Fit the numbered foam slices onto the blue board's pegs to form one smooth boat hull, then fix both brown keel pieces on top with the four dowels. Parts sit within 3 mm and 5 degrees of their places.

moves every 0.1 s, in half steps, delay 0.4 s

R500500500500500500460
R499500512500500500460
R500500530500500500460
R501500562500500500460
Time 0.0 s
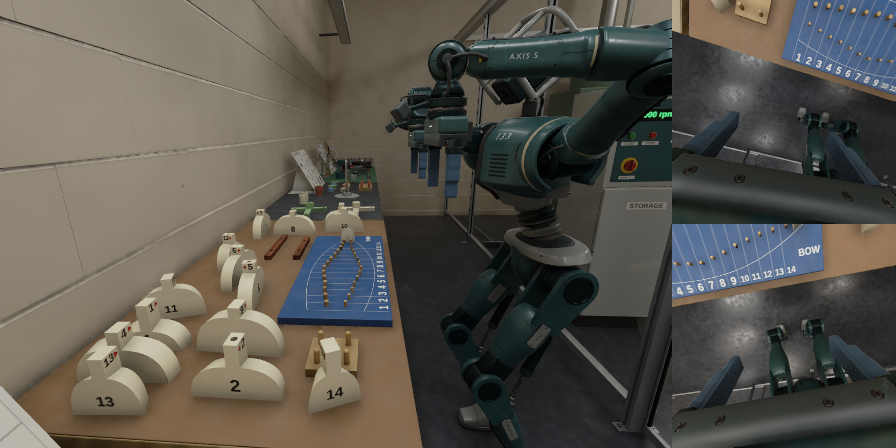C516 R560535499500600499503501600110e567490574 L547529403499600500503500600110e619480382

R501500596500500500460
R502500618500500500464
R501500626e548518613
R501500628
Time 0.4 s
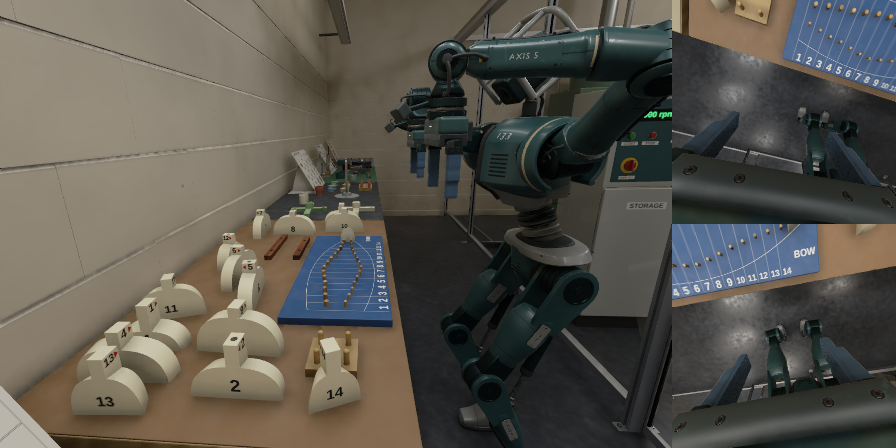C516 R560535504500600499503501600085e567491577 L547529402499600500503500600110e619480382

R503500630502500498500
R503502630
R501502630
R501508628e586532577
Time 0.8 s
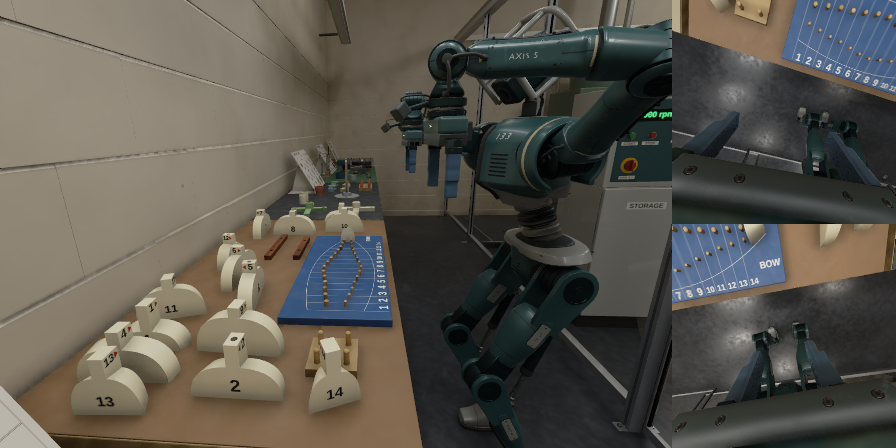C516 R560535529500600499503501600049e574494599 L547529403499600500503500600110e619480382

R501514626e589528565
R500520612e577532550
R501528588
R501530558
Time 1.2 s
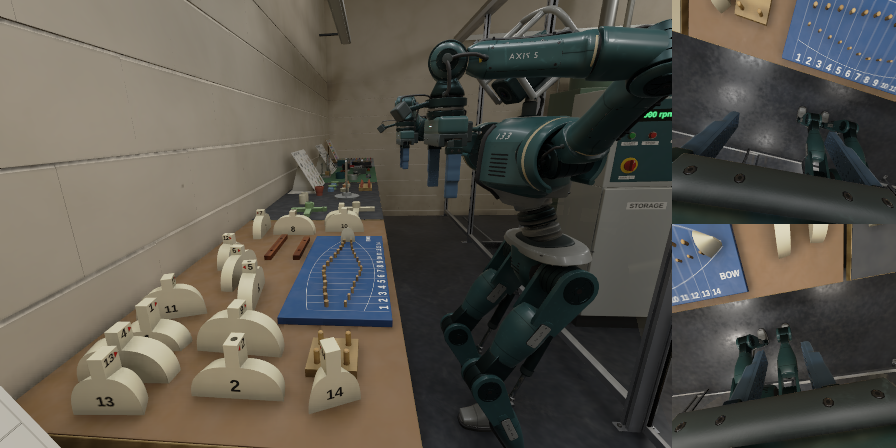C516 R560535557500600499503501600044e590502620 L547529403499600500503500600110e619480382

R500528530
R499518512502500500500
R498508504
hold
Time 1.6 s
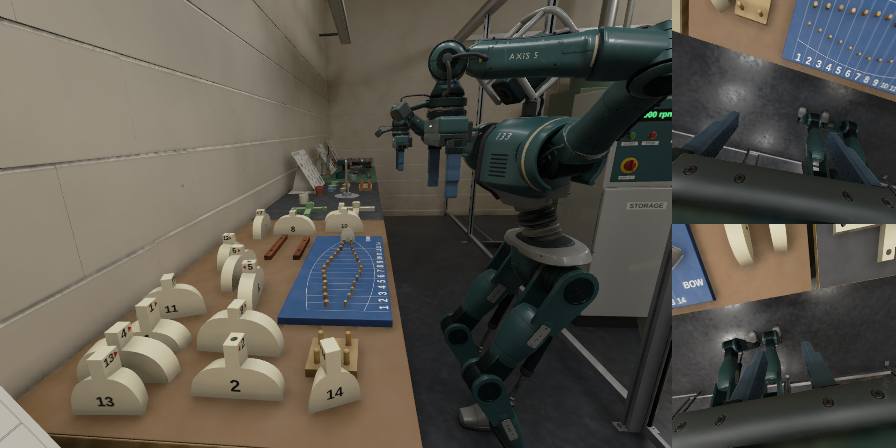C516 R561541579500600499504501600044e607509632 L547529403499600500503500600110e619480382

hold
hold
hold
L502500496
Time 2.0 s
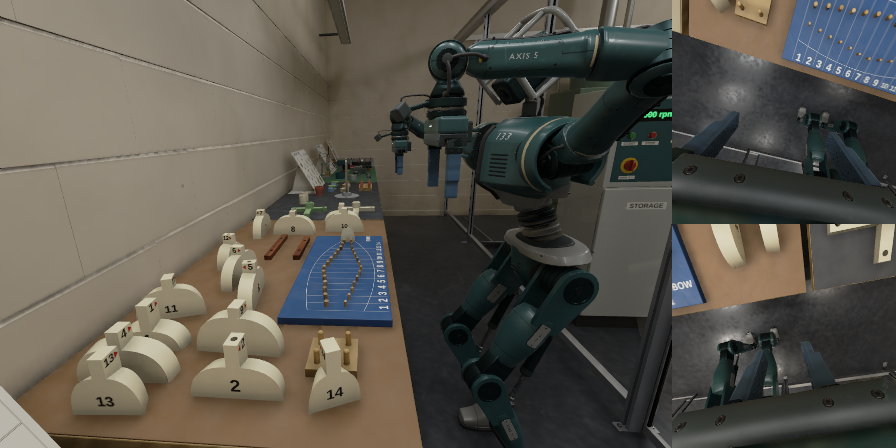C516 R560544582500600500503500600044e610511633 L547529403499600500503500600110e619480382

L504500492502498502500
L507500488502496502500
L509500484502496502500e514506493
L509500480502496502500e521508491
L511500477504494504500e525514489
L515504475506492504500e527520485
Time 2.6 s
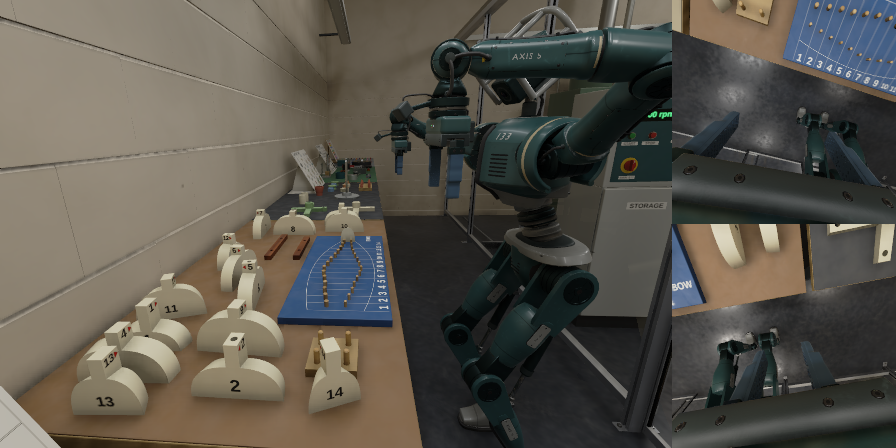C516 R560544582500600500503500600044e610511633 L547529401498600501502500600110e620481381

L516506473506494504500e529526484
L516508473506494504500e527530483
L515512475508494504500e527534483
L515514479510494507500e527538481
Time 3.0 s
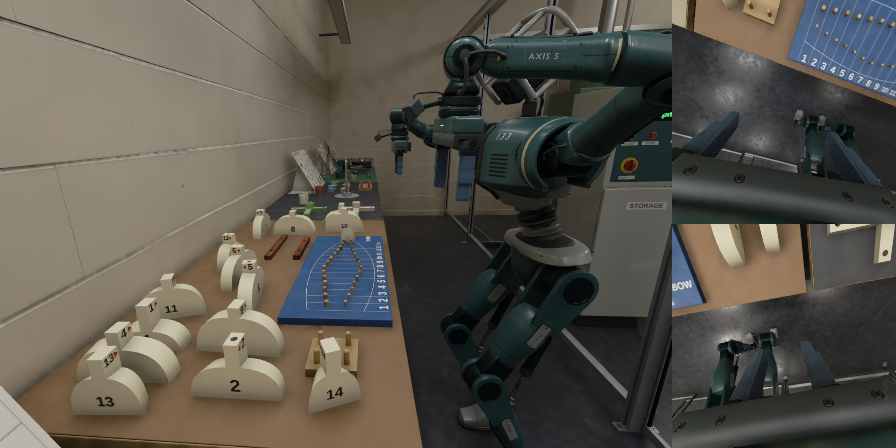C516 R560544582500600500503500600044e610511633 L550529397496600503498497600110e624483379

L513518485510496507500
L509522490510498505500
L504524496512502505500e507548486
R500500500 L500524502512504505500e503554486
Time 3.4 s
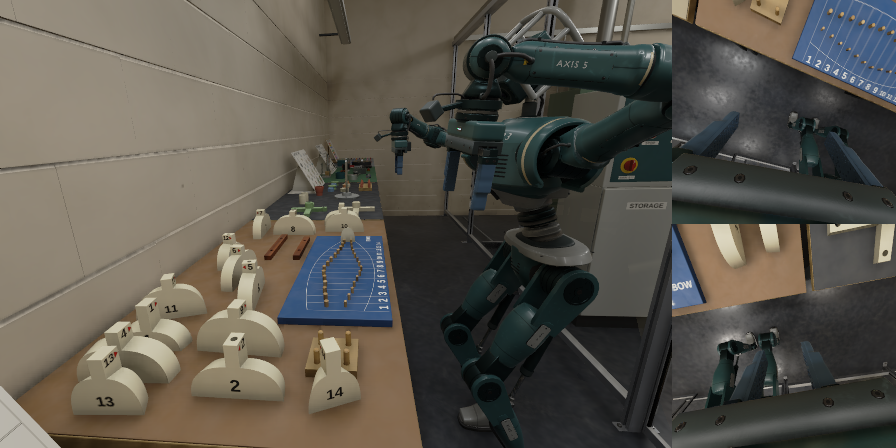C516 R560544582500600500503500600044e610511633 L553531391492599508494491599110e630490375

L495524510512504507500e499554488
L491524518510506507500e491554489
L484522527510510507500e482556491
L480518533508514506500e472548494
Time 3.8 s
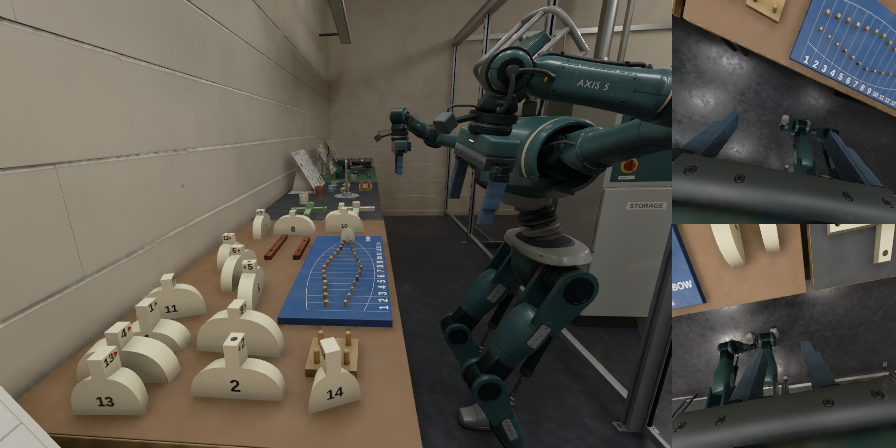C516 R560544582500600500503500600044e610511633 L555535389488598516493484598110e634499372

L476514539506516506500e466542496
L472510545504516506500e460538500
L473506551504518506500e454534503
Re500498498 L477502557502520502500e452524505
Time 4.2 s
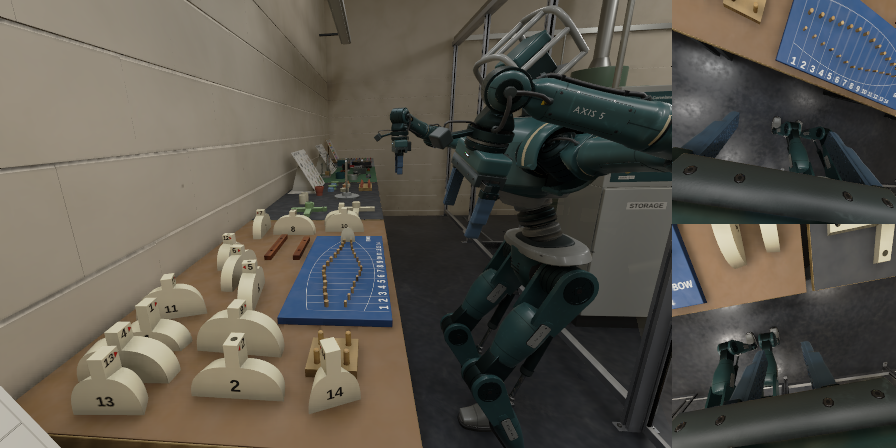C516 R560544581500600500503500600044e610511633 L552541394484595525501475597110e632511369

Re500500498 L485500559500522496500e447514509
Re500500498 L491496562496524494500e445504511
L495492558494522496500e445500513
L495488554492522496500e447494513
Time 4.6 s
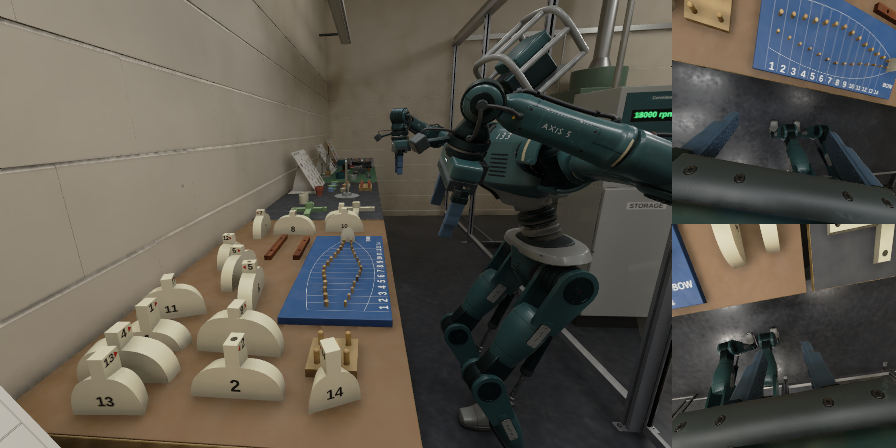C516 R560544581500600500503500600044e610511633 L547543404483594530515472595110e624520369

Re502496500 L497486548490522495500e451484515
L498484542488520497500e455478518
Re498504500 L500482538486518497500e459476520
L500482532484516497500e463470518
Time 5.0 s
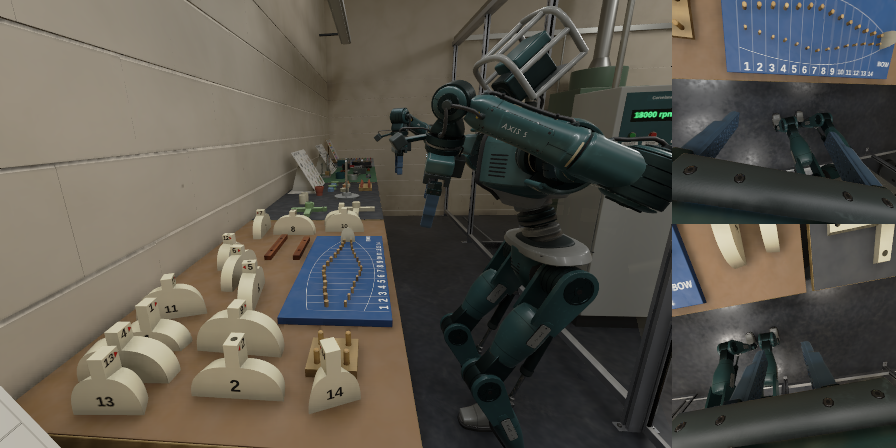C516 R560544581500600500503500600044e610511633 L545542415491595530528474592110e612522372

L501480526484514499500e467470518
L501480522484512499500e473468517
L503482516484510499500e479468515
L503484512486508499500e483474513
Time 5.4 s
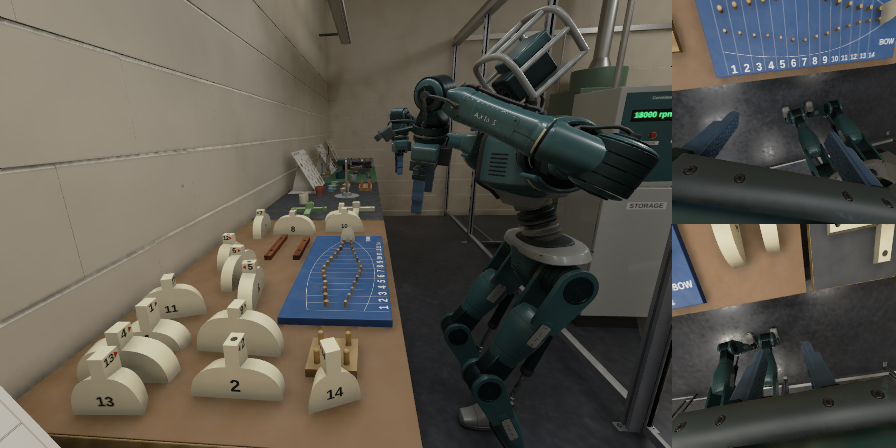C516 R561544581500600500503500600044e610510633 L544538426498598520542482589110e602517376

L503486510488506501500e485476513
L502488508490506501500e489482509
L502490506492504500500e492486508
L502494504494502500500e496486506
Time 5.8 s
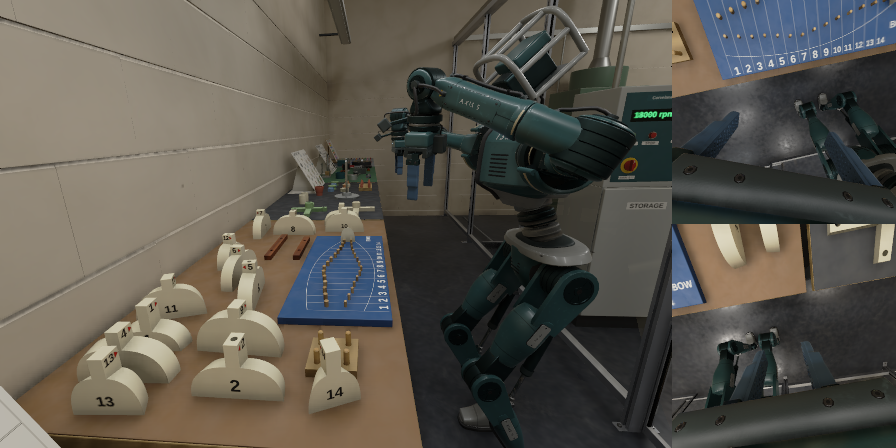C516 R560544581500600500503500600044e610511633 L545534430500600508550493587110e596510379

L500496502496502500500
hold
hold
hold
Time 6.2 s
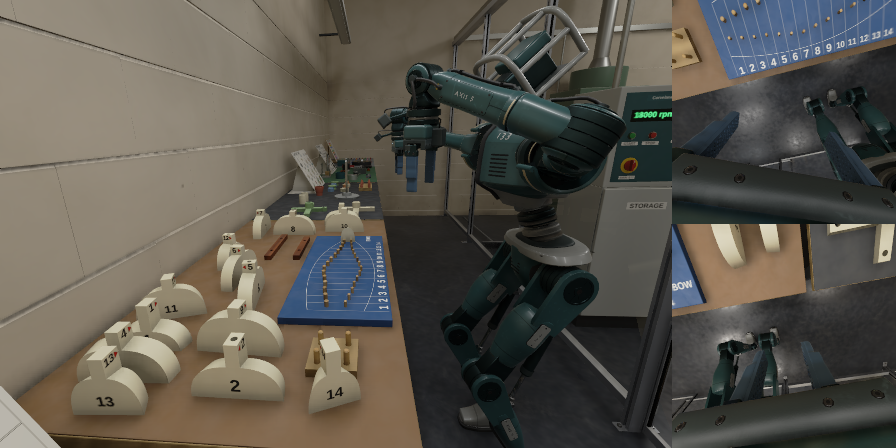C516 R560544581500600500503500600044e610511633 L545532432500600501553499585110e593506381

R500492500e500492500 L500492500e500492500
R500476500e500478500 L500476500e500478500
R500462500e498464500 L500460500e500464500
R500456500e500458500 L500456500e500458500
R500460500e500458500 L500460500e500460500
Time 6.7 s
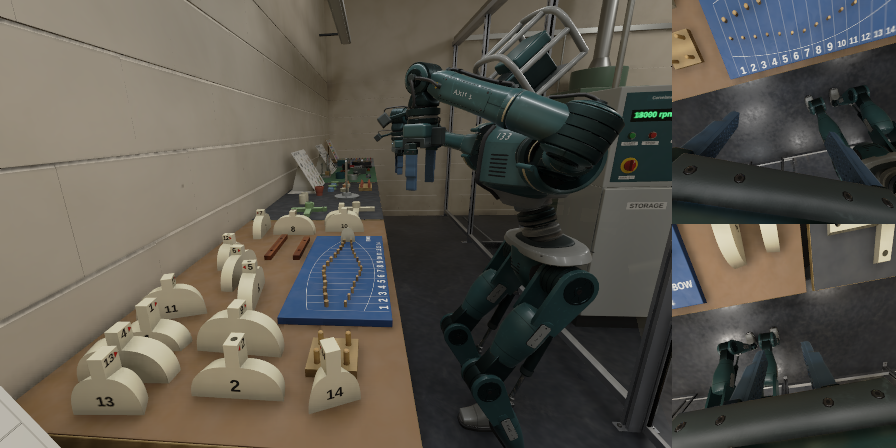C516 R560544581500600500503500600044e610511633 L545531432500600500553500585110e593505382

R500470500e500464500 L500470500e502466498
R500486500 L500486500
hold
R500500500 L500500500
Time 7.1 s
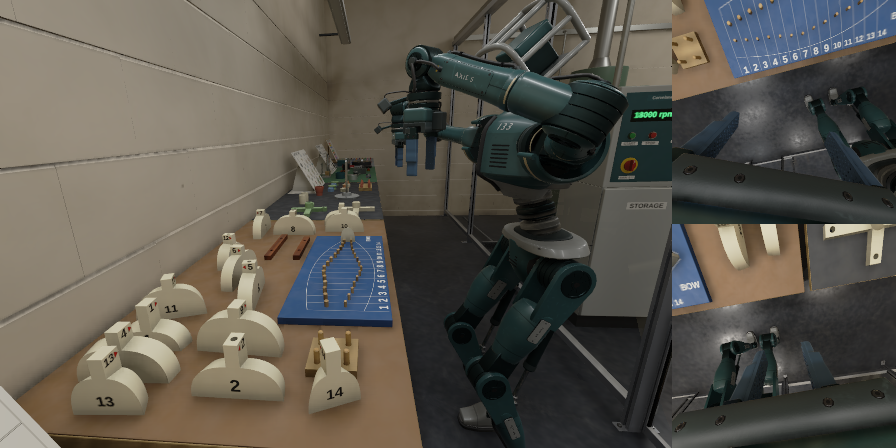C516 R560535581500600500503500600044e610504633 L545523432500600500553500585110e593498382

hold
hold
hold
B506502499
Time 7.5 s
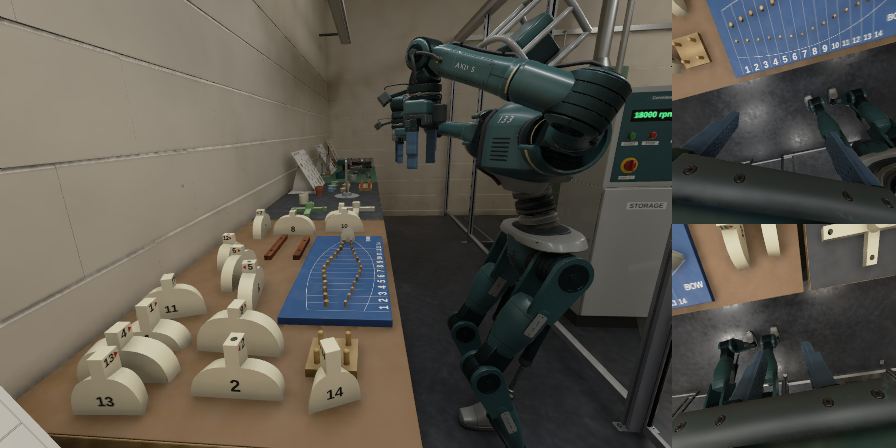C516 R560533581500600500503500600044e610500633 L545520432500600500553500585110e593494382

B516505499
B527510498
B537513497
B546516495
B553518495
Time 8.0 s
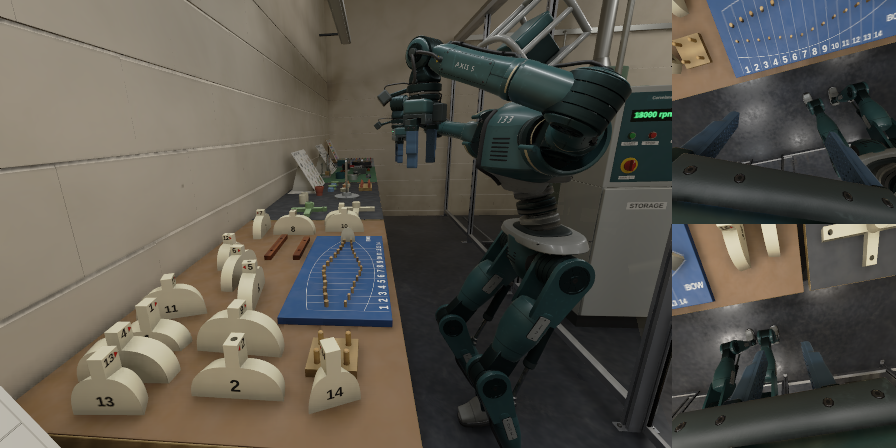C516 R560532581500600500503500600044e610500633 L545520432500600500553500585110e592494382

B558520494
B561521494
B562522494
B561521495
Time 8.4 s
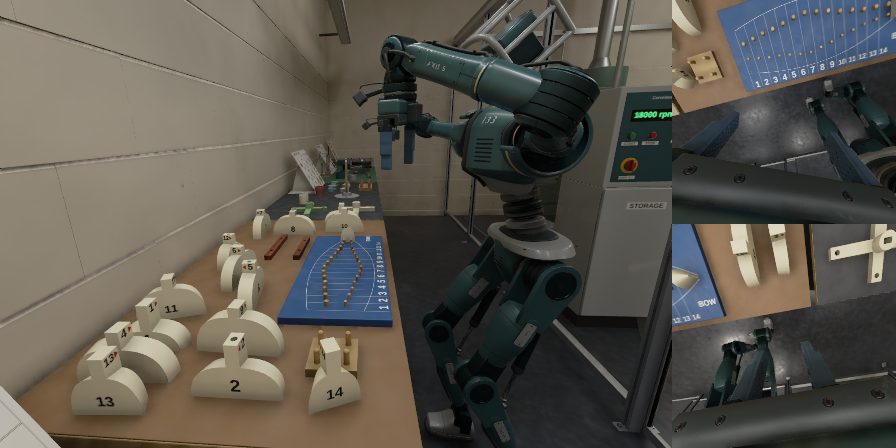C516 R546532577500600500504500600044e596500629 L529520428500600500554500584110e576494378

B557520495
B551518495
B543515496
B535512497
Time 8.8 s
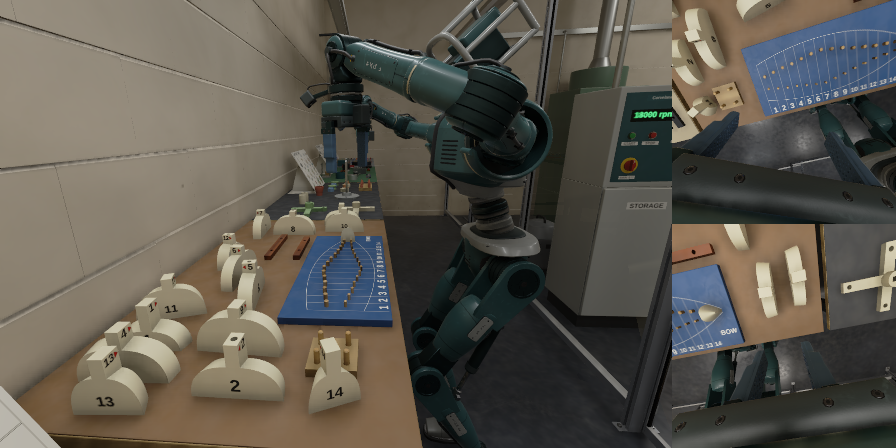C516 R520532571500600500506500600044e572500621 L501520422500600500556500583110e547494371

B524508498
B514505498
hold
hold
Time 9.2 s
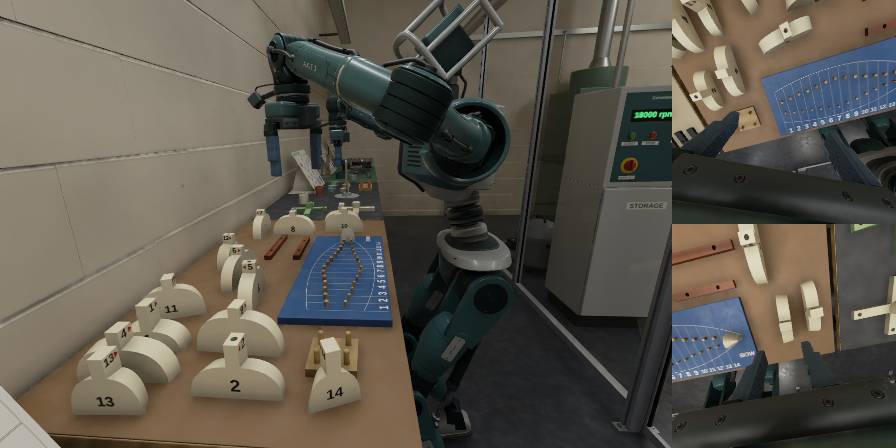C516 R498532566500600500508500600044e550500616 L476520417500600500557500582110e522494365

hold
hold
hold
hold
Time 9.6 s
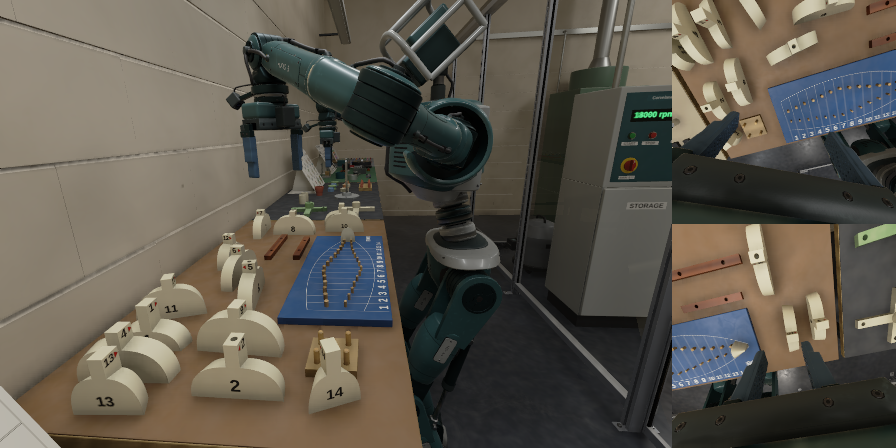C516 R491532564500600500508500600044e543500614 L469520416500600500557500582110e514494364

hold
E499501
E492510
E482524
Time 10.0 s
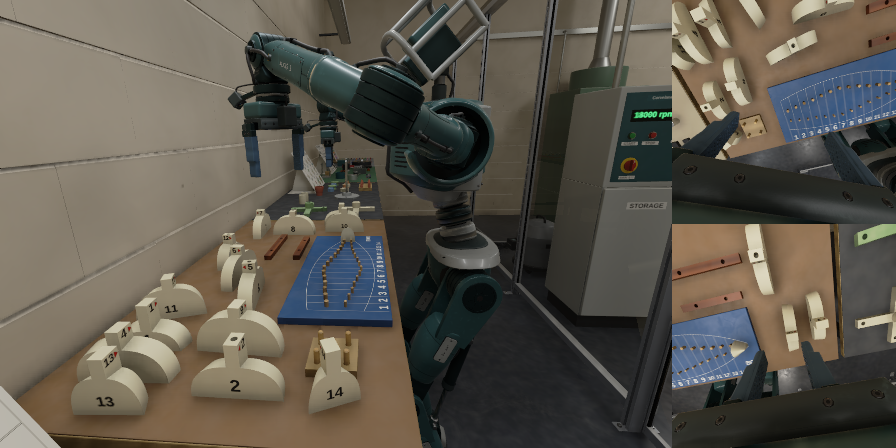C516 R492532565500600500508500600044e544500614 L469520416500600500557500582110e514494364

E477531
E482524
hold
hold
hold
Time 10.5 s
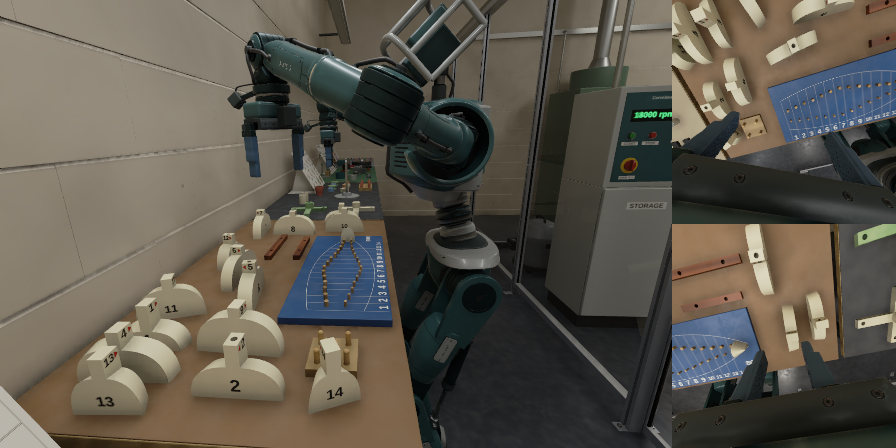C516 R492532565500600500508500600044e544500614 L469520416500600500557500582110e514494364

hold
hold
hold
L505512490500504500460
L512528475500508500460
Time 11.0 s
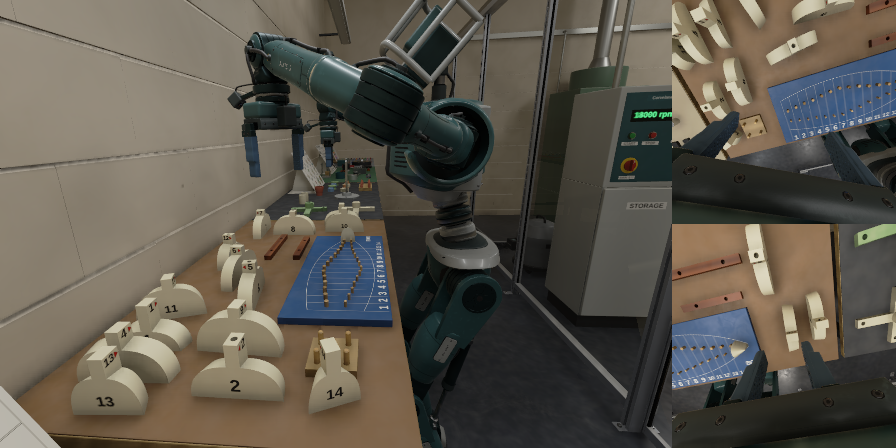C516 R492532565500600500508500600044e544500614 L469520416500600500557500582110e514494364

L520548454500512500460
L527564438500516500460
L530570429500520500460
L532570425500520500466
L534566423500520500500
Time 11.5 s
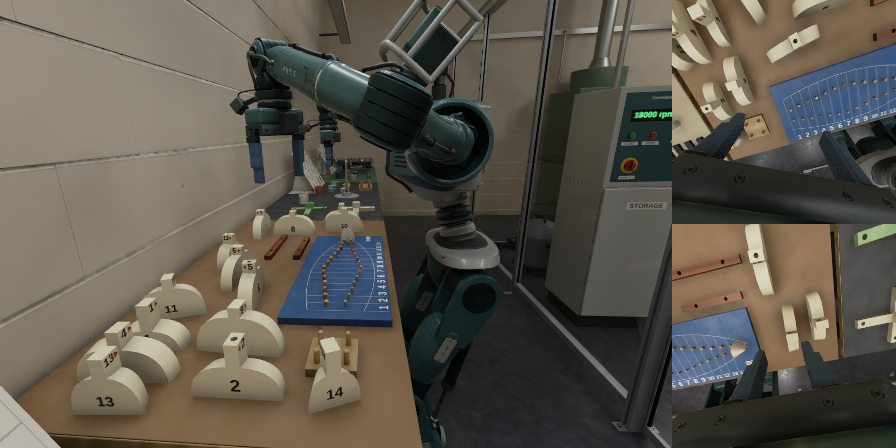C516 R491532565500600500508500600044e544500614 L471524412500600500560500580091e517496362

L534564423500522500500
L535562421500522500500
L535560419500522500500
L537556415500524500500
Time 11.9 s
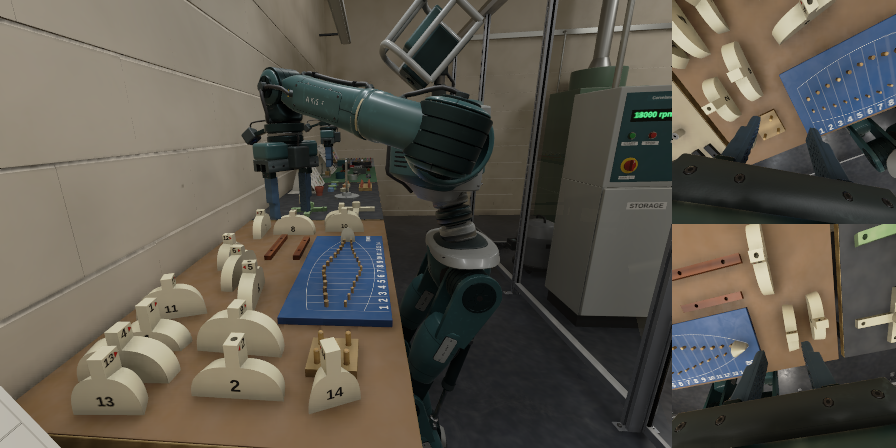C516 R491532565500600500508500600044e544500614 L477539397500600500571500570055e532504353

L537552415500524500500
Re500500500 L537548413500524500500e570514502
L537544413498524500500
L534536421498522500500
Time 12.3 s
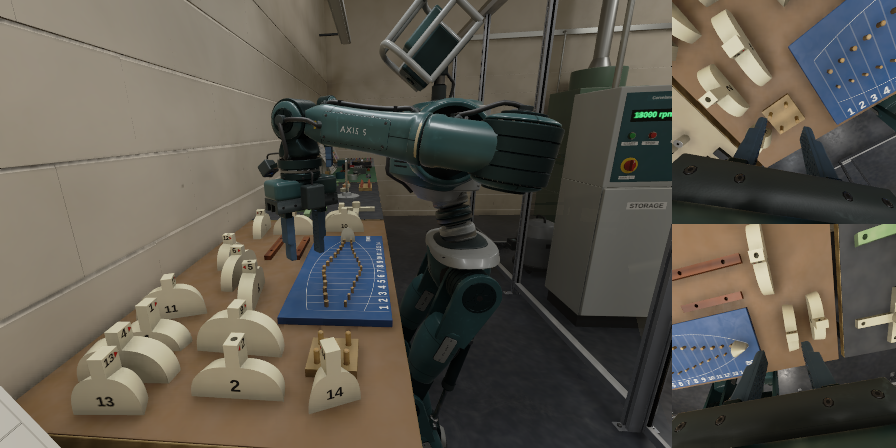C516 R492532565500600500508500600044e544500614 L485553379500600500582500557044e551509349

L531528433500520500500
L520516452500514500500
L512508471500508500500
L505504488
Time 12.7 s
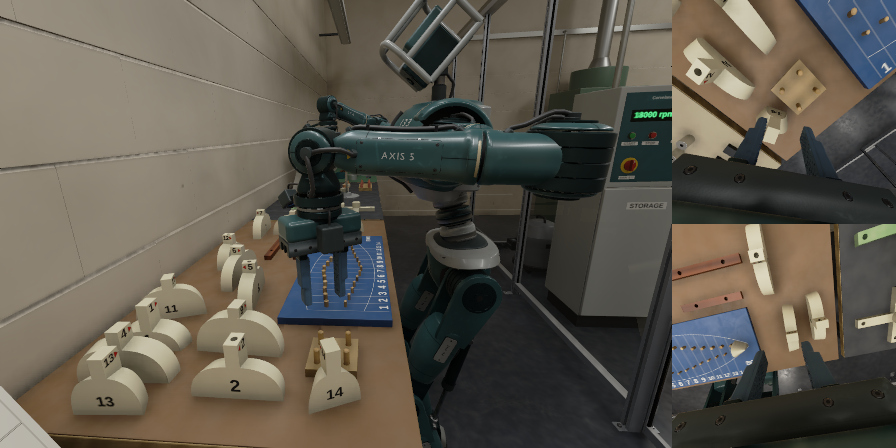C516 R492532565500600500508500600044e544500614 L493563360500600500591500542044e566511349

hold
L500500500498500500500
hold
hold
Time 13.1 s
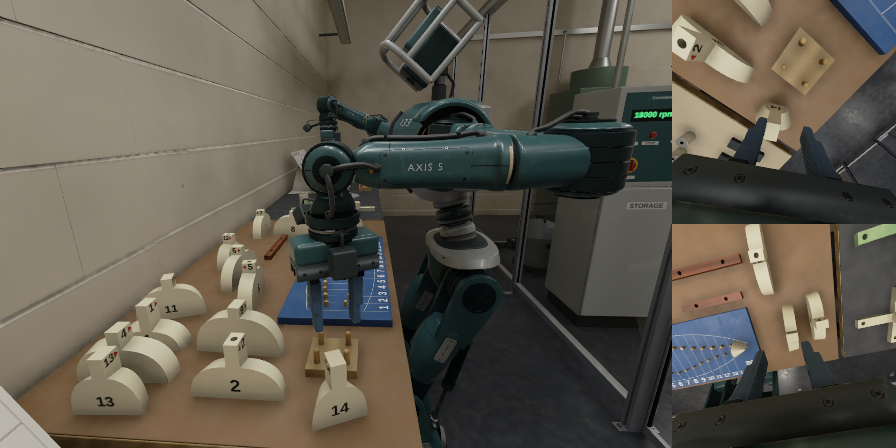C516 R492532565500600500508500600044e544500614 L497566351500600501594500533044e572511350

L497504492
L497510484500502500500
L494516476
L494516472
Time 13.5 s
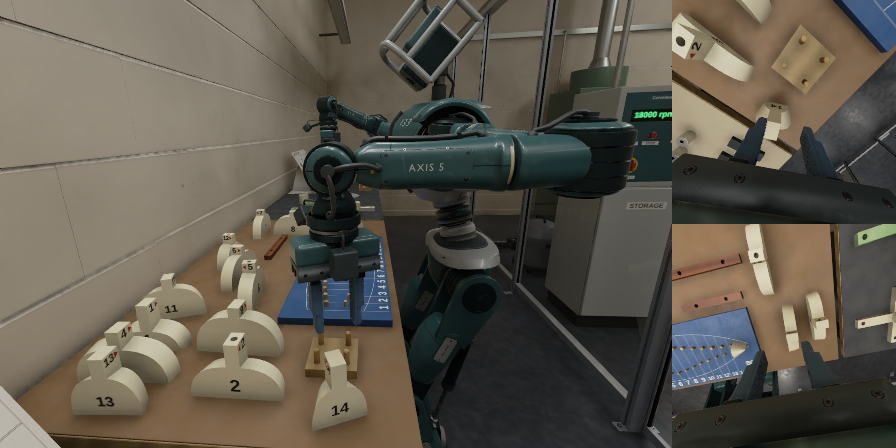C516 R491532565500600500508500600044e544500614 L497566351500600500594500533044e572511350

L494514476500502502500
L497510486
L498504494
hold
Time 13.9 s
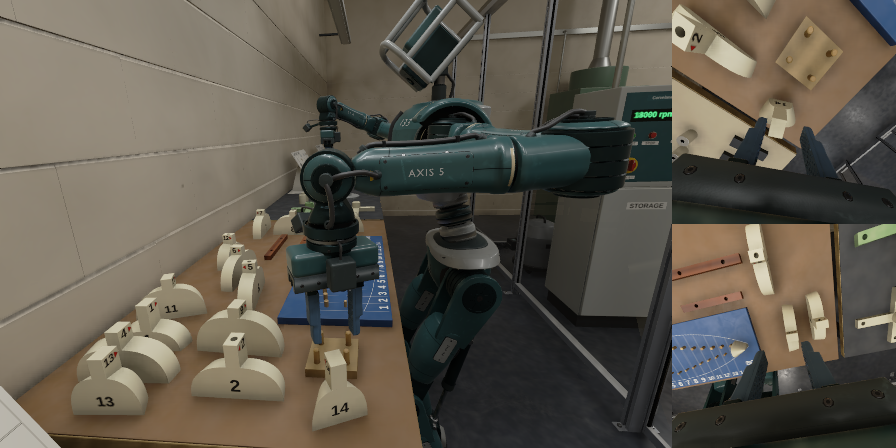C516 R492532565500600500508500600044e544500614 L496569347500600500595500532044e571511350

hold
hold
L502510500
L504522500
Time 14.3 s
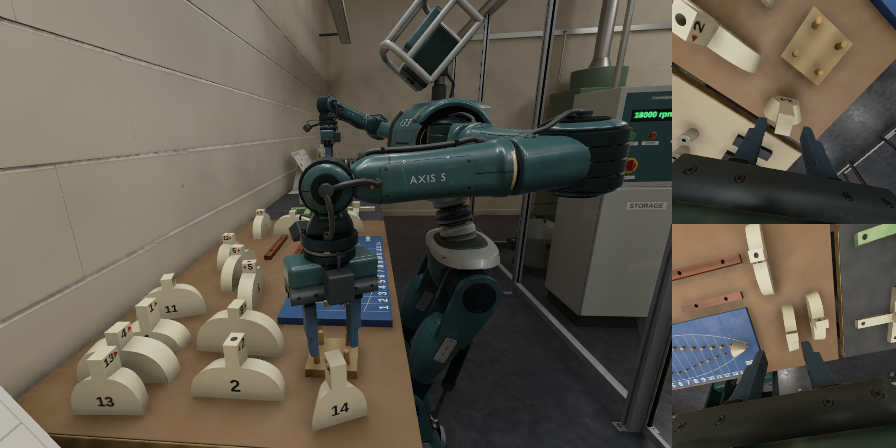C516 R492532565500600500508500600044e544500614 L496570345499600500595501531044e571511350

L502534500e498506500
L500538500
L500528500
L500518500500500500469
hold
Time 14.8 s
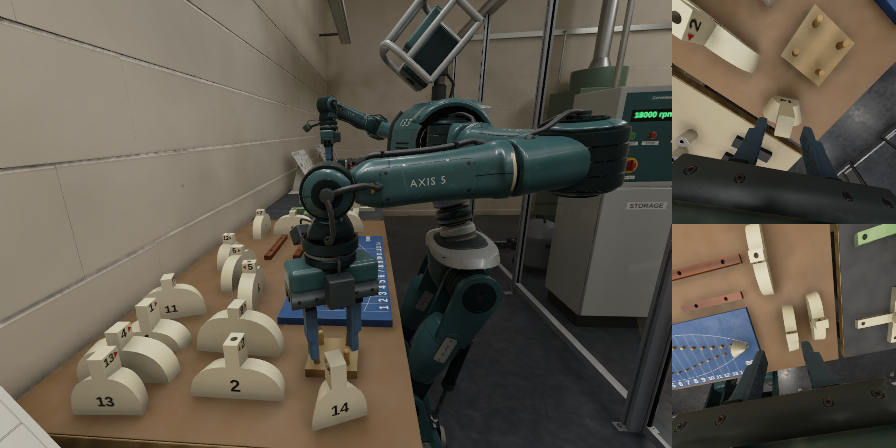C516 R492532565500600500508500600044e544500614 L496573345499600500595501531044e571510350

hold
hold
hold
hold
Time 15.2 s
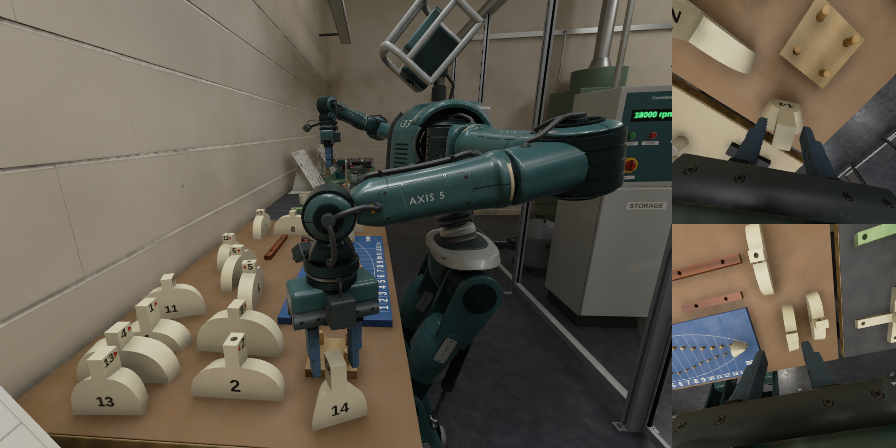C516 R492532565500600500508500600044e544500614 L496579345499600500595501531038e570511350

L500498500
L500482500
L500462502
L501434512
L498414528500502500500
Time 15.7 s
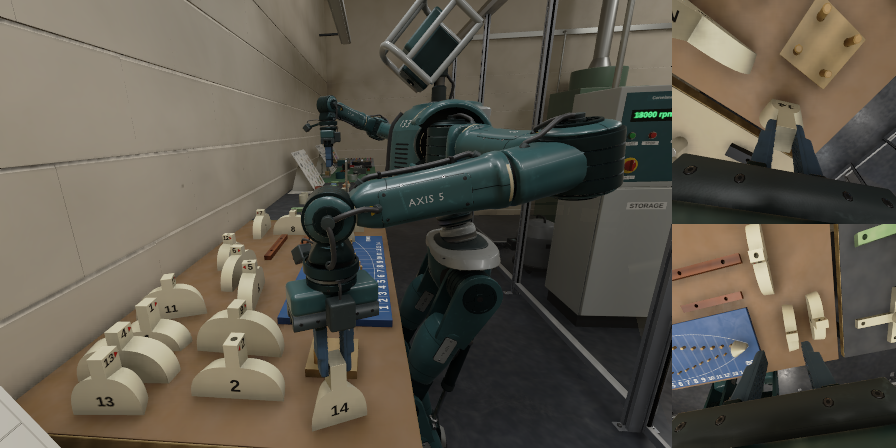C516 R492532565500600500508500600044e544500614 L496579345499600500595501531021e570511350

L497420556500504498500
L495440585500506498500e484504499
L495464607500508500500e476508498
L494482619502508500500
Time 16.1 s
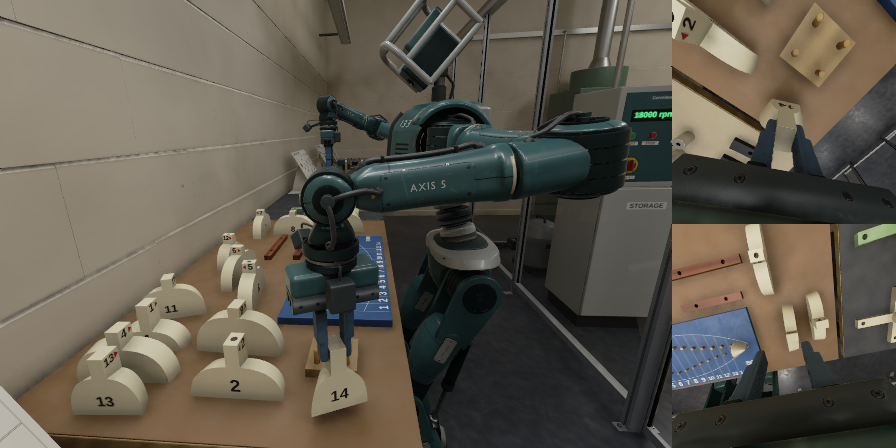C516 R491532564500600500508500600044e544500614 L496571346499600500595501531021e571511350

L496494623502508498500
L496500625502510498500
L498502625502510500500
L501502626502508500500
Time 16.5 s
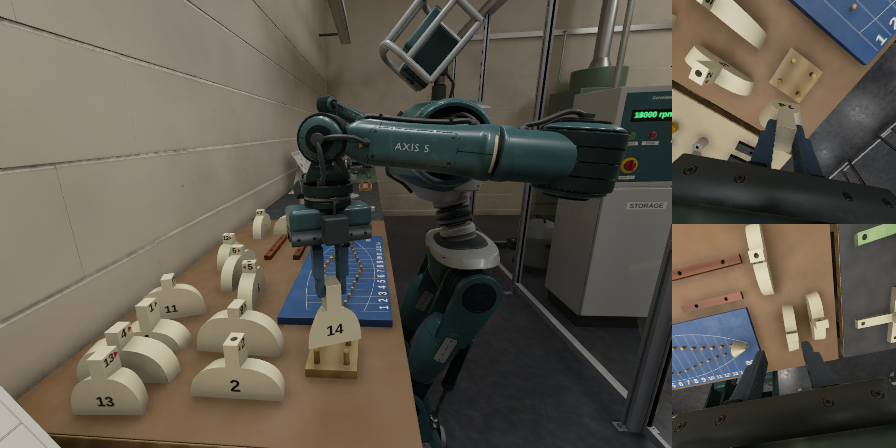C516 R491532565500600500508500600044e544499614 L495558359499600499596501528021e569511349

L501500626502508500500
L501500626502510500500
L503502626502510500500
L506502624502508500500e375482547
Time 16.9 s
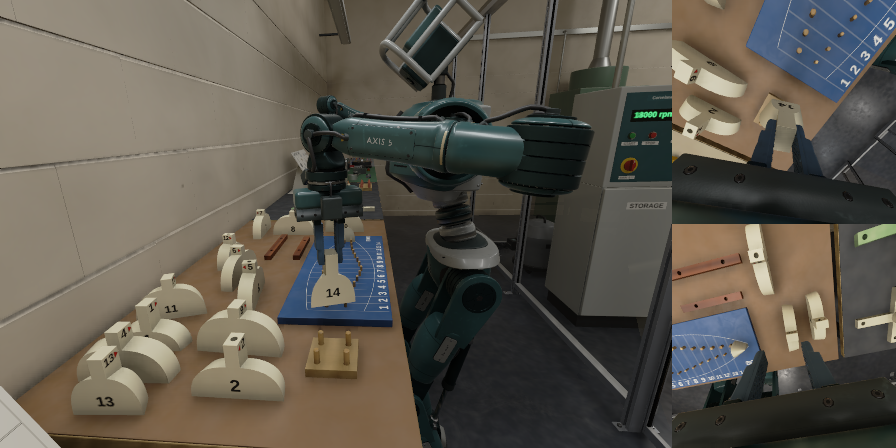C516 R491532565500600500508500600044e544499614 L494557389499600499598501521021e557510349

L508500624502508500500e373478561
L509500626500508500500e368478579
L511500626502508498500e376484597
L513500627502510498500e385486608
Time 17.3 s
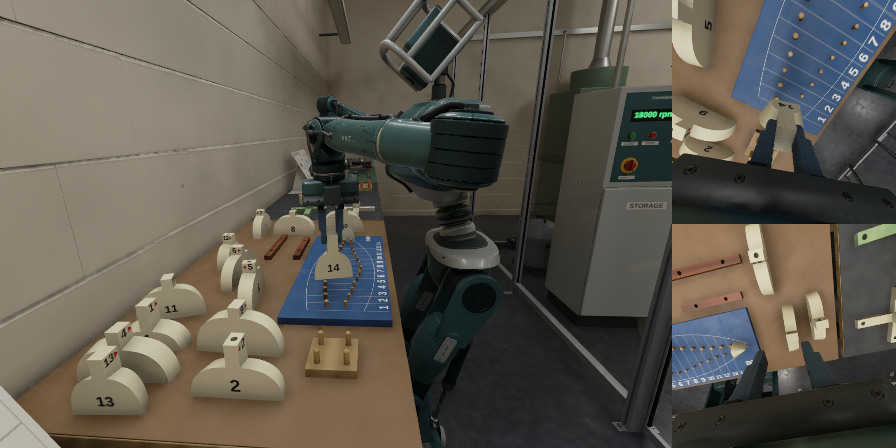C516 R491532565500600500508500600044e544499614 L494557416499600499599501514021e534507353

L515500625502510500500e400488619
L516500623502508500500e416488625
L516500623502508500500
L517502625502510500500
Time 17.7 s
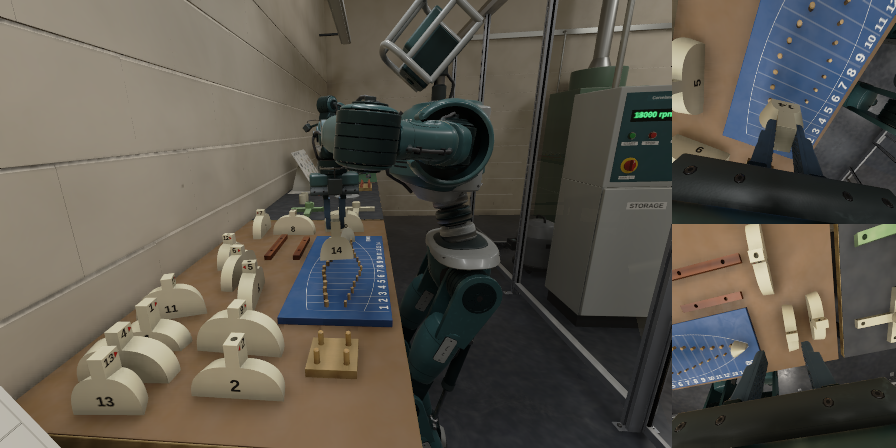C516 R491532565500600500508500600044e544500614 L496557443500600499600500508021e506503369

L519504625502508500500
L520504623502508500500
L520508619502508500500
L517512609502508500500e497504611
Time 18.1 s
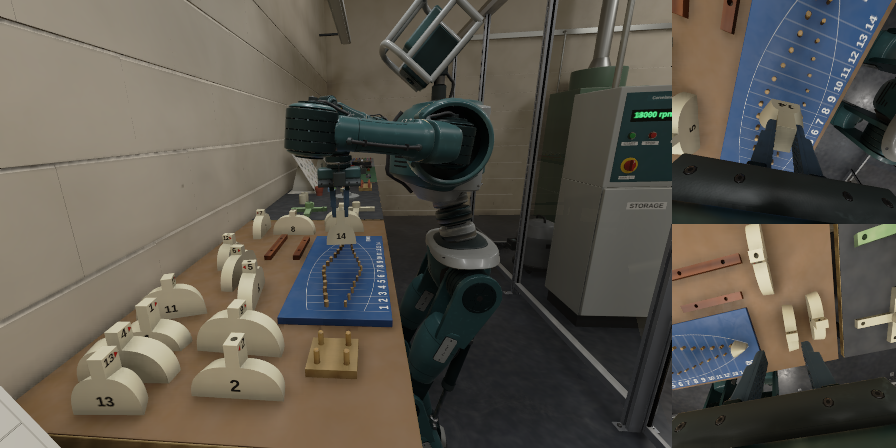C516 R491532565500600500508500600044e544499614 L499556466500600499600500502021e487500396

L513520585502506500500e503508586
L509528559502504500500e505514558
L505530532e502514528
L499524510e501512510
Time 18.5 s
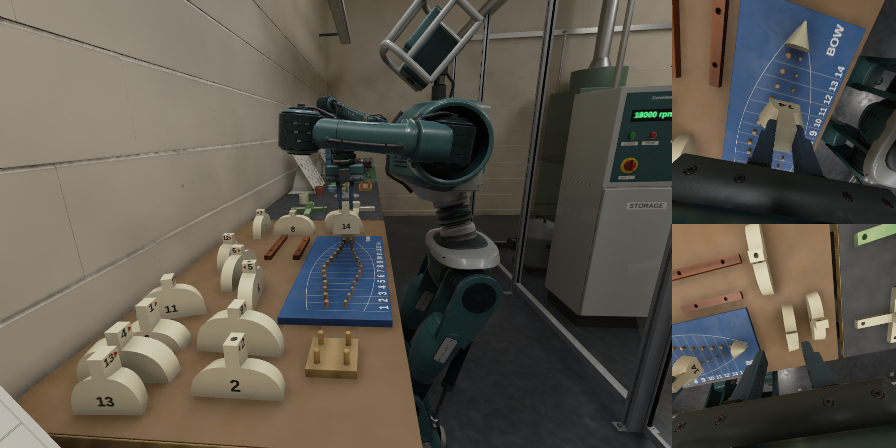C516 R491532565500600500508500600044e544499614 L504557492500600499600500496021e481501425

L498512500
hold
L500502500
hold
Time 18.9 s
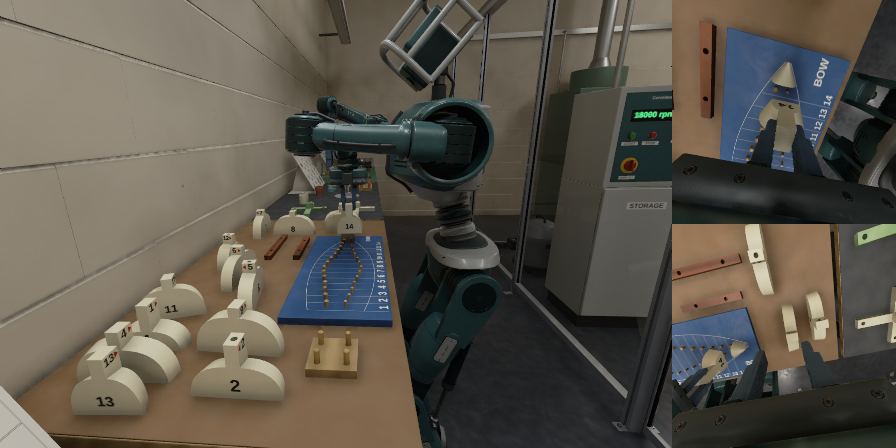C516 R492532565500600500508500600044e544499614 L507563509500600499600500492021e481503439

L500500500
hold
L497508512500502502500
L491524533502502502500
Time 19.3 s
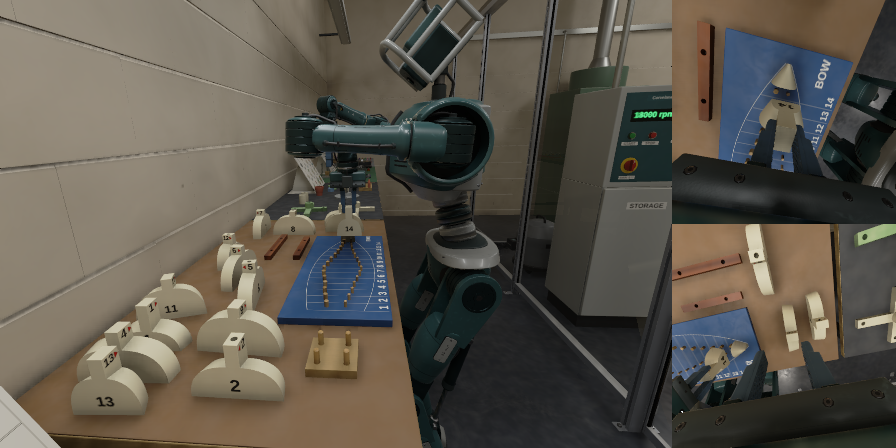C516 R491532565500600500508500600044e544499614 L506565509500600500600500492021e481504439

L489530537
L494522521
L499516506
L500514500
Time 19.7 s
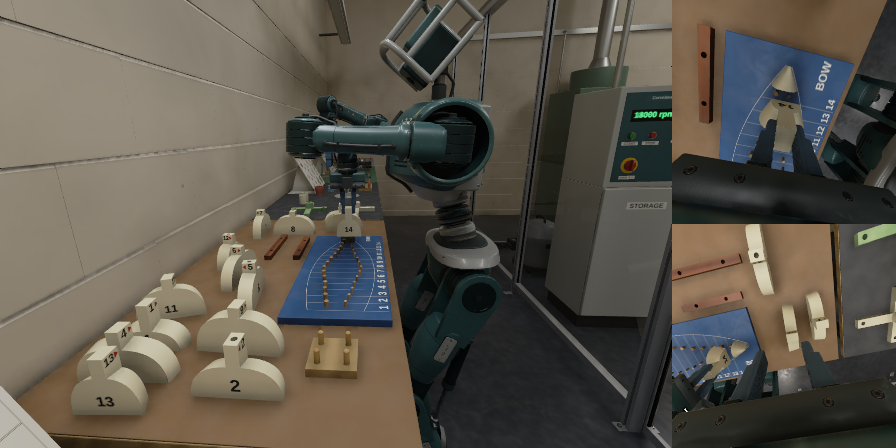C516 R492532564500600500508500600044e544499614 L506566511499600500600501491021e481504440

L500514500
L500516500
L500514500
L500512500
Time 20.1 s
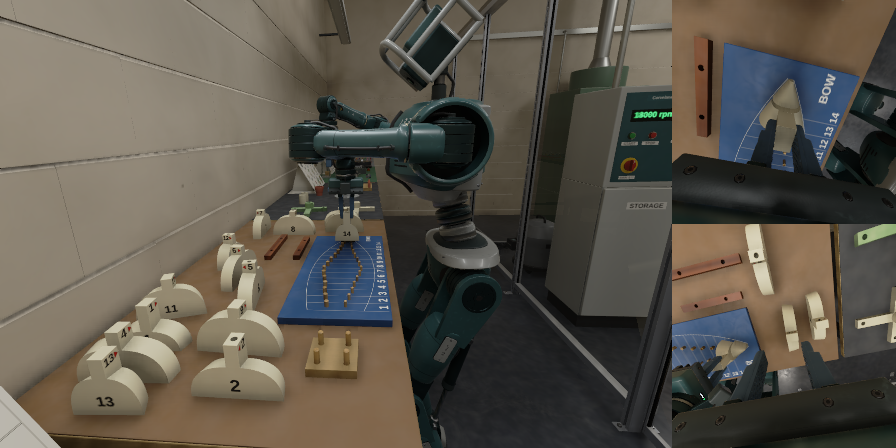C516 R491532565500600500508500600044e544499614 L505571515500600501600501491021e482507444

hold
L500502500
hold
hold
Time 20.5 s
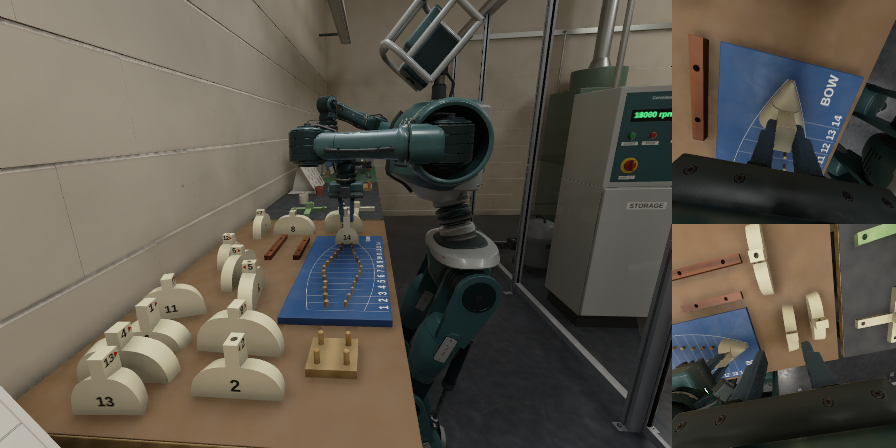C516 R491532565500600500508500600044e544499614 L505574515499600501600501491021e482509444

L500500500500500500515
hold
hold
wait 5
L500492500500500500508
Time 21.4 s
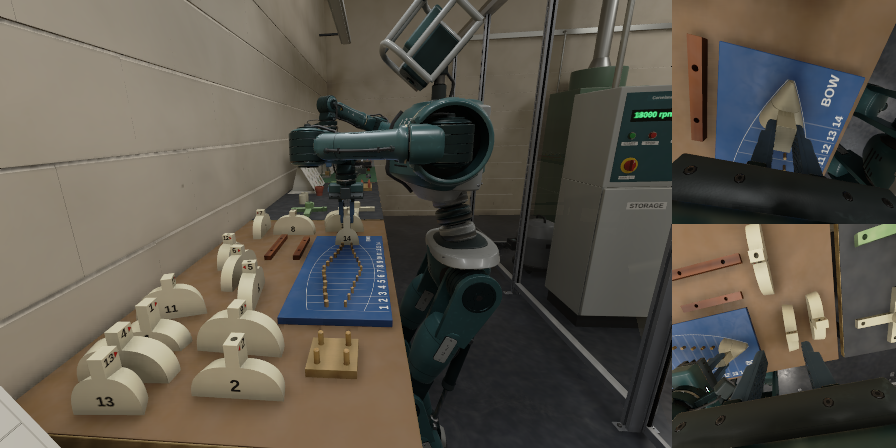C516 R492532565500600500508500600044e544499614 L505575515499600501600501491024e482510444

L500474498
L493458489
L483452469498500500500
L469458442
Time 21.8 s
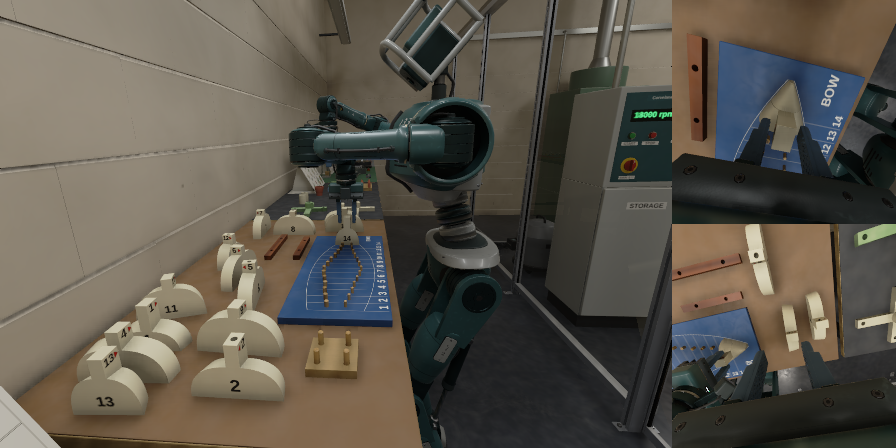C516 R491532565500600500508500600044e544499614 L505575515499600501600501491036e482510444

L452474412496498500500e492476410
L443488392
L440496387496498500500
L440498387494498501500
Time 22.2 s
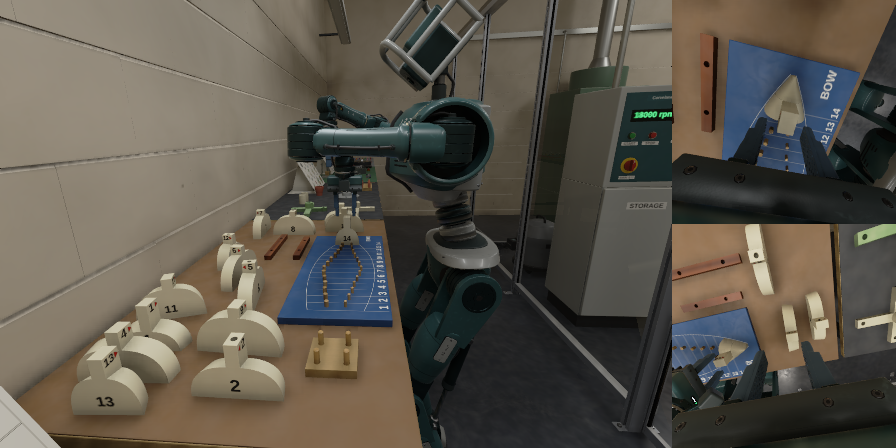C516 R492532565500600500508500600044e544499614 L504568513499600501600501491044e481506441

L442502388494498501500
L440502389494498501500e529494395
L440502387494498499500
L440500387494500501500
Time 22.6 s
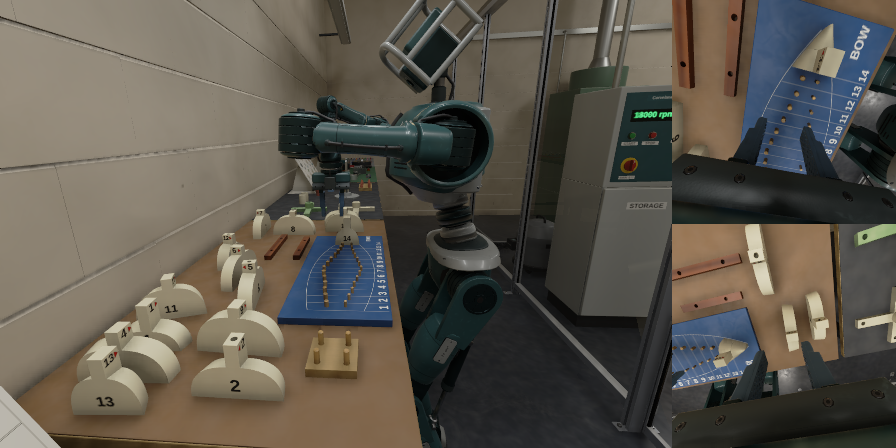C516 R491532565500600500508500600044e544500614 L492563491499600498600501492044e481503418

L440500387494500501500
L440500387494498501500
L440500387494498501500e547500434
L438500387494498501500e544494446
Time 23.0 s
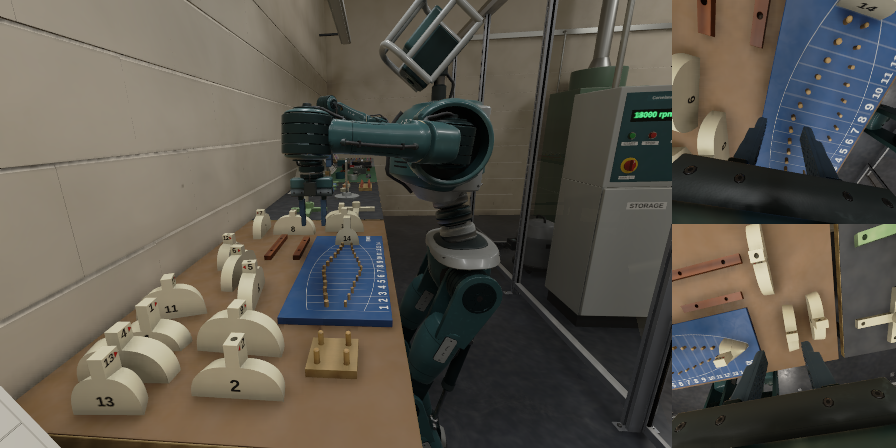C516 R491532564500600500508500600044e544500614 L479563466499600495600501494044e487502395

L438500389
L438500387496498500500
L440500387494498501500
L440500389494498501500
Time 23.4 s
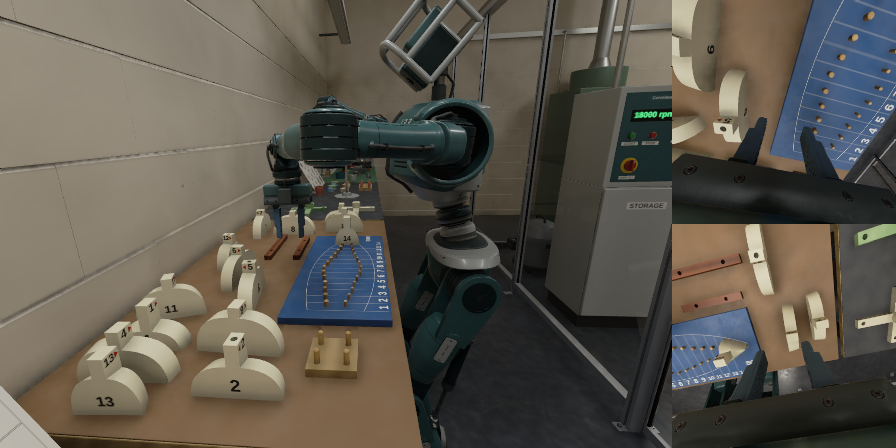C516 R491532565500600500508500600044e544499614 L466563441499600491600500494044e497503378

L438500387494498501500e515498487
L438500387494498501500e511496491
L440498389494498502500e502500498
L440500389494500502500e494500504
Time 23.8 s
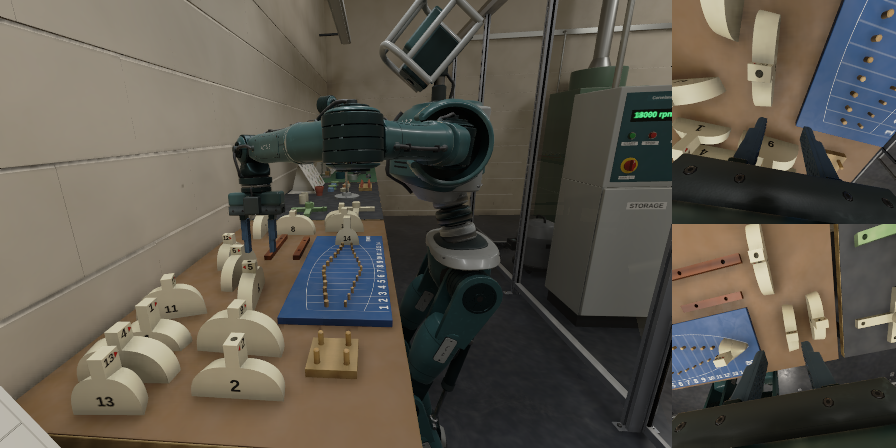C516 R492532564500600500508500600044e544500614 L453563417500599488600500496044e505504369

L438502389494500501500
L436504389494498501500
L441508393
L446510404496500502500
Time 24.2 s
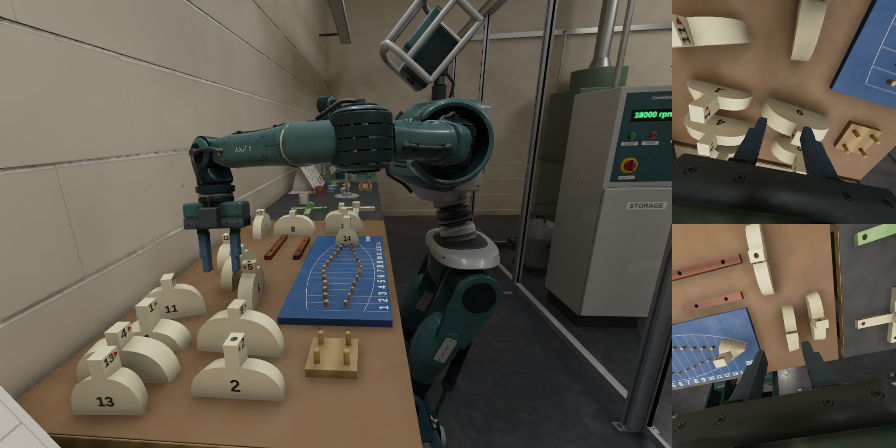C516 R491532565500600500508500600044e544500614 L440563392500599485600500497044e507504367

L453514422494500502500
L467520447
L482522477
L494518497
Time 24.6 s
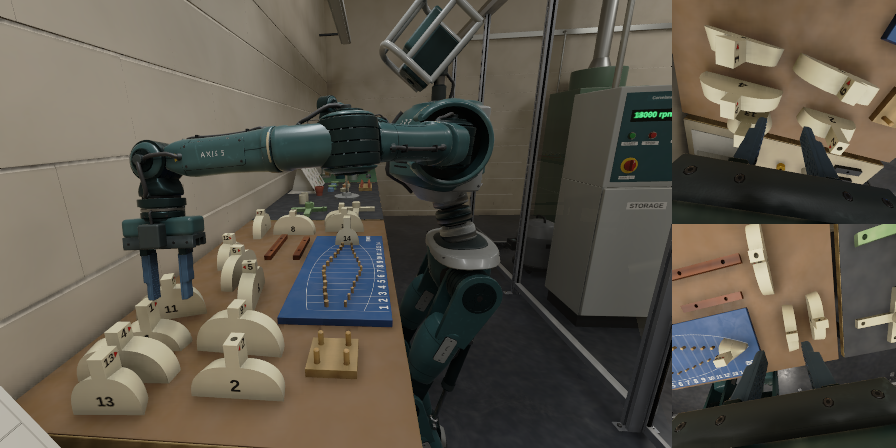C516 R491532565500600500508500600044e544500614 L428564367501598482600499498044e502506372

L496508502
hold
hold
hold
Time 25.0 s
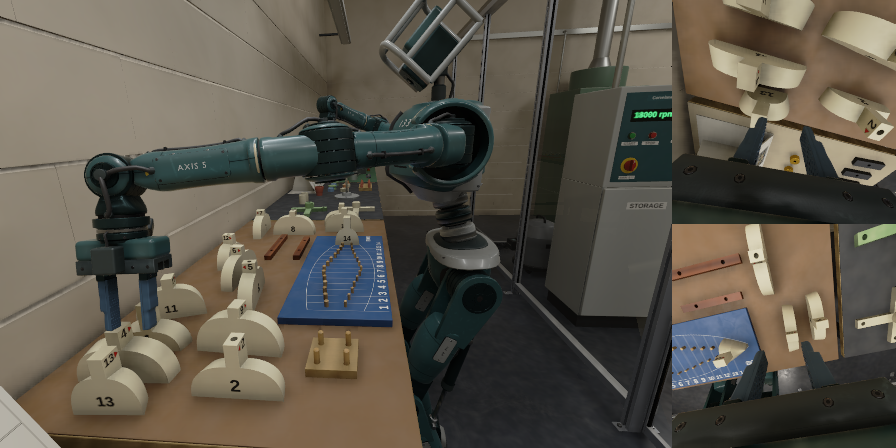C516 R491532565500600500508500600044e544500614 L422567355500598480600499499044e495509381

L500500500
hold
B506505500
B515511500
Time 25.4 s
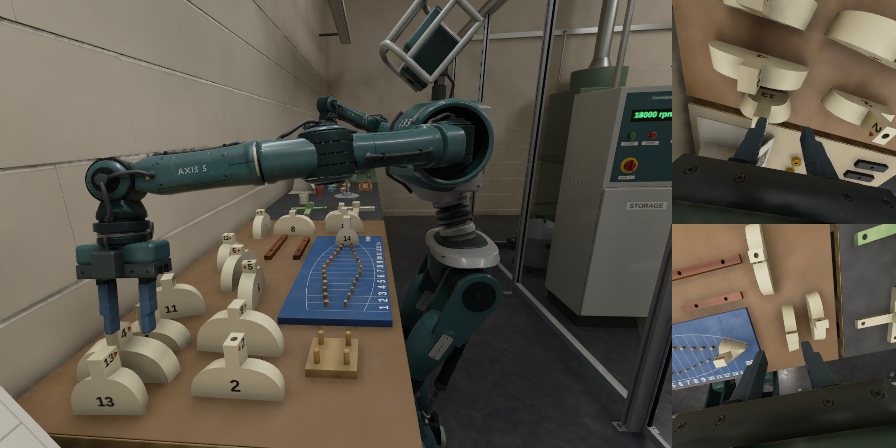C516 R491532565500600500508500600044e544500614 L421569355500598479600500498044e495510381

B520515500
B516512500
hold
hold
hold
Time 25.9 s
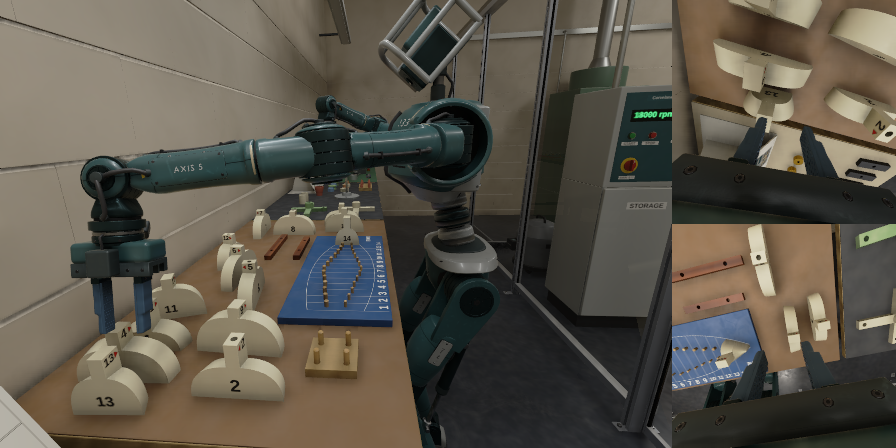C516 R489532563500600500508500600044e541500612 L419568354499598479600500498044e492510379

hold
hold
hold
hold
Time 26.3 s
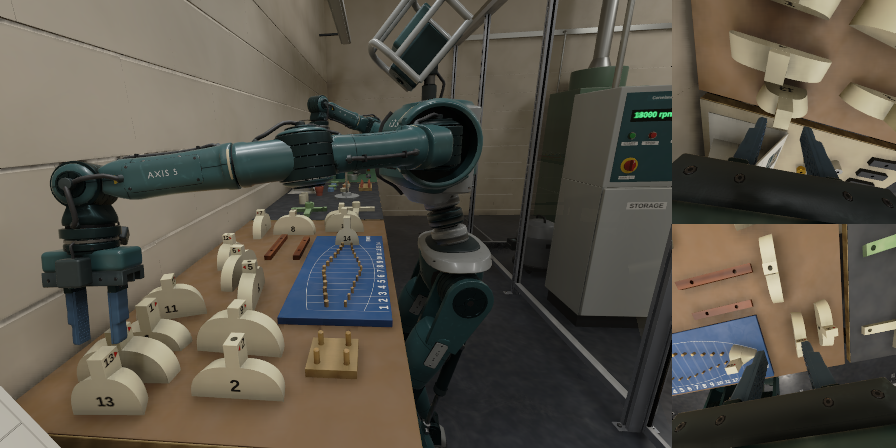C516 R484532560500600500508500600044e536500609 L414569350500598479600500498044e487510376

hold
hold
L494510497
L490522495500502502500
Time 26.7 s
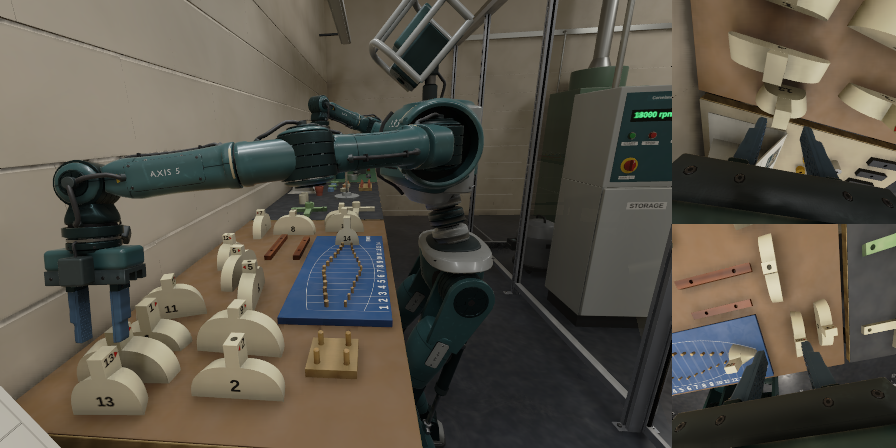C516 R484532560500600500508500600044e537500609 L414569351500598479600500498044e488510377

L492536499
L498544498
L500536500
L500522502500500500469
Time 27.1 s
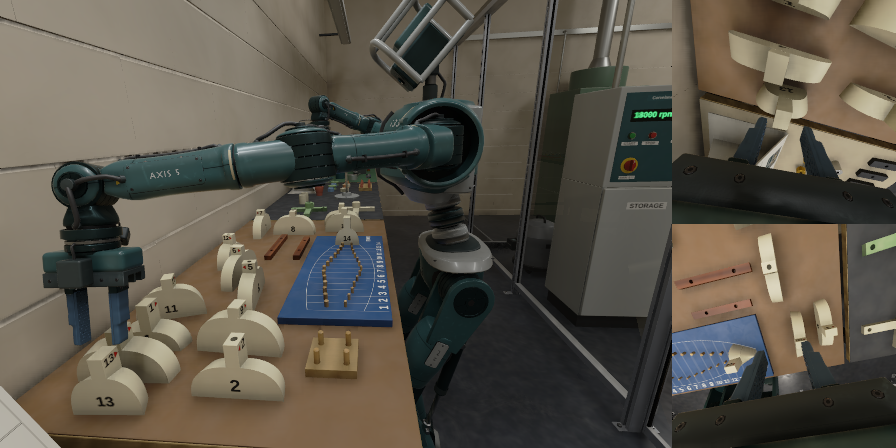C516 R484532560500600500508500600044e537500609 L413569350500598479600500499044e487510378

hold
L500502500
hold
hold
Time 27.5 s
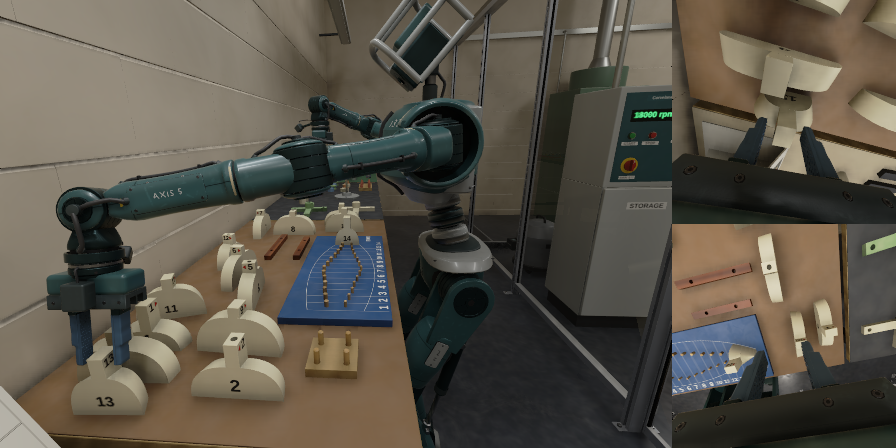C516 R484532560500600500508500600044e537500609 L412578350499598479600501498044e485515380

hold
L500498500
L500482500
L500460500
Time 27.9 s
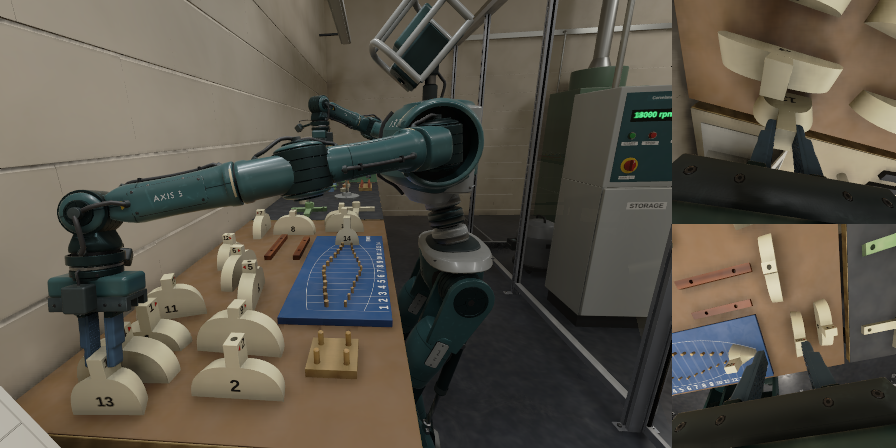C516 R484532560500600500508500600044e537500609 L412578350499598479600501498021e485515380

L500426500
L500398500
L502394506
L509412517
L523444538500500500500e537466459
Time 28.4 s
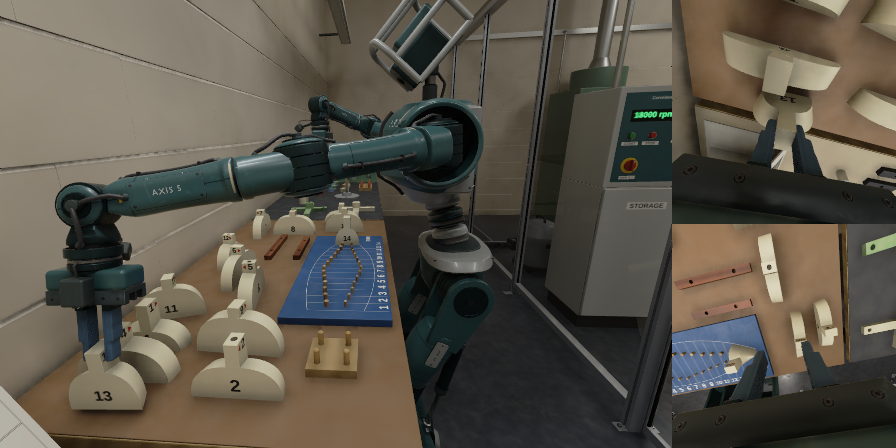C516 R484532560500600500508500600044e537500609 L412575350499598479600501498021e486513379

L537470557e544472448
L551490580
L561498599
L566500611502502498500
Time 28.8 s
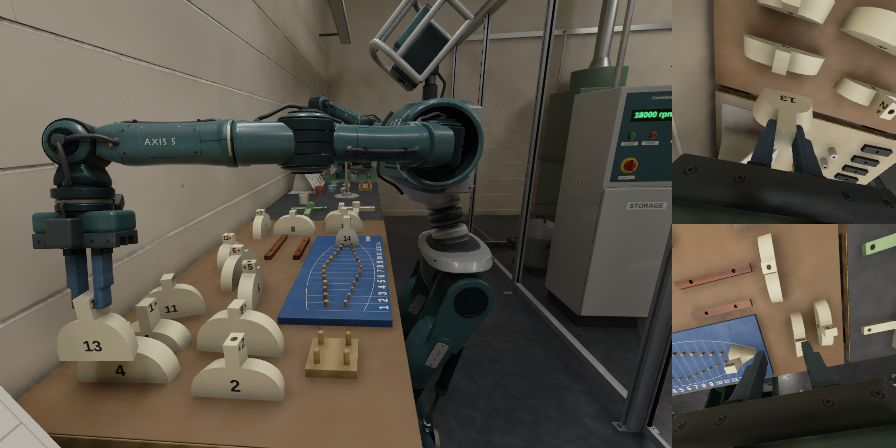C516 R484532560500600500508500600044e537500609 L413556351499598479600501498021e488504376

L566500611
L568502611
L568502611e504494498
L566502611500502498500e495490506
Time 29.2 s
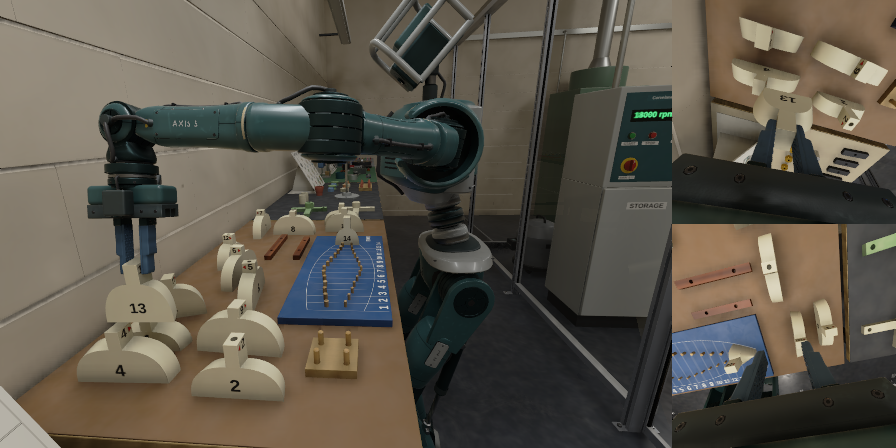C516 R484532560500600500508500600044e537500609 L423550368498598479600502497021e498500365

L566500613e483492515
L568502613e478496520
L568502611e472494526
L566502611502502498500e465490537
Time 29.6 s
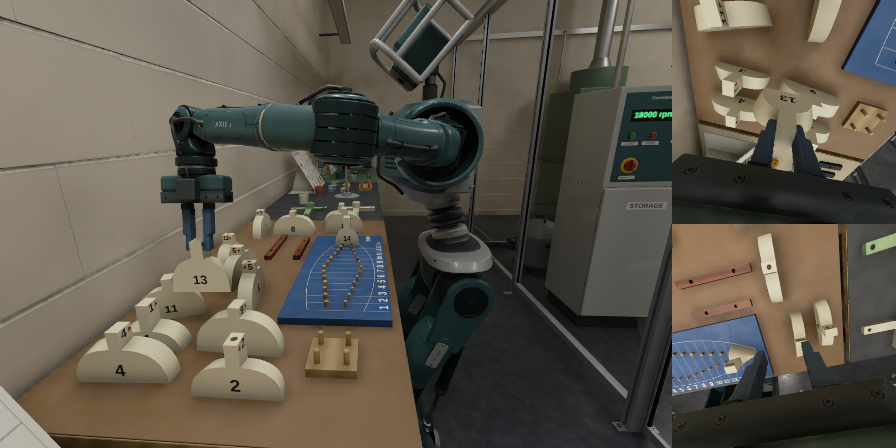C516 R484532560500600500508500600044e537500609 L436550389498598479600502496021e501500362

L566502613e458488548
L566502613e453492558
L568502613e452486568
L566502611502502500500
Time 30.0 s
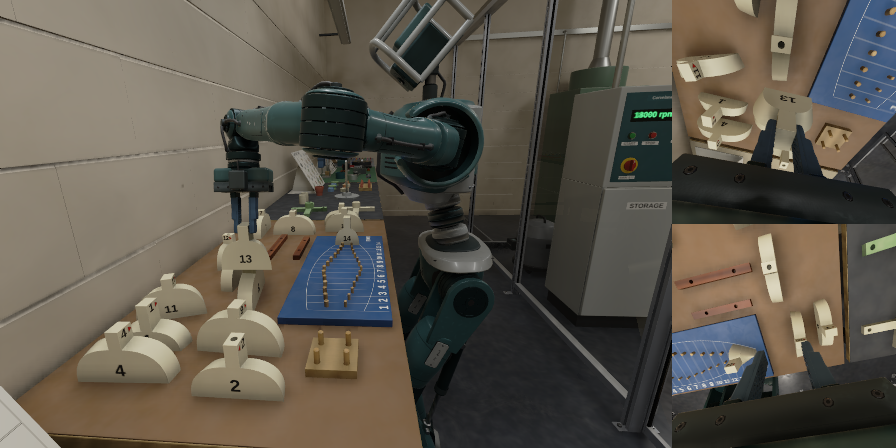C516 R484532560500600500508500600044e537500609 L452550415498598478600502495021e497499367

L566500611
L568500611
L566500611500502498500
L566502611
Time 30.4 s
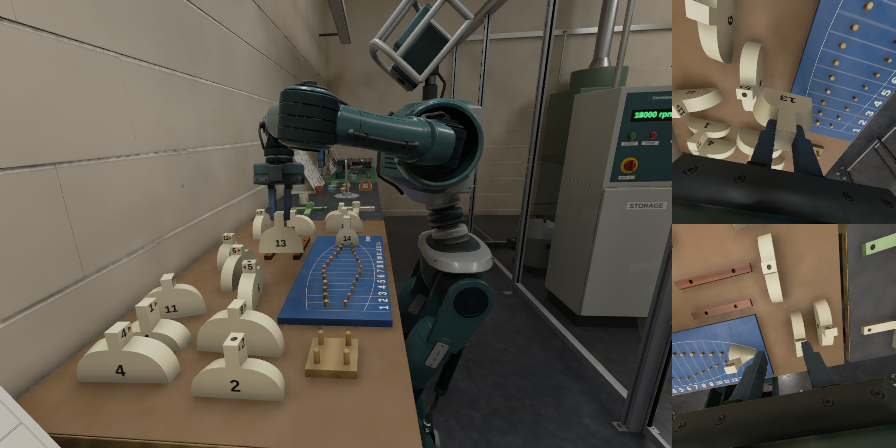C516 R484532560500600500508500600044e537500609 L466550439498598479600501494021e487496379

L566504611e478492620
L565508609e490490621
L565512609502502500500
L561524603
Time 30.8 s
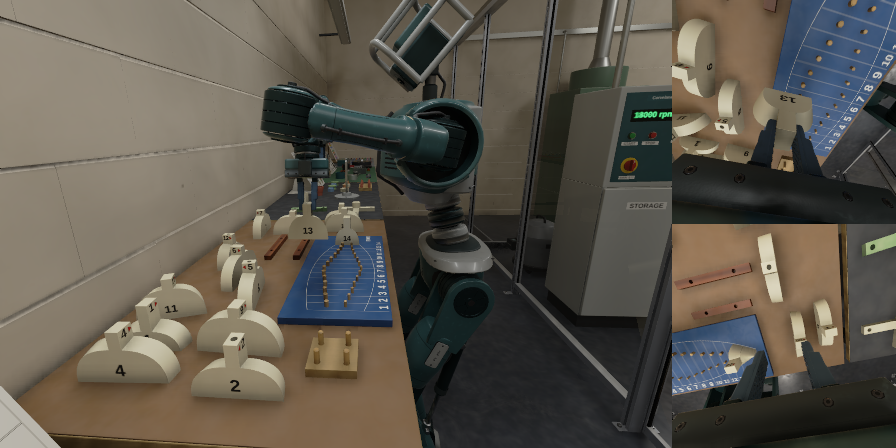C516 R484532560500600500508500600044e536500609 L480550463497598479600501493021e478494400

L558538597
L542552573
L526560546
L512554521
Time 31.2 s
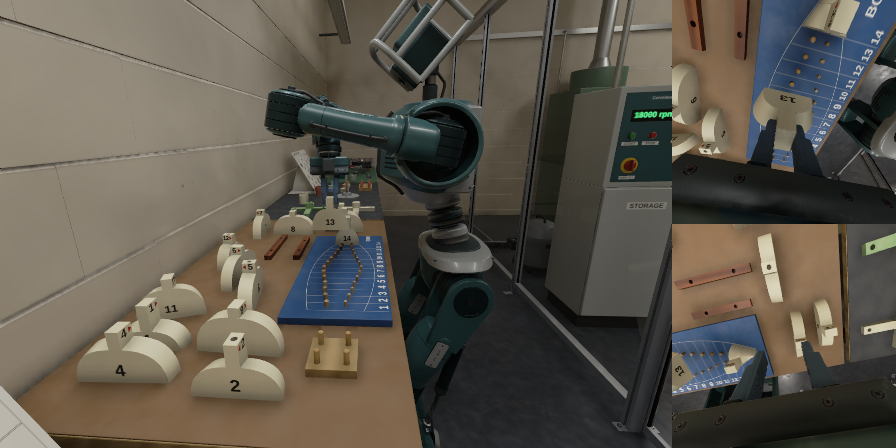C516 R484532560500600500508500600044e536500609 L492551484497598478600501493021e475492427

L502536506
L498518500
hold
hold
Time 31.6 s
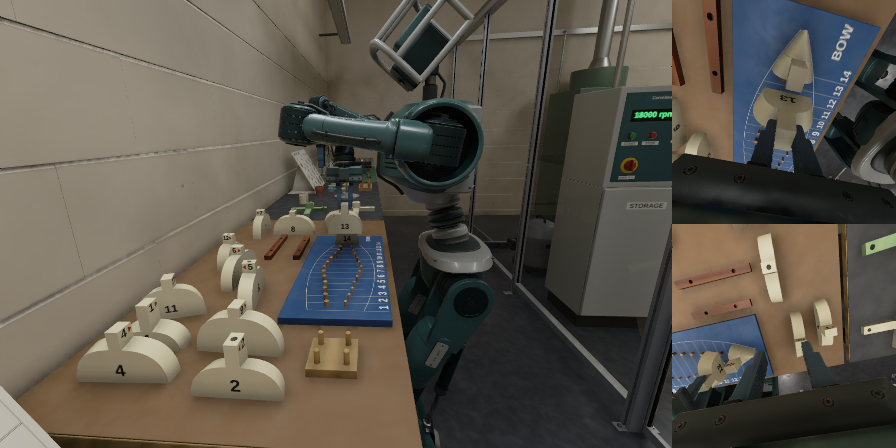C516 R484532560500600500508500600044e537500609 L503562503497598478600501492021e477498445

L500500500
hold
L501506510
L502512522500502500500
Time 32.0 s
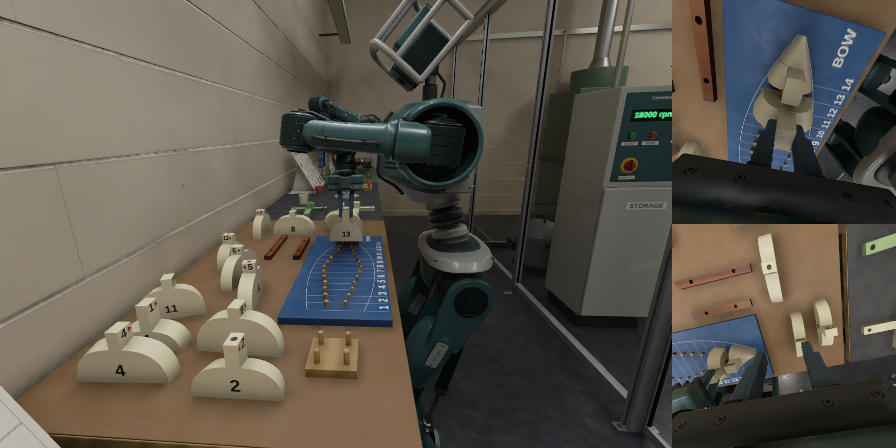C516 R484532560500600500508500600044e537500609 L504567504497598479600501492021e477501447

L502514520
L501512508
L500514500
L500516500
L500516500
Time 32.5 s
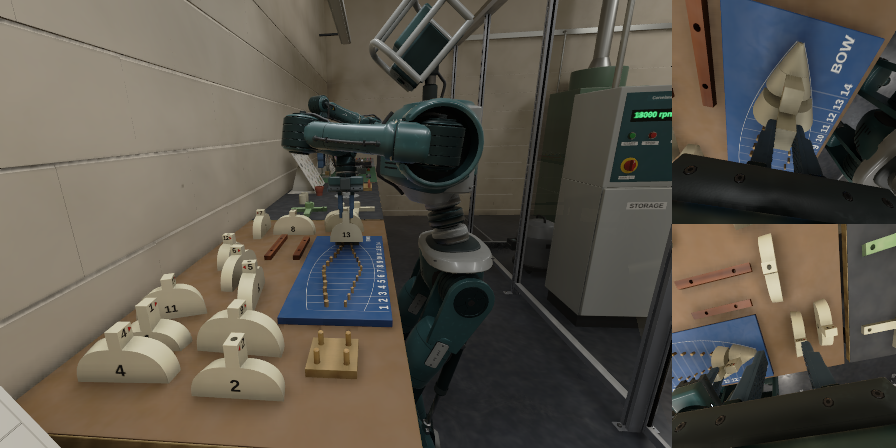C516 R484532560500600500508500600044e537500609 L504568506497598479600501491021e478502449

L500516500
L500514500e502498506
L500510500e502498506
L500504500
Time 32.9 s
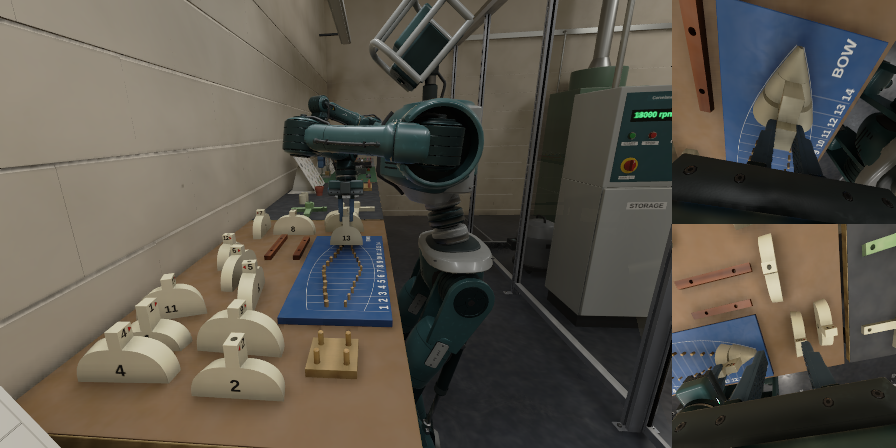C516 R484532560500600500508500600044e537500609 L504571507497598479600501491021e478504450

hold
hold
L500502500500500500515
hold
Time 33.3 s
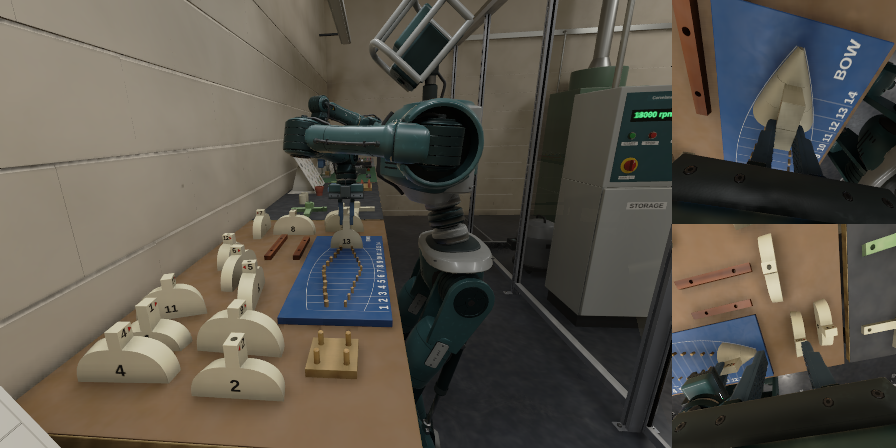C516 R484532560500600500508500600044e537500609 L504574507497598479600501491021e479504451

hold
hold
L500492500500500500508
L500476500
R498498496500504500500 L494458495
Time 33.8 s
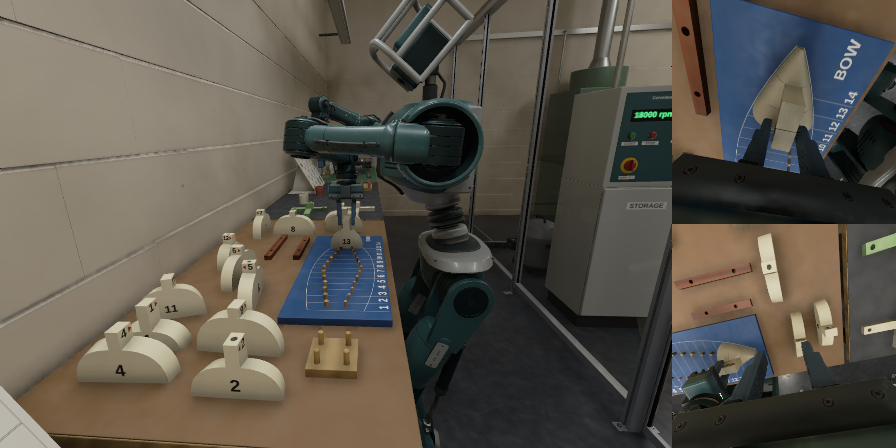C516 R484532560500600500508500600044e537500609 L504575507497598479600501491035e479505450

R489496489500514500500 L478446480500498500500
R474494474500532498500 L459446461502496500500
R456496456500558496500 L435460439504492500500
R441500441500576496500 L415478423506492499500
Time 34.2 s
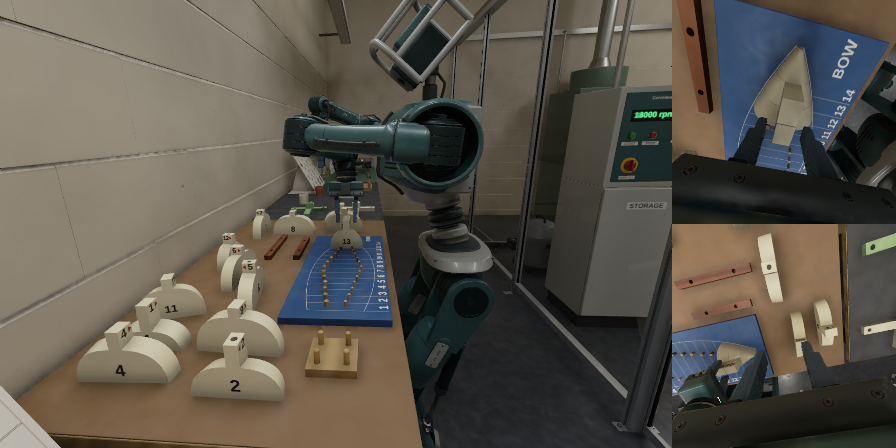C516 R484532560500600500508500600044e537500609 L504572507497598479600501491044e479503450

R434500433498584496500e426476456 L407490416506490499500
R432500431496588496500e430478452 L408498413504490500500
R432500431496590498500e436480449 L408500413504490500500
R432502429496590498500e439484447 L407502416506492499500
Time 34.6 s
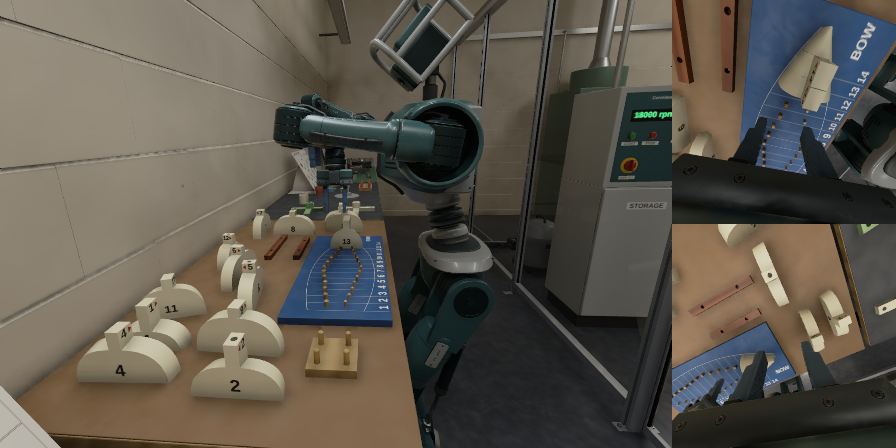C516 R477531553502600499540500592044e529498606 L493561497498598481600501495044e476498438

R430500430494588501500e445484446 L407502416506492499500
R430500430494588502500e449484444 L407500416504490500500
R430500432494588502500e453486442 L407500416504490502500
R428498432494590502500e457484437 L406500414504490502500
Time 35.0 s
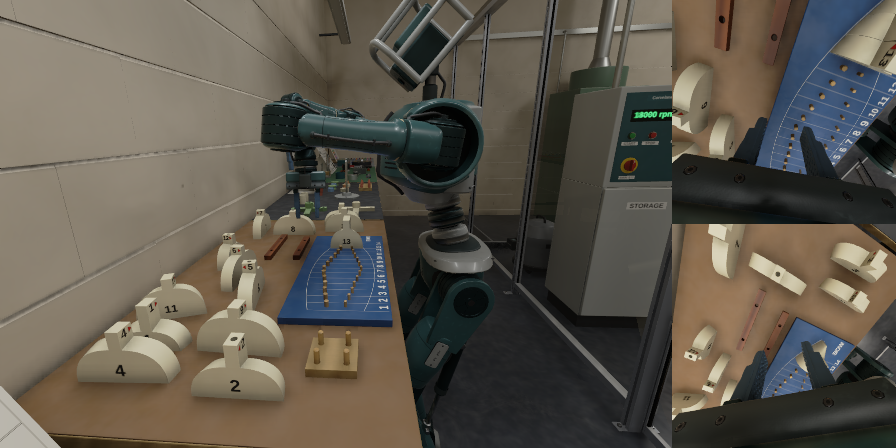C516 R463531538504600495587499549044e513493595 L473560478500599486600501502044e474499414

R426498432494590504500 L406502414504490502500
R426500432494590504500 L406500414506490501500e517504460
R428502436495588506500 L407500418506492501500e512506473
R428508436497588506500 L405500418504492502500e507508485
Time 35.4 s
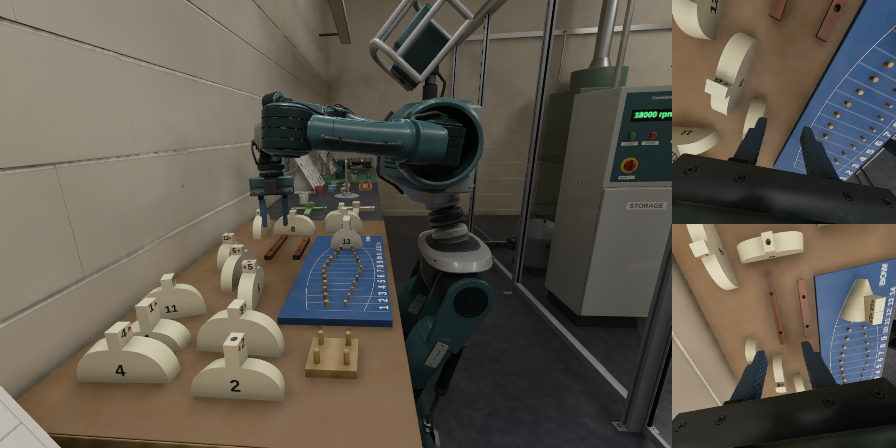C516 R448532523499599490599499485044e501490583 L453561459501599490600500509044e478500396

R426518434497588508500 L407504416504490502500e502508496
R428534436499586508500 L407506416506490501500
R433556441499582508500 L407512418506492501500
R442576451499570508500 L418518427504492504500
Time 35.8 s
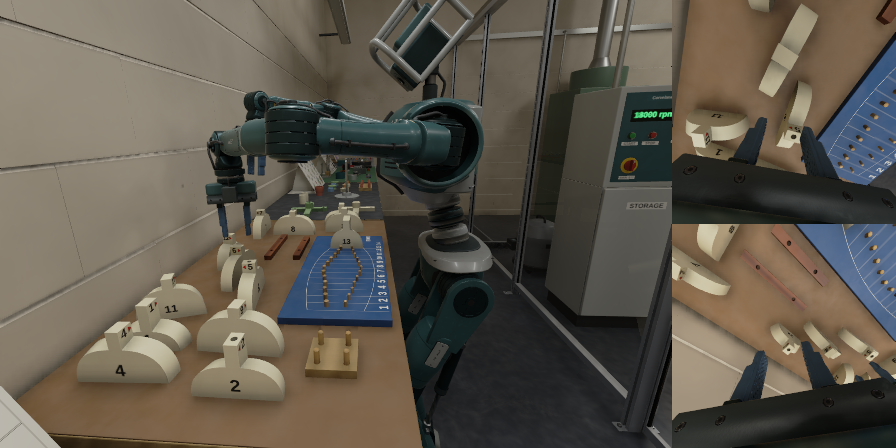C516 R432532508490599490569499427044e493487567 L433561441501600494599500516044e481502388

R457600463501554506500 L433526441502492504500
R470608476500538504500 L453532462
R483600487500522504500 L475532484
R492578497 L492524499
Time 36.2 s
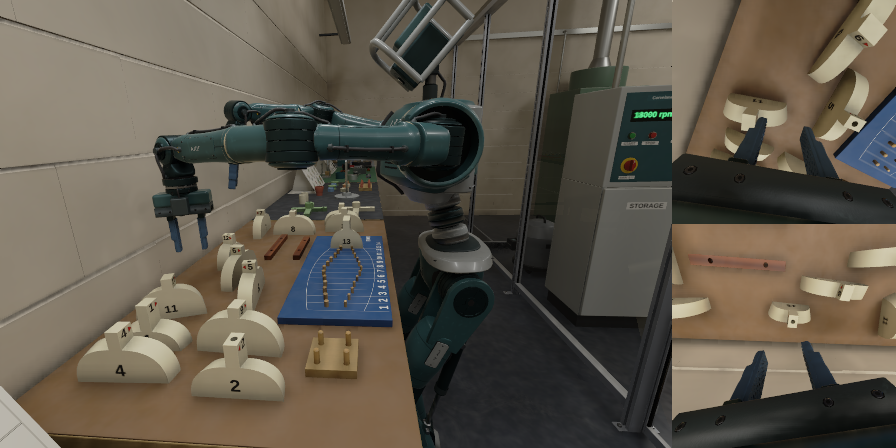C516 R418541495482598498513500401044e486489546 L413562422501600499597499523044e480505389

R498552500500502502500
R500530500 L500502502
hold
hold
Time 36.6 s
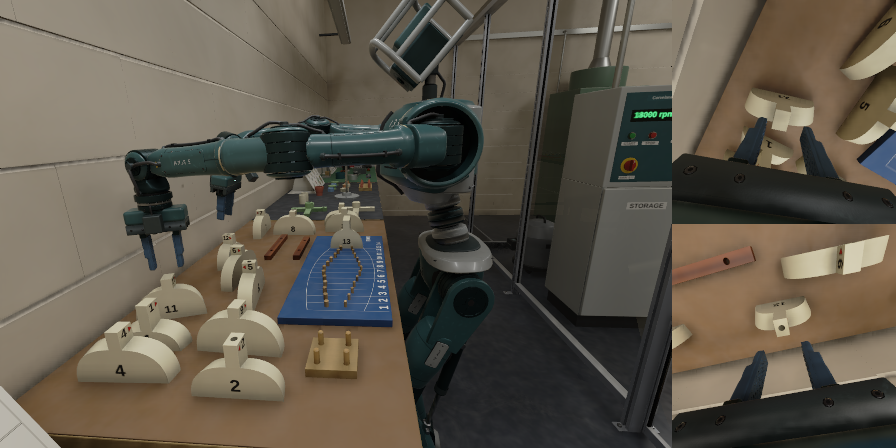C516 R412560490480598502489500401044e483501534 L405568414500600500597500525044e477509396

hold
hold
R504512500498502500500
R510526499496504498500
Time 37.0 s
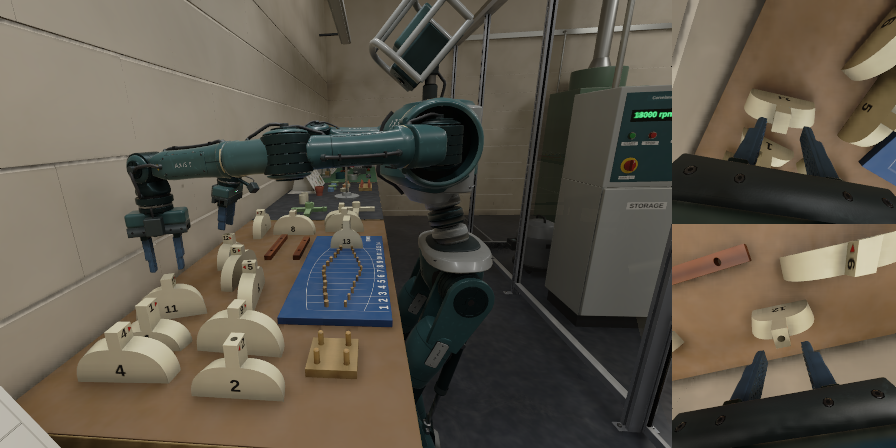C516 R412568490479598503488500401044e483505533 L404570415500600500597500525044e477510396

R508540501498504498500
R504546500
R502536498
R500524500500500500468
hold
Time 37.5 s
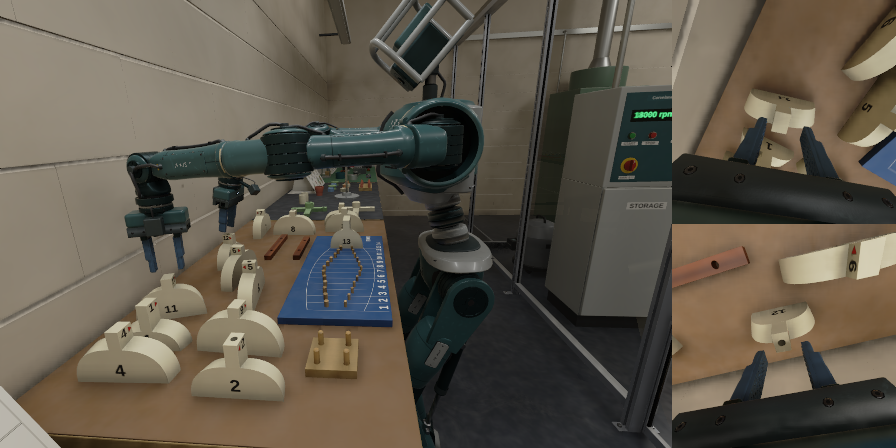C516 R413571490480598502487499401044e483506535 L405570415500600500597500525044e477510396

R500504500
hold
hold
hold
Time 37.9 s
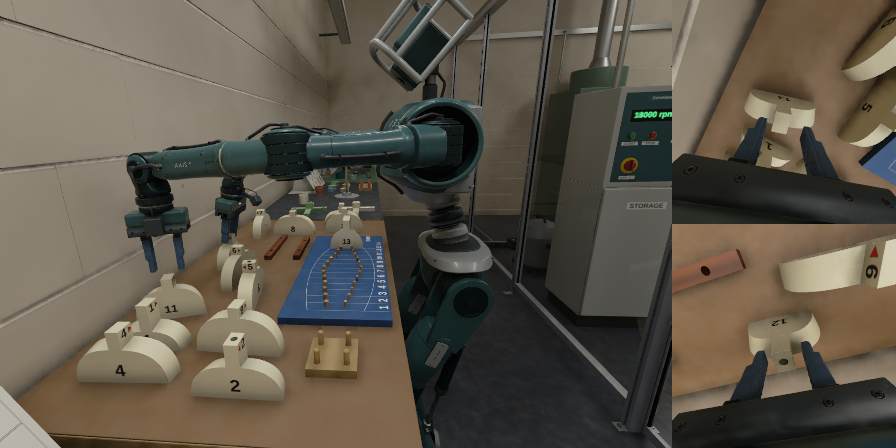C516 R413578490480598502485499401040e483510534 L404570415500600500597500525044e477510396

R500498500
R500482500
R500460500
R504426500500498500500
R510398501500494500500
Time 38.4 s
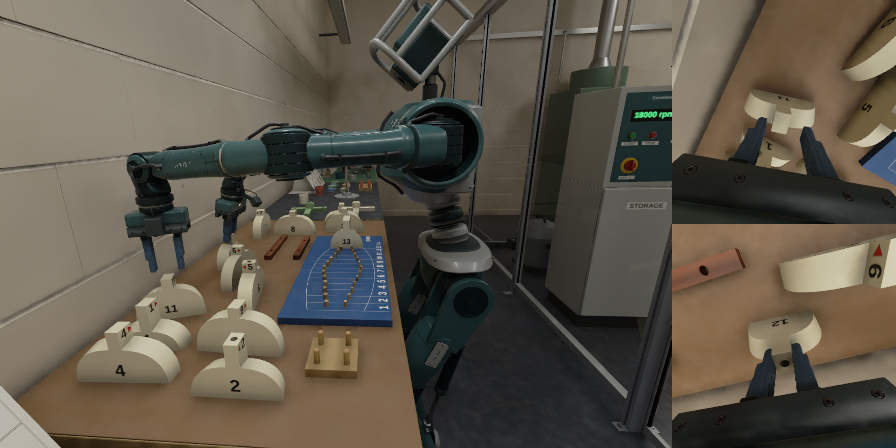C516 R413579490480598502485499401021e483510534 L405570415500600500597500525044e477510396

R530394501500484500500
R554410503500472500500
R583440505500456500500
R605468505500444498500
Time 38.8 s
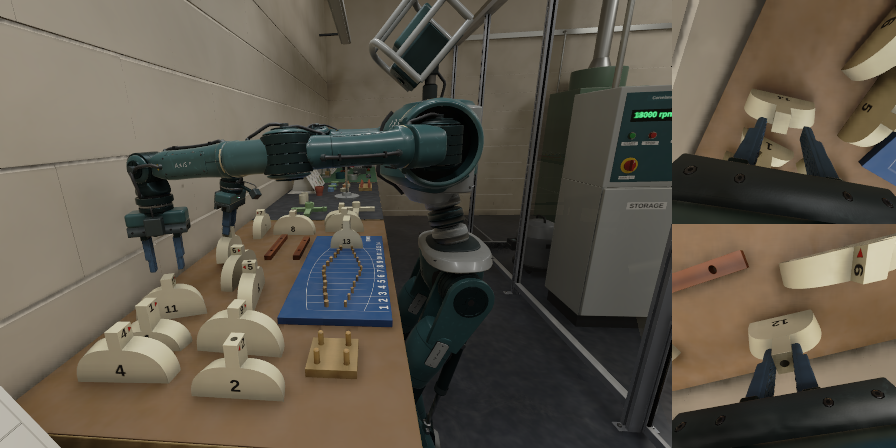C516 R414570490480598502486499401021e483505535 L404570415500600500597500525044e477510396

R619488506500438498500
R623496504500436498500e529484578
R625502504502434498500e530488568
R625502506502434498500e527496558
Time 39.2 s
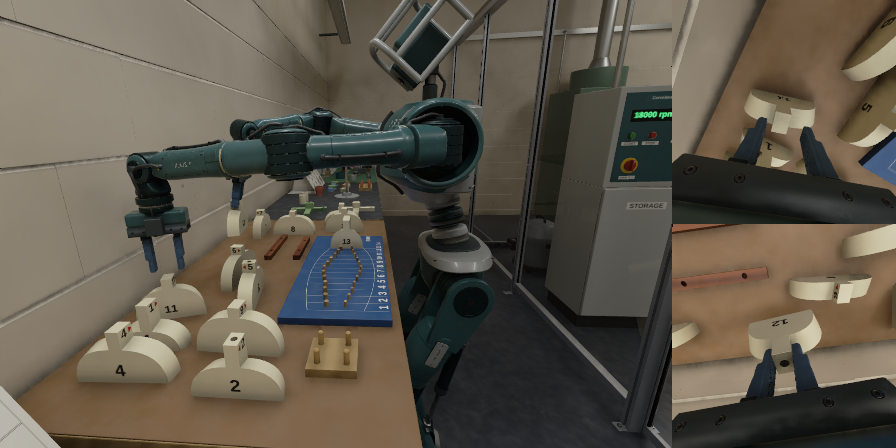C516 R422552490479598498502499400021e485493549 L404570415500600500597500525044e477510396

R627504505500432496500e527502556
R627504505500434498500
R627510505500434498500
R625516506500434498500
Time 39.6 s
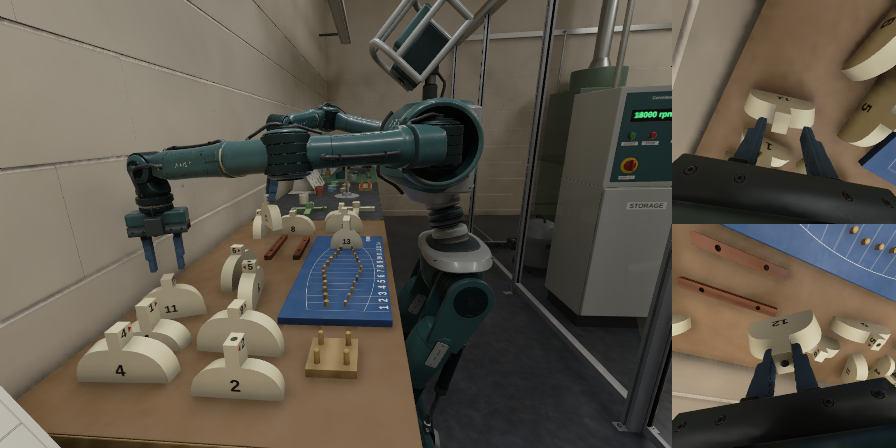C516 R451549491482598489552500414021e491489566 L405570415500600500597500525044e477510396

R619530506500438498500
R607544507500444498500
R579554503500460498500e496524502
R546558502500476498500
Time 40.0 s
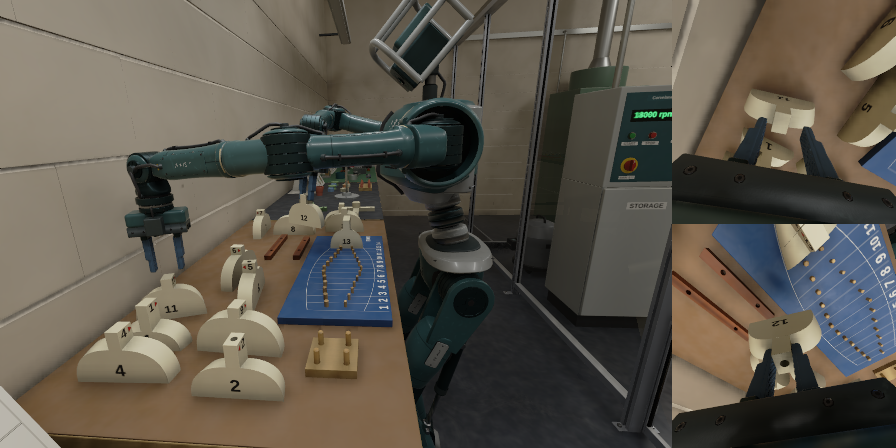C516 R478550493489598482586500449021e497489576 L405570415500600500597500525044e477510396

R522548500500488498500
R508534499
R502516500
R500504500
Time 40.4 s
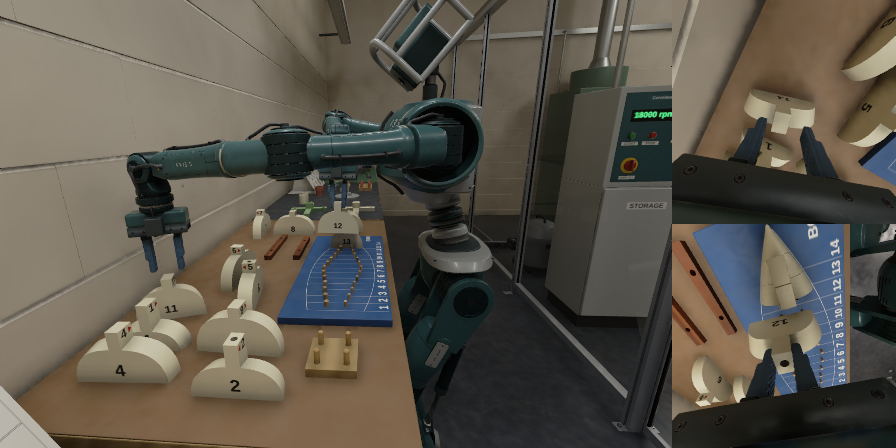C516 R500559494497598479599500486021e498494580 L405570415500600500597500525044e477510396

hold
hold
R503508516500502502500 L496510500502500500500
R508516527502502502500 L492522499
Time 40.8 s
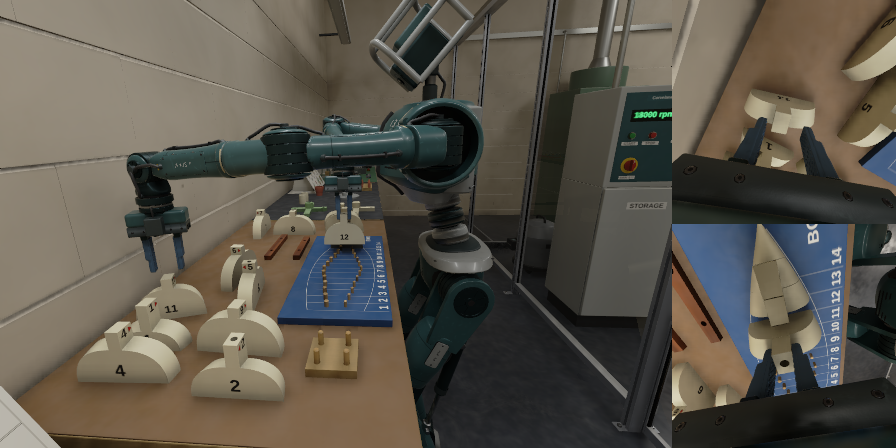C516 R503566494499598479600499492021e497499579 L404570415500600500597500525044e477510396

R508518521 L494532501
R503514508 L498538500
R500514500 L500532498500498502500
R500516498 L500520500
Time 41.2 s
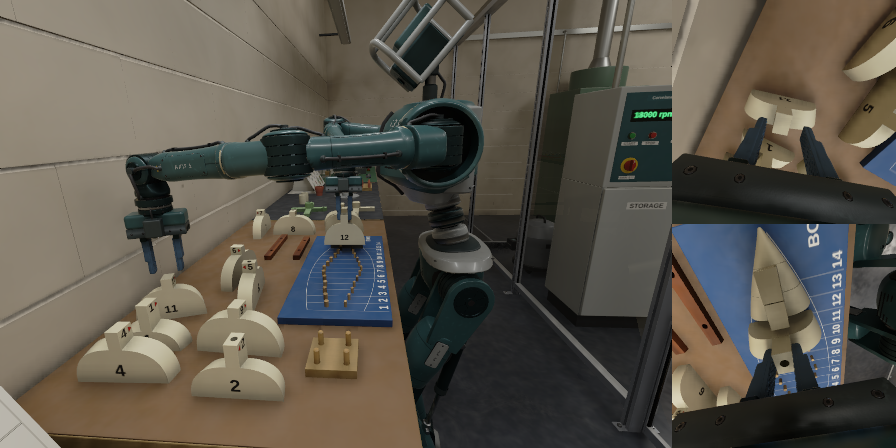C516 R503567495498598479600500491021e497499580 L404570415500600500597500525044e477511397

R500516500
R500516500
R500512500
R500508500
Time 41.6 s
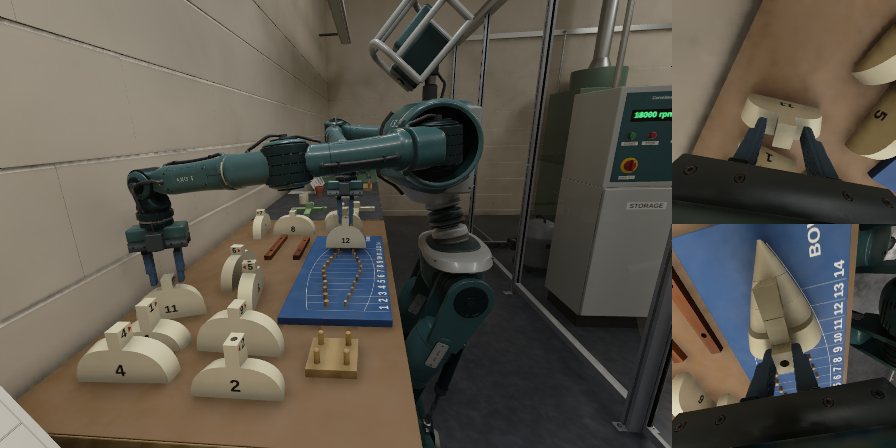C516 R504571498498598480600500491021e498501582 L403578414499600500597501526044e477514399

R500504500
hold
hold
R500502500500500500515 L500500500500500500469
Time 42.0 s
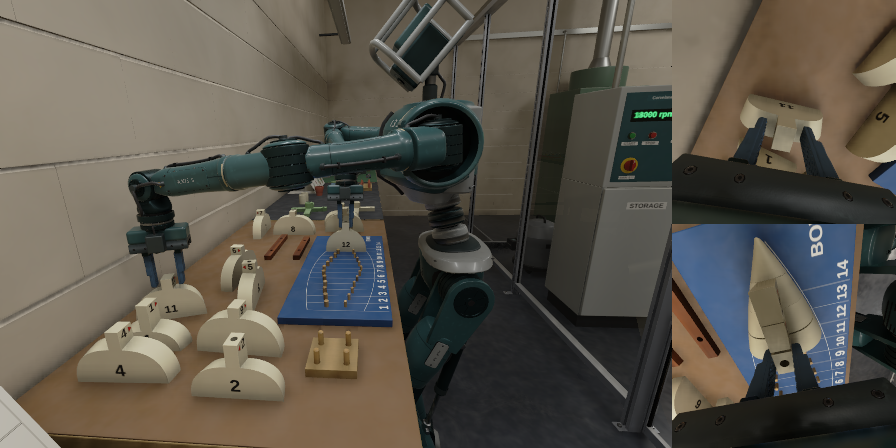C516 R504574498498598480600500491021e498503582 L403578415499600500597501526044e477515399

hold
hold
hold
hold
hold
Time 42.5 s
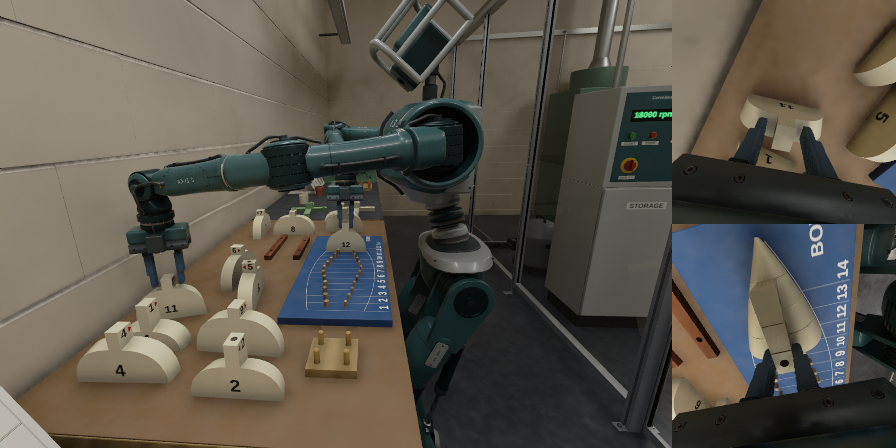C516 R504574498498598480600500491026e498504582 L403578415499600500597501526038e477515398

R500492500500500500508 L500490500
R500476500 L500472500e500482496
R495454508e513466511 L504442504500502500500e501464488
R490436521502502500500e526454524 L515412509e504450476
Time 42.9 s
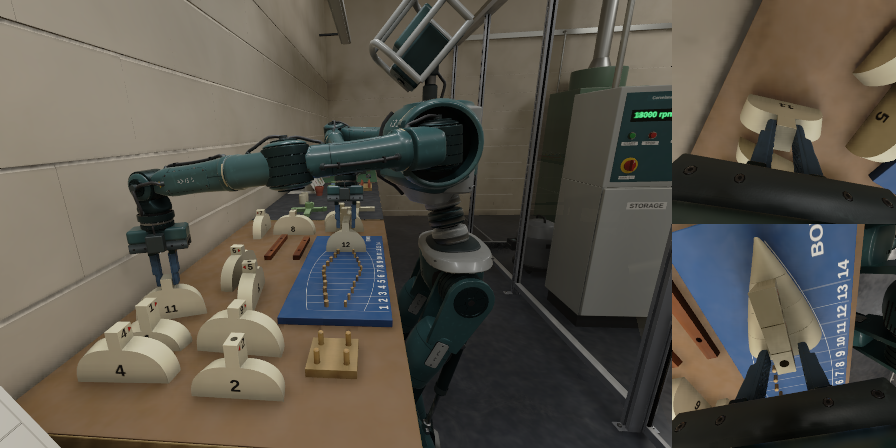C516 R504574498498598480600500491036e498504582 L403578415499600500597501526021e477515398

R478436546504502500500 L532400523500502500500e515448463
R464448575506502499500 L554408540500506498500e522452456
R456464598508502499500 L573424556500508498500e526458454
R457482612510502499500 L590444567500508498500e526468456
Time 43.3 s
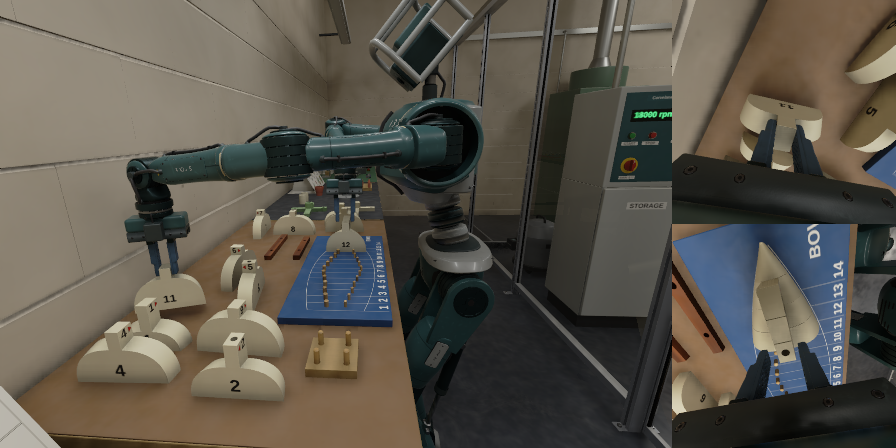C516 R503567499498598480600500491036e499500583 L404570415499600500597501525021e477511397

R470494617512502497500 L600464572500510500500e523478462
R484500622512502497500 L603480576500510498500e518484474
R502504622512502499500 L603490578502510498500
R522508621512502499500 L605498579502510498500
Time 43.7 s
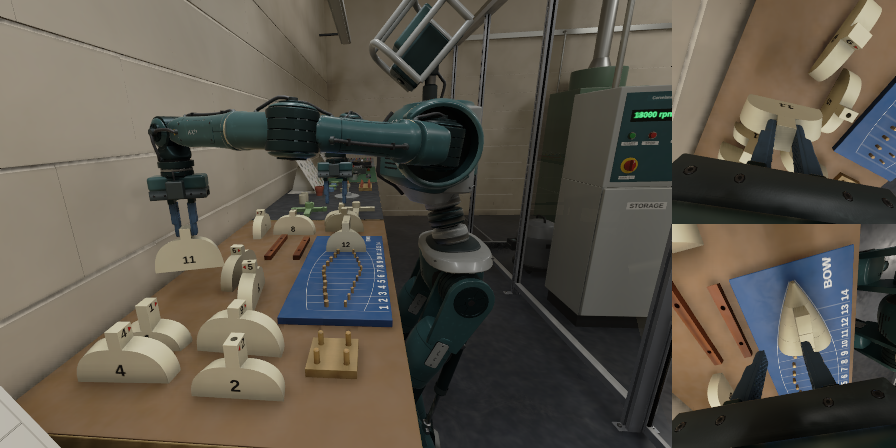C516 R495557517498599485599500489044e513495595 L417551425499600500598501521021e481501388

R538514615512502499500 L605500579500510498500
R547522608512502497500 L605500579500512498500
R548532590510502497500 L605500579502512498500e488484527
R537544563 L605500579502510500500e483484540
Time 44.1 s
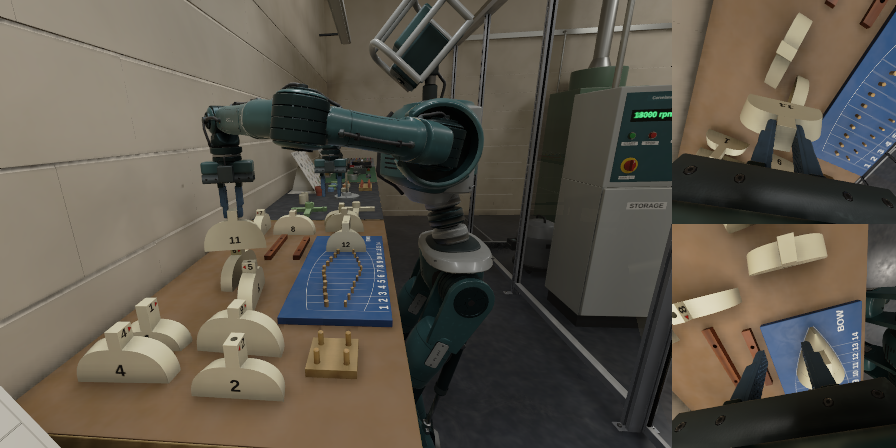C516 R493557543499600492599500487044e533499608 L438547441498600500599501514021e485497382

R523544536506500499500 L605502579500510500500e478486550
R509534517 L605504579500510498500e475488560
R502522506 L605508577500510498500e476486570
L603514578502510498500
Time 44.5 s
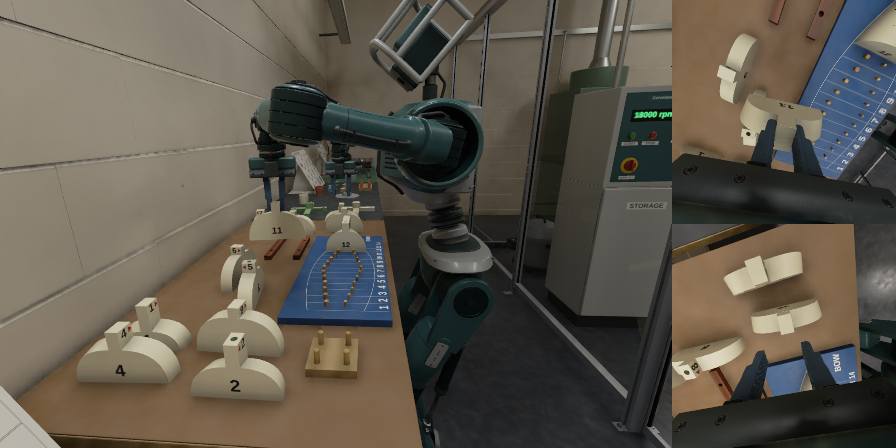C516 R503562563500600498599500486044e557508613 L461547458499600500600501506021e484495385

L599528574502510498500
L592544569502510500500
L571558552500508500500
L545568534
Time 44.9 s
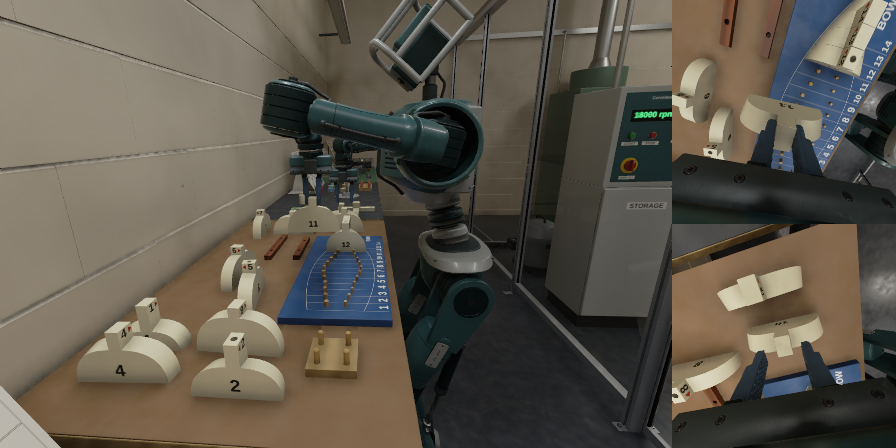C516 R505569567500600500599500486044e563510613 L483549475498600500600501498021e479492398

L523562516502502498500
L508544505
L502524502
hold
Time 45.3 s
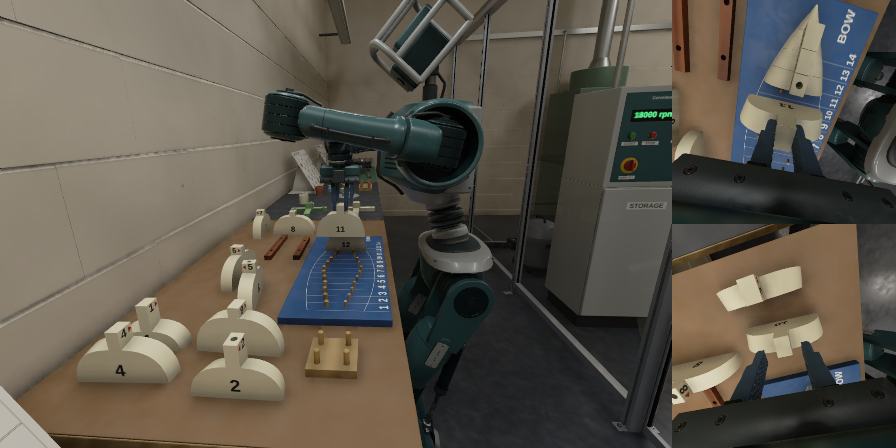C516 R505569567500600500599500486044e563510613 L501559488498600500600501492021e475494417

hold
hold
R498512500498502500500 L499504508
R498524500 L499508516
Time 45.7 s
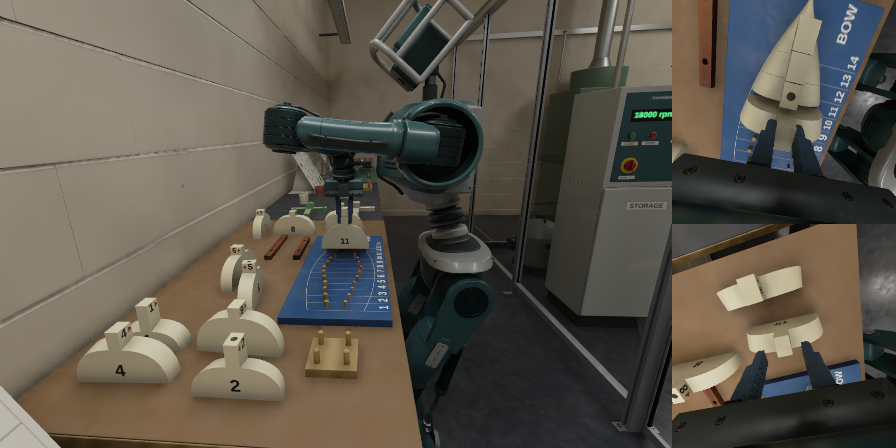C516 R505569567500600500599500486044e563510613 L503568489499600501600501492021e474499421

R498534502498500500500 L501512514
R500540502 L501512506
R500532500 L500514500e500500504
R500518498 L500514500
R500508500 L500516500
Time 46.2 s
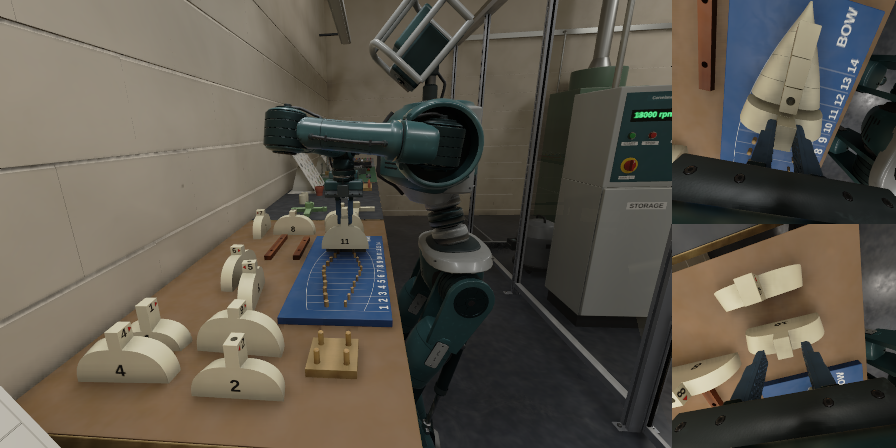C516 R505571567500600500599500485044e563510613 L502568490499600501600501491021e474500423

L500516500
R500500500 L500512500
L500508500
hold
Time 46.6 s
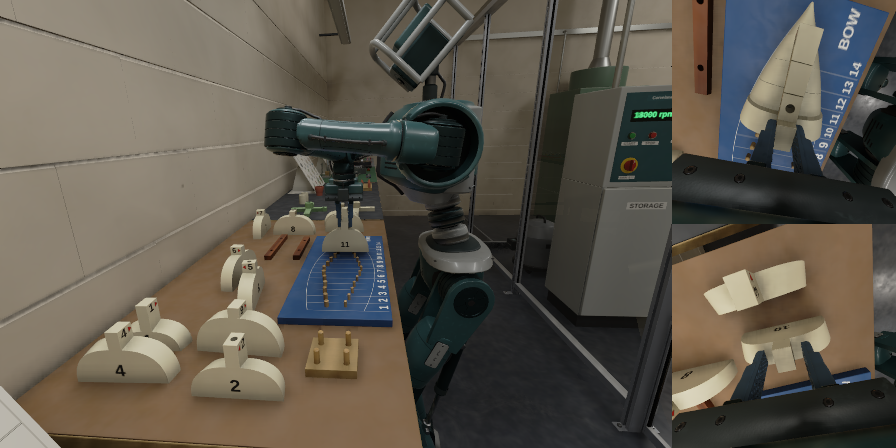C516 R504578567500600499599500485044e562511614 L502571491499600501600501491021e473501424

hold
R500500500500500500468 L500502500500500500515
hold
hold
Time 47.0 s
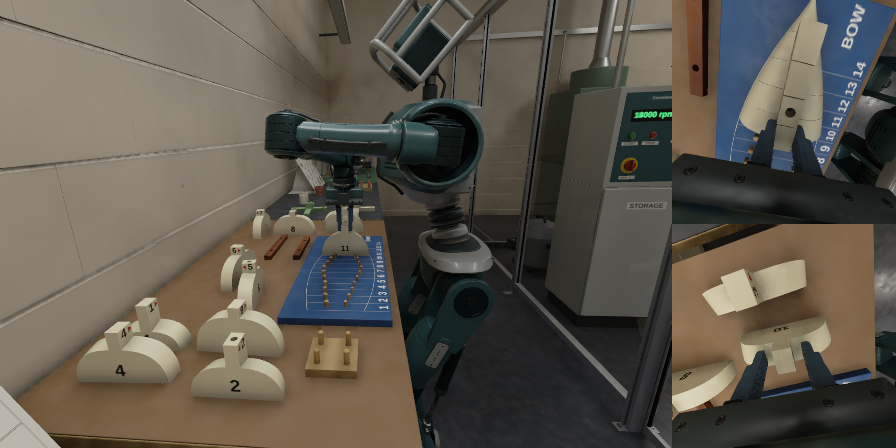C516 R504578567500600499599500485044e562511614 L503574491499600501600501491021e473503425

hold
hold
hold
R500498500 L500498500500500500508
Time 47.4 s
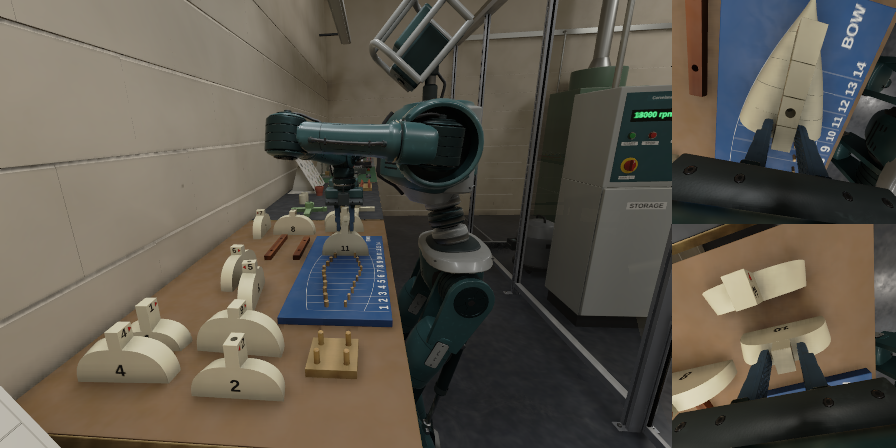C516 R504578567500600499599500485029e562511614 L503575491499600501600501491033e473503425

R500482500 L500484500
R500458498 L498466496
R497424490 L490456479
R492398479 L478454458
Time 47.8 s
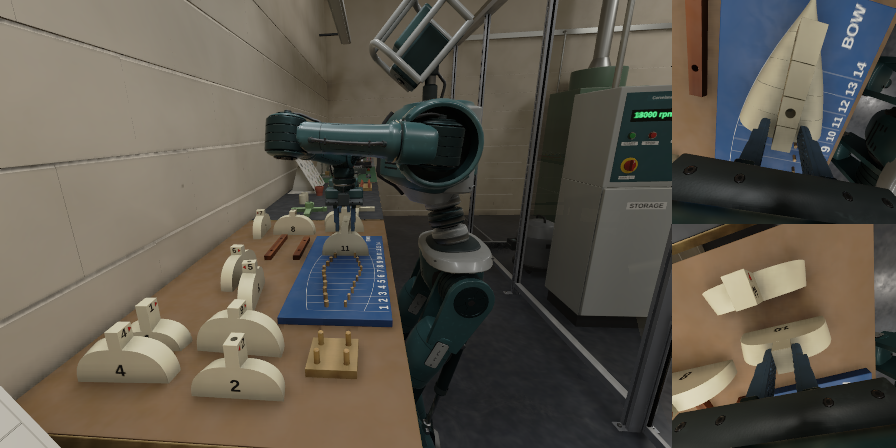C516 R504578567500600499599500485021e562511614 L503575492499600501600501491036e473503425

R488396455 L464464427
R482406431e417454493 L454478402500502500500
R478424406502498500500 L449490390
R475444390 L446498388498502500500
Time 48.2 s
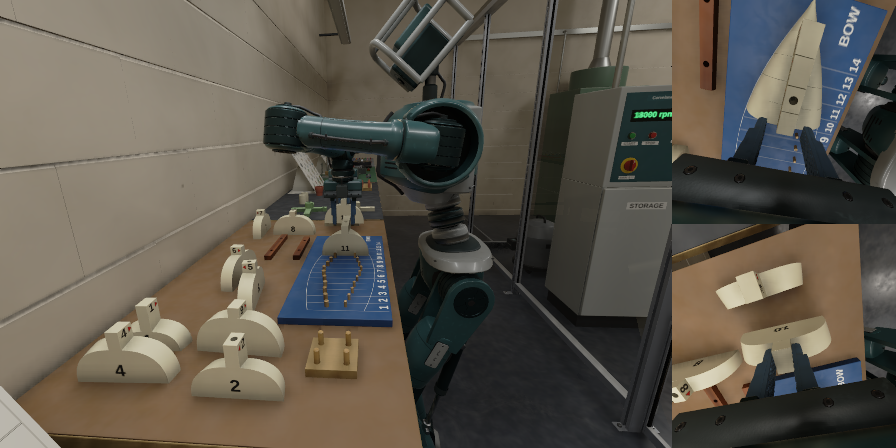C516 R504569566500600499599500485021e563510614 L502568490499600501600501491044e474499421

R478466379500498500500 L446500388498502500500e556504377
R483480371498498500500 L446500388e567504384
R489492366498498500500 L446500388500502500500e574510395
R495498366498498500500 L446502386e577516409
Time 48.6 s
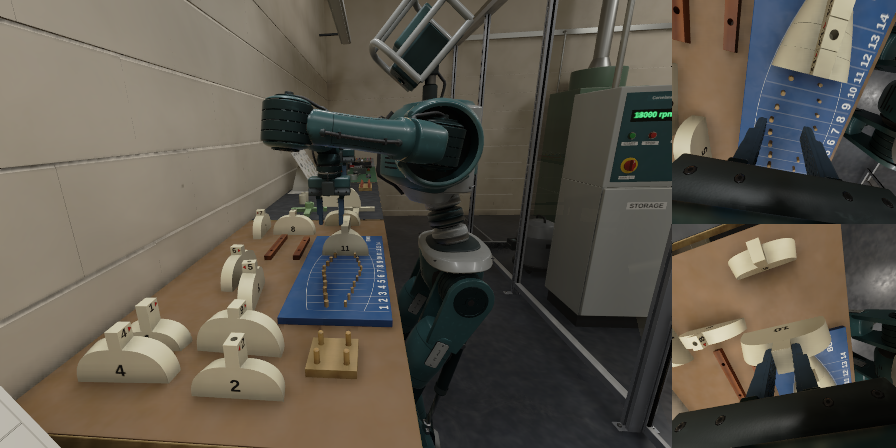C516 R500548549500600500599500486021e546501612 L491563468499600501600501491044e478497397

R503500367498498500500 L446500388498502500500e576516421
R509500369498498500500 L447500390e571514438
R515500372498498500500 L446500388498502500500e568512448
R518502380498498500500 L446500388e561512459
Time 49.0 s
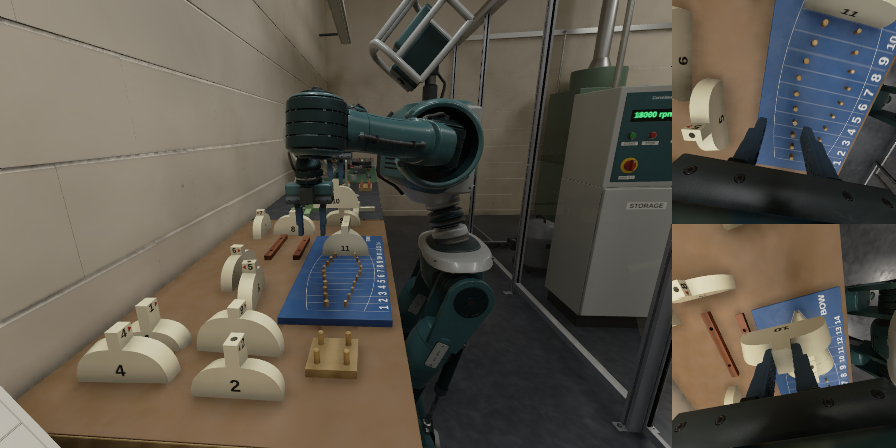C516 R497544522500600500599500488021e518488598 L480563443499600501599501489044e492499372

R516508398498498500500 L447500390500502500500e550512470
R514518423 L447504390498504500500e544510474
R506546457 L447506394e531508483
R502572482 L449508398e519508490
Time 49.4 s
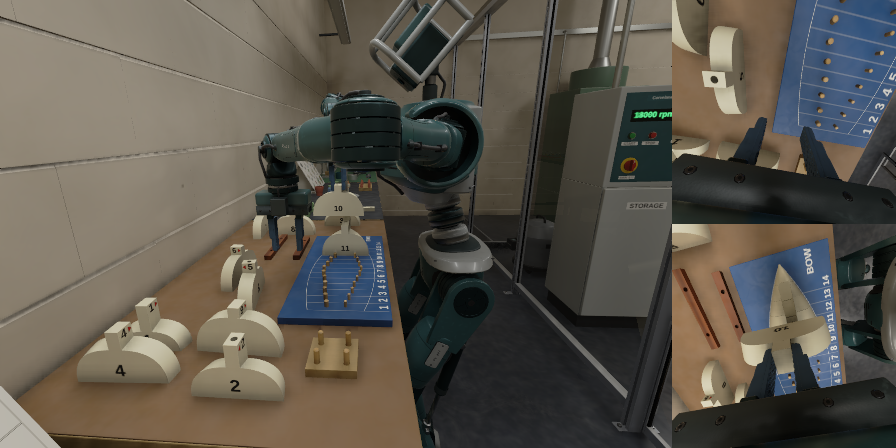C516 R500544495500600501599500489021e498480572 L468563419500600501599500488044e508502357

R502582496 L459512417e510506495
R500578500 L469518438e504506498
R500560500 L481522465e500504500
R500536500 L493522489500502500500
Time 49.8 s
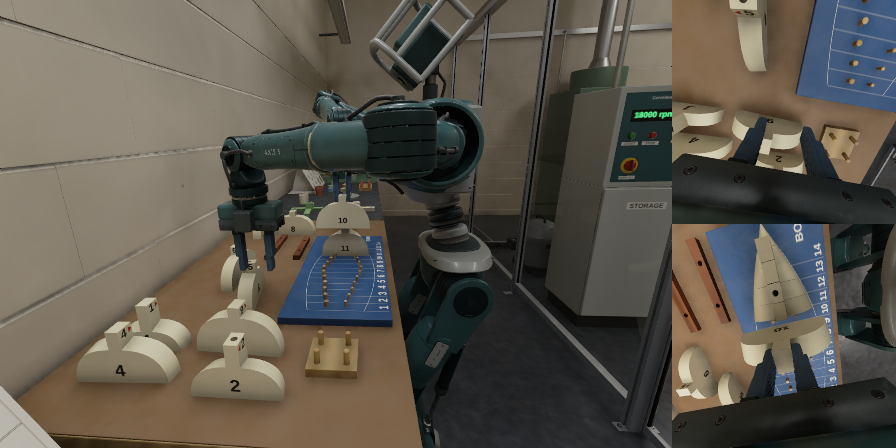C516 R502551481500600500599500490021e491479554 L457564395500600500599500486044e517505352

R500516500 L498512498
hold
hold
hold
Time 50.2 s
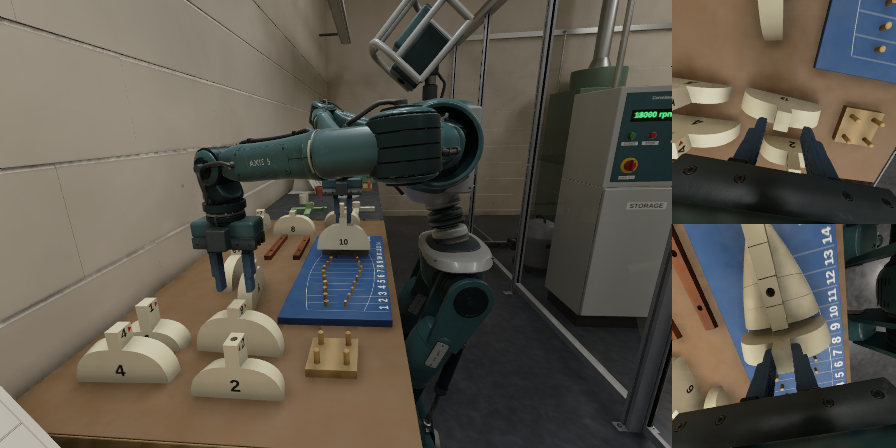C516 R502566480500600500599500490021e487487550 L451568383500600500599500486044e519506351

R503504510500498500500 L500510502500500502500
R505508516 L498522502
R505510512 L500534502500500502500
R500512504 L500538500
R500514500 L500530498
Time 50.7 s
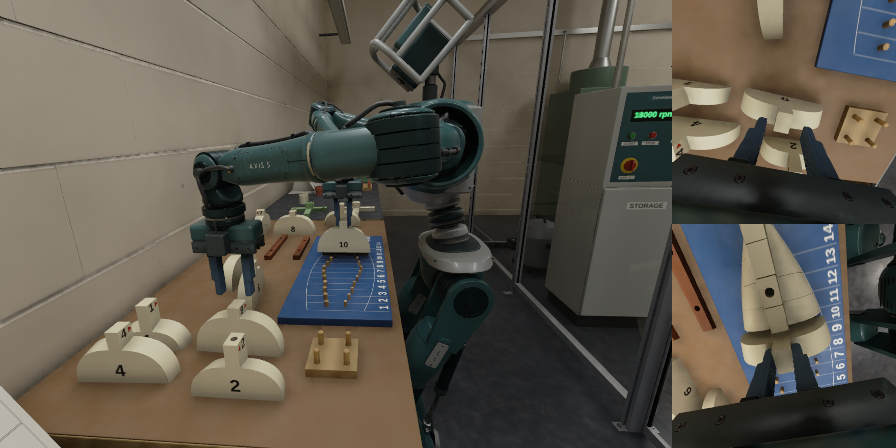C516 R502567480500600500599500490021e487488550 L451569383500600500599500485044e519506351

R500516500 L500520500
R500516500
R500516500 L500502500
R500512500e499498494
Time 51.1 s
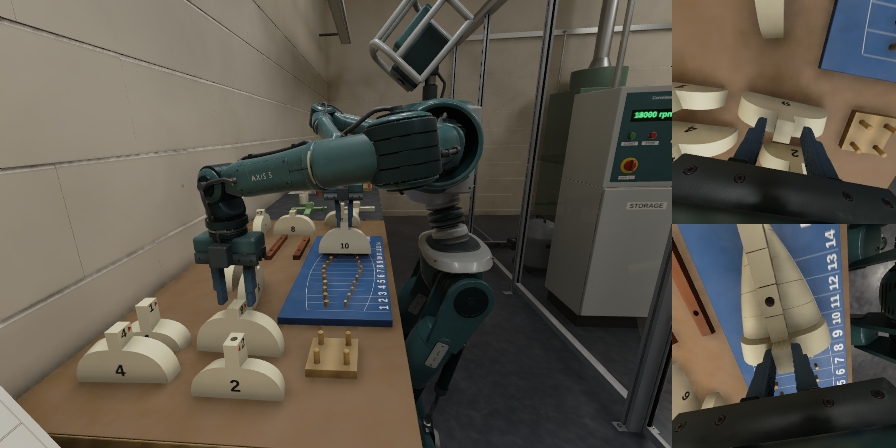C516 R503569483500600500600500491021e487489552 L451574383499600500599501485044e518508351

R500508500e500498496
hold
hold
R502502500500500500515 L500500500500500500469
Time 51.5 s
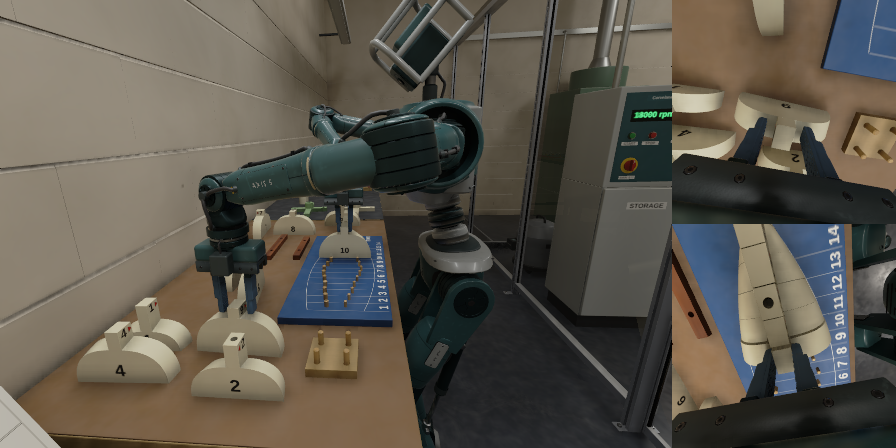C516 R503573483500600500600500491021e486491551 L451578383499600500599501485044e518508351

hold
hold
hold
hold
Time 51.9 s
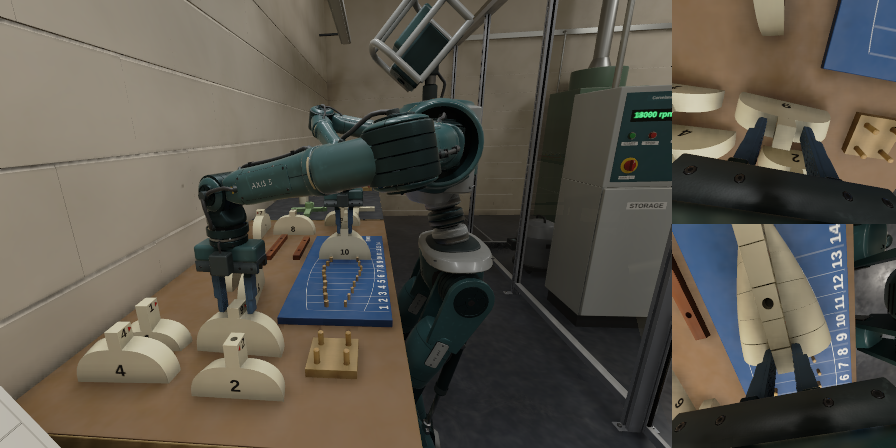C516 R503574483500600500600500491021e486491550 L451578383499600500599501485044e518508351

hold
R498490500500500500508 L500490500
R498474500 L500472500
R495458508500510500500 L505446508
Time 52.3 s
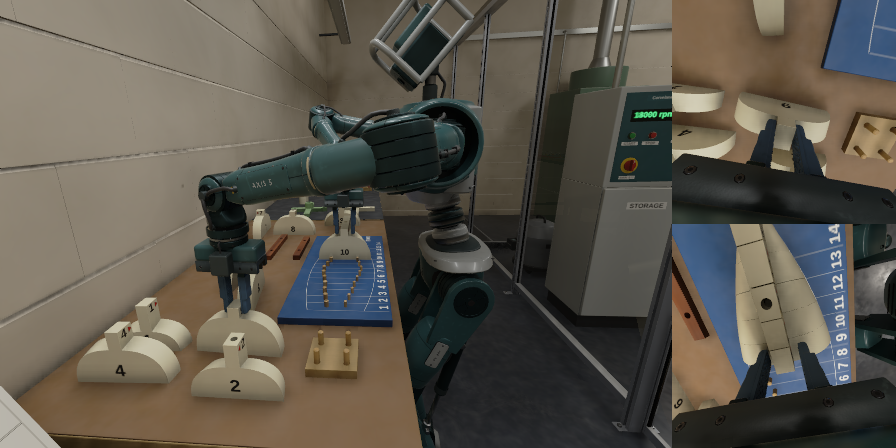C516 R503574483500600500600500491036e486491550 L451578383499600500599501485021e518508351

R486450523500528500500 L510420519
R475452542500548500500 L522414542
R465464561500568500500 L538428569498498500500
R458476572500580500500 L552454590e492480505
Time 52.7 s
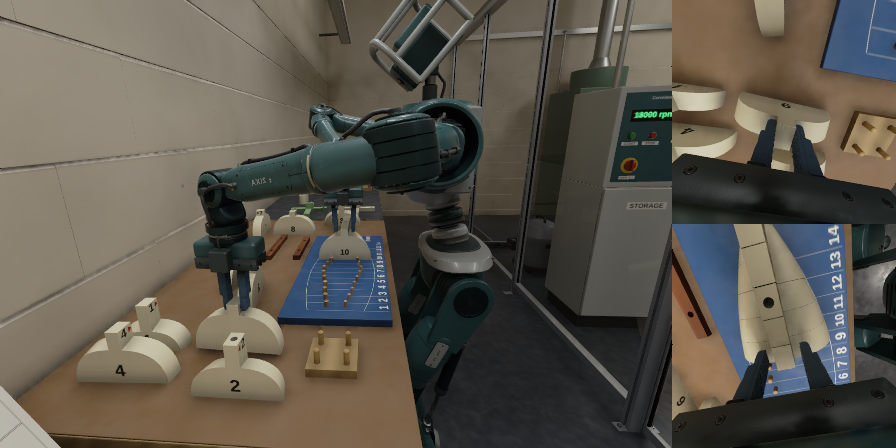C516 R503571483500600500600500491044e487490551 L451575383499600500599501485021e518508351

R456488574500584500500 L559478603500498498500
R454494572502584502500e540490565 L562492611502498498500
R454498572502584502500e539494557 L564498613
R456498572502584500500e539498555 L564500613502498500500
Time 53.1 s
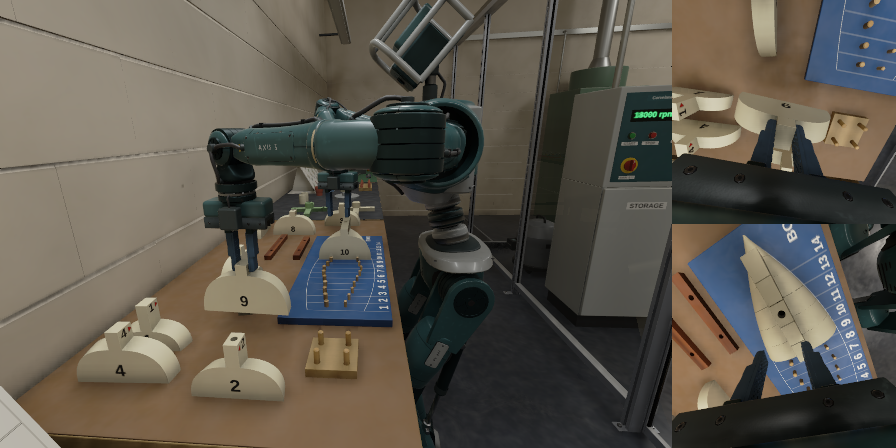C516 R498562491500600499591500458044e492484563 L456559392498600500599502486021e519505351

R456500574500584500500e538504549 L564500615
R456500574500584500500e540502547 L564502615502498498500
R456500574502584500500 L562502613502496498500
R456500574502584502500 L564502613
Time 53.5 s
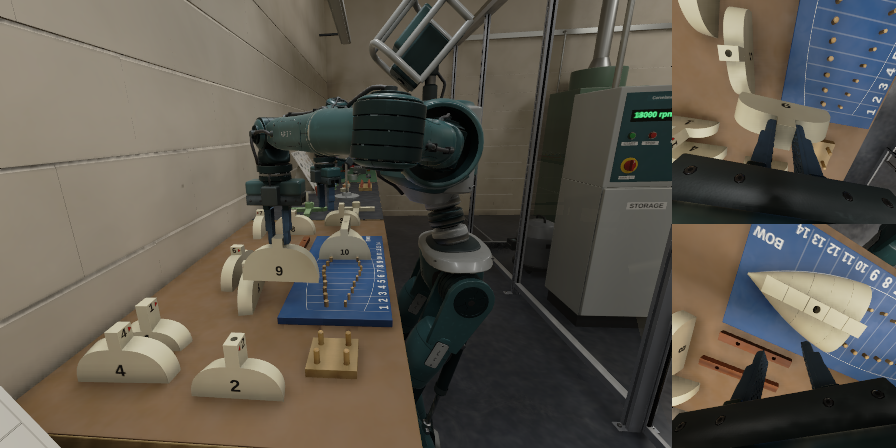C516 R488560507500600500548500412044e500483578 L469556415498600499599502487021e513501354

R454500574502584502500 L564506615e419472605
R456500574502584500500 L562510613500498500500
R456500572500584500500 L559516607
R454502572500584502500e522504518 L552526592502498498500
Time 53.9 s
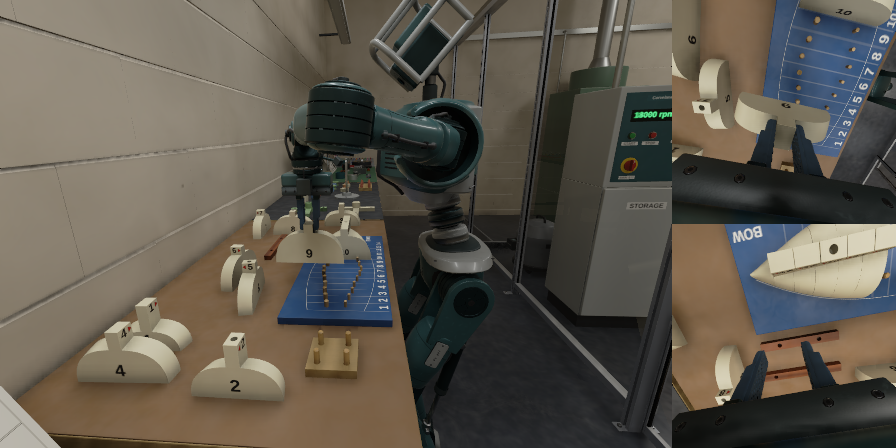C516 R478560523501600500487500401044e509484588 L482556440499600500599501489021e498497366

R456504572502584502500e515502513 L536536565
R456506570502584502500e511504509 L521540540
R458512570502580500500e507518511 L509534517
R463520561500572500500e503528512 L502522504
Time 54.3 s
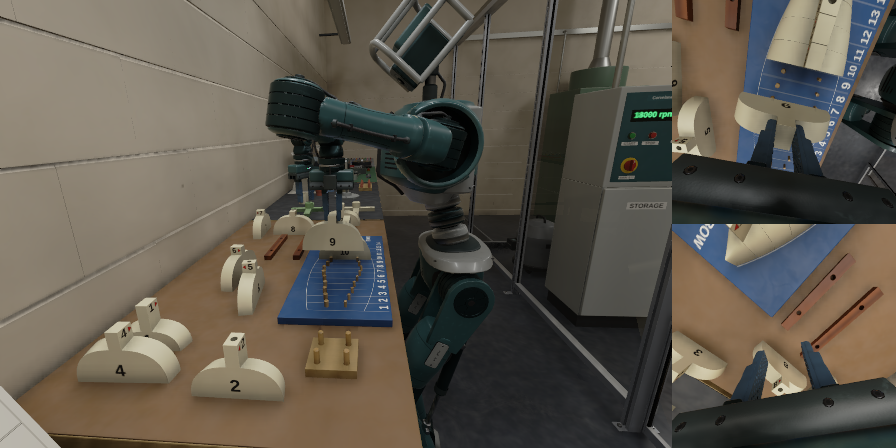C516 R468560539500600500430500429044e515486595 L496558464498600499600502491021e481492392

R470530549500558500500e497526506 L500510500
R481532532502538502500
R491528515502516502500
R498520504
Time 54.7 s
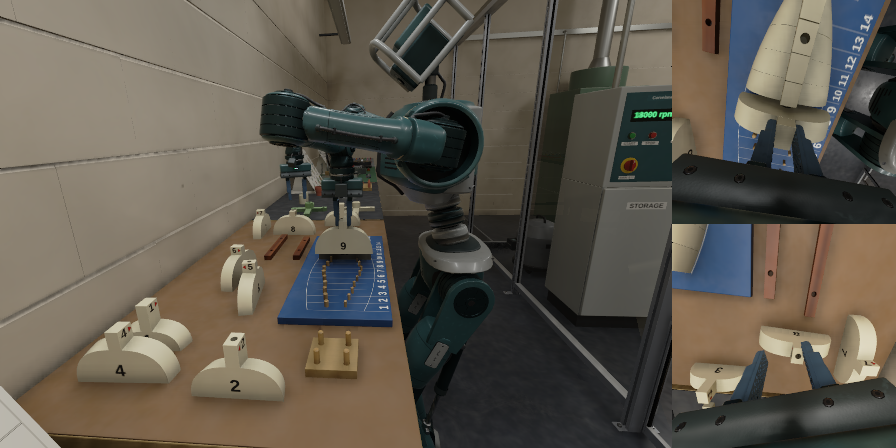C516 R459561554500600500401500483044e518488597 L501566473499600500600501491021e476496404

hold
R500502500
hold
hold
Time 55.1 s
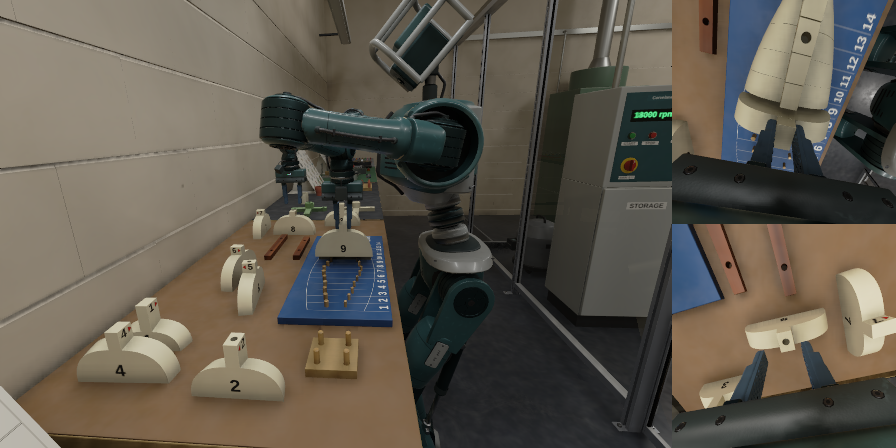C516 R454568562500600500401500514044e517492598 L501567473499600500600501491021e476497404

R496510494 L501504510
R493522491498500502500 L502508518
R496534494 L499510514500498500500
R498538500 L498510504
R500532500 L500514500
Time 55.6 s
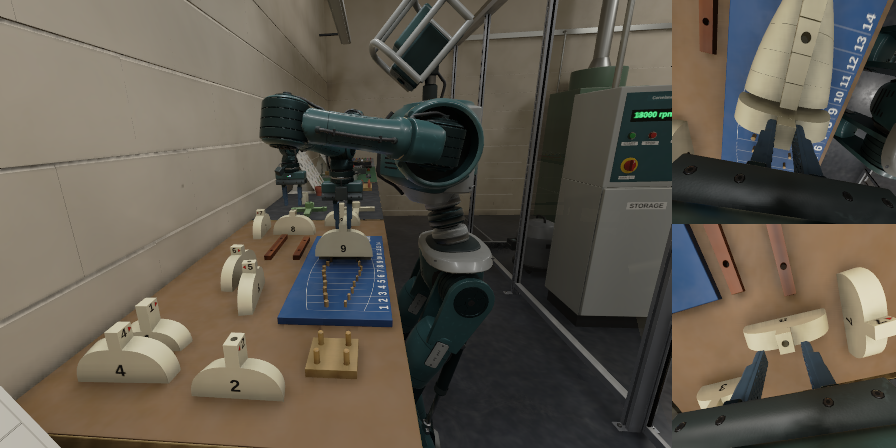C516 R454569562500600500401500513044e517493598 L501567473499600500600501491021e476496404

R500520498 L500516500
R500510500 L500516500
L500516500
L500512500
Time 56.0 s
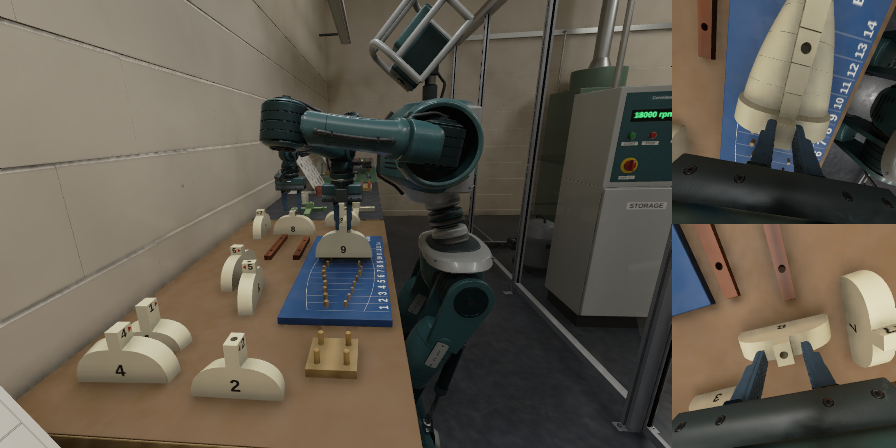C516 R453575561499600499401499513044e515495597 L501569476499600500600501492021e475498407

L500508500
hold
hold
R500500500500500500469 L500502500500500500515
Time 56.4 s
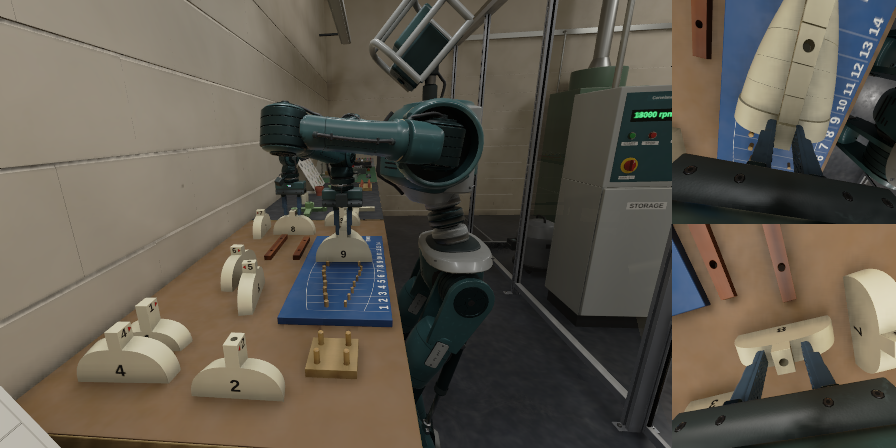C516 R453578561499600499401499513044e514496597 L501573476499600500600501492021e475500408

hold
hold
hold
hold
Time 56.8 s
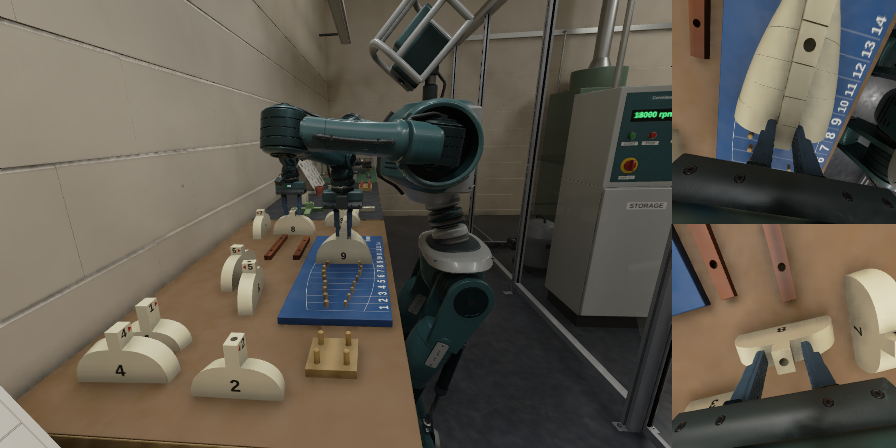C516 R453578561499600499401499513044e514496597 L501573476499600500600501492021e475501408

hold
R500496498 L500496500500500500508
R500482498 L500482500
R500462498500498500500 L496466498500502500500
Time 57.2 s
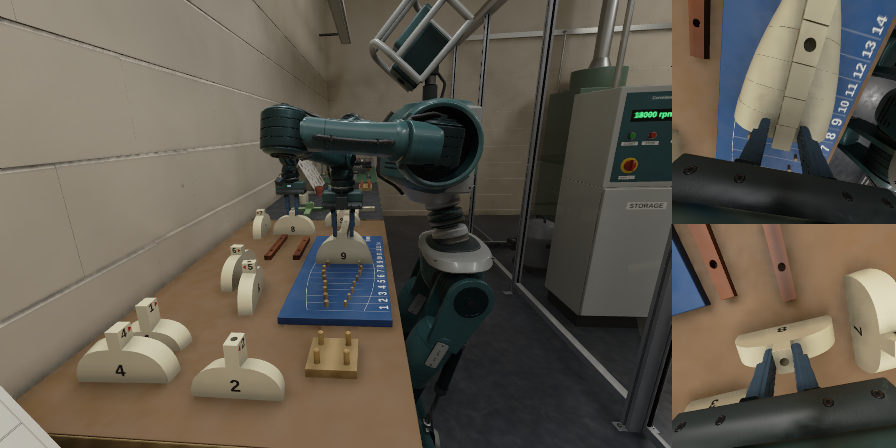C516 R453578561499600499401499513021e514496597 L501574476499600500600501492036e475501408

R503430494500494500500 L480452496500514500500
R507402485500486500500 L457446492500528500500
R515394467500470498500e514456497 L425456486500548500500
R524404450500452498500e507458491 L400474482500564500500
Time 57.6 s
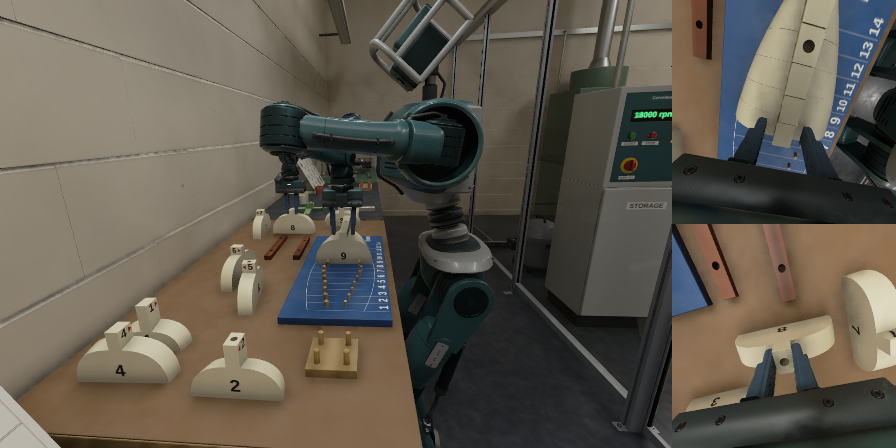C516 R453575561499600499401499513021e514496597 L501571476499600500600501492044e475500408

R533422433500436498500e499464486 L386488479500572498500
R537446421500426498500 L386496479500572500500
R541466416500420500500 L384500480500574500500
R543480414500418500500 L382502480500576502500e500512496
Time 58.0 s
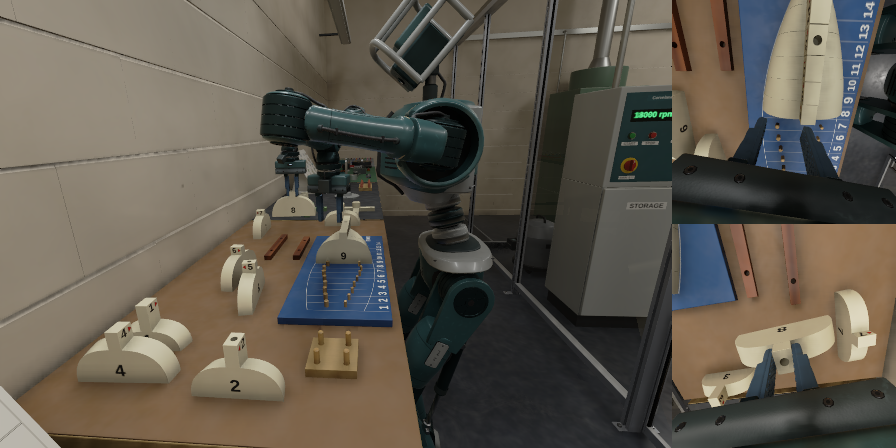C516 R456555556499600499400499496021e518489598 L489561474499600500594501465044e477495401

R543490412500416498500 L382504478500576502500e497510506
R543496412500418498500 L384508480500574502500e493512515
R543500412498418498500 L386512481500572502500e490514525
R543500414498418500500 L392518483500570502500
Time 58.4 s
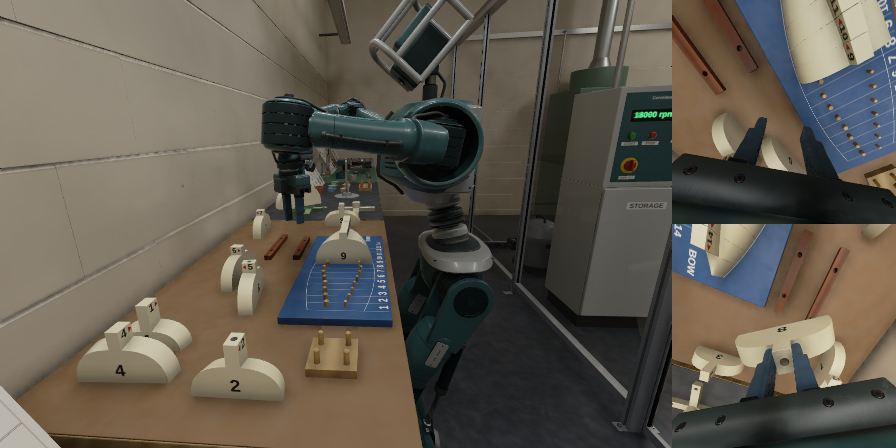C516 R464544539500600499418499443021e516483594 L464560469500600500562500422044e478498396

R543500414500418500500 L412526485500558502500
R541500414500418500500 L435532489500542502500
R543500412498418498500e461492439 L463532495500524502500
R543500414498420498500 L488526499
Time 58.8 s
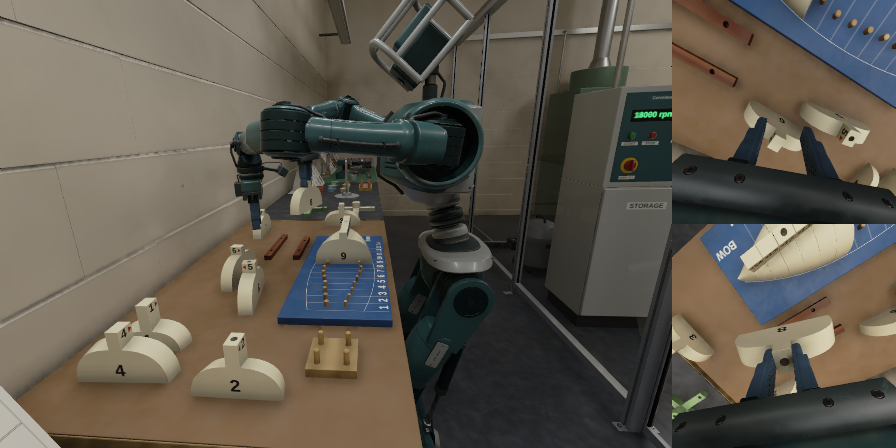C516 R474544520501600500467500406021e509481587 L439562464500600500513500401044e477501399

R543498412500418500500 L498516502
R543498414500418500500
R541500414498418500500
R541500412498418500500
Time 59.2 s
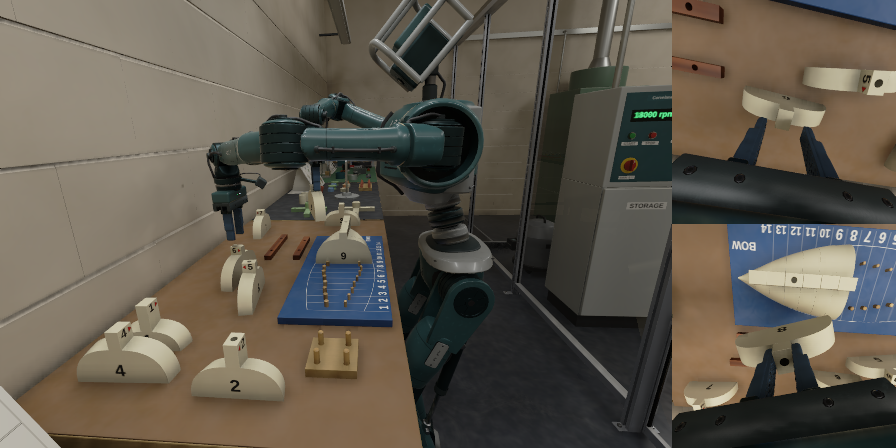C516 R483544501501600500528500404021e500479575 L428568462501600500487500401044e475506404

R541500416498422500500
R538500423500426500500 L500500500500502500500
R531508437500440498500
R522522454500456498500 L500500500
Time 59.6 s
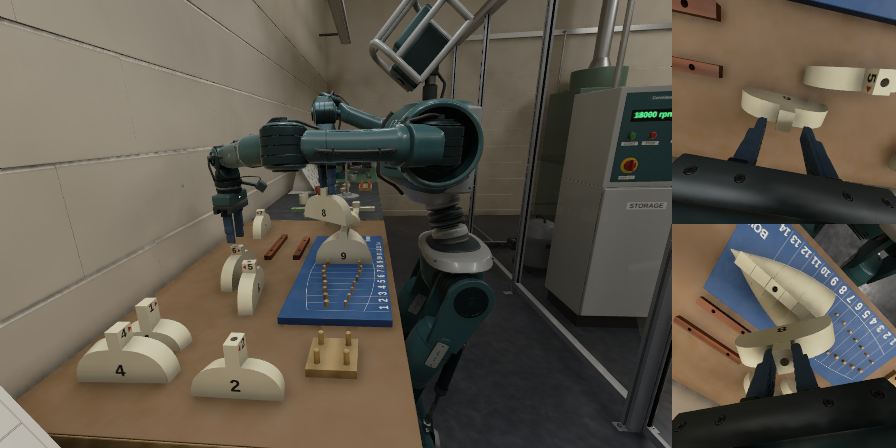C516 R492544482500600500578500438021e492480559 L427569462500600500487500401044e475507404

R512550475498476500500e492518471
R505578492e489530485
R502584500
R500572502500500500500
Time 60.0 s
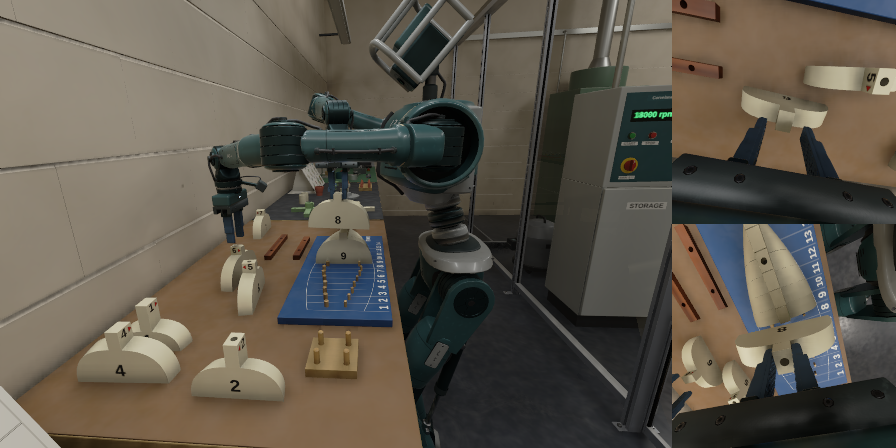C516 R500545467501600500599500483021e488482542 L427569462500600500486500401044e475507404

R500552502
R500532500
R500514500
hold
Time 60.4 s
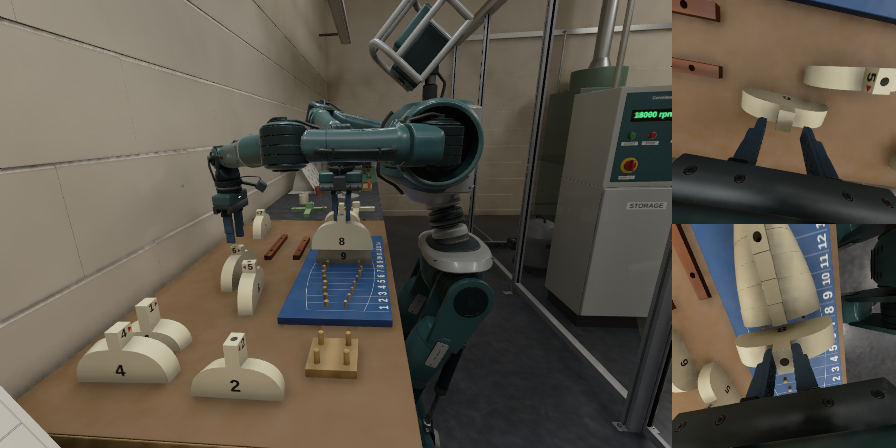C516 R501561465500600500600500490021e485489536 L427569462500600500486500401044e475507404

hold
hold
R503504510
R503508516
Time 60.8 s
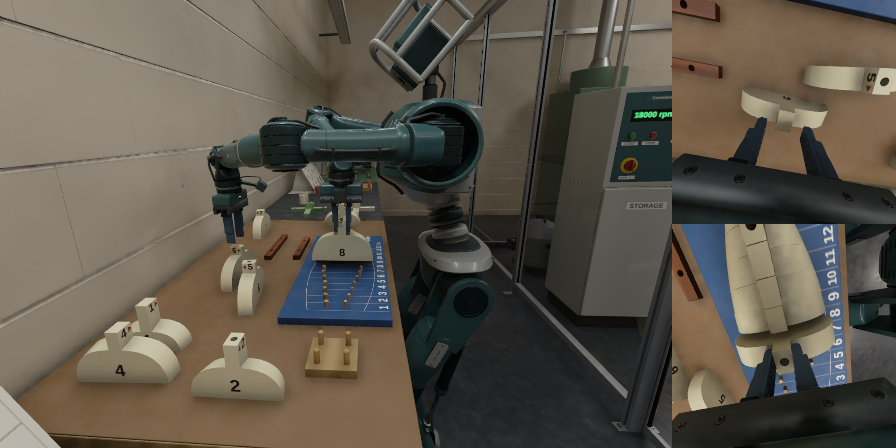C516 R501567465500600500600500490021e484493535 L427569462500600500486500401044e475507404

R503510512
R500512504
R500514500
R500516500
R500516500
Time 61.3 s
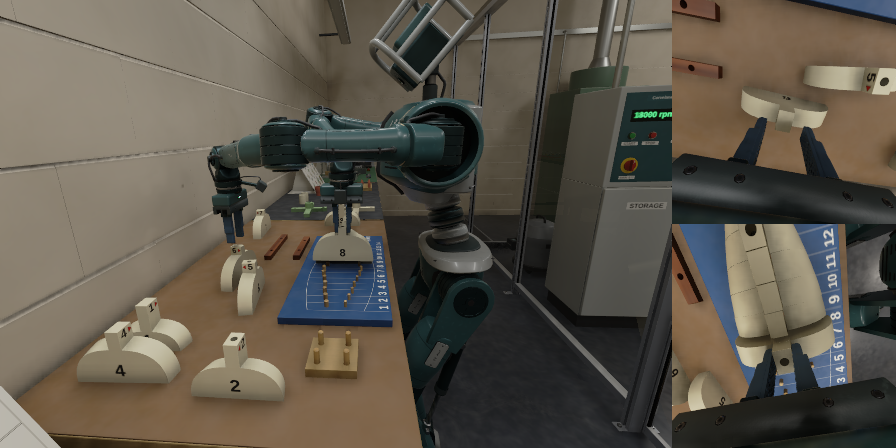C516 R501568466500600500600500490021e484493537 L427569462500600500486500401044e475507404

R500516500
R500512500
R500508500
R500504500
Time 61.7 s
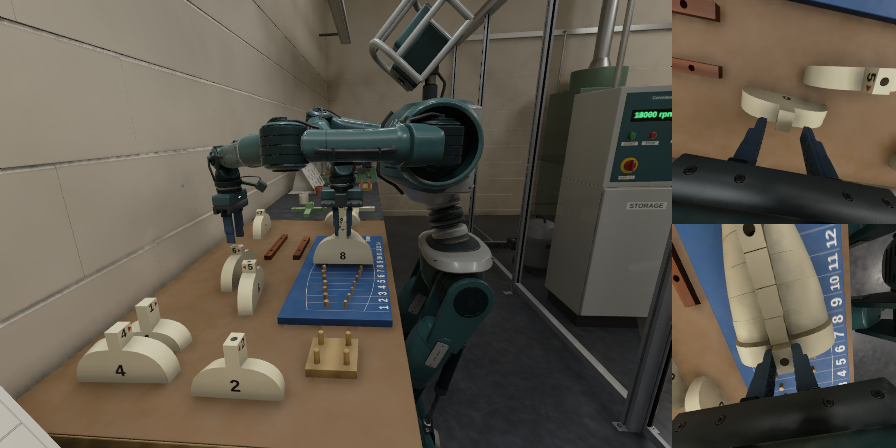C516 R501570467500600500600500490021e484494537 L427569462500600500486500401044e475507404

hold
hold
R500502500500500500515
hold
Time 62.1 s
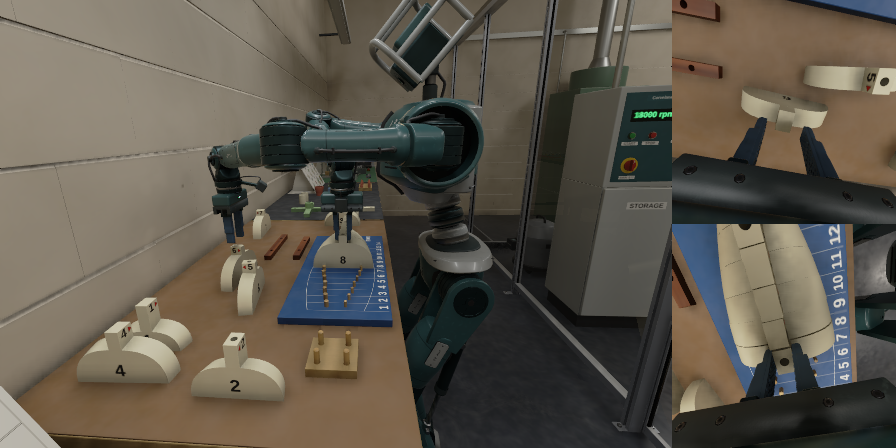C516 R501573467500600500600500490021e484496536 L427569462500600500486500401044e475507404

hold
hold
R500490500500500502508
R500474500
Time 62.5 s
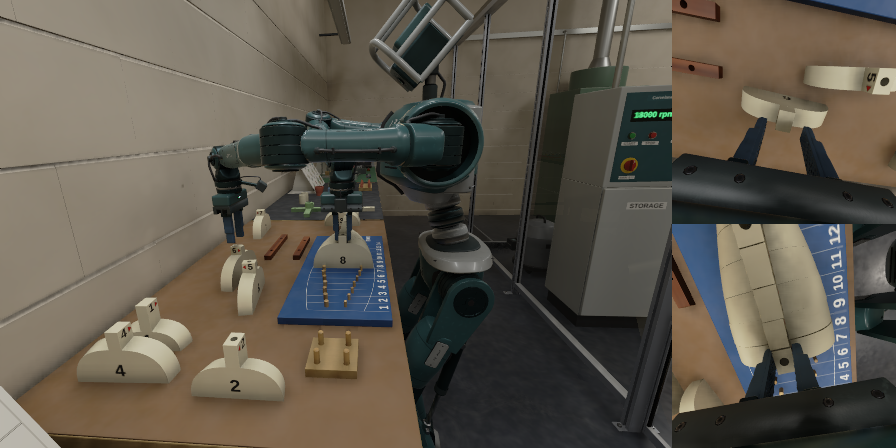C516 R501574467501600500600499490026e484496537 L427569462500600500486500401044e475507404

R495458508500502500500
R484444521500508500500
R464446545500520500500
R444462571500530500500
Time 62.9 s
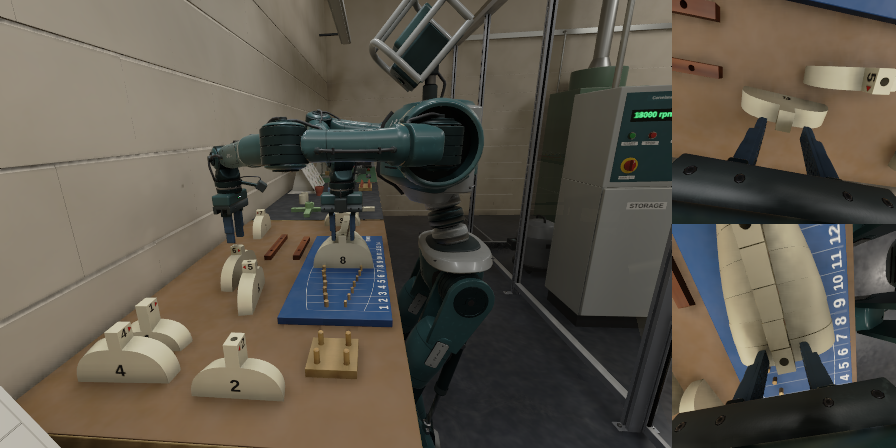C516 R501573467500600500600500490044e484496536 L427569462500600500486500401044e475507404

R431478590500536498500
R426490595500540500500
R424498597502542500500e531498588
R424502597502540500500e535498579
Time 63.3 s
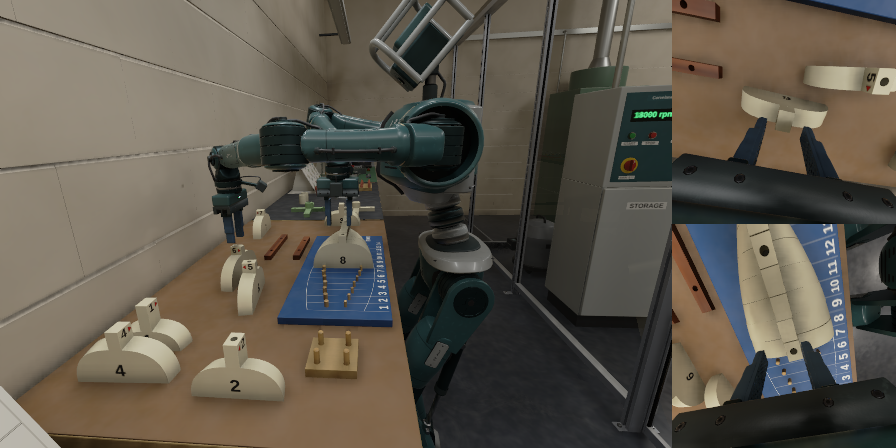C516 R499564470500600500599500486044e485490544 L427569462500600500486500401044e475507404

R424500597502540500500
R424500597500542500500
R424500597500542502500
R424500599502540502500
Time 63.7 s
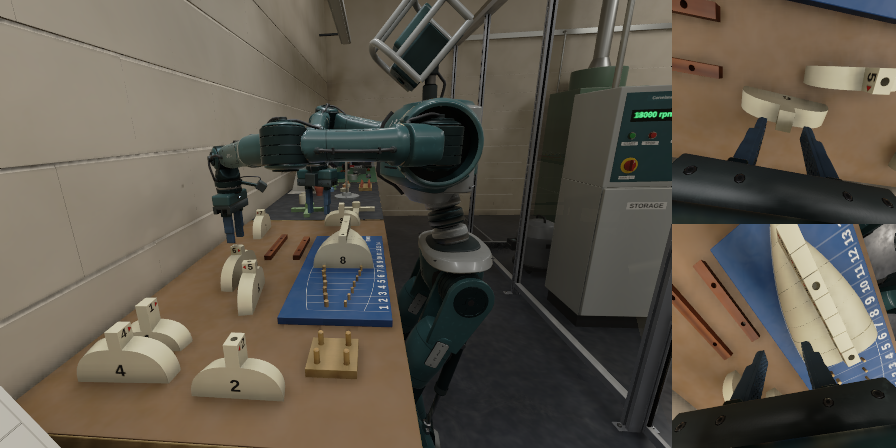C516 R482559492500600499589500455044e491490565 L427569462500600500486500401044e475507404

R426502597502540500500
R424502595502542500500
R424500595502540500500
R424500597502540502500
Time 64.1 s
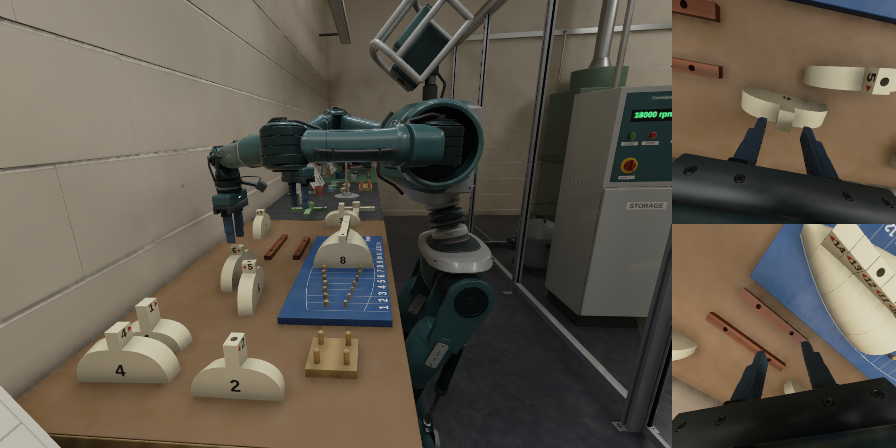C516 R465559513500600499571499430044e498491579 L427569462500600500486500401044e475507404

R424502597500540502500
R424504597500540502500
R426508595502540500500e482510481
R427512590502540500500e476514472
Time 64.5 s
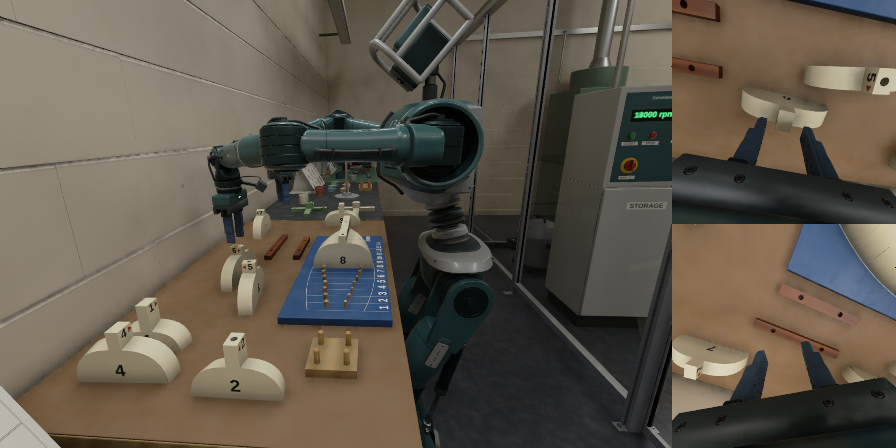C516 R448560534501600500547499412044e502494585 L427569462500600500486500401044e475507404

R434520578502534502500e473522468
R449528560502526502500
R467532537500516502500
R485528513500506502500
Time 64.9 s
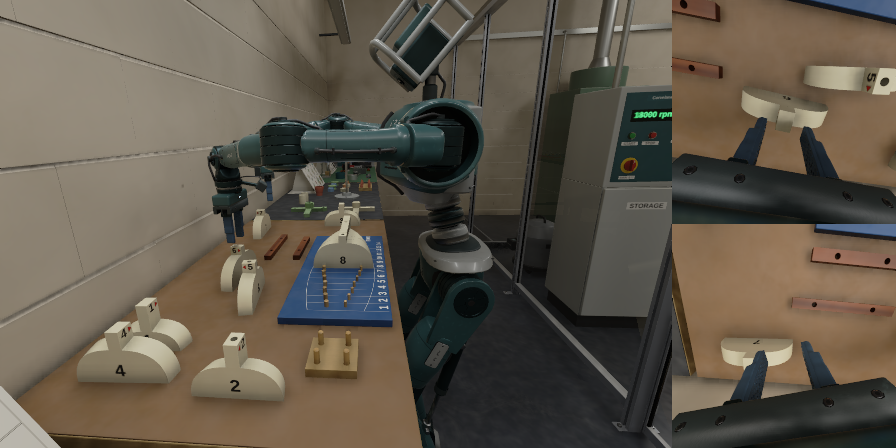C516 R432561555501600500518499402044e501497584 L427569462500600500486500401044e475507404

R494520502
hold
R500502498
hold
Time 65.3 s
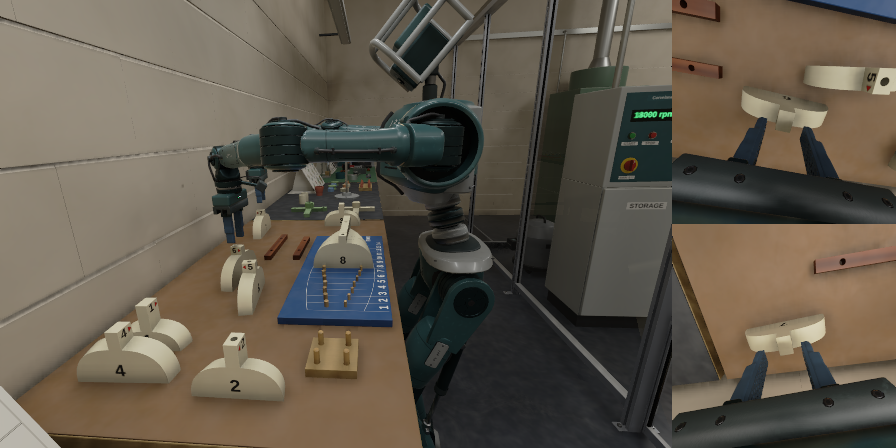C516 R421566569501600499497499400044e495502578 L427569462500600500486500401044e475507404

hold
R500510496500502502500
R499524492498502502500
R499536494
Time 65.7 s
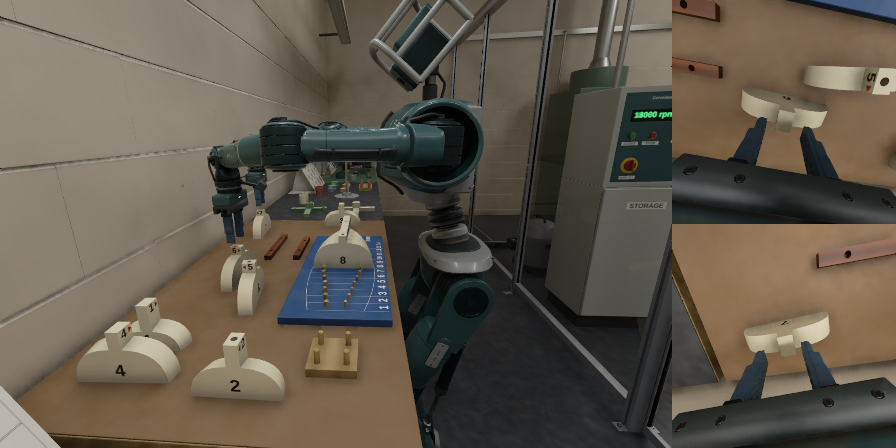C516 R421569570500600500497500400044e495504577 L427569462500600500486500401044e475507404

R500540498
R500532500
R500520500500500500468
hold
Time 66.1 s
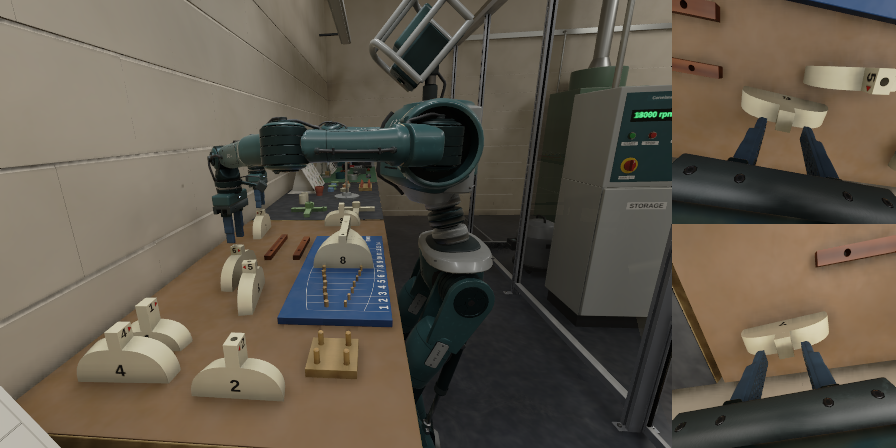C516 R421571569499600500496499400044e495505578 L427569462500600500486500401044e475507404

R500502498
hold
hold
hold
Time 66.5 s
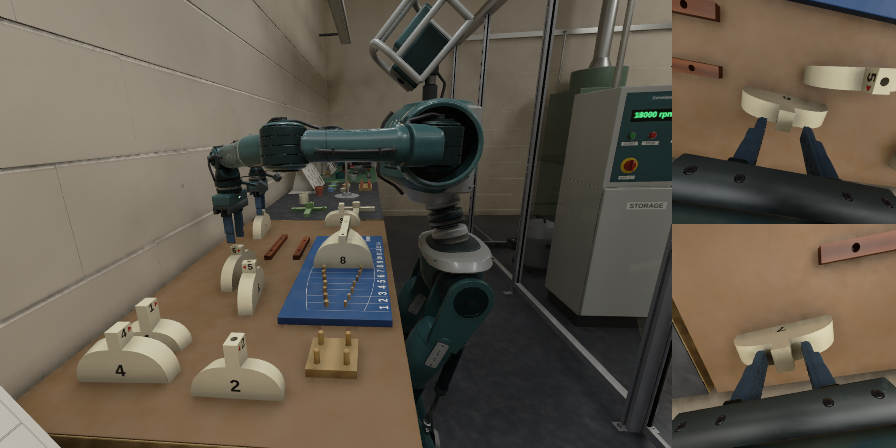C516 R421578569499600499496499400043e494508577 L427569462500600500486500401044e475507404

R500498500
R500482500
R500458500
R503420494500494500500
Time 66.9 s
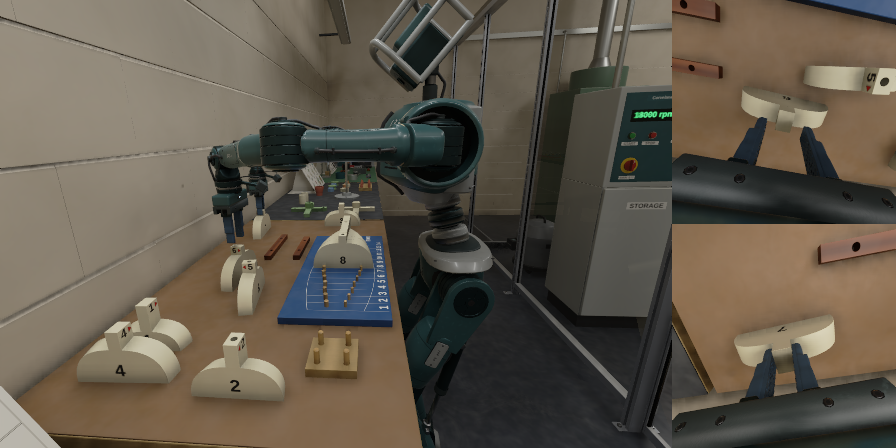C516 R421578568499600499496499400021e494508577 L427569462500600500486500401044e475507404

R511392485500482500500
R521386468500462500500
R534398451500444498500
R545422438500426498500
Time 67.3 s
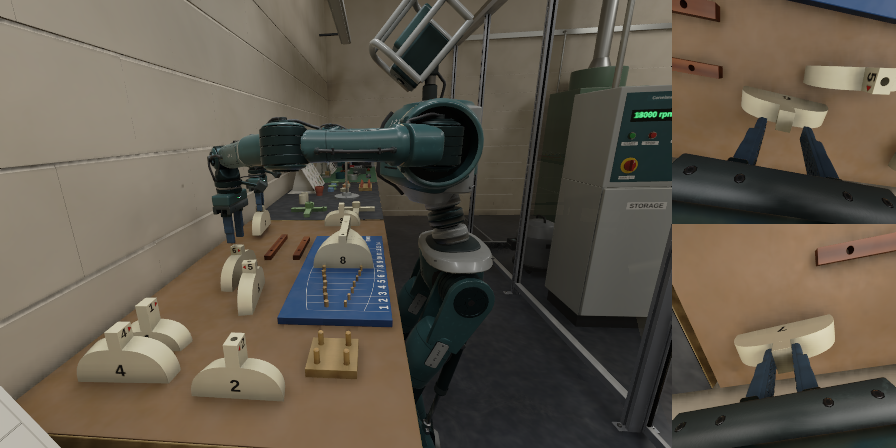C516 R421572568499600499497499400021e495506577 L427569462500600500486500401044e475507404

R550446430498416498500e519466514
R552470425500412498500e515474509
R554486425500410498500
R554496425500410498500
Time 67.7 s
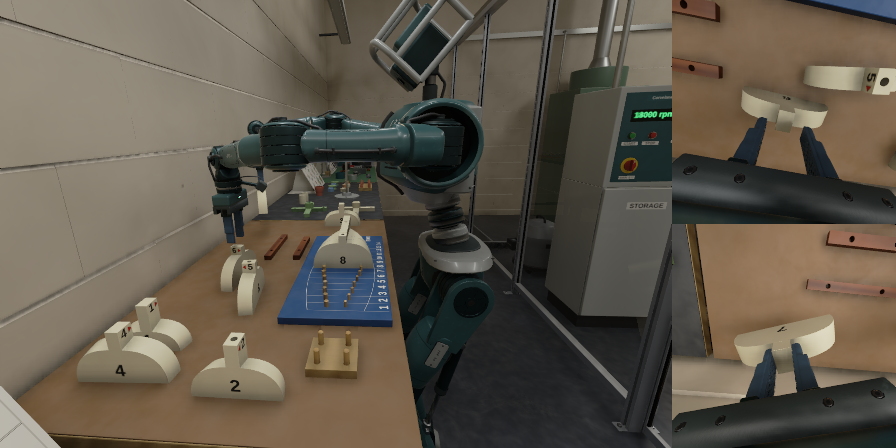C516 R426549560499600499529500404021e498495581 L427569462500600500486500401044e475507404

R552498425500410498500
R552500425500410498500
R554500423498412498500
R554500423498412498500
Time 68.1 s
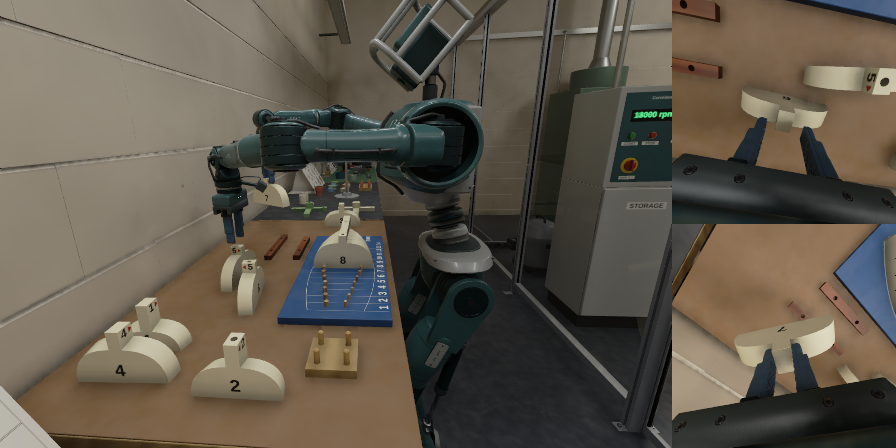C516 R438543544500600500582500443021e502490583 L427569462500600500486500401044e475507404

R552500423500412498500e486494479
R552500423500410498500e484492475
R552500425500410498500
R554500425500410500500
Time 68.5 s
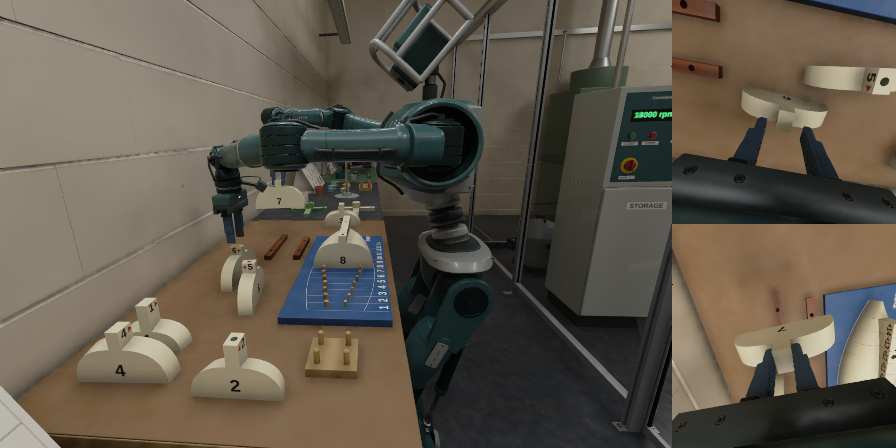C516 R449543528500600500600500506021e501490583 L427569462500600500486500401044e475507404

R554500425500410500500
R552500423498410498500
R552500423500412498500e476498454
R554500423500412500500e478494450
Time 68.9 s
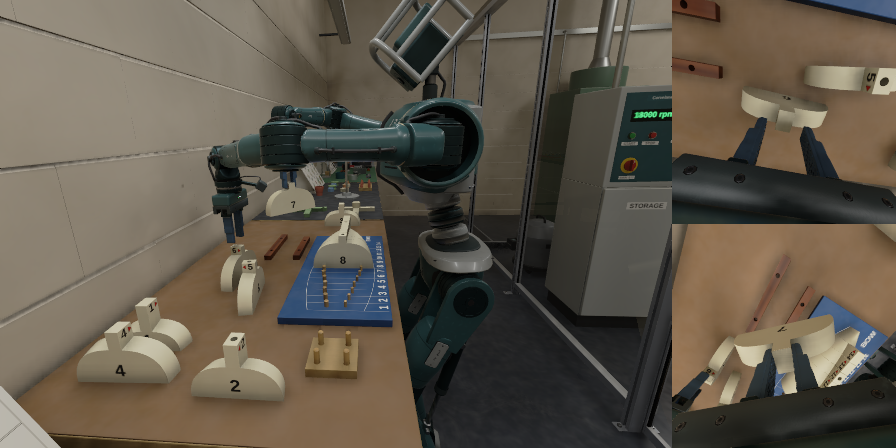C516 R461543511500600501574499568021e498489578 L427569462500600500486500401044e475507404

R554498425498410500500
R552500425500410498500
R552500425500410498500
R552500423500410500500
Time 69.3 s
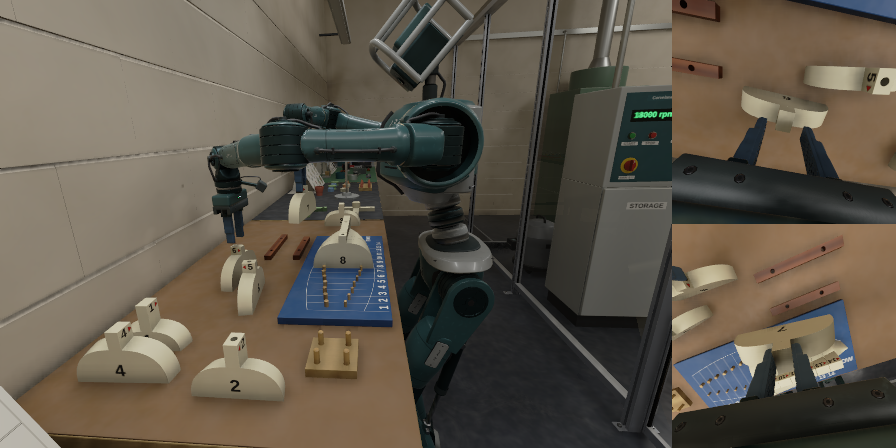C516 R471543497500600501524499597021e493489569 L427569462500600500486500401044e475507404

R552500425498412500500
R554500425498412498500e488504425
R552500425500414498500
R546504432500422500500
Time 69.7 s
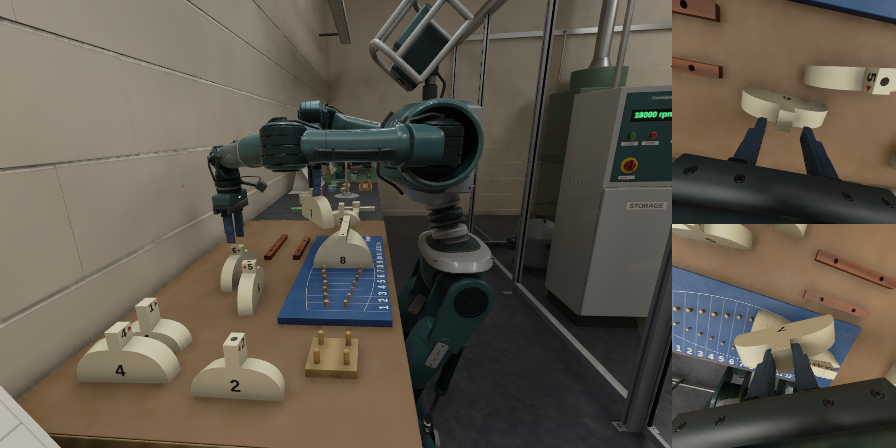C516 R484543479500600500450500587021e488490555 L427569462500600500486500401044e475507404

R537514445500434500500
R525544466498456500500
R514574481498476500500
R507586491500490500500
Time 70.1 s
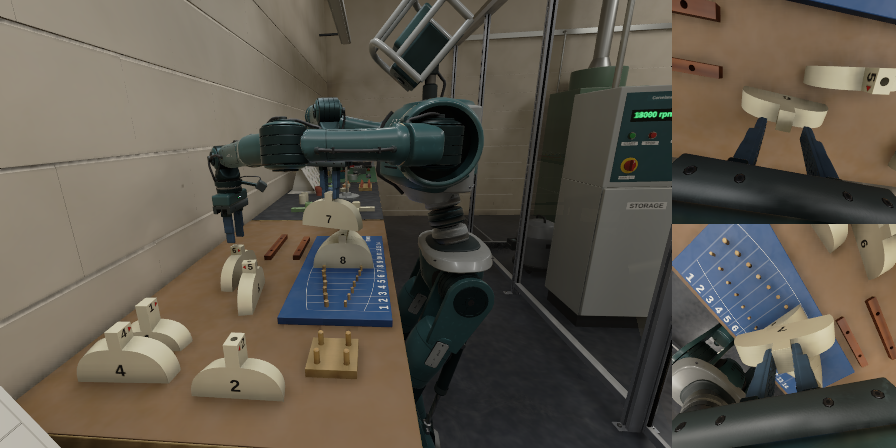C516 R495543463500600500408500538021e485491539 L427569462500600500486500401044e475507404

R502578498500496500500
R500558502
R500536502
R500516500
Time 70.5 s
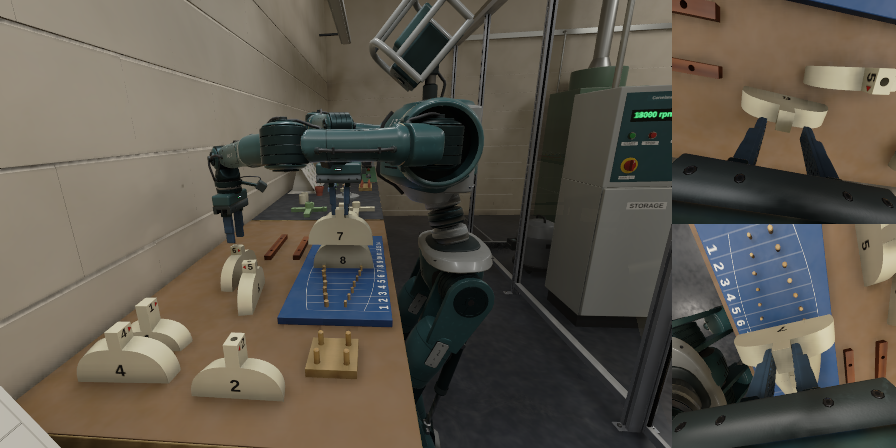C516 R500552456500600499401500511021e484497530 L427569462500600500486500401044e475507404

R500504500
hold
hold
R501506510502500498500 L504510500
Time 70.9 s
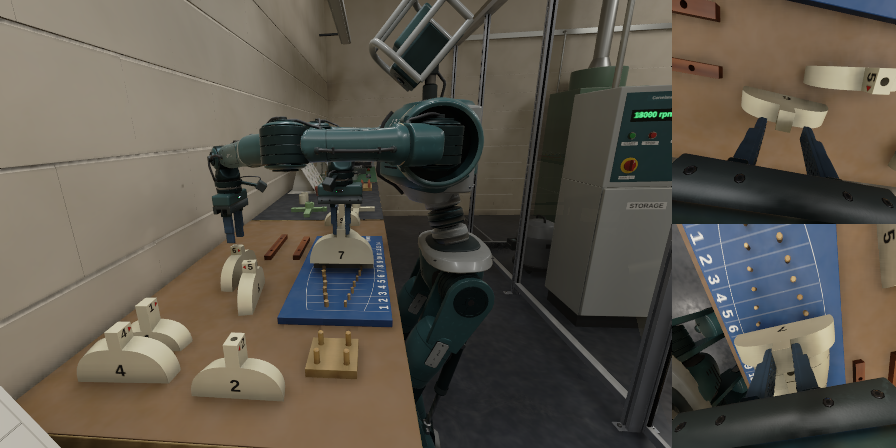C516 R500566456500600499400500509021e483504529 L427569462500600500486500401044e475507404

R502512518 L506520498500500502500
R501514514 L504532498
R500512504 L502536500
R500514500 L502532500
R500516500 L500520500
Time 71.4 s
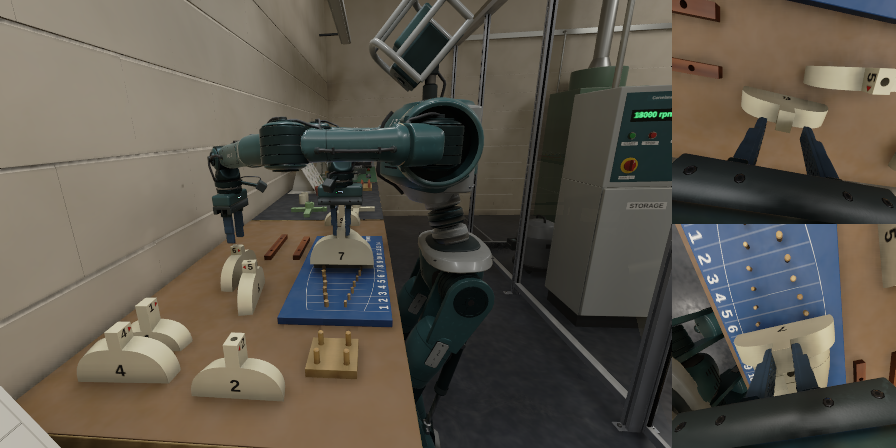C516 R500567456500600500400500509021e483504529 L428570462500600500486500401044e475507404

R500516500
R502514500 L500502502
R502512500
R500508500
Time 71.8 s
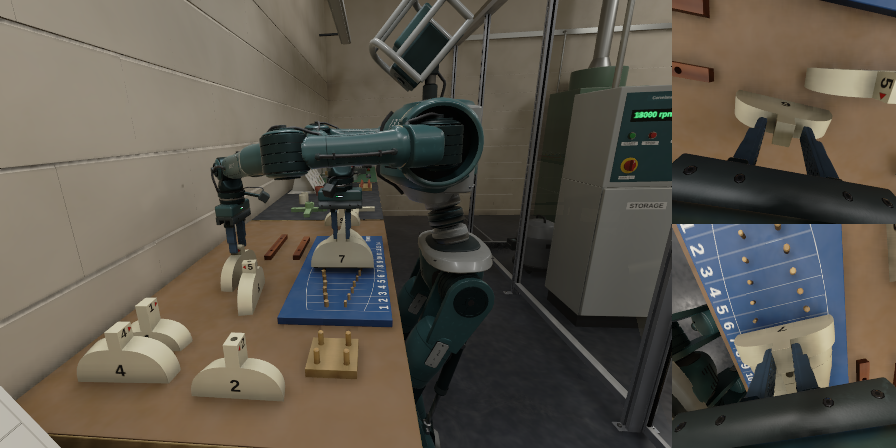C516 R500570458501600500400501509021e483506531 L428577462499600500486500401044e475511404

R500504500
hold
hold
R500502500500502500515 L500500498500500500468
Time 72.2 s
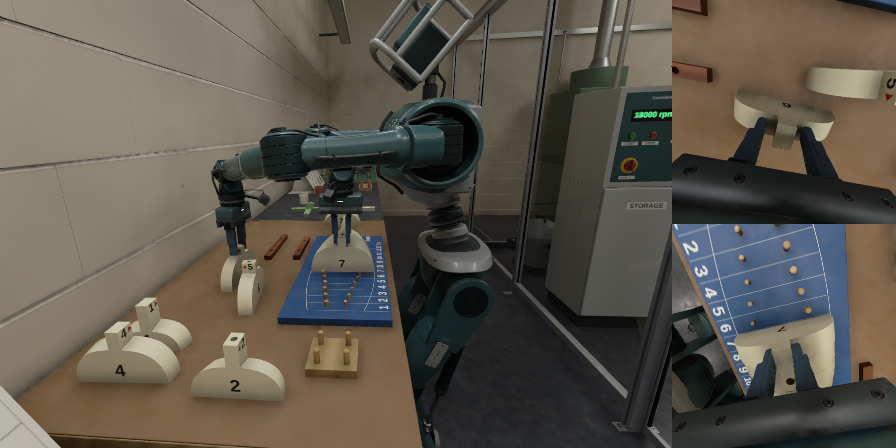C516 R500573458500600500400500510021e483507530 L428578462499600500486500401044e475511404

hold
L500500500
hold
hold
hold
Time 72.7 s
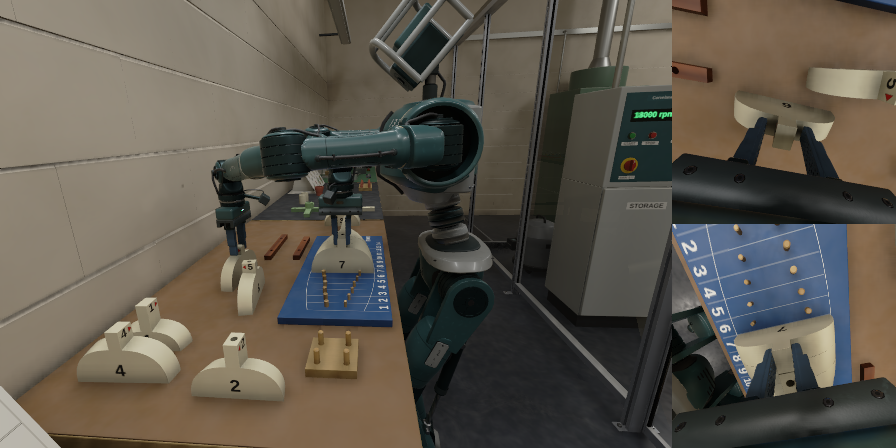C516 R500573458501600500401501510024e483508530 L428578462499600500486500401041e475511404

R500490500500500500508
R500474500
R499450508500502500500 L500492500
R498426520500508500500 L500476500
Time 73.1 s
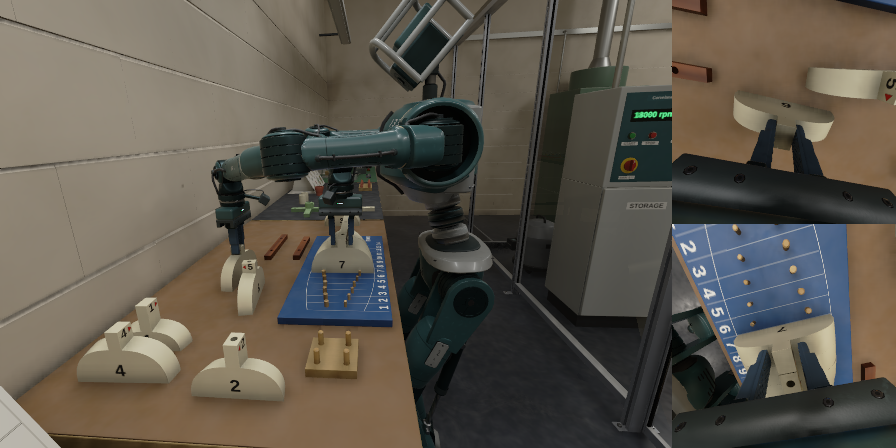C516 R500574458501600500401501510036e483508530 L428578462499600500486500401021e475511404

R494418543500518500500 L502446502500498500500
R490428569500528500500 L506414503500496500500e502454496
R486444594500536500500e514464599 L515396507500490500500e504440496
R483460610502544498500e524472614 L527392514500480500500e506442496
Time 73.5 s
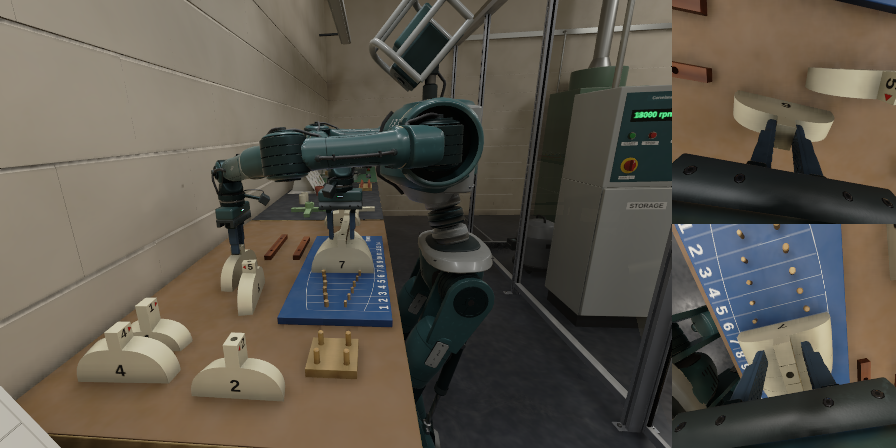C516 R500568459501600500401501511044e483505531 L428578462499600500486500401021e475511404

R482474618502548498500 L544398522500470500500e508448497
R482486622502550500500 L561410529500460498500e510450497
R482494622500550500500 L575430536500452498500
R480500622500548500500 L588446543500444498500
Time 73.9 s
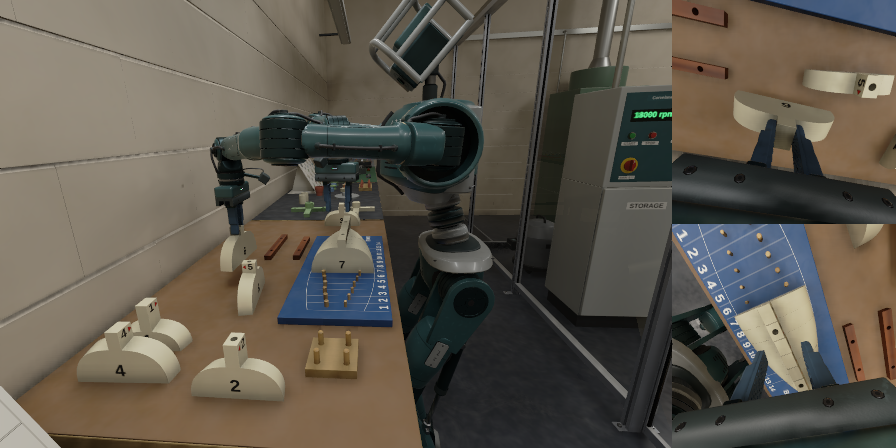C516 R498552473500600499405500530044e484496547 L430561463499600500490500401021e476503403

R480502624502548500500 L596464548500436498500
R482502624502550500500 L601478550500432498500e506464520
R482502622502550500500 L603488550500432500500
R480500622502550500500 L603496552500432500500
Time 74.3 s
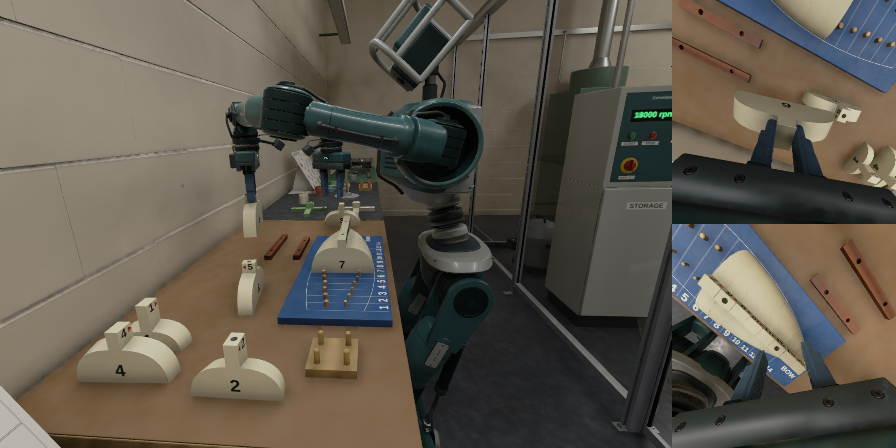C516 R494548498500600499422501562044e494495574 L442542469499600501518501402021e478492402

R482502620502548498500e596514562 L603500552500432498500
R482502618502548500500e591512551 L603502552502432498500e508464547
R483500606502542500500e577512536 L598502548502434500500e510462551
R485500588502536500500 L592504544500440500500e511466555
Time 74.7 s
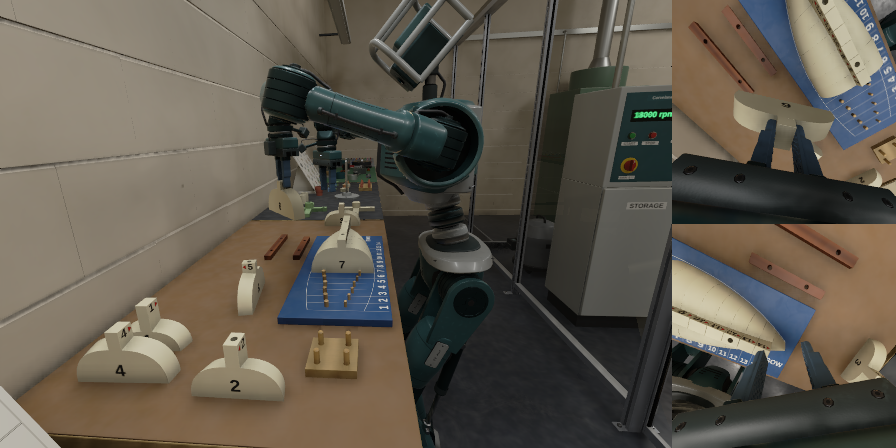C516 R490548522500600499445501584044e513499597 L461536478499600500557501418021e479484406

R489502565502526500500 L577508538500448498500e512470551
R493502541502516500500 L557512529500460498500
R496502520502508500500 L536516517502476500500
L515520507502490500500
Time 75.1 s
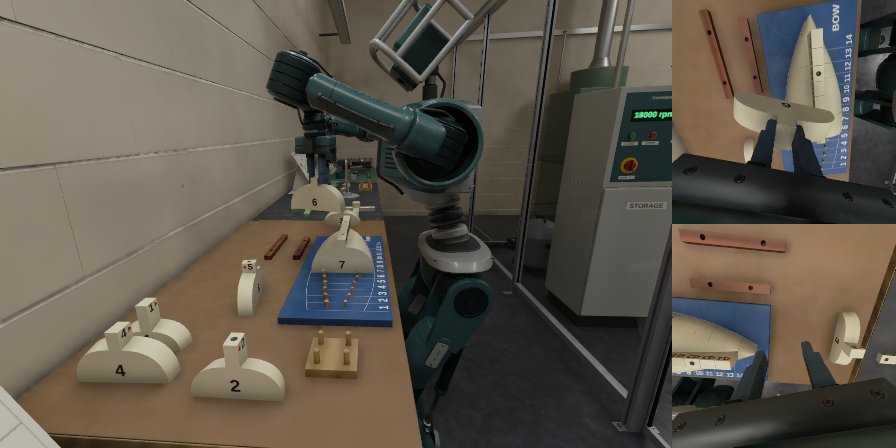C516 R486548550500600499482501598044e533502608 L486536490498600500592502461021e480477415

R500500502500502500500 L502516502
R500500500 L500508500
hold
hold
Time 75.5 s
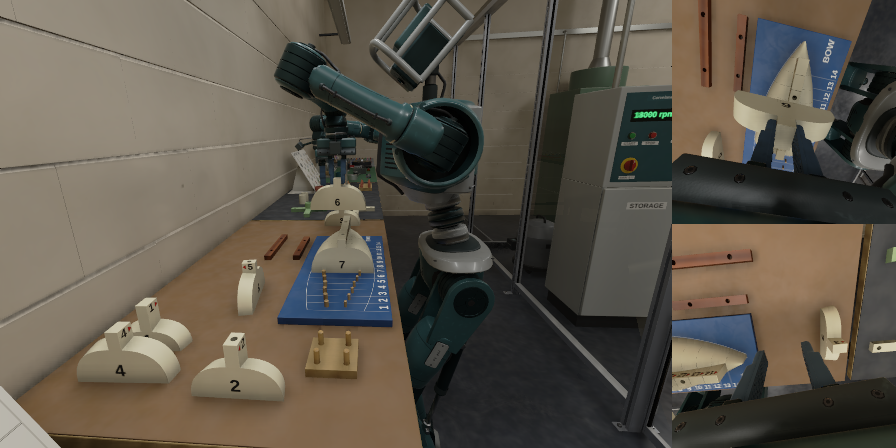C516 R485549560500600500496500600044e539503610 L499539497498600500600502490021e482472425

hold
B500501500
B499505500
B499511500
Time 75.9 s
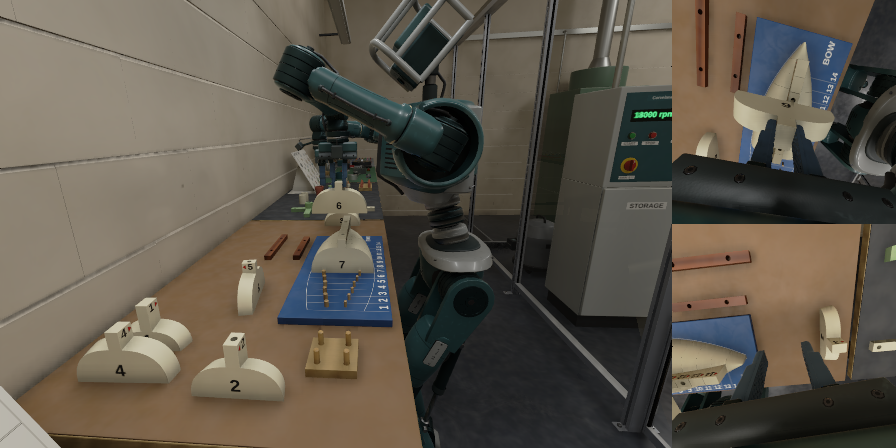C516 R485549560500600500497500600044e539503610 L499541497499600501600501491021e482473425

B499517500
B498522500
B498526500
B498530500
B497533500
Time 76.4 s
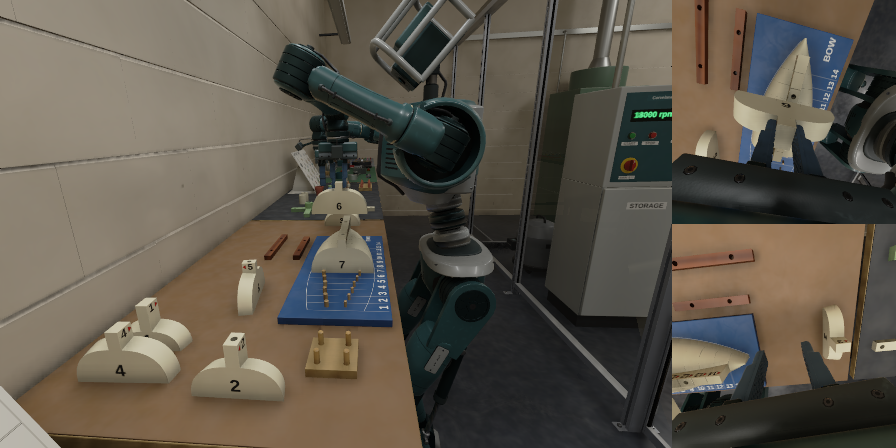C516 R485549557500600500497500600044e539503608 L499541494499600500600501491021e482473423

B497535500
B497535500
B497535500
B497535500
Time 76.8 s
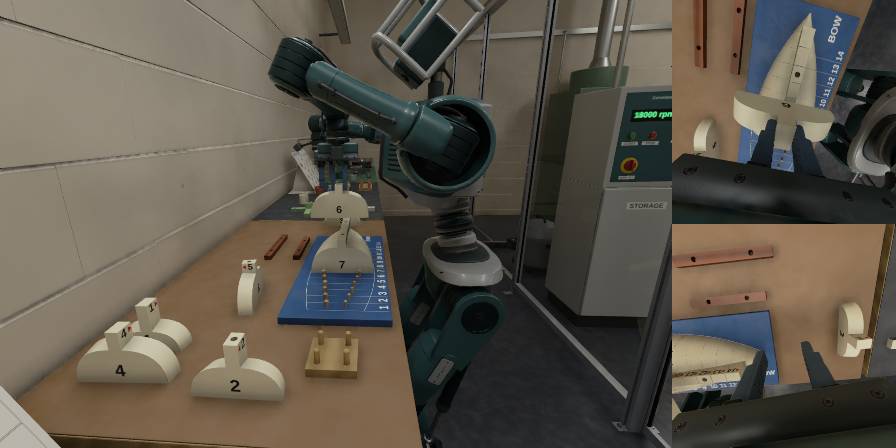C516 R484549545500600500497500600044e539503597 L499541482499600500600501491021e482473412

B497533500
B498531500
B498527500
B498523500
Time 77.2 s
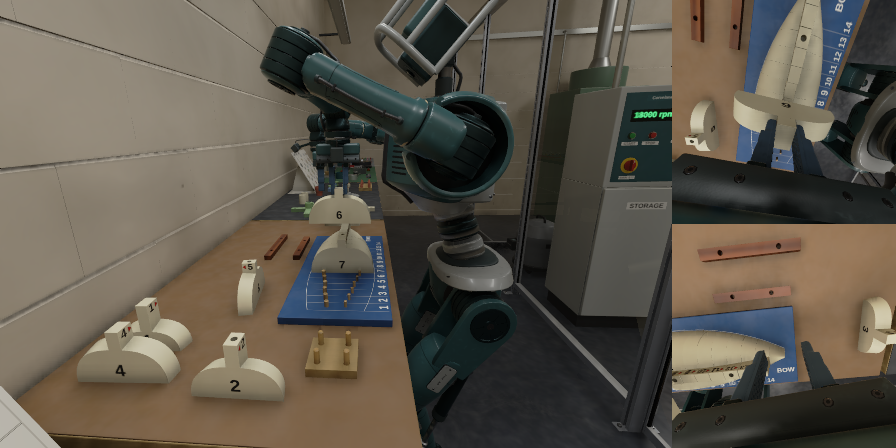C516 R485549530500600500497500600044e539503582 L499541467499600501600501491021e482473396

B498519500
B499513500
B500507501
hold
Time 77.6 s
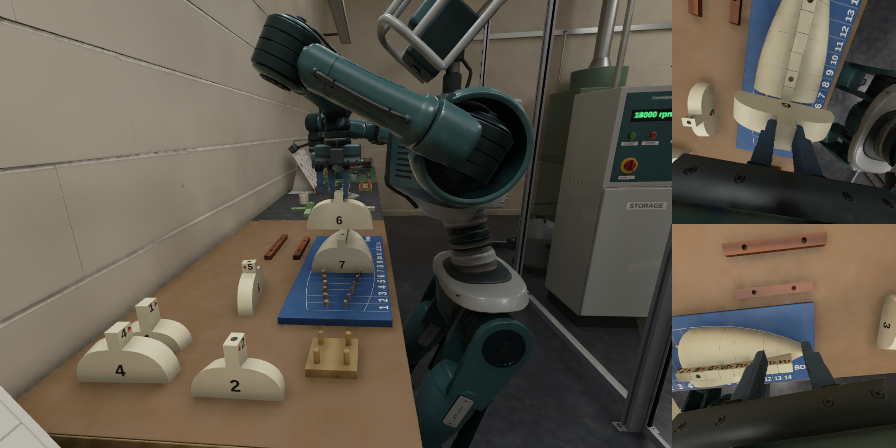C516 R484549516500600500497500600044e539503568 L499541453499600501600501491021e482473383

hold
hold
hold
hold
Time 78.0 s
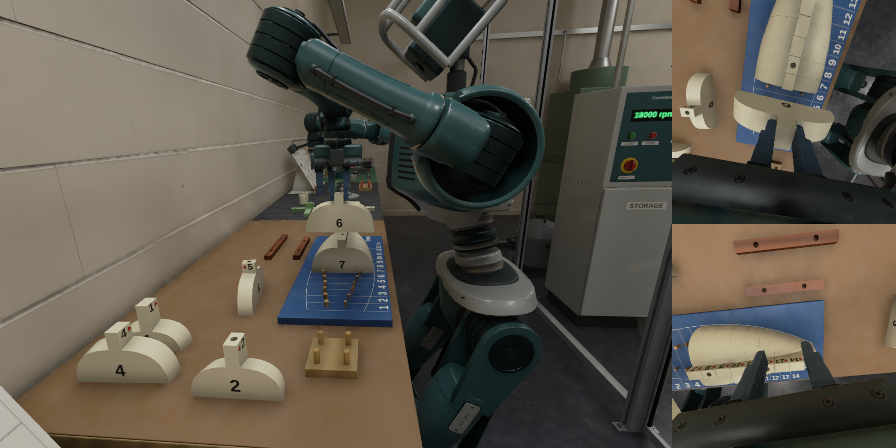C516 R484549511500600500496500600044e539503562 L499541448499600501600501491021e482473377

L498516502
L498538504
L498568502
L500588500
L500588500e485538517
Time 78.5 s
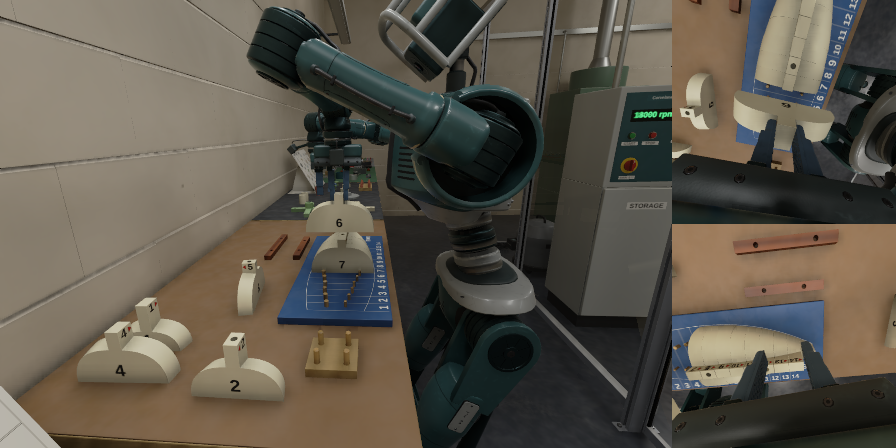C516 R484549512500600500496500600044e539503562 L499541449499600501600501491021e482473377

L502570500e491528517
L502548500e493520509
L500530500e497512508
L500512500
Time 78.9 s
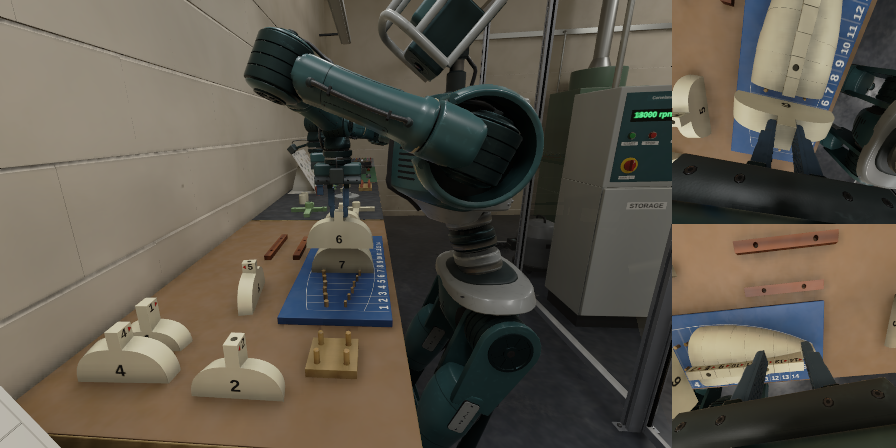C516 R484549512500600500496500600044e539503562 L498555449499600500600501492021e479480380

hold
hold
L500500500
L500500502
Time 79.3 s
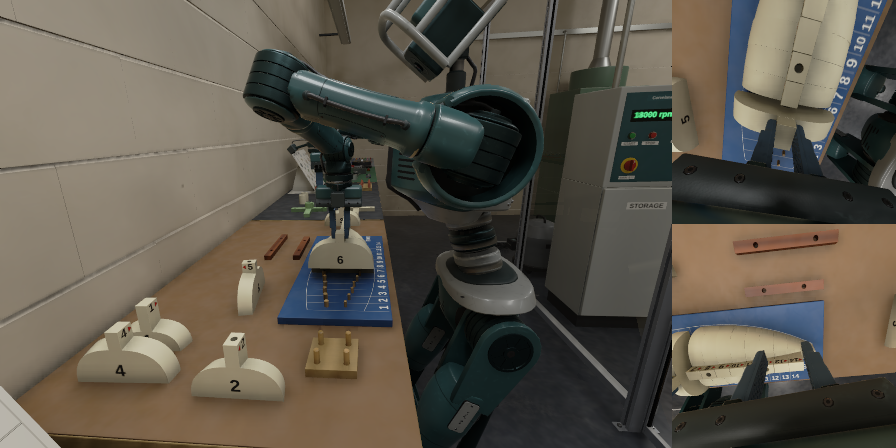C516 R484549512500600500496500600044e539503562 L499566449499600500600501491021e477485382

L501506510
L501510516
L501512512
L500512506
L500512500
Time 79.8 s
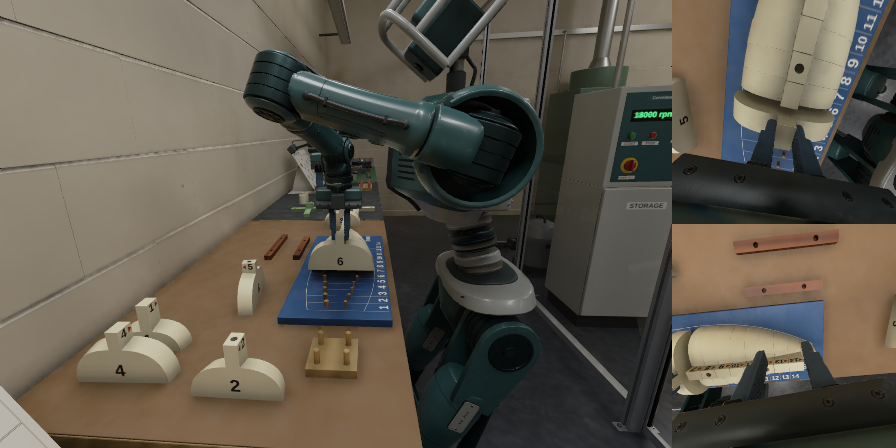C516 R484549512500600500496500600044e539503562 L499567449499600500600501491021e477485383

L502514500
L502516500
L500516500
L500512500
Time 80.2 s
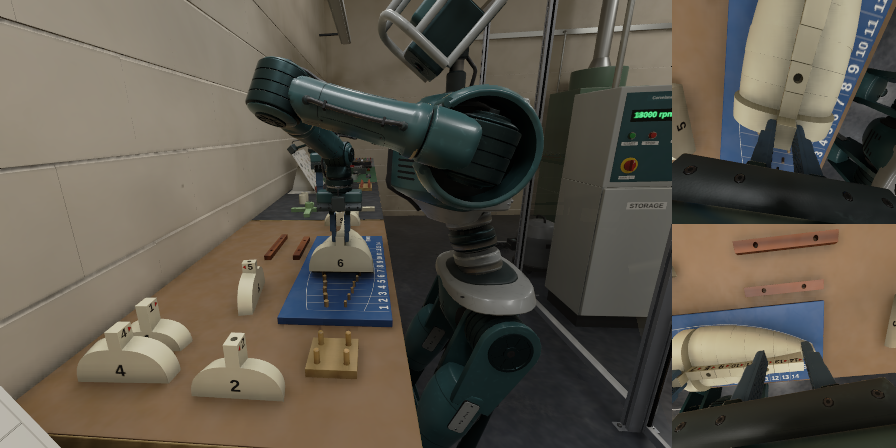C516 R484549512500600500496500600044e539503562 L499569452499600500600501491021e477487386

L500508500
L500504500
hold
hold
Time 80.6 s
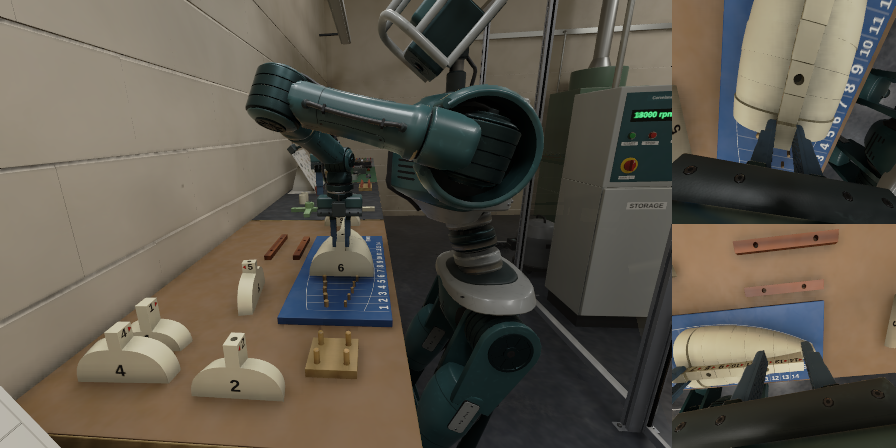C516 R484549512500600500496500600044e539503562 L499573452499600500600501492021e477488386

L500502500500500500515
hold
hold
hold
L500490498500500500508
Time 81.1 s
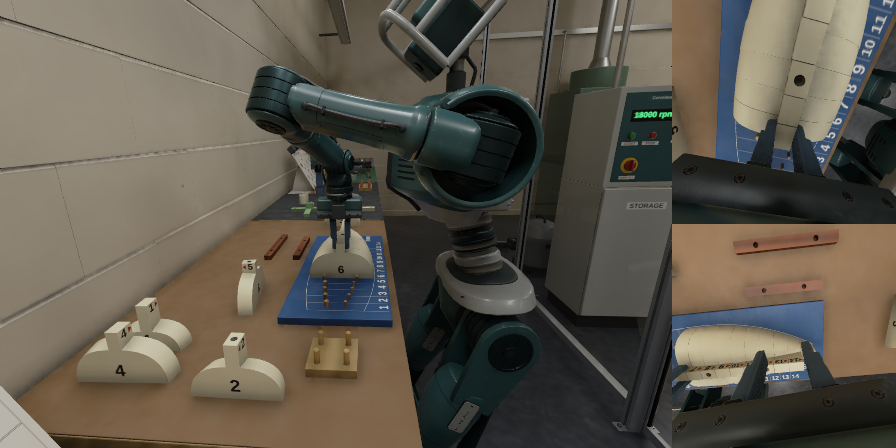C516 R484549512500600500496500600044e539503562 L499574452499600500600501492021e477489387

L500472498
L489456491
L474448476
R495498492 L450454456e502474432
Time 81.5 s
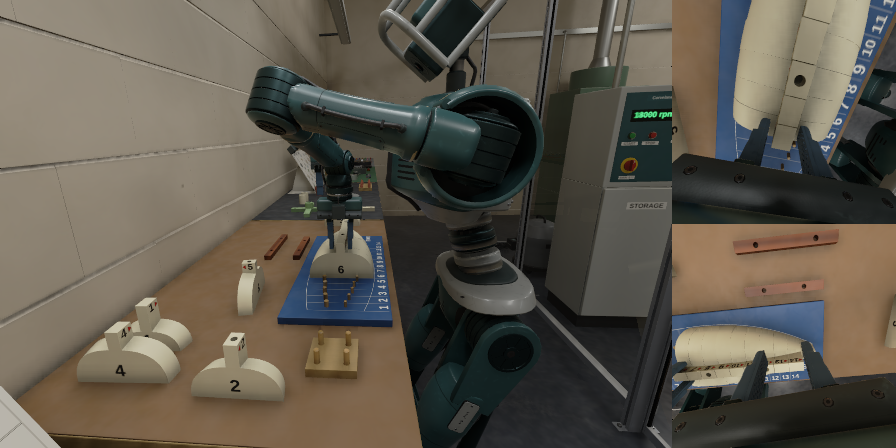C516 R484549512500600500496500600044e539503562 L499574452499600500600501492036e477489387

R488496477 L424468432500498500500e503484409
R474494450 L409482417e504500397
R457496417 L406494411500498500500e508510399
R447498396 L407500413e513514411
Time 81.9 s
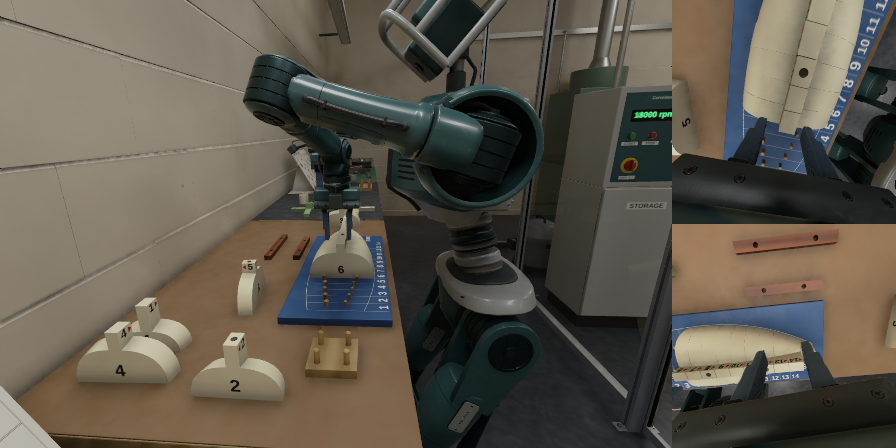C516 R484549512500600500496500600044e539503562 L497567450499600500600501492044e477485381

R442500386 L405502414500498500500e516516420
R440500384 L407502413e516516430
R440500383500500502500 L404502412498498500500e517516438
R440502383 L404500412498498500500e516516451
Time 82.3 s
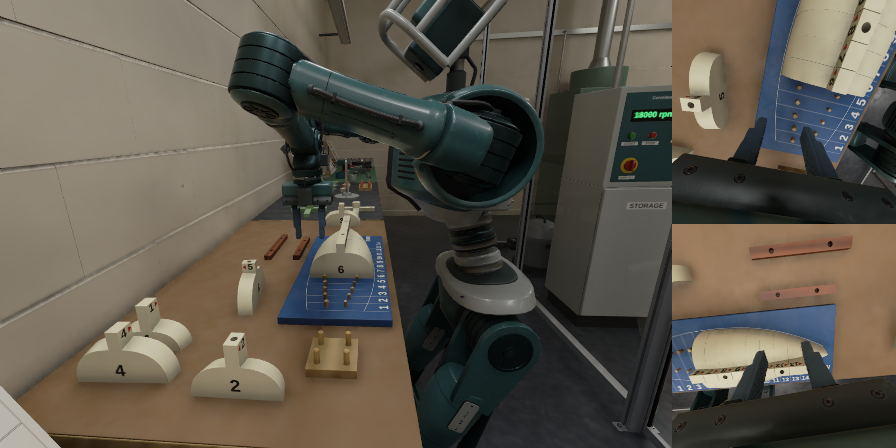C516 R479548501500600500496500600044e527501558 L478561433499600501600501493044e478484360

R440504385 L407500413e515516459
R438508383 L405500414500498500500e511516469
R440516385 L405502414e506518479
R443530390 L405502414e501518490
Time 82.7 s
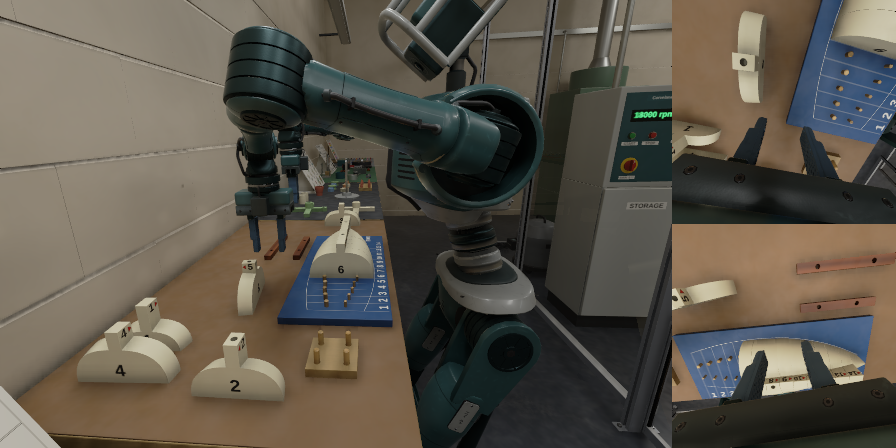C516 R466548476501600500496500600044e504497540 L458561413500600501600500494044e482488344

R448544400 L407502413498498502500e496518498
R457558421 L407508415e489522511
R472568448 L407512417500498502500e482524524
R484564475 L418520428
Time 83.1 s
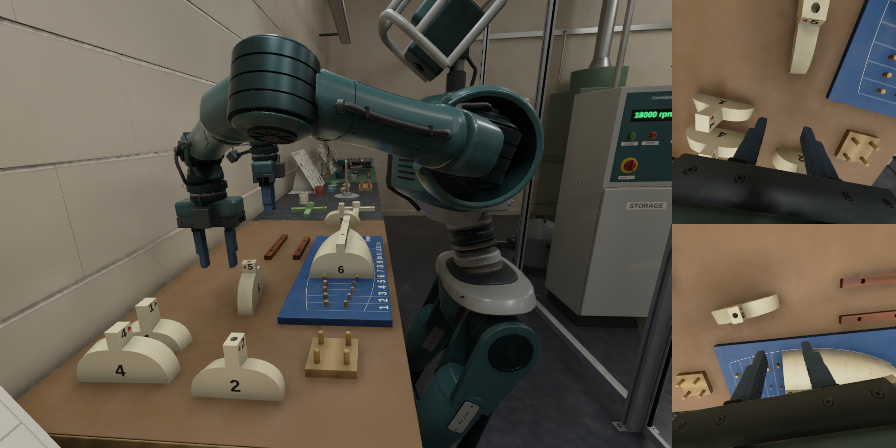C516 R454550451501600500497500600044e489497516 L437561394501600501600499495044e484492337

R491546493 L435528445
R498526500 L457532465
L481530486498500502500
L494520498
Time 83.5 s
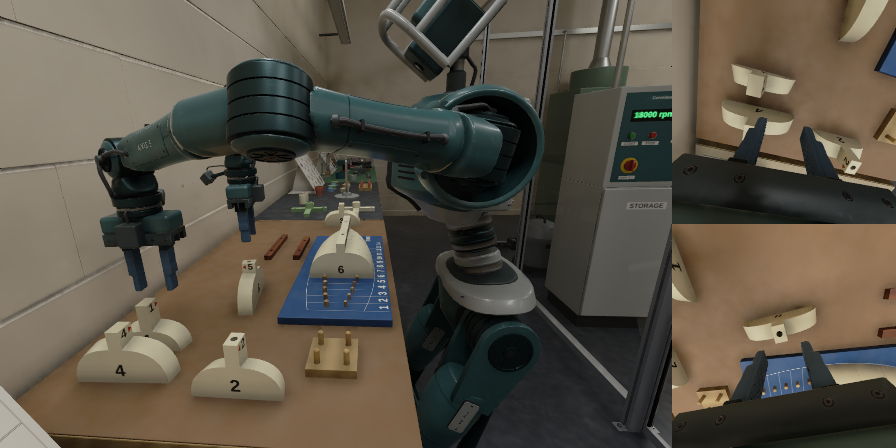C516 R445561433501600500497500600044e483503497 L417563375501600501600499497044e482497339

hold
L498502502
hold
hold
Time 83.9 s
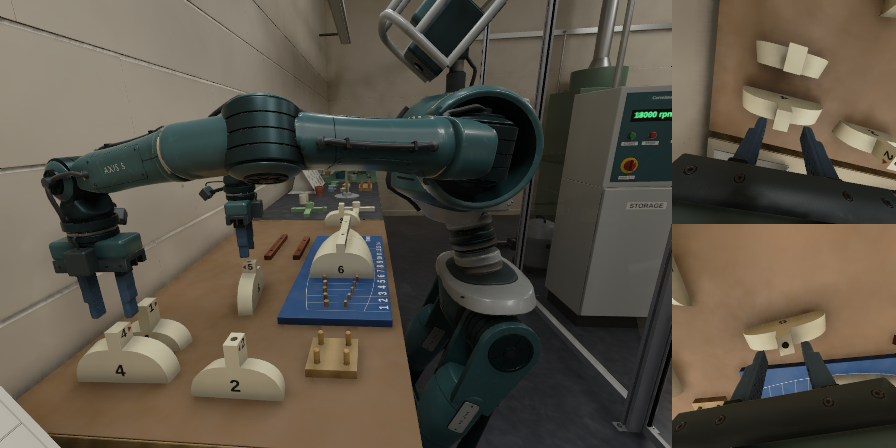C516 R444568432501600500497500600044e483507496 L408568366501600501600499497044e479503345

hold
R498514502500498500500
R498528502
R498542502498498500500 L500500500
R500544500
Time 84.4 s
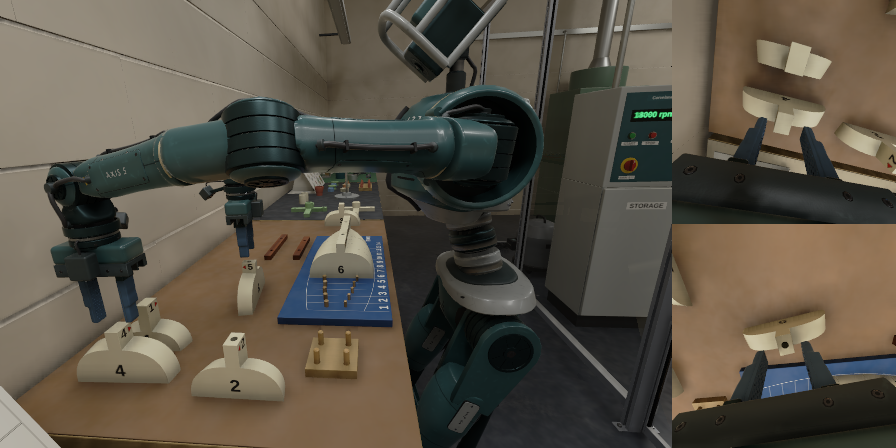C516 R444568432500600500497500600044e483507496 L407570366500600500600500497044e479504345

R500536502
R500524500500500502469
hold
hold
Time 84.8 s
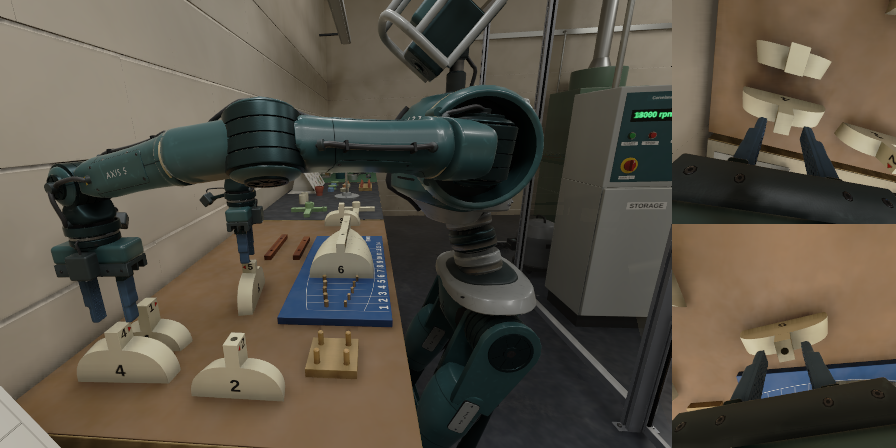C516 R444573433500600499495501600044e483510496 L407570366500600500600500497044e479504345

hold
R500500500
hold
R500498500
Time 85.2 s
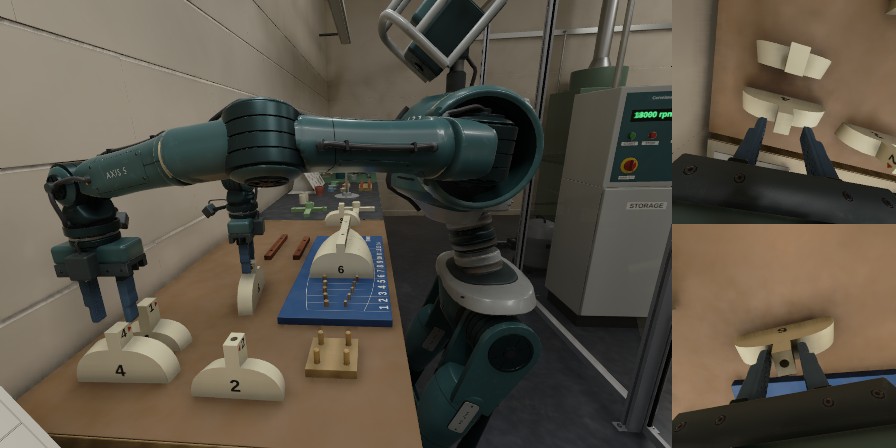C516 R443579433499600499495501600030e483512496 L407570366500600500600500497044e479504345

R500482500
R502458500
R506424500500504500500
R512396501500512498500
R526386504500526498500
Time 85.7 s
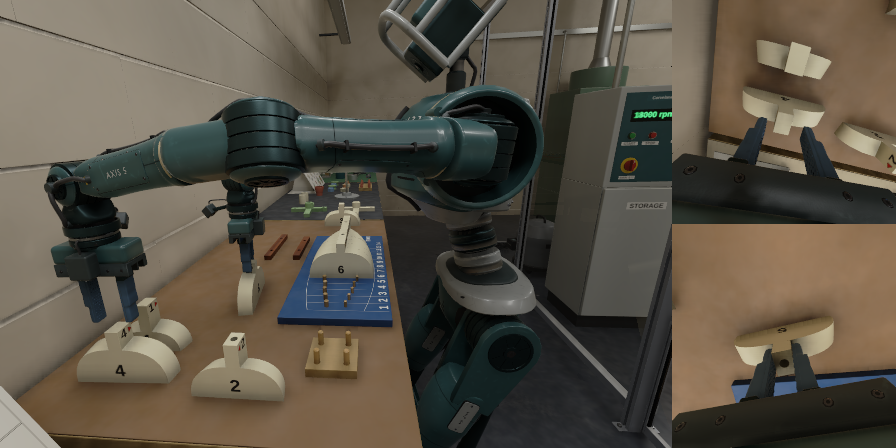C516 R443579433499600499495501600021e483512496 L407570366500600500600500497044e479504345

R545392506502542500500
R565412509502558500500
R579434510500572500500e517450537
R589458511500580500500e517458535
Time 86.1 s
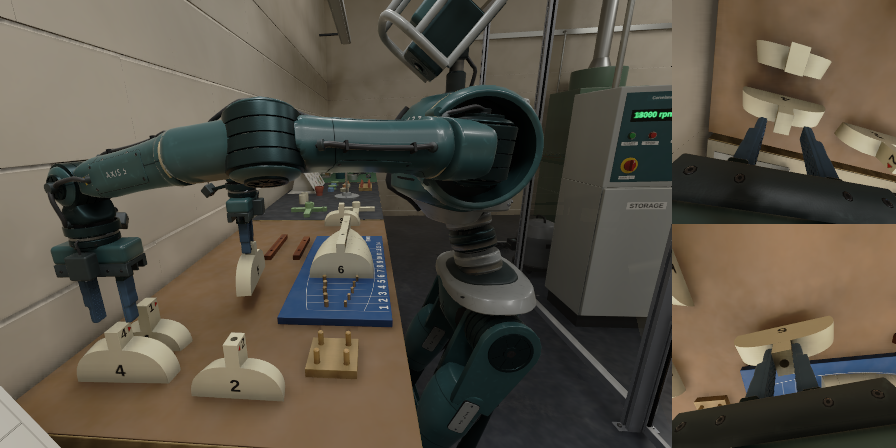C516 R445564433500600499499501600021e483505498 L407570366500600500600500497044e479504345

R593476510500584498500e517466535
R595492510500588498500e517472531
R595506510500588498500e516474527
R595522510498586498500
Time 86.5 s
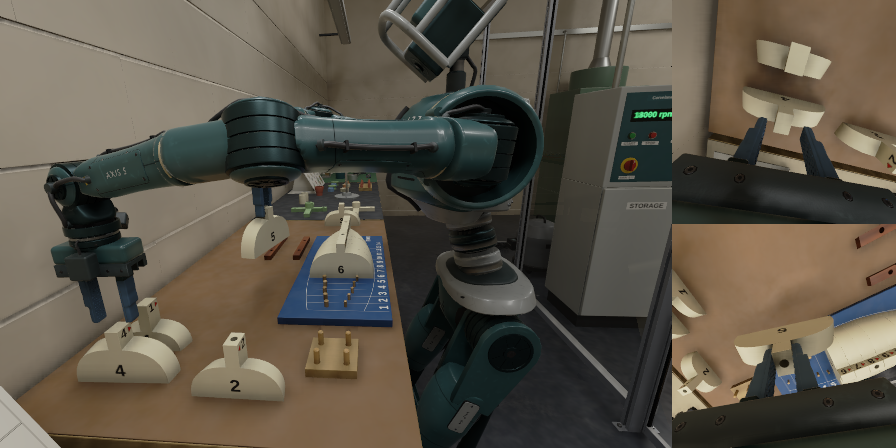C516 R458544434499600500539501592021e486493504 L407570366500600500600500497044e479504345

R593536510498584500500
R581560509500574500500
R565578509500558498500
R543584505500538498500
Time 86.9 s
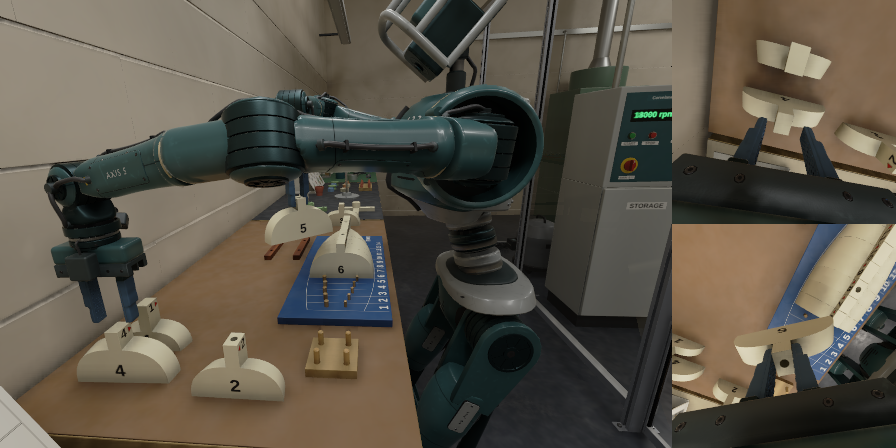C516 R478542437500600500586500551021e490486511 L408570366500600500600500497044e479504345

R520576502498518498500
R508556499498506500500
R502534500500502500500
R500514500
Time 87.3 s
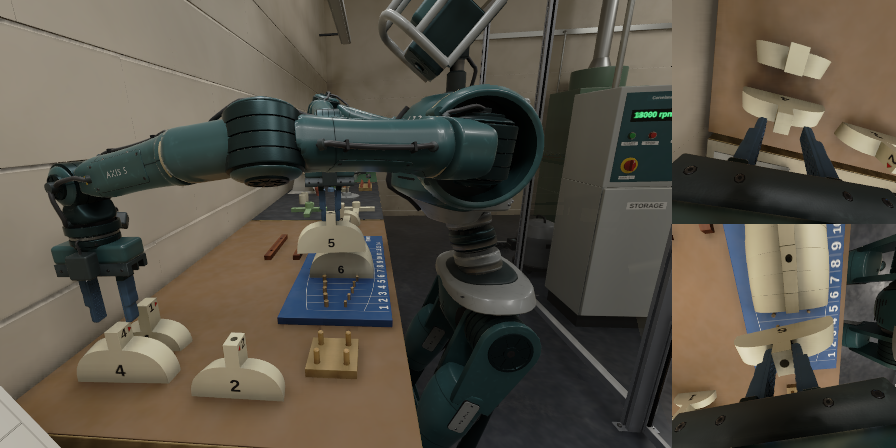C516 R495554439500600500600500499021e490486513 L408570366500600500600500497044e479504345

R500502500
hold
hold
R503508516 L500510502
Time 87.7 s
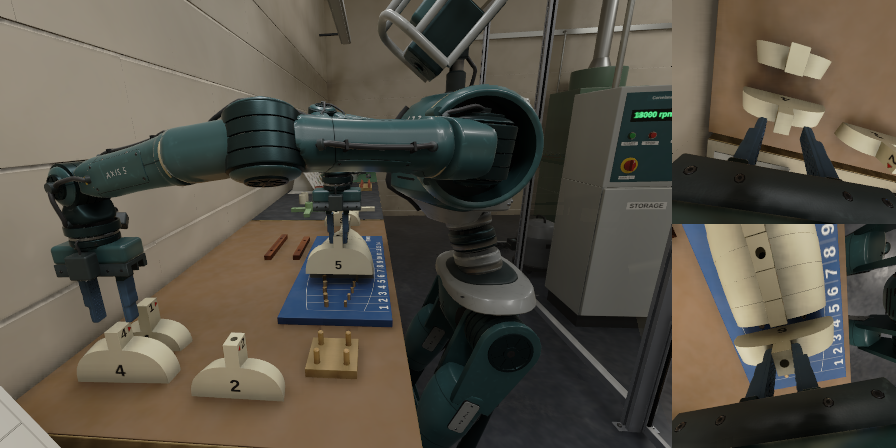C516 R498566439500600499600500490021e488492511 L407570366500600500600500497044e479504345

R504516530502500500500e508498521 L498522502500502500500
R504516524 L498532502
R501512508 L498536502500502502500
R500514500 L500530500
R500516500 L500518500
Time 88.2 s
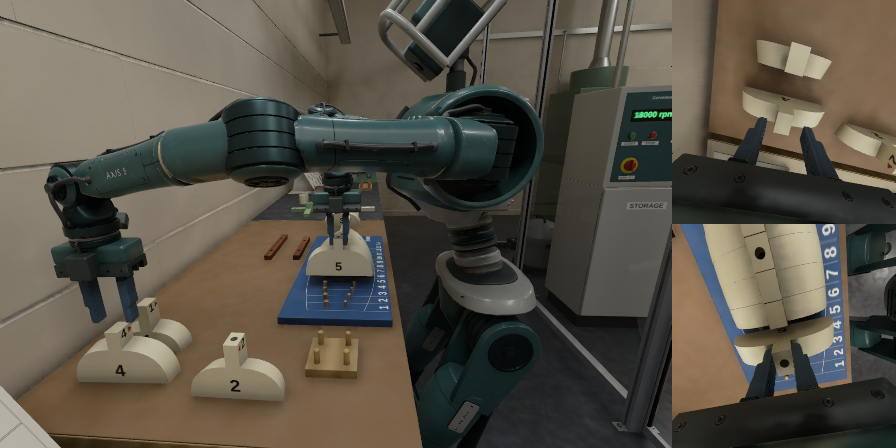C516 R498567440500600499600500490021e488493512 L408571366500600500600500497044e479504345

R500516500 L500508500
R502514500
R500512500
R500508500
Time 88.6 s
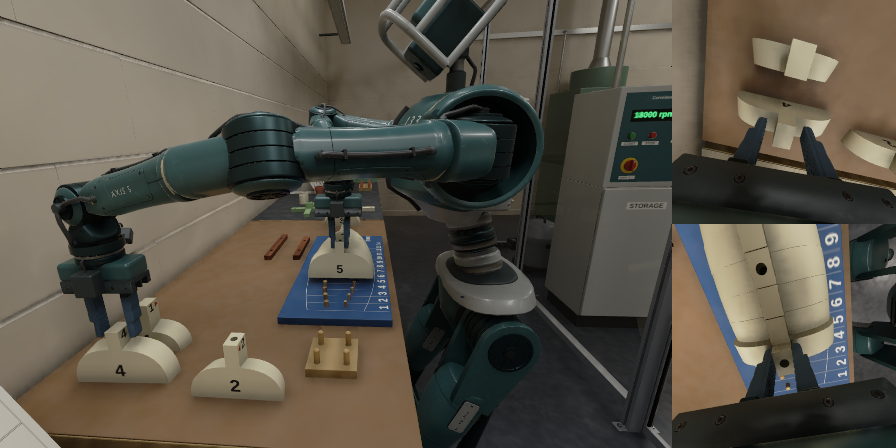C516 R499571443500600500600500490021e489494514 L407578367499600500600501495044e478508346

R500504500
hold
hold
R500502500500500502515 L500500500500500500469
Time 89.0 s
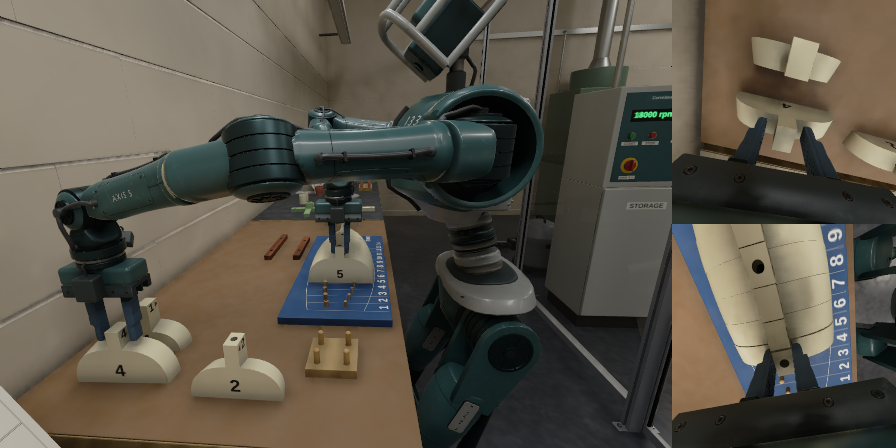C516 R499574443500600500600500490021e488496513 L407579367499600500600501495044e478508346

hold
hold
hold
hold
hold
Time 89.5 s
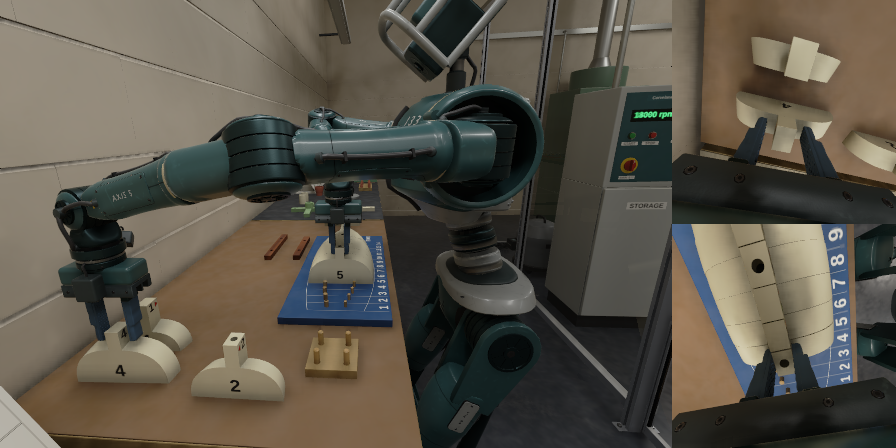C516 R499574443500600500600500490026e488496513 L407579367499600500600501495040e478508346

R500492500500500500508 L500490500
R500476500 L500474500
R499460512 L502446502
R497452534 L506414505500500500490e507454489
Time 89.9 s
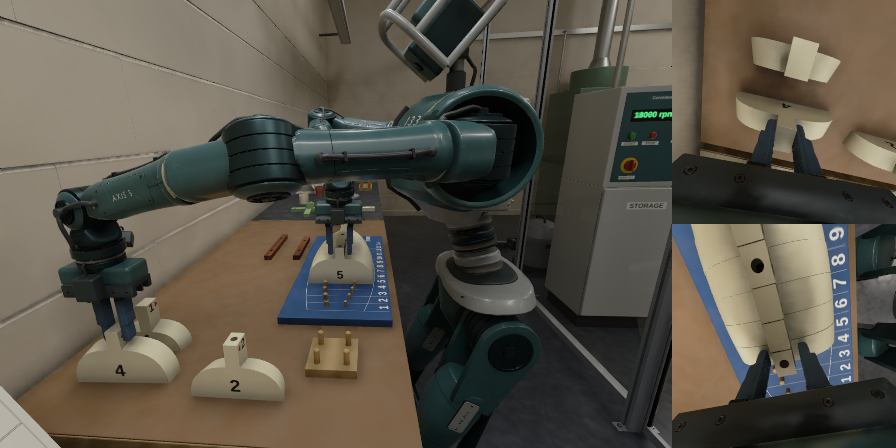C516 R499575443500600500600500490036e488496513 L407579367499600500600501495021e478508346

R493454565 L519396514e513442483
R490464595 L536396527e520438476
R489476613 L558416541e525446468
R490486621 L575442556e527458466
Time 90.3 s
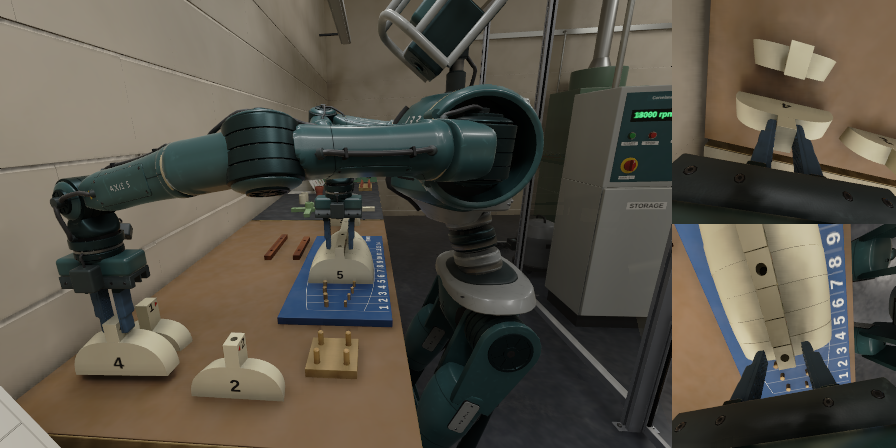C516 R499570444500600500600500490044e489493515 L407573367499600500600501495021e479506345

R492494621502498498500 L588468565500502498500e526468470
R490498623 L596486570e522476476
R492500625 L600496572e517482483
R494500625 L600500572e511482491
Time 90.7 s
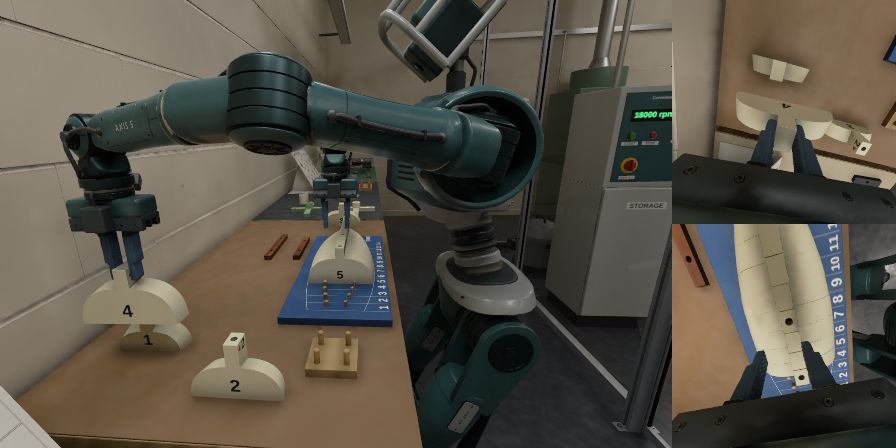C516 R497562463499600500600501490044e502490536 L415552373499600500600501495021e483493339

R498500625 L600500574502502498500e506482502
R498500627 L600502574e501482510
R500502626 L600502574e495482518
R502502624 L601500576e490480529
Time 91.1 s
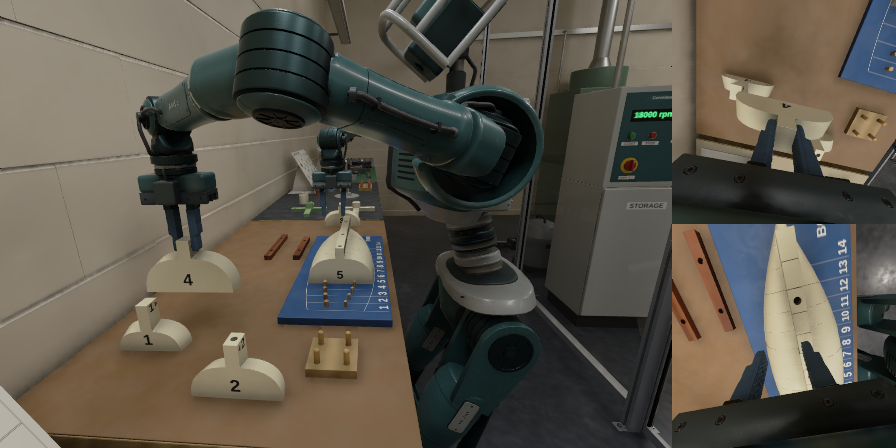C516 R495561489500600500600500491044e527496557 L435548387499600499600501494021e488487334

R506502624 L598502574500502500500e487480539
R506500626 L598504572e484480549
R510500626502498498500 L598510574e481482560
R512500625 L598518574502502498500e480482570
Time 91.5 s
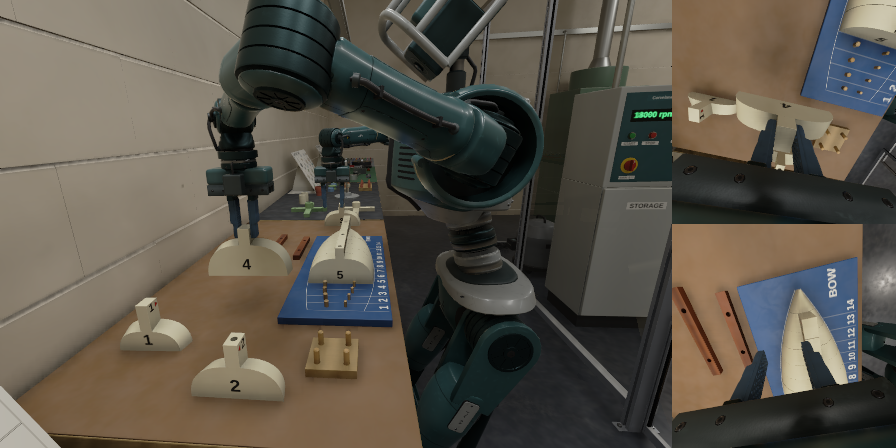C516 R494561513500600499600500491044e552505565 L454548401499600500600501494021e488483336

R512502625 L592532569e478490578
R514504627 L583548561e479498582
R516508623 L562560545e480514574
R516512619 L538564527
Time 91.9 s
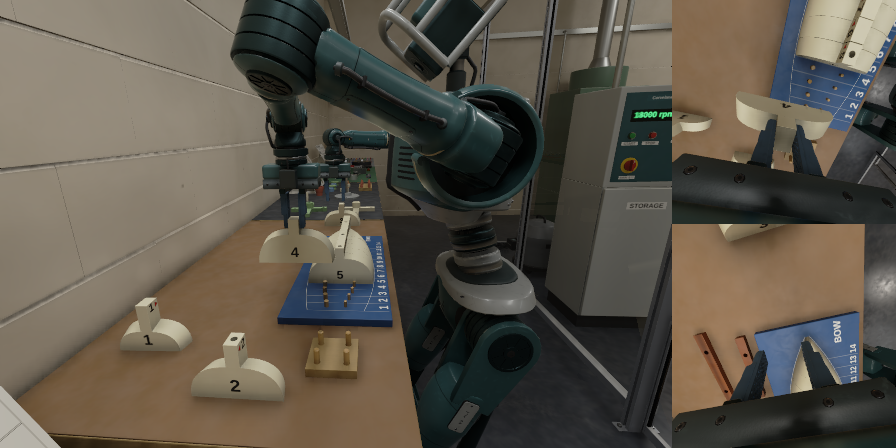C516 R496561543500600500600500492044e568512565 L478549419498600500600502493021e485478346

R515520605502500500500 L519556512
R513528581 L506540503
R508532553 L502522502
R502528524 L500508500
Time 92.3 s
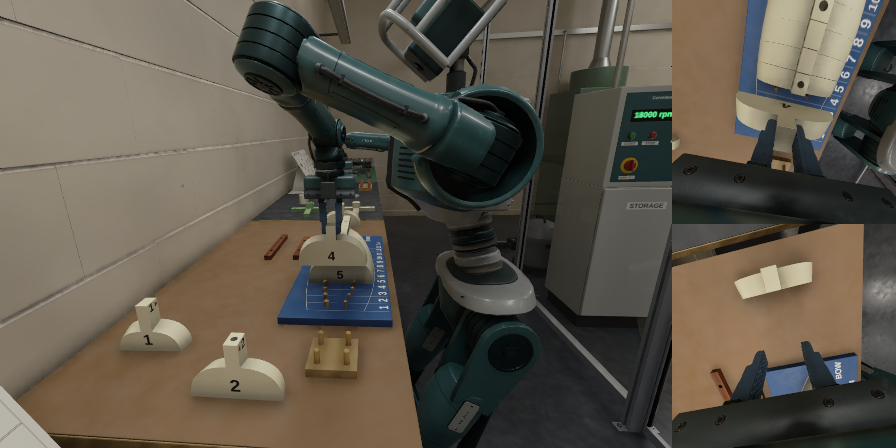C516 R500562569500600499600500492044e574515564 L495558432499600500600501492021e481478363

R499520508
hold
R500502500
hold
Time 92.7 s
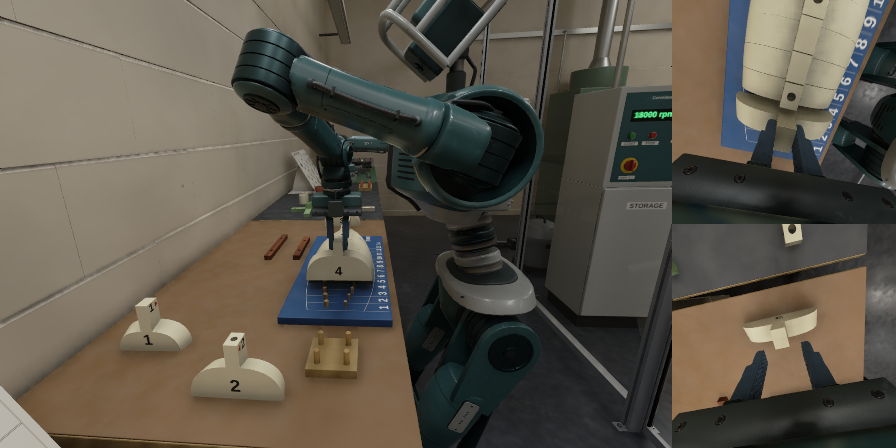C516 R503567587500600499600500492044e574515564 L497568433499600500600501492021e478482368

hold
R496510502 L499504510500502500500
R494522504498500502500 L499510518
R496536504 L501512514
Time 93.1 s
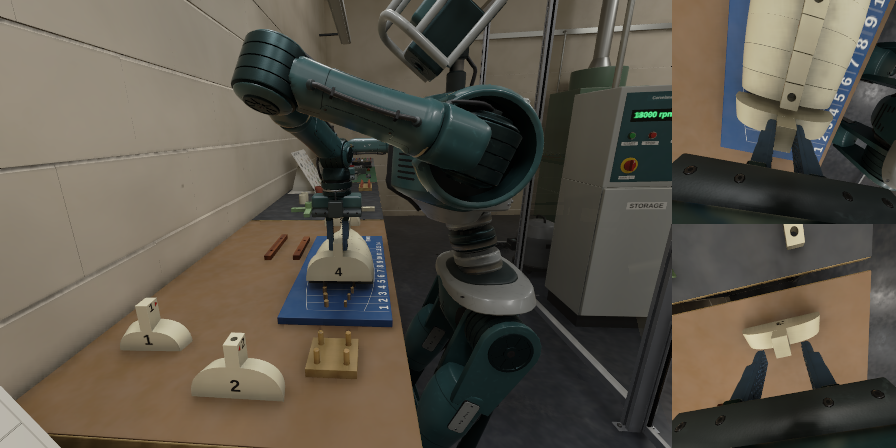C516 R503570587500600500600500492044e574515564 L497568433499600500600501492021e478482368

R498540502 L500512504
R500532498 L500514500
R500520498 L500516500
L500516500
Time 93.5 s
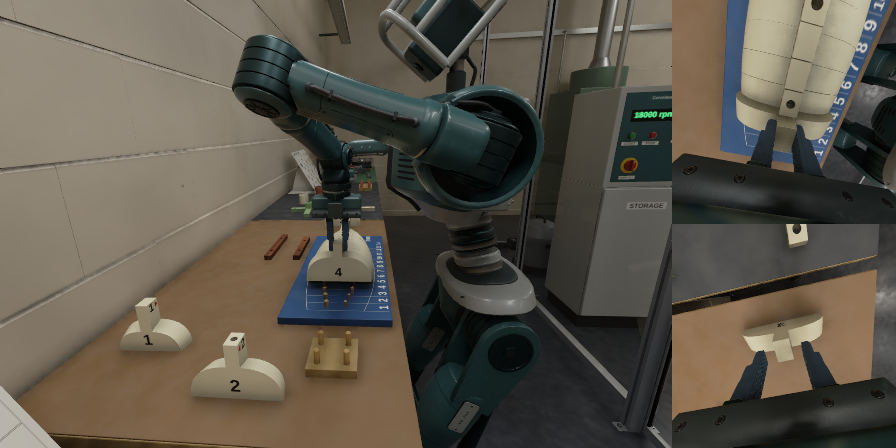C516 R502573588499600500600501492044e573514564 L497569436499600500600501491021e478483370

L500516500
L500512500
L500508500
L500504500
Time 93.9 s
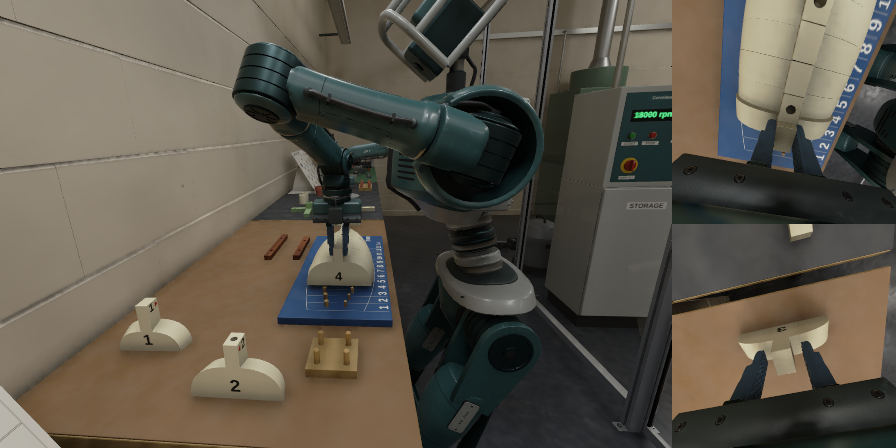C516 R502579588499600500600501492044e573514564 L497573436499600500600501491021e477485371

hold
hold
R500500500500500500468 L500502500500500500515
hold
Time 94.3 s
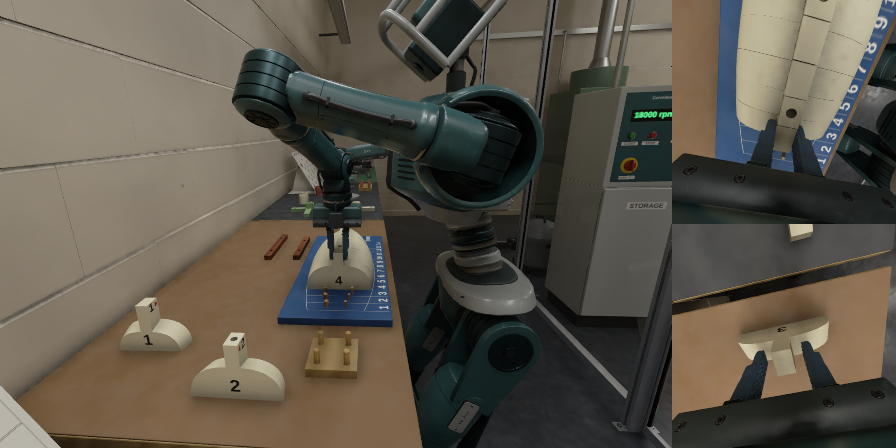C516 R502579588499600500600501492044e573514564 L497575436499600500600501491021e476487372

hold
hold
hold
hold
hold
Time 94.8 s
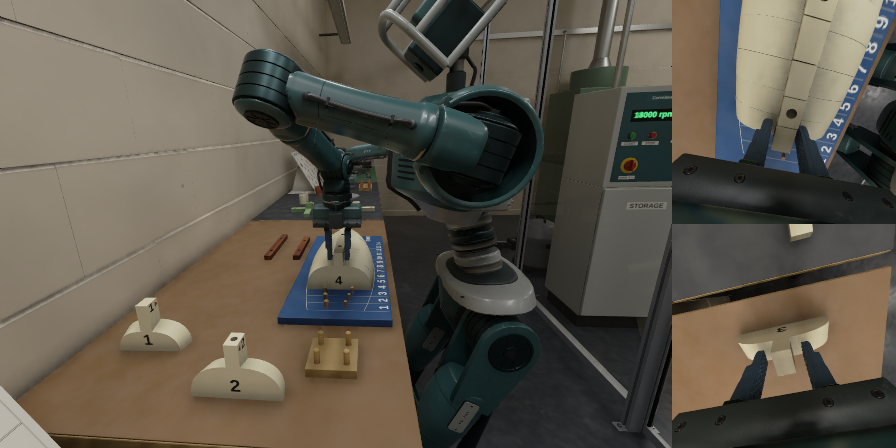C516 R502579588499600500600501492044e573514564 L497575436499600500600501491035e476487372

hold
hold
hold
R500492500 L500492500500500500508
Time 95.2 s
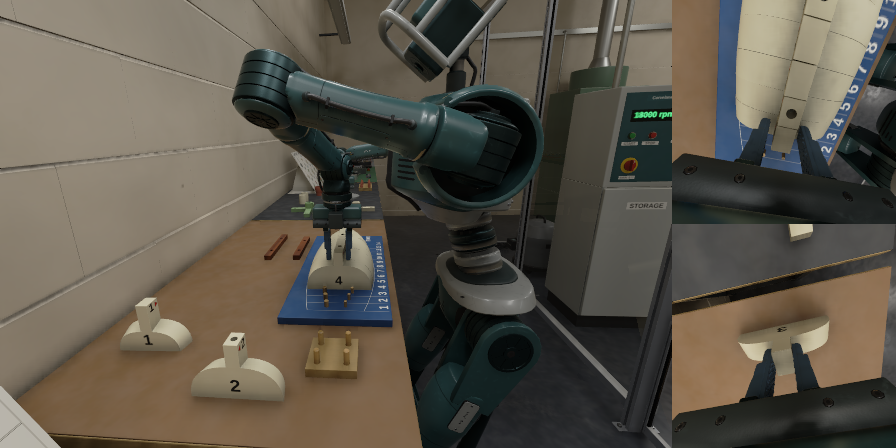C516 R502579588499600500600501492021e573514564 L497575436499600500600501491036e476487372

R500474500 L500476500
R500446496 L495460490500490500500e510470481
R499414488e502504500 L488448477500474500500
R497396468e500506500 L478452458500452500500
R497396444e498504500 L469464440498432500500
R497414420e496500500 L466478431498422500500
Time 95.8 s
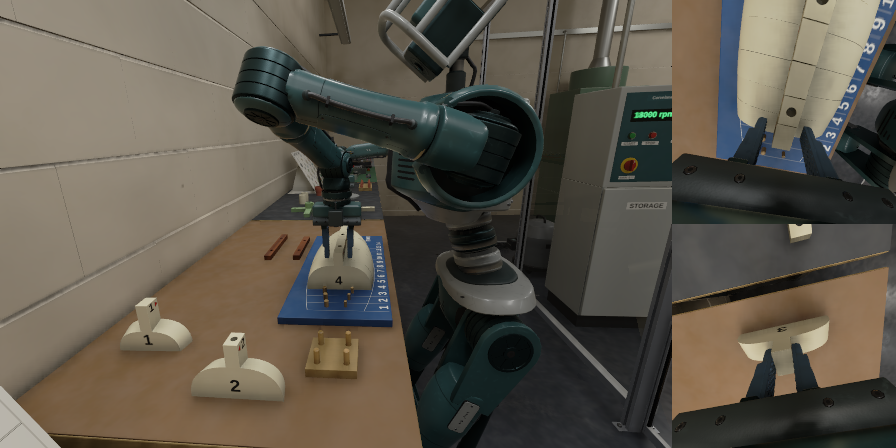C516 R502578588499600500600501492021e573514564 L497574436499600500600501491044e477486371

R498432400e494500500 L464486427500416500500
R497454386 L464492427500416500500
R496472378 L464498429498418498500
R496486374 L464500429498416498500
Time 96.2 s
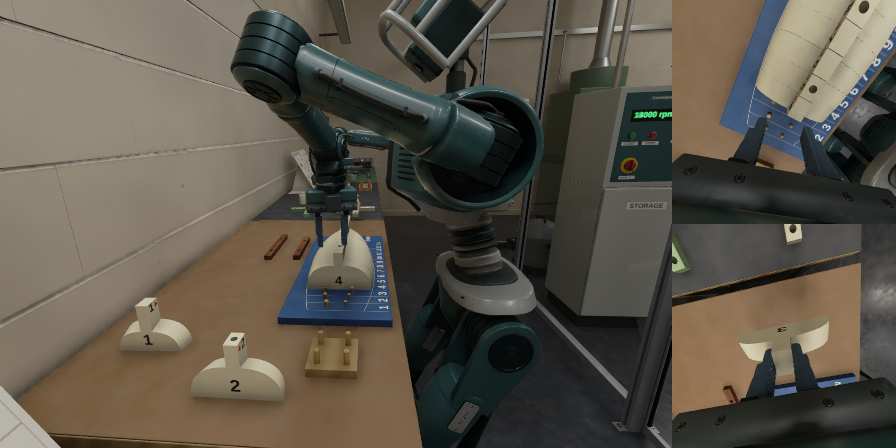C516 R502557581499600500600501492021e574515564 L493563427499600500597501524044e481479360

R496494374498502498500 L464500429498416500500e537500437
R495498372 L464500429498416502500e539498441
R497500372 L464500429500418500500e539514437
R497502372 L462500429500418500500e537530435
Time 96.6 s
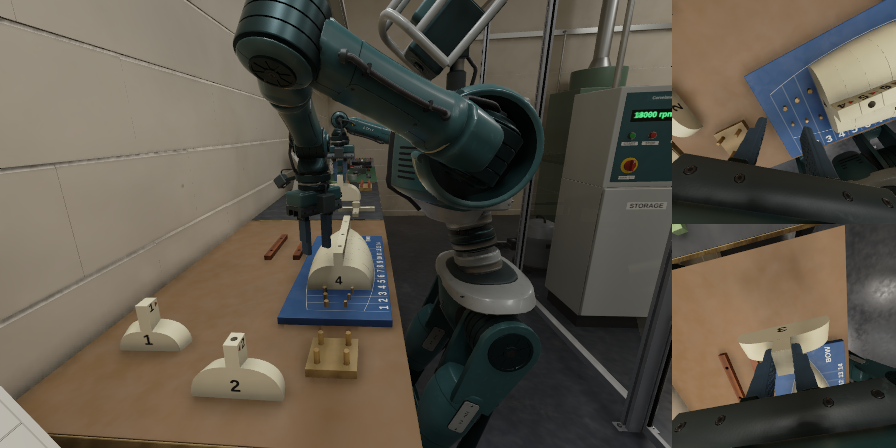C516 R501545558499600500600501493021e572514564 L485561412500600500564500577044e487477343

R495502370 L462500427498416500500e535540439
R495502372 L464500429498418500500e536540445
R497502372 L464502429498416500500e536540449
R497502372 L464502429498418502500e535538457
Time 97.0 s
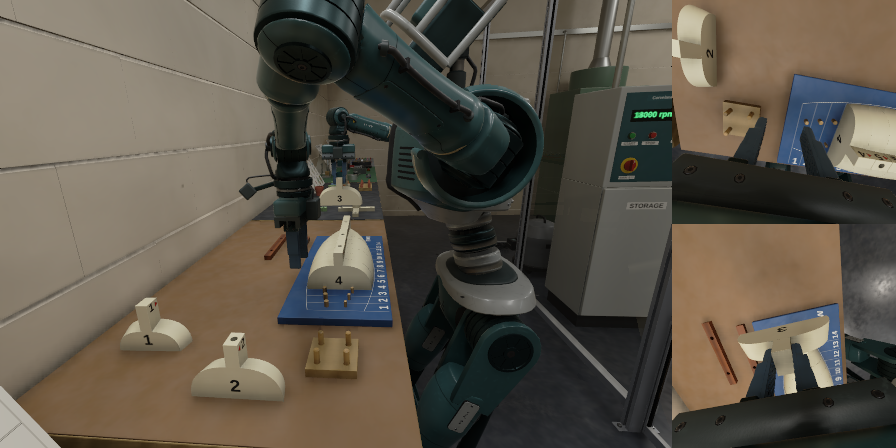C516 R500544531499600500600501492021e564509565 L477561396500600500507500600044e495479329

R495502372498502500500 L464504429498418502500e533528465
R495502372 L462508429500418500500
R497500372e381442415 L464514431500420500500e528528478
R497500370e387444399 L469520438498430500500e523530482
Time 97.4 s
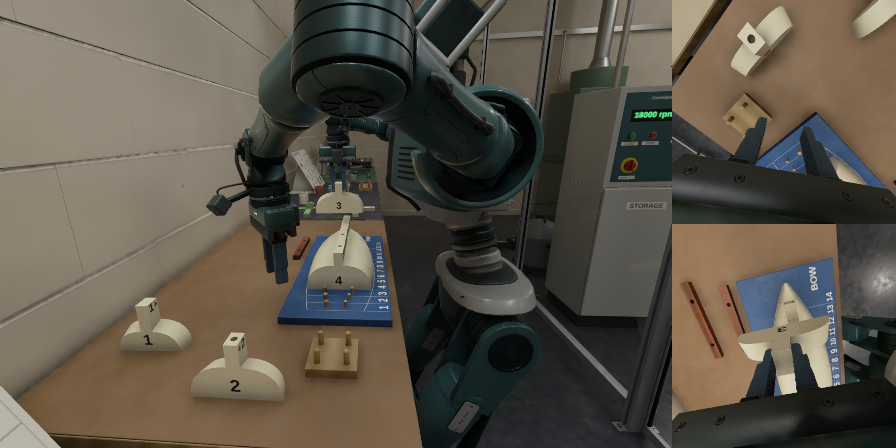C516 R499545504500600500600500492021e545499563 L469561380501600500446500584044e503487316

R497500370e398454388 L476528452498444500500
R497502372e410466381 L483532469498464500500
R497502370e423472374 L493528487500484502500
R496502374 L498520496500496502500
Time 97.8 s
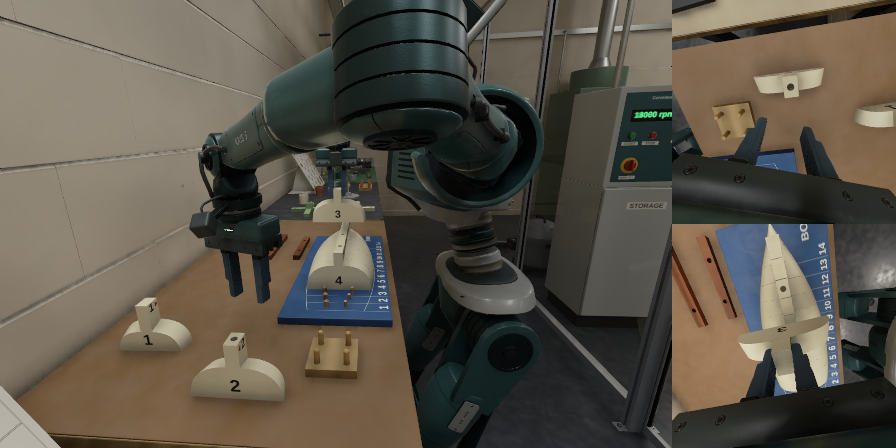C516 R499545480500600500600500491021e518486549 L462562366501600501410500544044e510493309

R498502378
R497506394
R497514418498502500500
R500536448
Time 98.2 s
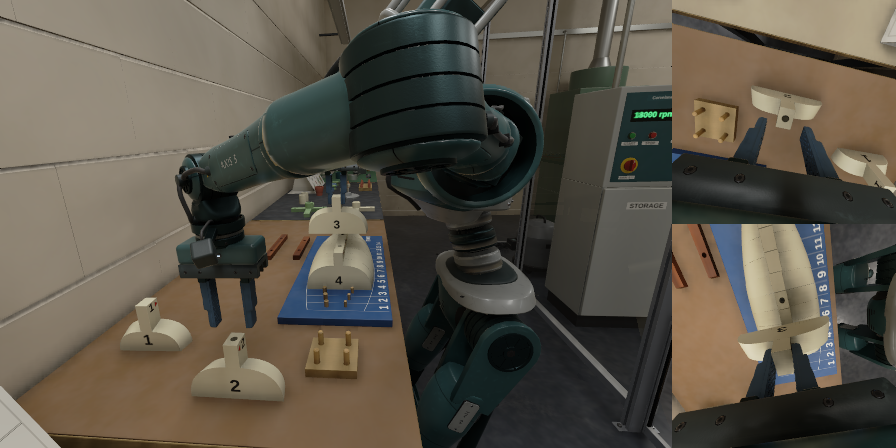C516 R498545453500600500600500491021e499477524 L458568357501600500400501509044e511497308

R500566476
R500582494e484532479
R502582500
R502566500
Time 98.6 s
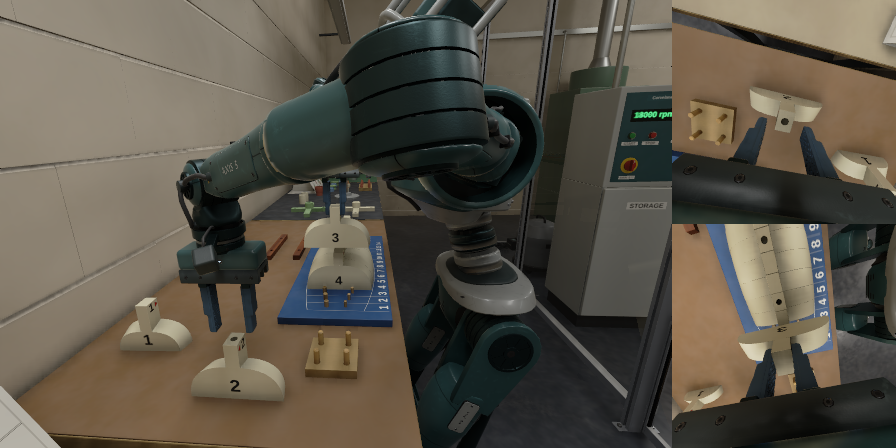C516 R497546428500600500600500491021e491476501 L458570357500600500400500509044e511497308

R502544498
R500522500
hold
hold
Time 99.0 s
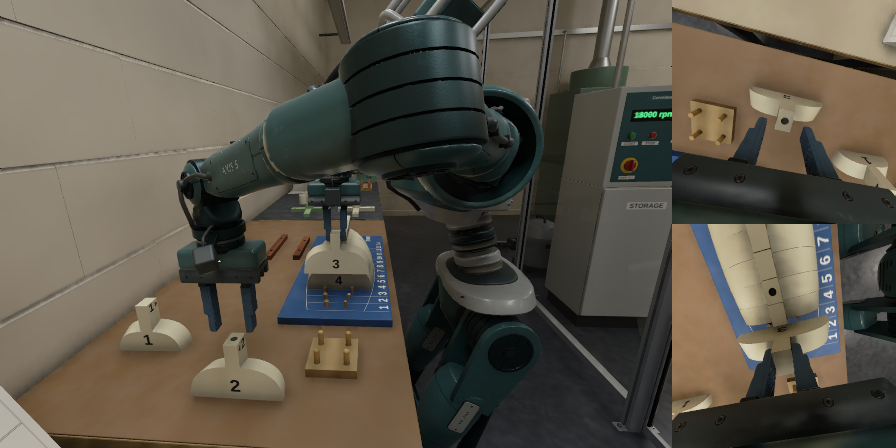C516 R497559425500600500599500490021e487483495 L458570357500600500400500509044e511497308

hold
R501504508500498500500 L500510494
R501508516 L499522490
R501512512 L499534492
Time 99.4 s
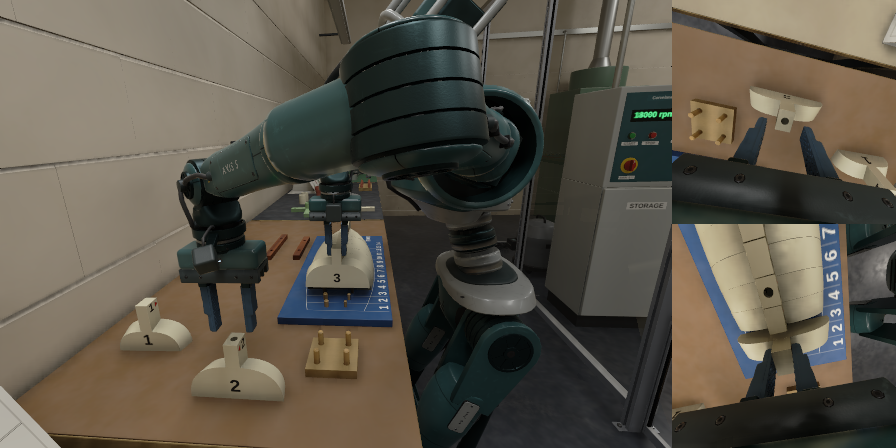C516 R497568425500600499599500490021e486486494 L458570357500600500400500509044e511497308

R500512504 L500540498
R500514500 L500532500e498518498
R500516500 L500520500e502518496
R500516500 L500508500
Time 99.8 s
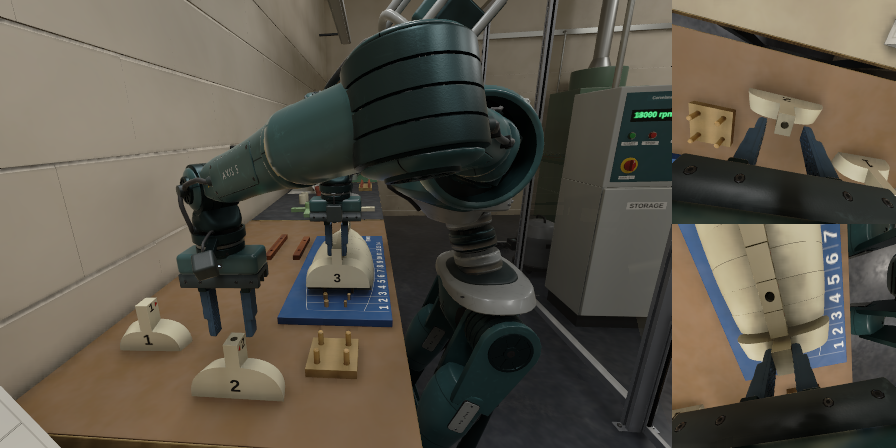C516 R497568426500600499600500491021e486486496 L458571356500600500400500509044e511498307

R500514500 L500502500
R500512500
R500510500
hold
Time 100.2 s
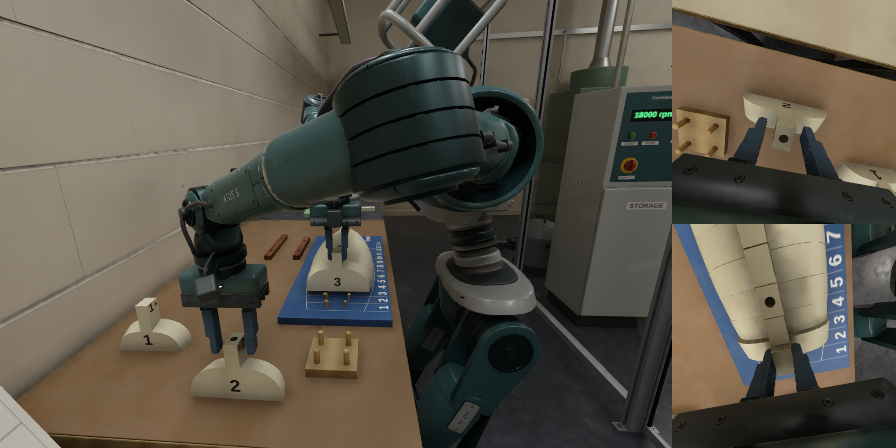C516 R497572427500600500600500491021e486488495 L458579356500600500400500509044e511502308

hold
R500502500500500500515 L500500500500500500469
hold
hold
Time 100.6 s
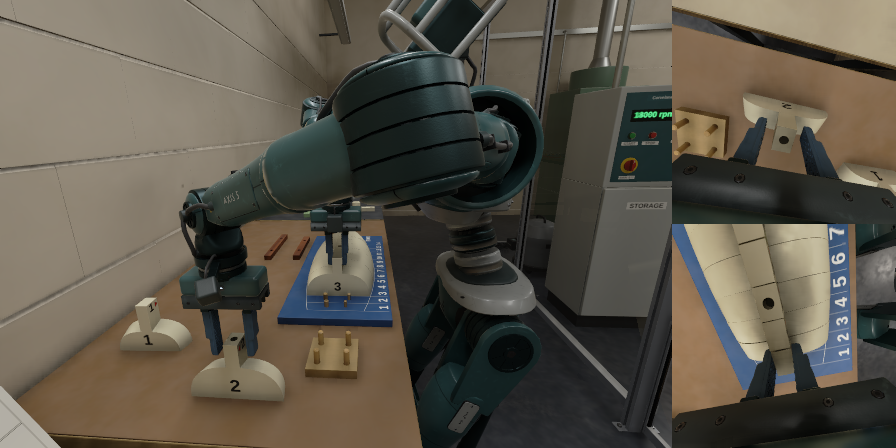C516 R497574427500600499600500491021e485490495 L458579356500600500400500509044e510502308

L500500500
hold
hold
R500490500500500500496 L500492500
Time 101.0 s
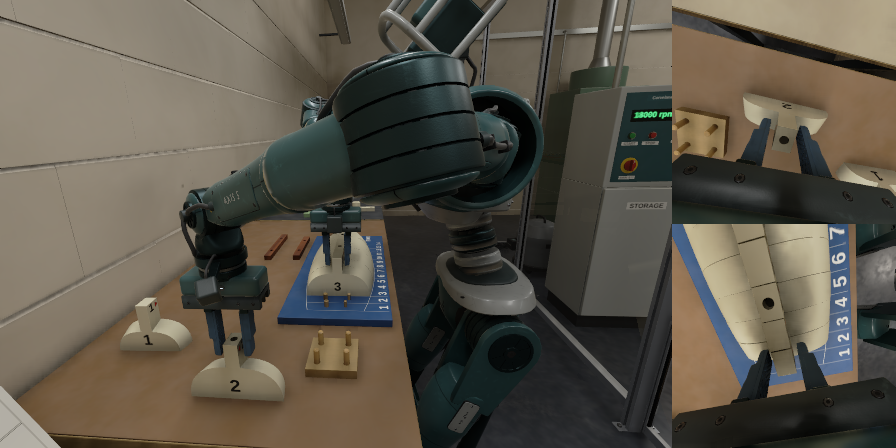C516 R497575427500600499600500491036e485490495 L458579356500600500400500509030e511502308

R500472500 L500476500
R498456506 L502456506500510500500
R495446516 L509440517500526500500
R486450543 L519440533500546500500
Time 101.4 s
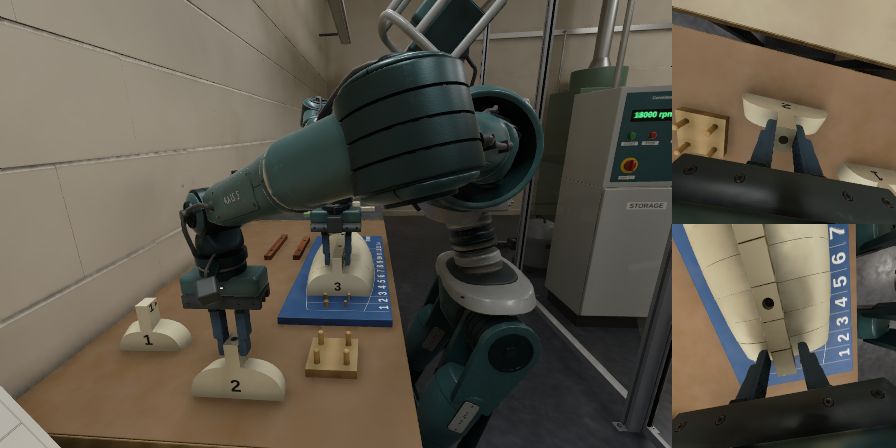C516 R497575427500600499600500491036e485490495 L458579356500600500400500509021e511502308

R472468579e527478584 L530454548500568500500
R464486603 L535472555500580500500
R461496616 L535484557500584498500e481484514
R460500620 L535492557502584498500e477484518
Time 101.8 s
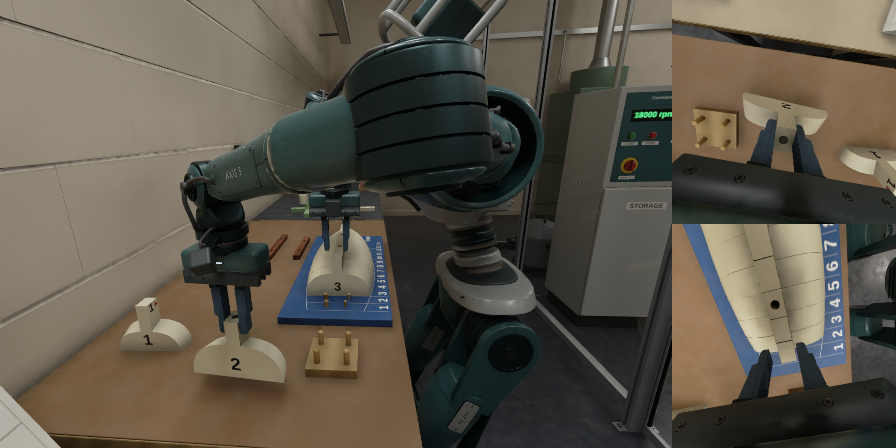C516 R496565429500600499600500491032e487486499 L459569358500600500402500522021e512500307

R458500620502500500500 L537496557502584498500e474484522
R460500620 L537498557500584500500
R458500622 L537500557500584500500
R458504620 L535500557500584500500
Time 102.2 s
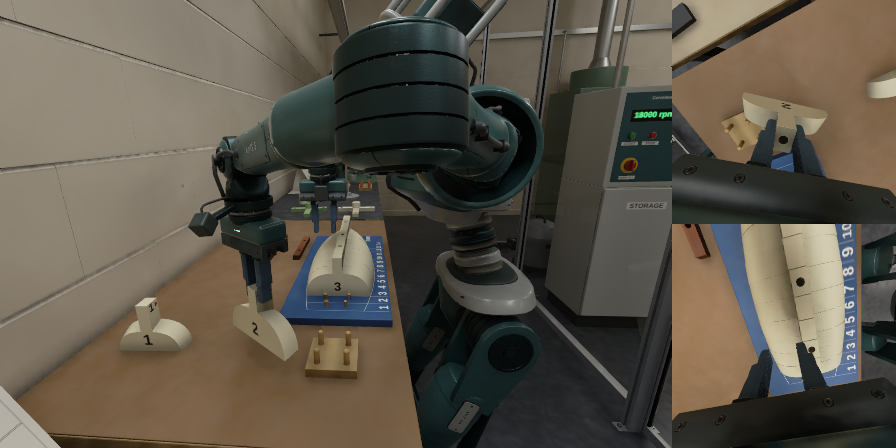C516 R489562452500600499600500491032e494484520 L467563370500600500432500573021e509497309

R458510622 L535500557502584498500
R460520620e558524549 L535500557502584498500e465486537
R461532614 L535498555500584500500
R462548603502500500500 L537500555500584500500
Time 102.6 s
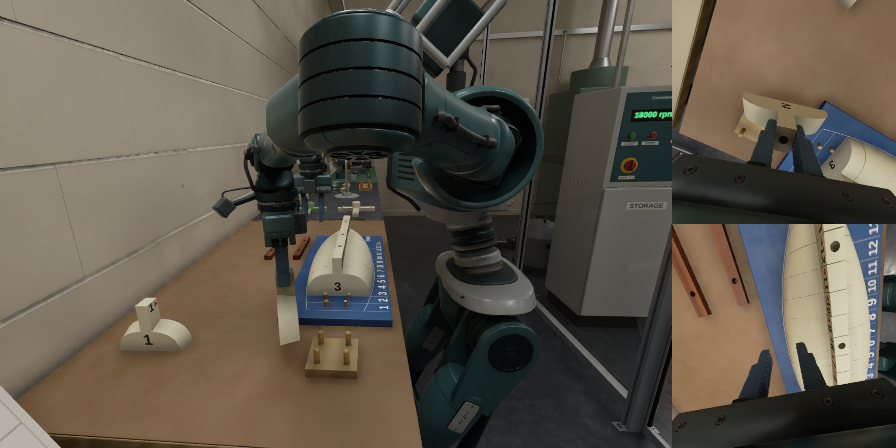C516 R481562475500600499600500491032e509488542 L473563381500600499480501598021e503494314

R469566587 L535500557502584500500
R479576562 L535500557502584500500
R487578535 L535500557500584500500e462490555
R493566517 L535502555500582500500e465490559
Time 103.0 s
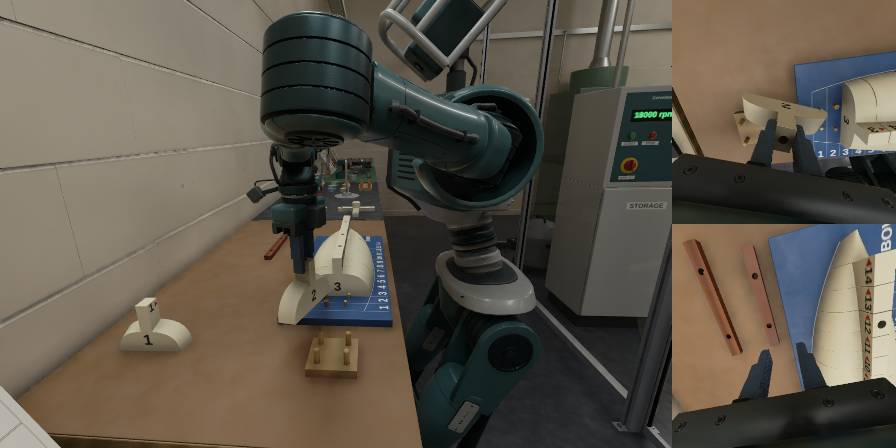C516 R471567503500600499600500491032e522494554 L482563395500600499550501587021e495492322

R498544504 L532504552502578500500e471494559
R500524500 L530508546502570500500e472506552
L523510536500554500500e478508544
L514516523500534500500e484510529
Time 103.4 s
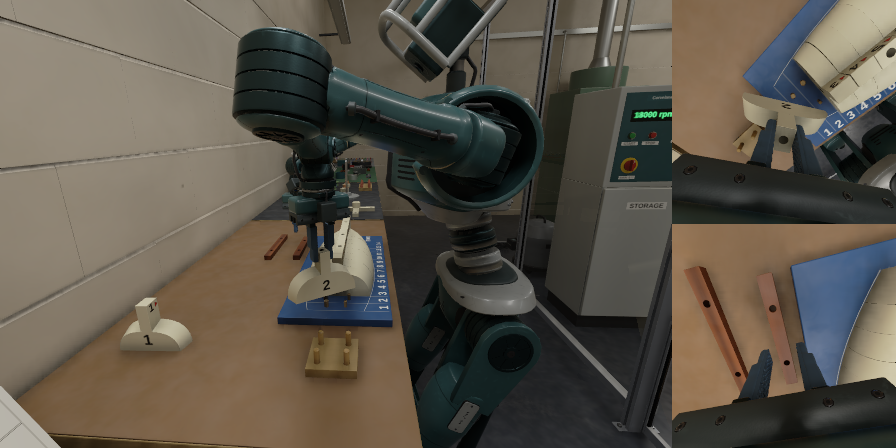C516 R467583515500600500600500491032e524501556 L490563408499600499591501540021e487491333

L507520511e491512515
L502516502502502500500e498506504
L500508498e500506500
Le500504498
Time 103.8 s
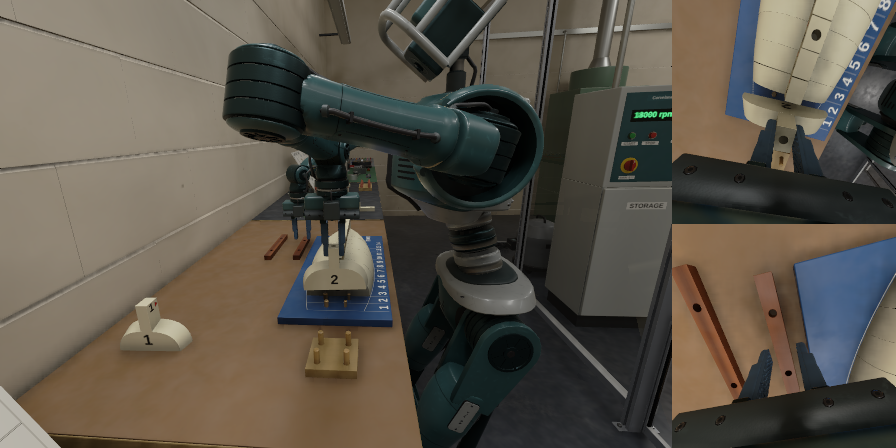C516 R467588516500600500600500491032e523503556 L495565417499600500600501495021e481491345

L500500500500500500500
R500502500
hold
L500500502
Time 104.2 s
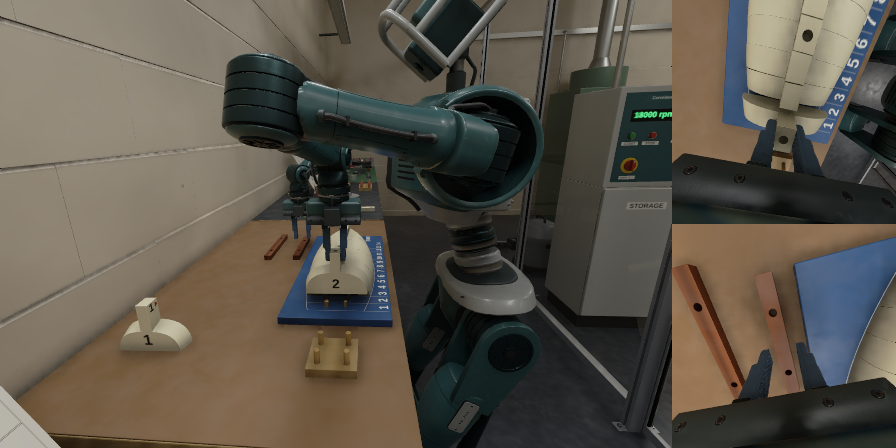C516 R467588515500600500600500491032e523503556 L496568417499600500600501491021e480493347

L501506510
L501510516498500502500
L501512512
L500512506
L500514500
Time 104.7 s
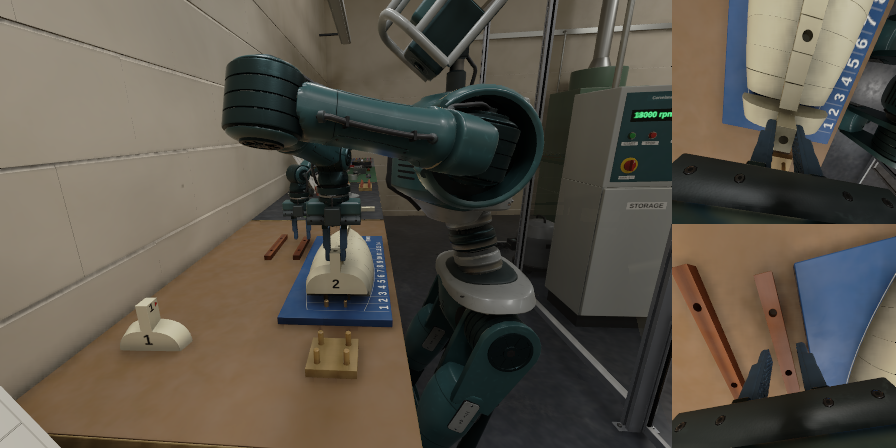C516 R467588515500600500600500491032e523503556 L496568417499600500600501491021e479493347

L500516500
L500516500
L500514500
L500512500
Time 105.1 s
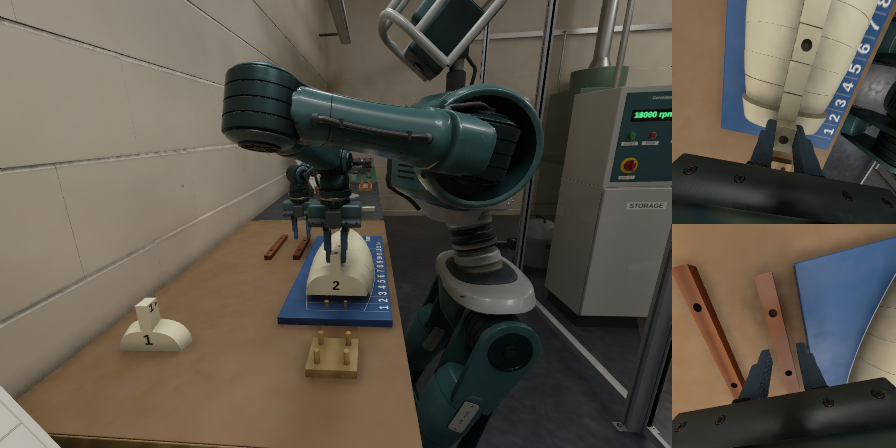C516 R467588516500600500600500491032e523503556 L496570420498600499600502491021e478495351

L500510500
hold
hold
L500502498500500502515
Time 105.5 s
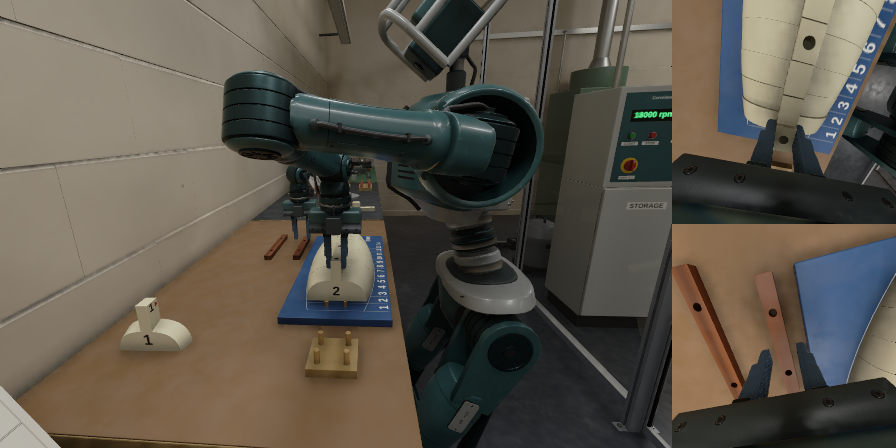C516 R467588515500600500600500491032e523503556 L496574420498600500600502491021e477497351

hold
L500502500
hold
L500490500500500500508
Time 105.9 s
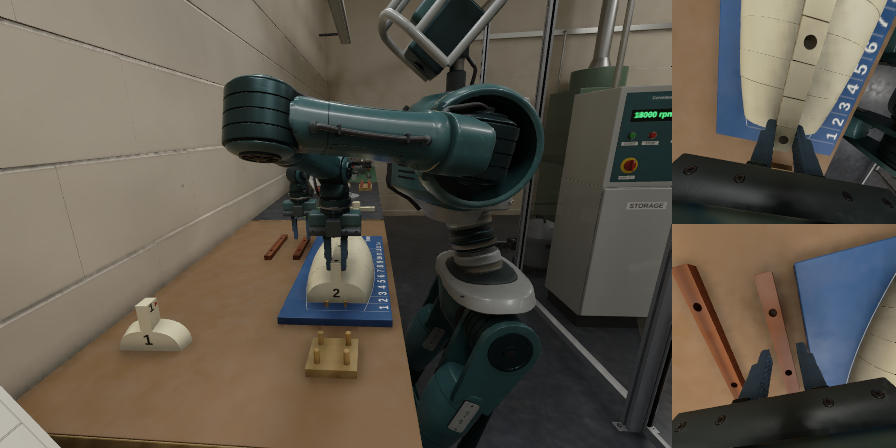C516 R467588515500600500600500491032e523503556 L496575420498600500600502491021e477497351

L500472500
L490450497
L473434490
L444434479500498498500e526464454
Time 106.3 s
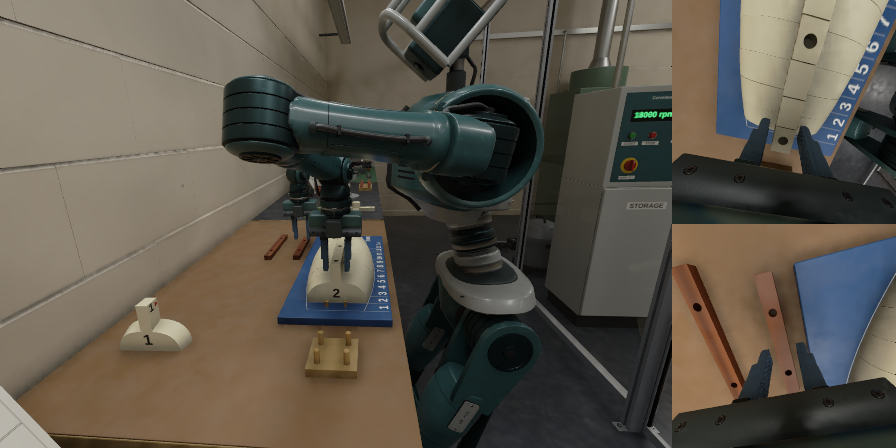C516 R467588515500600500600500491032e523503556 L496575420498600500600502491036e477497351

L413452469
L390472461
L380488458500498500500
L378498456e510510475
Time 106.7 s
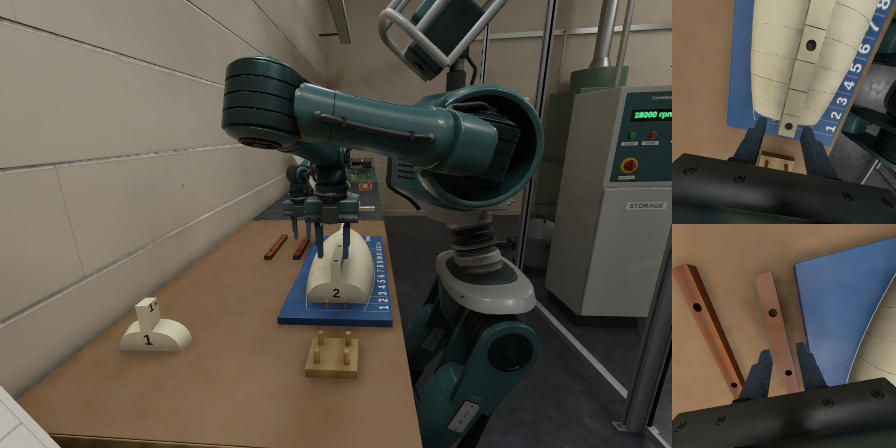C516 R467588516500600500600500491032e523503556 L493565419498600500600502491044e479492348

L376502454500498500500
L376504456
L378504456
L378504456e486512521
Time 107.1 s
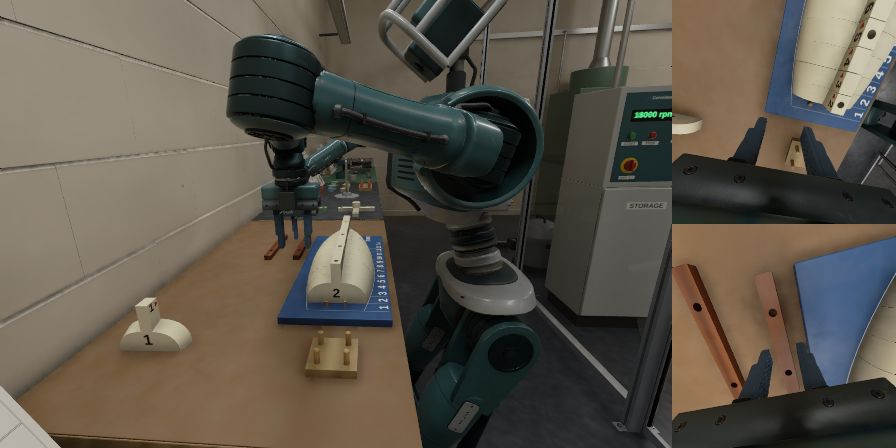C516 R467588515500600500600500491032e523503556 L472558411499600500600501492044e484492338

L378508456498498500500e481512534
L378514458e476520546
L380522460500498502500e471530557
L397532464500498502500e473532560
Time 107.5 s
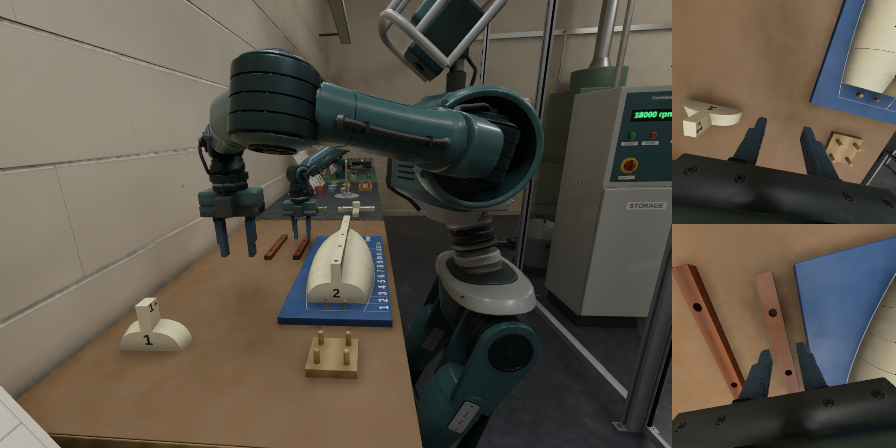C516 R467588515500600500600500491032e523503556 L448558402500600500600500493044e484495337

L421544472
L451546484
L475540494
L492526501
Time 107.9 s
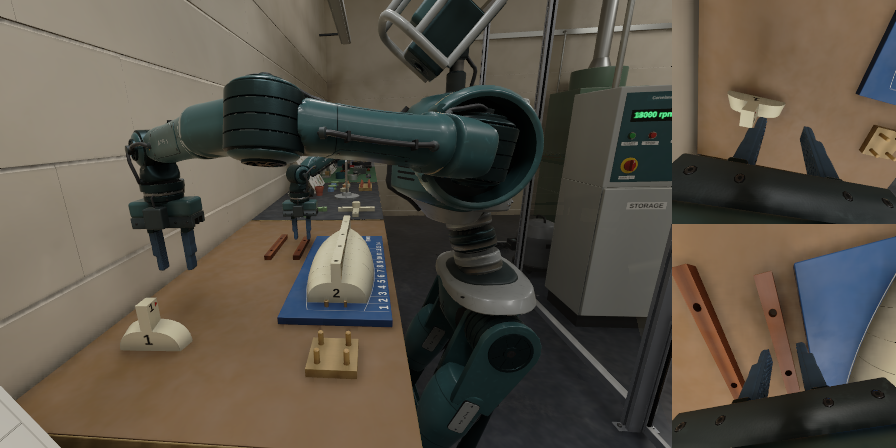C516 R467588515500600500600500491032e523503556 L419560391501600500600499495044e479499346

hold
L500502502
hold
hold
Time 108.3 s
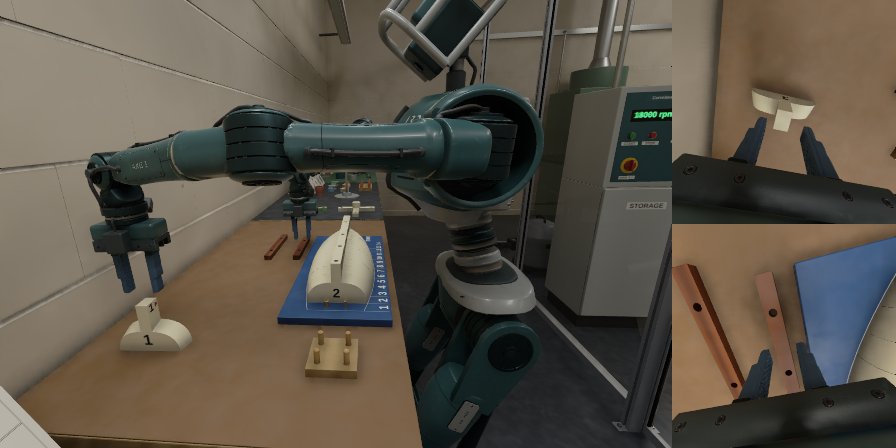C516 R467588515500600500600500491032e523503556 L407569386501600501600499495044e475506356

L500510500
L498522502500502502500
L498534502
L500536502
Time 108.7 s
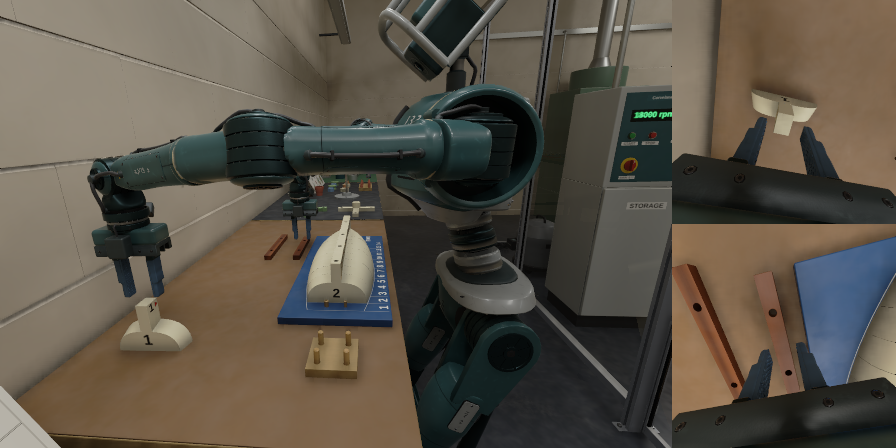C516 R467588515500600500600500491032e523503556 L407570387500600500600500495044e475507356

L500530500
L500518500500500500468
L500508500
hold
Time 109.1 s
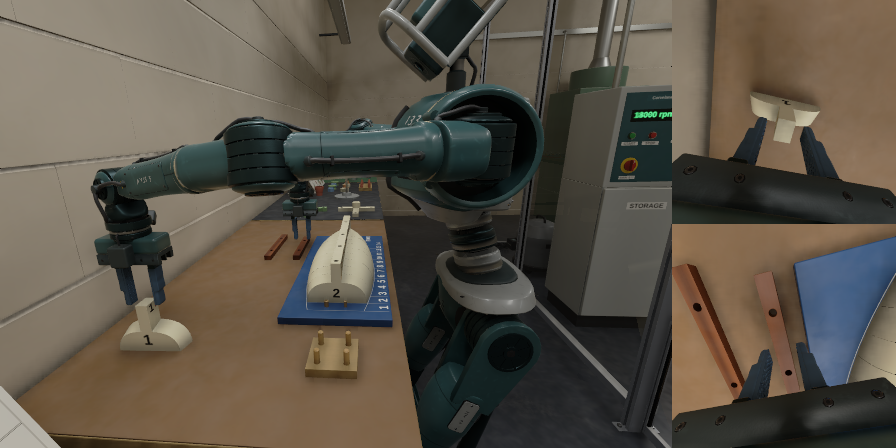C516 R467588515500600500600500491032e523503556 L407575387499600500600501494044e475509356

hold
hold
hold
L500498500
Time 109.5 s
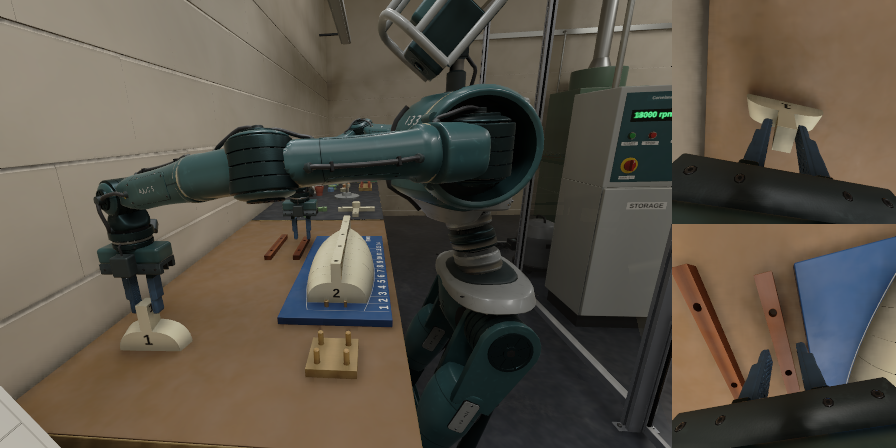C516 R467588515500600500600500491032e523503556 L407579387499600500600501494026e475511356

L500482500
L504464500
L520448504e508462473
L543444511
L574452518
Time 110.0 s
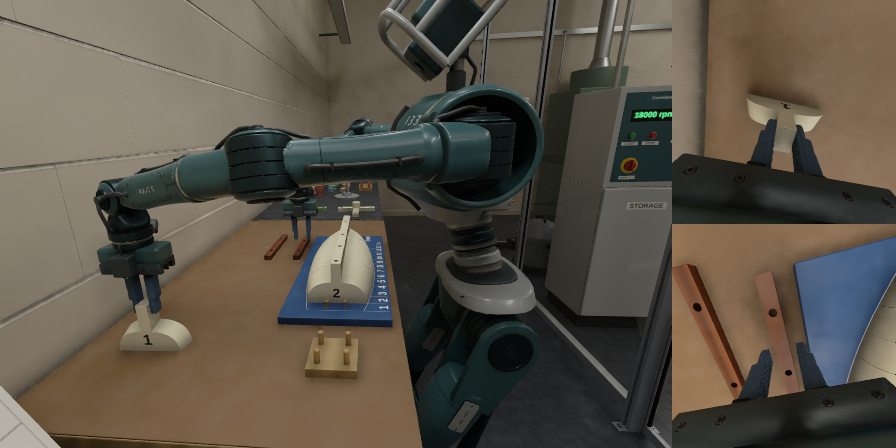C516 R467588515500600500600500491032e523503556 L407578387499600500600501494021e475511356

L600464526
L615476529e531470437
L621486530500502498500e530470449
L623494532
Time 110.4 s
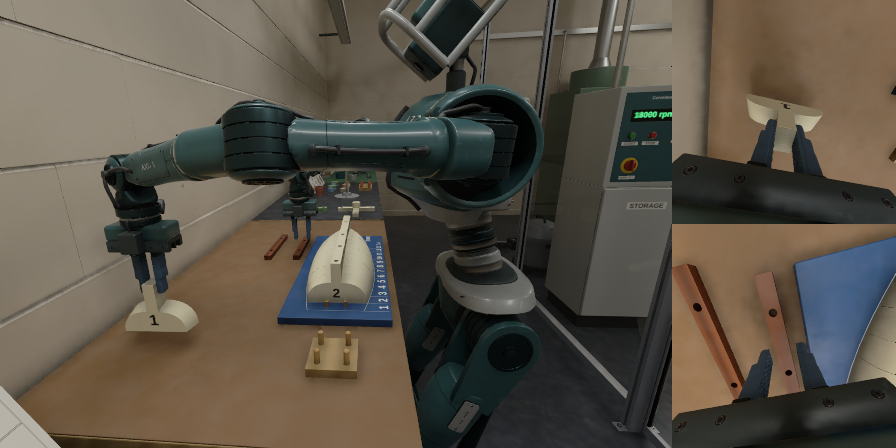C516 R467588515500600500600500491032e523503556 L414568389499600500600501494021e477504351

L625498530
L623498530
L623498530500502498500e513488483
L623500532e506486496
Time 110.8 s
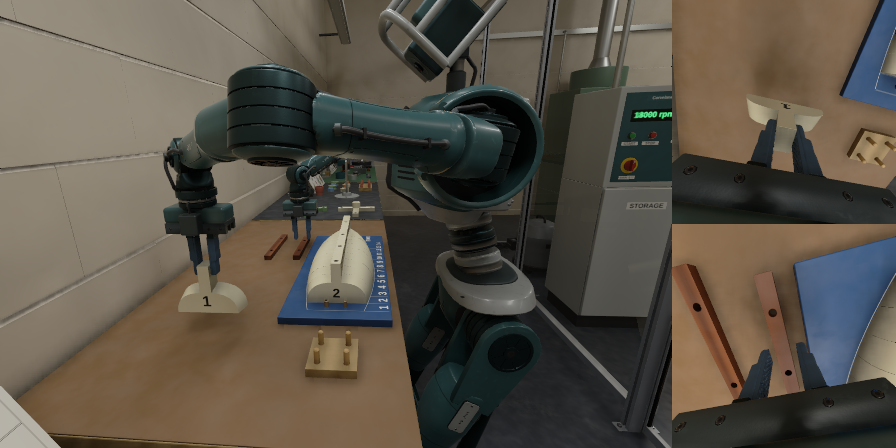C516 R467588515500600500600500491032e523503556 L438563395498600500600502493021e483497337

L625502532e500486502
L617504529
L607504527
L586508523500502498500
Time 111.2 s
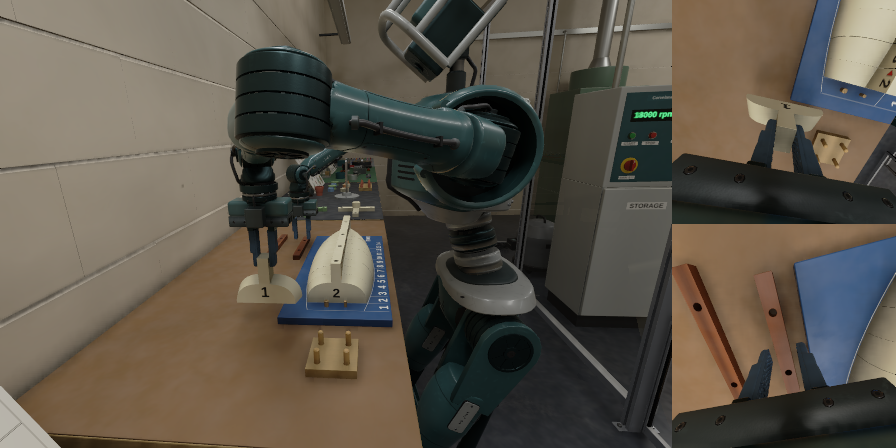C516 R467588515500600500600500491032e523503556 L461563401498600500600502493021e487495331

L564512517
L535518509
L512522505
L502516502
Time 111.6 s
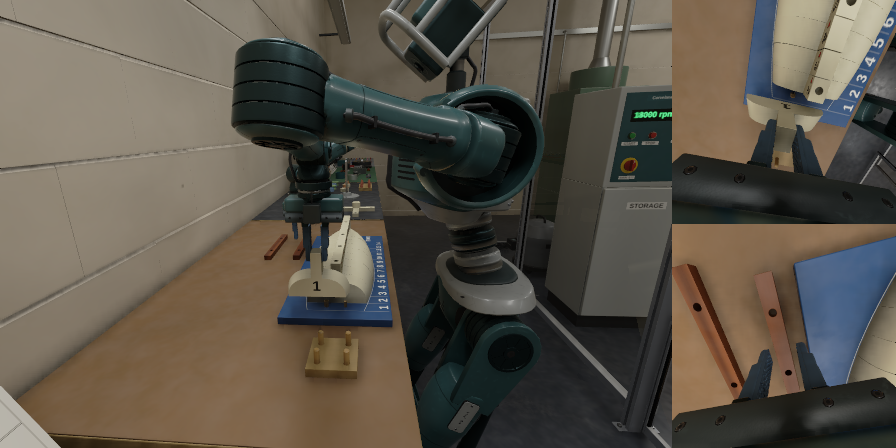C516 R467588515500600500600500491032e523503556 L489564408498600500600502492021e486493334

L500506500
hold
hold
R496510502 L499504510
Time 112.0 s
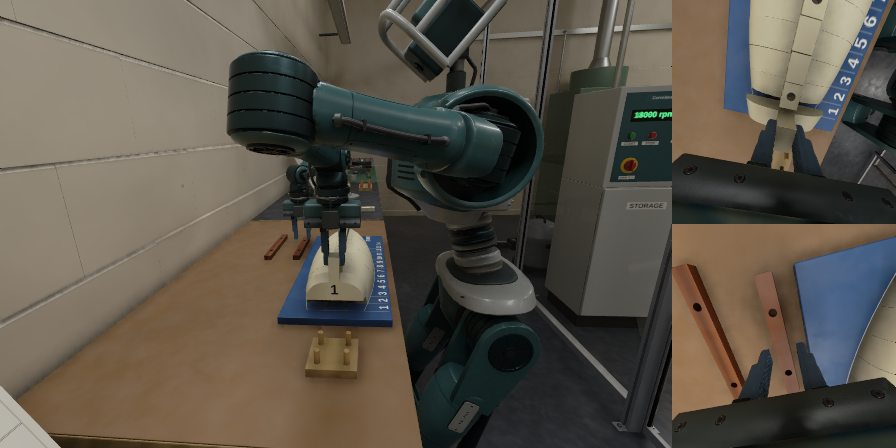C516 R467588515500600500600500491032e523503556 L495567409499600500600501492021e483494338

R494524504502500500500 L499508518
R496536504 L499510514
R500542502 L498512506e495502506
R500532500 L500514500e498502502
R500520498 L500516500e498502502
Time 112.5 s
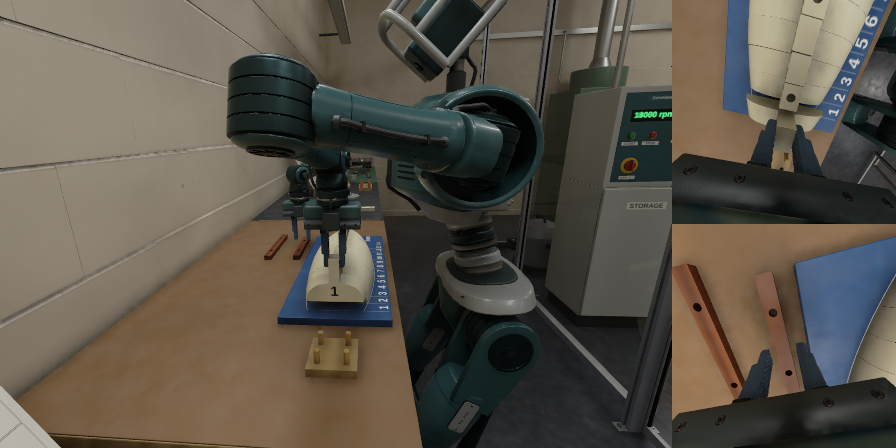C516 R466588516500600500600500490032e523504556 L495568410499600500600501492021e483495339

R500510500 L500516500e498508500
L500514500e496510500
R500500500 L500512500e496508500
L500508500e498504500
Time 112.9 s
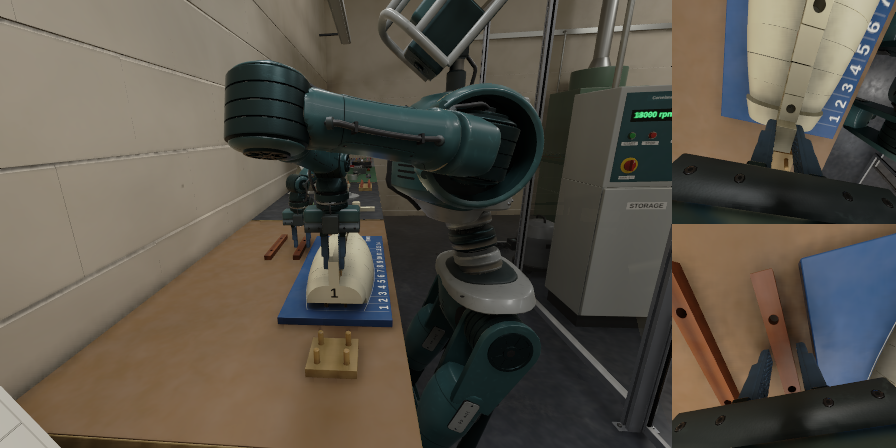C516 R466596516500600501600500490032e520506554 L495570412499600500600501492021e481496341

L500506500e500502498
hold
hold
hold
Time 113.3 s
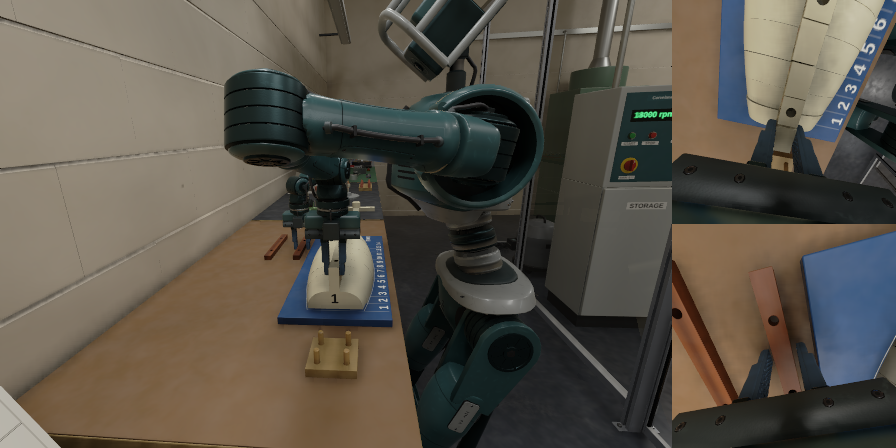C516 R466597516500600501600500491032e519507554 L495574412499600500600501492021e481498342

R500500500500500498481 L500500500500500500515
hold
R500500500500500500500
hold
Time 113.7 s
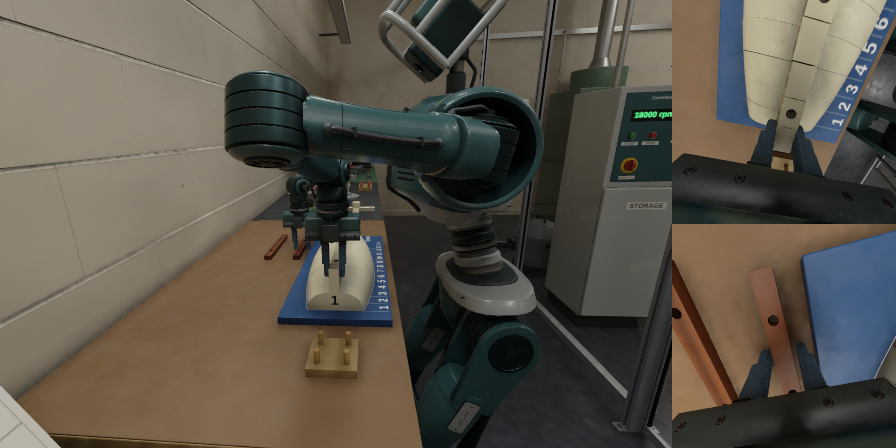C516 R466597516500600501600500490032e520507554 L495575412499600500600501492021e481498342

R500498500 L500498500500500502494
R500482500 L500486500
R500460500500500500490 L500468498
R503428494 L495440492
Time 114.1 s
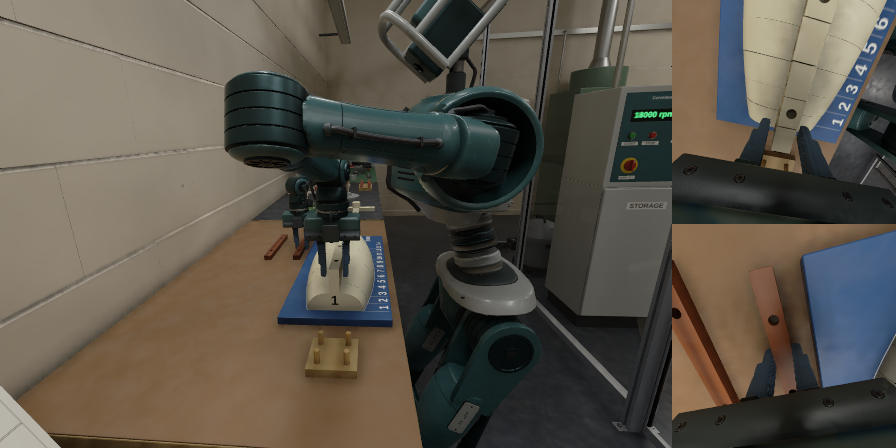C516 R466597516501600501600499490021e519507554 L495575412499600500600501492036e481498342

R505402484 L491418483
R511394467 L483416463
R518398450e504462498 L473428444500500498500
R526414430e491462491 L464448423
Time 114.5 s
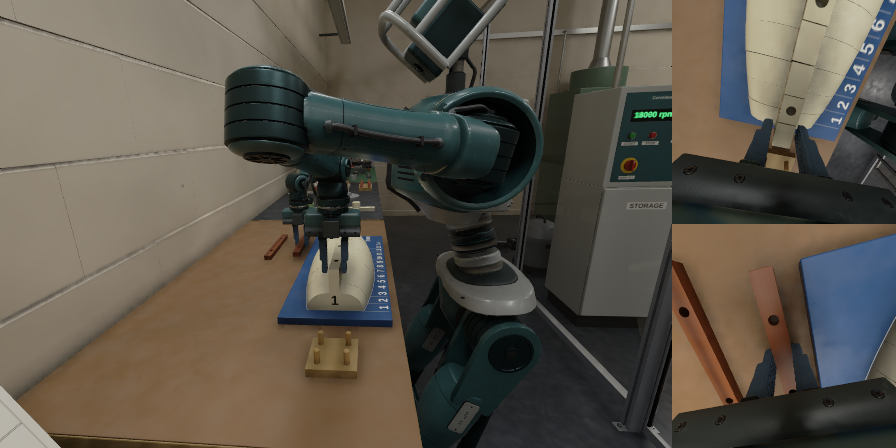C516 R466593516500600501600500490021e521506555 L495571412498600500600502492030e481496341

R531432411e476460480 L456464407
R538452397500500500500e463464471 L453482397
R541466388e453466462 L451492396
R543482384498500500500e442472449 L452498400
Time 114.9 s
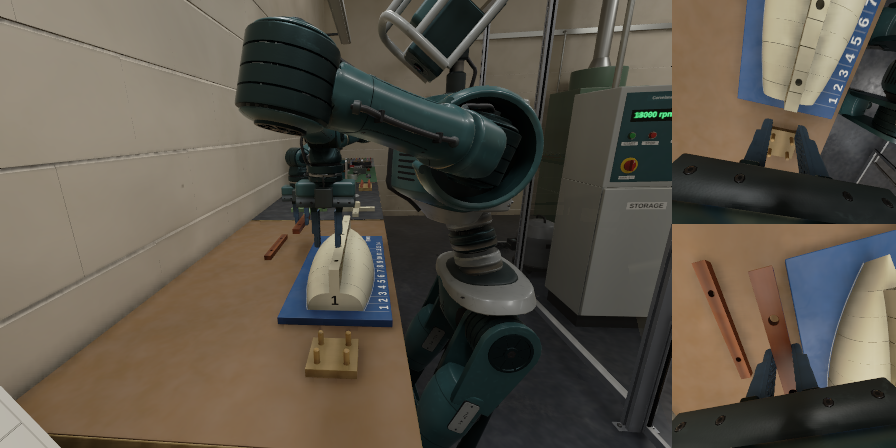C516 R469571509500600501600500491021e524499556 L491554404499600500600501492030e490489330

R542494382e435476439 L454502405498500498500
R542500382e429478424 L461502419
R544500382e431478413 L469502434
R544500382e434484405 L478502456
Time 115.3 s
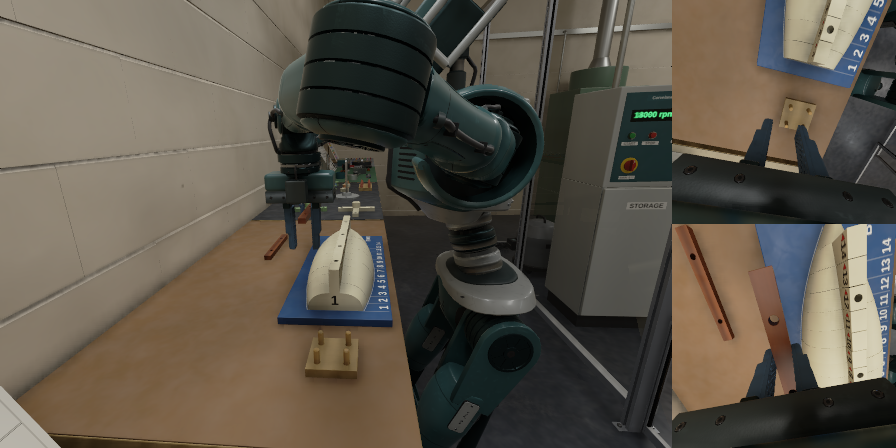C516 R476560488500600501600500491021e516491549 L482549383499600501600501492030e506494312

R542502382498500500500e439486397 L488502475
R541504386496500500500e451486394 L495502490
R538506399
R529508417 L500500500
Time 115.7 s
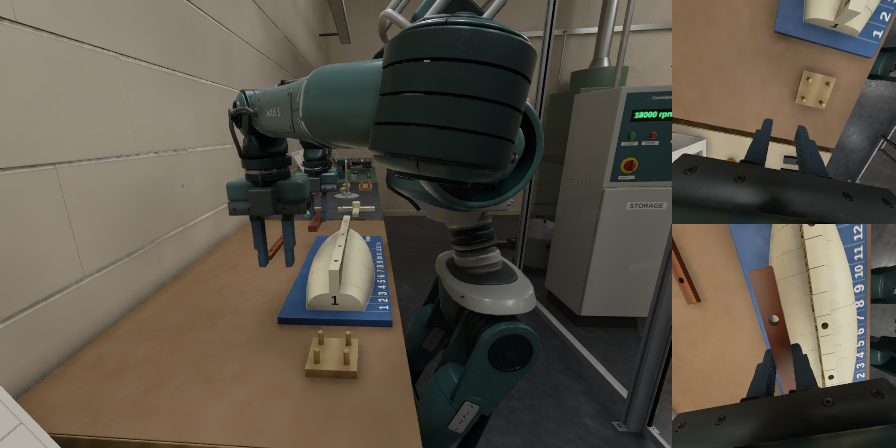C516 R486559463500600501600500491021e502485533 L473549366501600500600499491030e517499305

R519512442
R511520469
R503522490
R500514500
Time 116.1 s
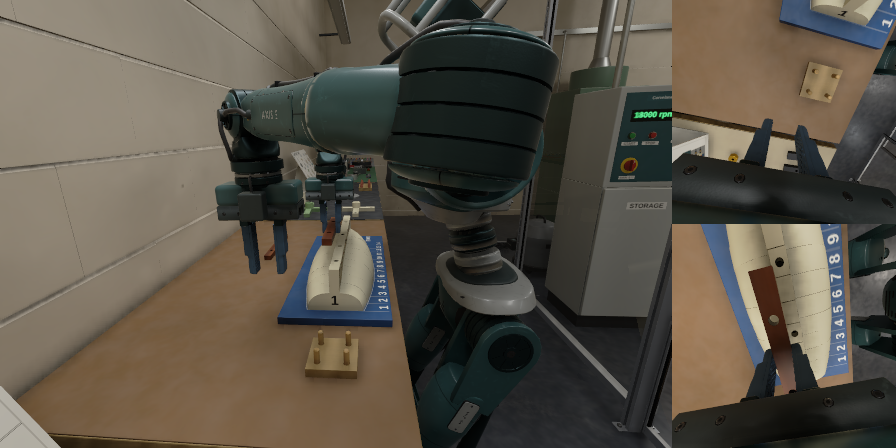C516 R495560439500600500600500491021e491482510 L472550362500600500600500491030e518499304

hold
hold
R498508502
R498518504
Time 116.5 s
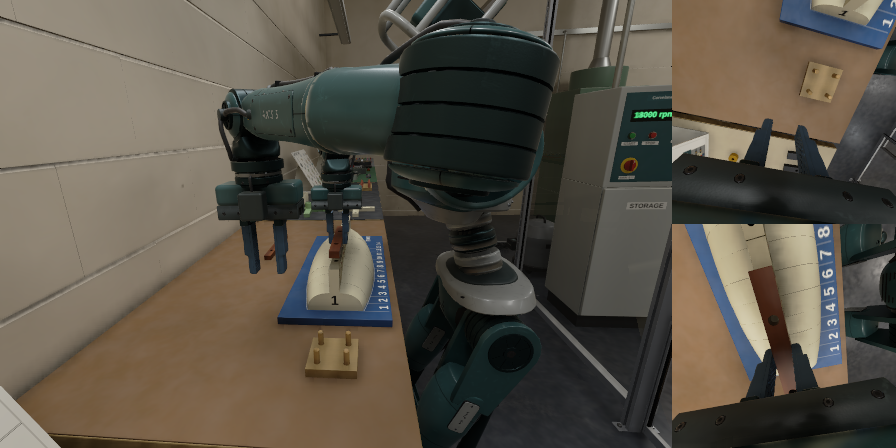C516 R498564431500600499600500490021e488484501 L472549362500600500600500492030e518499304

R500520502
R500518500
R500514500
R500508500
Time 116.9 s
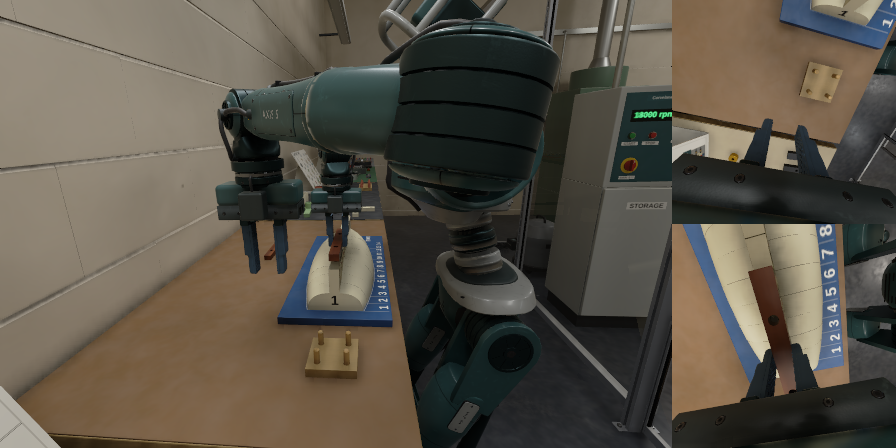C516 R498565431500600499600500491021e487485501 L472549362500600500600500492030e518499304

R500504500
hold
hold
R500502500498502500515
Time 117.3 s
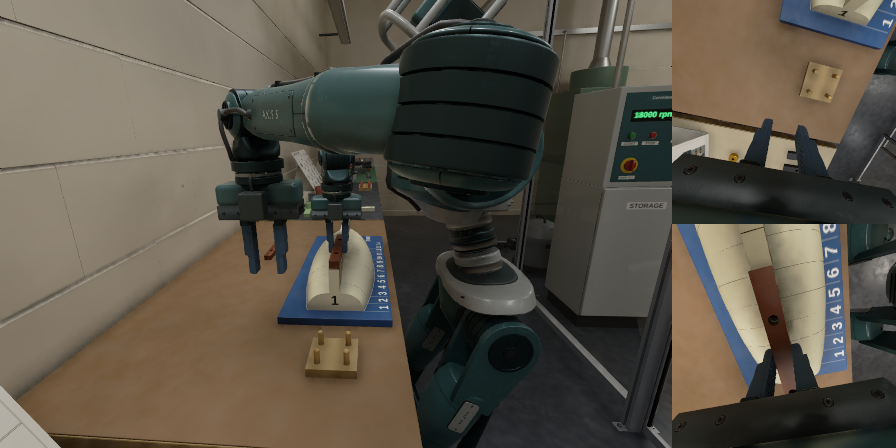C516 R498569431500600500600500490021e487487501 L472549362500600500600500492030e518499304

hold
hold
hold
R500498500498500500508 L502498502
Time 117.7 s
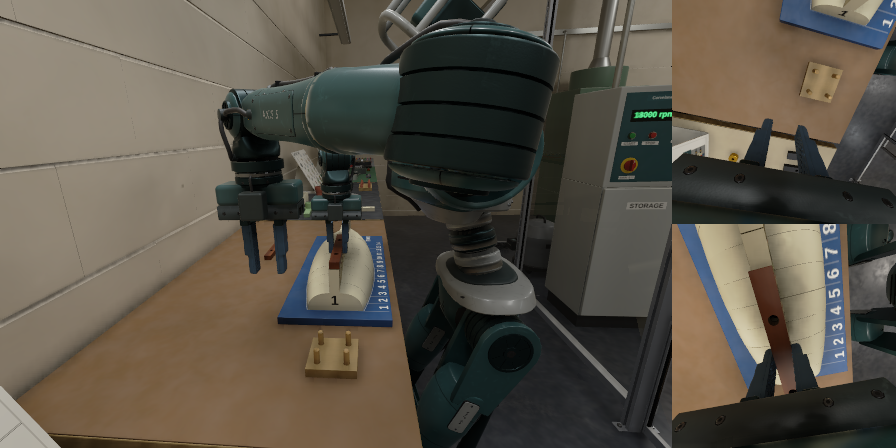C516 R498569431500600500600500491021e487487500 L472549362500600500600500492030e518499304

R500482500 L509496511
R498464504 L520494524
R495442518 L542496545
R493430539 L557504562
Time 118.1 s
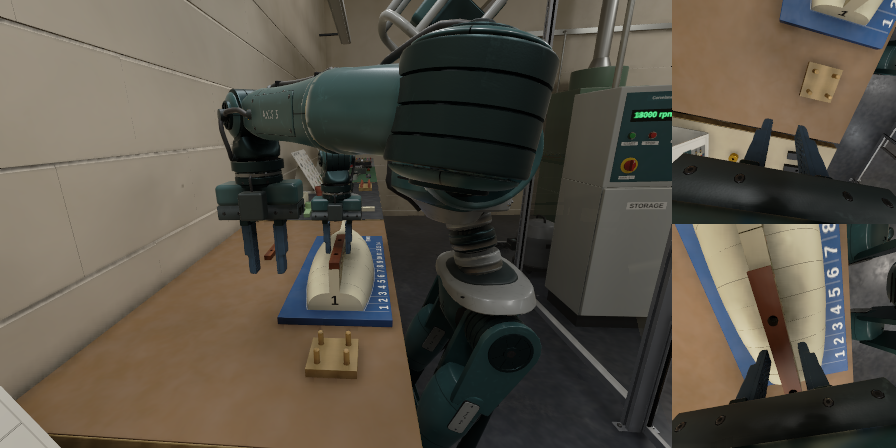C516 R498569431500600499599500490040e487487500 L472549362500600500600500492030e518499304

R488434569502500500500 L555528562
R484448598e549478602 L544556551e473500514
R481466614e562494617 L533586535e473512512
R480480622e572512620 L522604524502500500500e473526510
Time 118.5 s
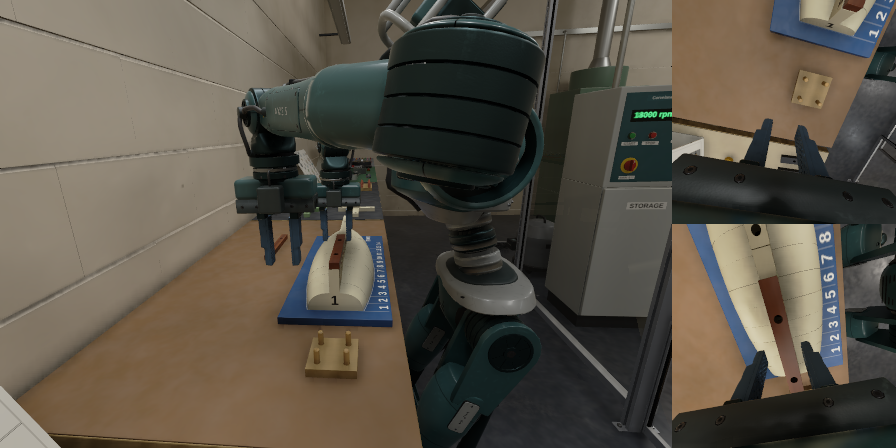C516 R497560434500600499599500490044e488484504 L478549369500600500600500492030e517498305

R480490624e578526614 L513598513
R478494624e585532603 L506580505
R478500626e590536589 L502556500
R478502626 L500534500
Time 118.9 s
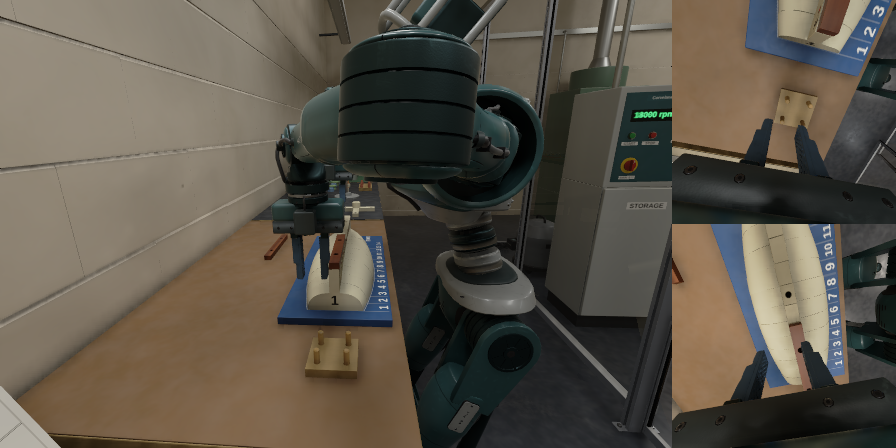C516 R494550455500600499600500490044e499480526 L487563379500600499600500492030e510499308

R480502622 L500514500
R480502620
R482502604
R487502583
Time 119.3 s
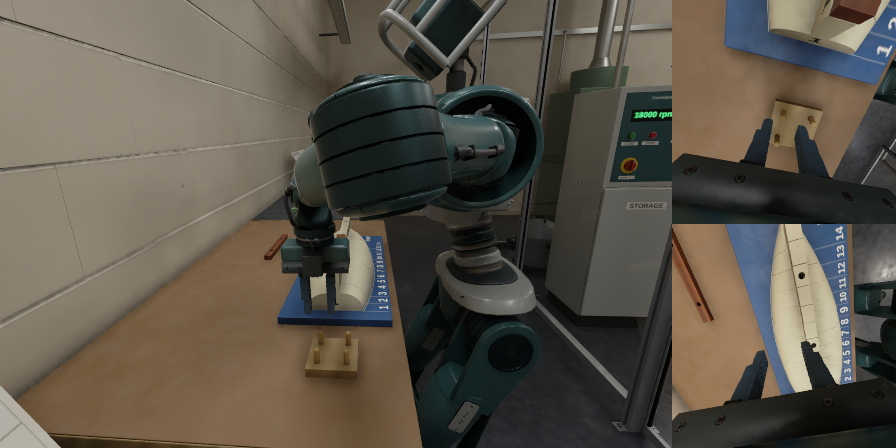C516 R489549482500600499600500490044e517486549 L488579380500600500600500492030e506505310

R490502555
R493502533
R495502516
R498502506502500500500
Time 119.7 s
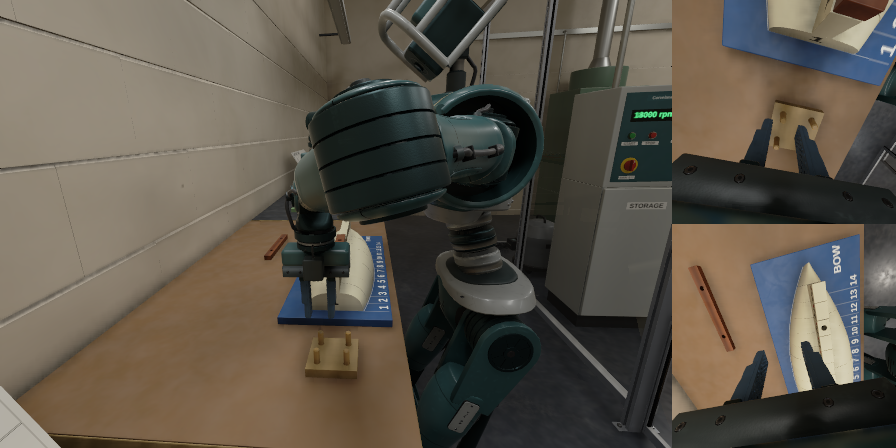C516 R485549505499600499600500490044e535495560 L488580380500600500600500492030e506505310

hold
hold
L498512498
L498524498
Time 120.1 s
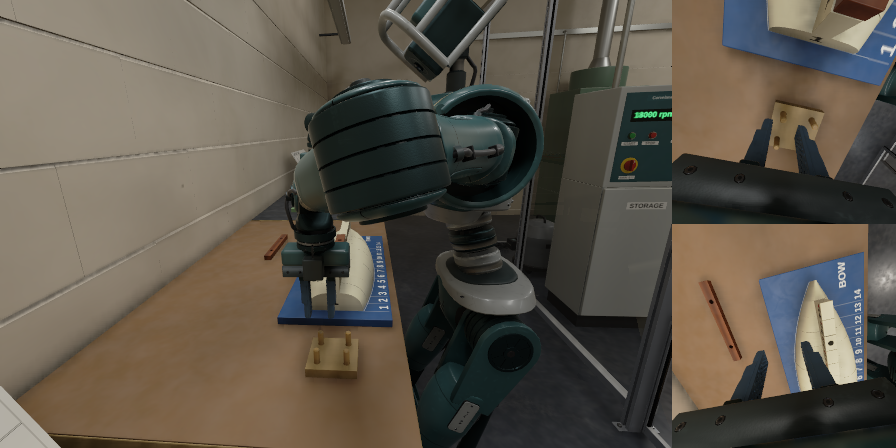C516 R484549512500600499600500490044e540498562 L488580380500600500600500492030e506505310

L500534498
L500538500
L500530500
L500518500
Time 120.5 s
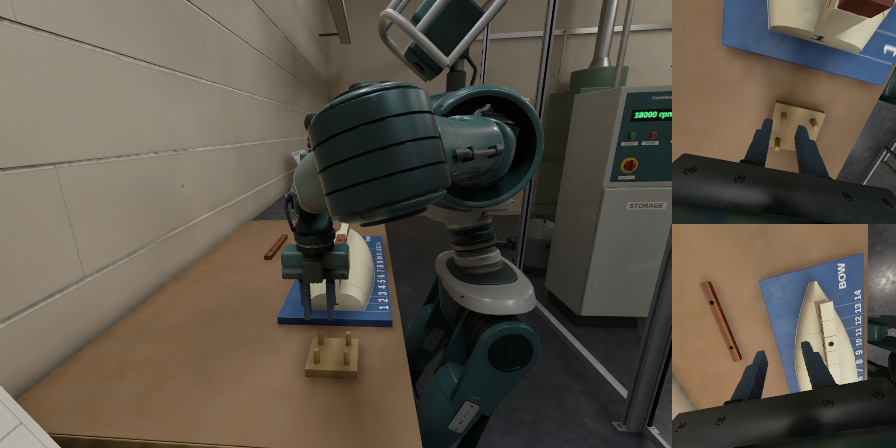C516 R484549512500600500600500490044e540498562 L488581380500600500600500492030e506506310

L500508500
hold
L500500500
hold
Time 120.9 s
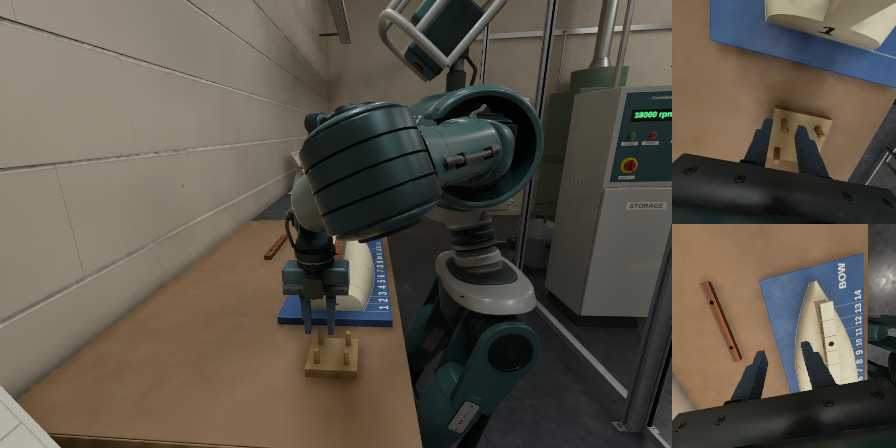C516 R484549512500600500600500490044e540498562 L488588380500600500600500492030e505509311

L500500500500500502470
hold
hold
hold
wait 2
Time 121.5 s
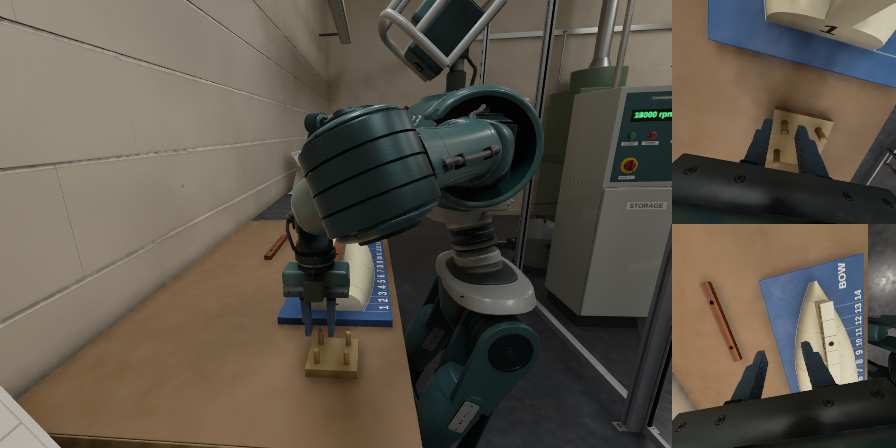C516 R484549512500600500600500490044e540498562 L488589380499600500600501492030e505509311

L500498500
L500482500
L500460500
L500428502
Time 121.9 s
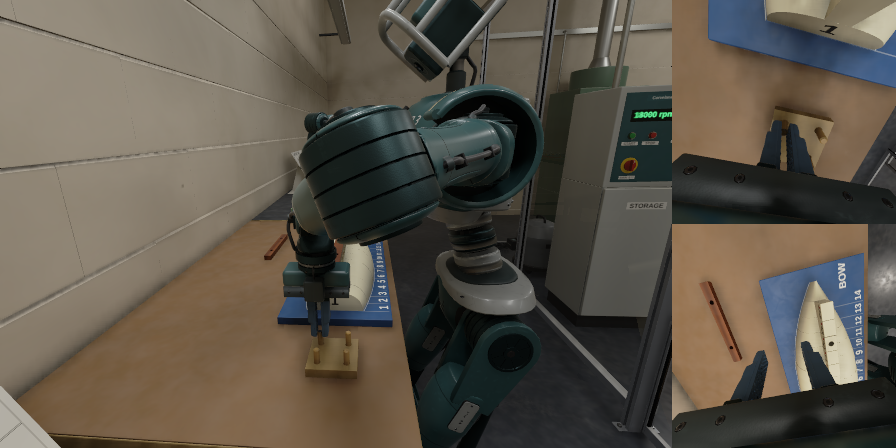C516 R484549512500600500600500490044e540498562 L488589380499600500600501492008e505509311

L500400506
L501386516e502448504
Re500492498 L504384528
L508396546
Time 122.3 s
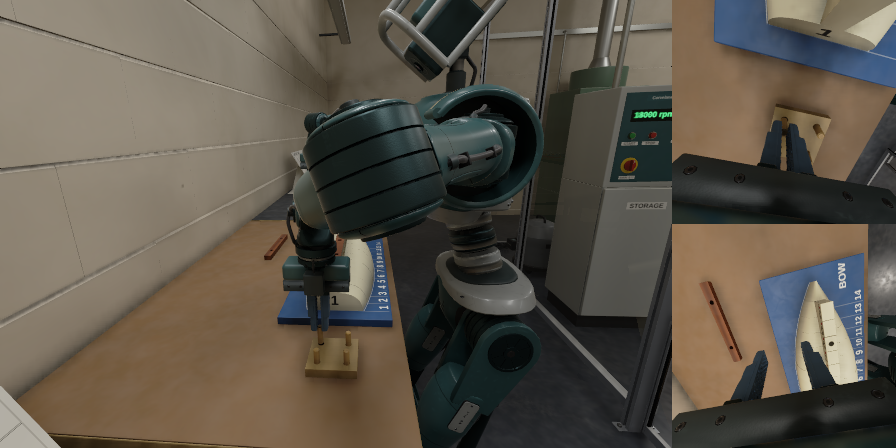C516 R484549512500600500600500490044e540498562 L488585380499600500600501492008e506508310

L511414563
L515444583
L518470599
L521490605500500498500e429460608
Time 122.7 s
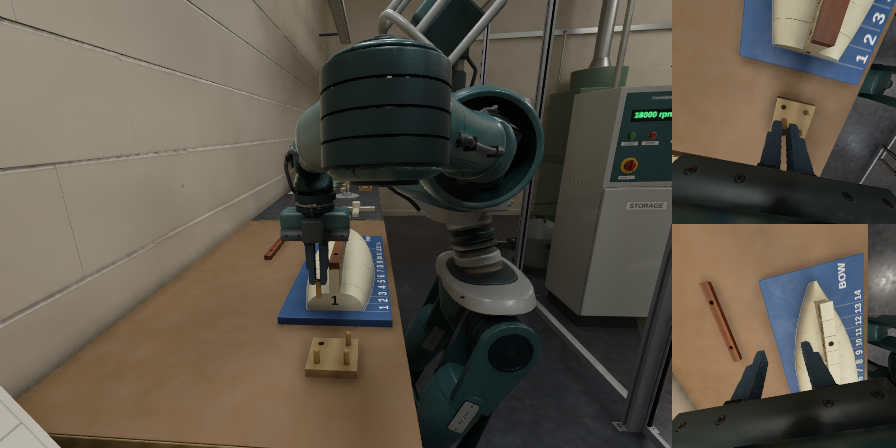C516 R484549512500600500599500490044e540497562 L488561383499600500600501492008e507498311

L520500601e441466611
L517510581500500500500
L511516559
L505520532
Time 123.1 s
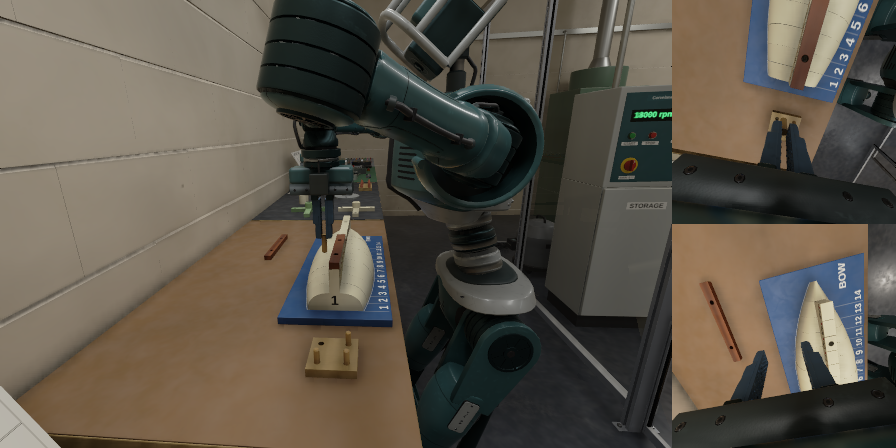C516 R484549512500600500600500490044e540497562 L491548397499600500600501492008e494487326

L501522510
L500516500
hold
hold
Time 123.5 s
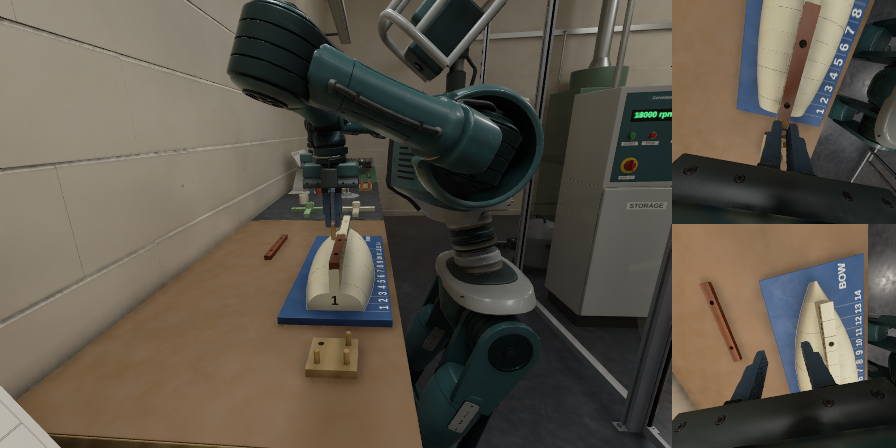C516 R484549512500600500600500490044e540497562 L495549418499600499600500492008e483482346

hold
L502514500502500502500
L504528500
L504530500
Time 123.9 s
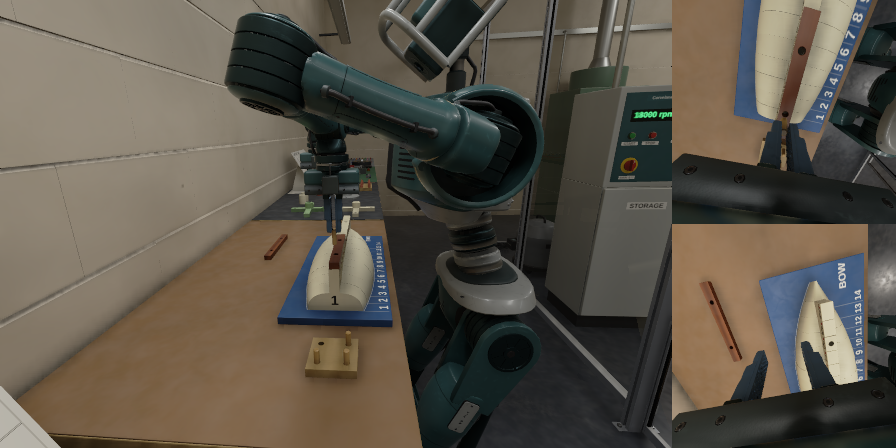C516 R484549512500600500600500490044e540497562 L495552420499600499600500492008e482484347

L502522500
L500520500
L500522500
L500522500
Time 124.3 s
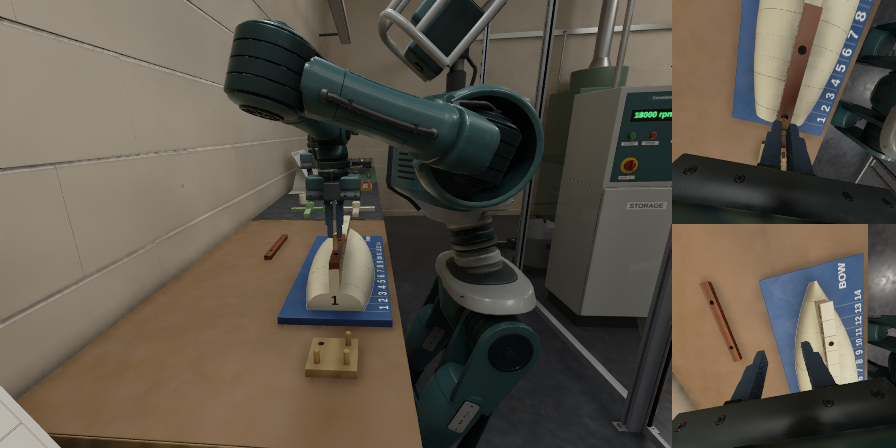C516 R484549512500600500600500490044e540497562 L496556419499600500600501492008e481485348

L500520500
L500518500
L500516500
L500510500
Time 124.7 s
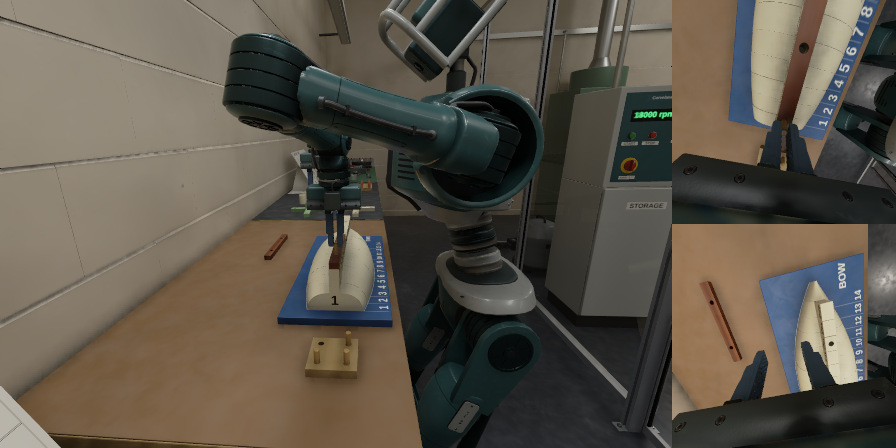C516 R484549512500600500600500490044e540497562 L496561419499600500600501492008e480488348

hold
hold
L500500500500500500512
hold
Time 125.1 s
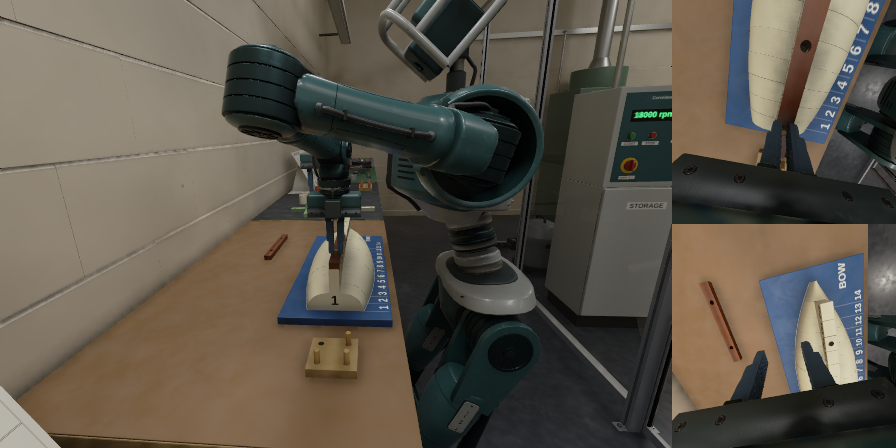C516 R484549512500600500600500490044e540497562 L496565420499600500600501492008e479490349

hold
hold
hold
hold
L500484500500500500510
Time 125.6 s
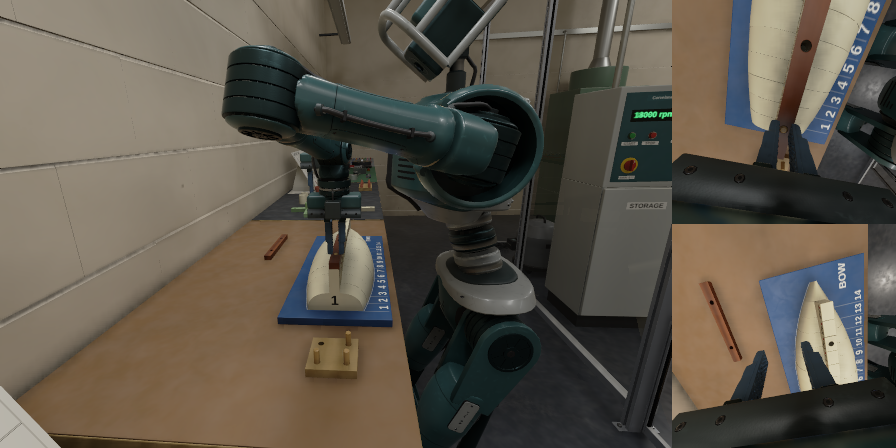C516 R484549512500600500600500490044e540497562 L496565420499600500600501492013e479491349

L498470496
L490470475e519480464
L480478447
L467486416
L461492393
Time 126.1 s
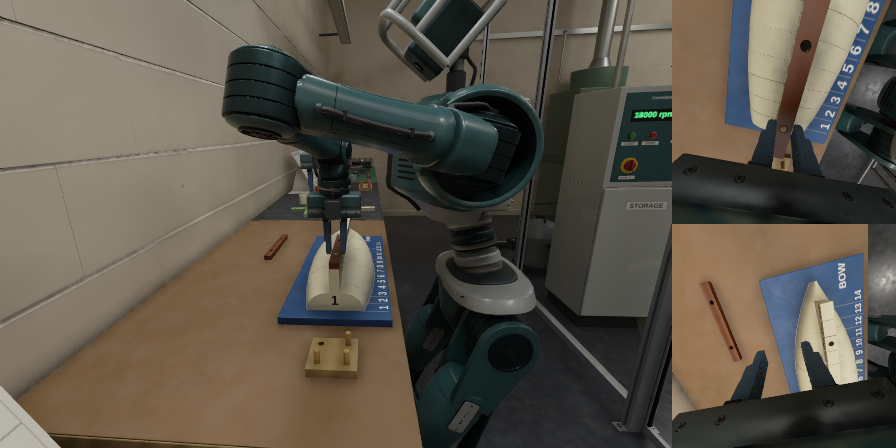C516 R484549512500600500600500490044e540497562 L496564420499600500600501492022e480490349

L464496381
L472498378e597528390
L478502377498500498500e604532403
L486506375e615540412
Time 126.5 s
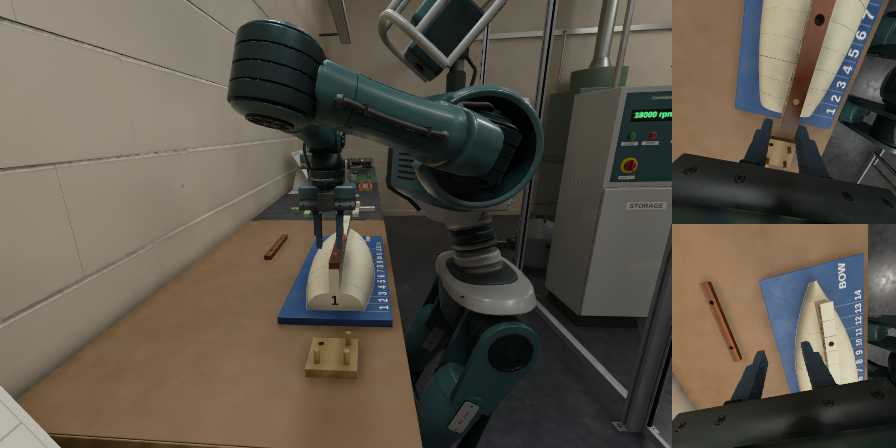C516 R484549512500600500600500490044e540497562 L492559409499600500600501492030e486489335

L496516374
L504526377
L507544391
L509560409
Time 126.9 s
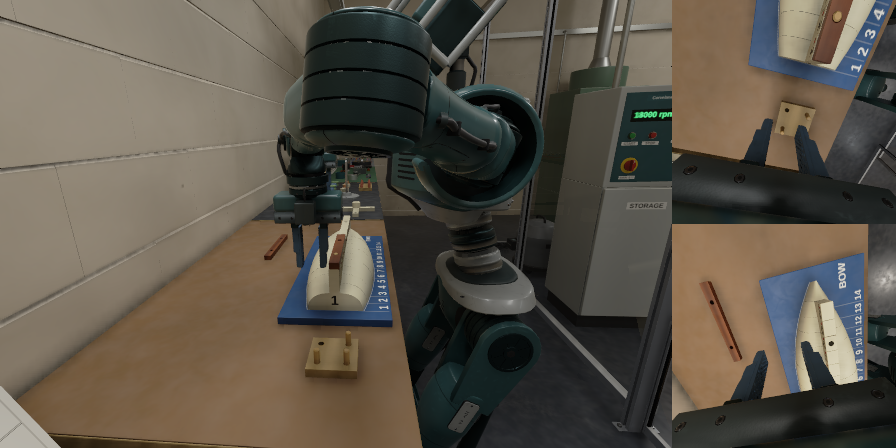C516 R484549512500600500600500490044e540497562 L485558383499600501600501492030e507495311

R500500500 L507570437
L505570465
L503554486
L502534494500500500500
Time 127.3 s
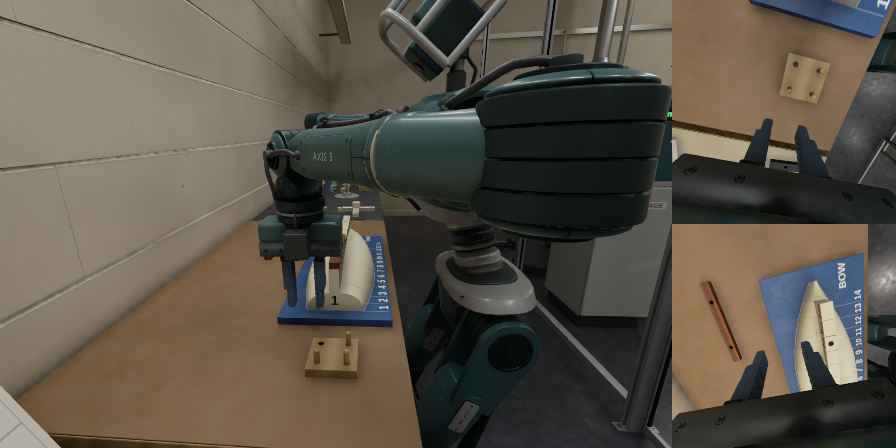C516 R484549512500600500600500490044e540497562 L486564357500600501600500492030e532507298

L500514498
L500504500
hold
hold
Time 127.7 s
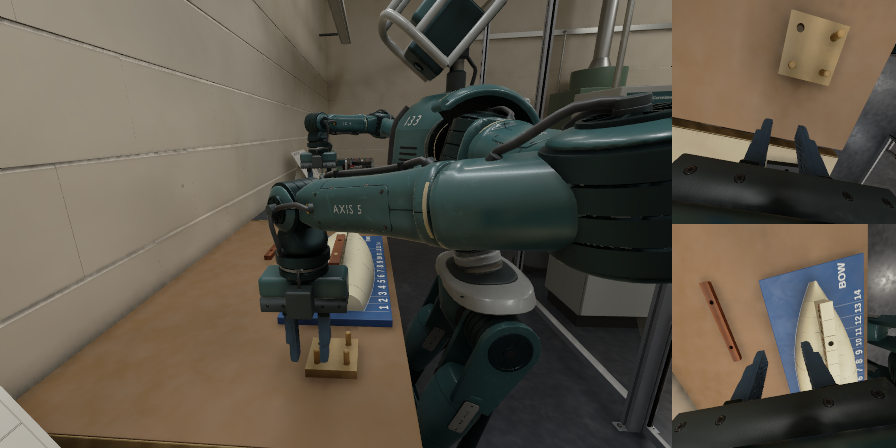C516 R484549512500600500599500490044e540497562 L487577348500600500600500492030e540511297

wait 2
B499498500
B498493500
B495486500
B493480500
B491474500
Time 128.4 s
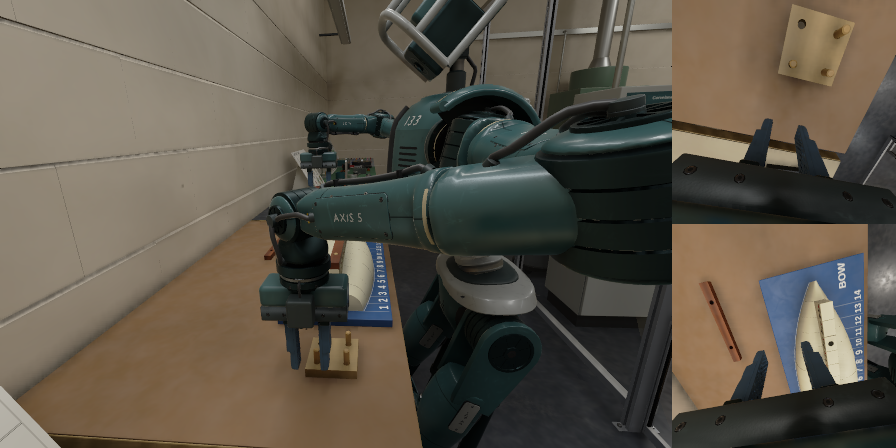C516 R484549512500600500600500490044e540497562 L487580348500600500600500492030e540511297

B489470500
B488467500
B488466500
B488467500
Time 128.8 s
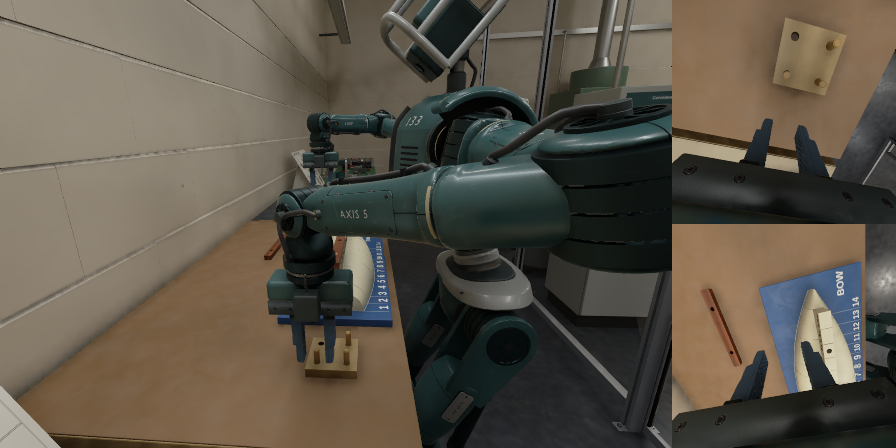C516 R486549517500600500600500490044e542497567 L489580353500600500600500492030e542511302

B489470500
B491474500
B492479500
B494485500
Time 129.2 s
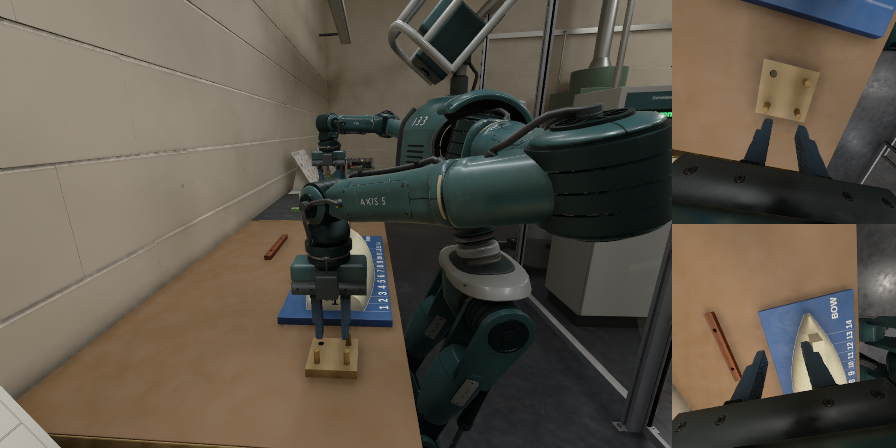C516 R492549528500600500600500490044e548497580 L494580364500600500600500492030e548511315

B497492500
hold
hold
hold
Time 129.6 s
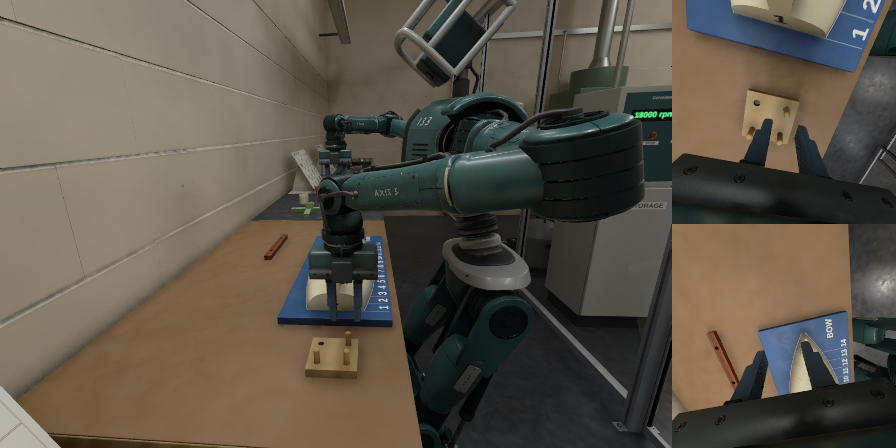C516 R498549542500600500600500490044e554497592 L500580378500600500600500492030e554511327

hold
hold
hold
hold
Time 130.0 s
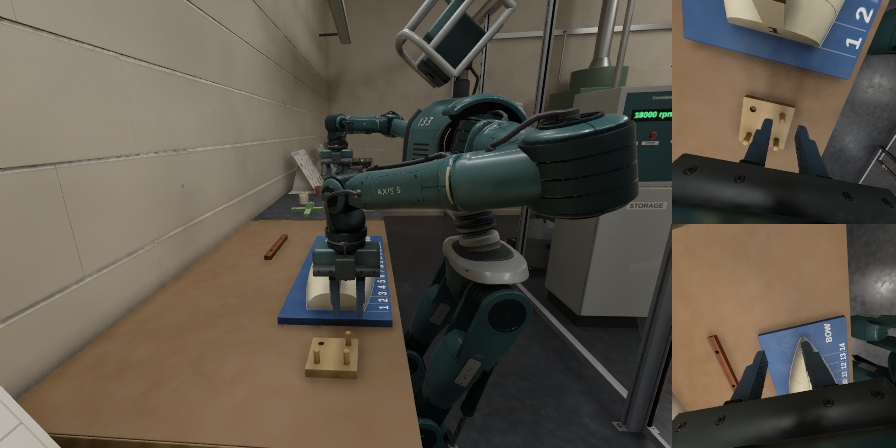C516 R499549544500600500600500490044e555497594 L501580380500600500600500492030e555511328

L498510496
L498522494500500502500
L498534496
L500540498
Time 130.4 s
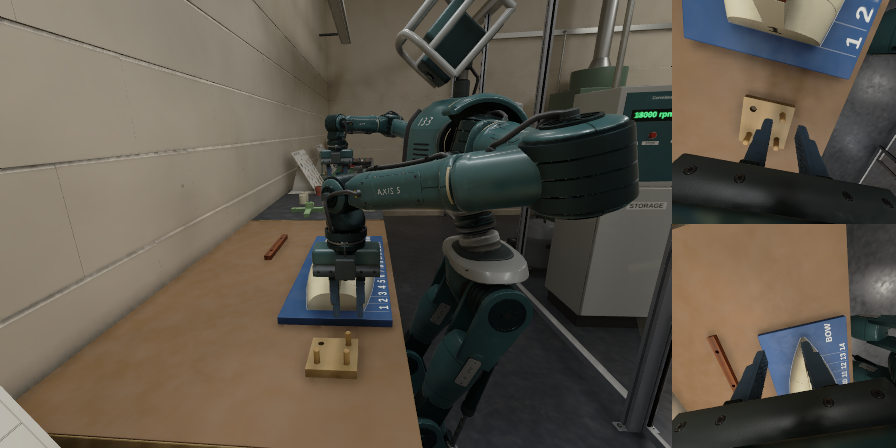C516 R499549543500600500600500490044e555497594 L501580379500600500600500492030e555511328

L500532500
L500520500
hold
hold
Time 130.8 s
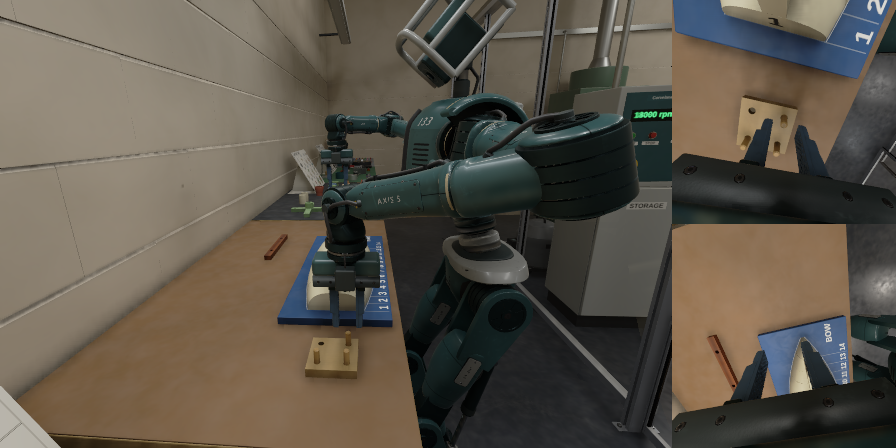C516 R499549543500600500600500490044e555497594 L501585379499600500600501492030e554511329

L500500500
hold
L500500500500500500470
hold
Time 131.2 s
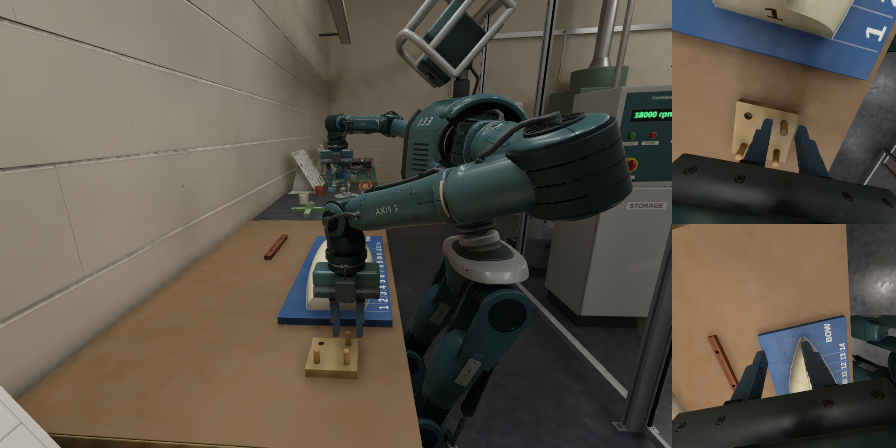C516 R499549543500600500600500490044e555497594 L501589379499600500600501492030e553511329

hold
hold
hold
hold
R498500500 L500498500
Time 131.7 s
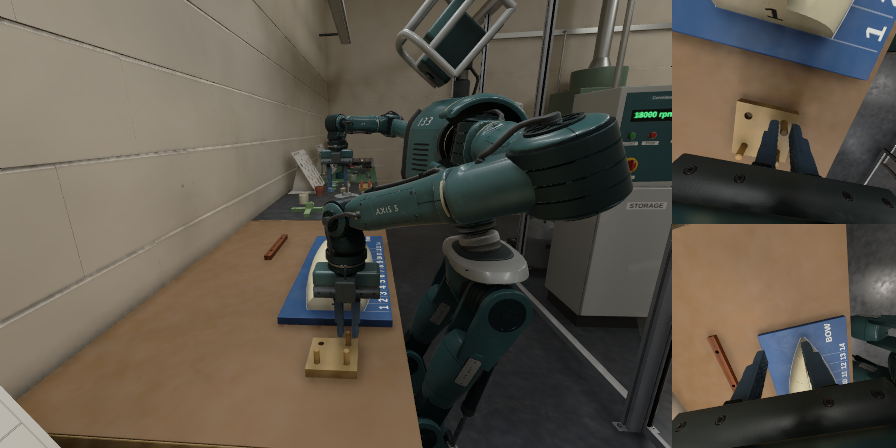C516 R499549543500600500600500490044e555497594 L501589379499600500600501492010e553511329

R490496495 L500484500
R475492488 L500464500
R446494476 L500434502
R417498467 L499410508
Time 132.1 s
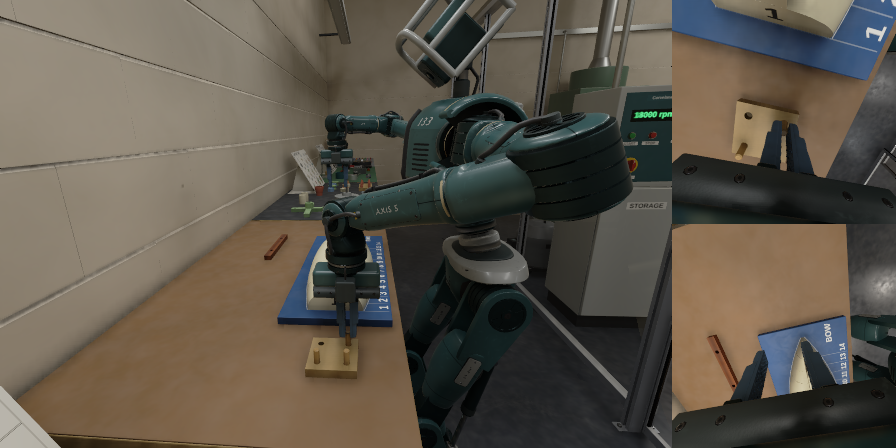C516 R499549543500600500600500490044e555497594 L501589379499600500600501492008e553511329

R398500460 L498396520
R392500457e407476441 L497392532
R392504453e410478433 L498400550
R394512455 L497416566
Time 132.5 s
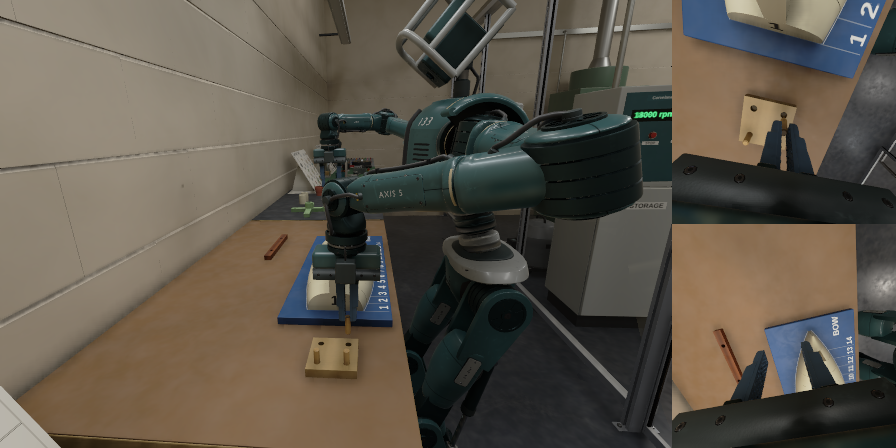C516 R493548541500600500599500490044e548494591 L501581379499600500600501492008e555511328

R400530458 L497436585e414448527
R411548465 L494454601e399442540
R425570470 L495470611500500500500e392442555
R442586477 L496488617e391446569
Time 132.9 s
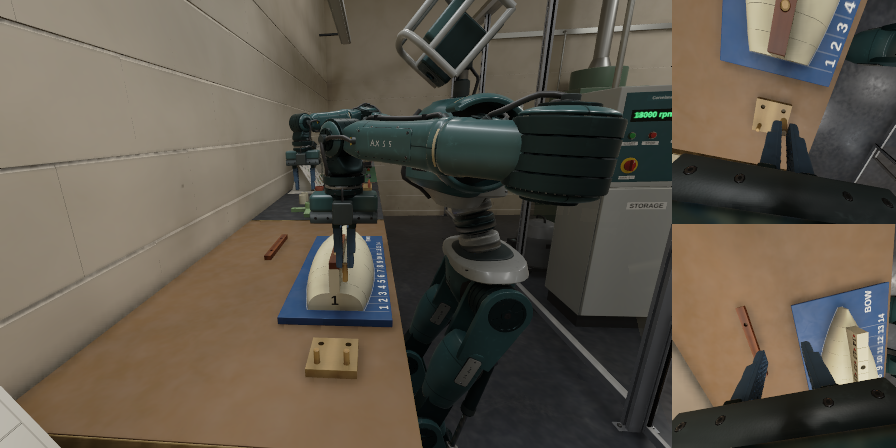C516 R467548530500600500599500490044e528489579 L501556388499600500600501492008e551508329

R458600483 L494496621
R471602490 L496502621
R486592497 L495506613
R494572498 L496508599e433476590
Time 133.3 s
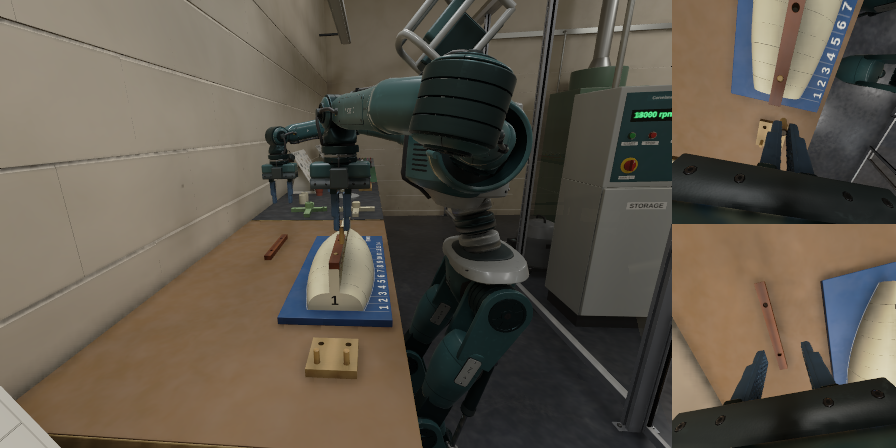C516 R450560523501600500599499490044e513494565 L500547409499600499600501492008e530496337

R498548500 L498510576
R500530500 L498514554
R500514500 L498520528
L499522508
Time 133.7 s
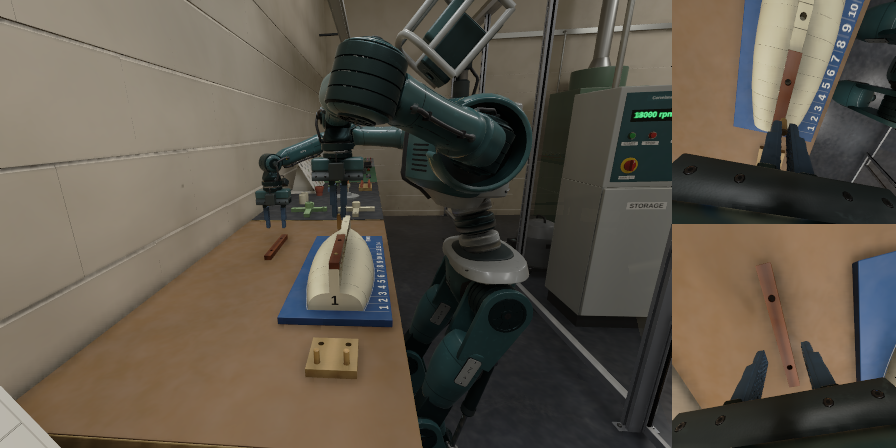C516 R444581521500600500599500490044e507505558 L498548434499600499600501491008e508487357

L500514500
hold
L500500502
hold
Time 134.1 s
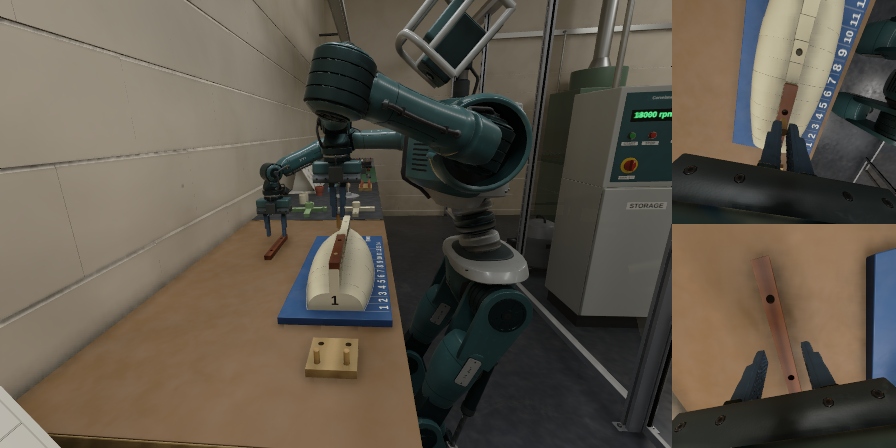C516 R444586520500600500599500490044e506509557 L498551443499600500600501492008e501486369

R500502500 L500502500
R498514502500498498500 L502518500
R496528504 L504532502
R496540502 L502530502
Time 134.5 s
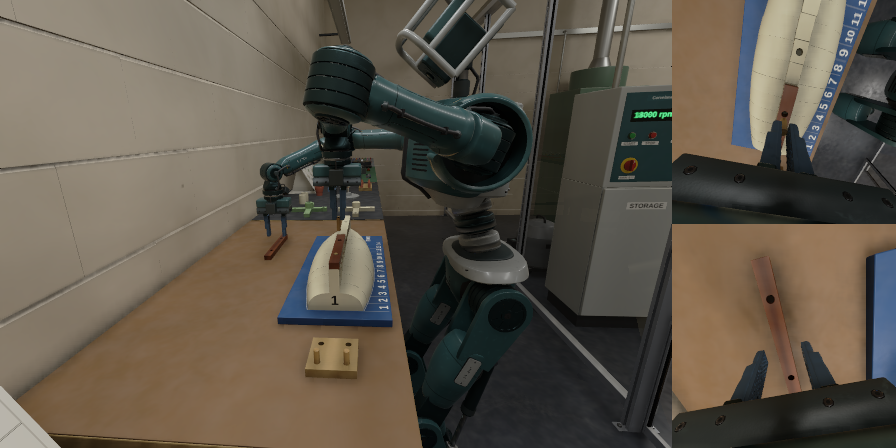C516 R444586521500600500599500490044e506509557 L498552443499600500600501492008e500487369

R498546500 L500522500
R500538500 L500522500
R500524500 L500522500
R500510500 L500522500
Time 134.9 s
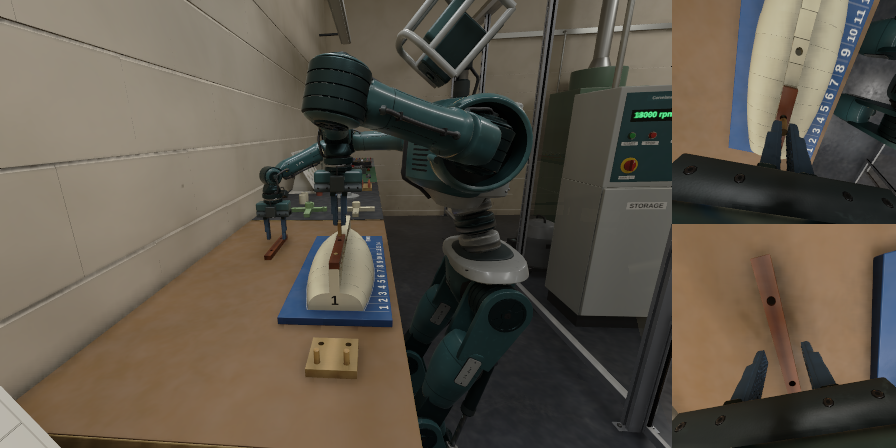C516 R444589521501600500600499491044e506511556 L498556444499600500600501492008e499489369

L500520500
L502518500
L500516500
Le500496500
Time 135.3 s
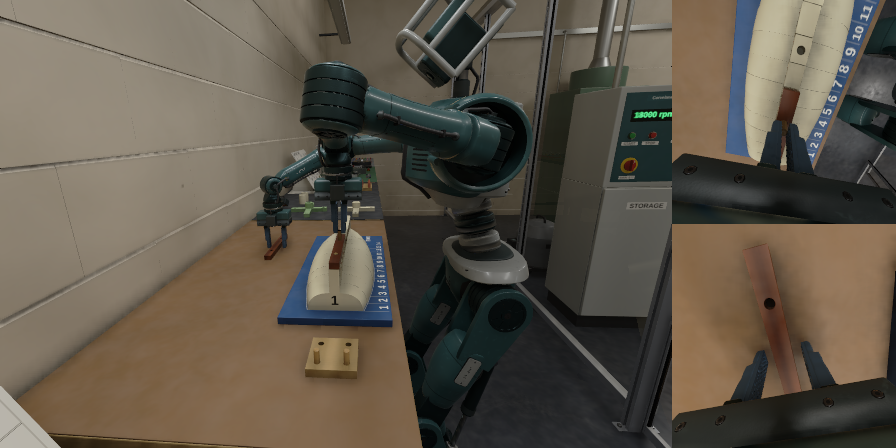C516 R443597521501600500600499491044e505515554 L498561444499600500600501492008e498491370

hold
L500500500
hold
L500500500500500500512
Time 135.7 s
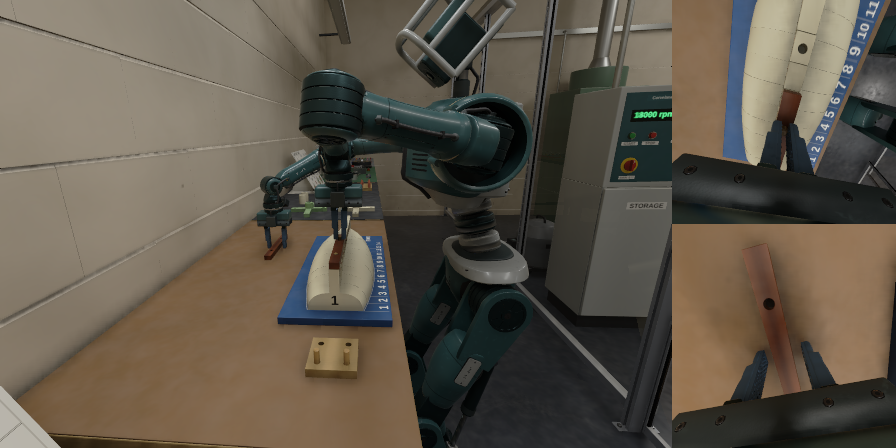C516 R443597521500600500600499491044e505515554 L498565444499600500600501492008e498493370

hold
hold
hold
hold
hold
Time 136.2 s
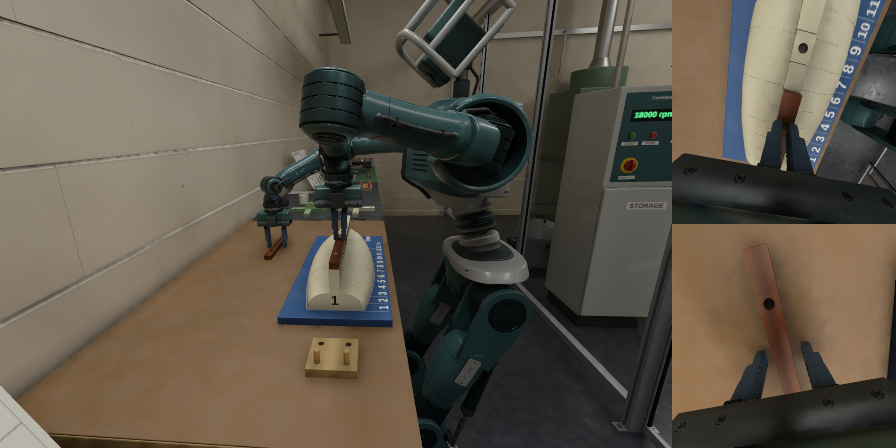C516 R444597521501600500600499491044e505515554 L498565444499600500600501492009e498493371

R500500500500500500469
hold
hold
hold
hold
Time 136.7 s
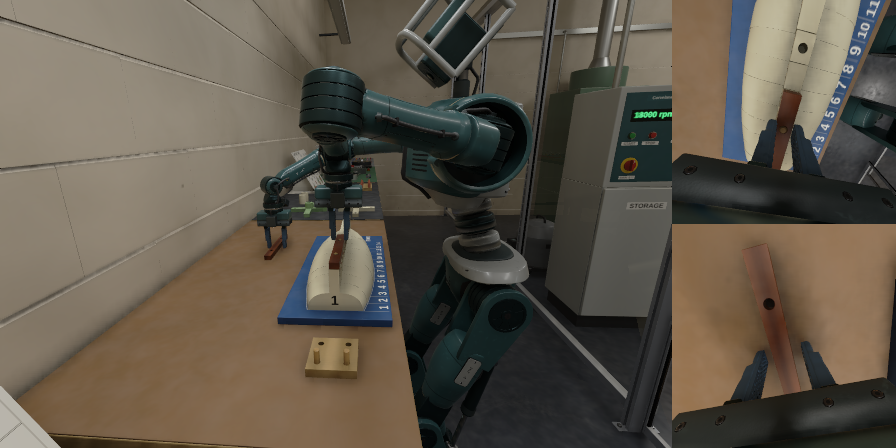C516 R444597521500600500600499491042e505515554 L498565444499600500600501492020e498493371

hold
R500492500 L500492500500500500510
R500476500 L500476500
R502448498 L499470484
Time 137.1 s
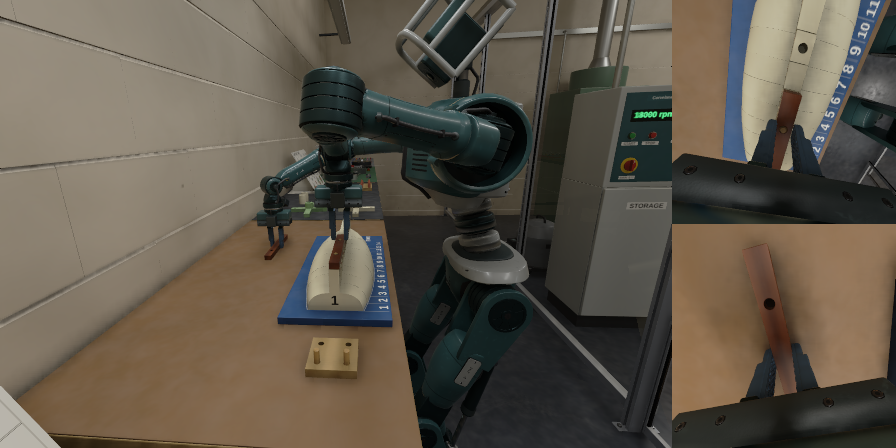C516 R444597521500600500600500491021e505515554 L498565444499600500600501492020e498493371

R506416498 L494474456
R515398491 L490482425
R529394482e516436521 L485490395
R546402472 L484494377
R563416463 L481496371e602526403
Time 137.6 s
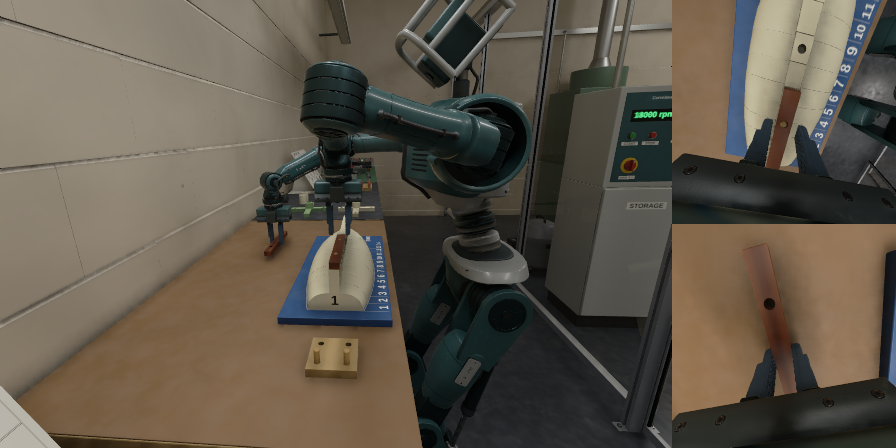C516 R444592521500600500600500491021e506512555 L498561442499600500600501492030e499491369

R576436454 L481500371
R590456446 L481502371498500498500
R598474442 L482510373
R601486439500502500500 L480520375
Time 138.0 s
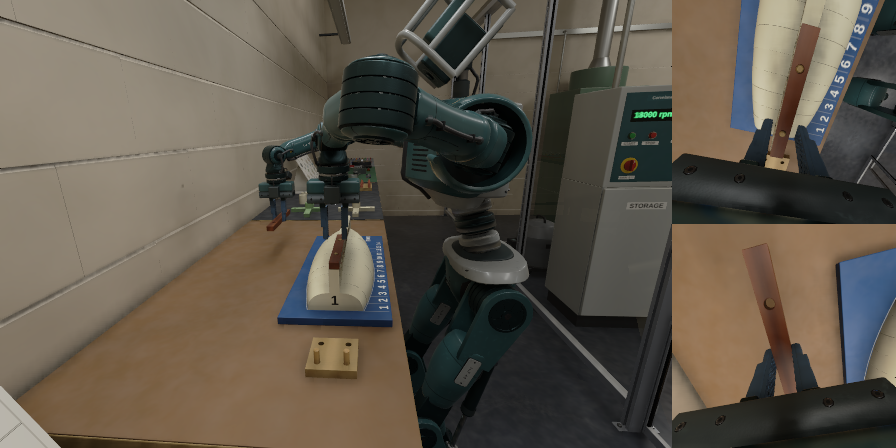C516 R450570517500600500600500491021e509499561 L495558421499600501600501492030e514494349

R605496437e504478496 L482536379
R603500437e499476490 L485552395
R599504440 L487566419
R592506444 L492572449
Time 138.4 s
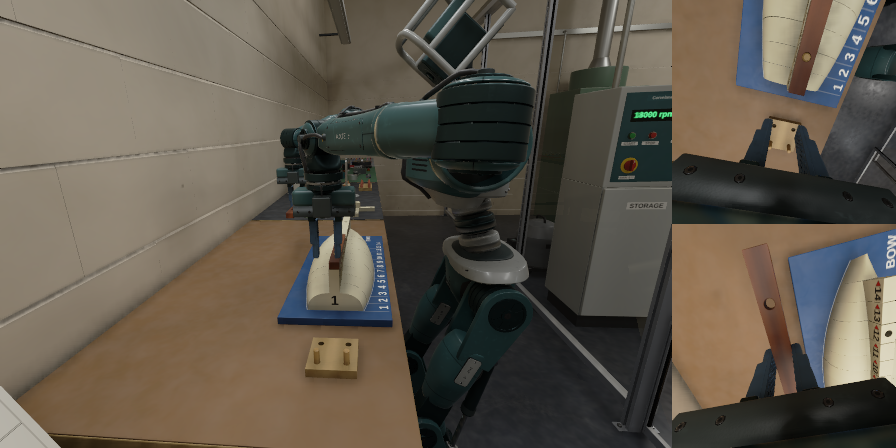C516 R466560508500600500600500491021e514492565 L492558397499600501600501492030e537502333

R576508454 L496564474
R557512465498498500500 L497544490
R536516477 L498524498
R517522491 L500510500500500500500
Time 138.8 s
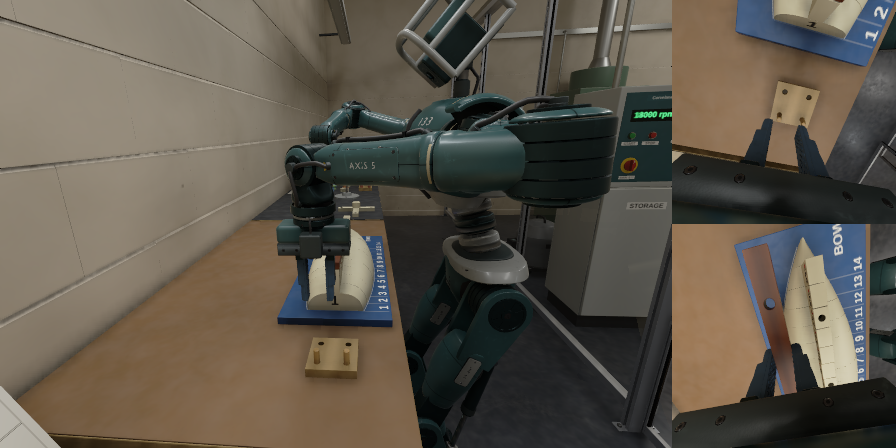C516 R491559493499600500600501490021e514487562 L489569371500600501600500492030e550509329

R504518498
R500508500
hold
hold
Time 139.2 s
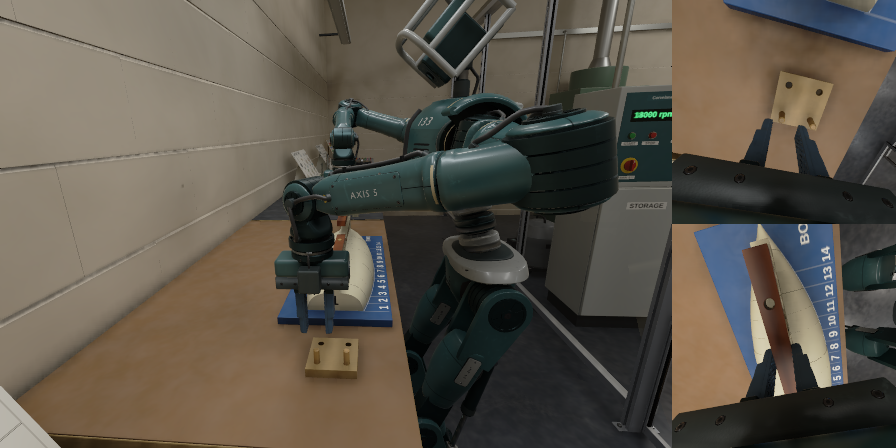C516 R503561485499600500600501491021e511487558 L488579368500600500600500491030e550510329

R493512493 L496510498
R491524487500502500500 L494522495500500502500
R493524489 L496534494
R498518494 L500538498
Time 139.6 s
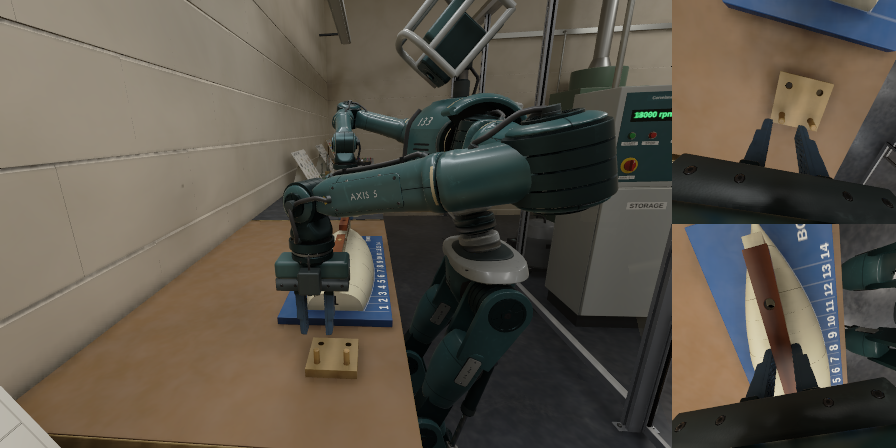C516 R504564485500600500600500491021e510488557 L488580368500600500600500491030e550510329

R500512498 L500530502
R500510500 L500520502
L500510500
R500504500
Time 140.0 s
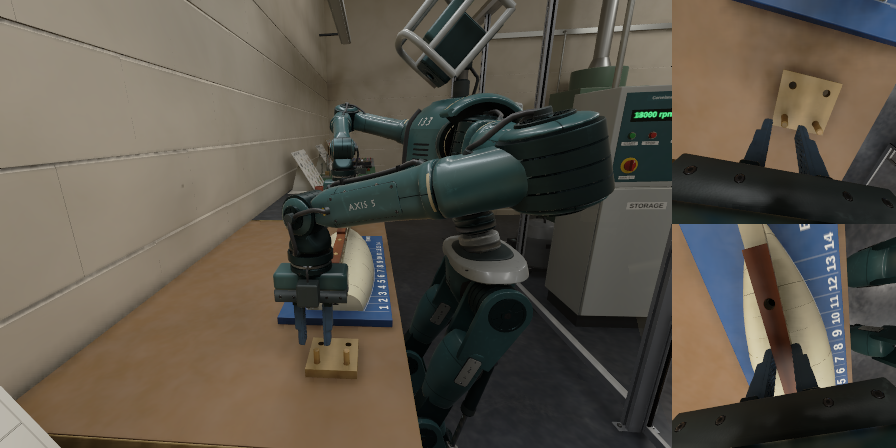C516 R503567483500600500599500490021e508490555 L487584367499600500600501491030e550510329

hold
hold
R500504500500500500515 L500500500500500500470
hold
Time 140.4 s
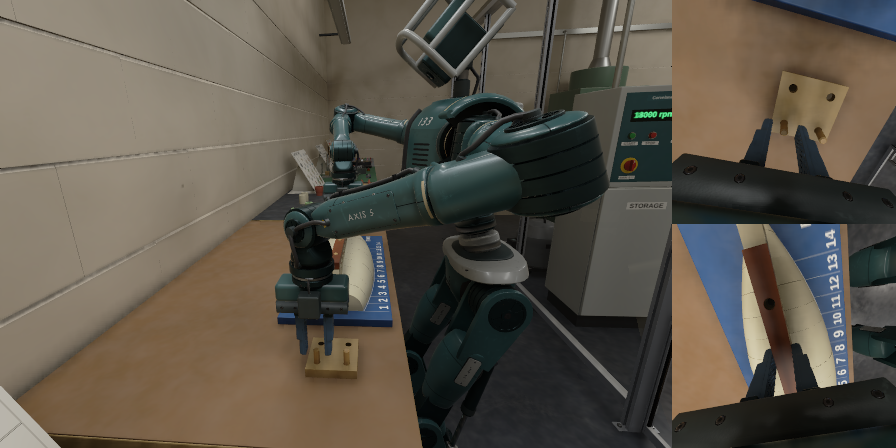C516 R503569483500600500599500490021e507491554 L487589367499600500600501491030e548510330

hold
hold
hold
hold
R500490500500500500508e504486502 L500490500
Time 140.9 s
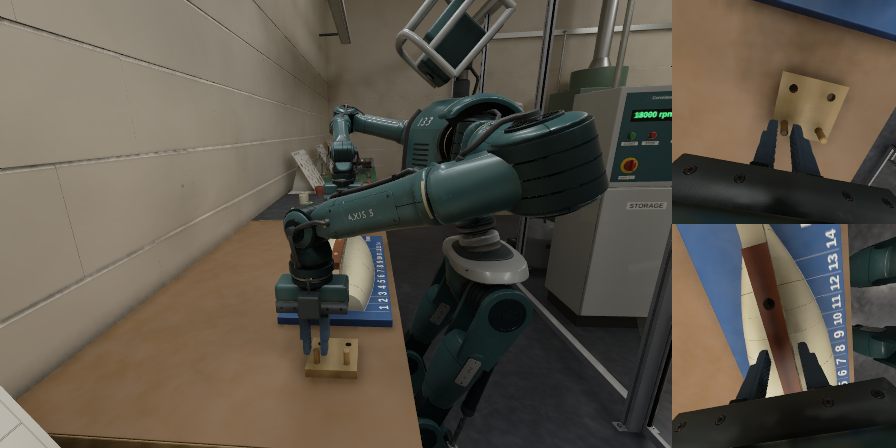C516 R503570483500600500599500490036e507491554 L487589367499600500600501491017e548510330

R500474500 L500474500
R501452510 L500444502
R498432526 L501412508
R494428553 L502394522
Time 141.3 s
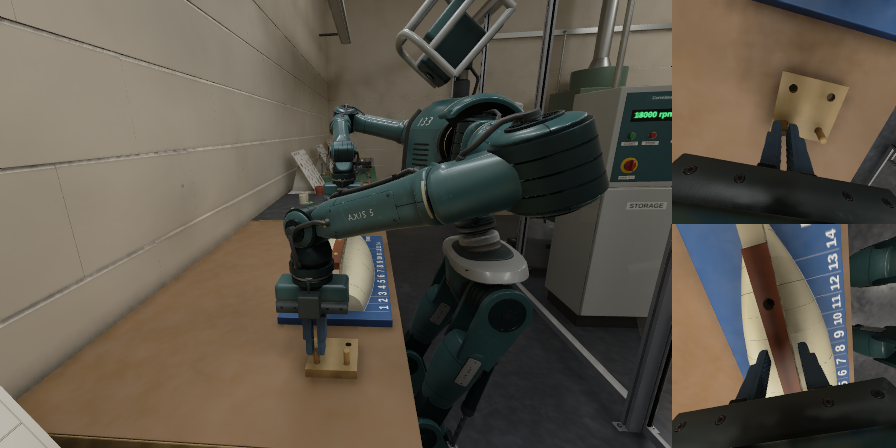C516 R503569483500600500599500490037e507491554 L487589367499600500600501491008e548510330

R493438585 L505390538
R491458607 L507400558e471476508
R490472619 L508414576e455466514
R488484623 L512432593e439460519
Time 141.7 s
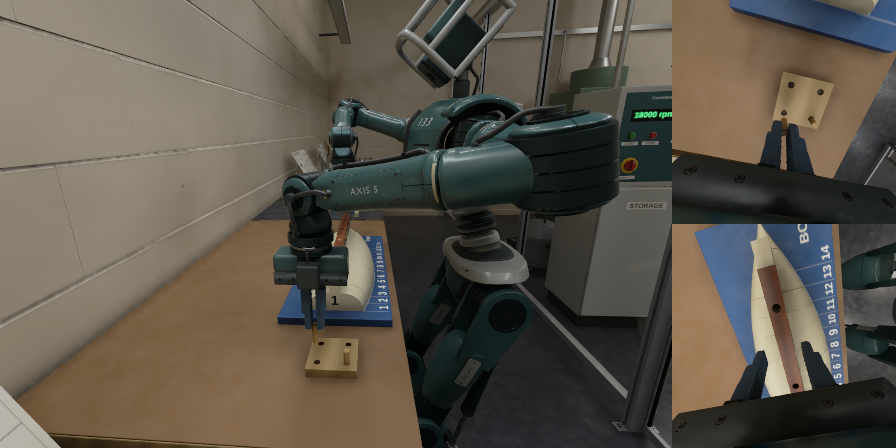C516 R502560485500600500599500490044e511486558 L487577368499600500600501491008e551510329

R488494625 L515452607e428456528
R488498627 L516470617
R488500627 L516484621
R488502625502500498500 L518494623
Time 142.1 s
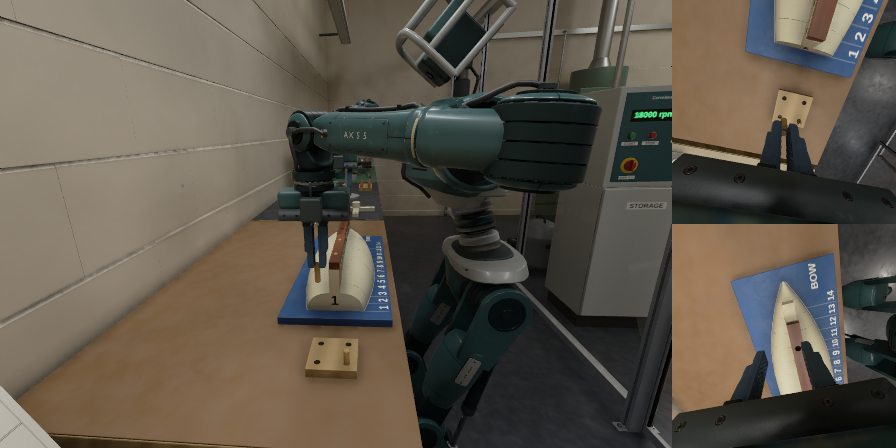C516 R500549510499600499599501490044e527486577 L489554382498600500600502492008e546505330

R488502621e570528526 L518498623e408454576
R489502613 L516502625e409454590
R492502595 L516502625e414460601
R494502571 L516502627502500502500
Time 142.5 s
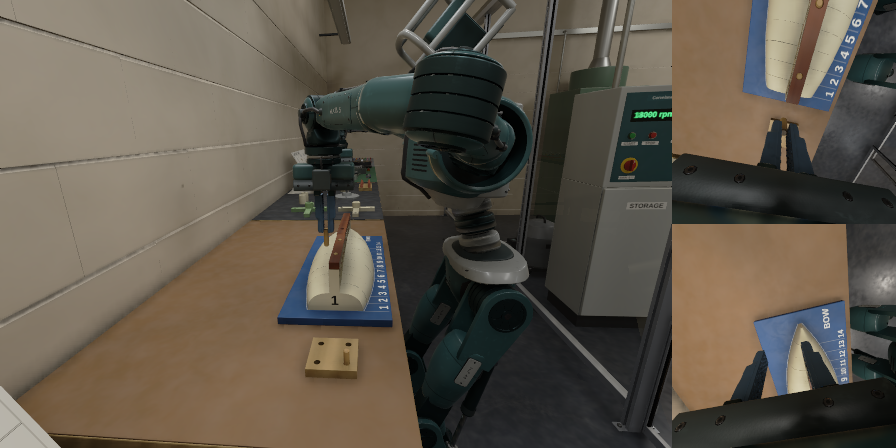C516 R498548537499600499600501490044e548494591 L492547407499600499600501491008e528495338

R494502545 L516502625
R498502522 L516504621
R499500508 L513506613e459486614
L512508597e472490599
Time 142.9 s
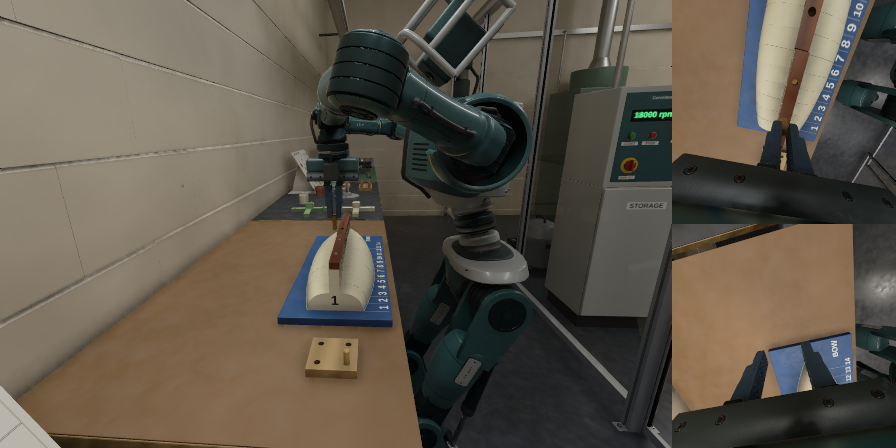C516 R496548560500600499600500490044e561500595 L496547434499600499600501491008e509486357

L508510576e482498576
L504516548
L502522520
L498518504
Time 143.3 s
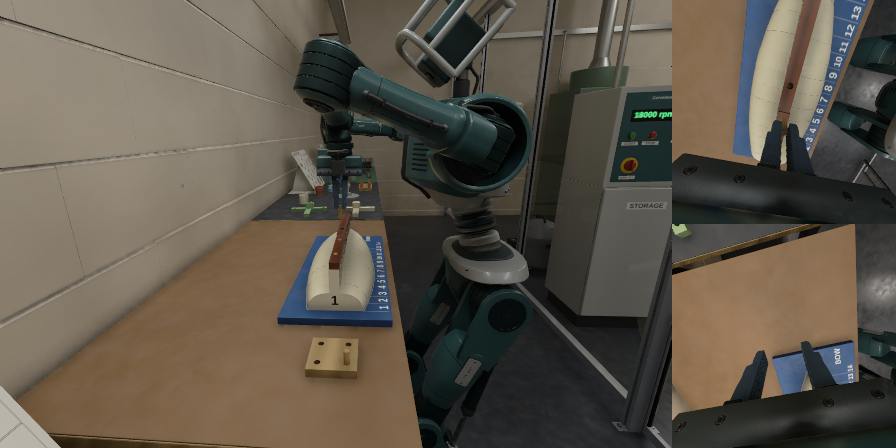C516 R495549564500600500600500490044e563501596 L499548456498600499600502491008e496481383

L500510500
hold
hold
hold
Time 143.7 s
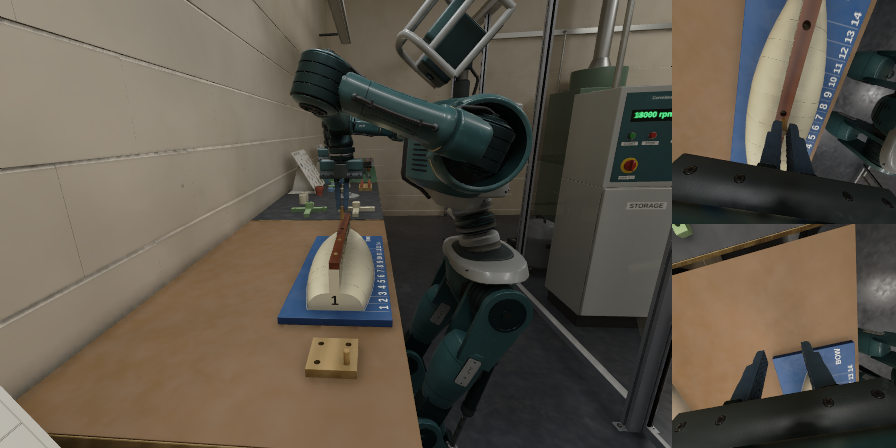C516 R495549564500600500600500490044e563501596 L501552468498600500600502492008e493482394

L498516498
L498530498
L500530500
L500520500
L500514500
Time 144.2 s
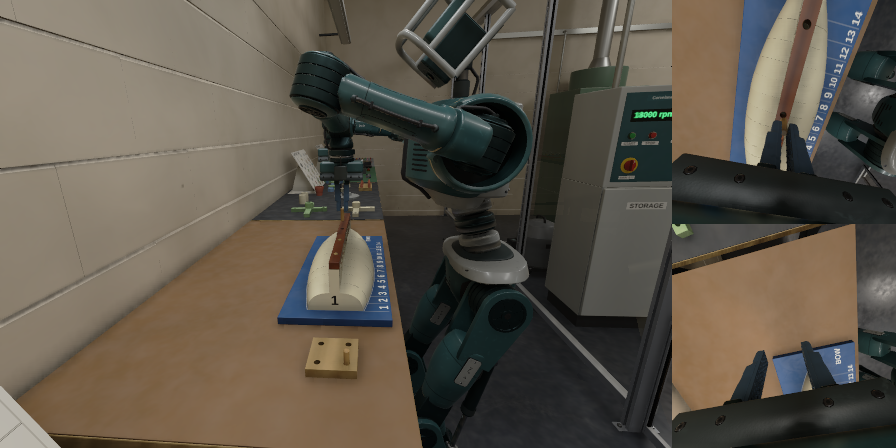C516 R495549564500600500600500490044e563501596 L501553468498600500600502491008e493483395

L502512500
L502512500
L500512500
L500516500
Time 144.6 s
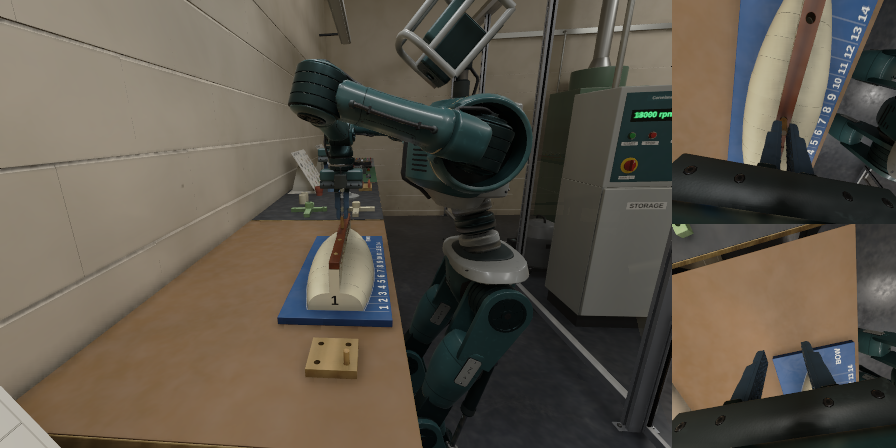C516 R495549564500600500600500490044e563501596 L500558467498600500600502491008e492486395

L500518500
L500518500
L500516500
L500510500
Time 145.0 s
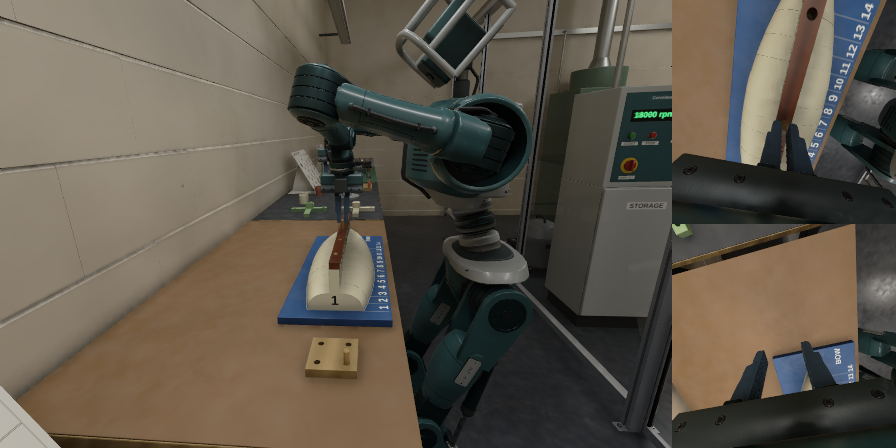C516 R495549564500600500600500490044e563501596 L501561467498600500600502491008e491487396

hold
hold
L500500500500500500512
hold
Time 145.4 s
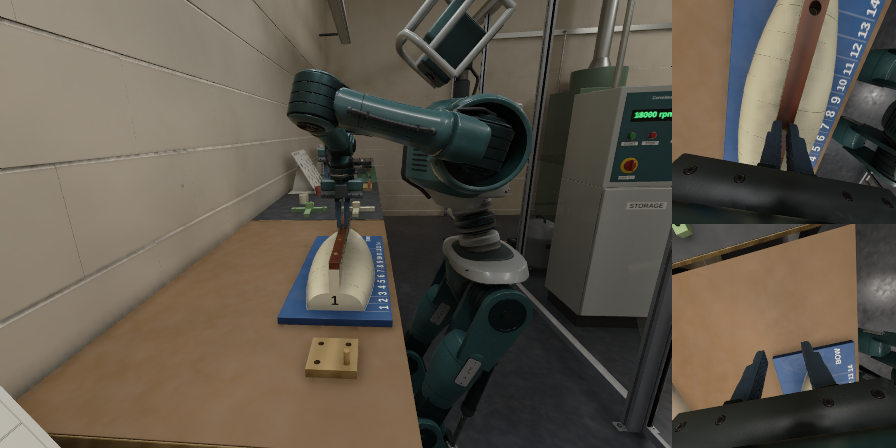C516 R495549564500600500600500490044e563501596 L501565467498600500600502491008e491489396

hold
hold
hold
hold
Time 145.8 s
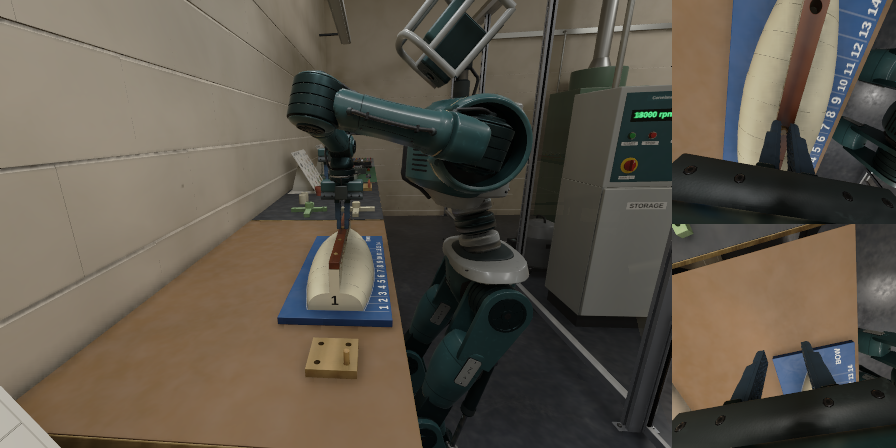C516 R495549564500600500600500490044e563501596 L501565467498600500600502491010e491489396

L500484500500500500510e504484500
L500470496
L500470474
L500478446
L499486412
L499490386e540500382
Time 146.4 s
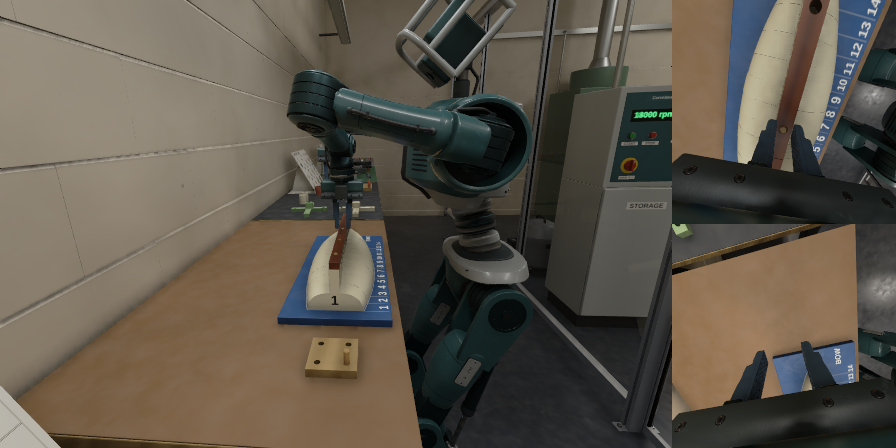C516 R495549564500600500600500490044e563501596 L500564467498600500600502491021e491488396

L500494376e556504371
L502498375500500498500e570514372
L500500374e584524375
L500500374e597532384
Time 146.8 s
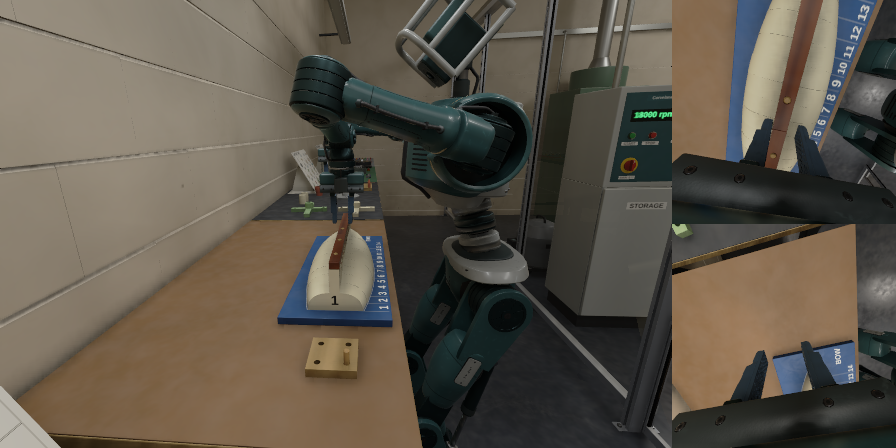C516 R495549564500600500600500490044e563501596 L500559459498600500600502491030e494486384

R500500500 L500500374e610540393
L500500374498500498500e619550404
L500502374e622556424
L499508372e624560442
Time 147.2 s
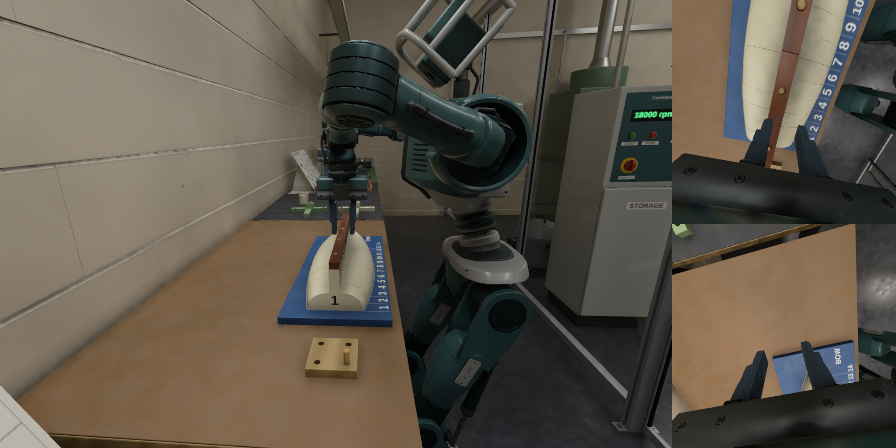C516 R495549564500600500600500490044e563501596 L500558429499600501600502492030e509489355

L498518374
L498528378
L499546390
L500560406
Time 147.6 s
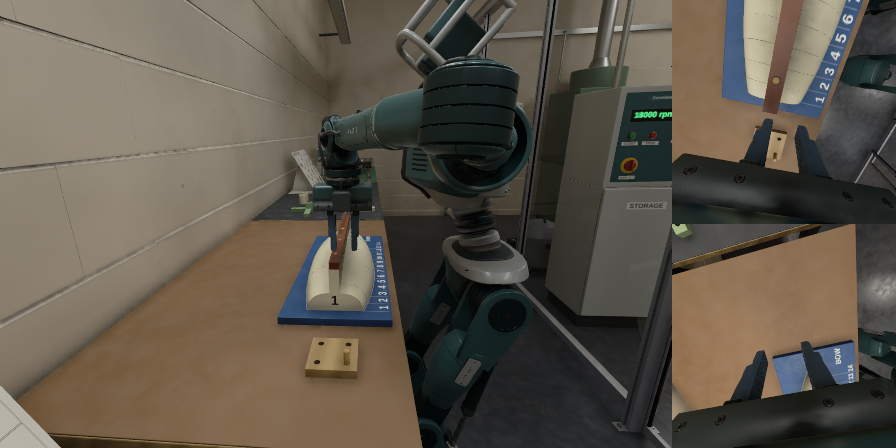C516 R495549564500600500600500490044e563501596 L501558402499600501600501491030e535499335

L499568436
L499568464
L499552484e502504502
L500532494e496506502
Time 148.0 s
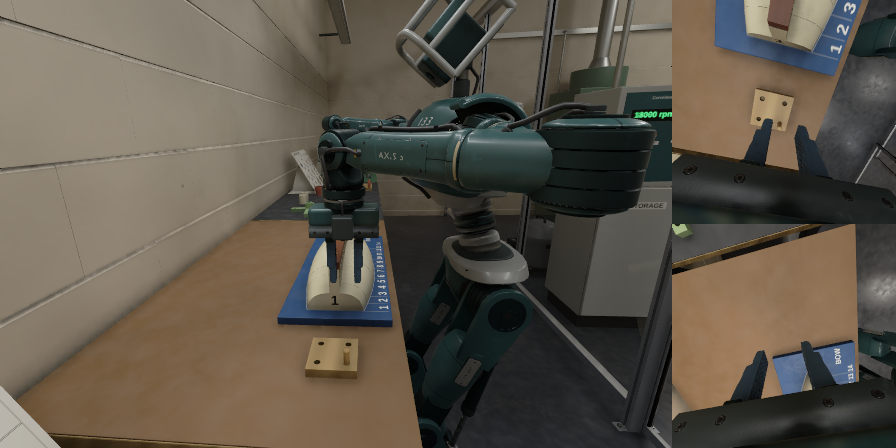C516 R495549564500600500600500490044e563501596 L501564377499600501600501492030e559511328

L500514498
L500506500500500500500
hold
L500500500
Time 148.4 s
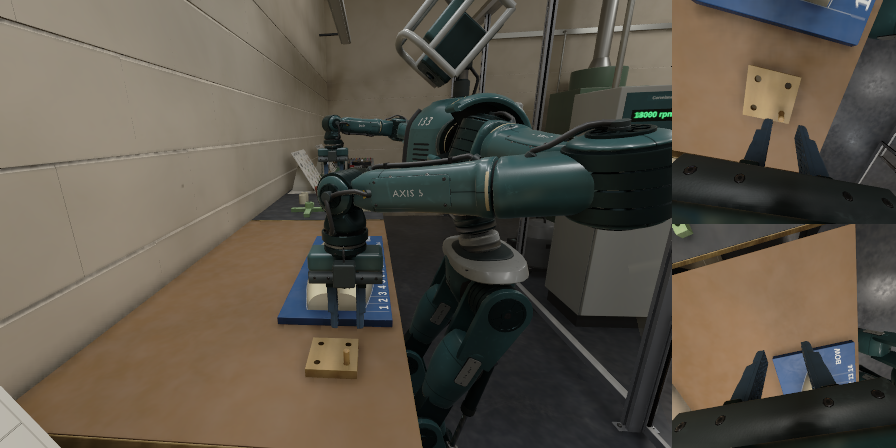C516 R495549564500600500600500490044e563501596 L501577367500600500600500491030e564514328

L500500498
L498510496
L493520493
L496532494
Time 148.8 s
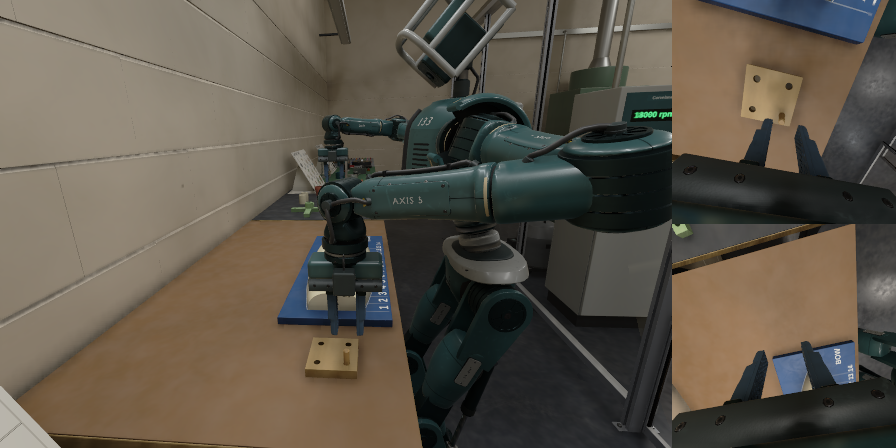C516 R495549564500600500600500490044e563501596 L501580367500600500600500491030e564514328

L498538498
L500532500
L500520500
hold
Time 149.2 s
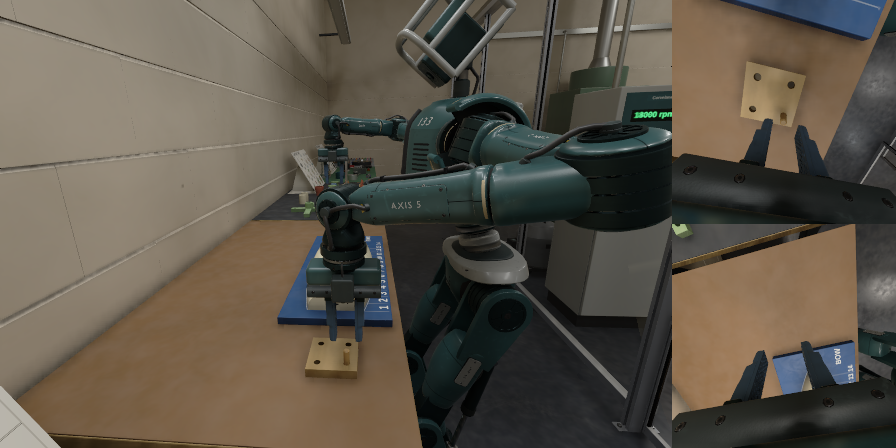C516 R495549564500600500600500490044e563501596 L500583366500600500600500491030e563514328

hold
hold
L500500500500500500470
hold
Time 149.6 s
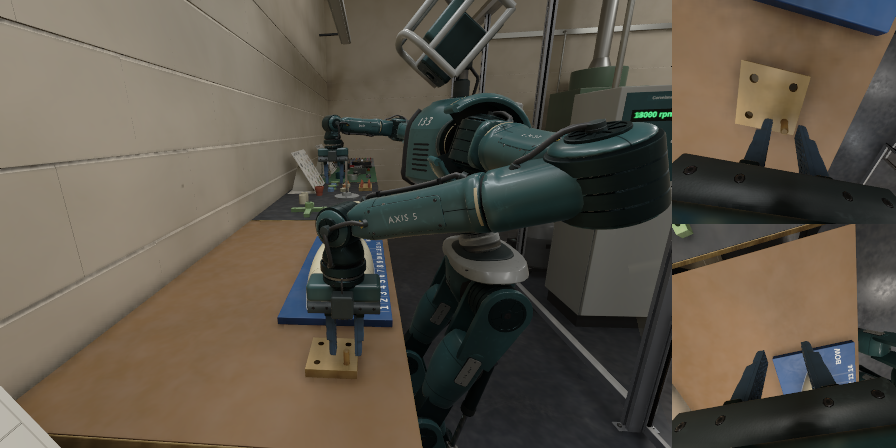C516 R495549564500600500600500490044e563501596 L500589366500600500600500491030e561513328

hold
hold
hold
hold
L500490500
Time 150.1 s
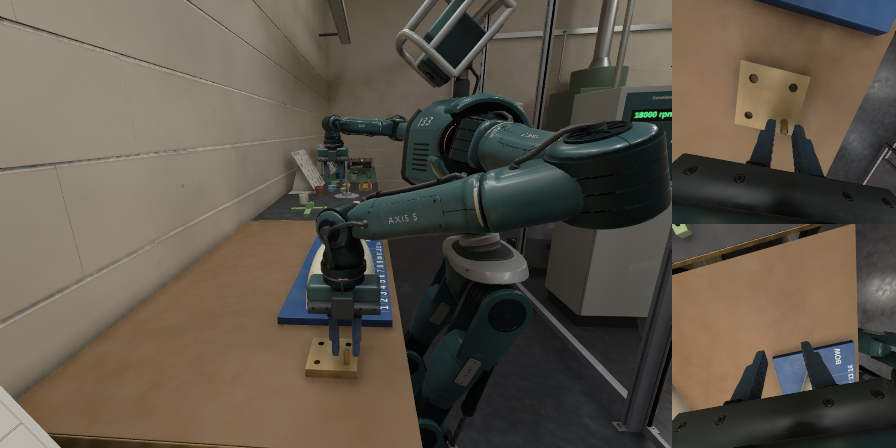C516 R495549564500600500600500490044e563501596 L500589366500600500600500491017e561513328

L500472500
L500444504
L499412510
L500392522
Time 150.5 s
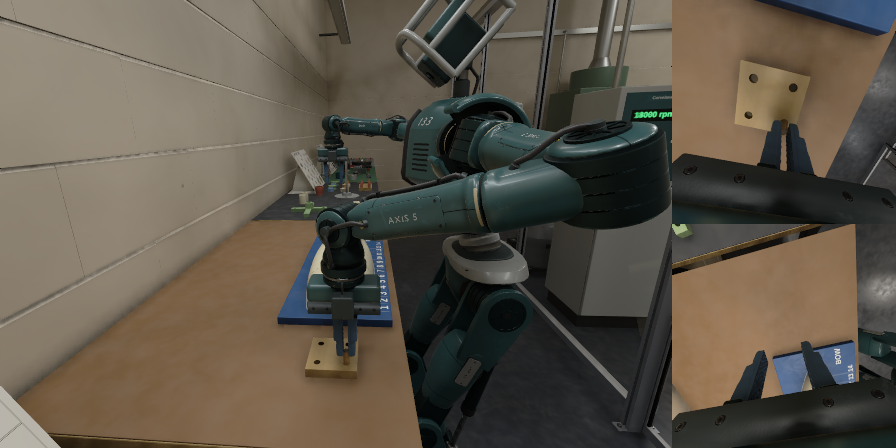C516 R495549564500600500600500490044e563501596 L500589366500600500600500491008e561513328

L501386540
L501396562
L501412584
L502434602
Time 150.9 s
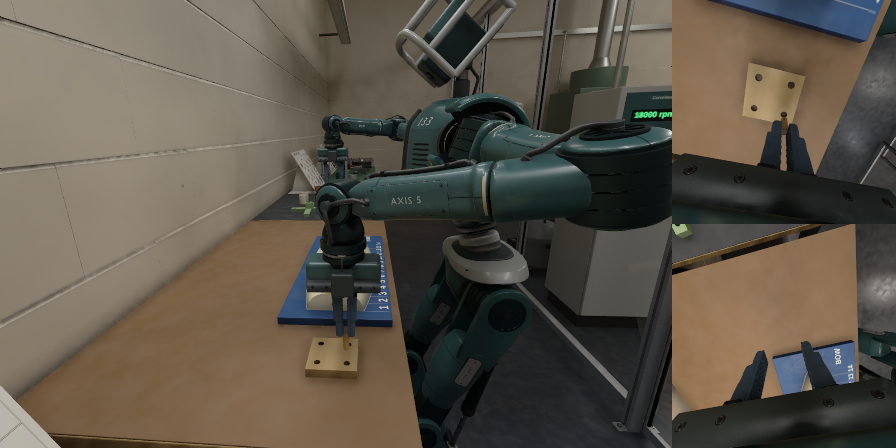C516 R495549564500600500600500490044e563501596 L500580366500600500600500491008e564513328

L504454616500500500500
L504472624e389434541
L505486628
L505494628
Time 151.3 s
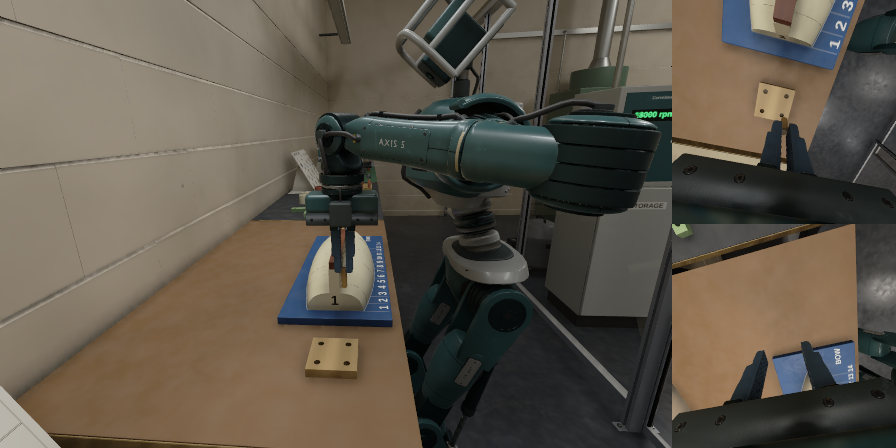C516 R495549564500600500600500490044e563501596 L500557377499600500600501492008e555509328

L505500632
L503502630e392450607
L505502630e405454616
L505502630e418464623
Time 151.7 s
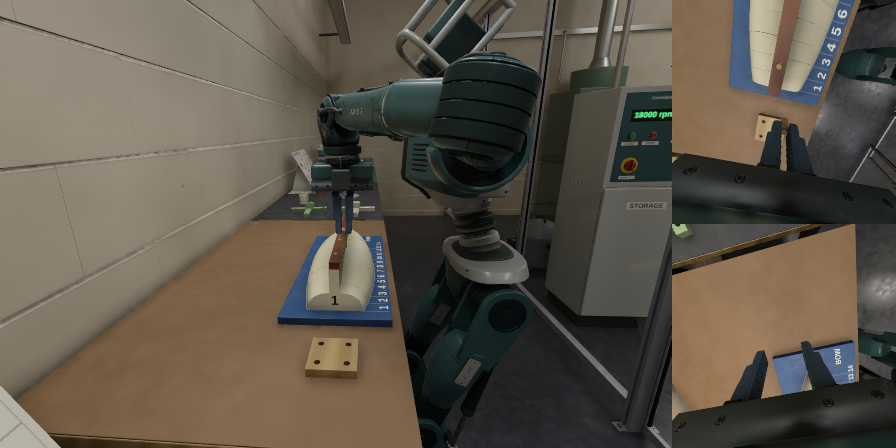C516 R495549564500600500600500490044e563501596 L501547405499600499600501491008e531496337

L503502630e430474628
L503502630502500502500
L505502630
L505502632
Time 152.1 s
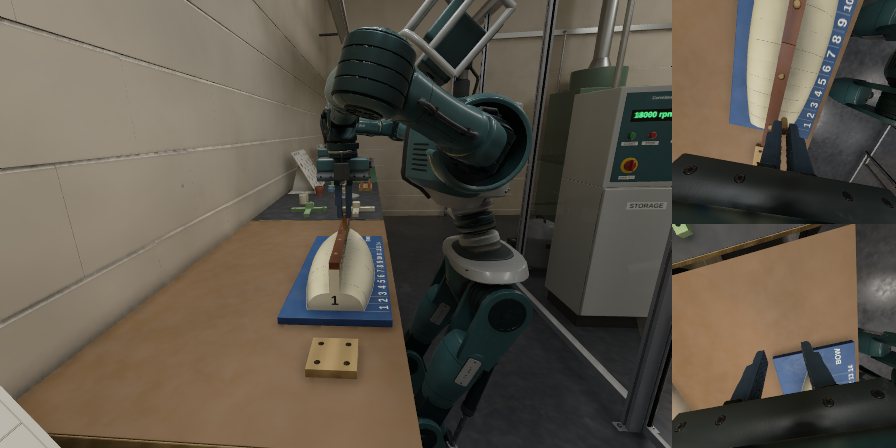C516 R495549564500600500600500490044e563501596 L501547433499600499600501491008e508485359

L503502632e483498630
L503504628e494502625
L504506622e504506616
L505508606e508510600
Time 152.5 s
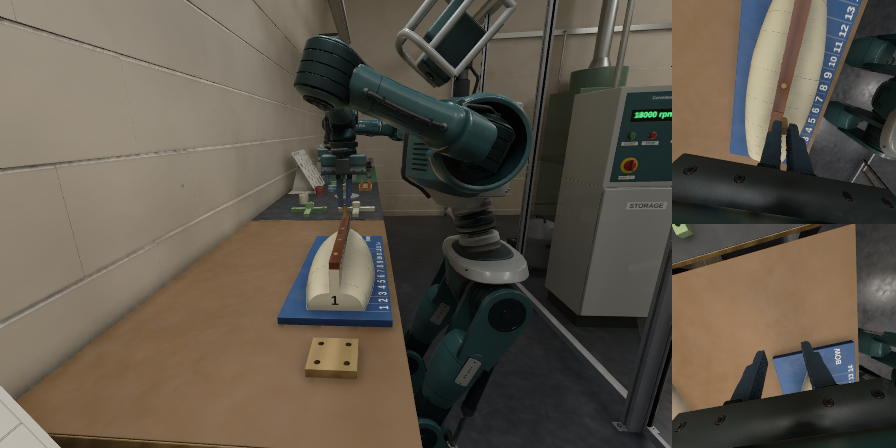C516 R495549564500600500600500490044e563501596 L502547460498600499600502491008e495480387

L503512582e510512575
L500518552
L498522524
L498518506
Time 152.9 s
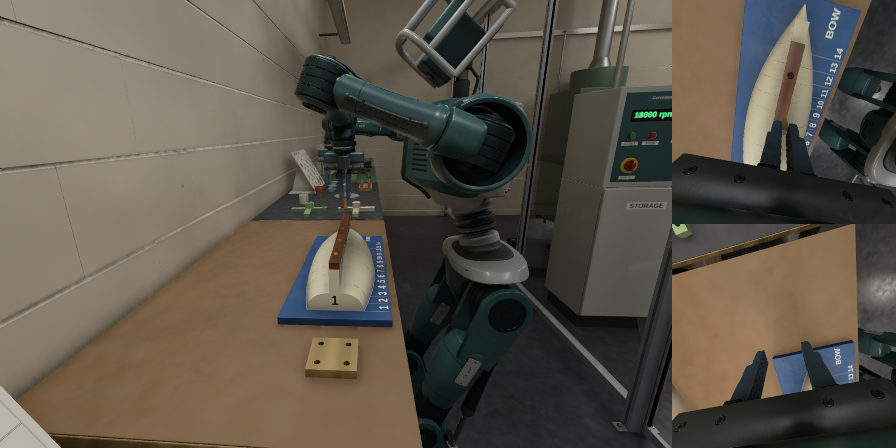C516 R495549564500600500600500490044e563501596 L503548487499600499600501491008e493481415

L500510500
hold
hold
L498516500
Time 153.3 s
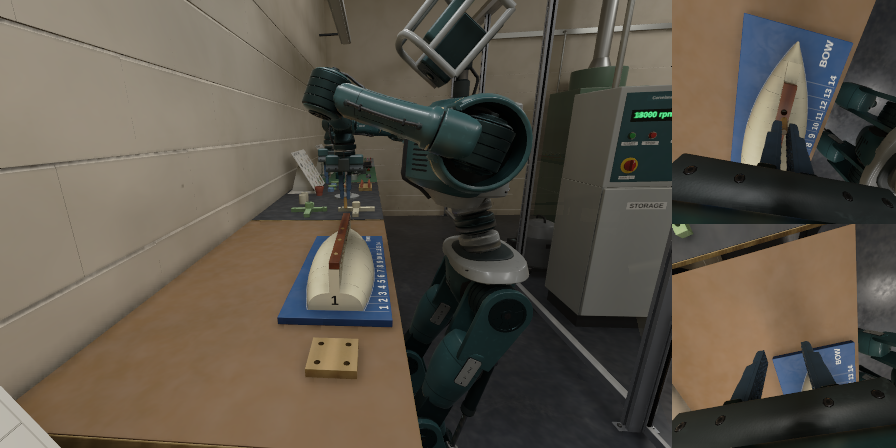C516 R495549564500600500600500490044e563501596 L503551499498600500600502491008e495483426

L498528498
L500528500502500498500
L500522500
L500520500500500500500
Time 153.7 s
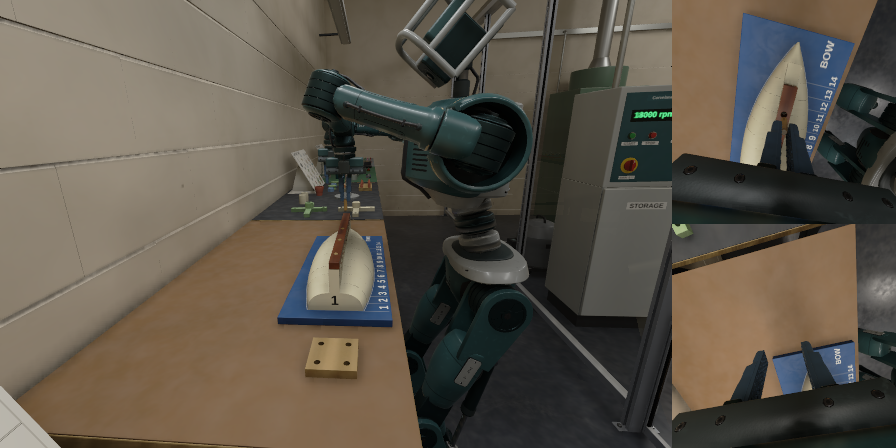C516 R495549564500600500600500490044e563501596 L504552499498600500600502491008e495484426

L500522500
L500524500
L500520500
L500518500
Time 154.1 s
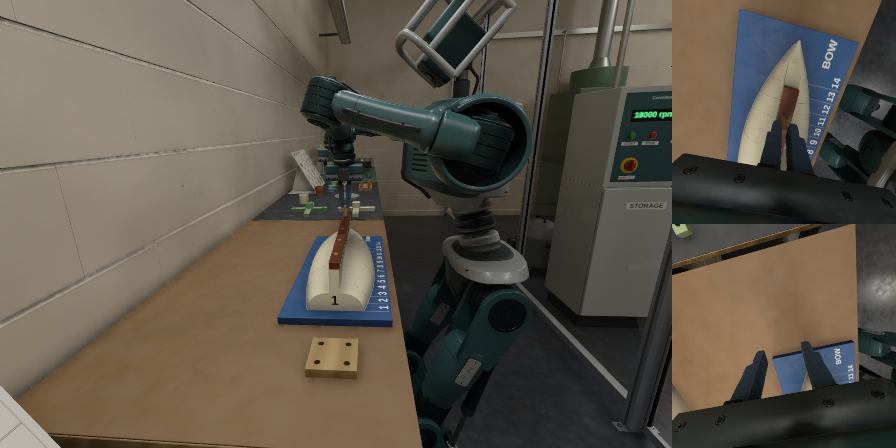C516 R495549564500600500600500490044e563501596 L503558499499600501600501491008e494487426

L500516500
L500510500
hold
hold
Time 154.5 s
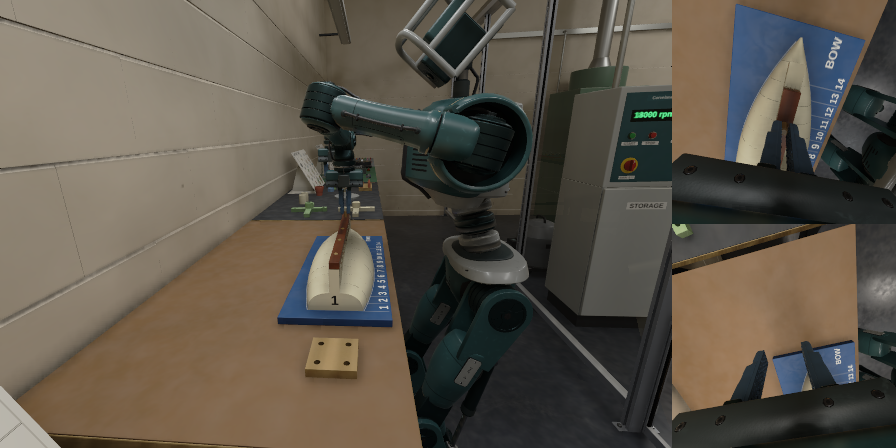C516 R495549564500600500600500490044e563501596 L503563499499600501600501491008e493490427

hold
L500500500500500500512
hold
hold
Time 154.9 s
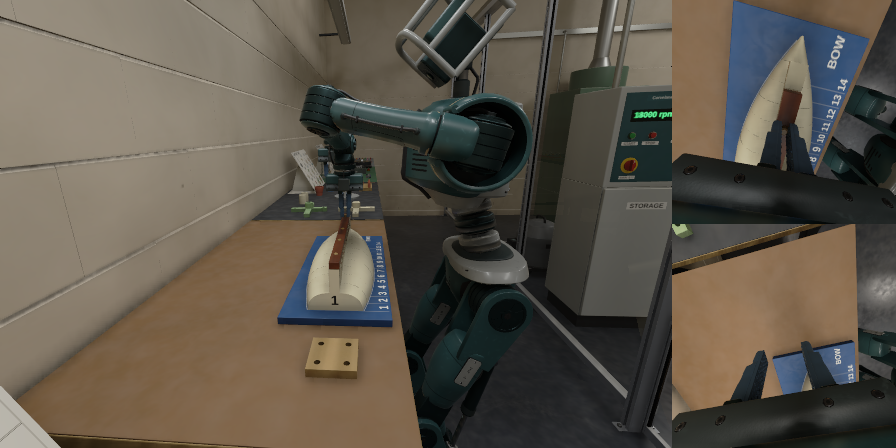C516 R495549564500600500600500490044e563501596 L503565499499600500600501491008e493491427

hold
hold
hold
L500484500500500500540
L498464498e506474496
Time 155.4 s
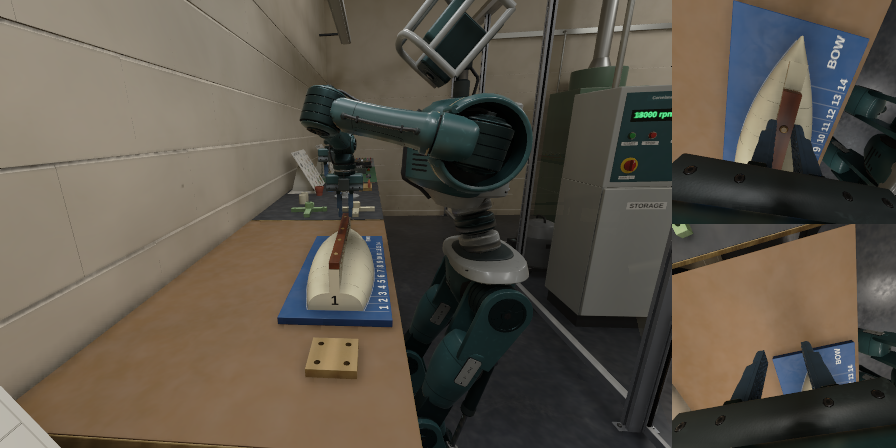C516 R495549564500600500600500490044e563501596 L503565499499600500600501491020e493491427

L496450480
L493444458
L488450427
L484462399
L480476383e500482382
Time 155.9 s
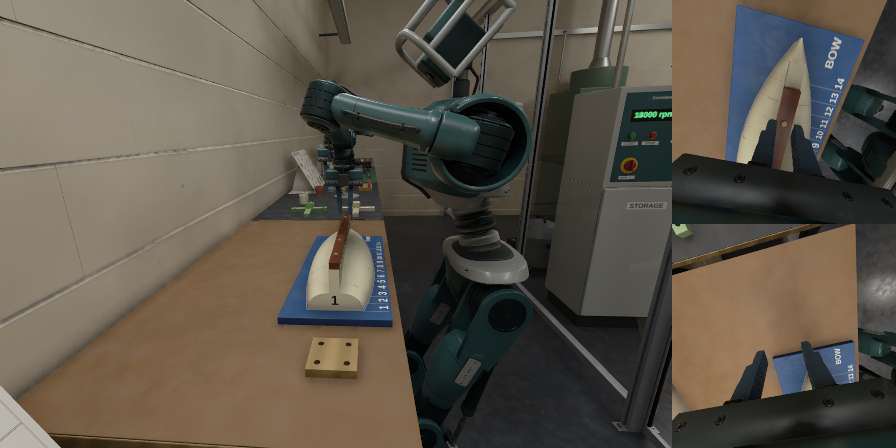C516 R495549564500600500600500490044e563501596 L503560499499600501600501491020e493488427

L480486379e508488379
L482494379e516498378
L482498379498500498500e524508380
L480500379e534512381
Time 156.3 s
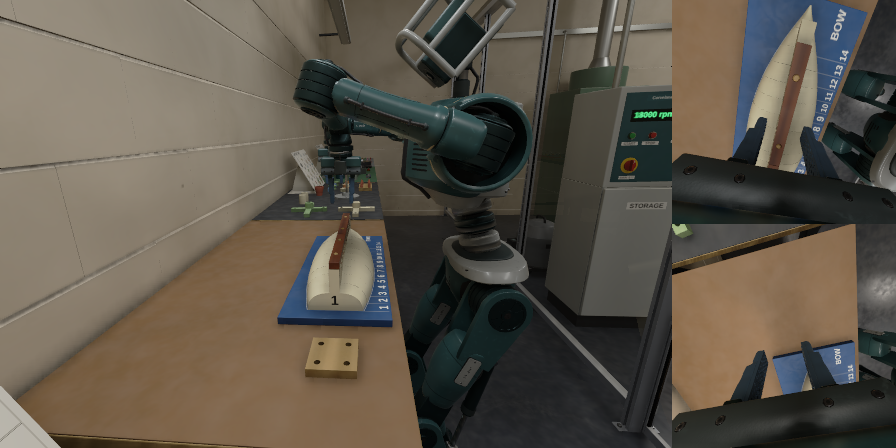C516 R495549564500600500600500490044e563501596 L501551484499600501600501491044e492483411

L480500379e544516382
L480500379e555522385
L480500379e563528392
L480502379e572530400
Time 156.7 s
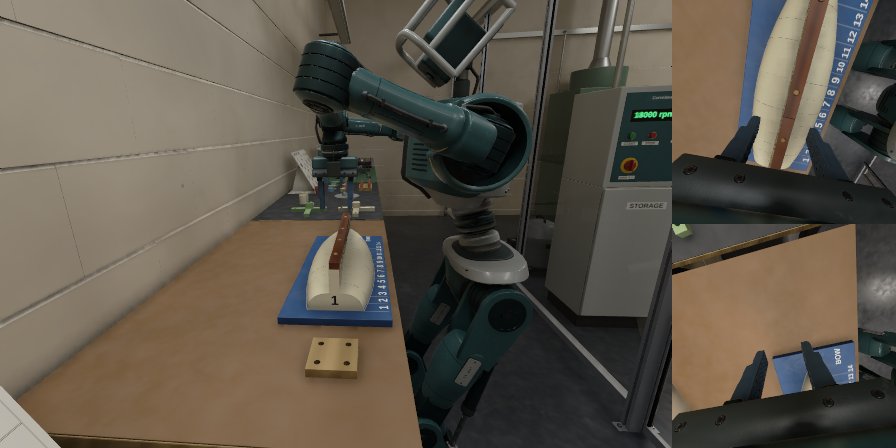C516 R495549564500600500600500490044e563501596 L496549455499600501600501491060e496482384

L480502379e579530409
L480500381
L481500387
L484502403498500498500
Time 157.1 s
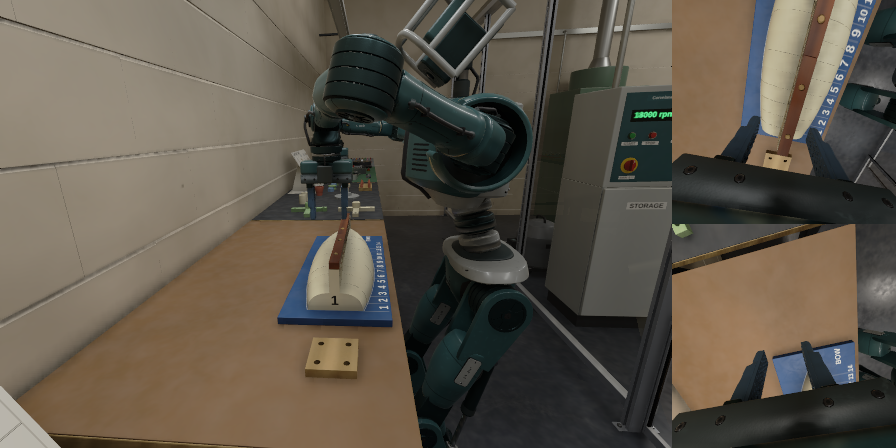C516 R495549564500600500600500490044e563501596 L492548429499600501600501491060e508487358

L488502423
L490502447
L493502468
L497502486
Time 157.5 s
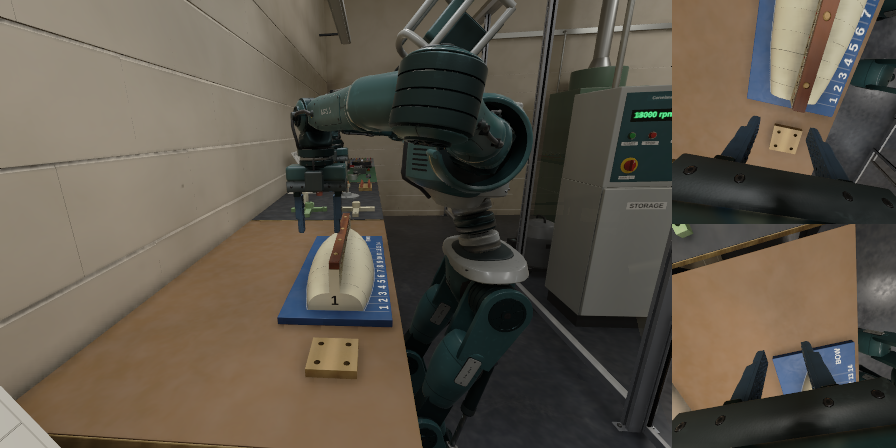C516 R495549564500600500600500490044e563501596 L488549404499600501600501491060e525494341

hold
hold
hold
hold
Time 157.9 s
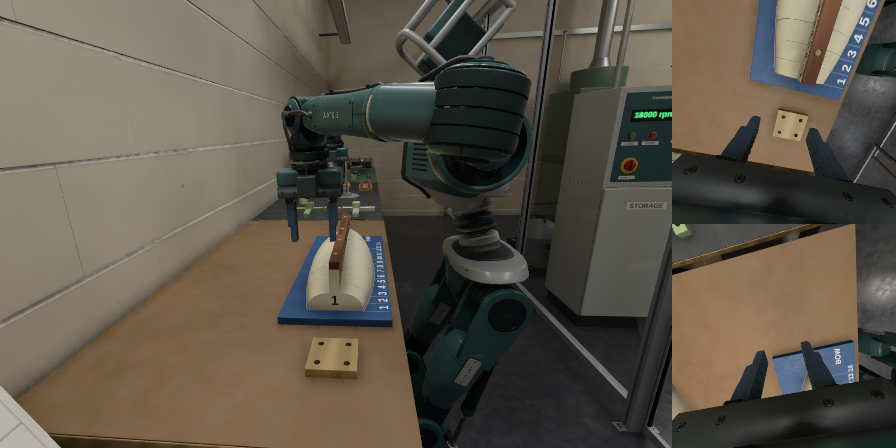C516 R495549564500600500600500490044e563501596 L487549394500600500600500491060e533498336

hold
hold
hold
hold
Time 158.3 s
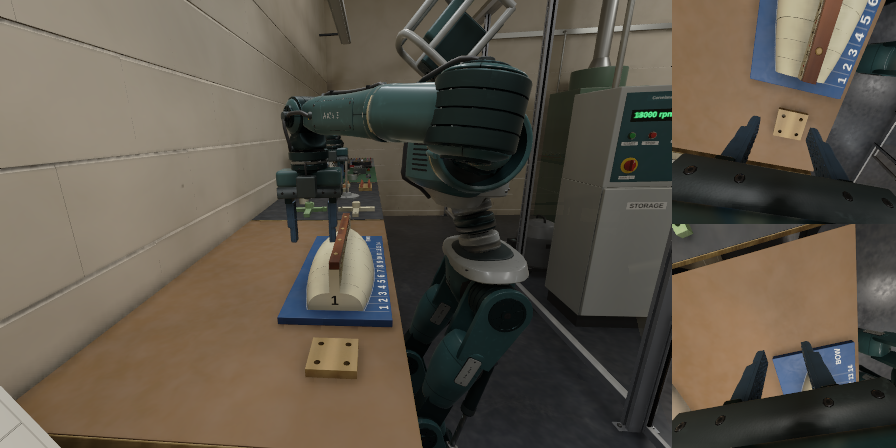C516 R495549564500600500600500490044e563501596 L486549394500600500600500491060e533498336

hold
hold
hold
hold
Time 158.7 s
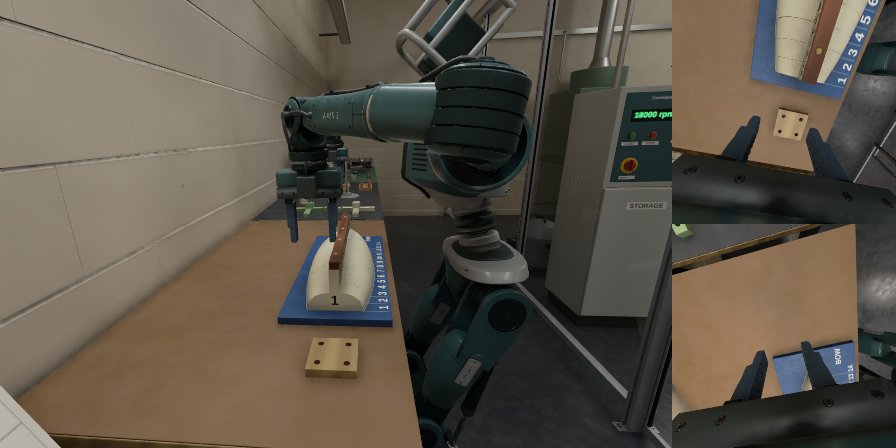C516 R495549564500600500600500490044e563501596 L486549394500600500600500491060e533498336

done
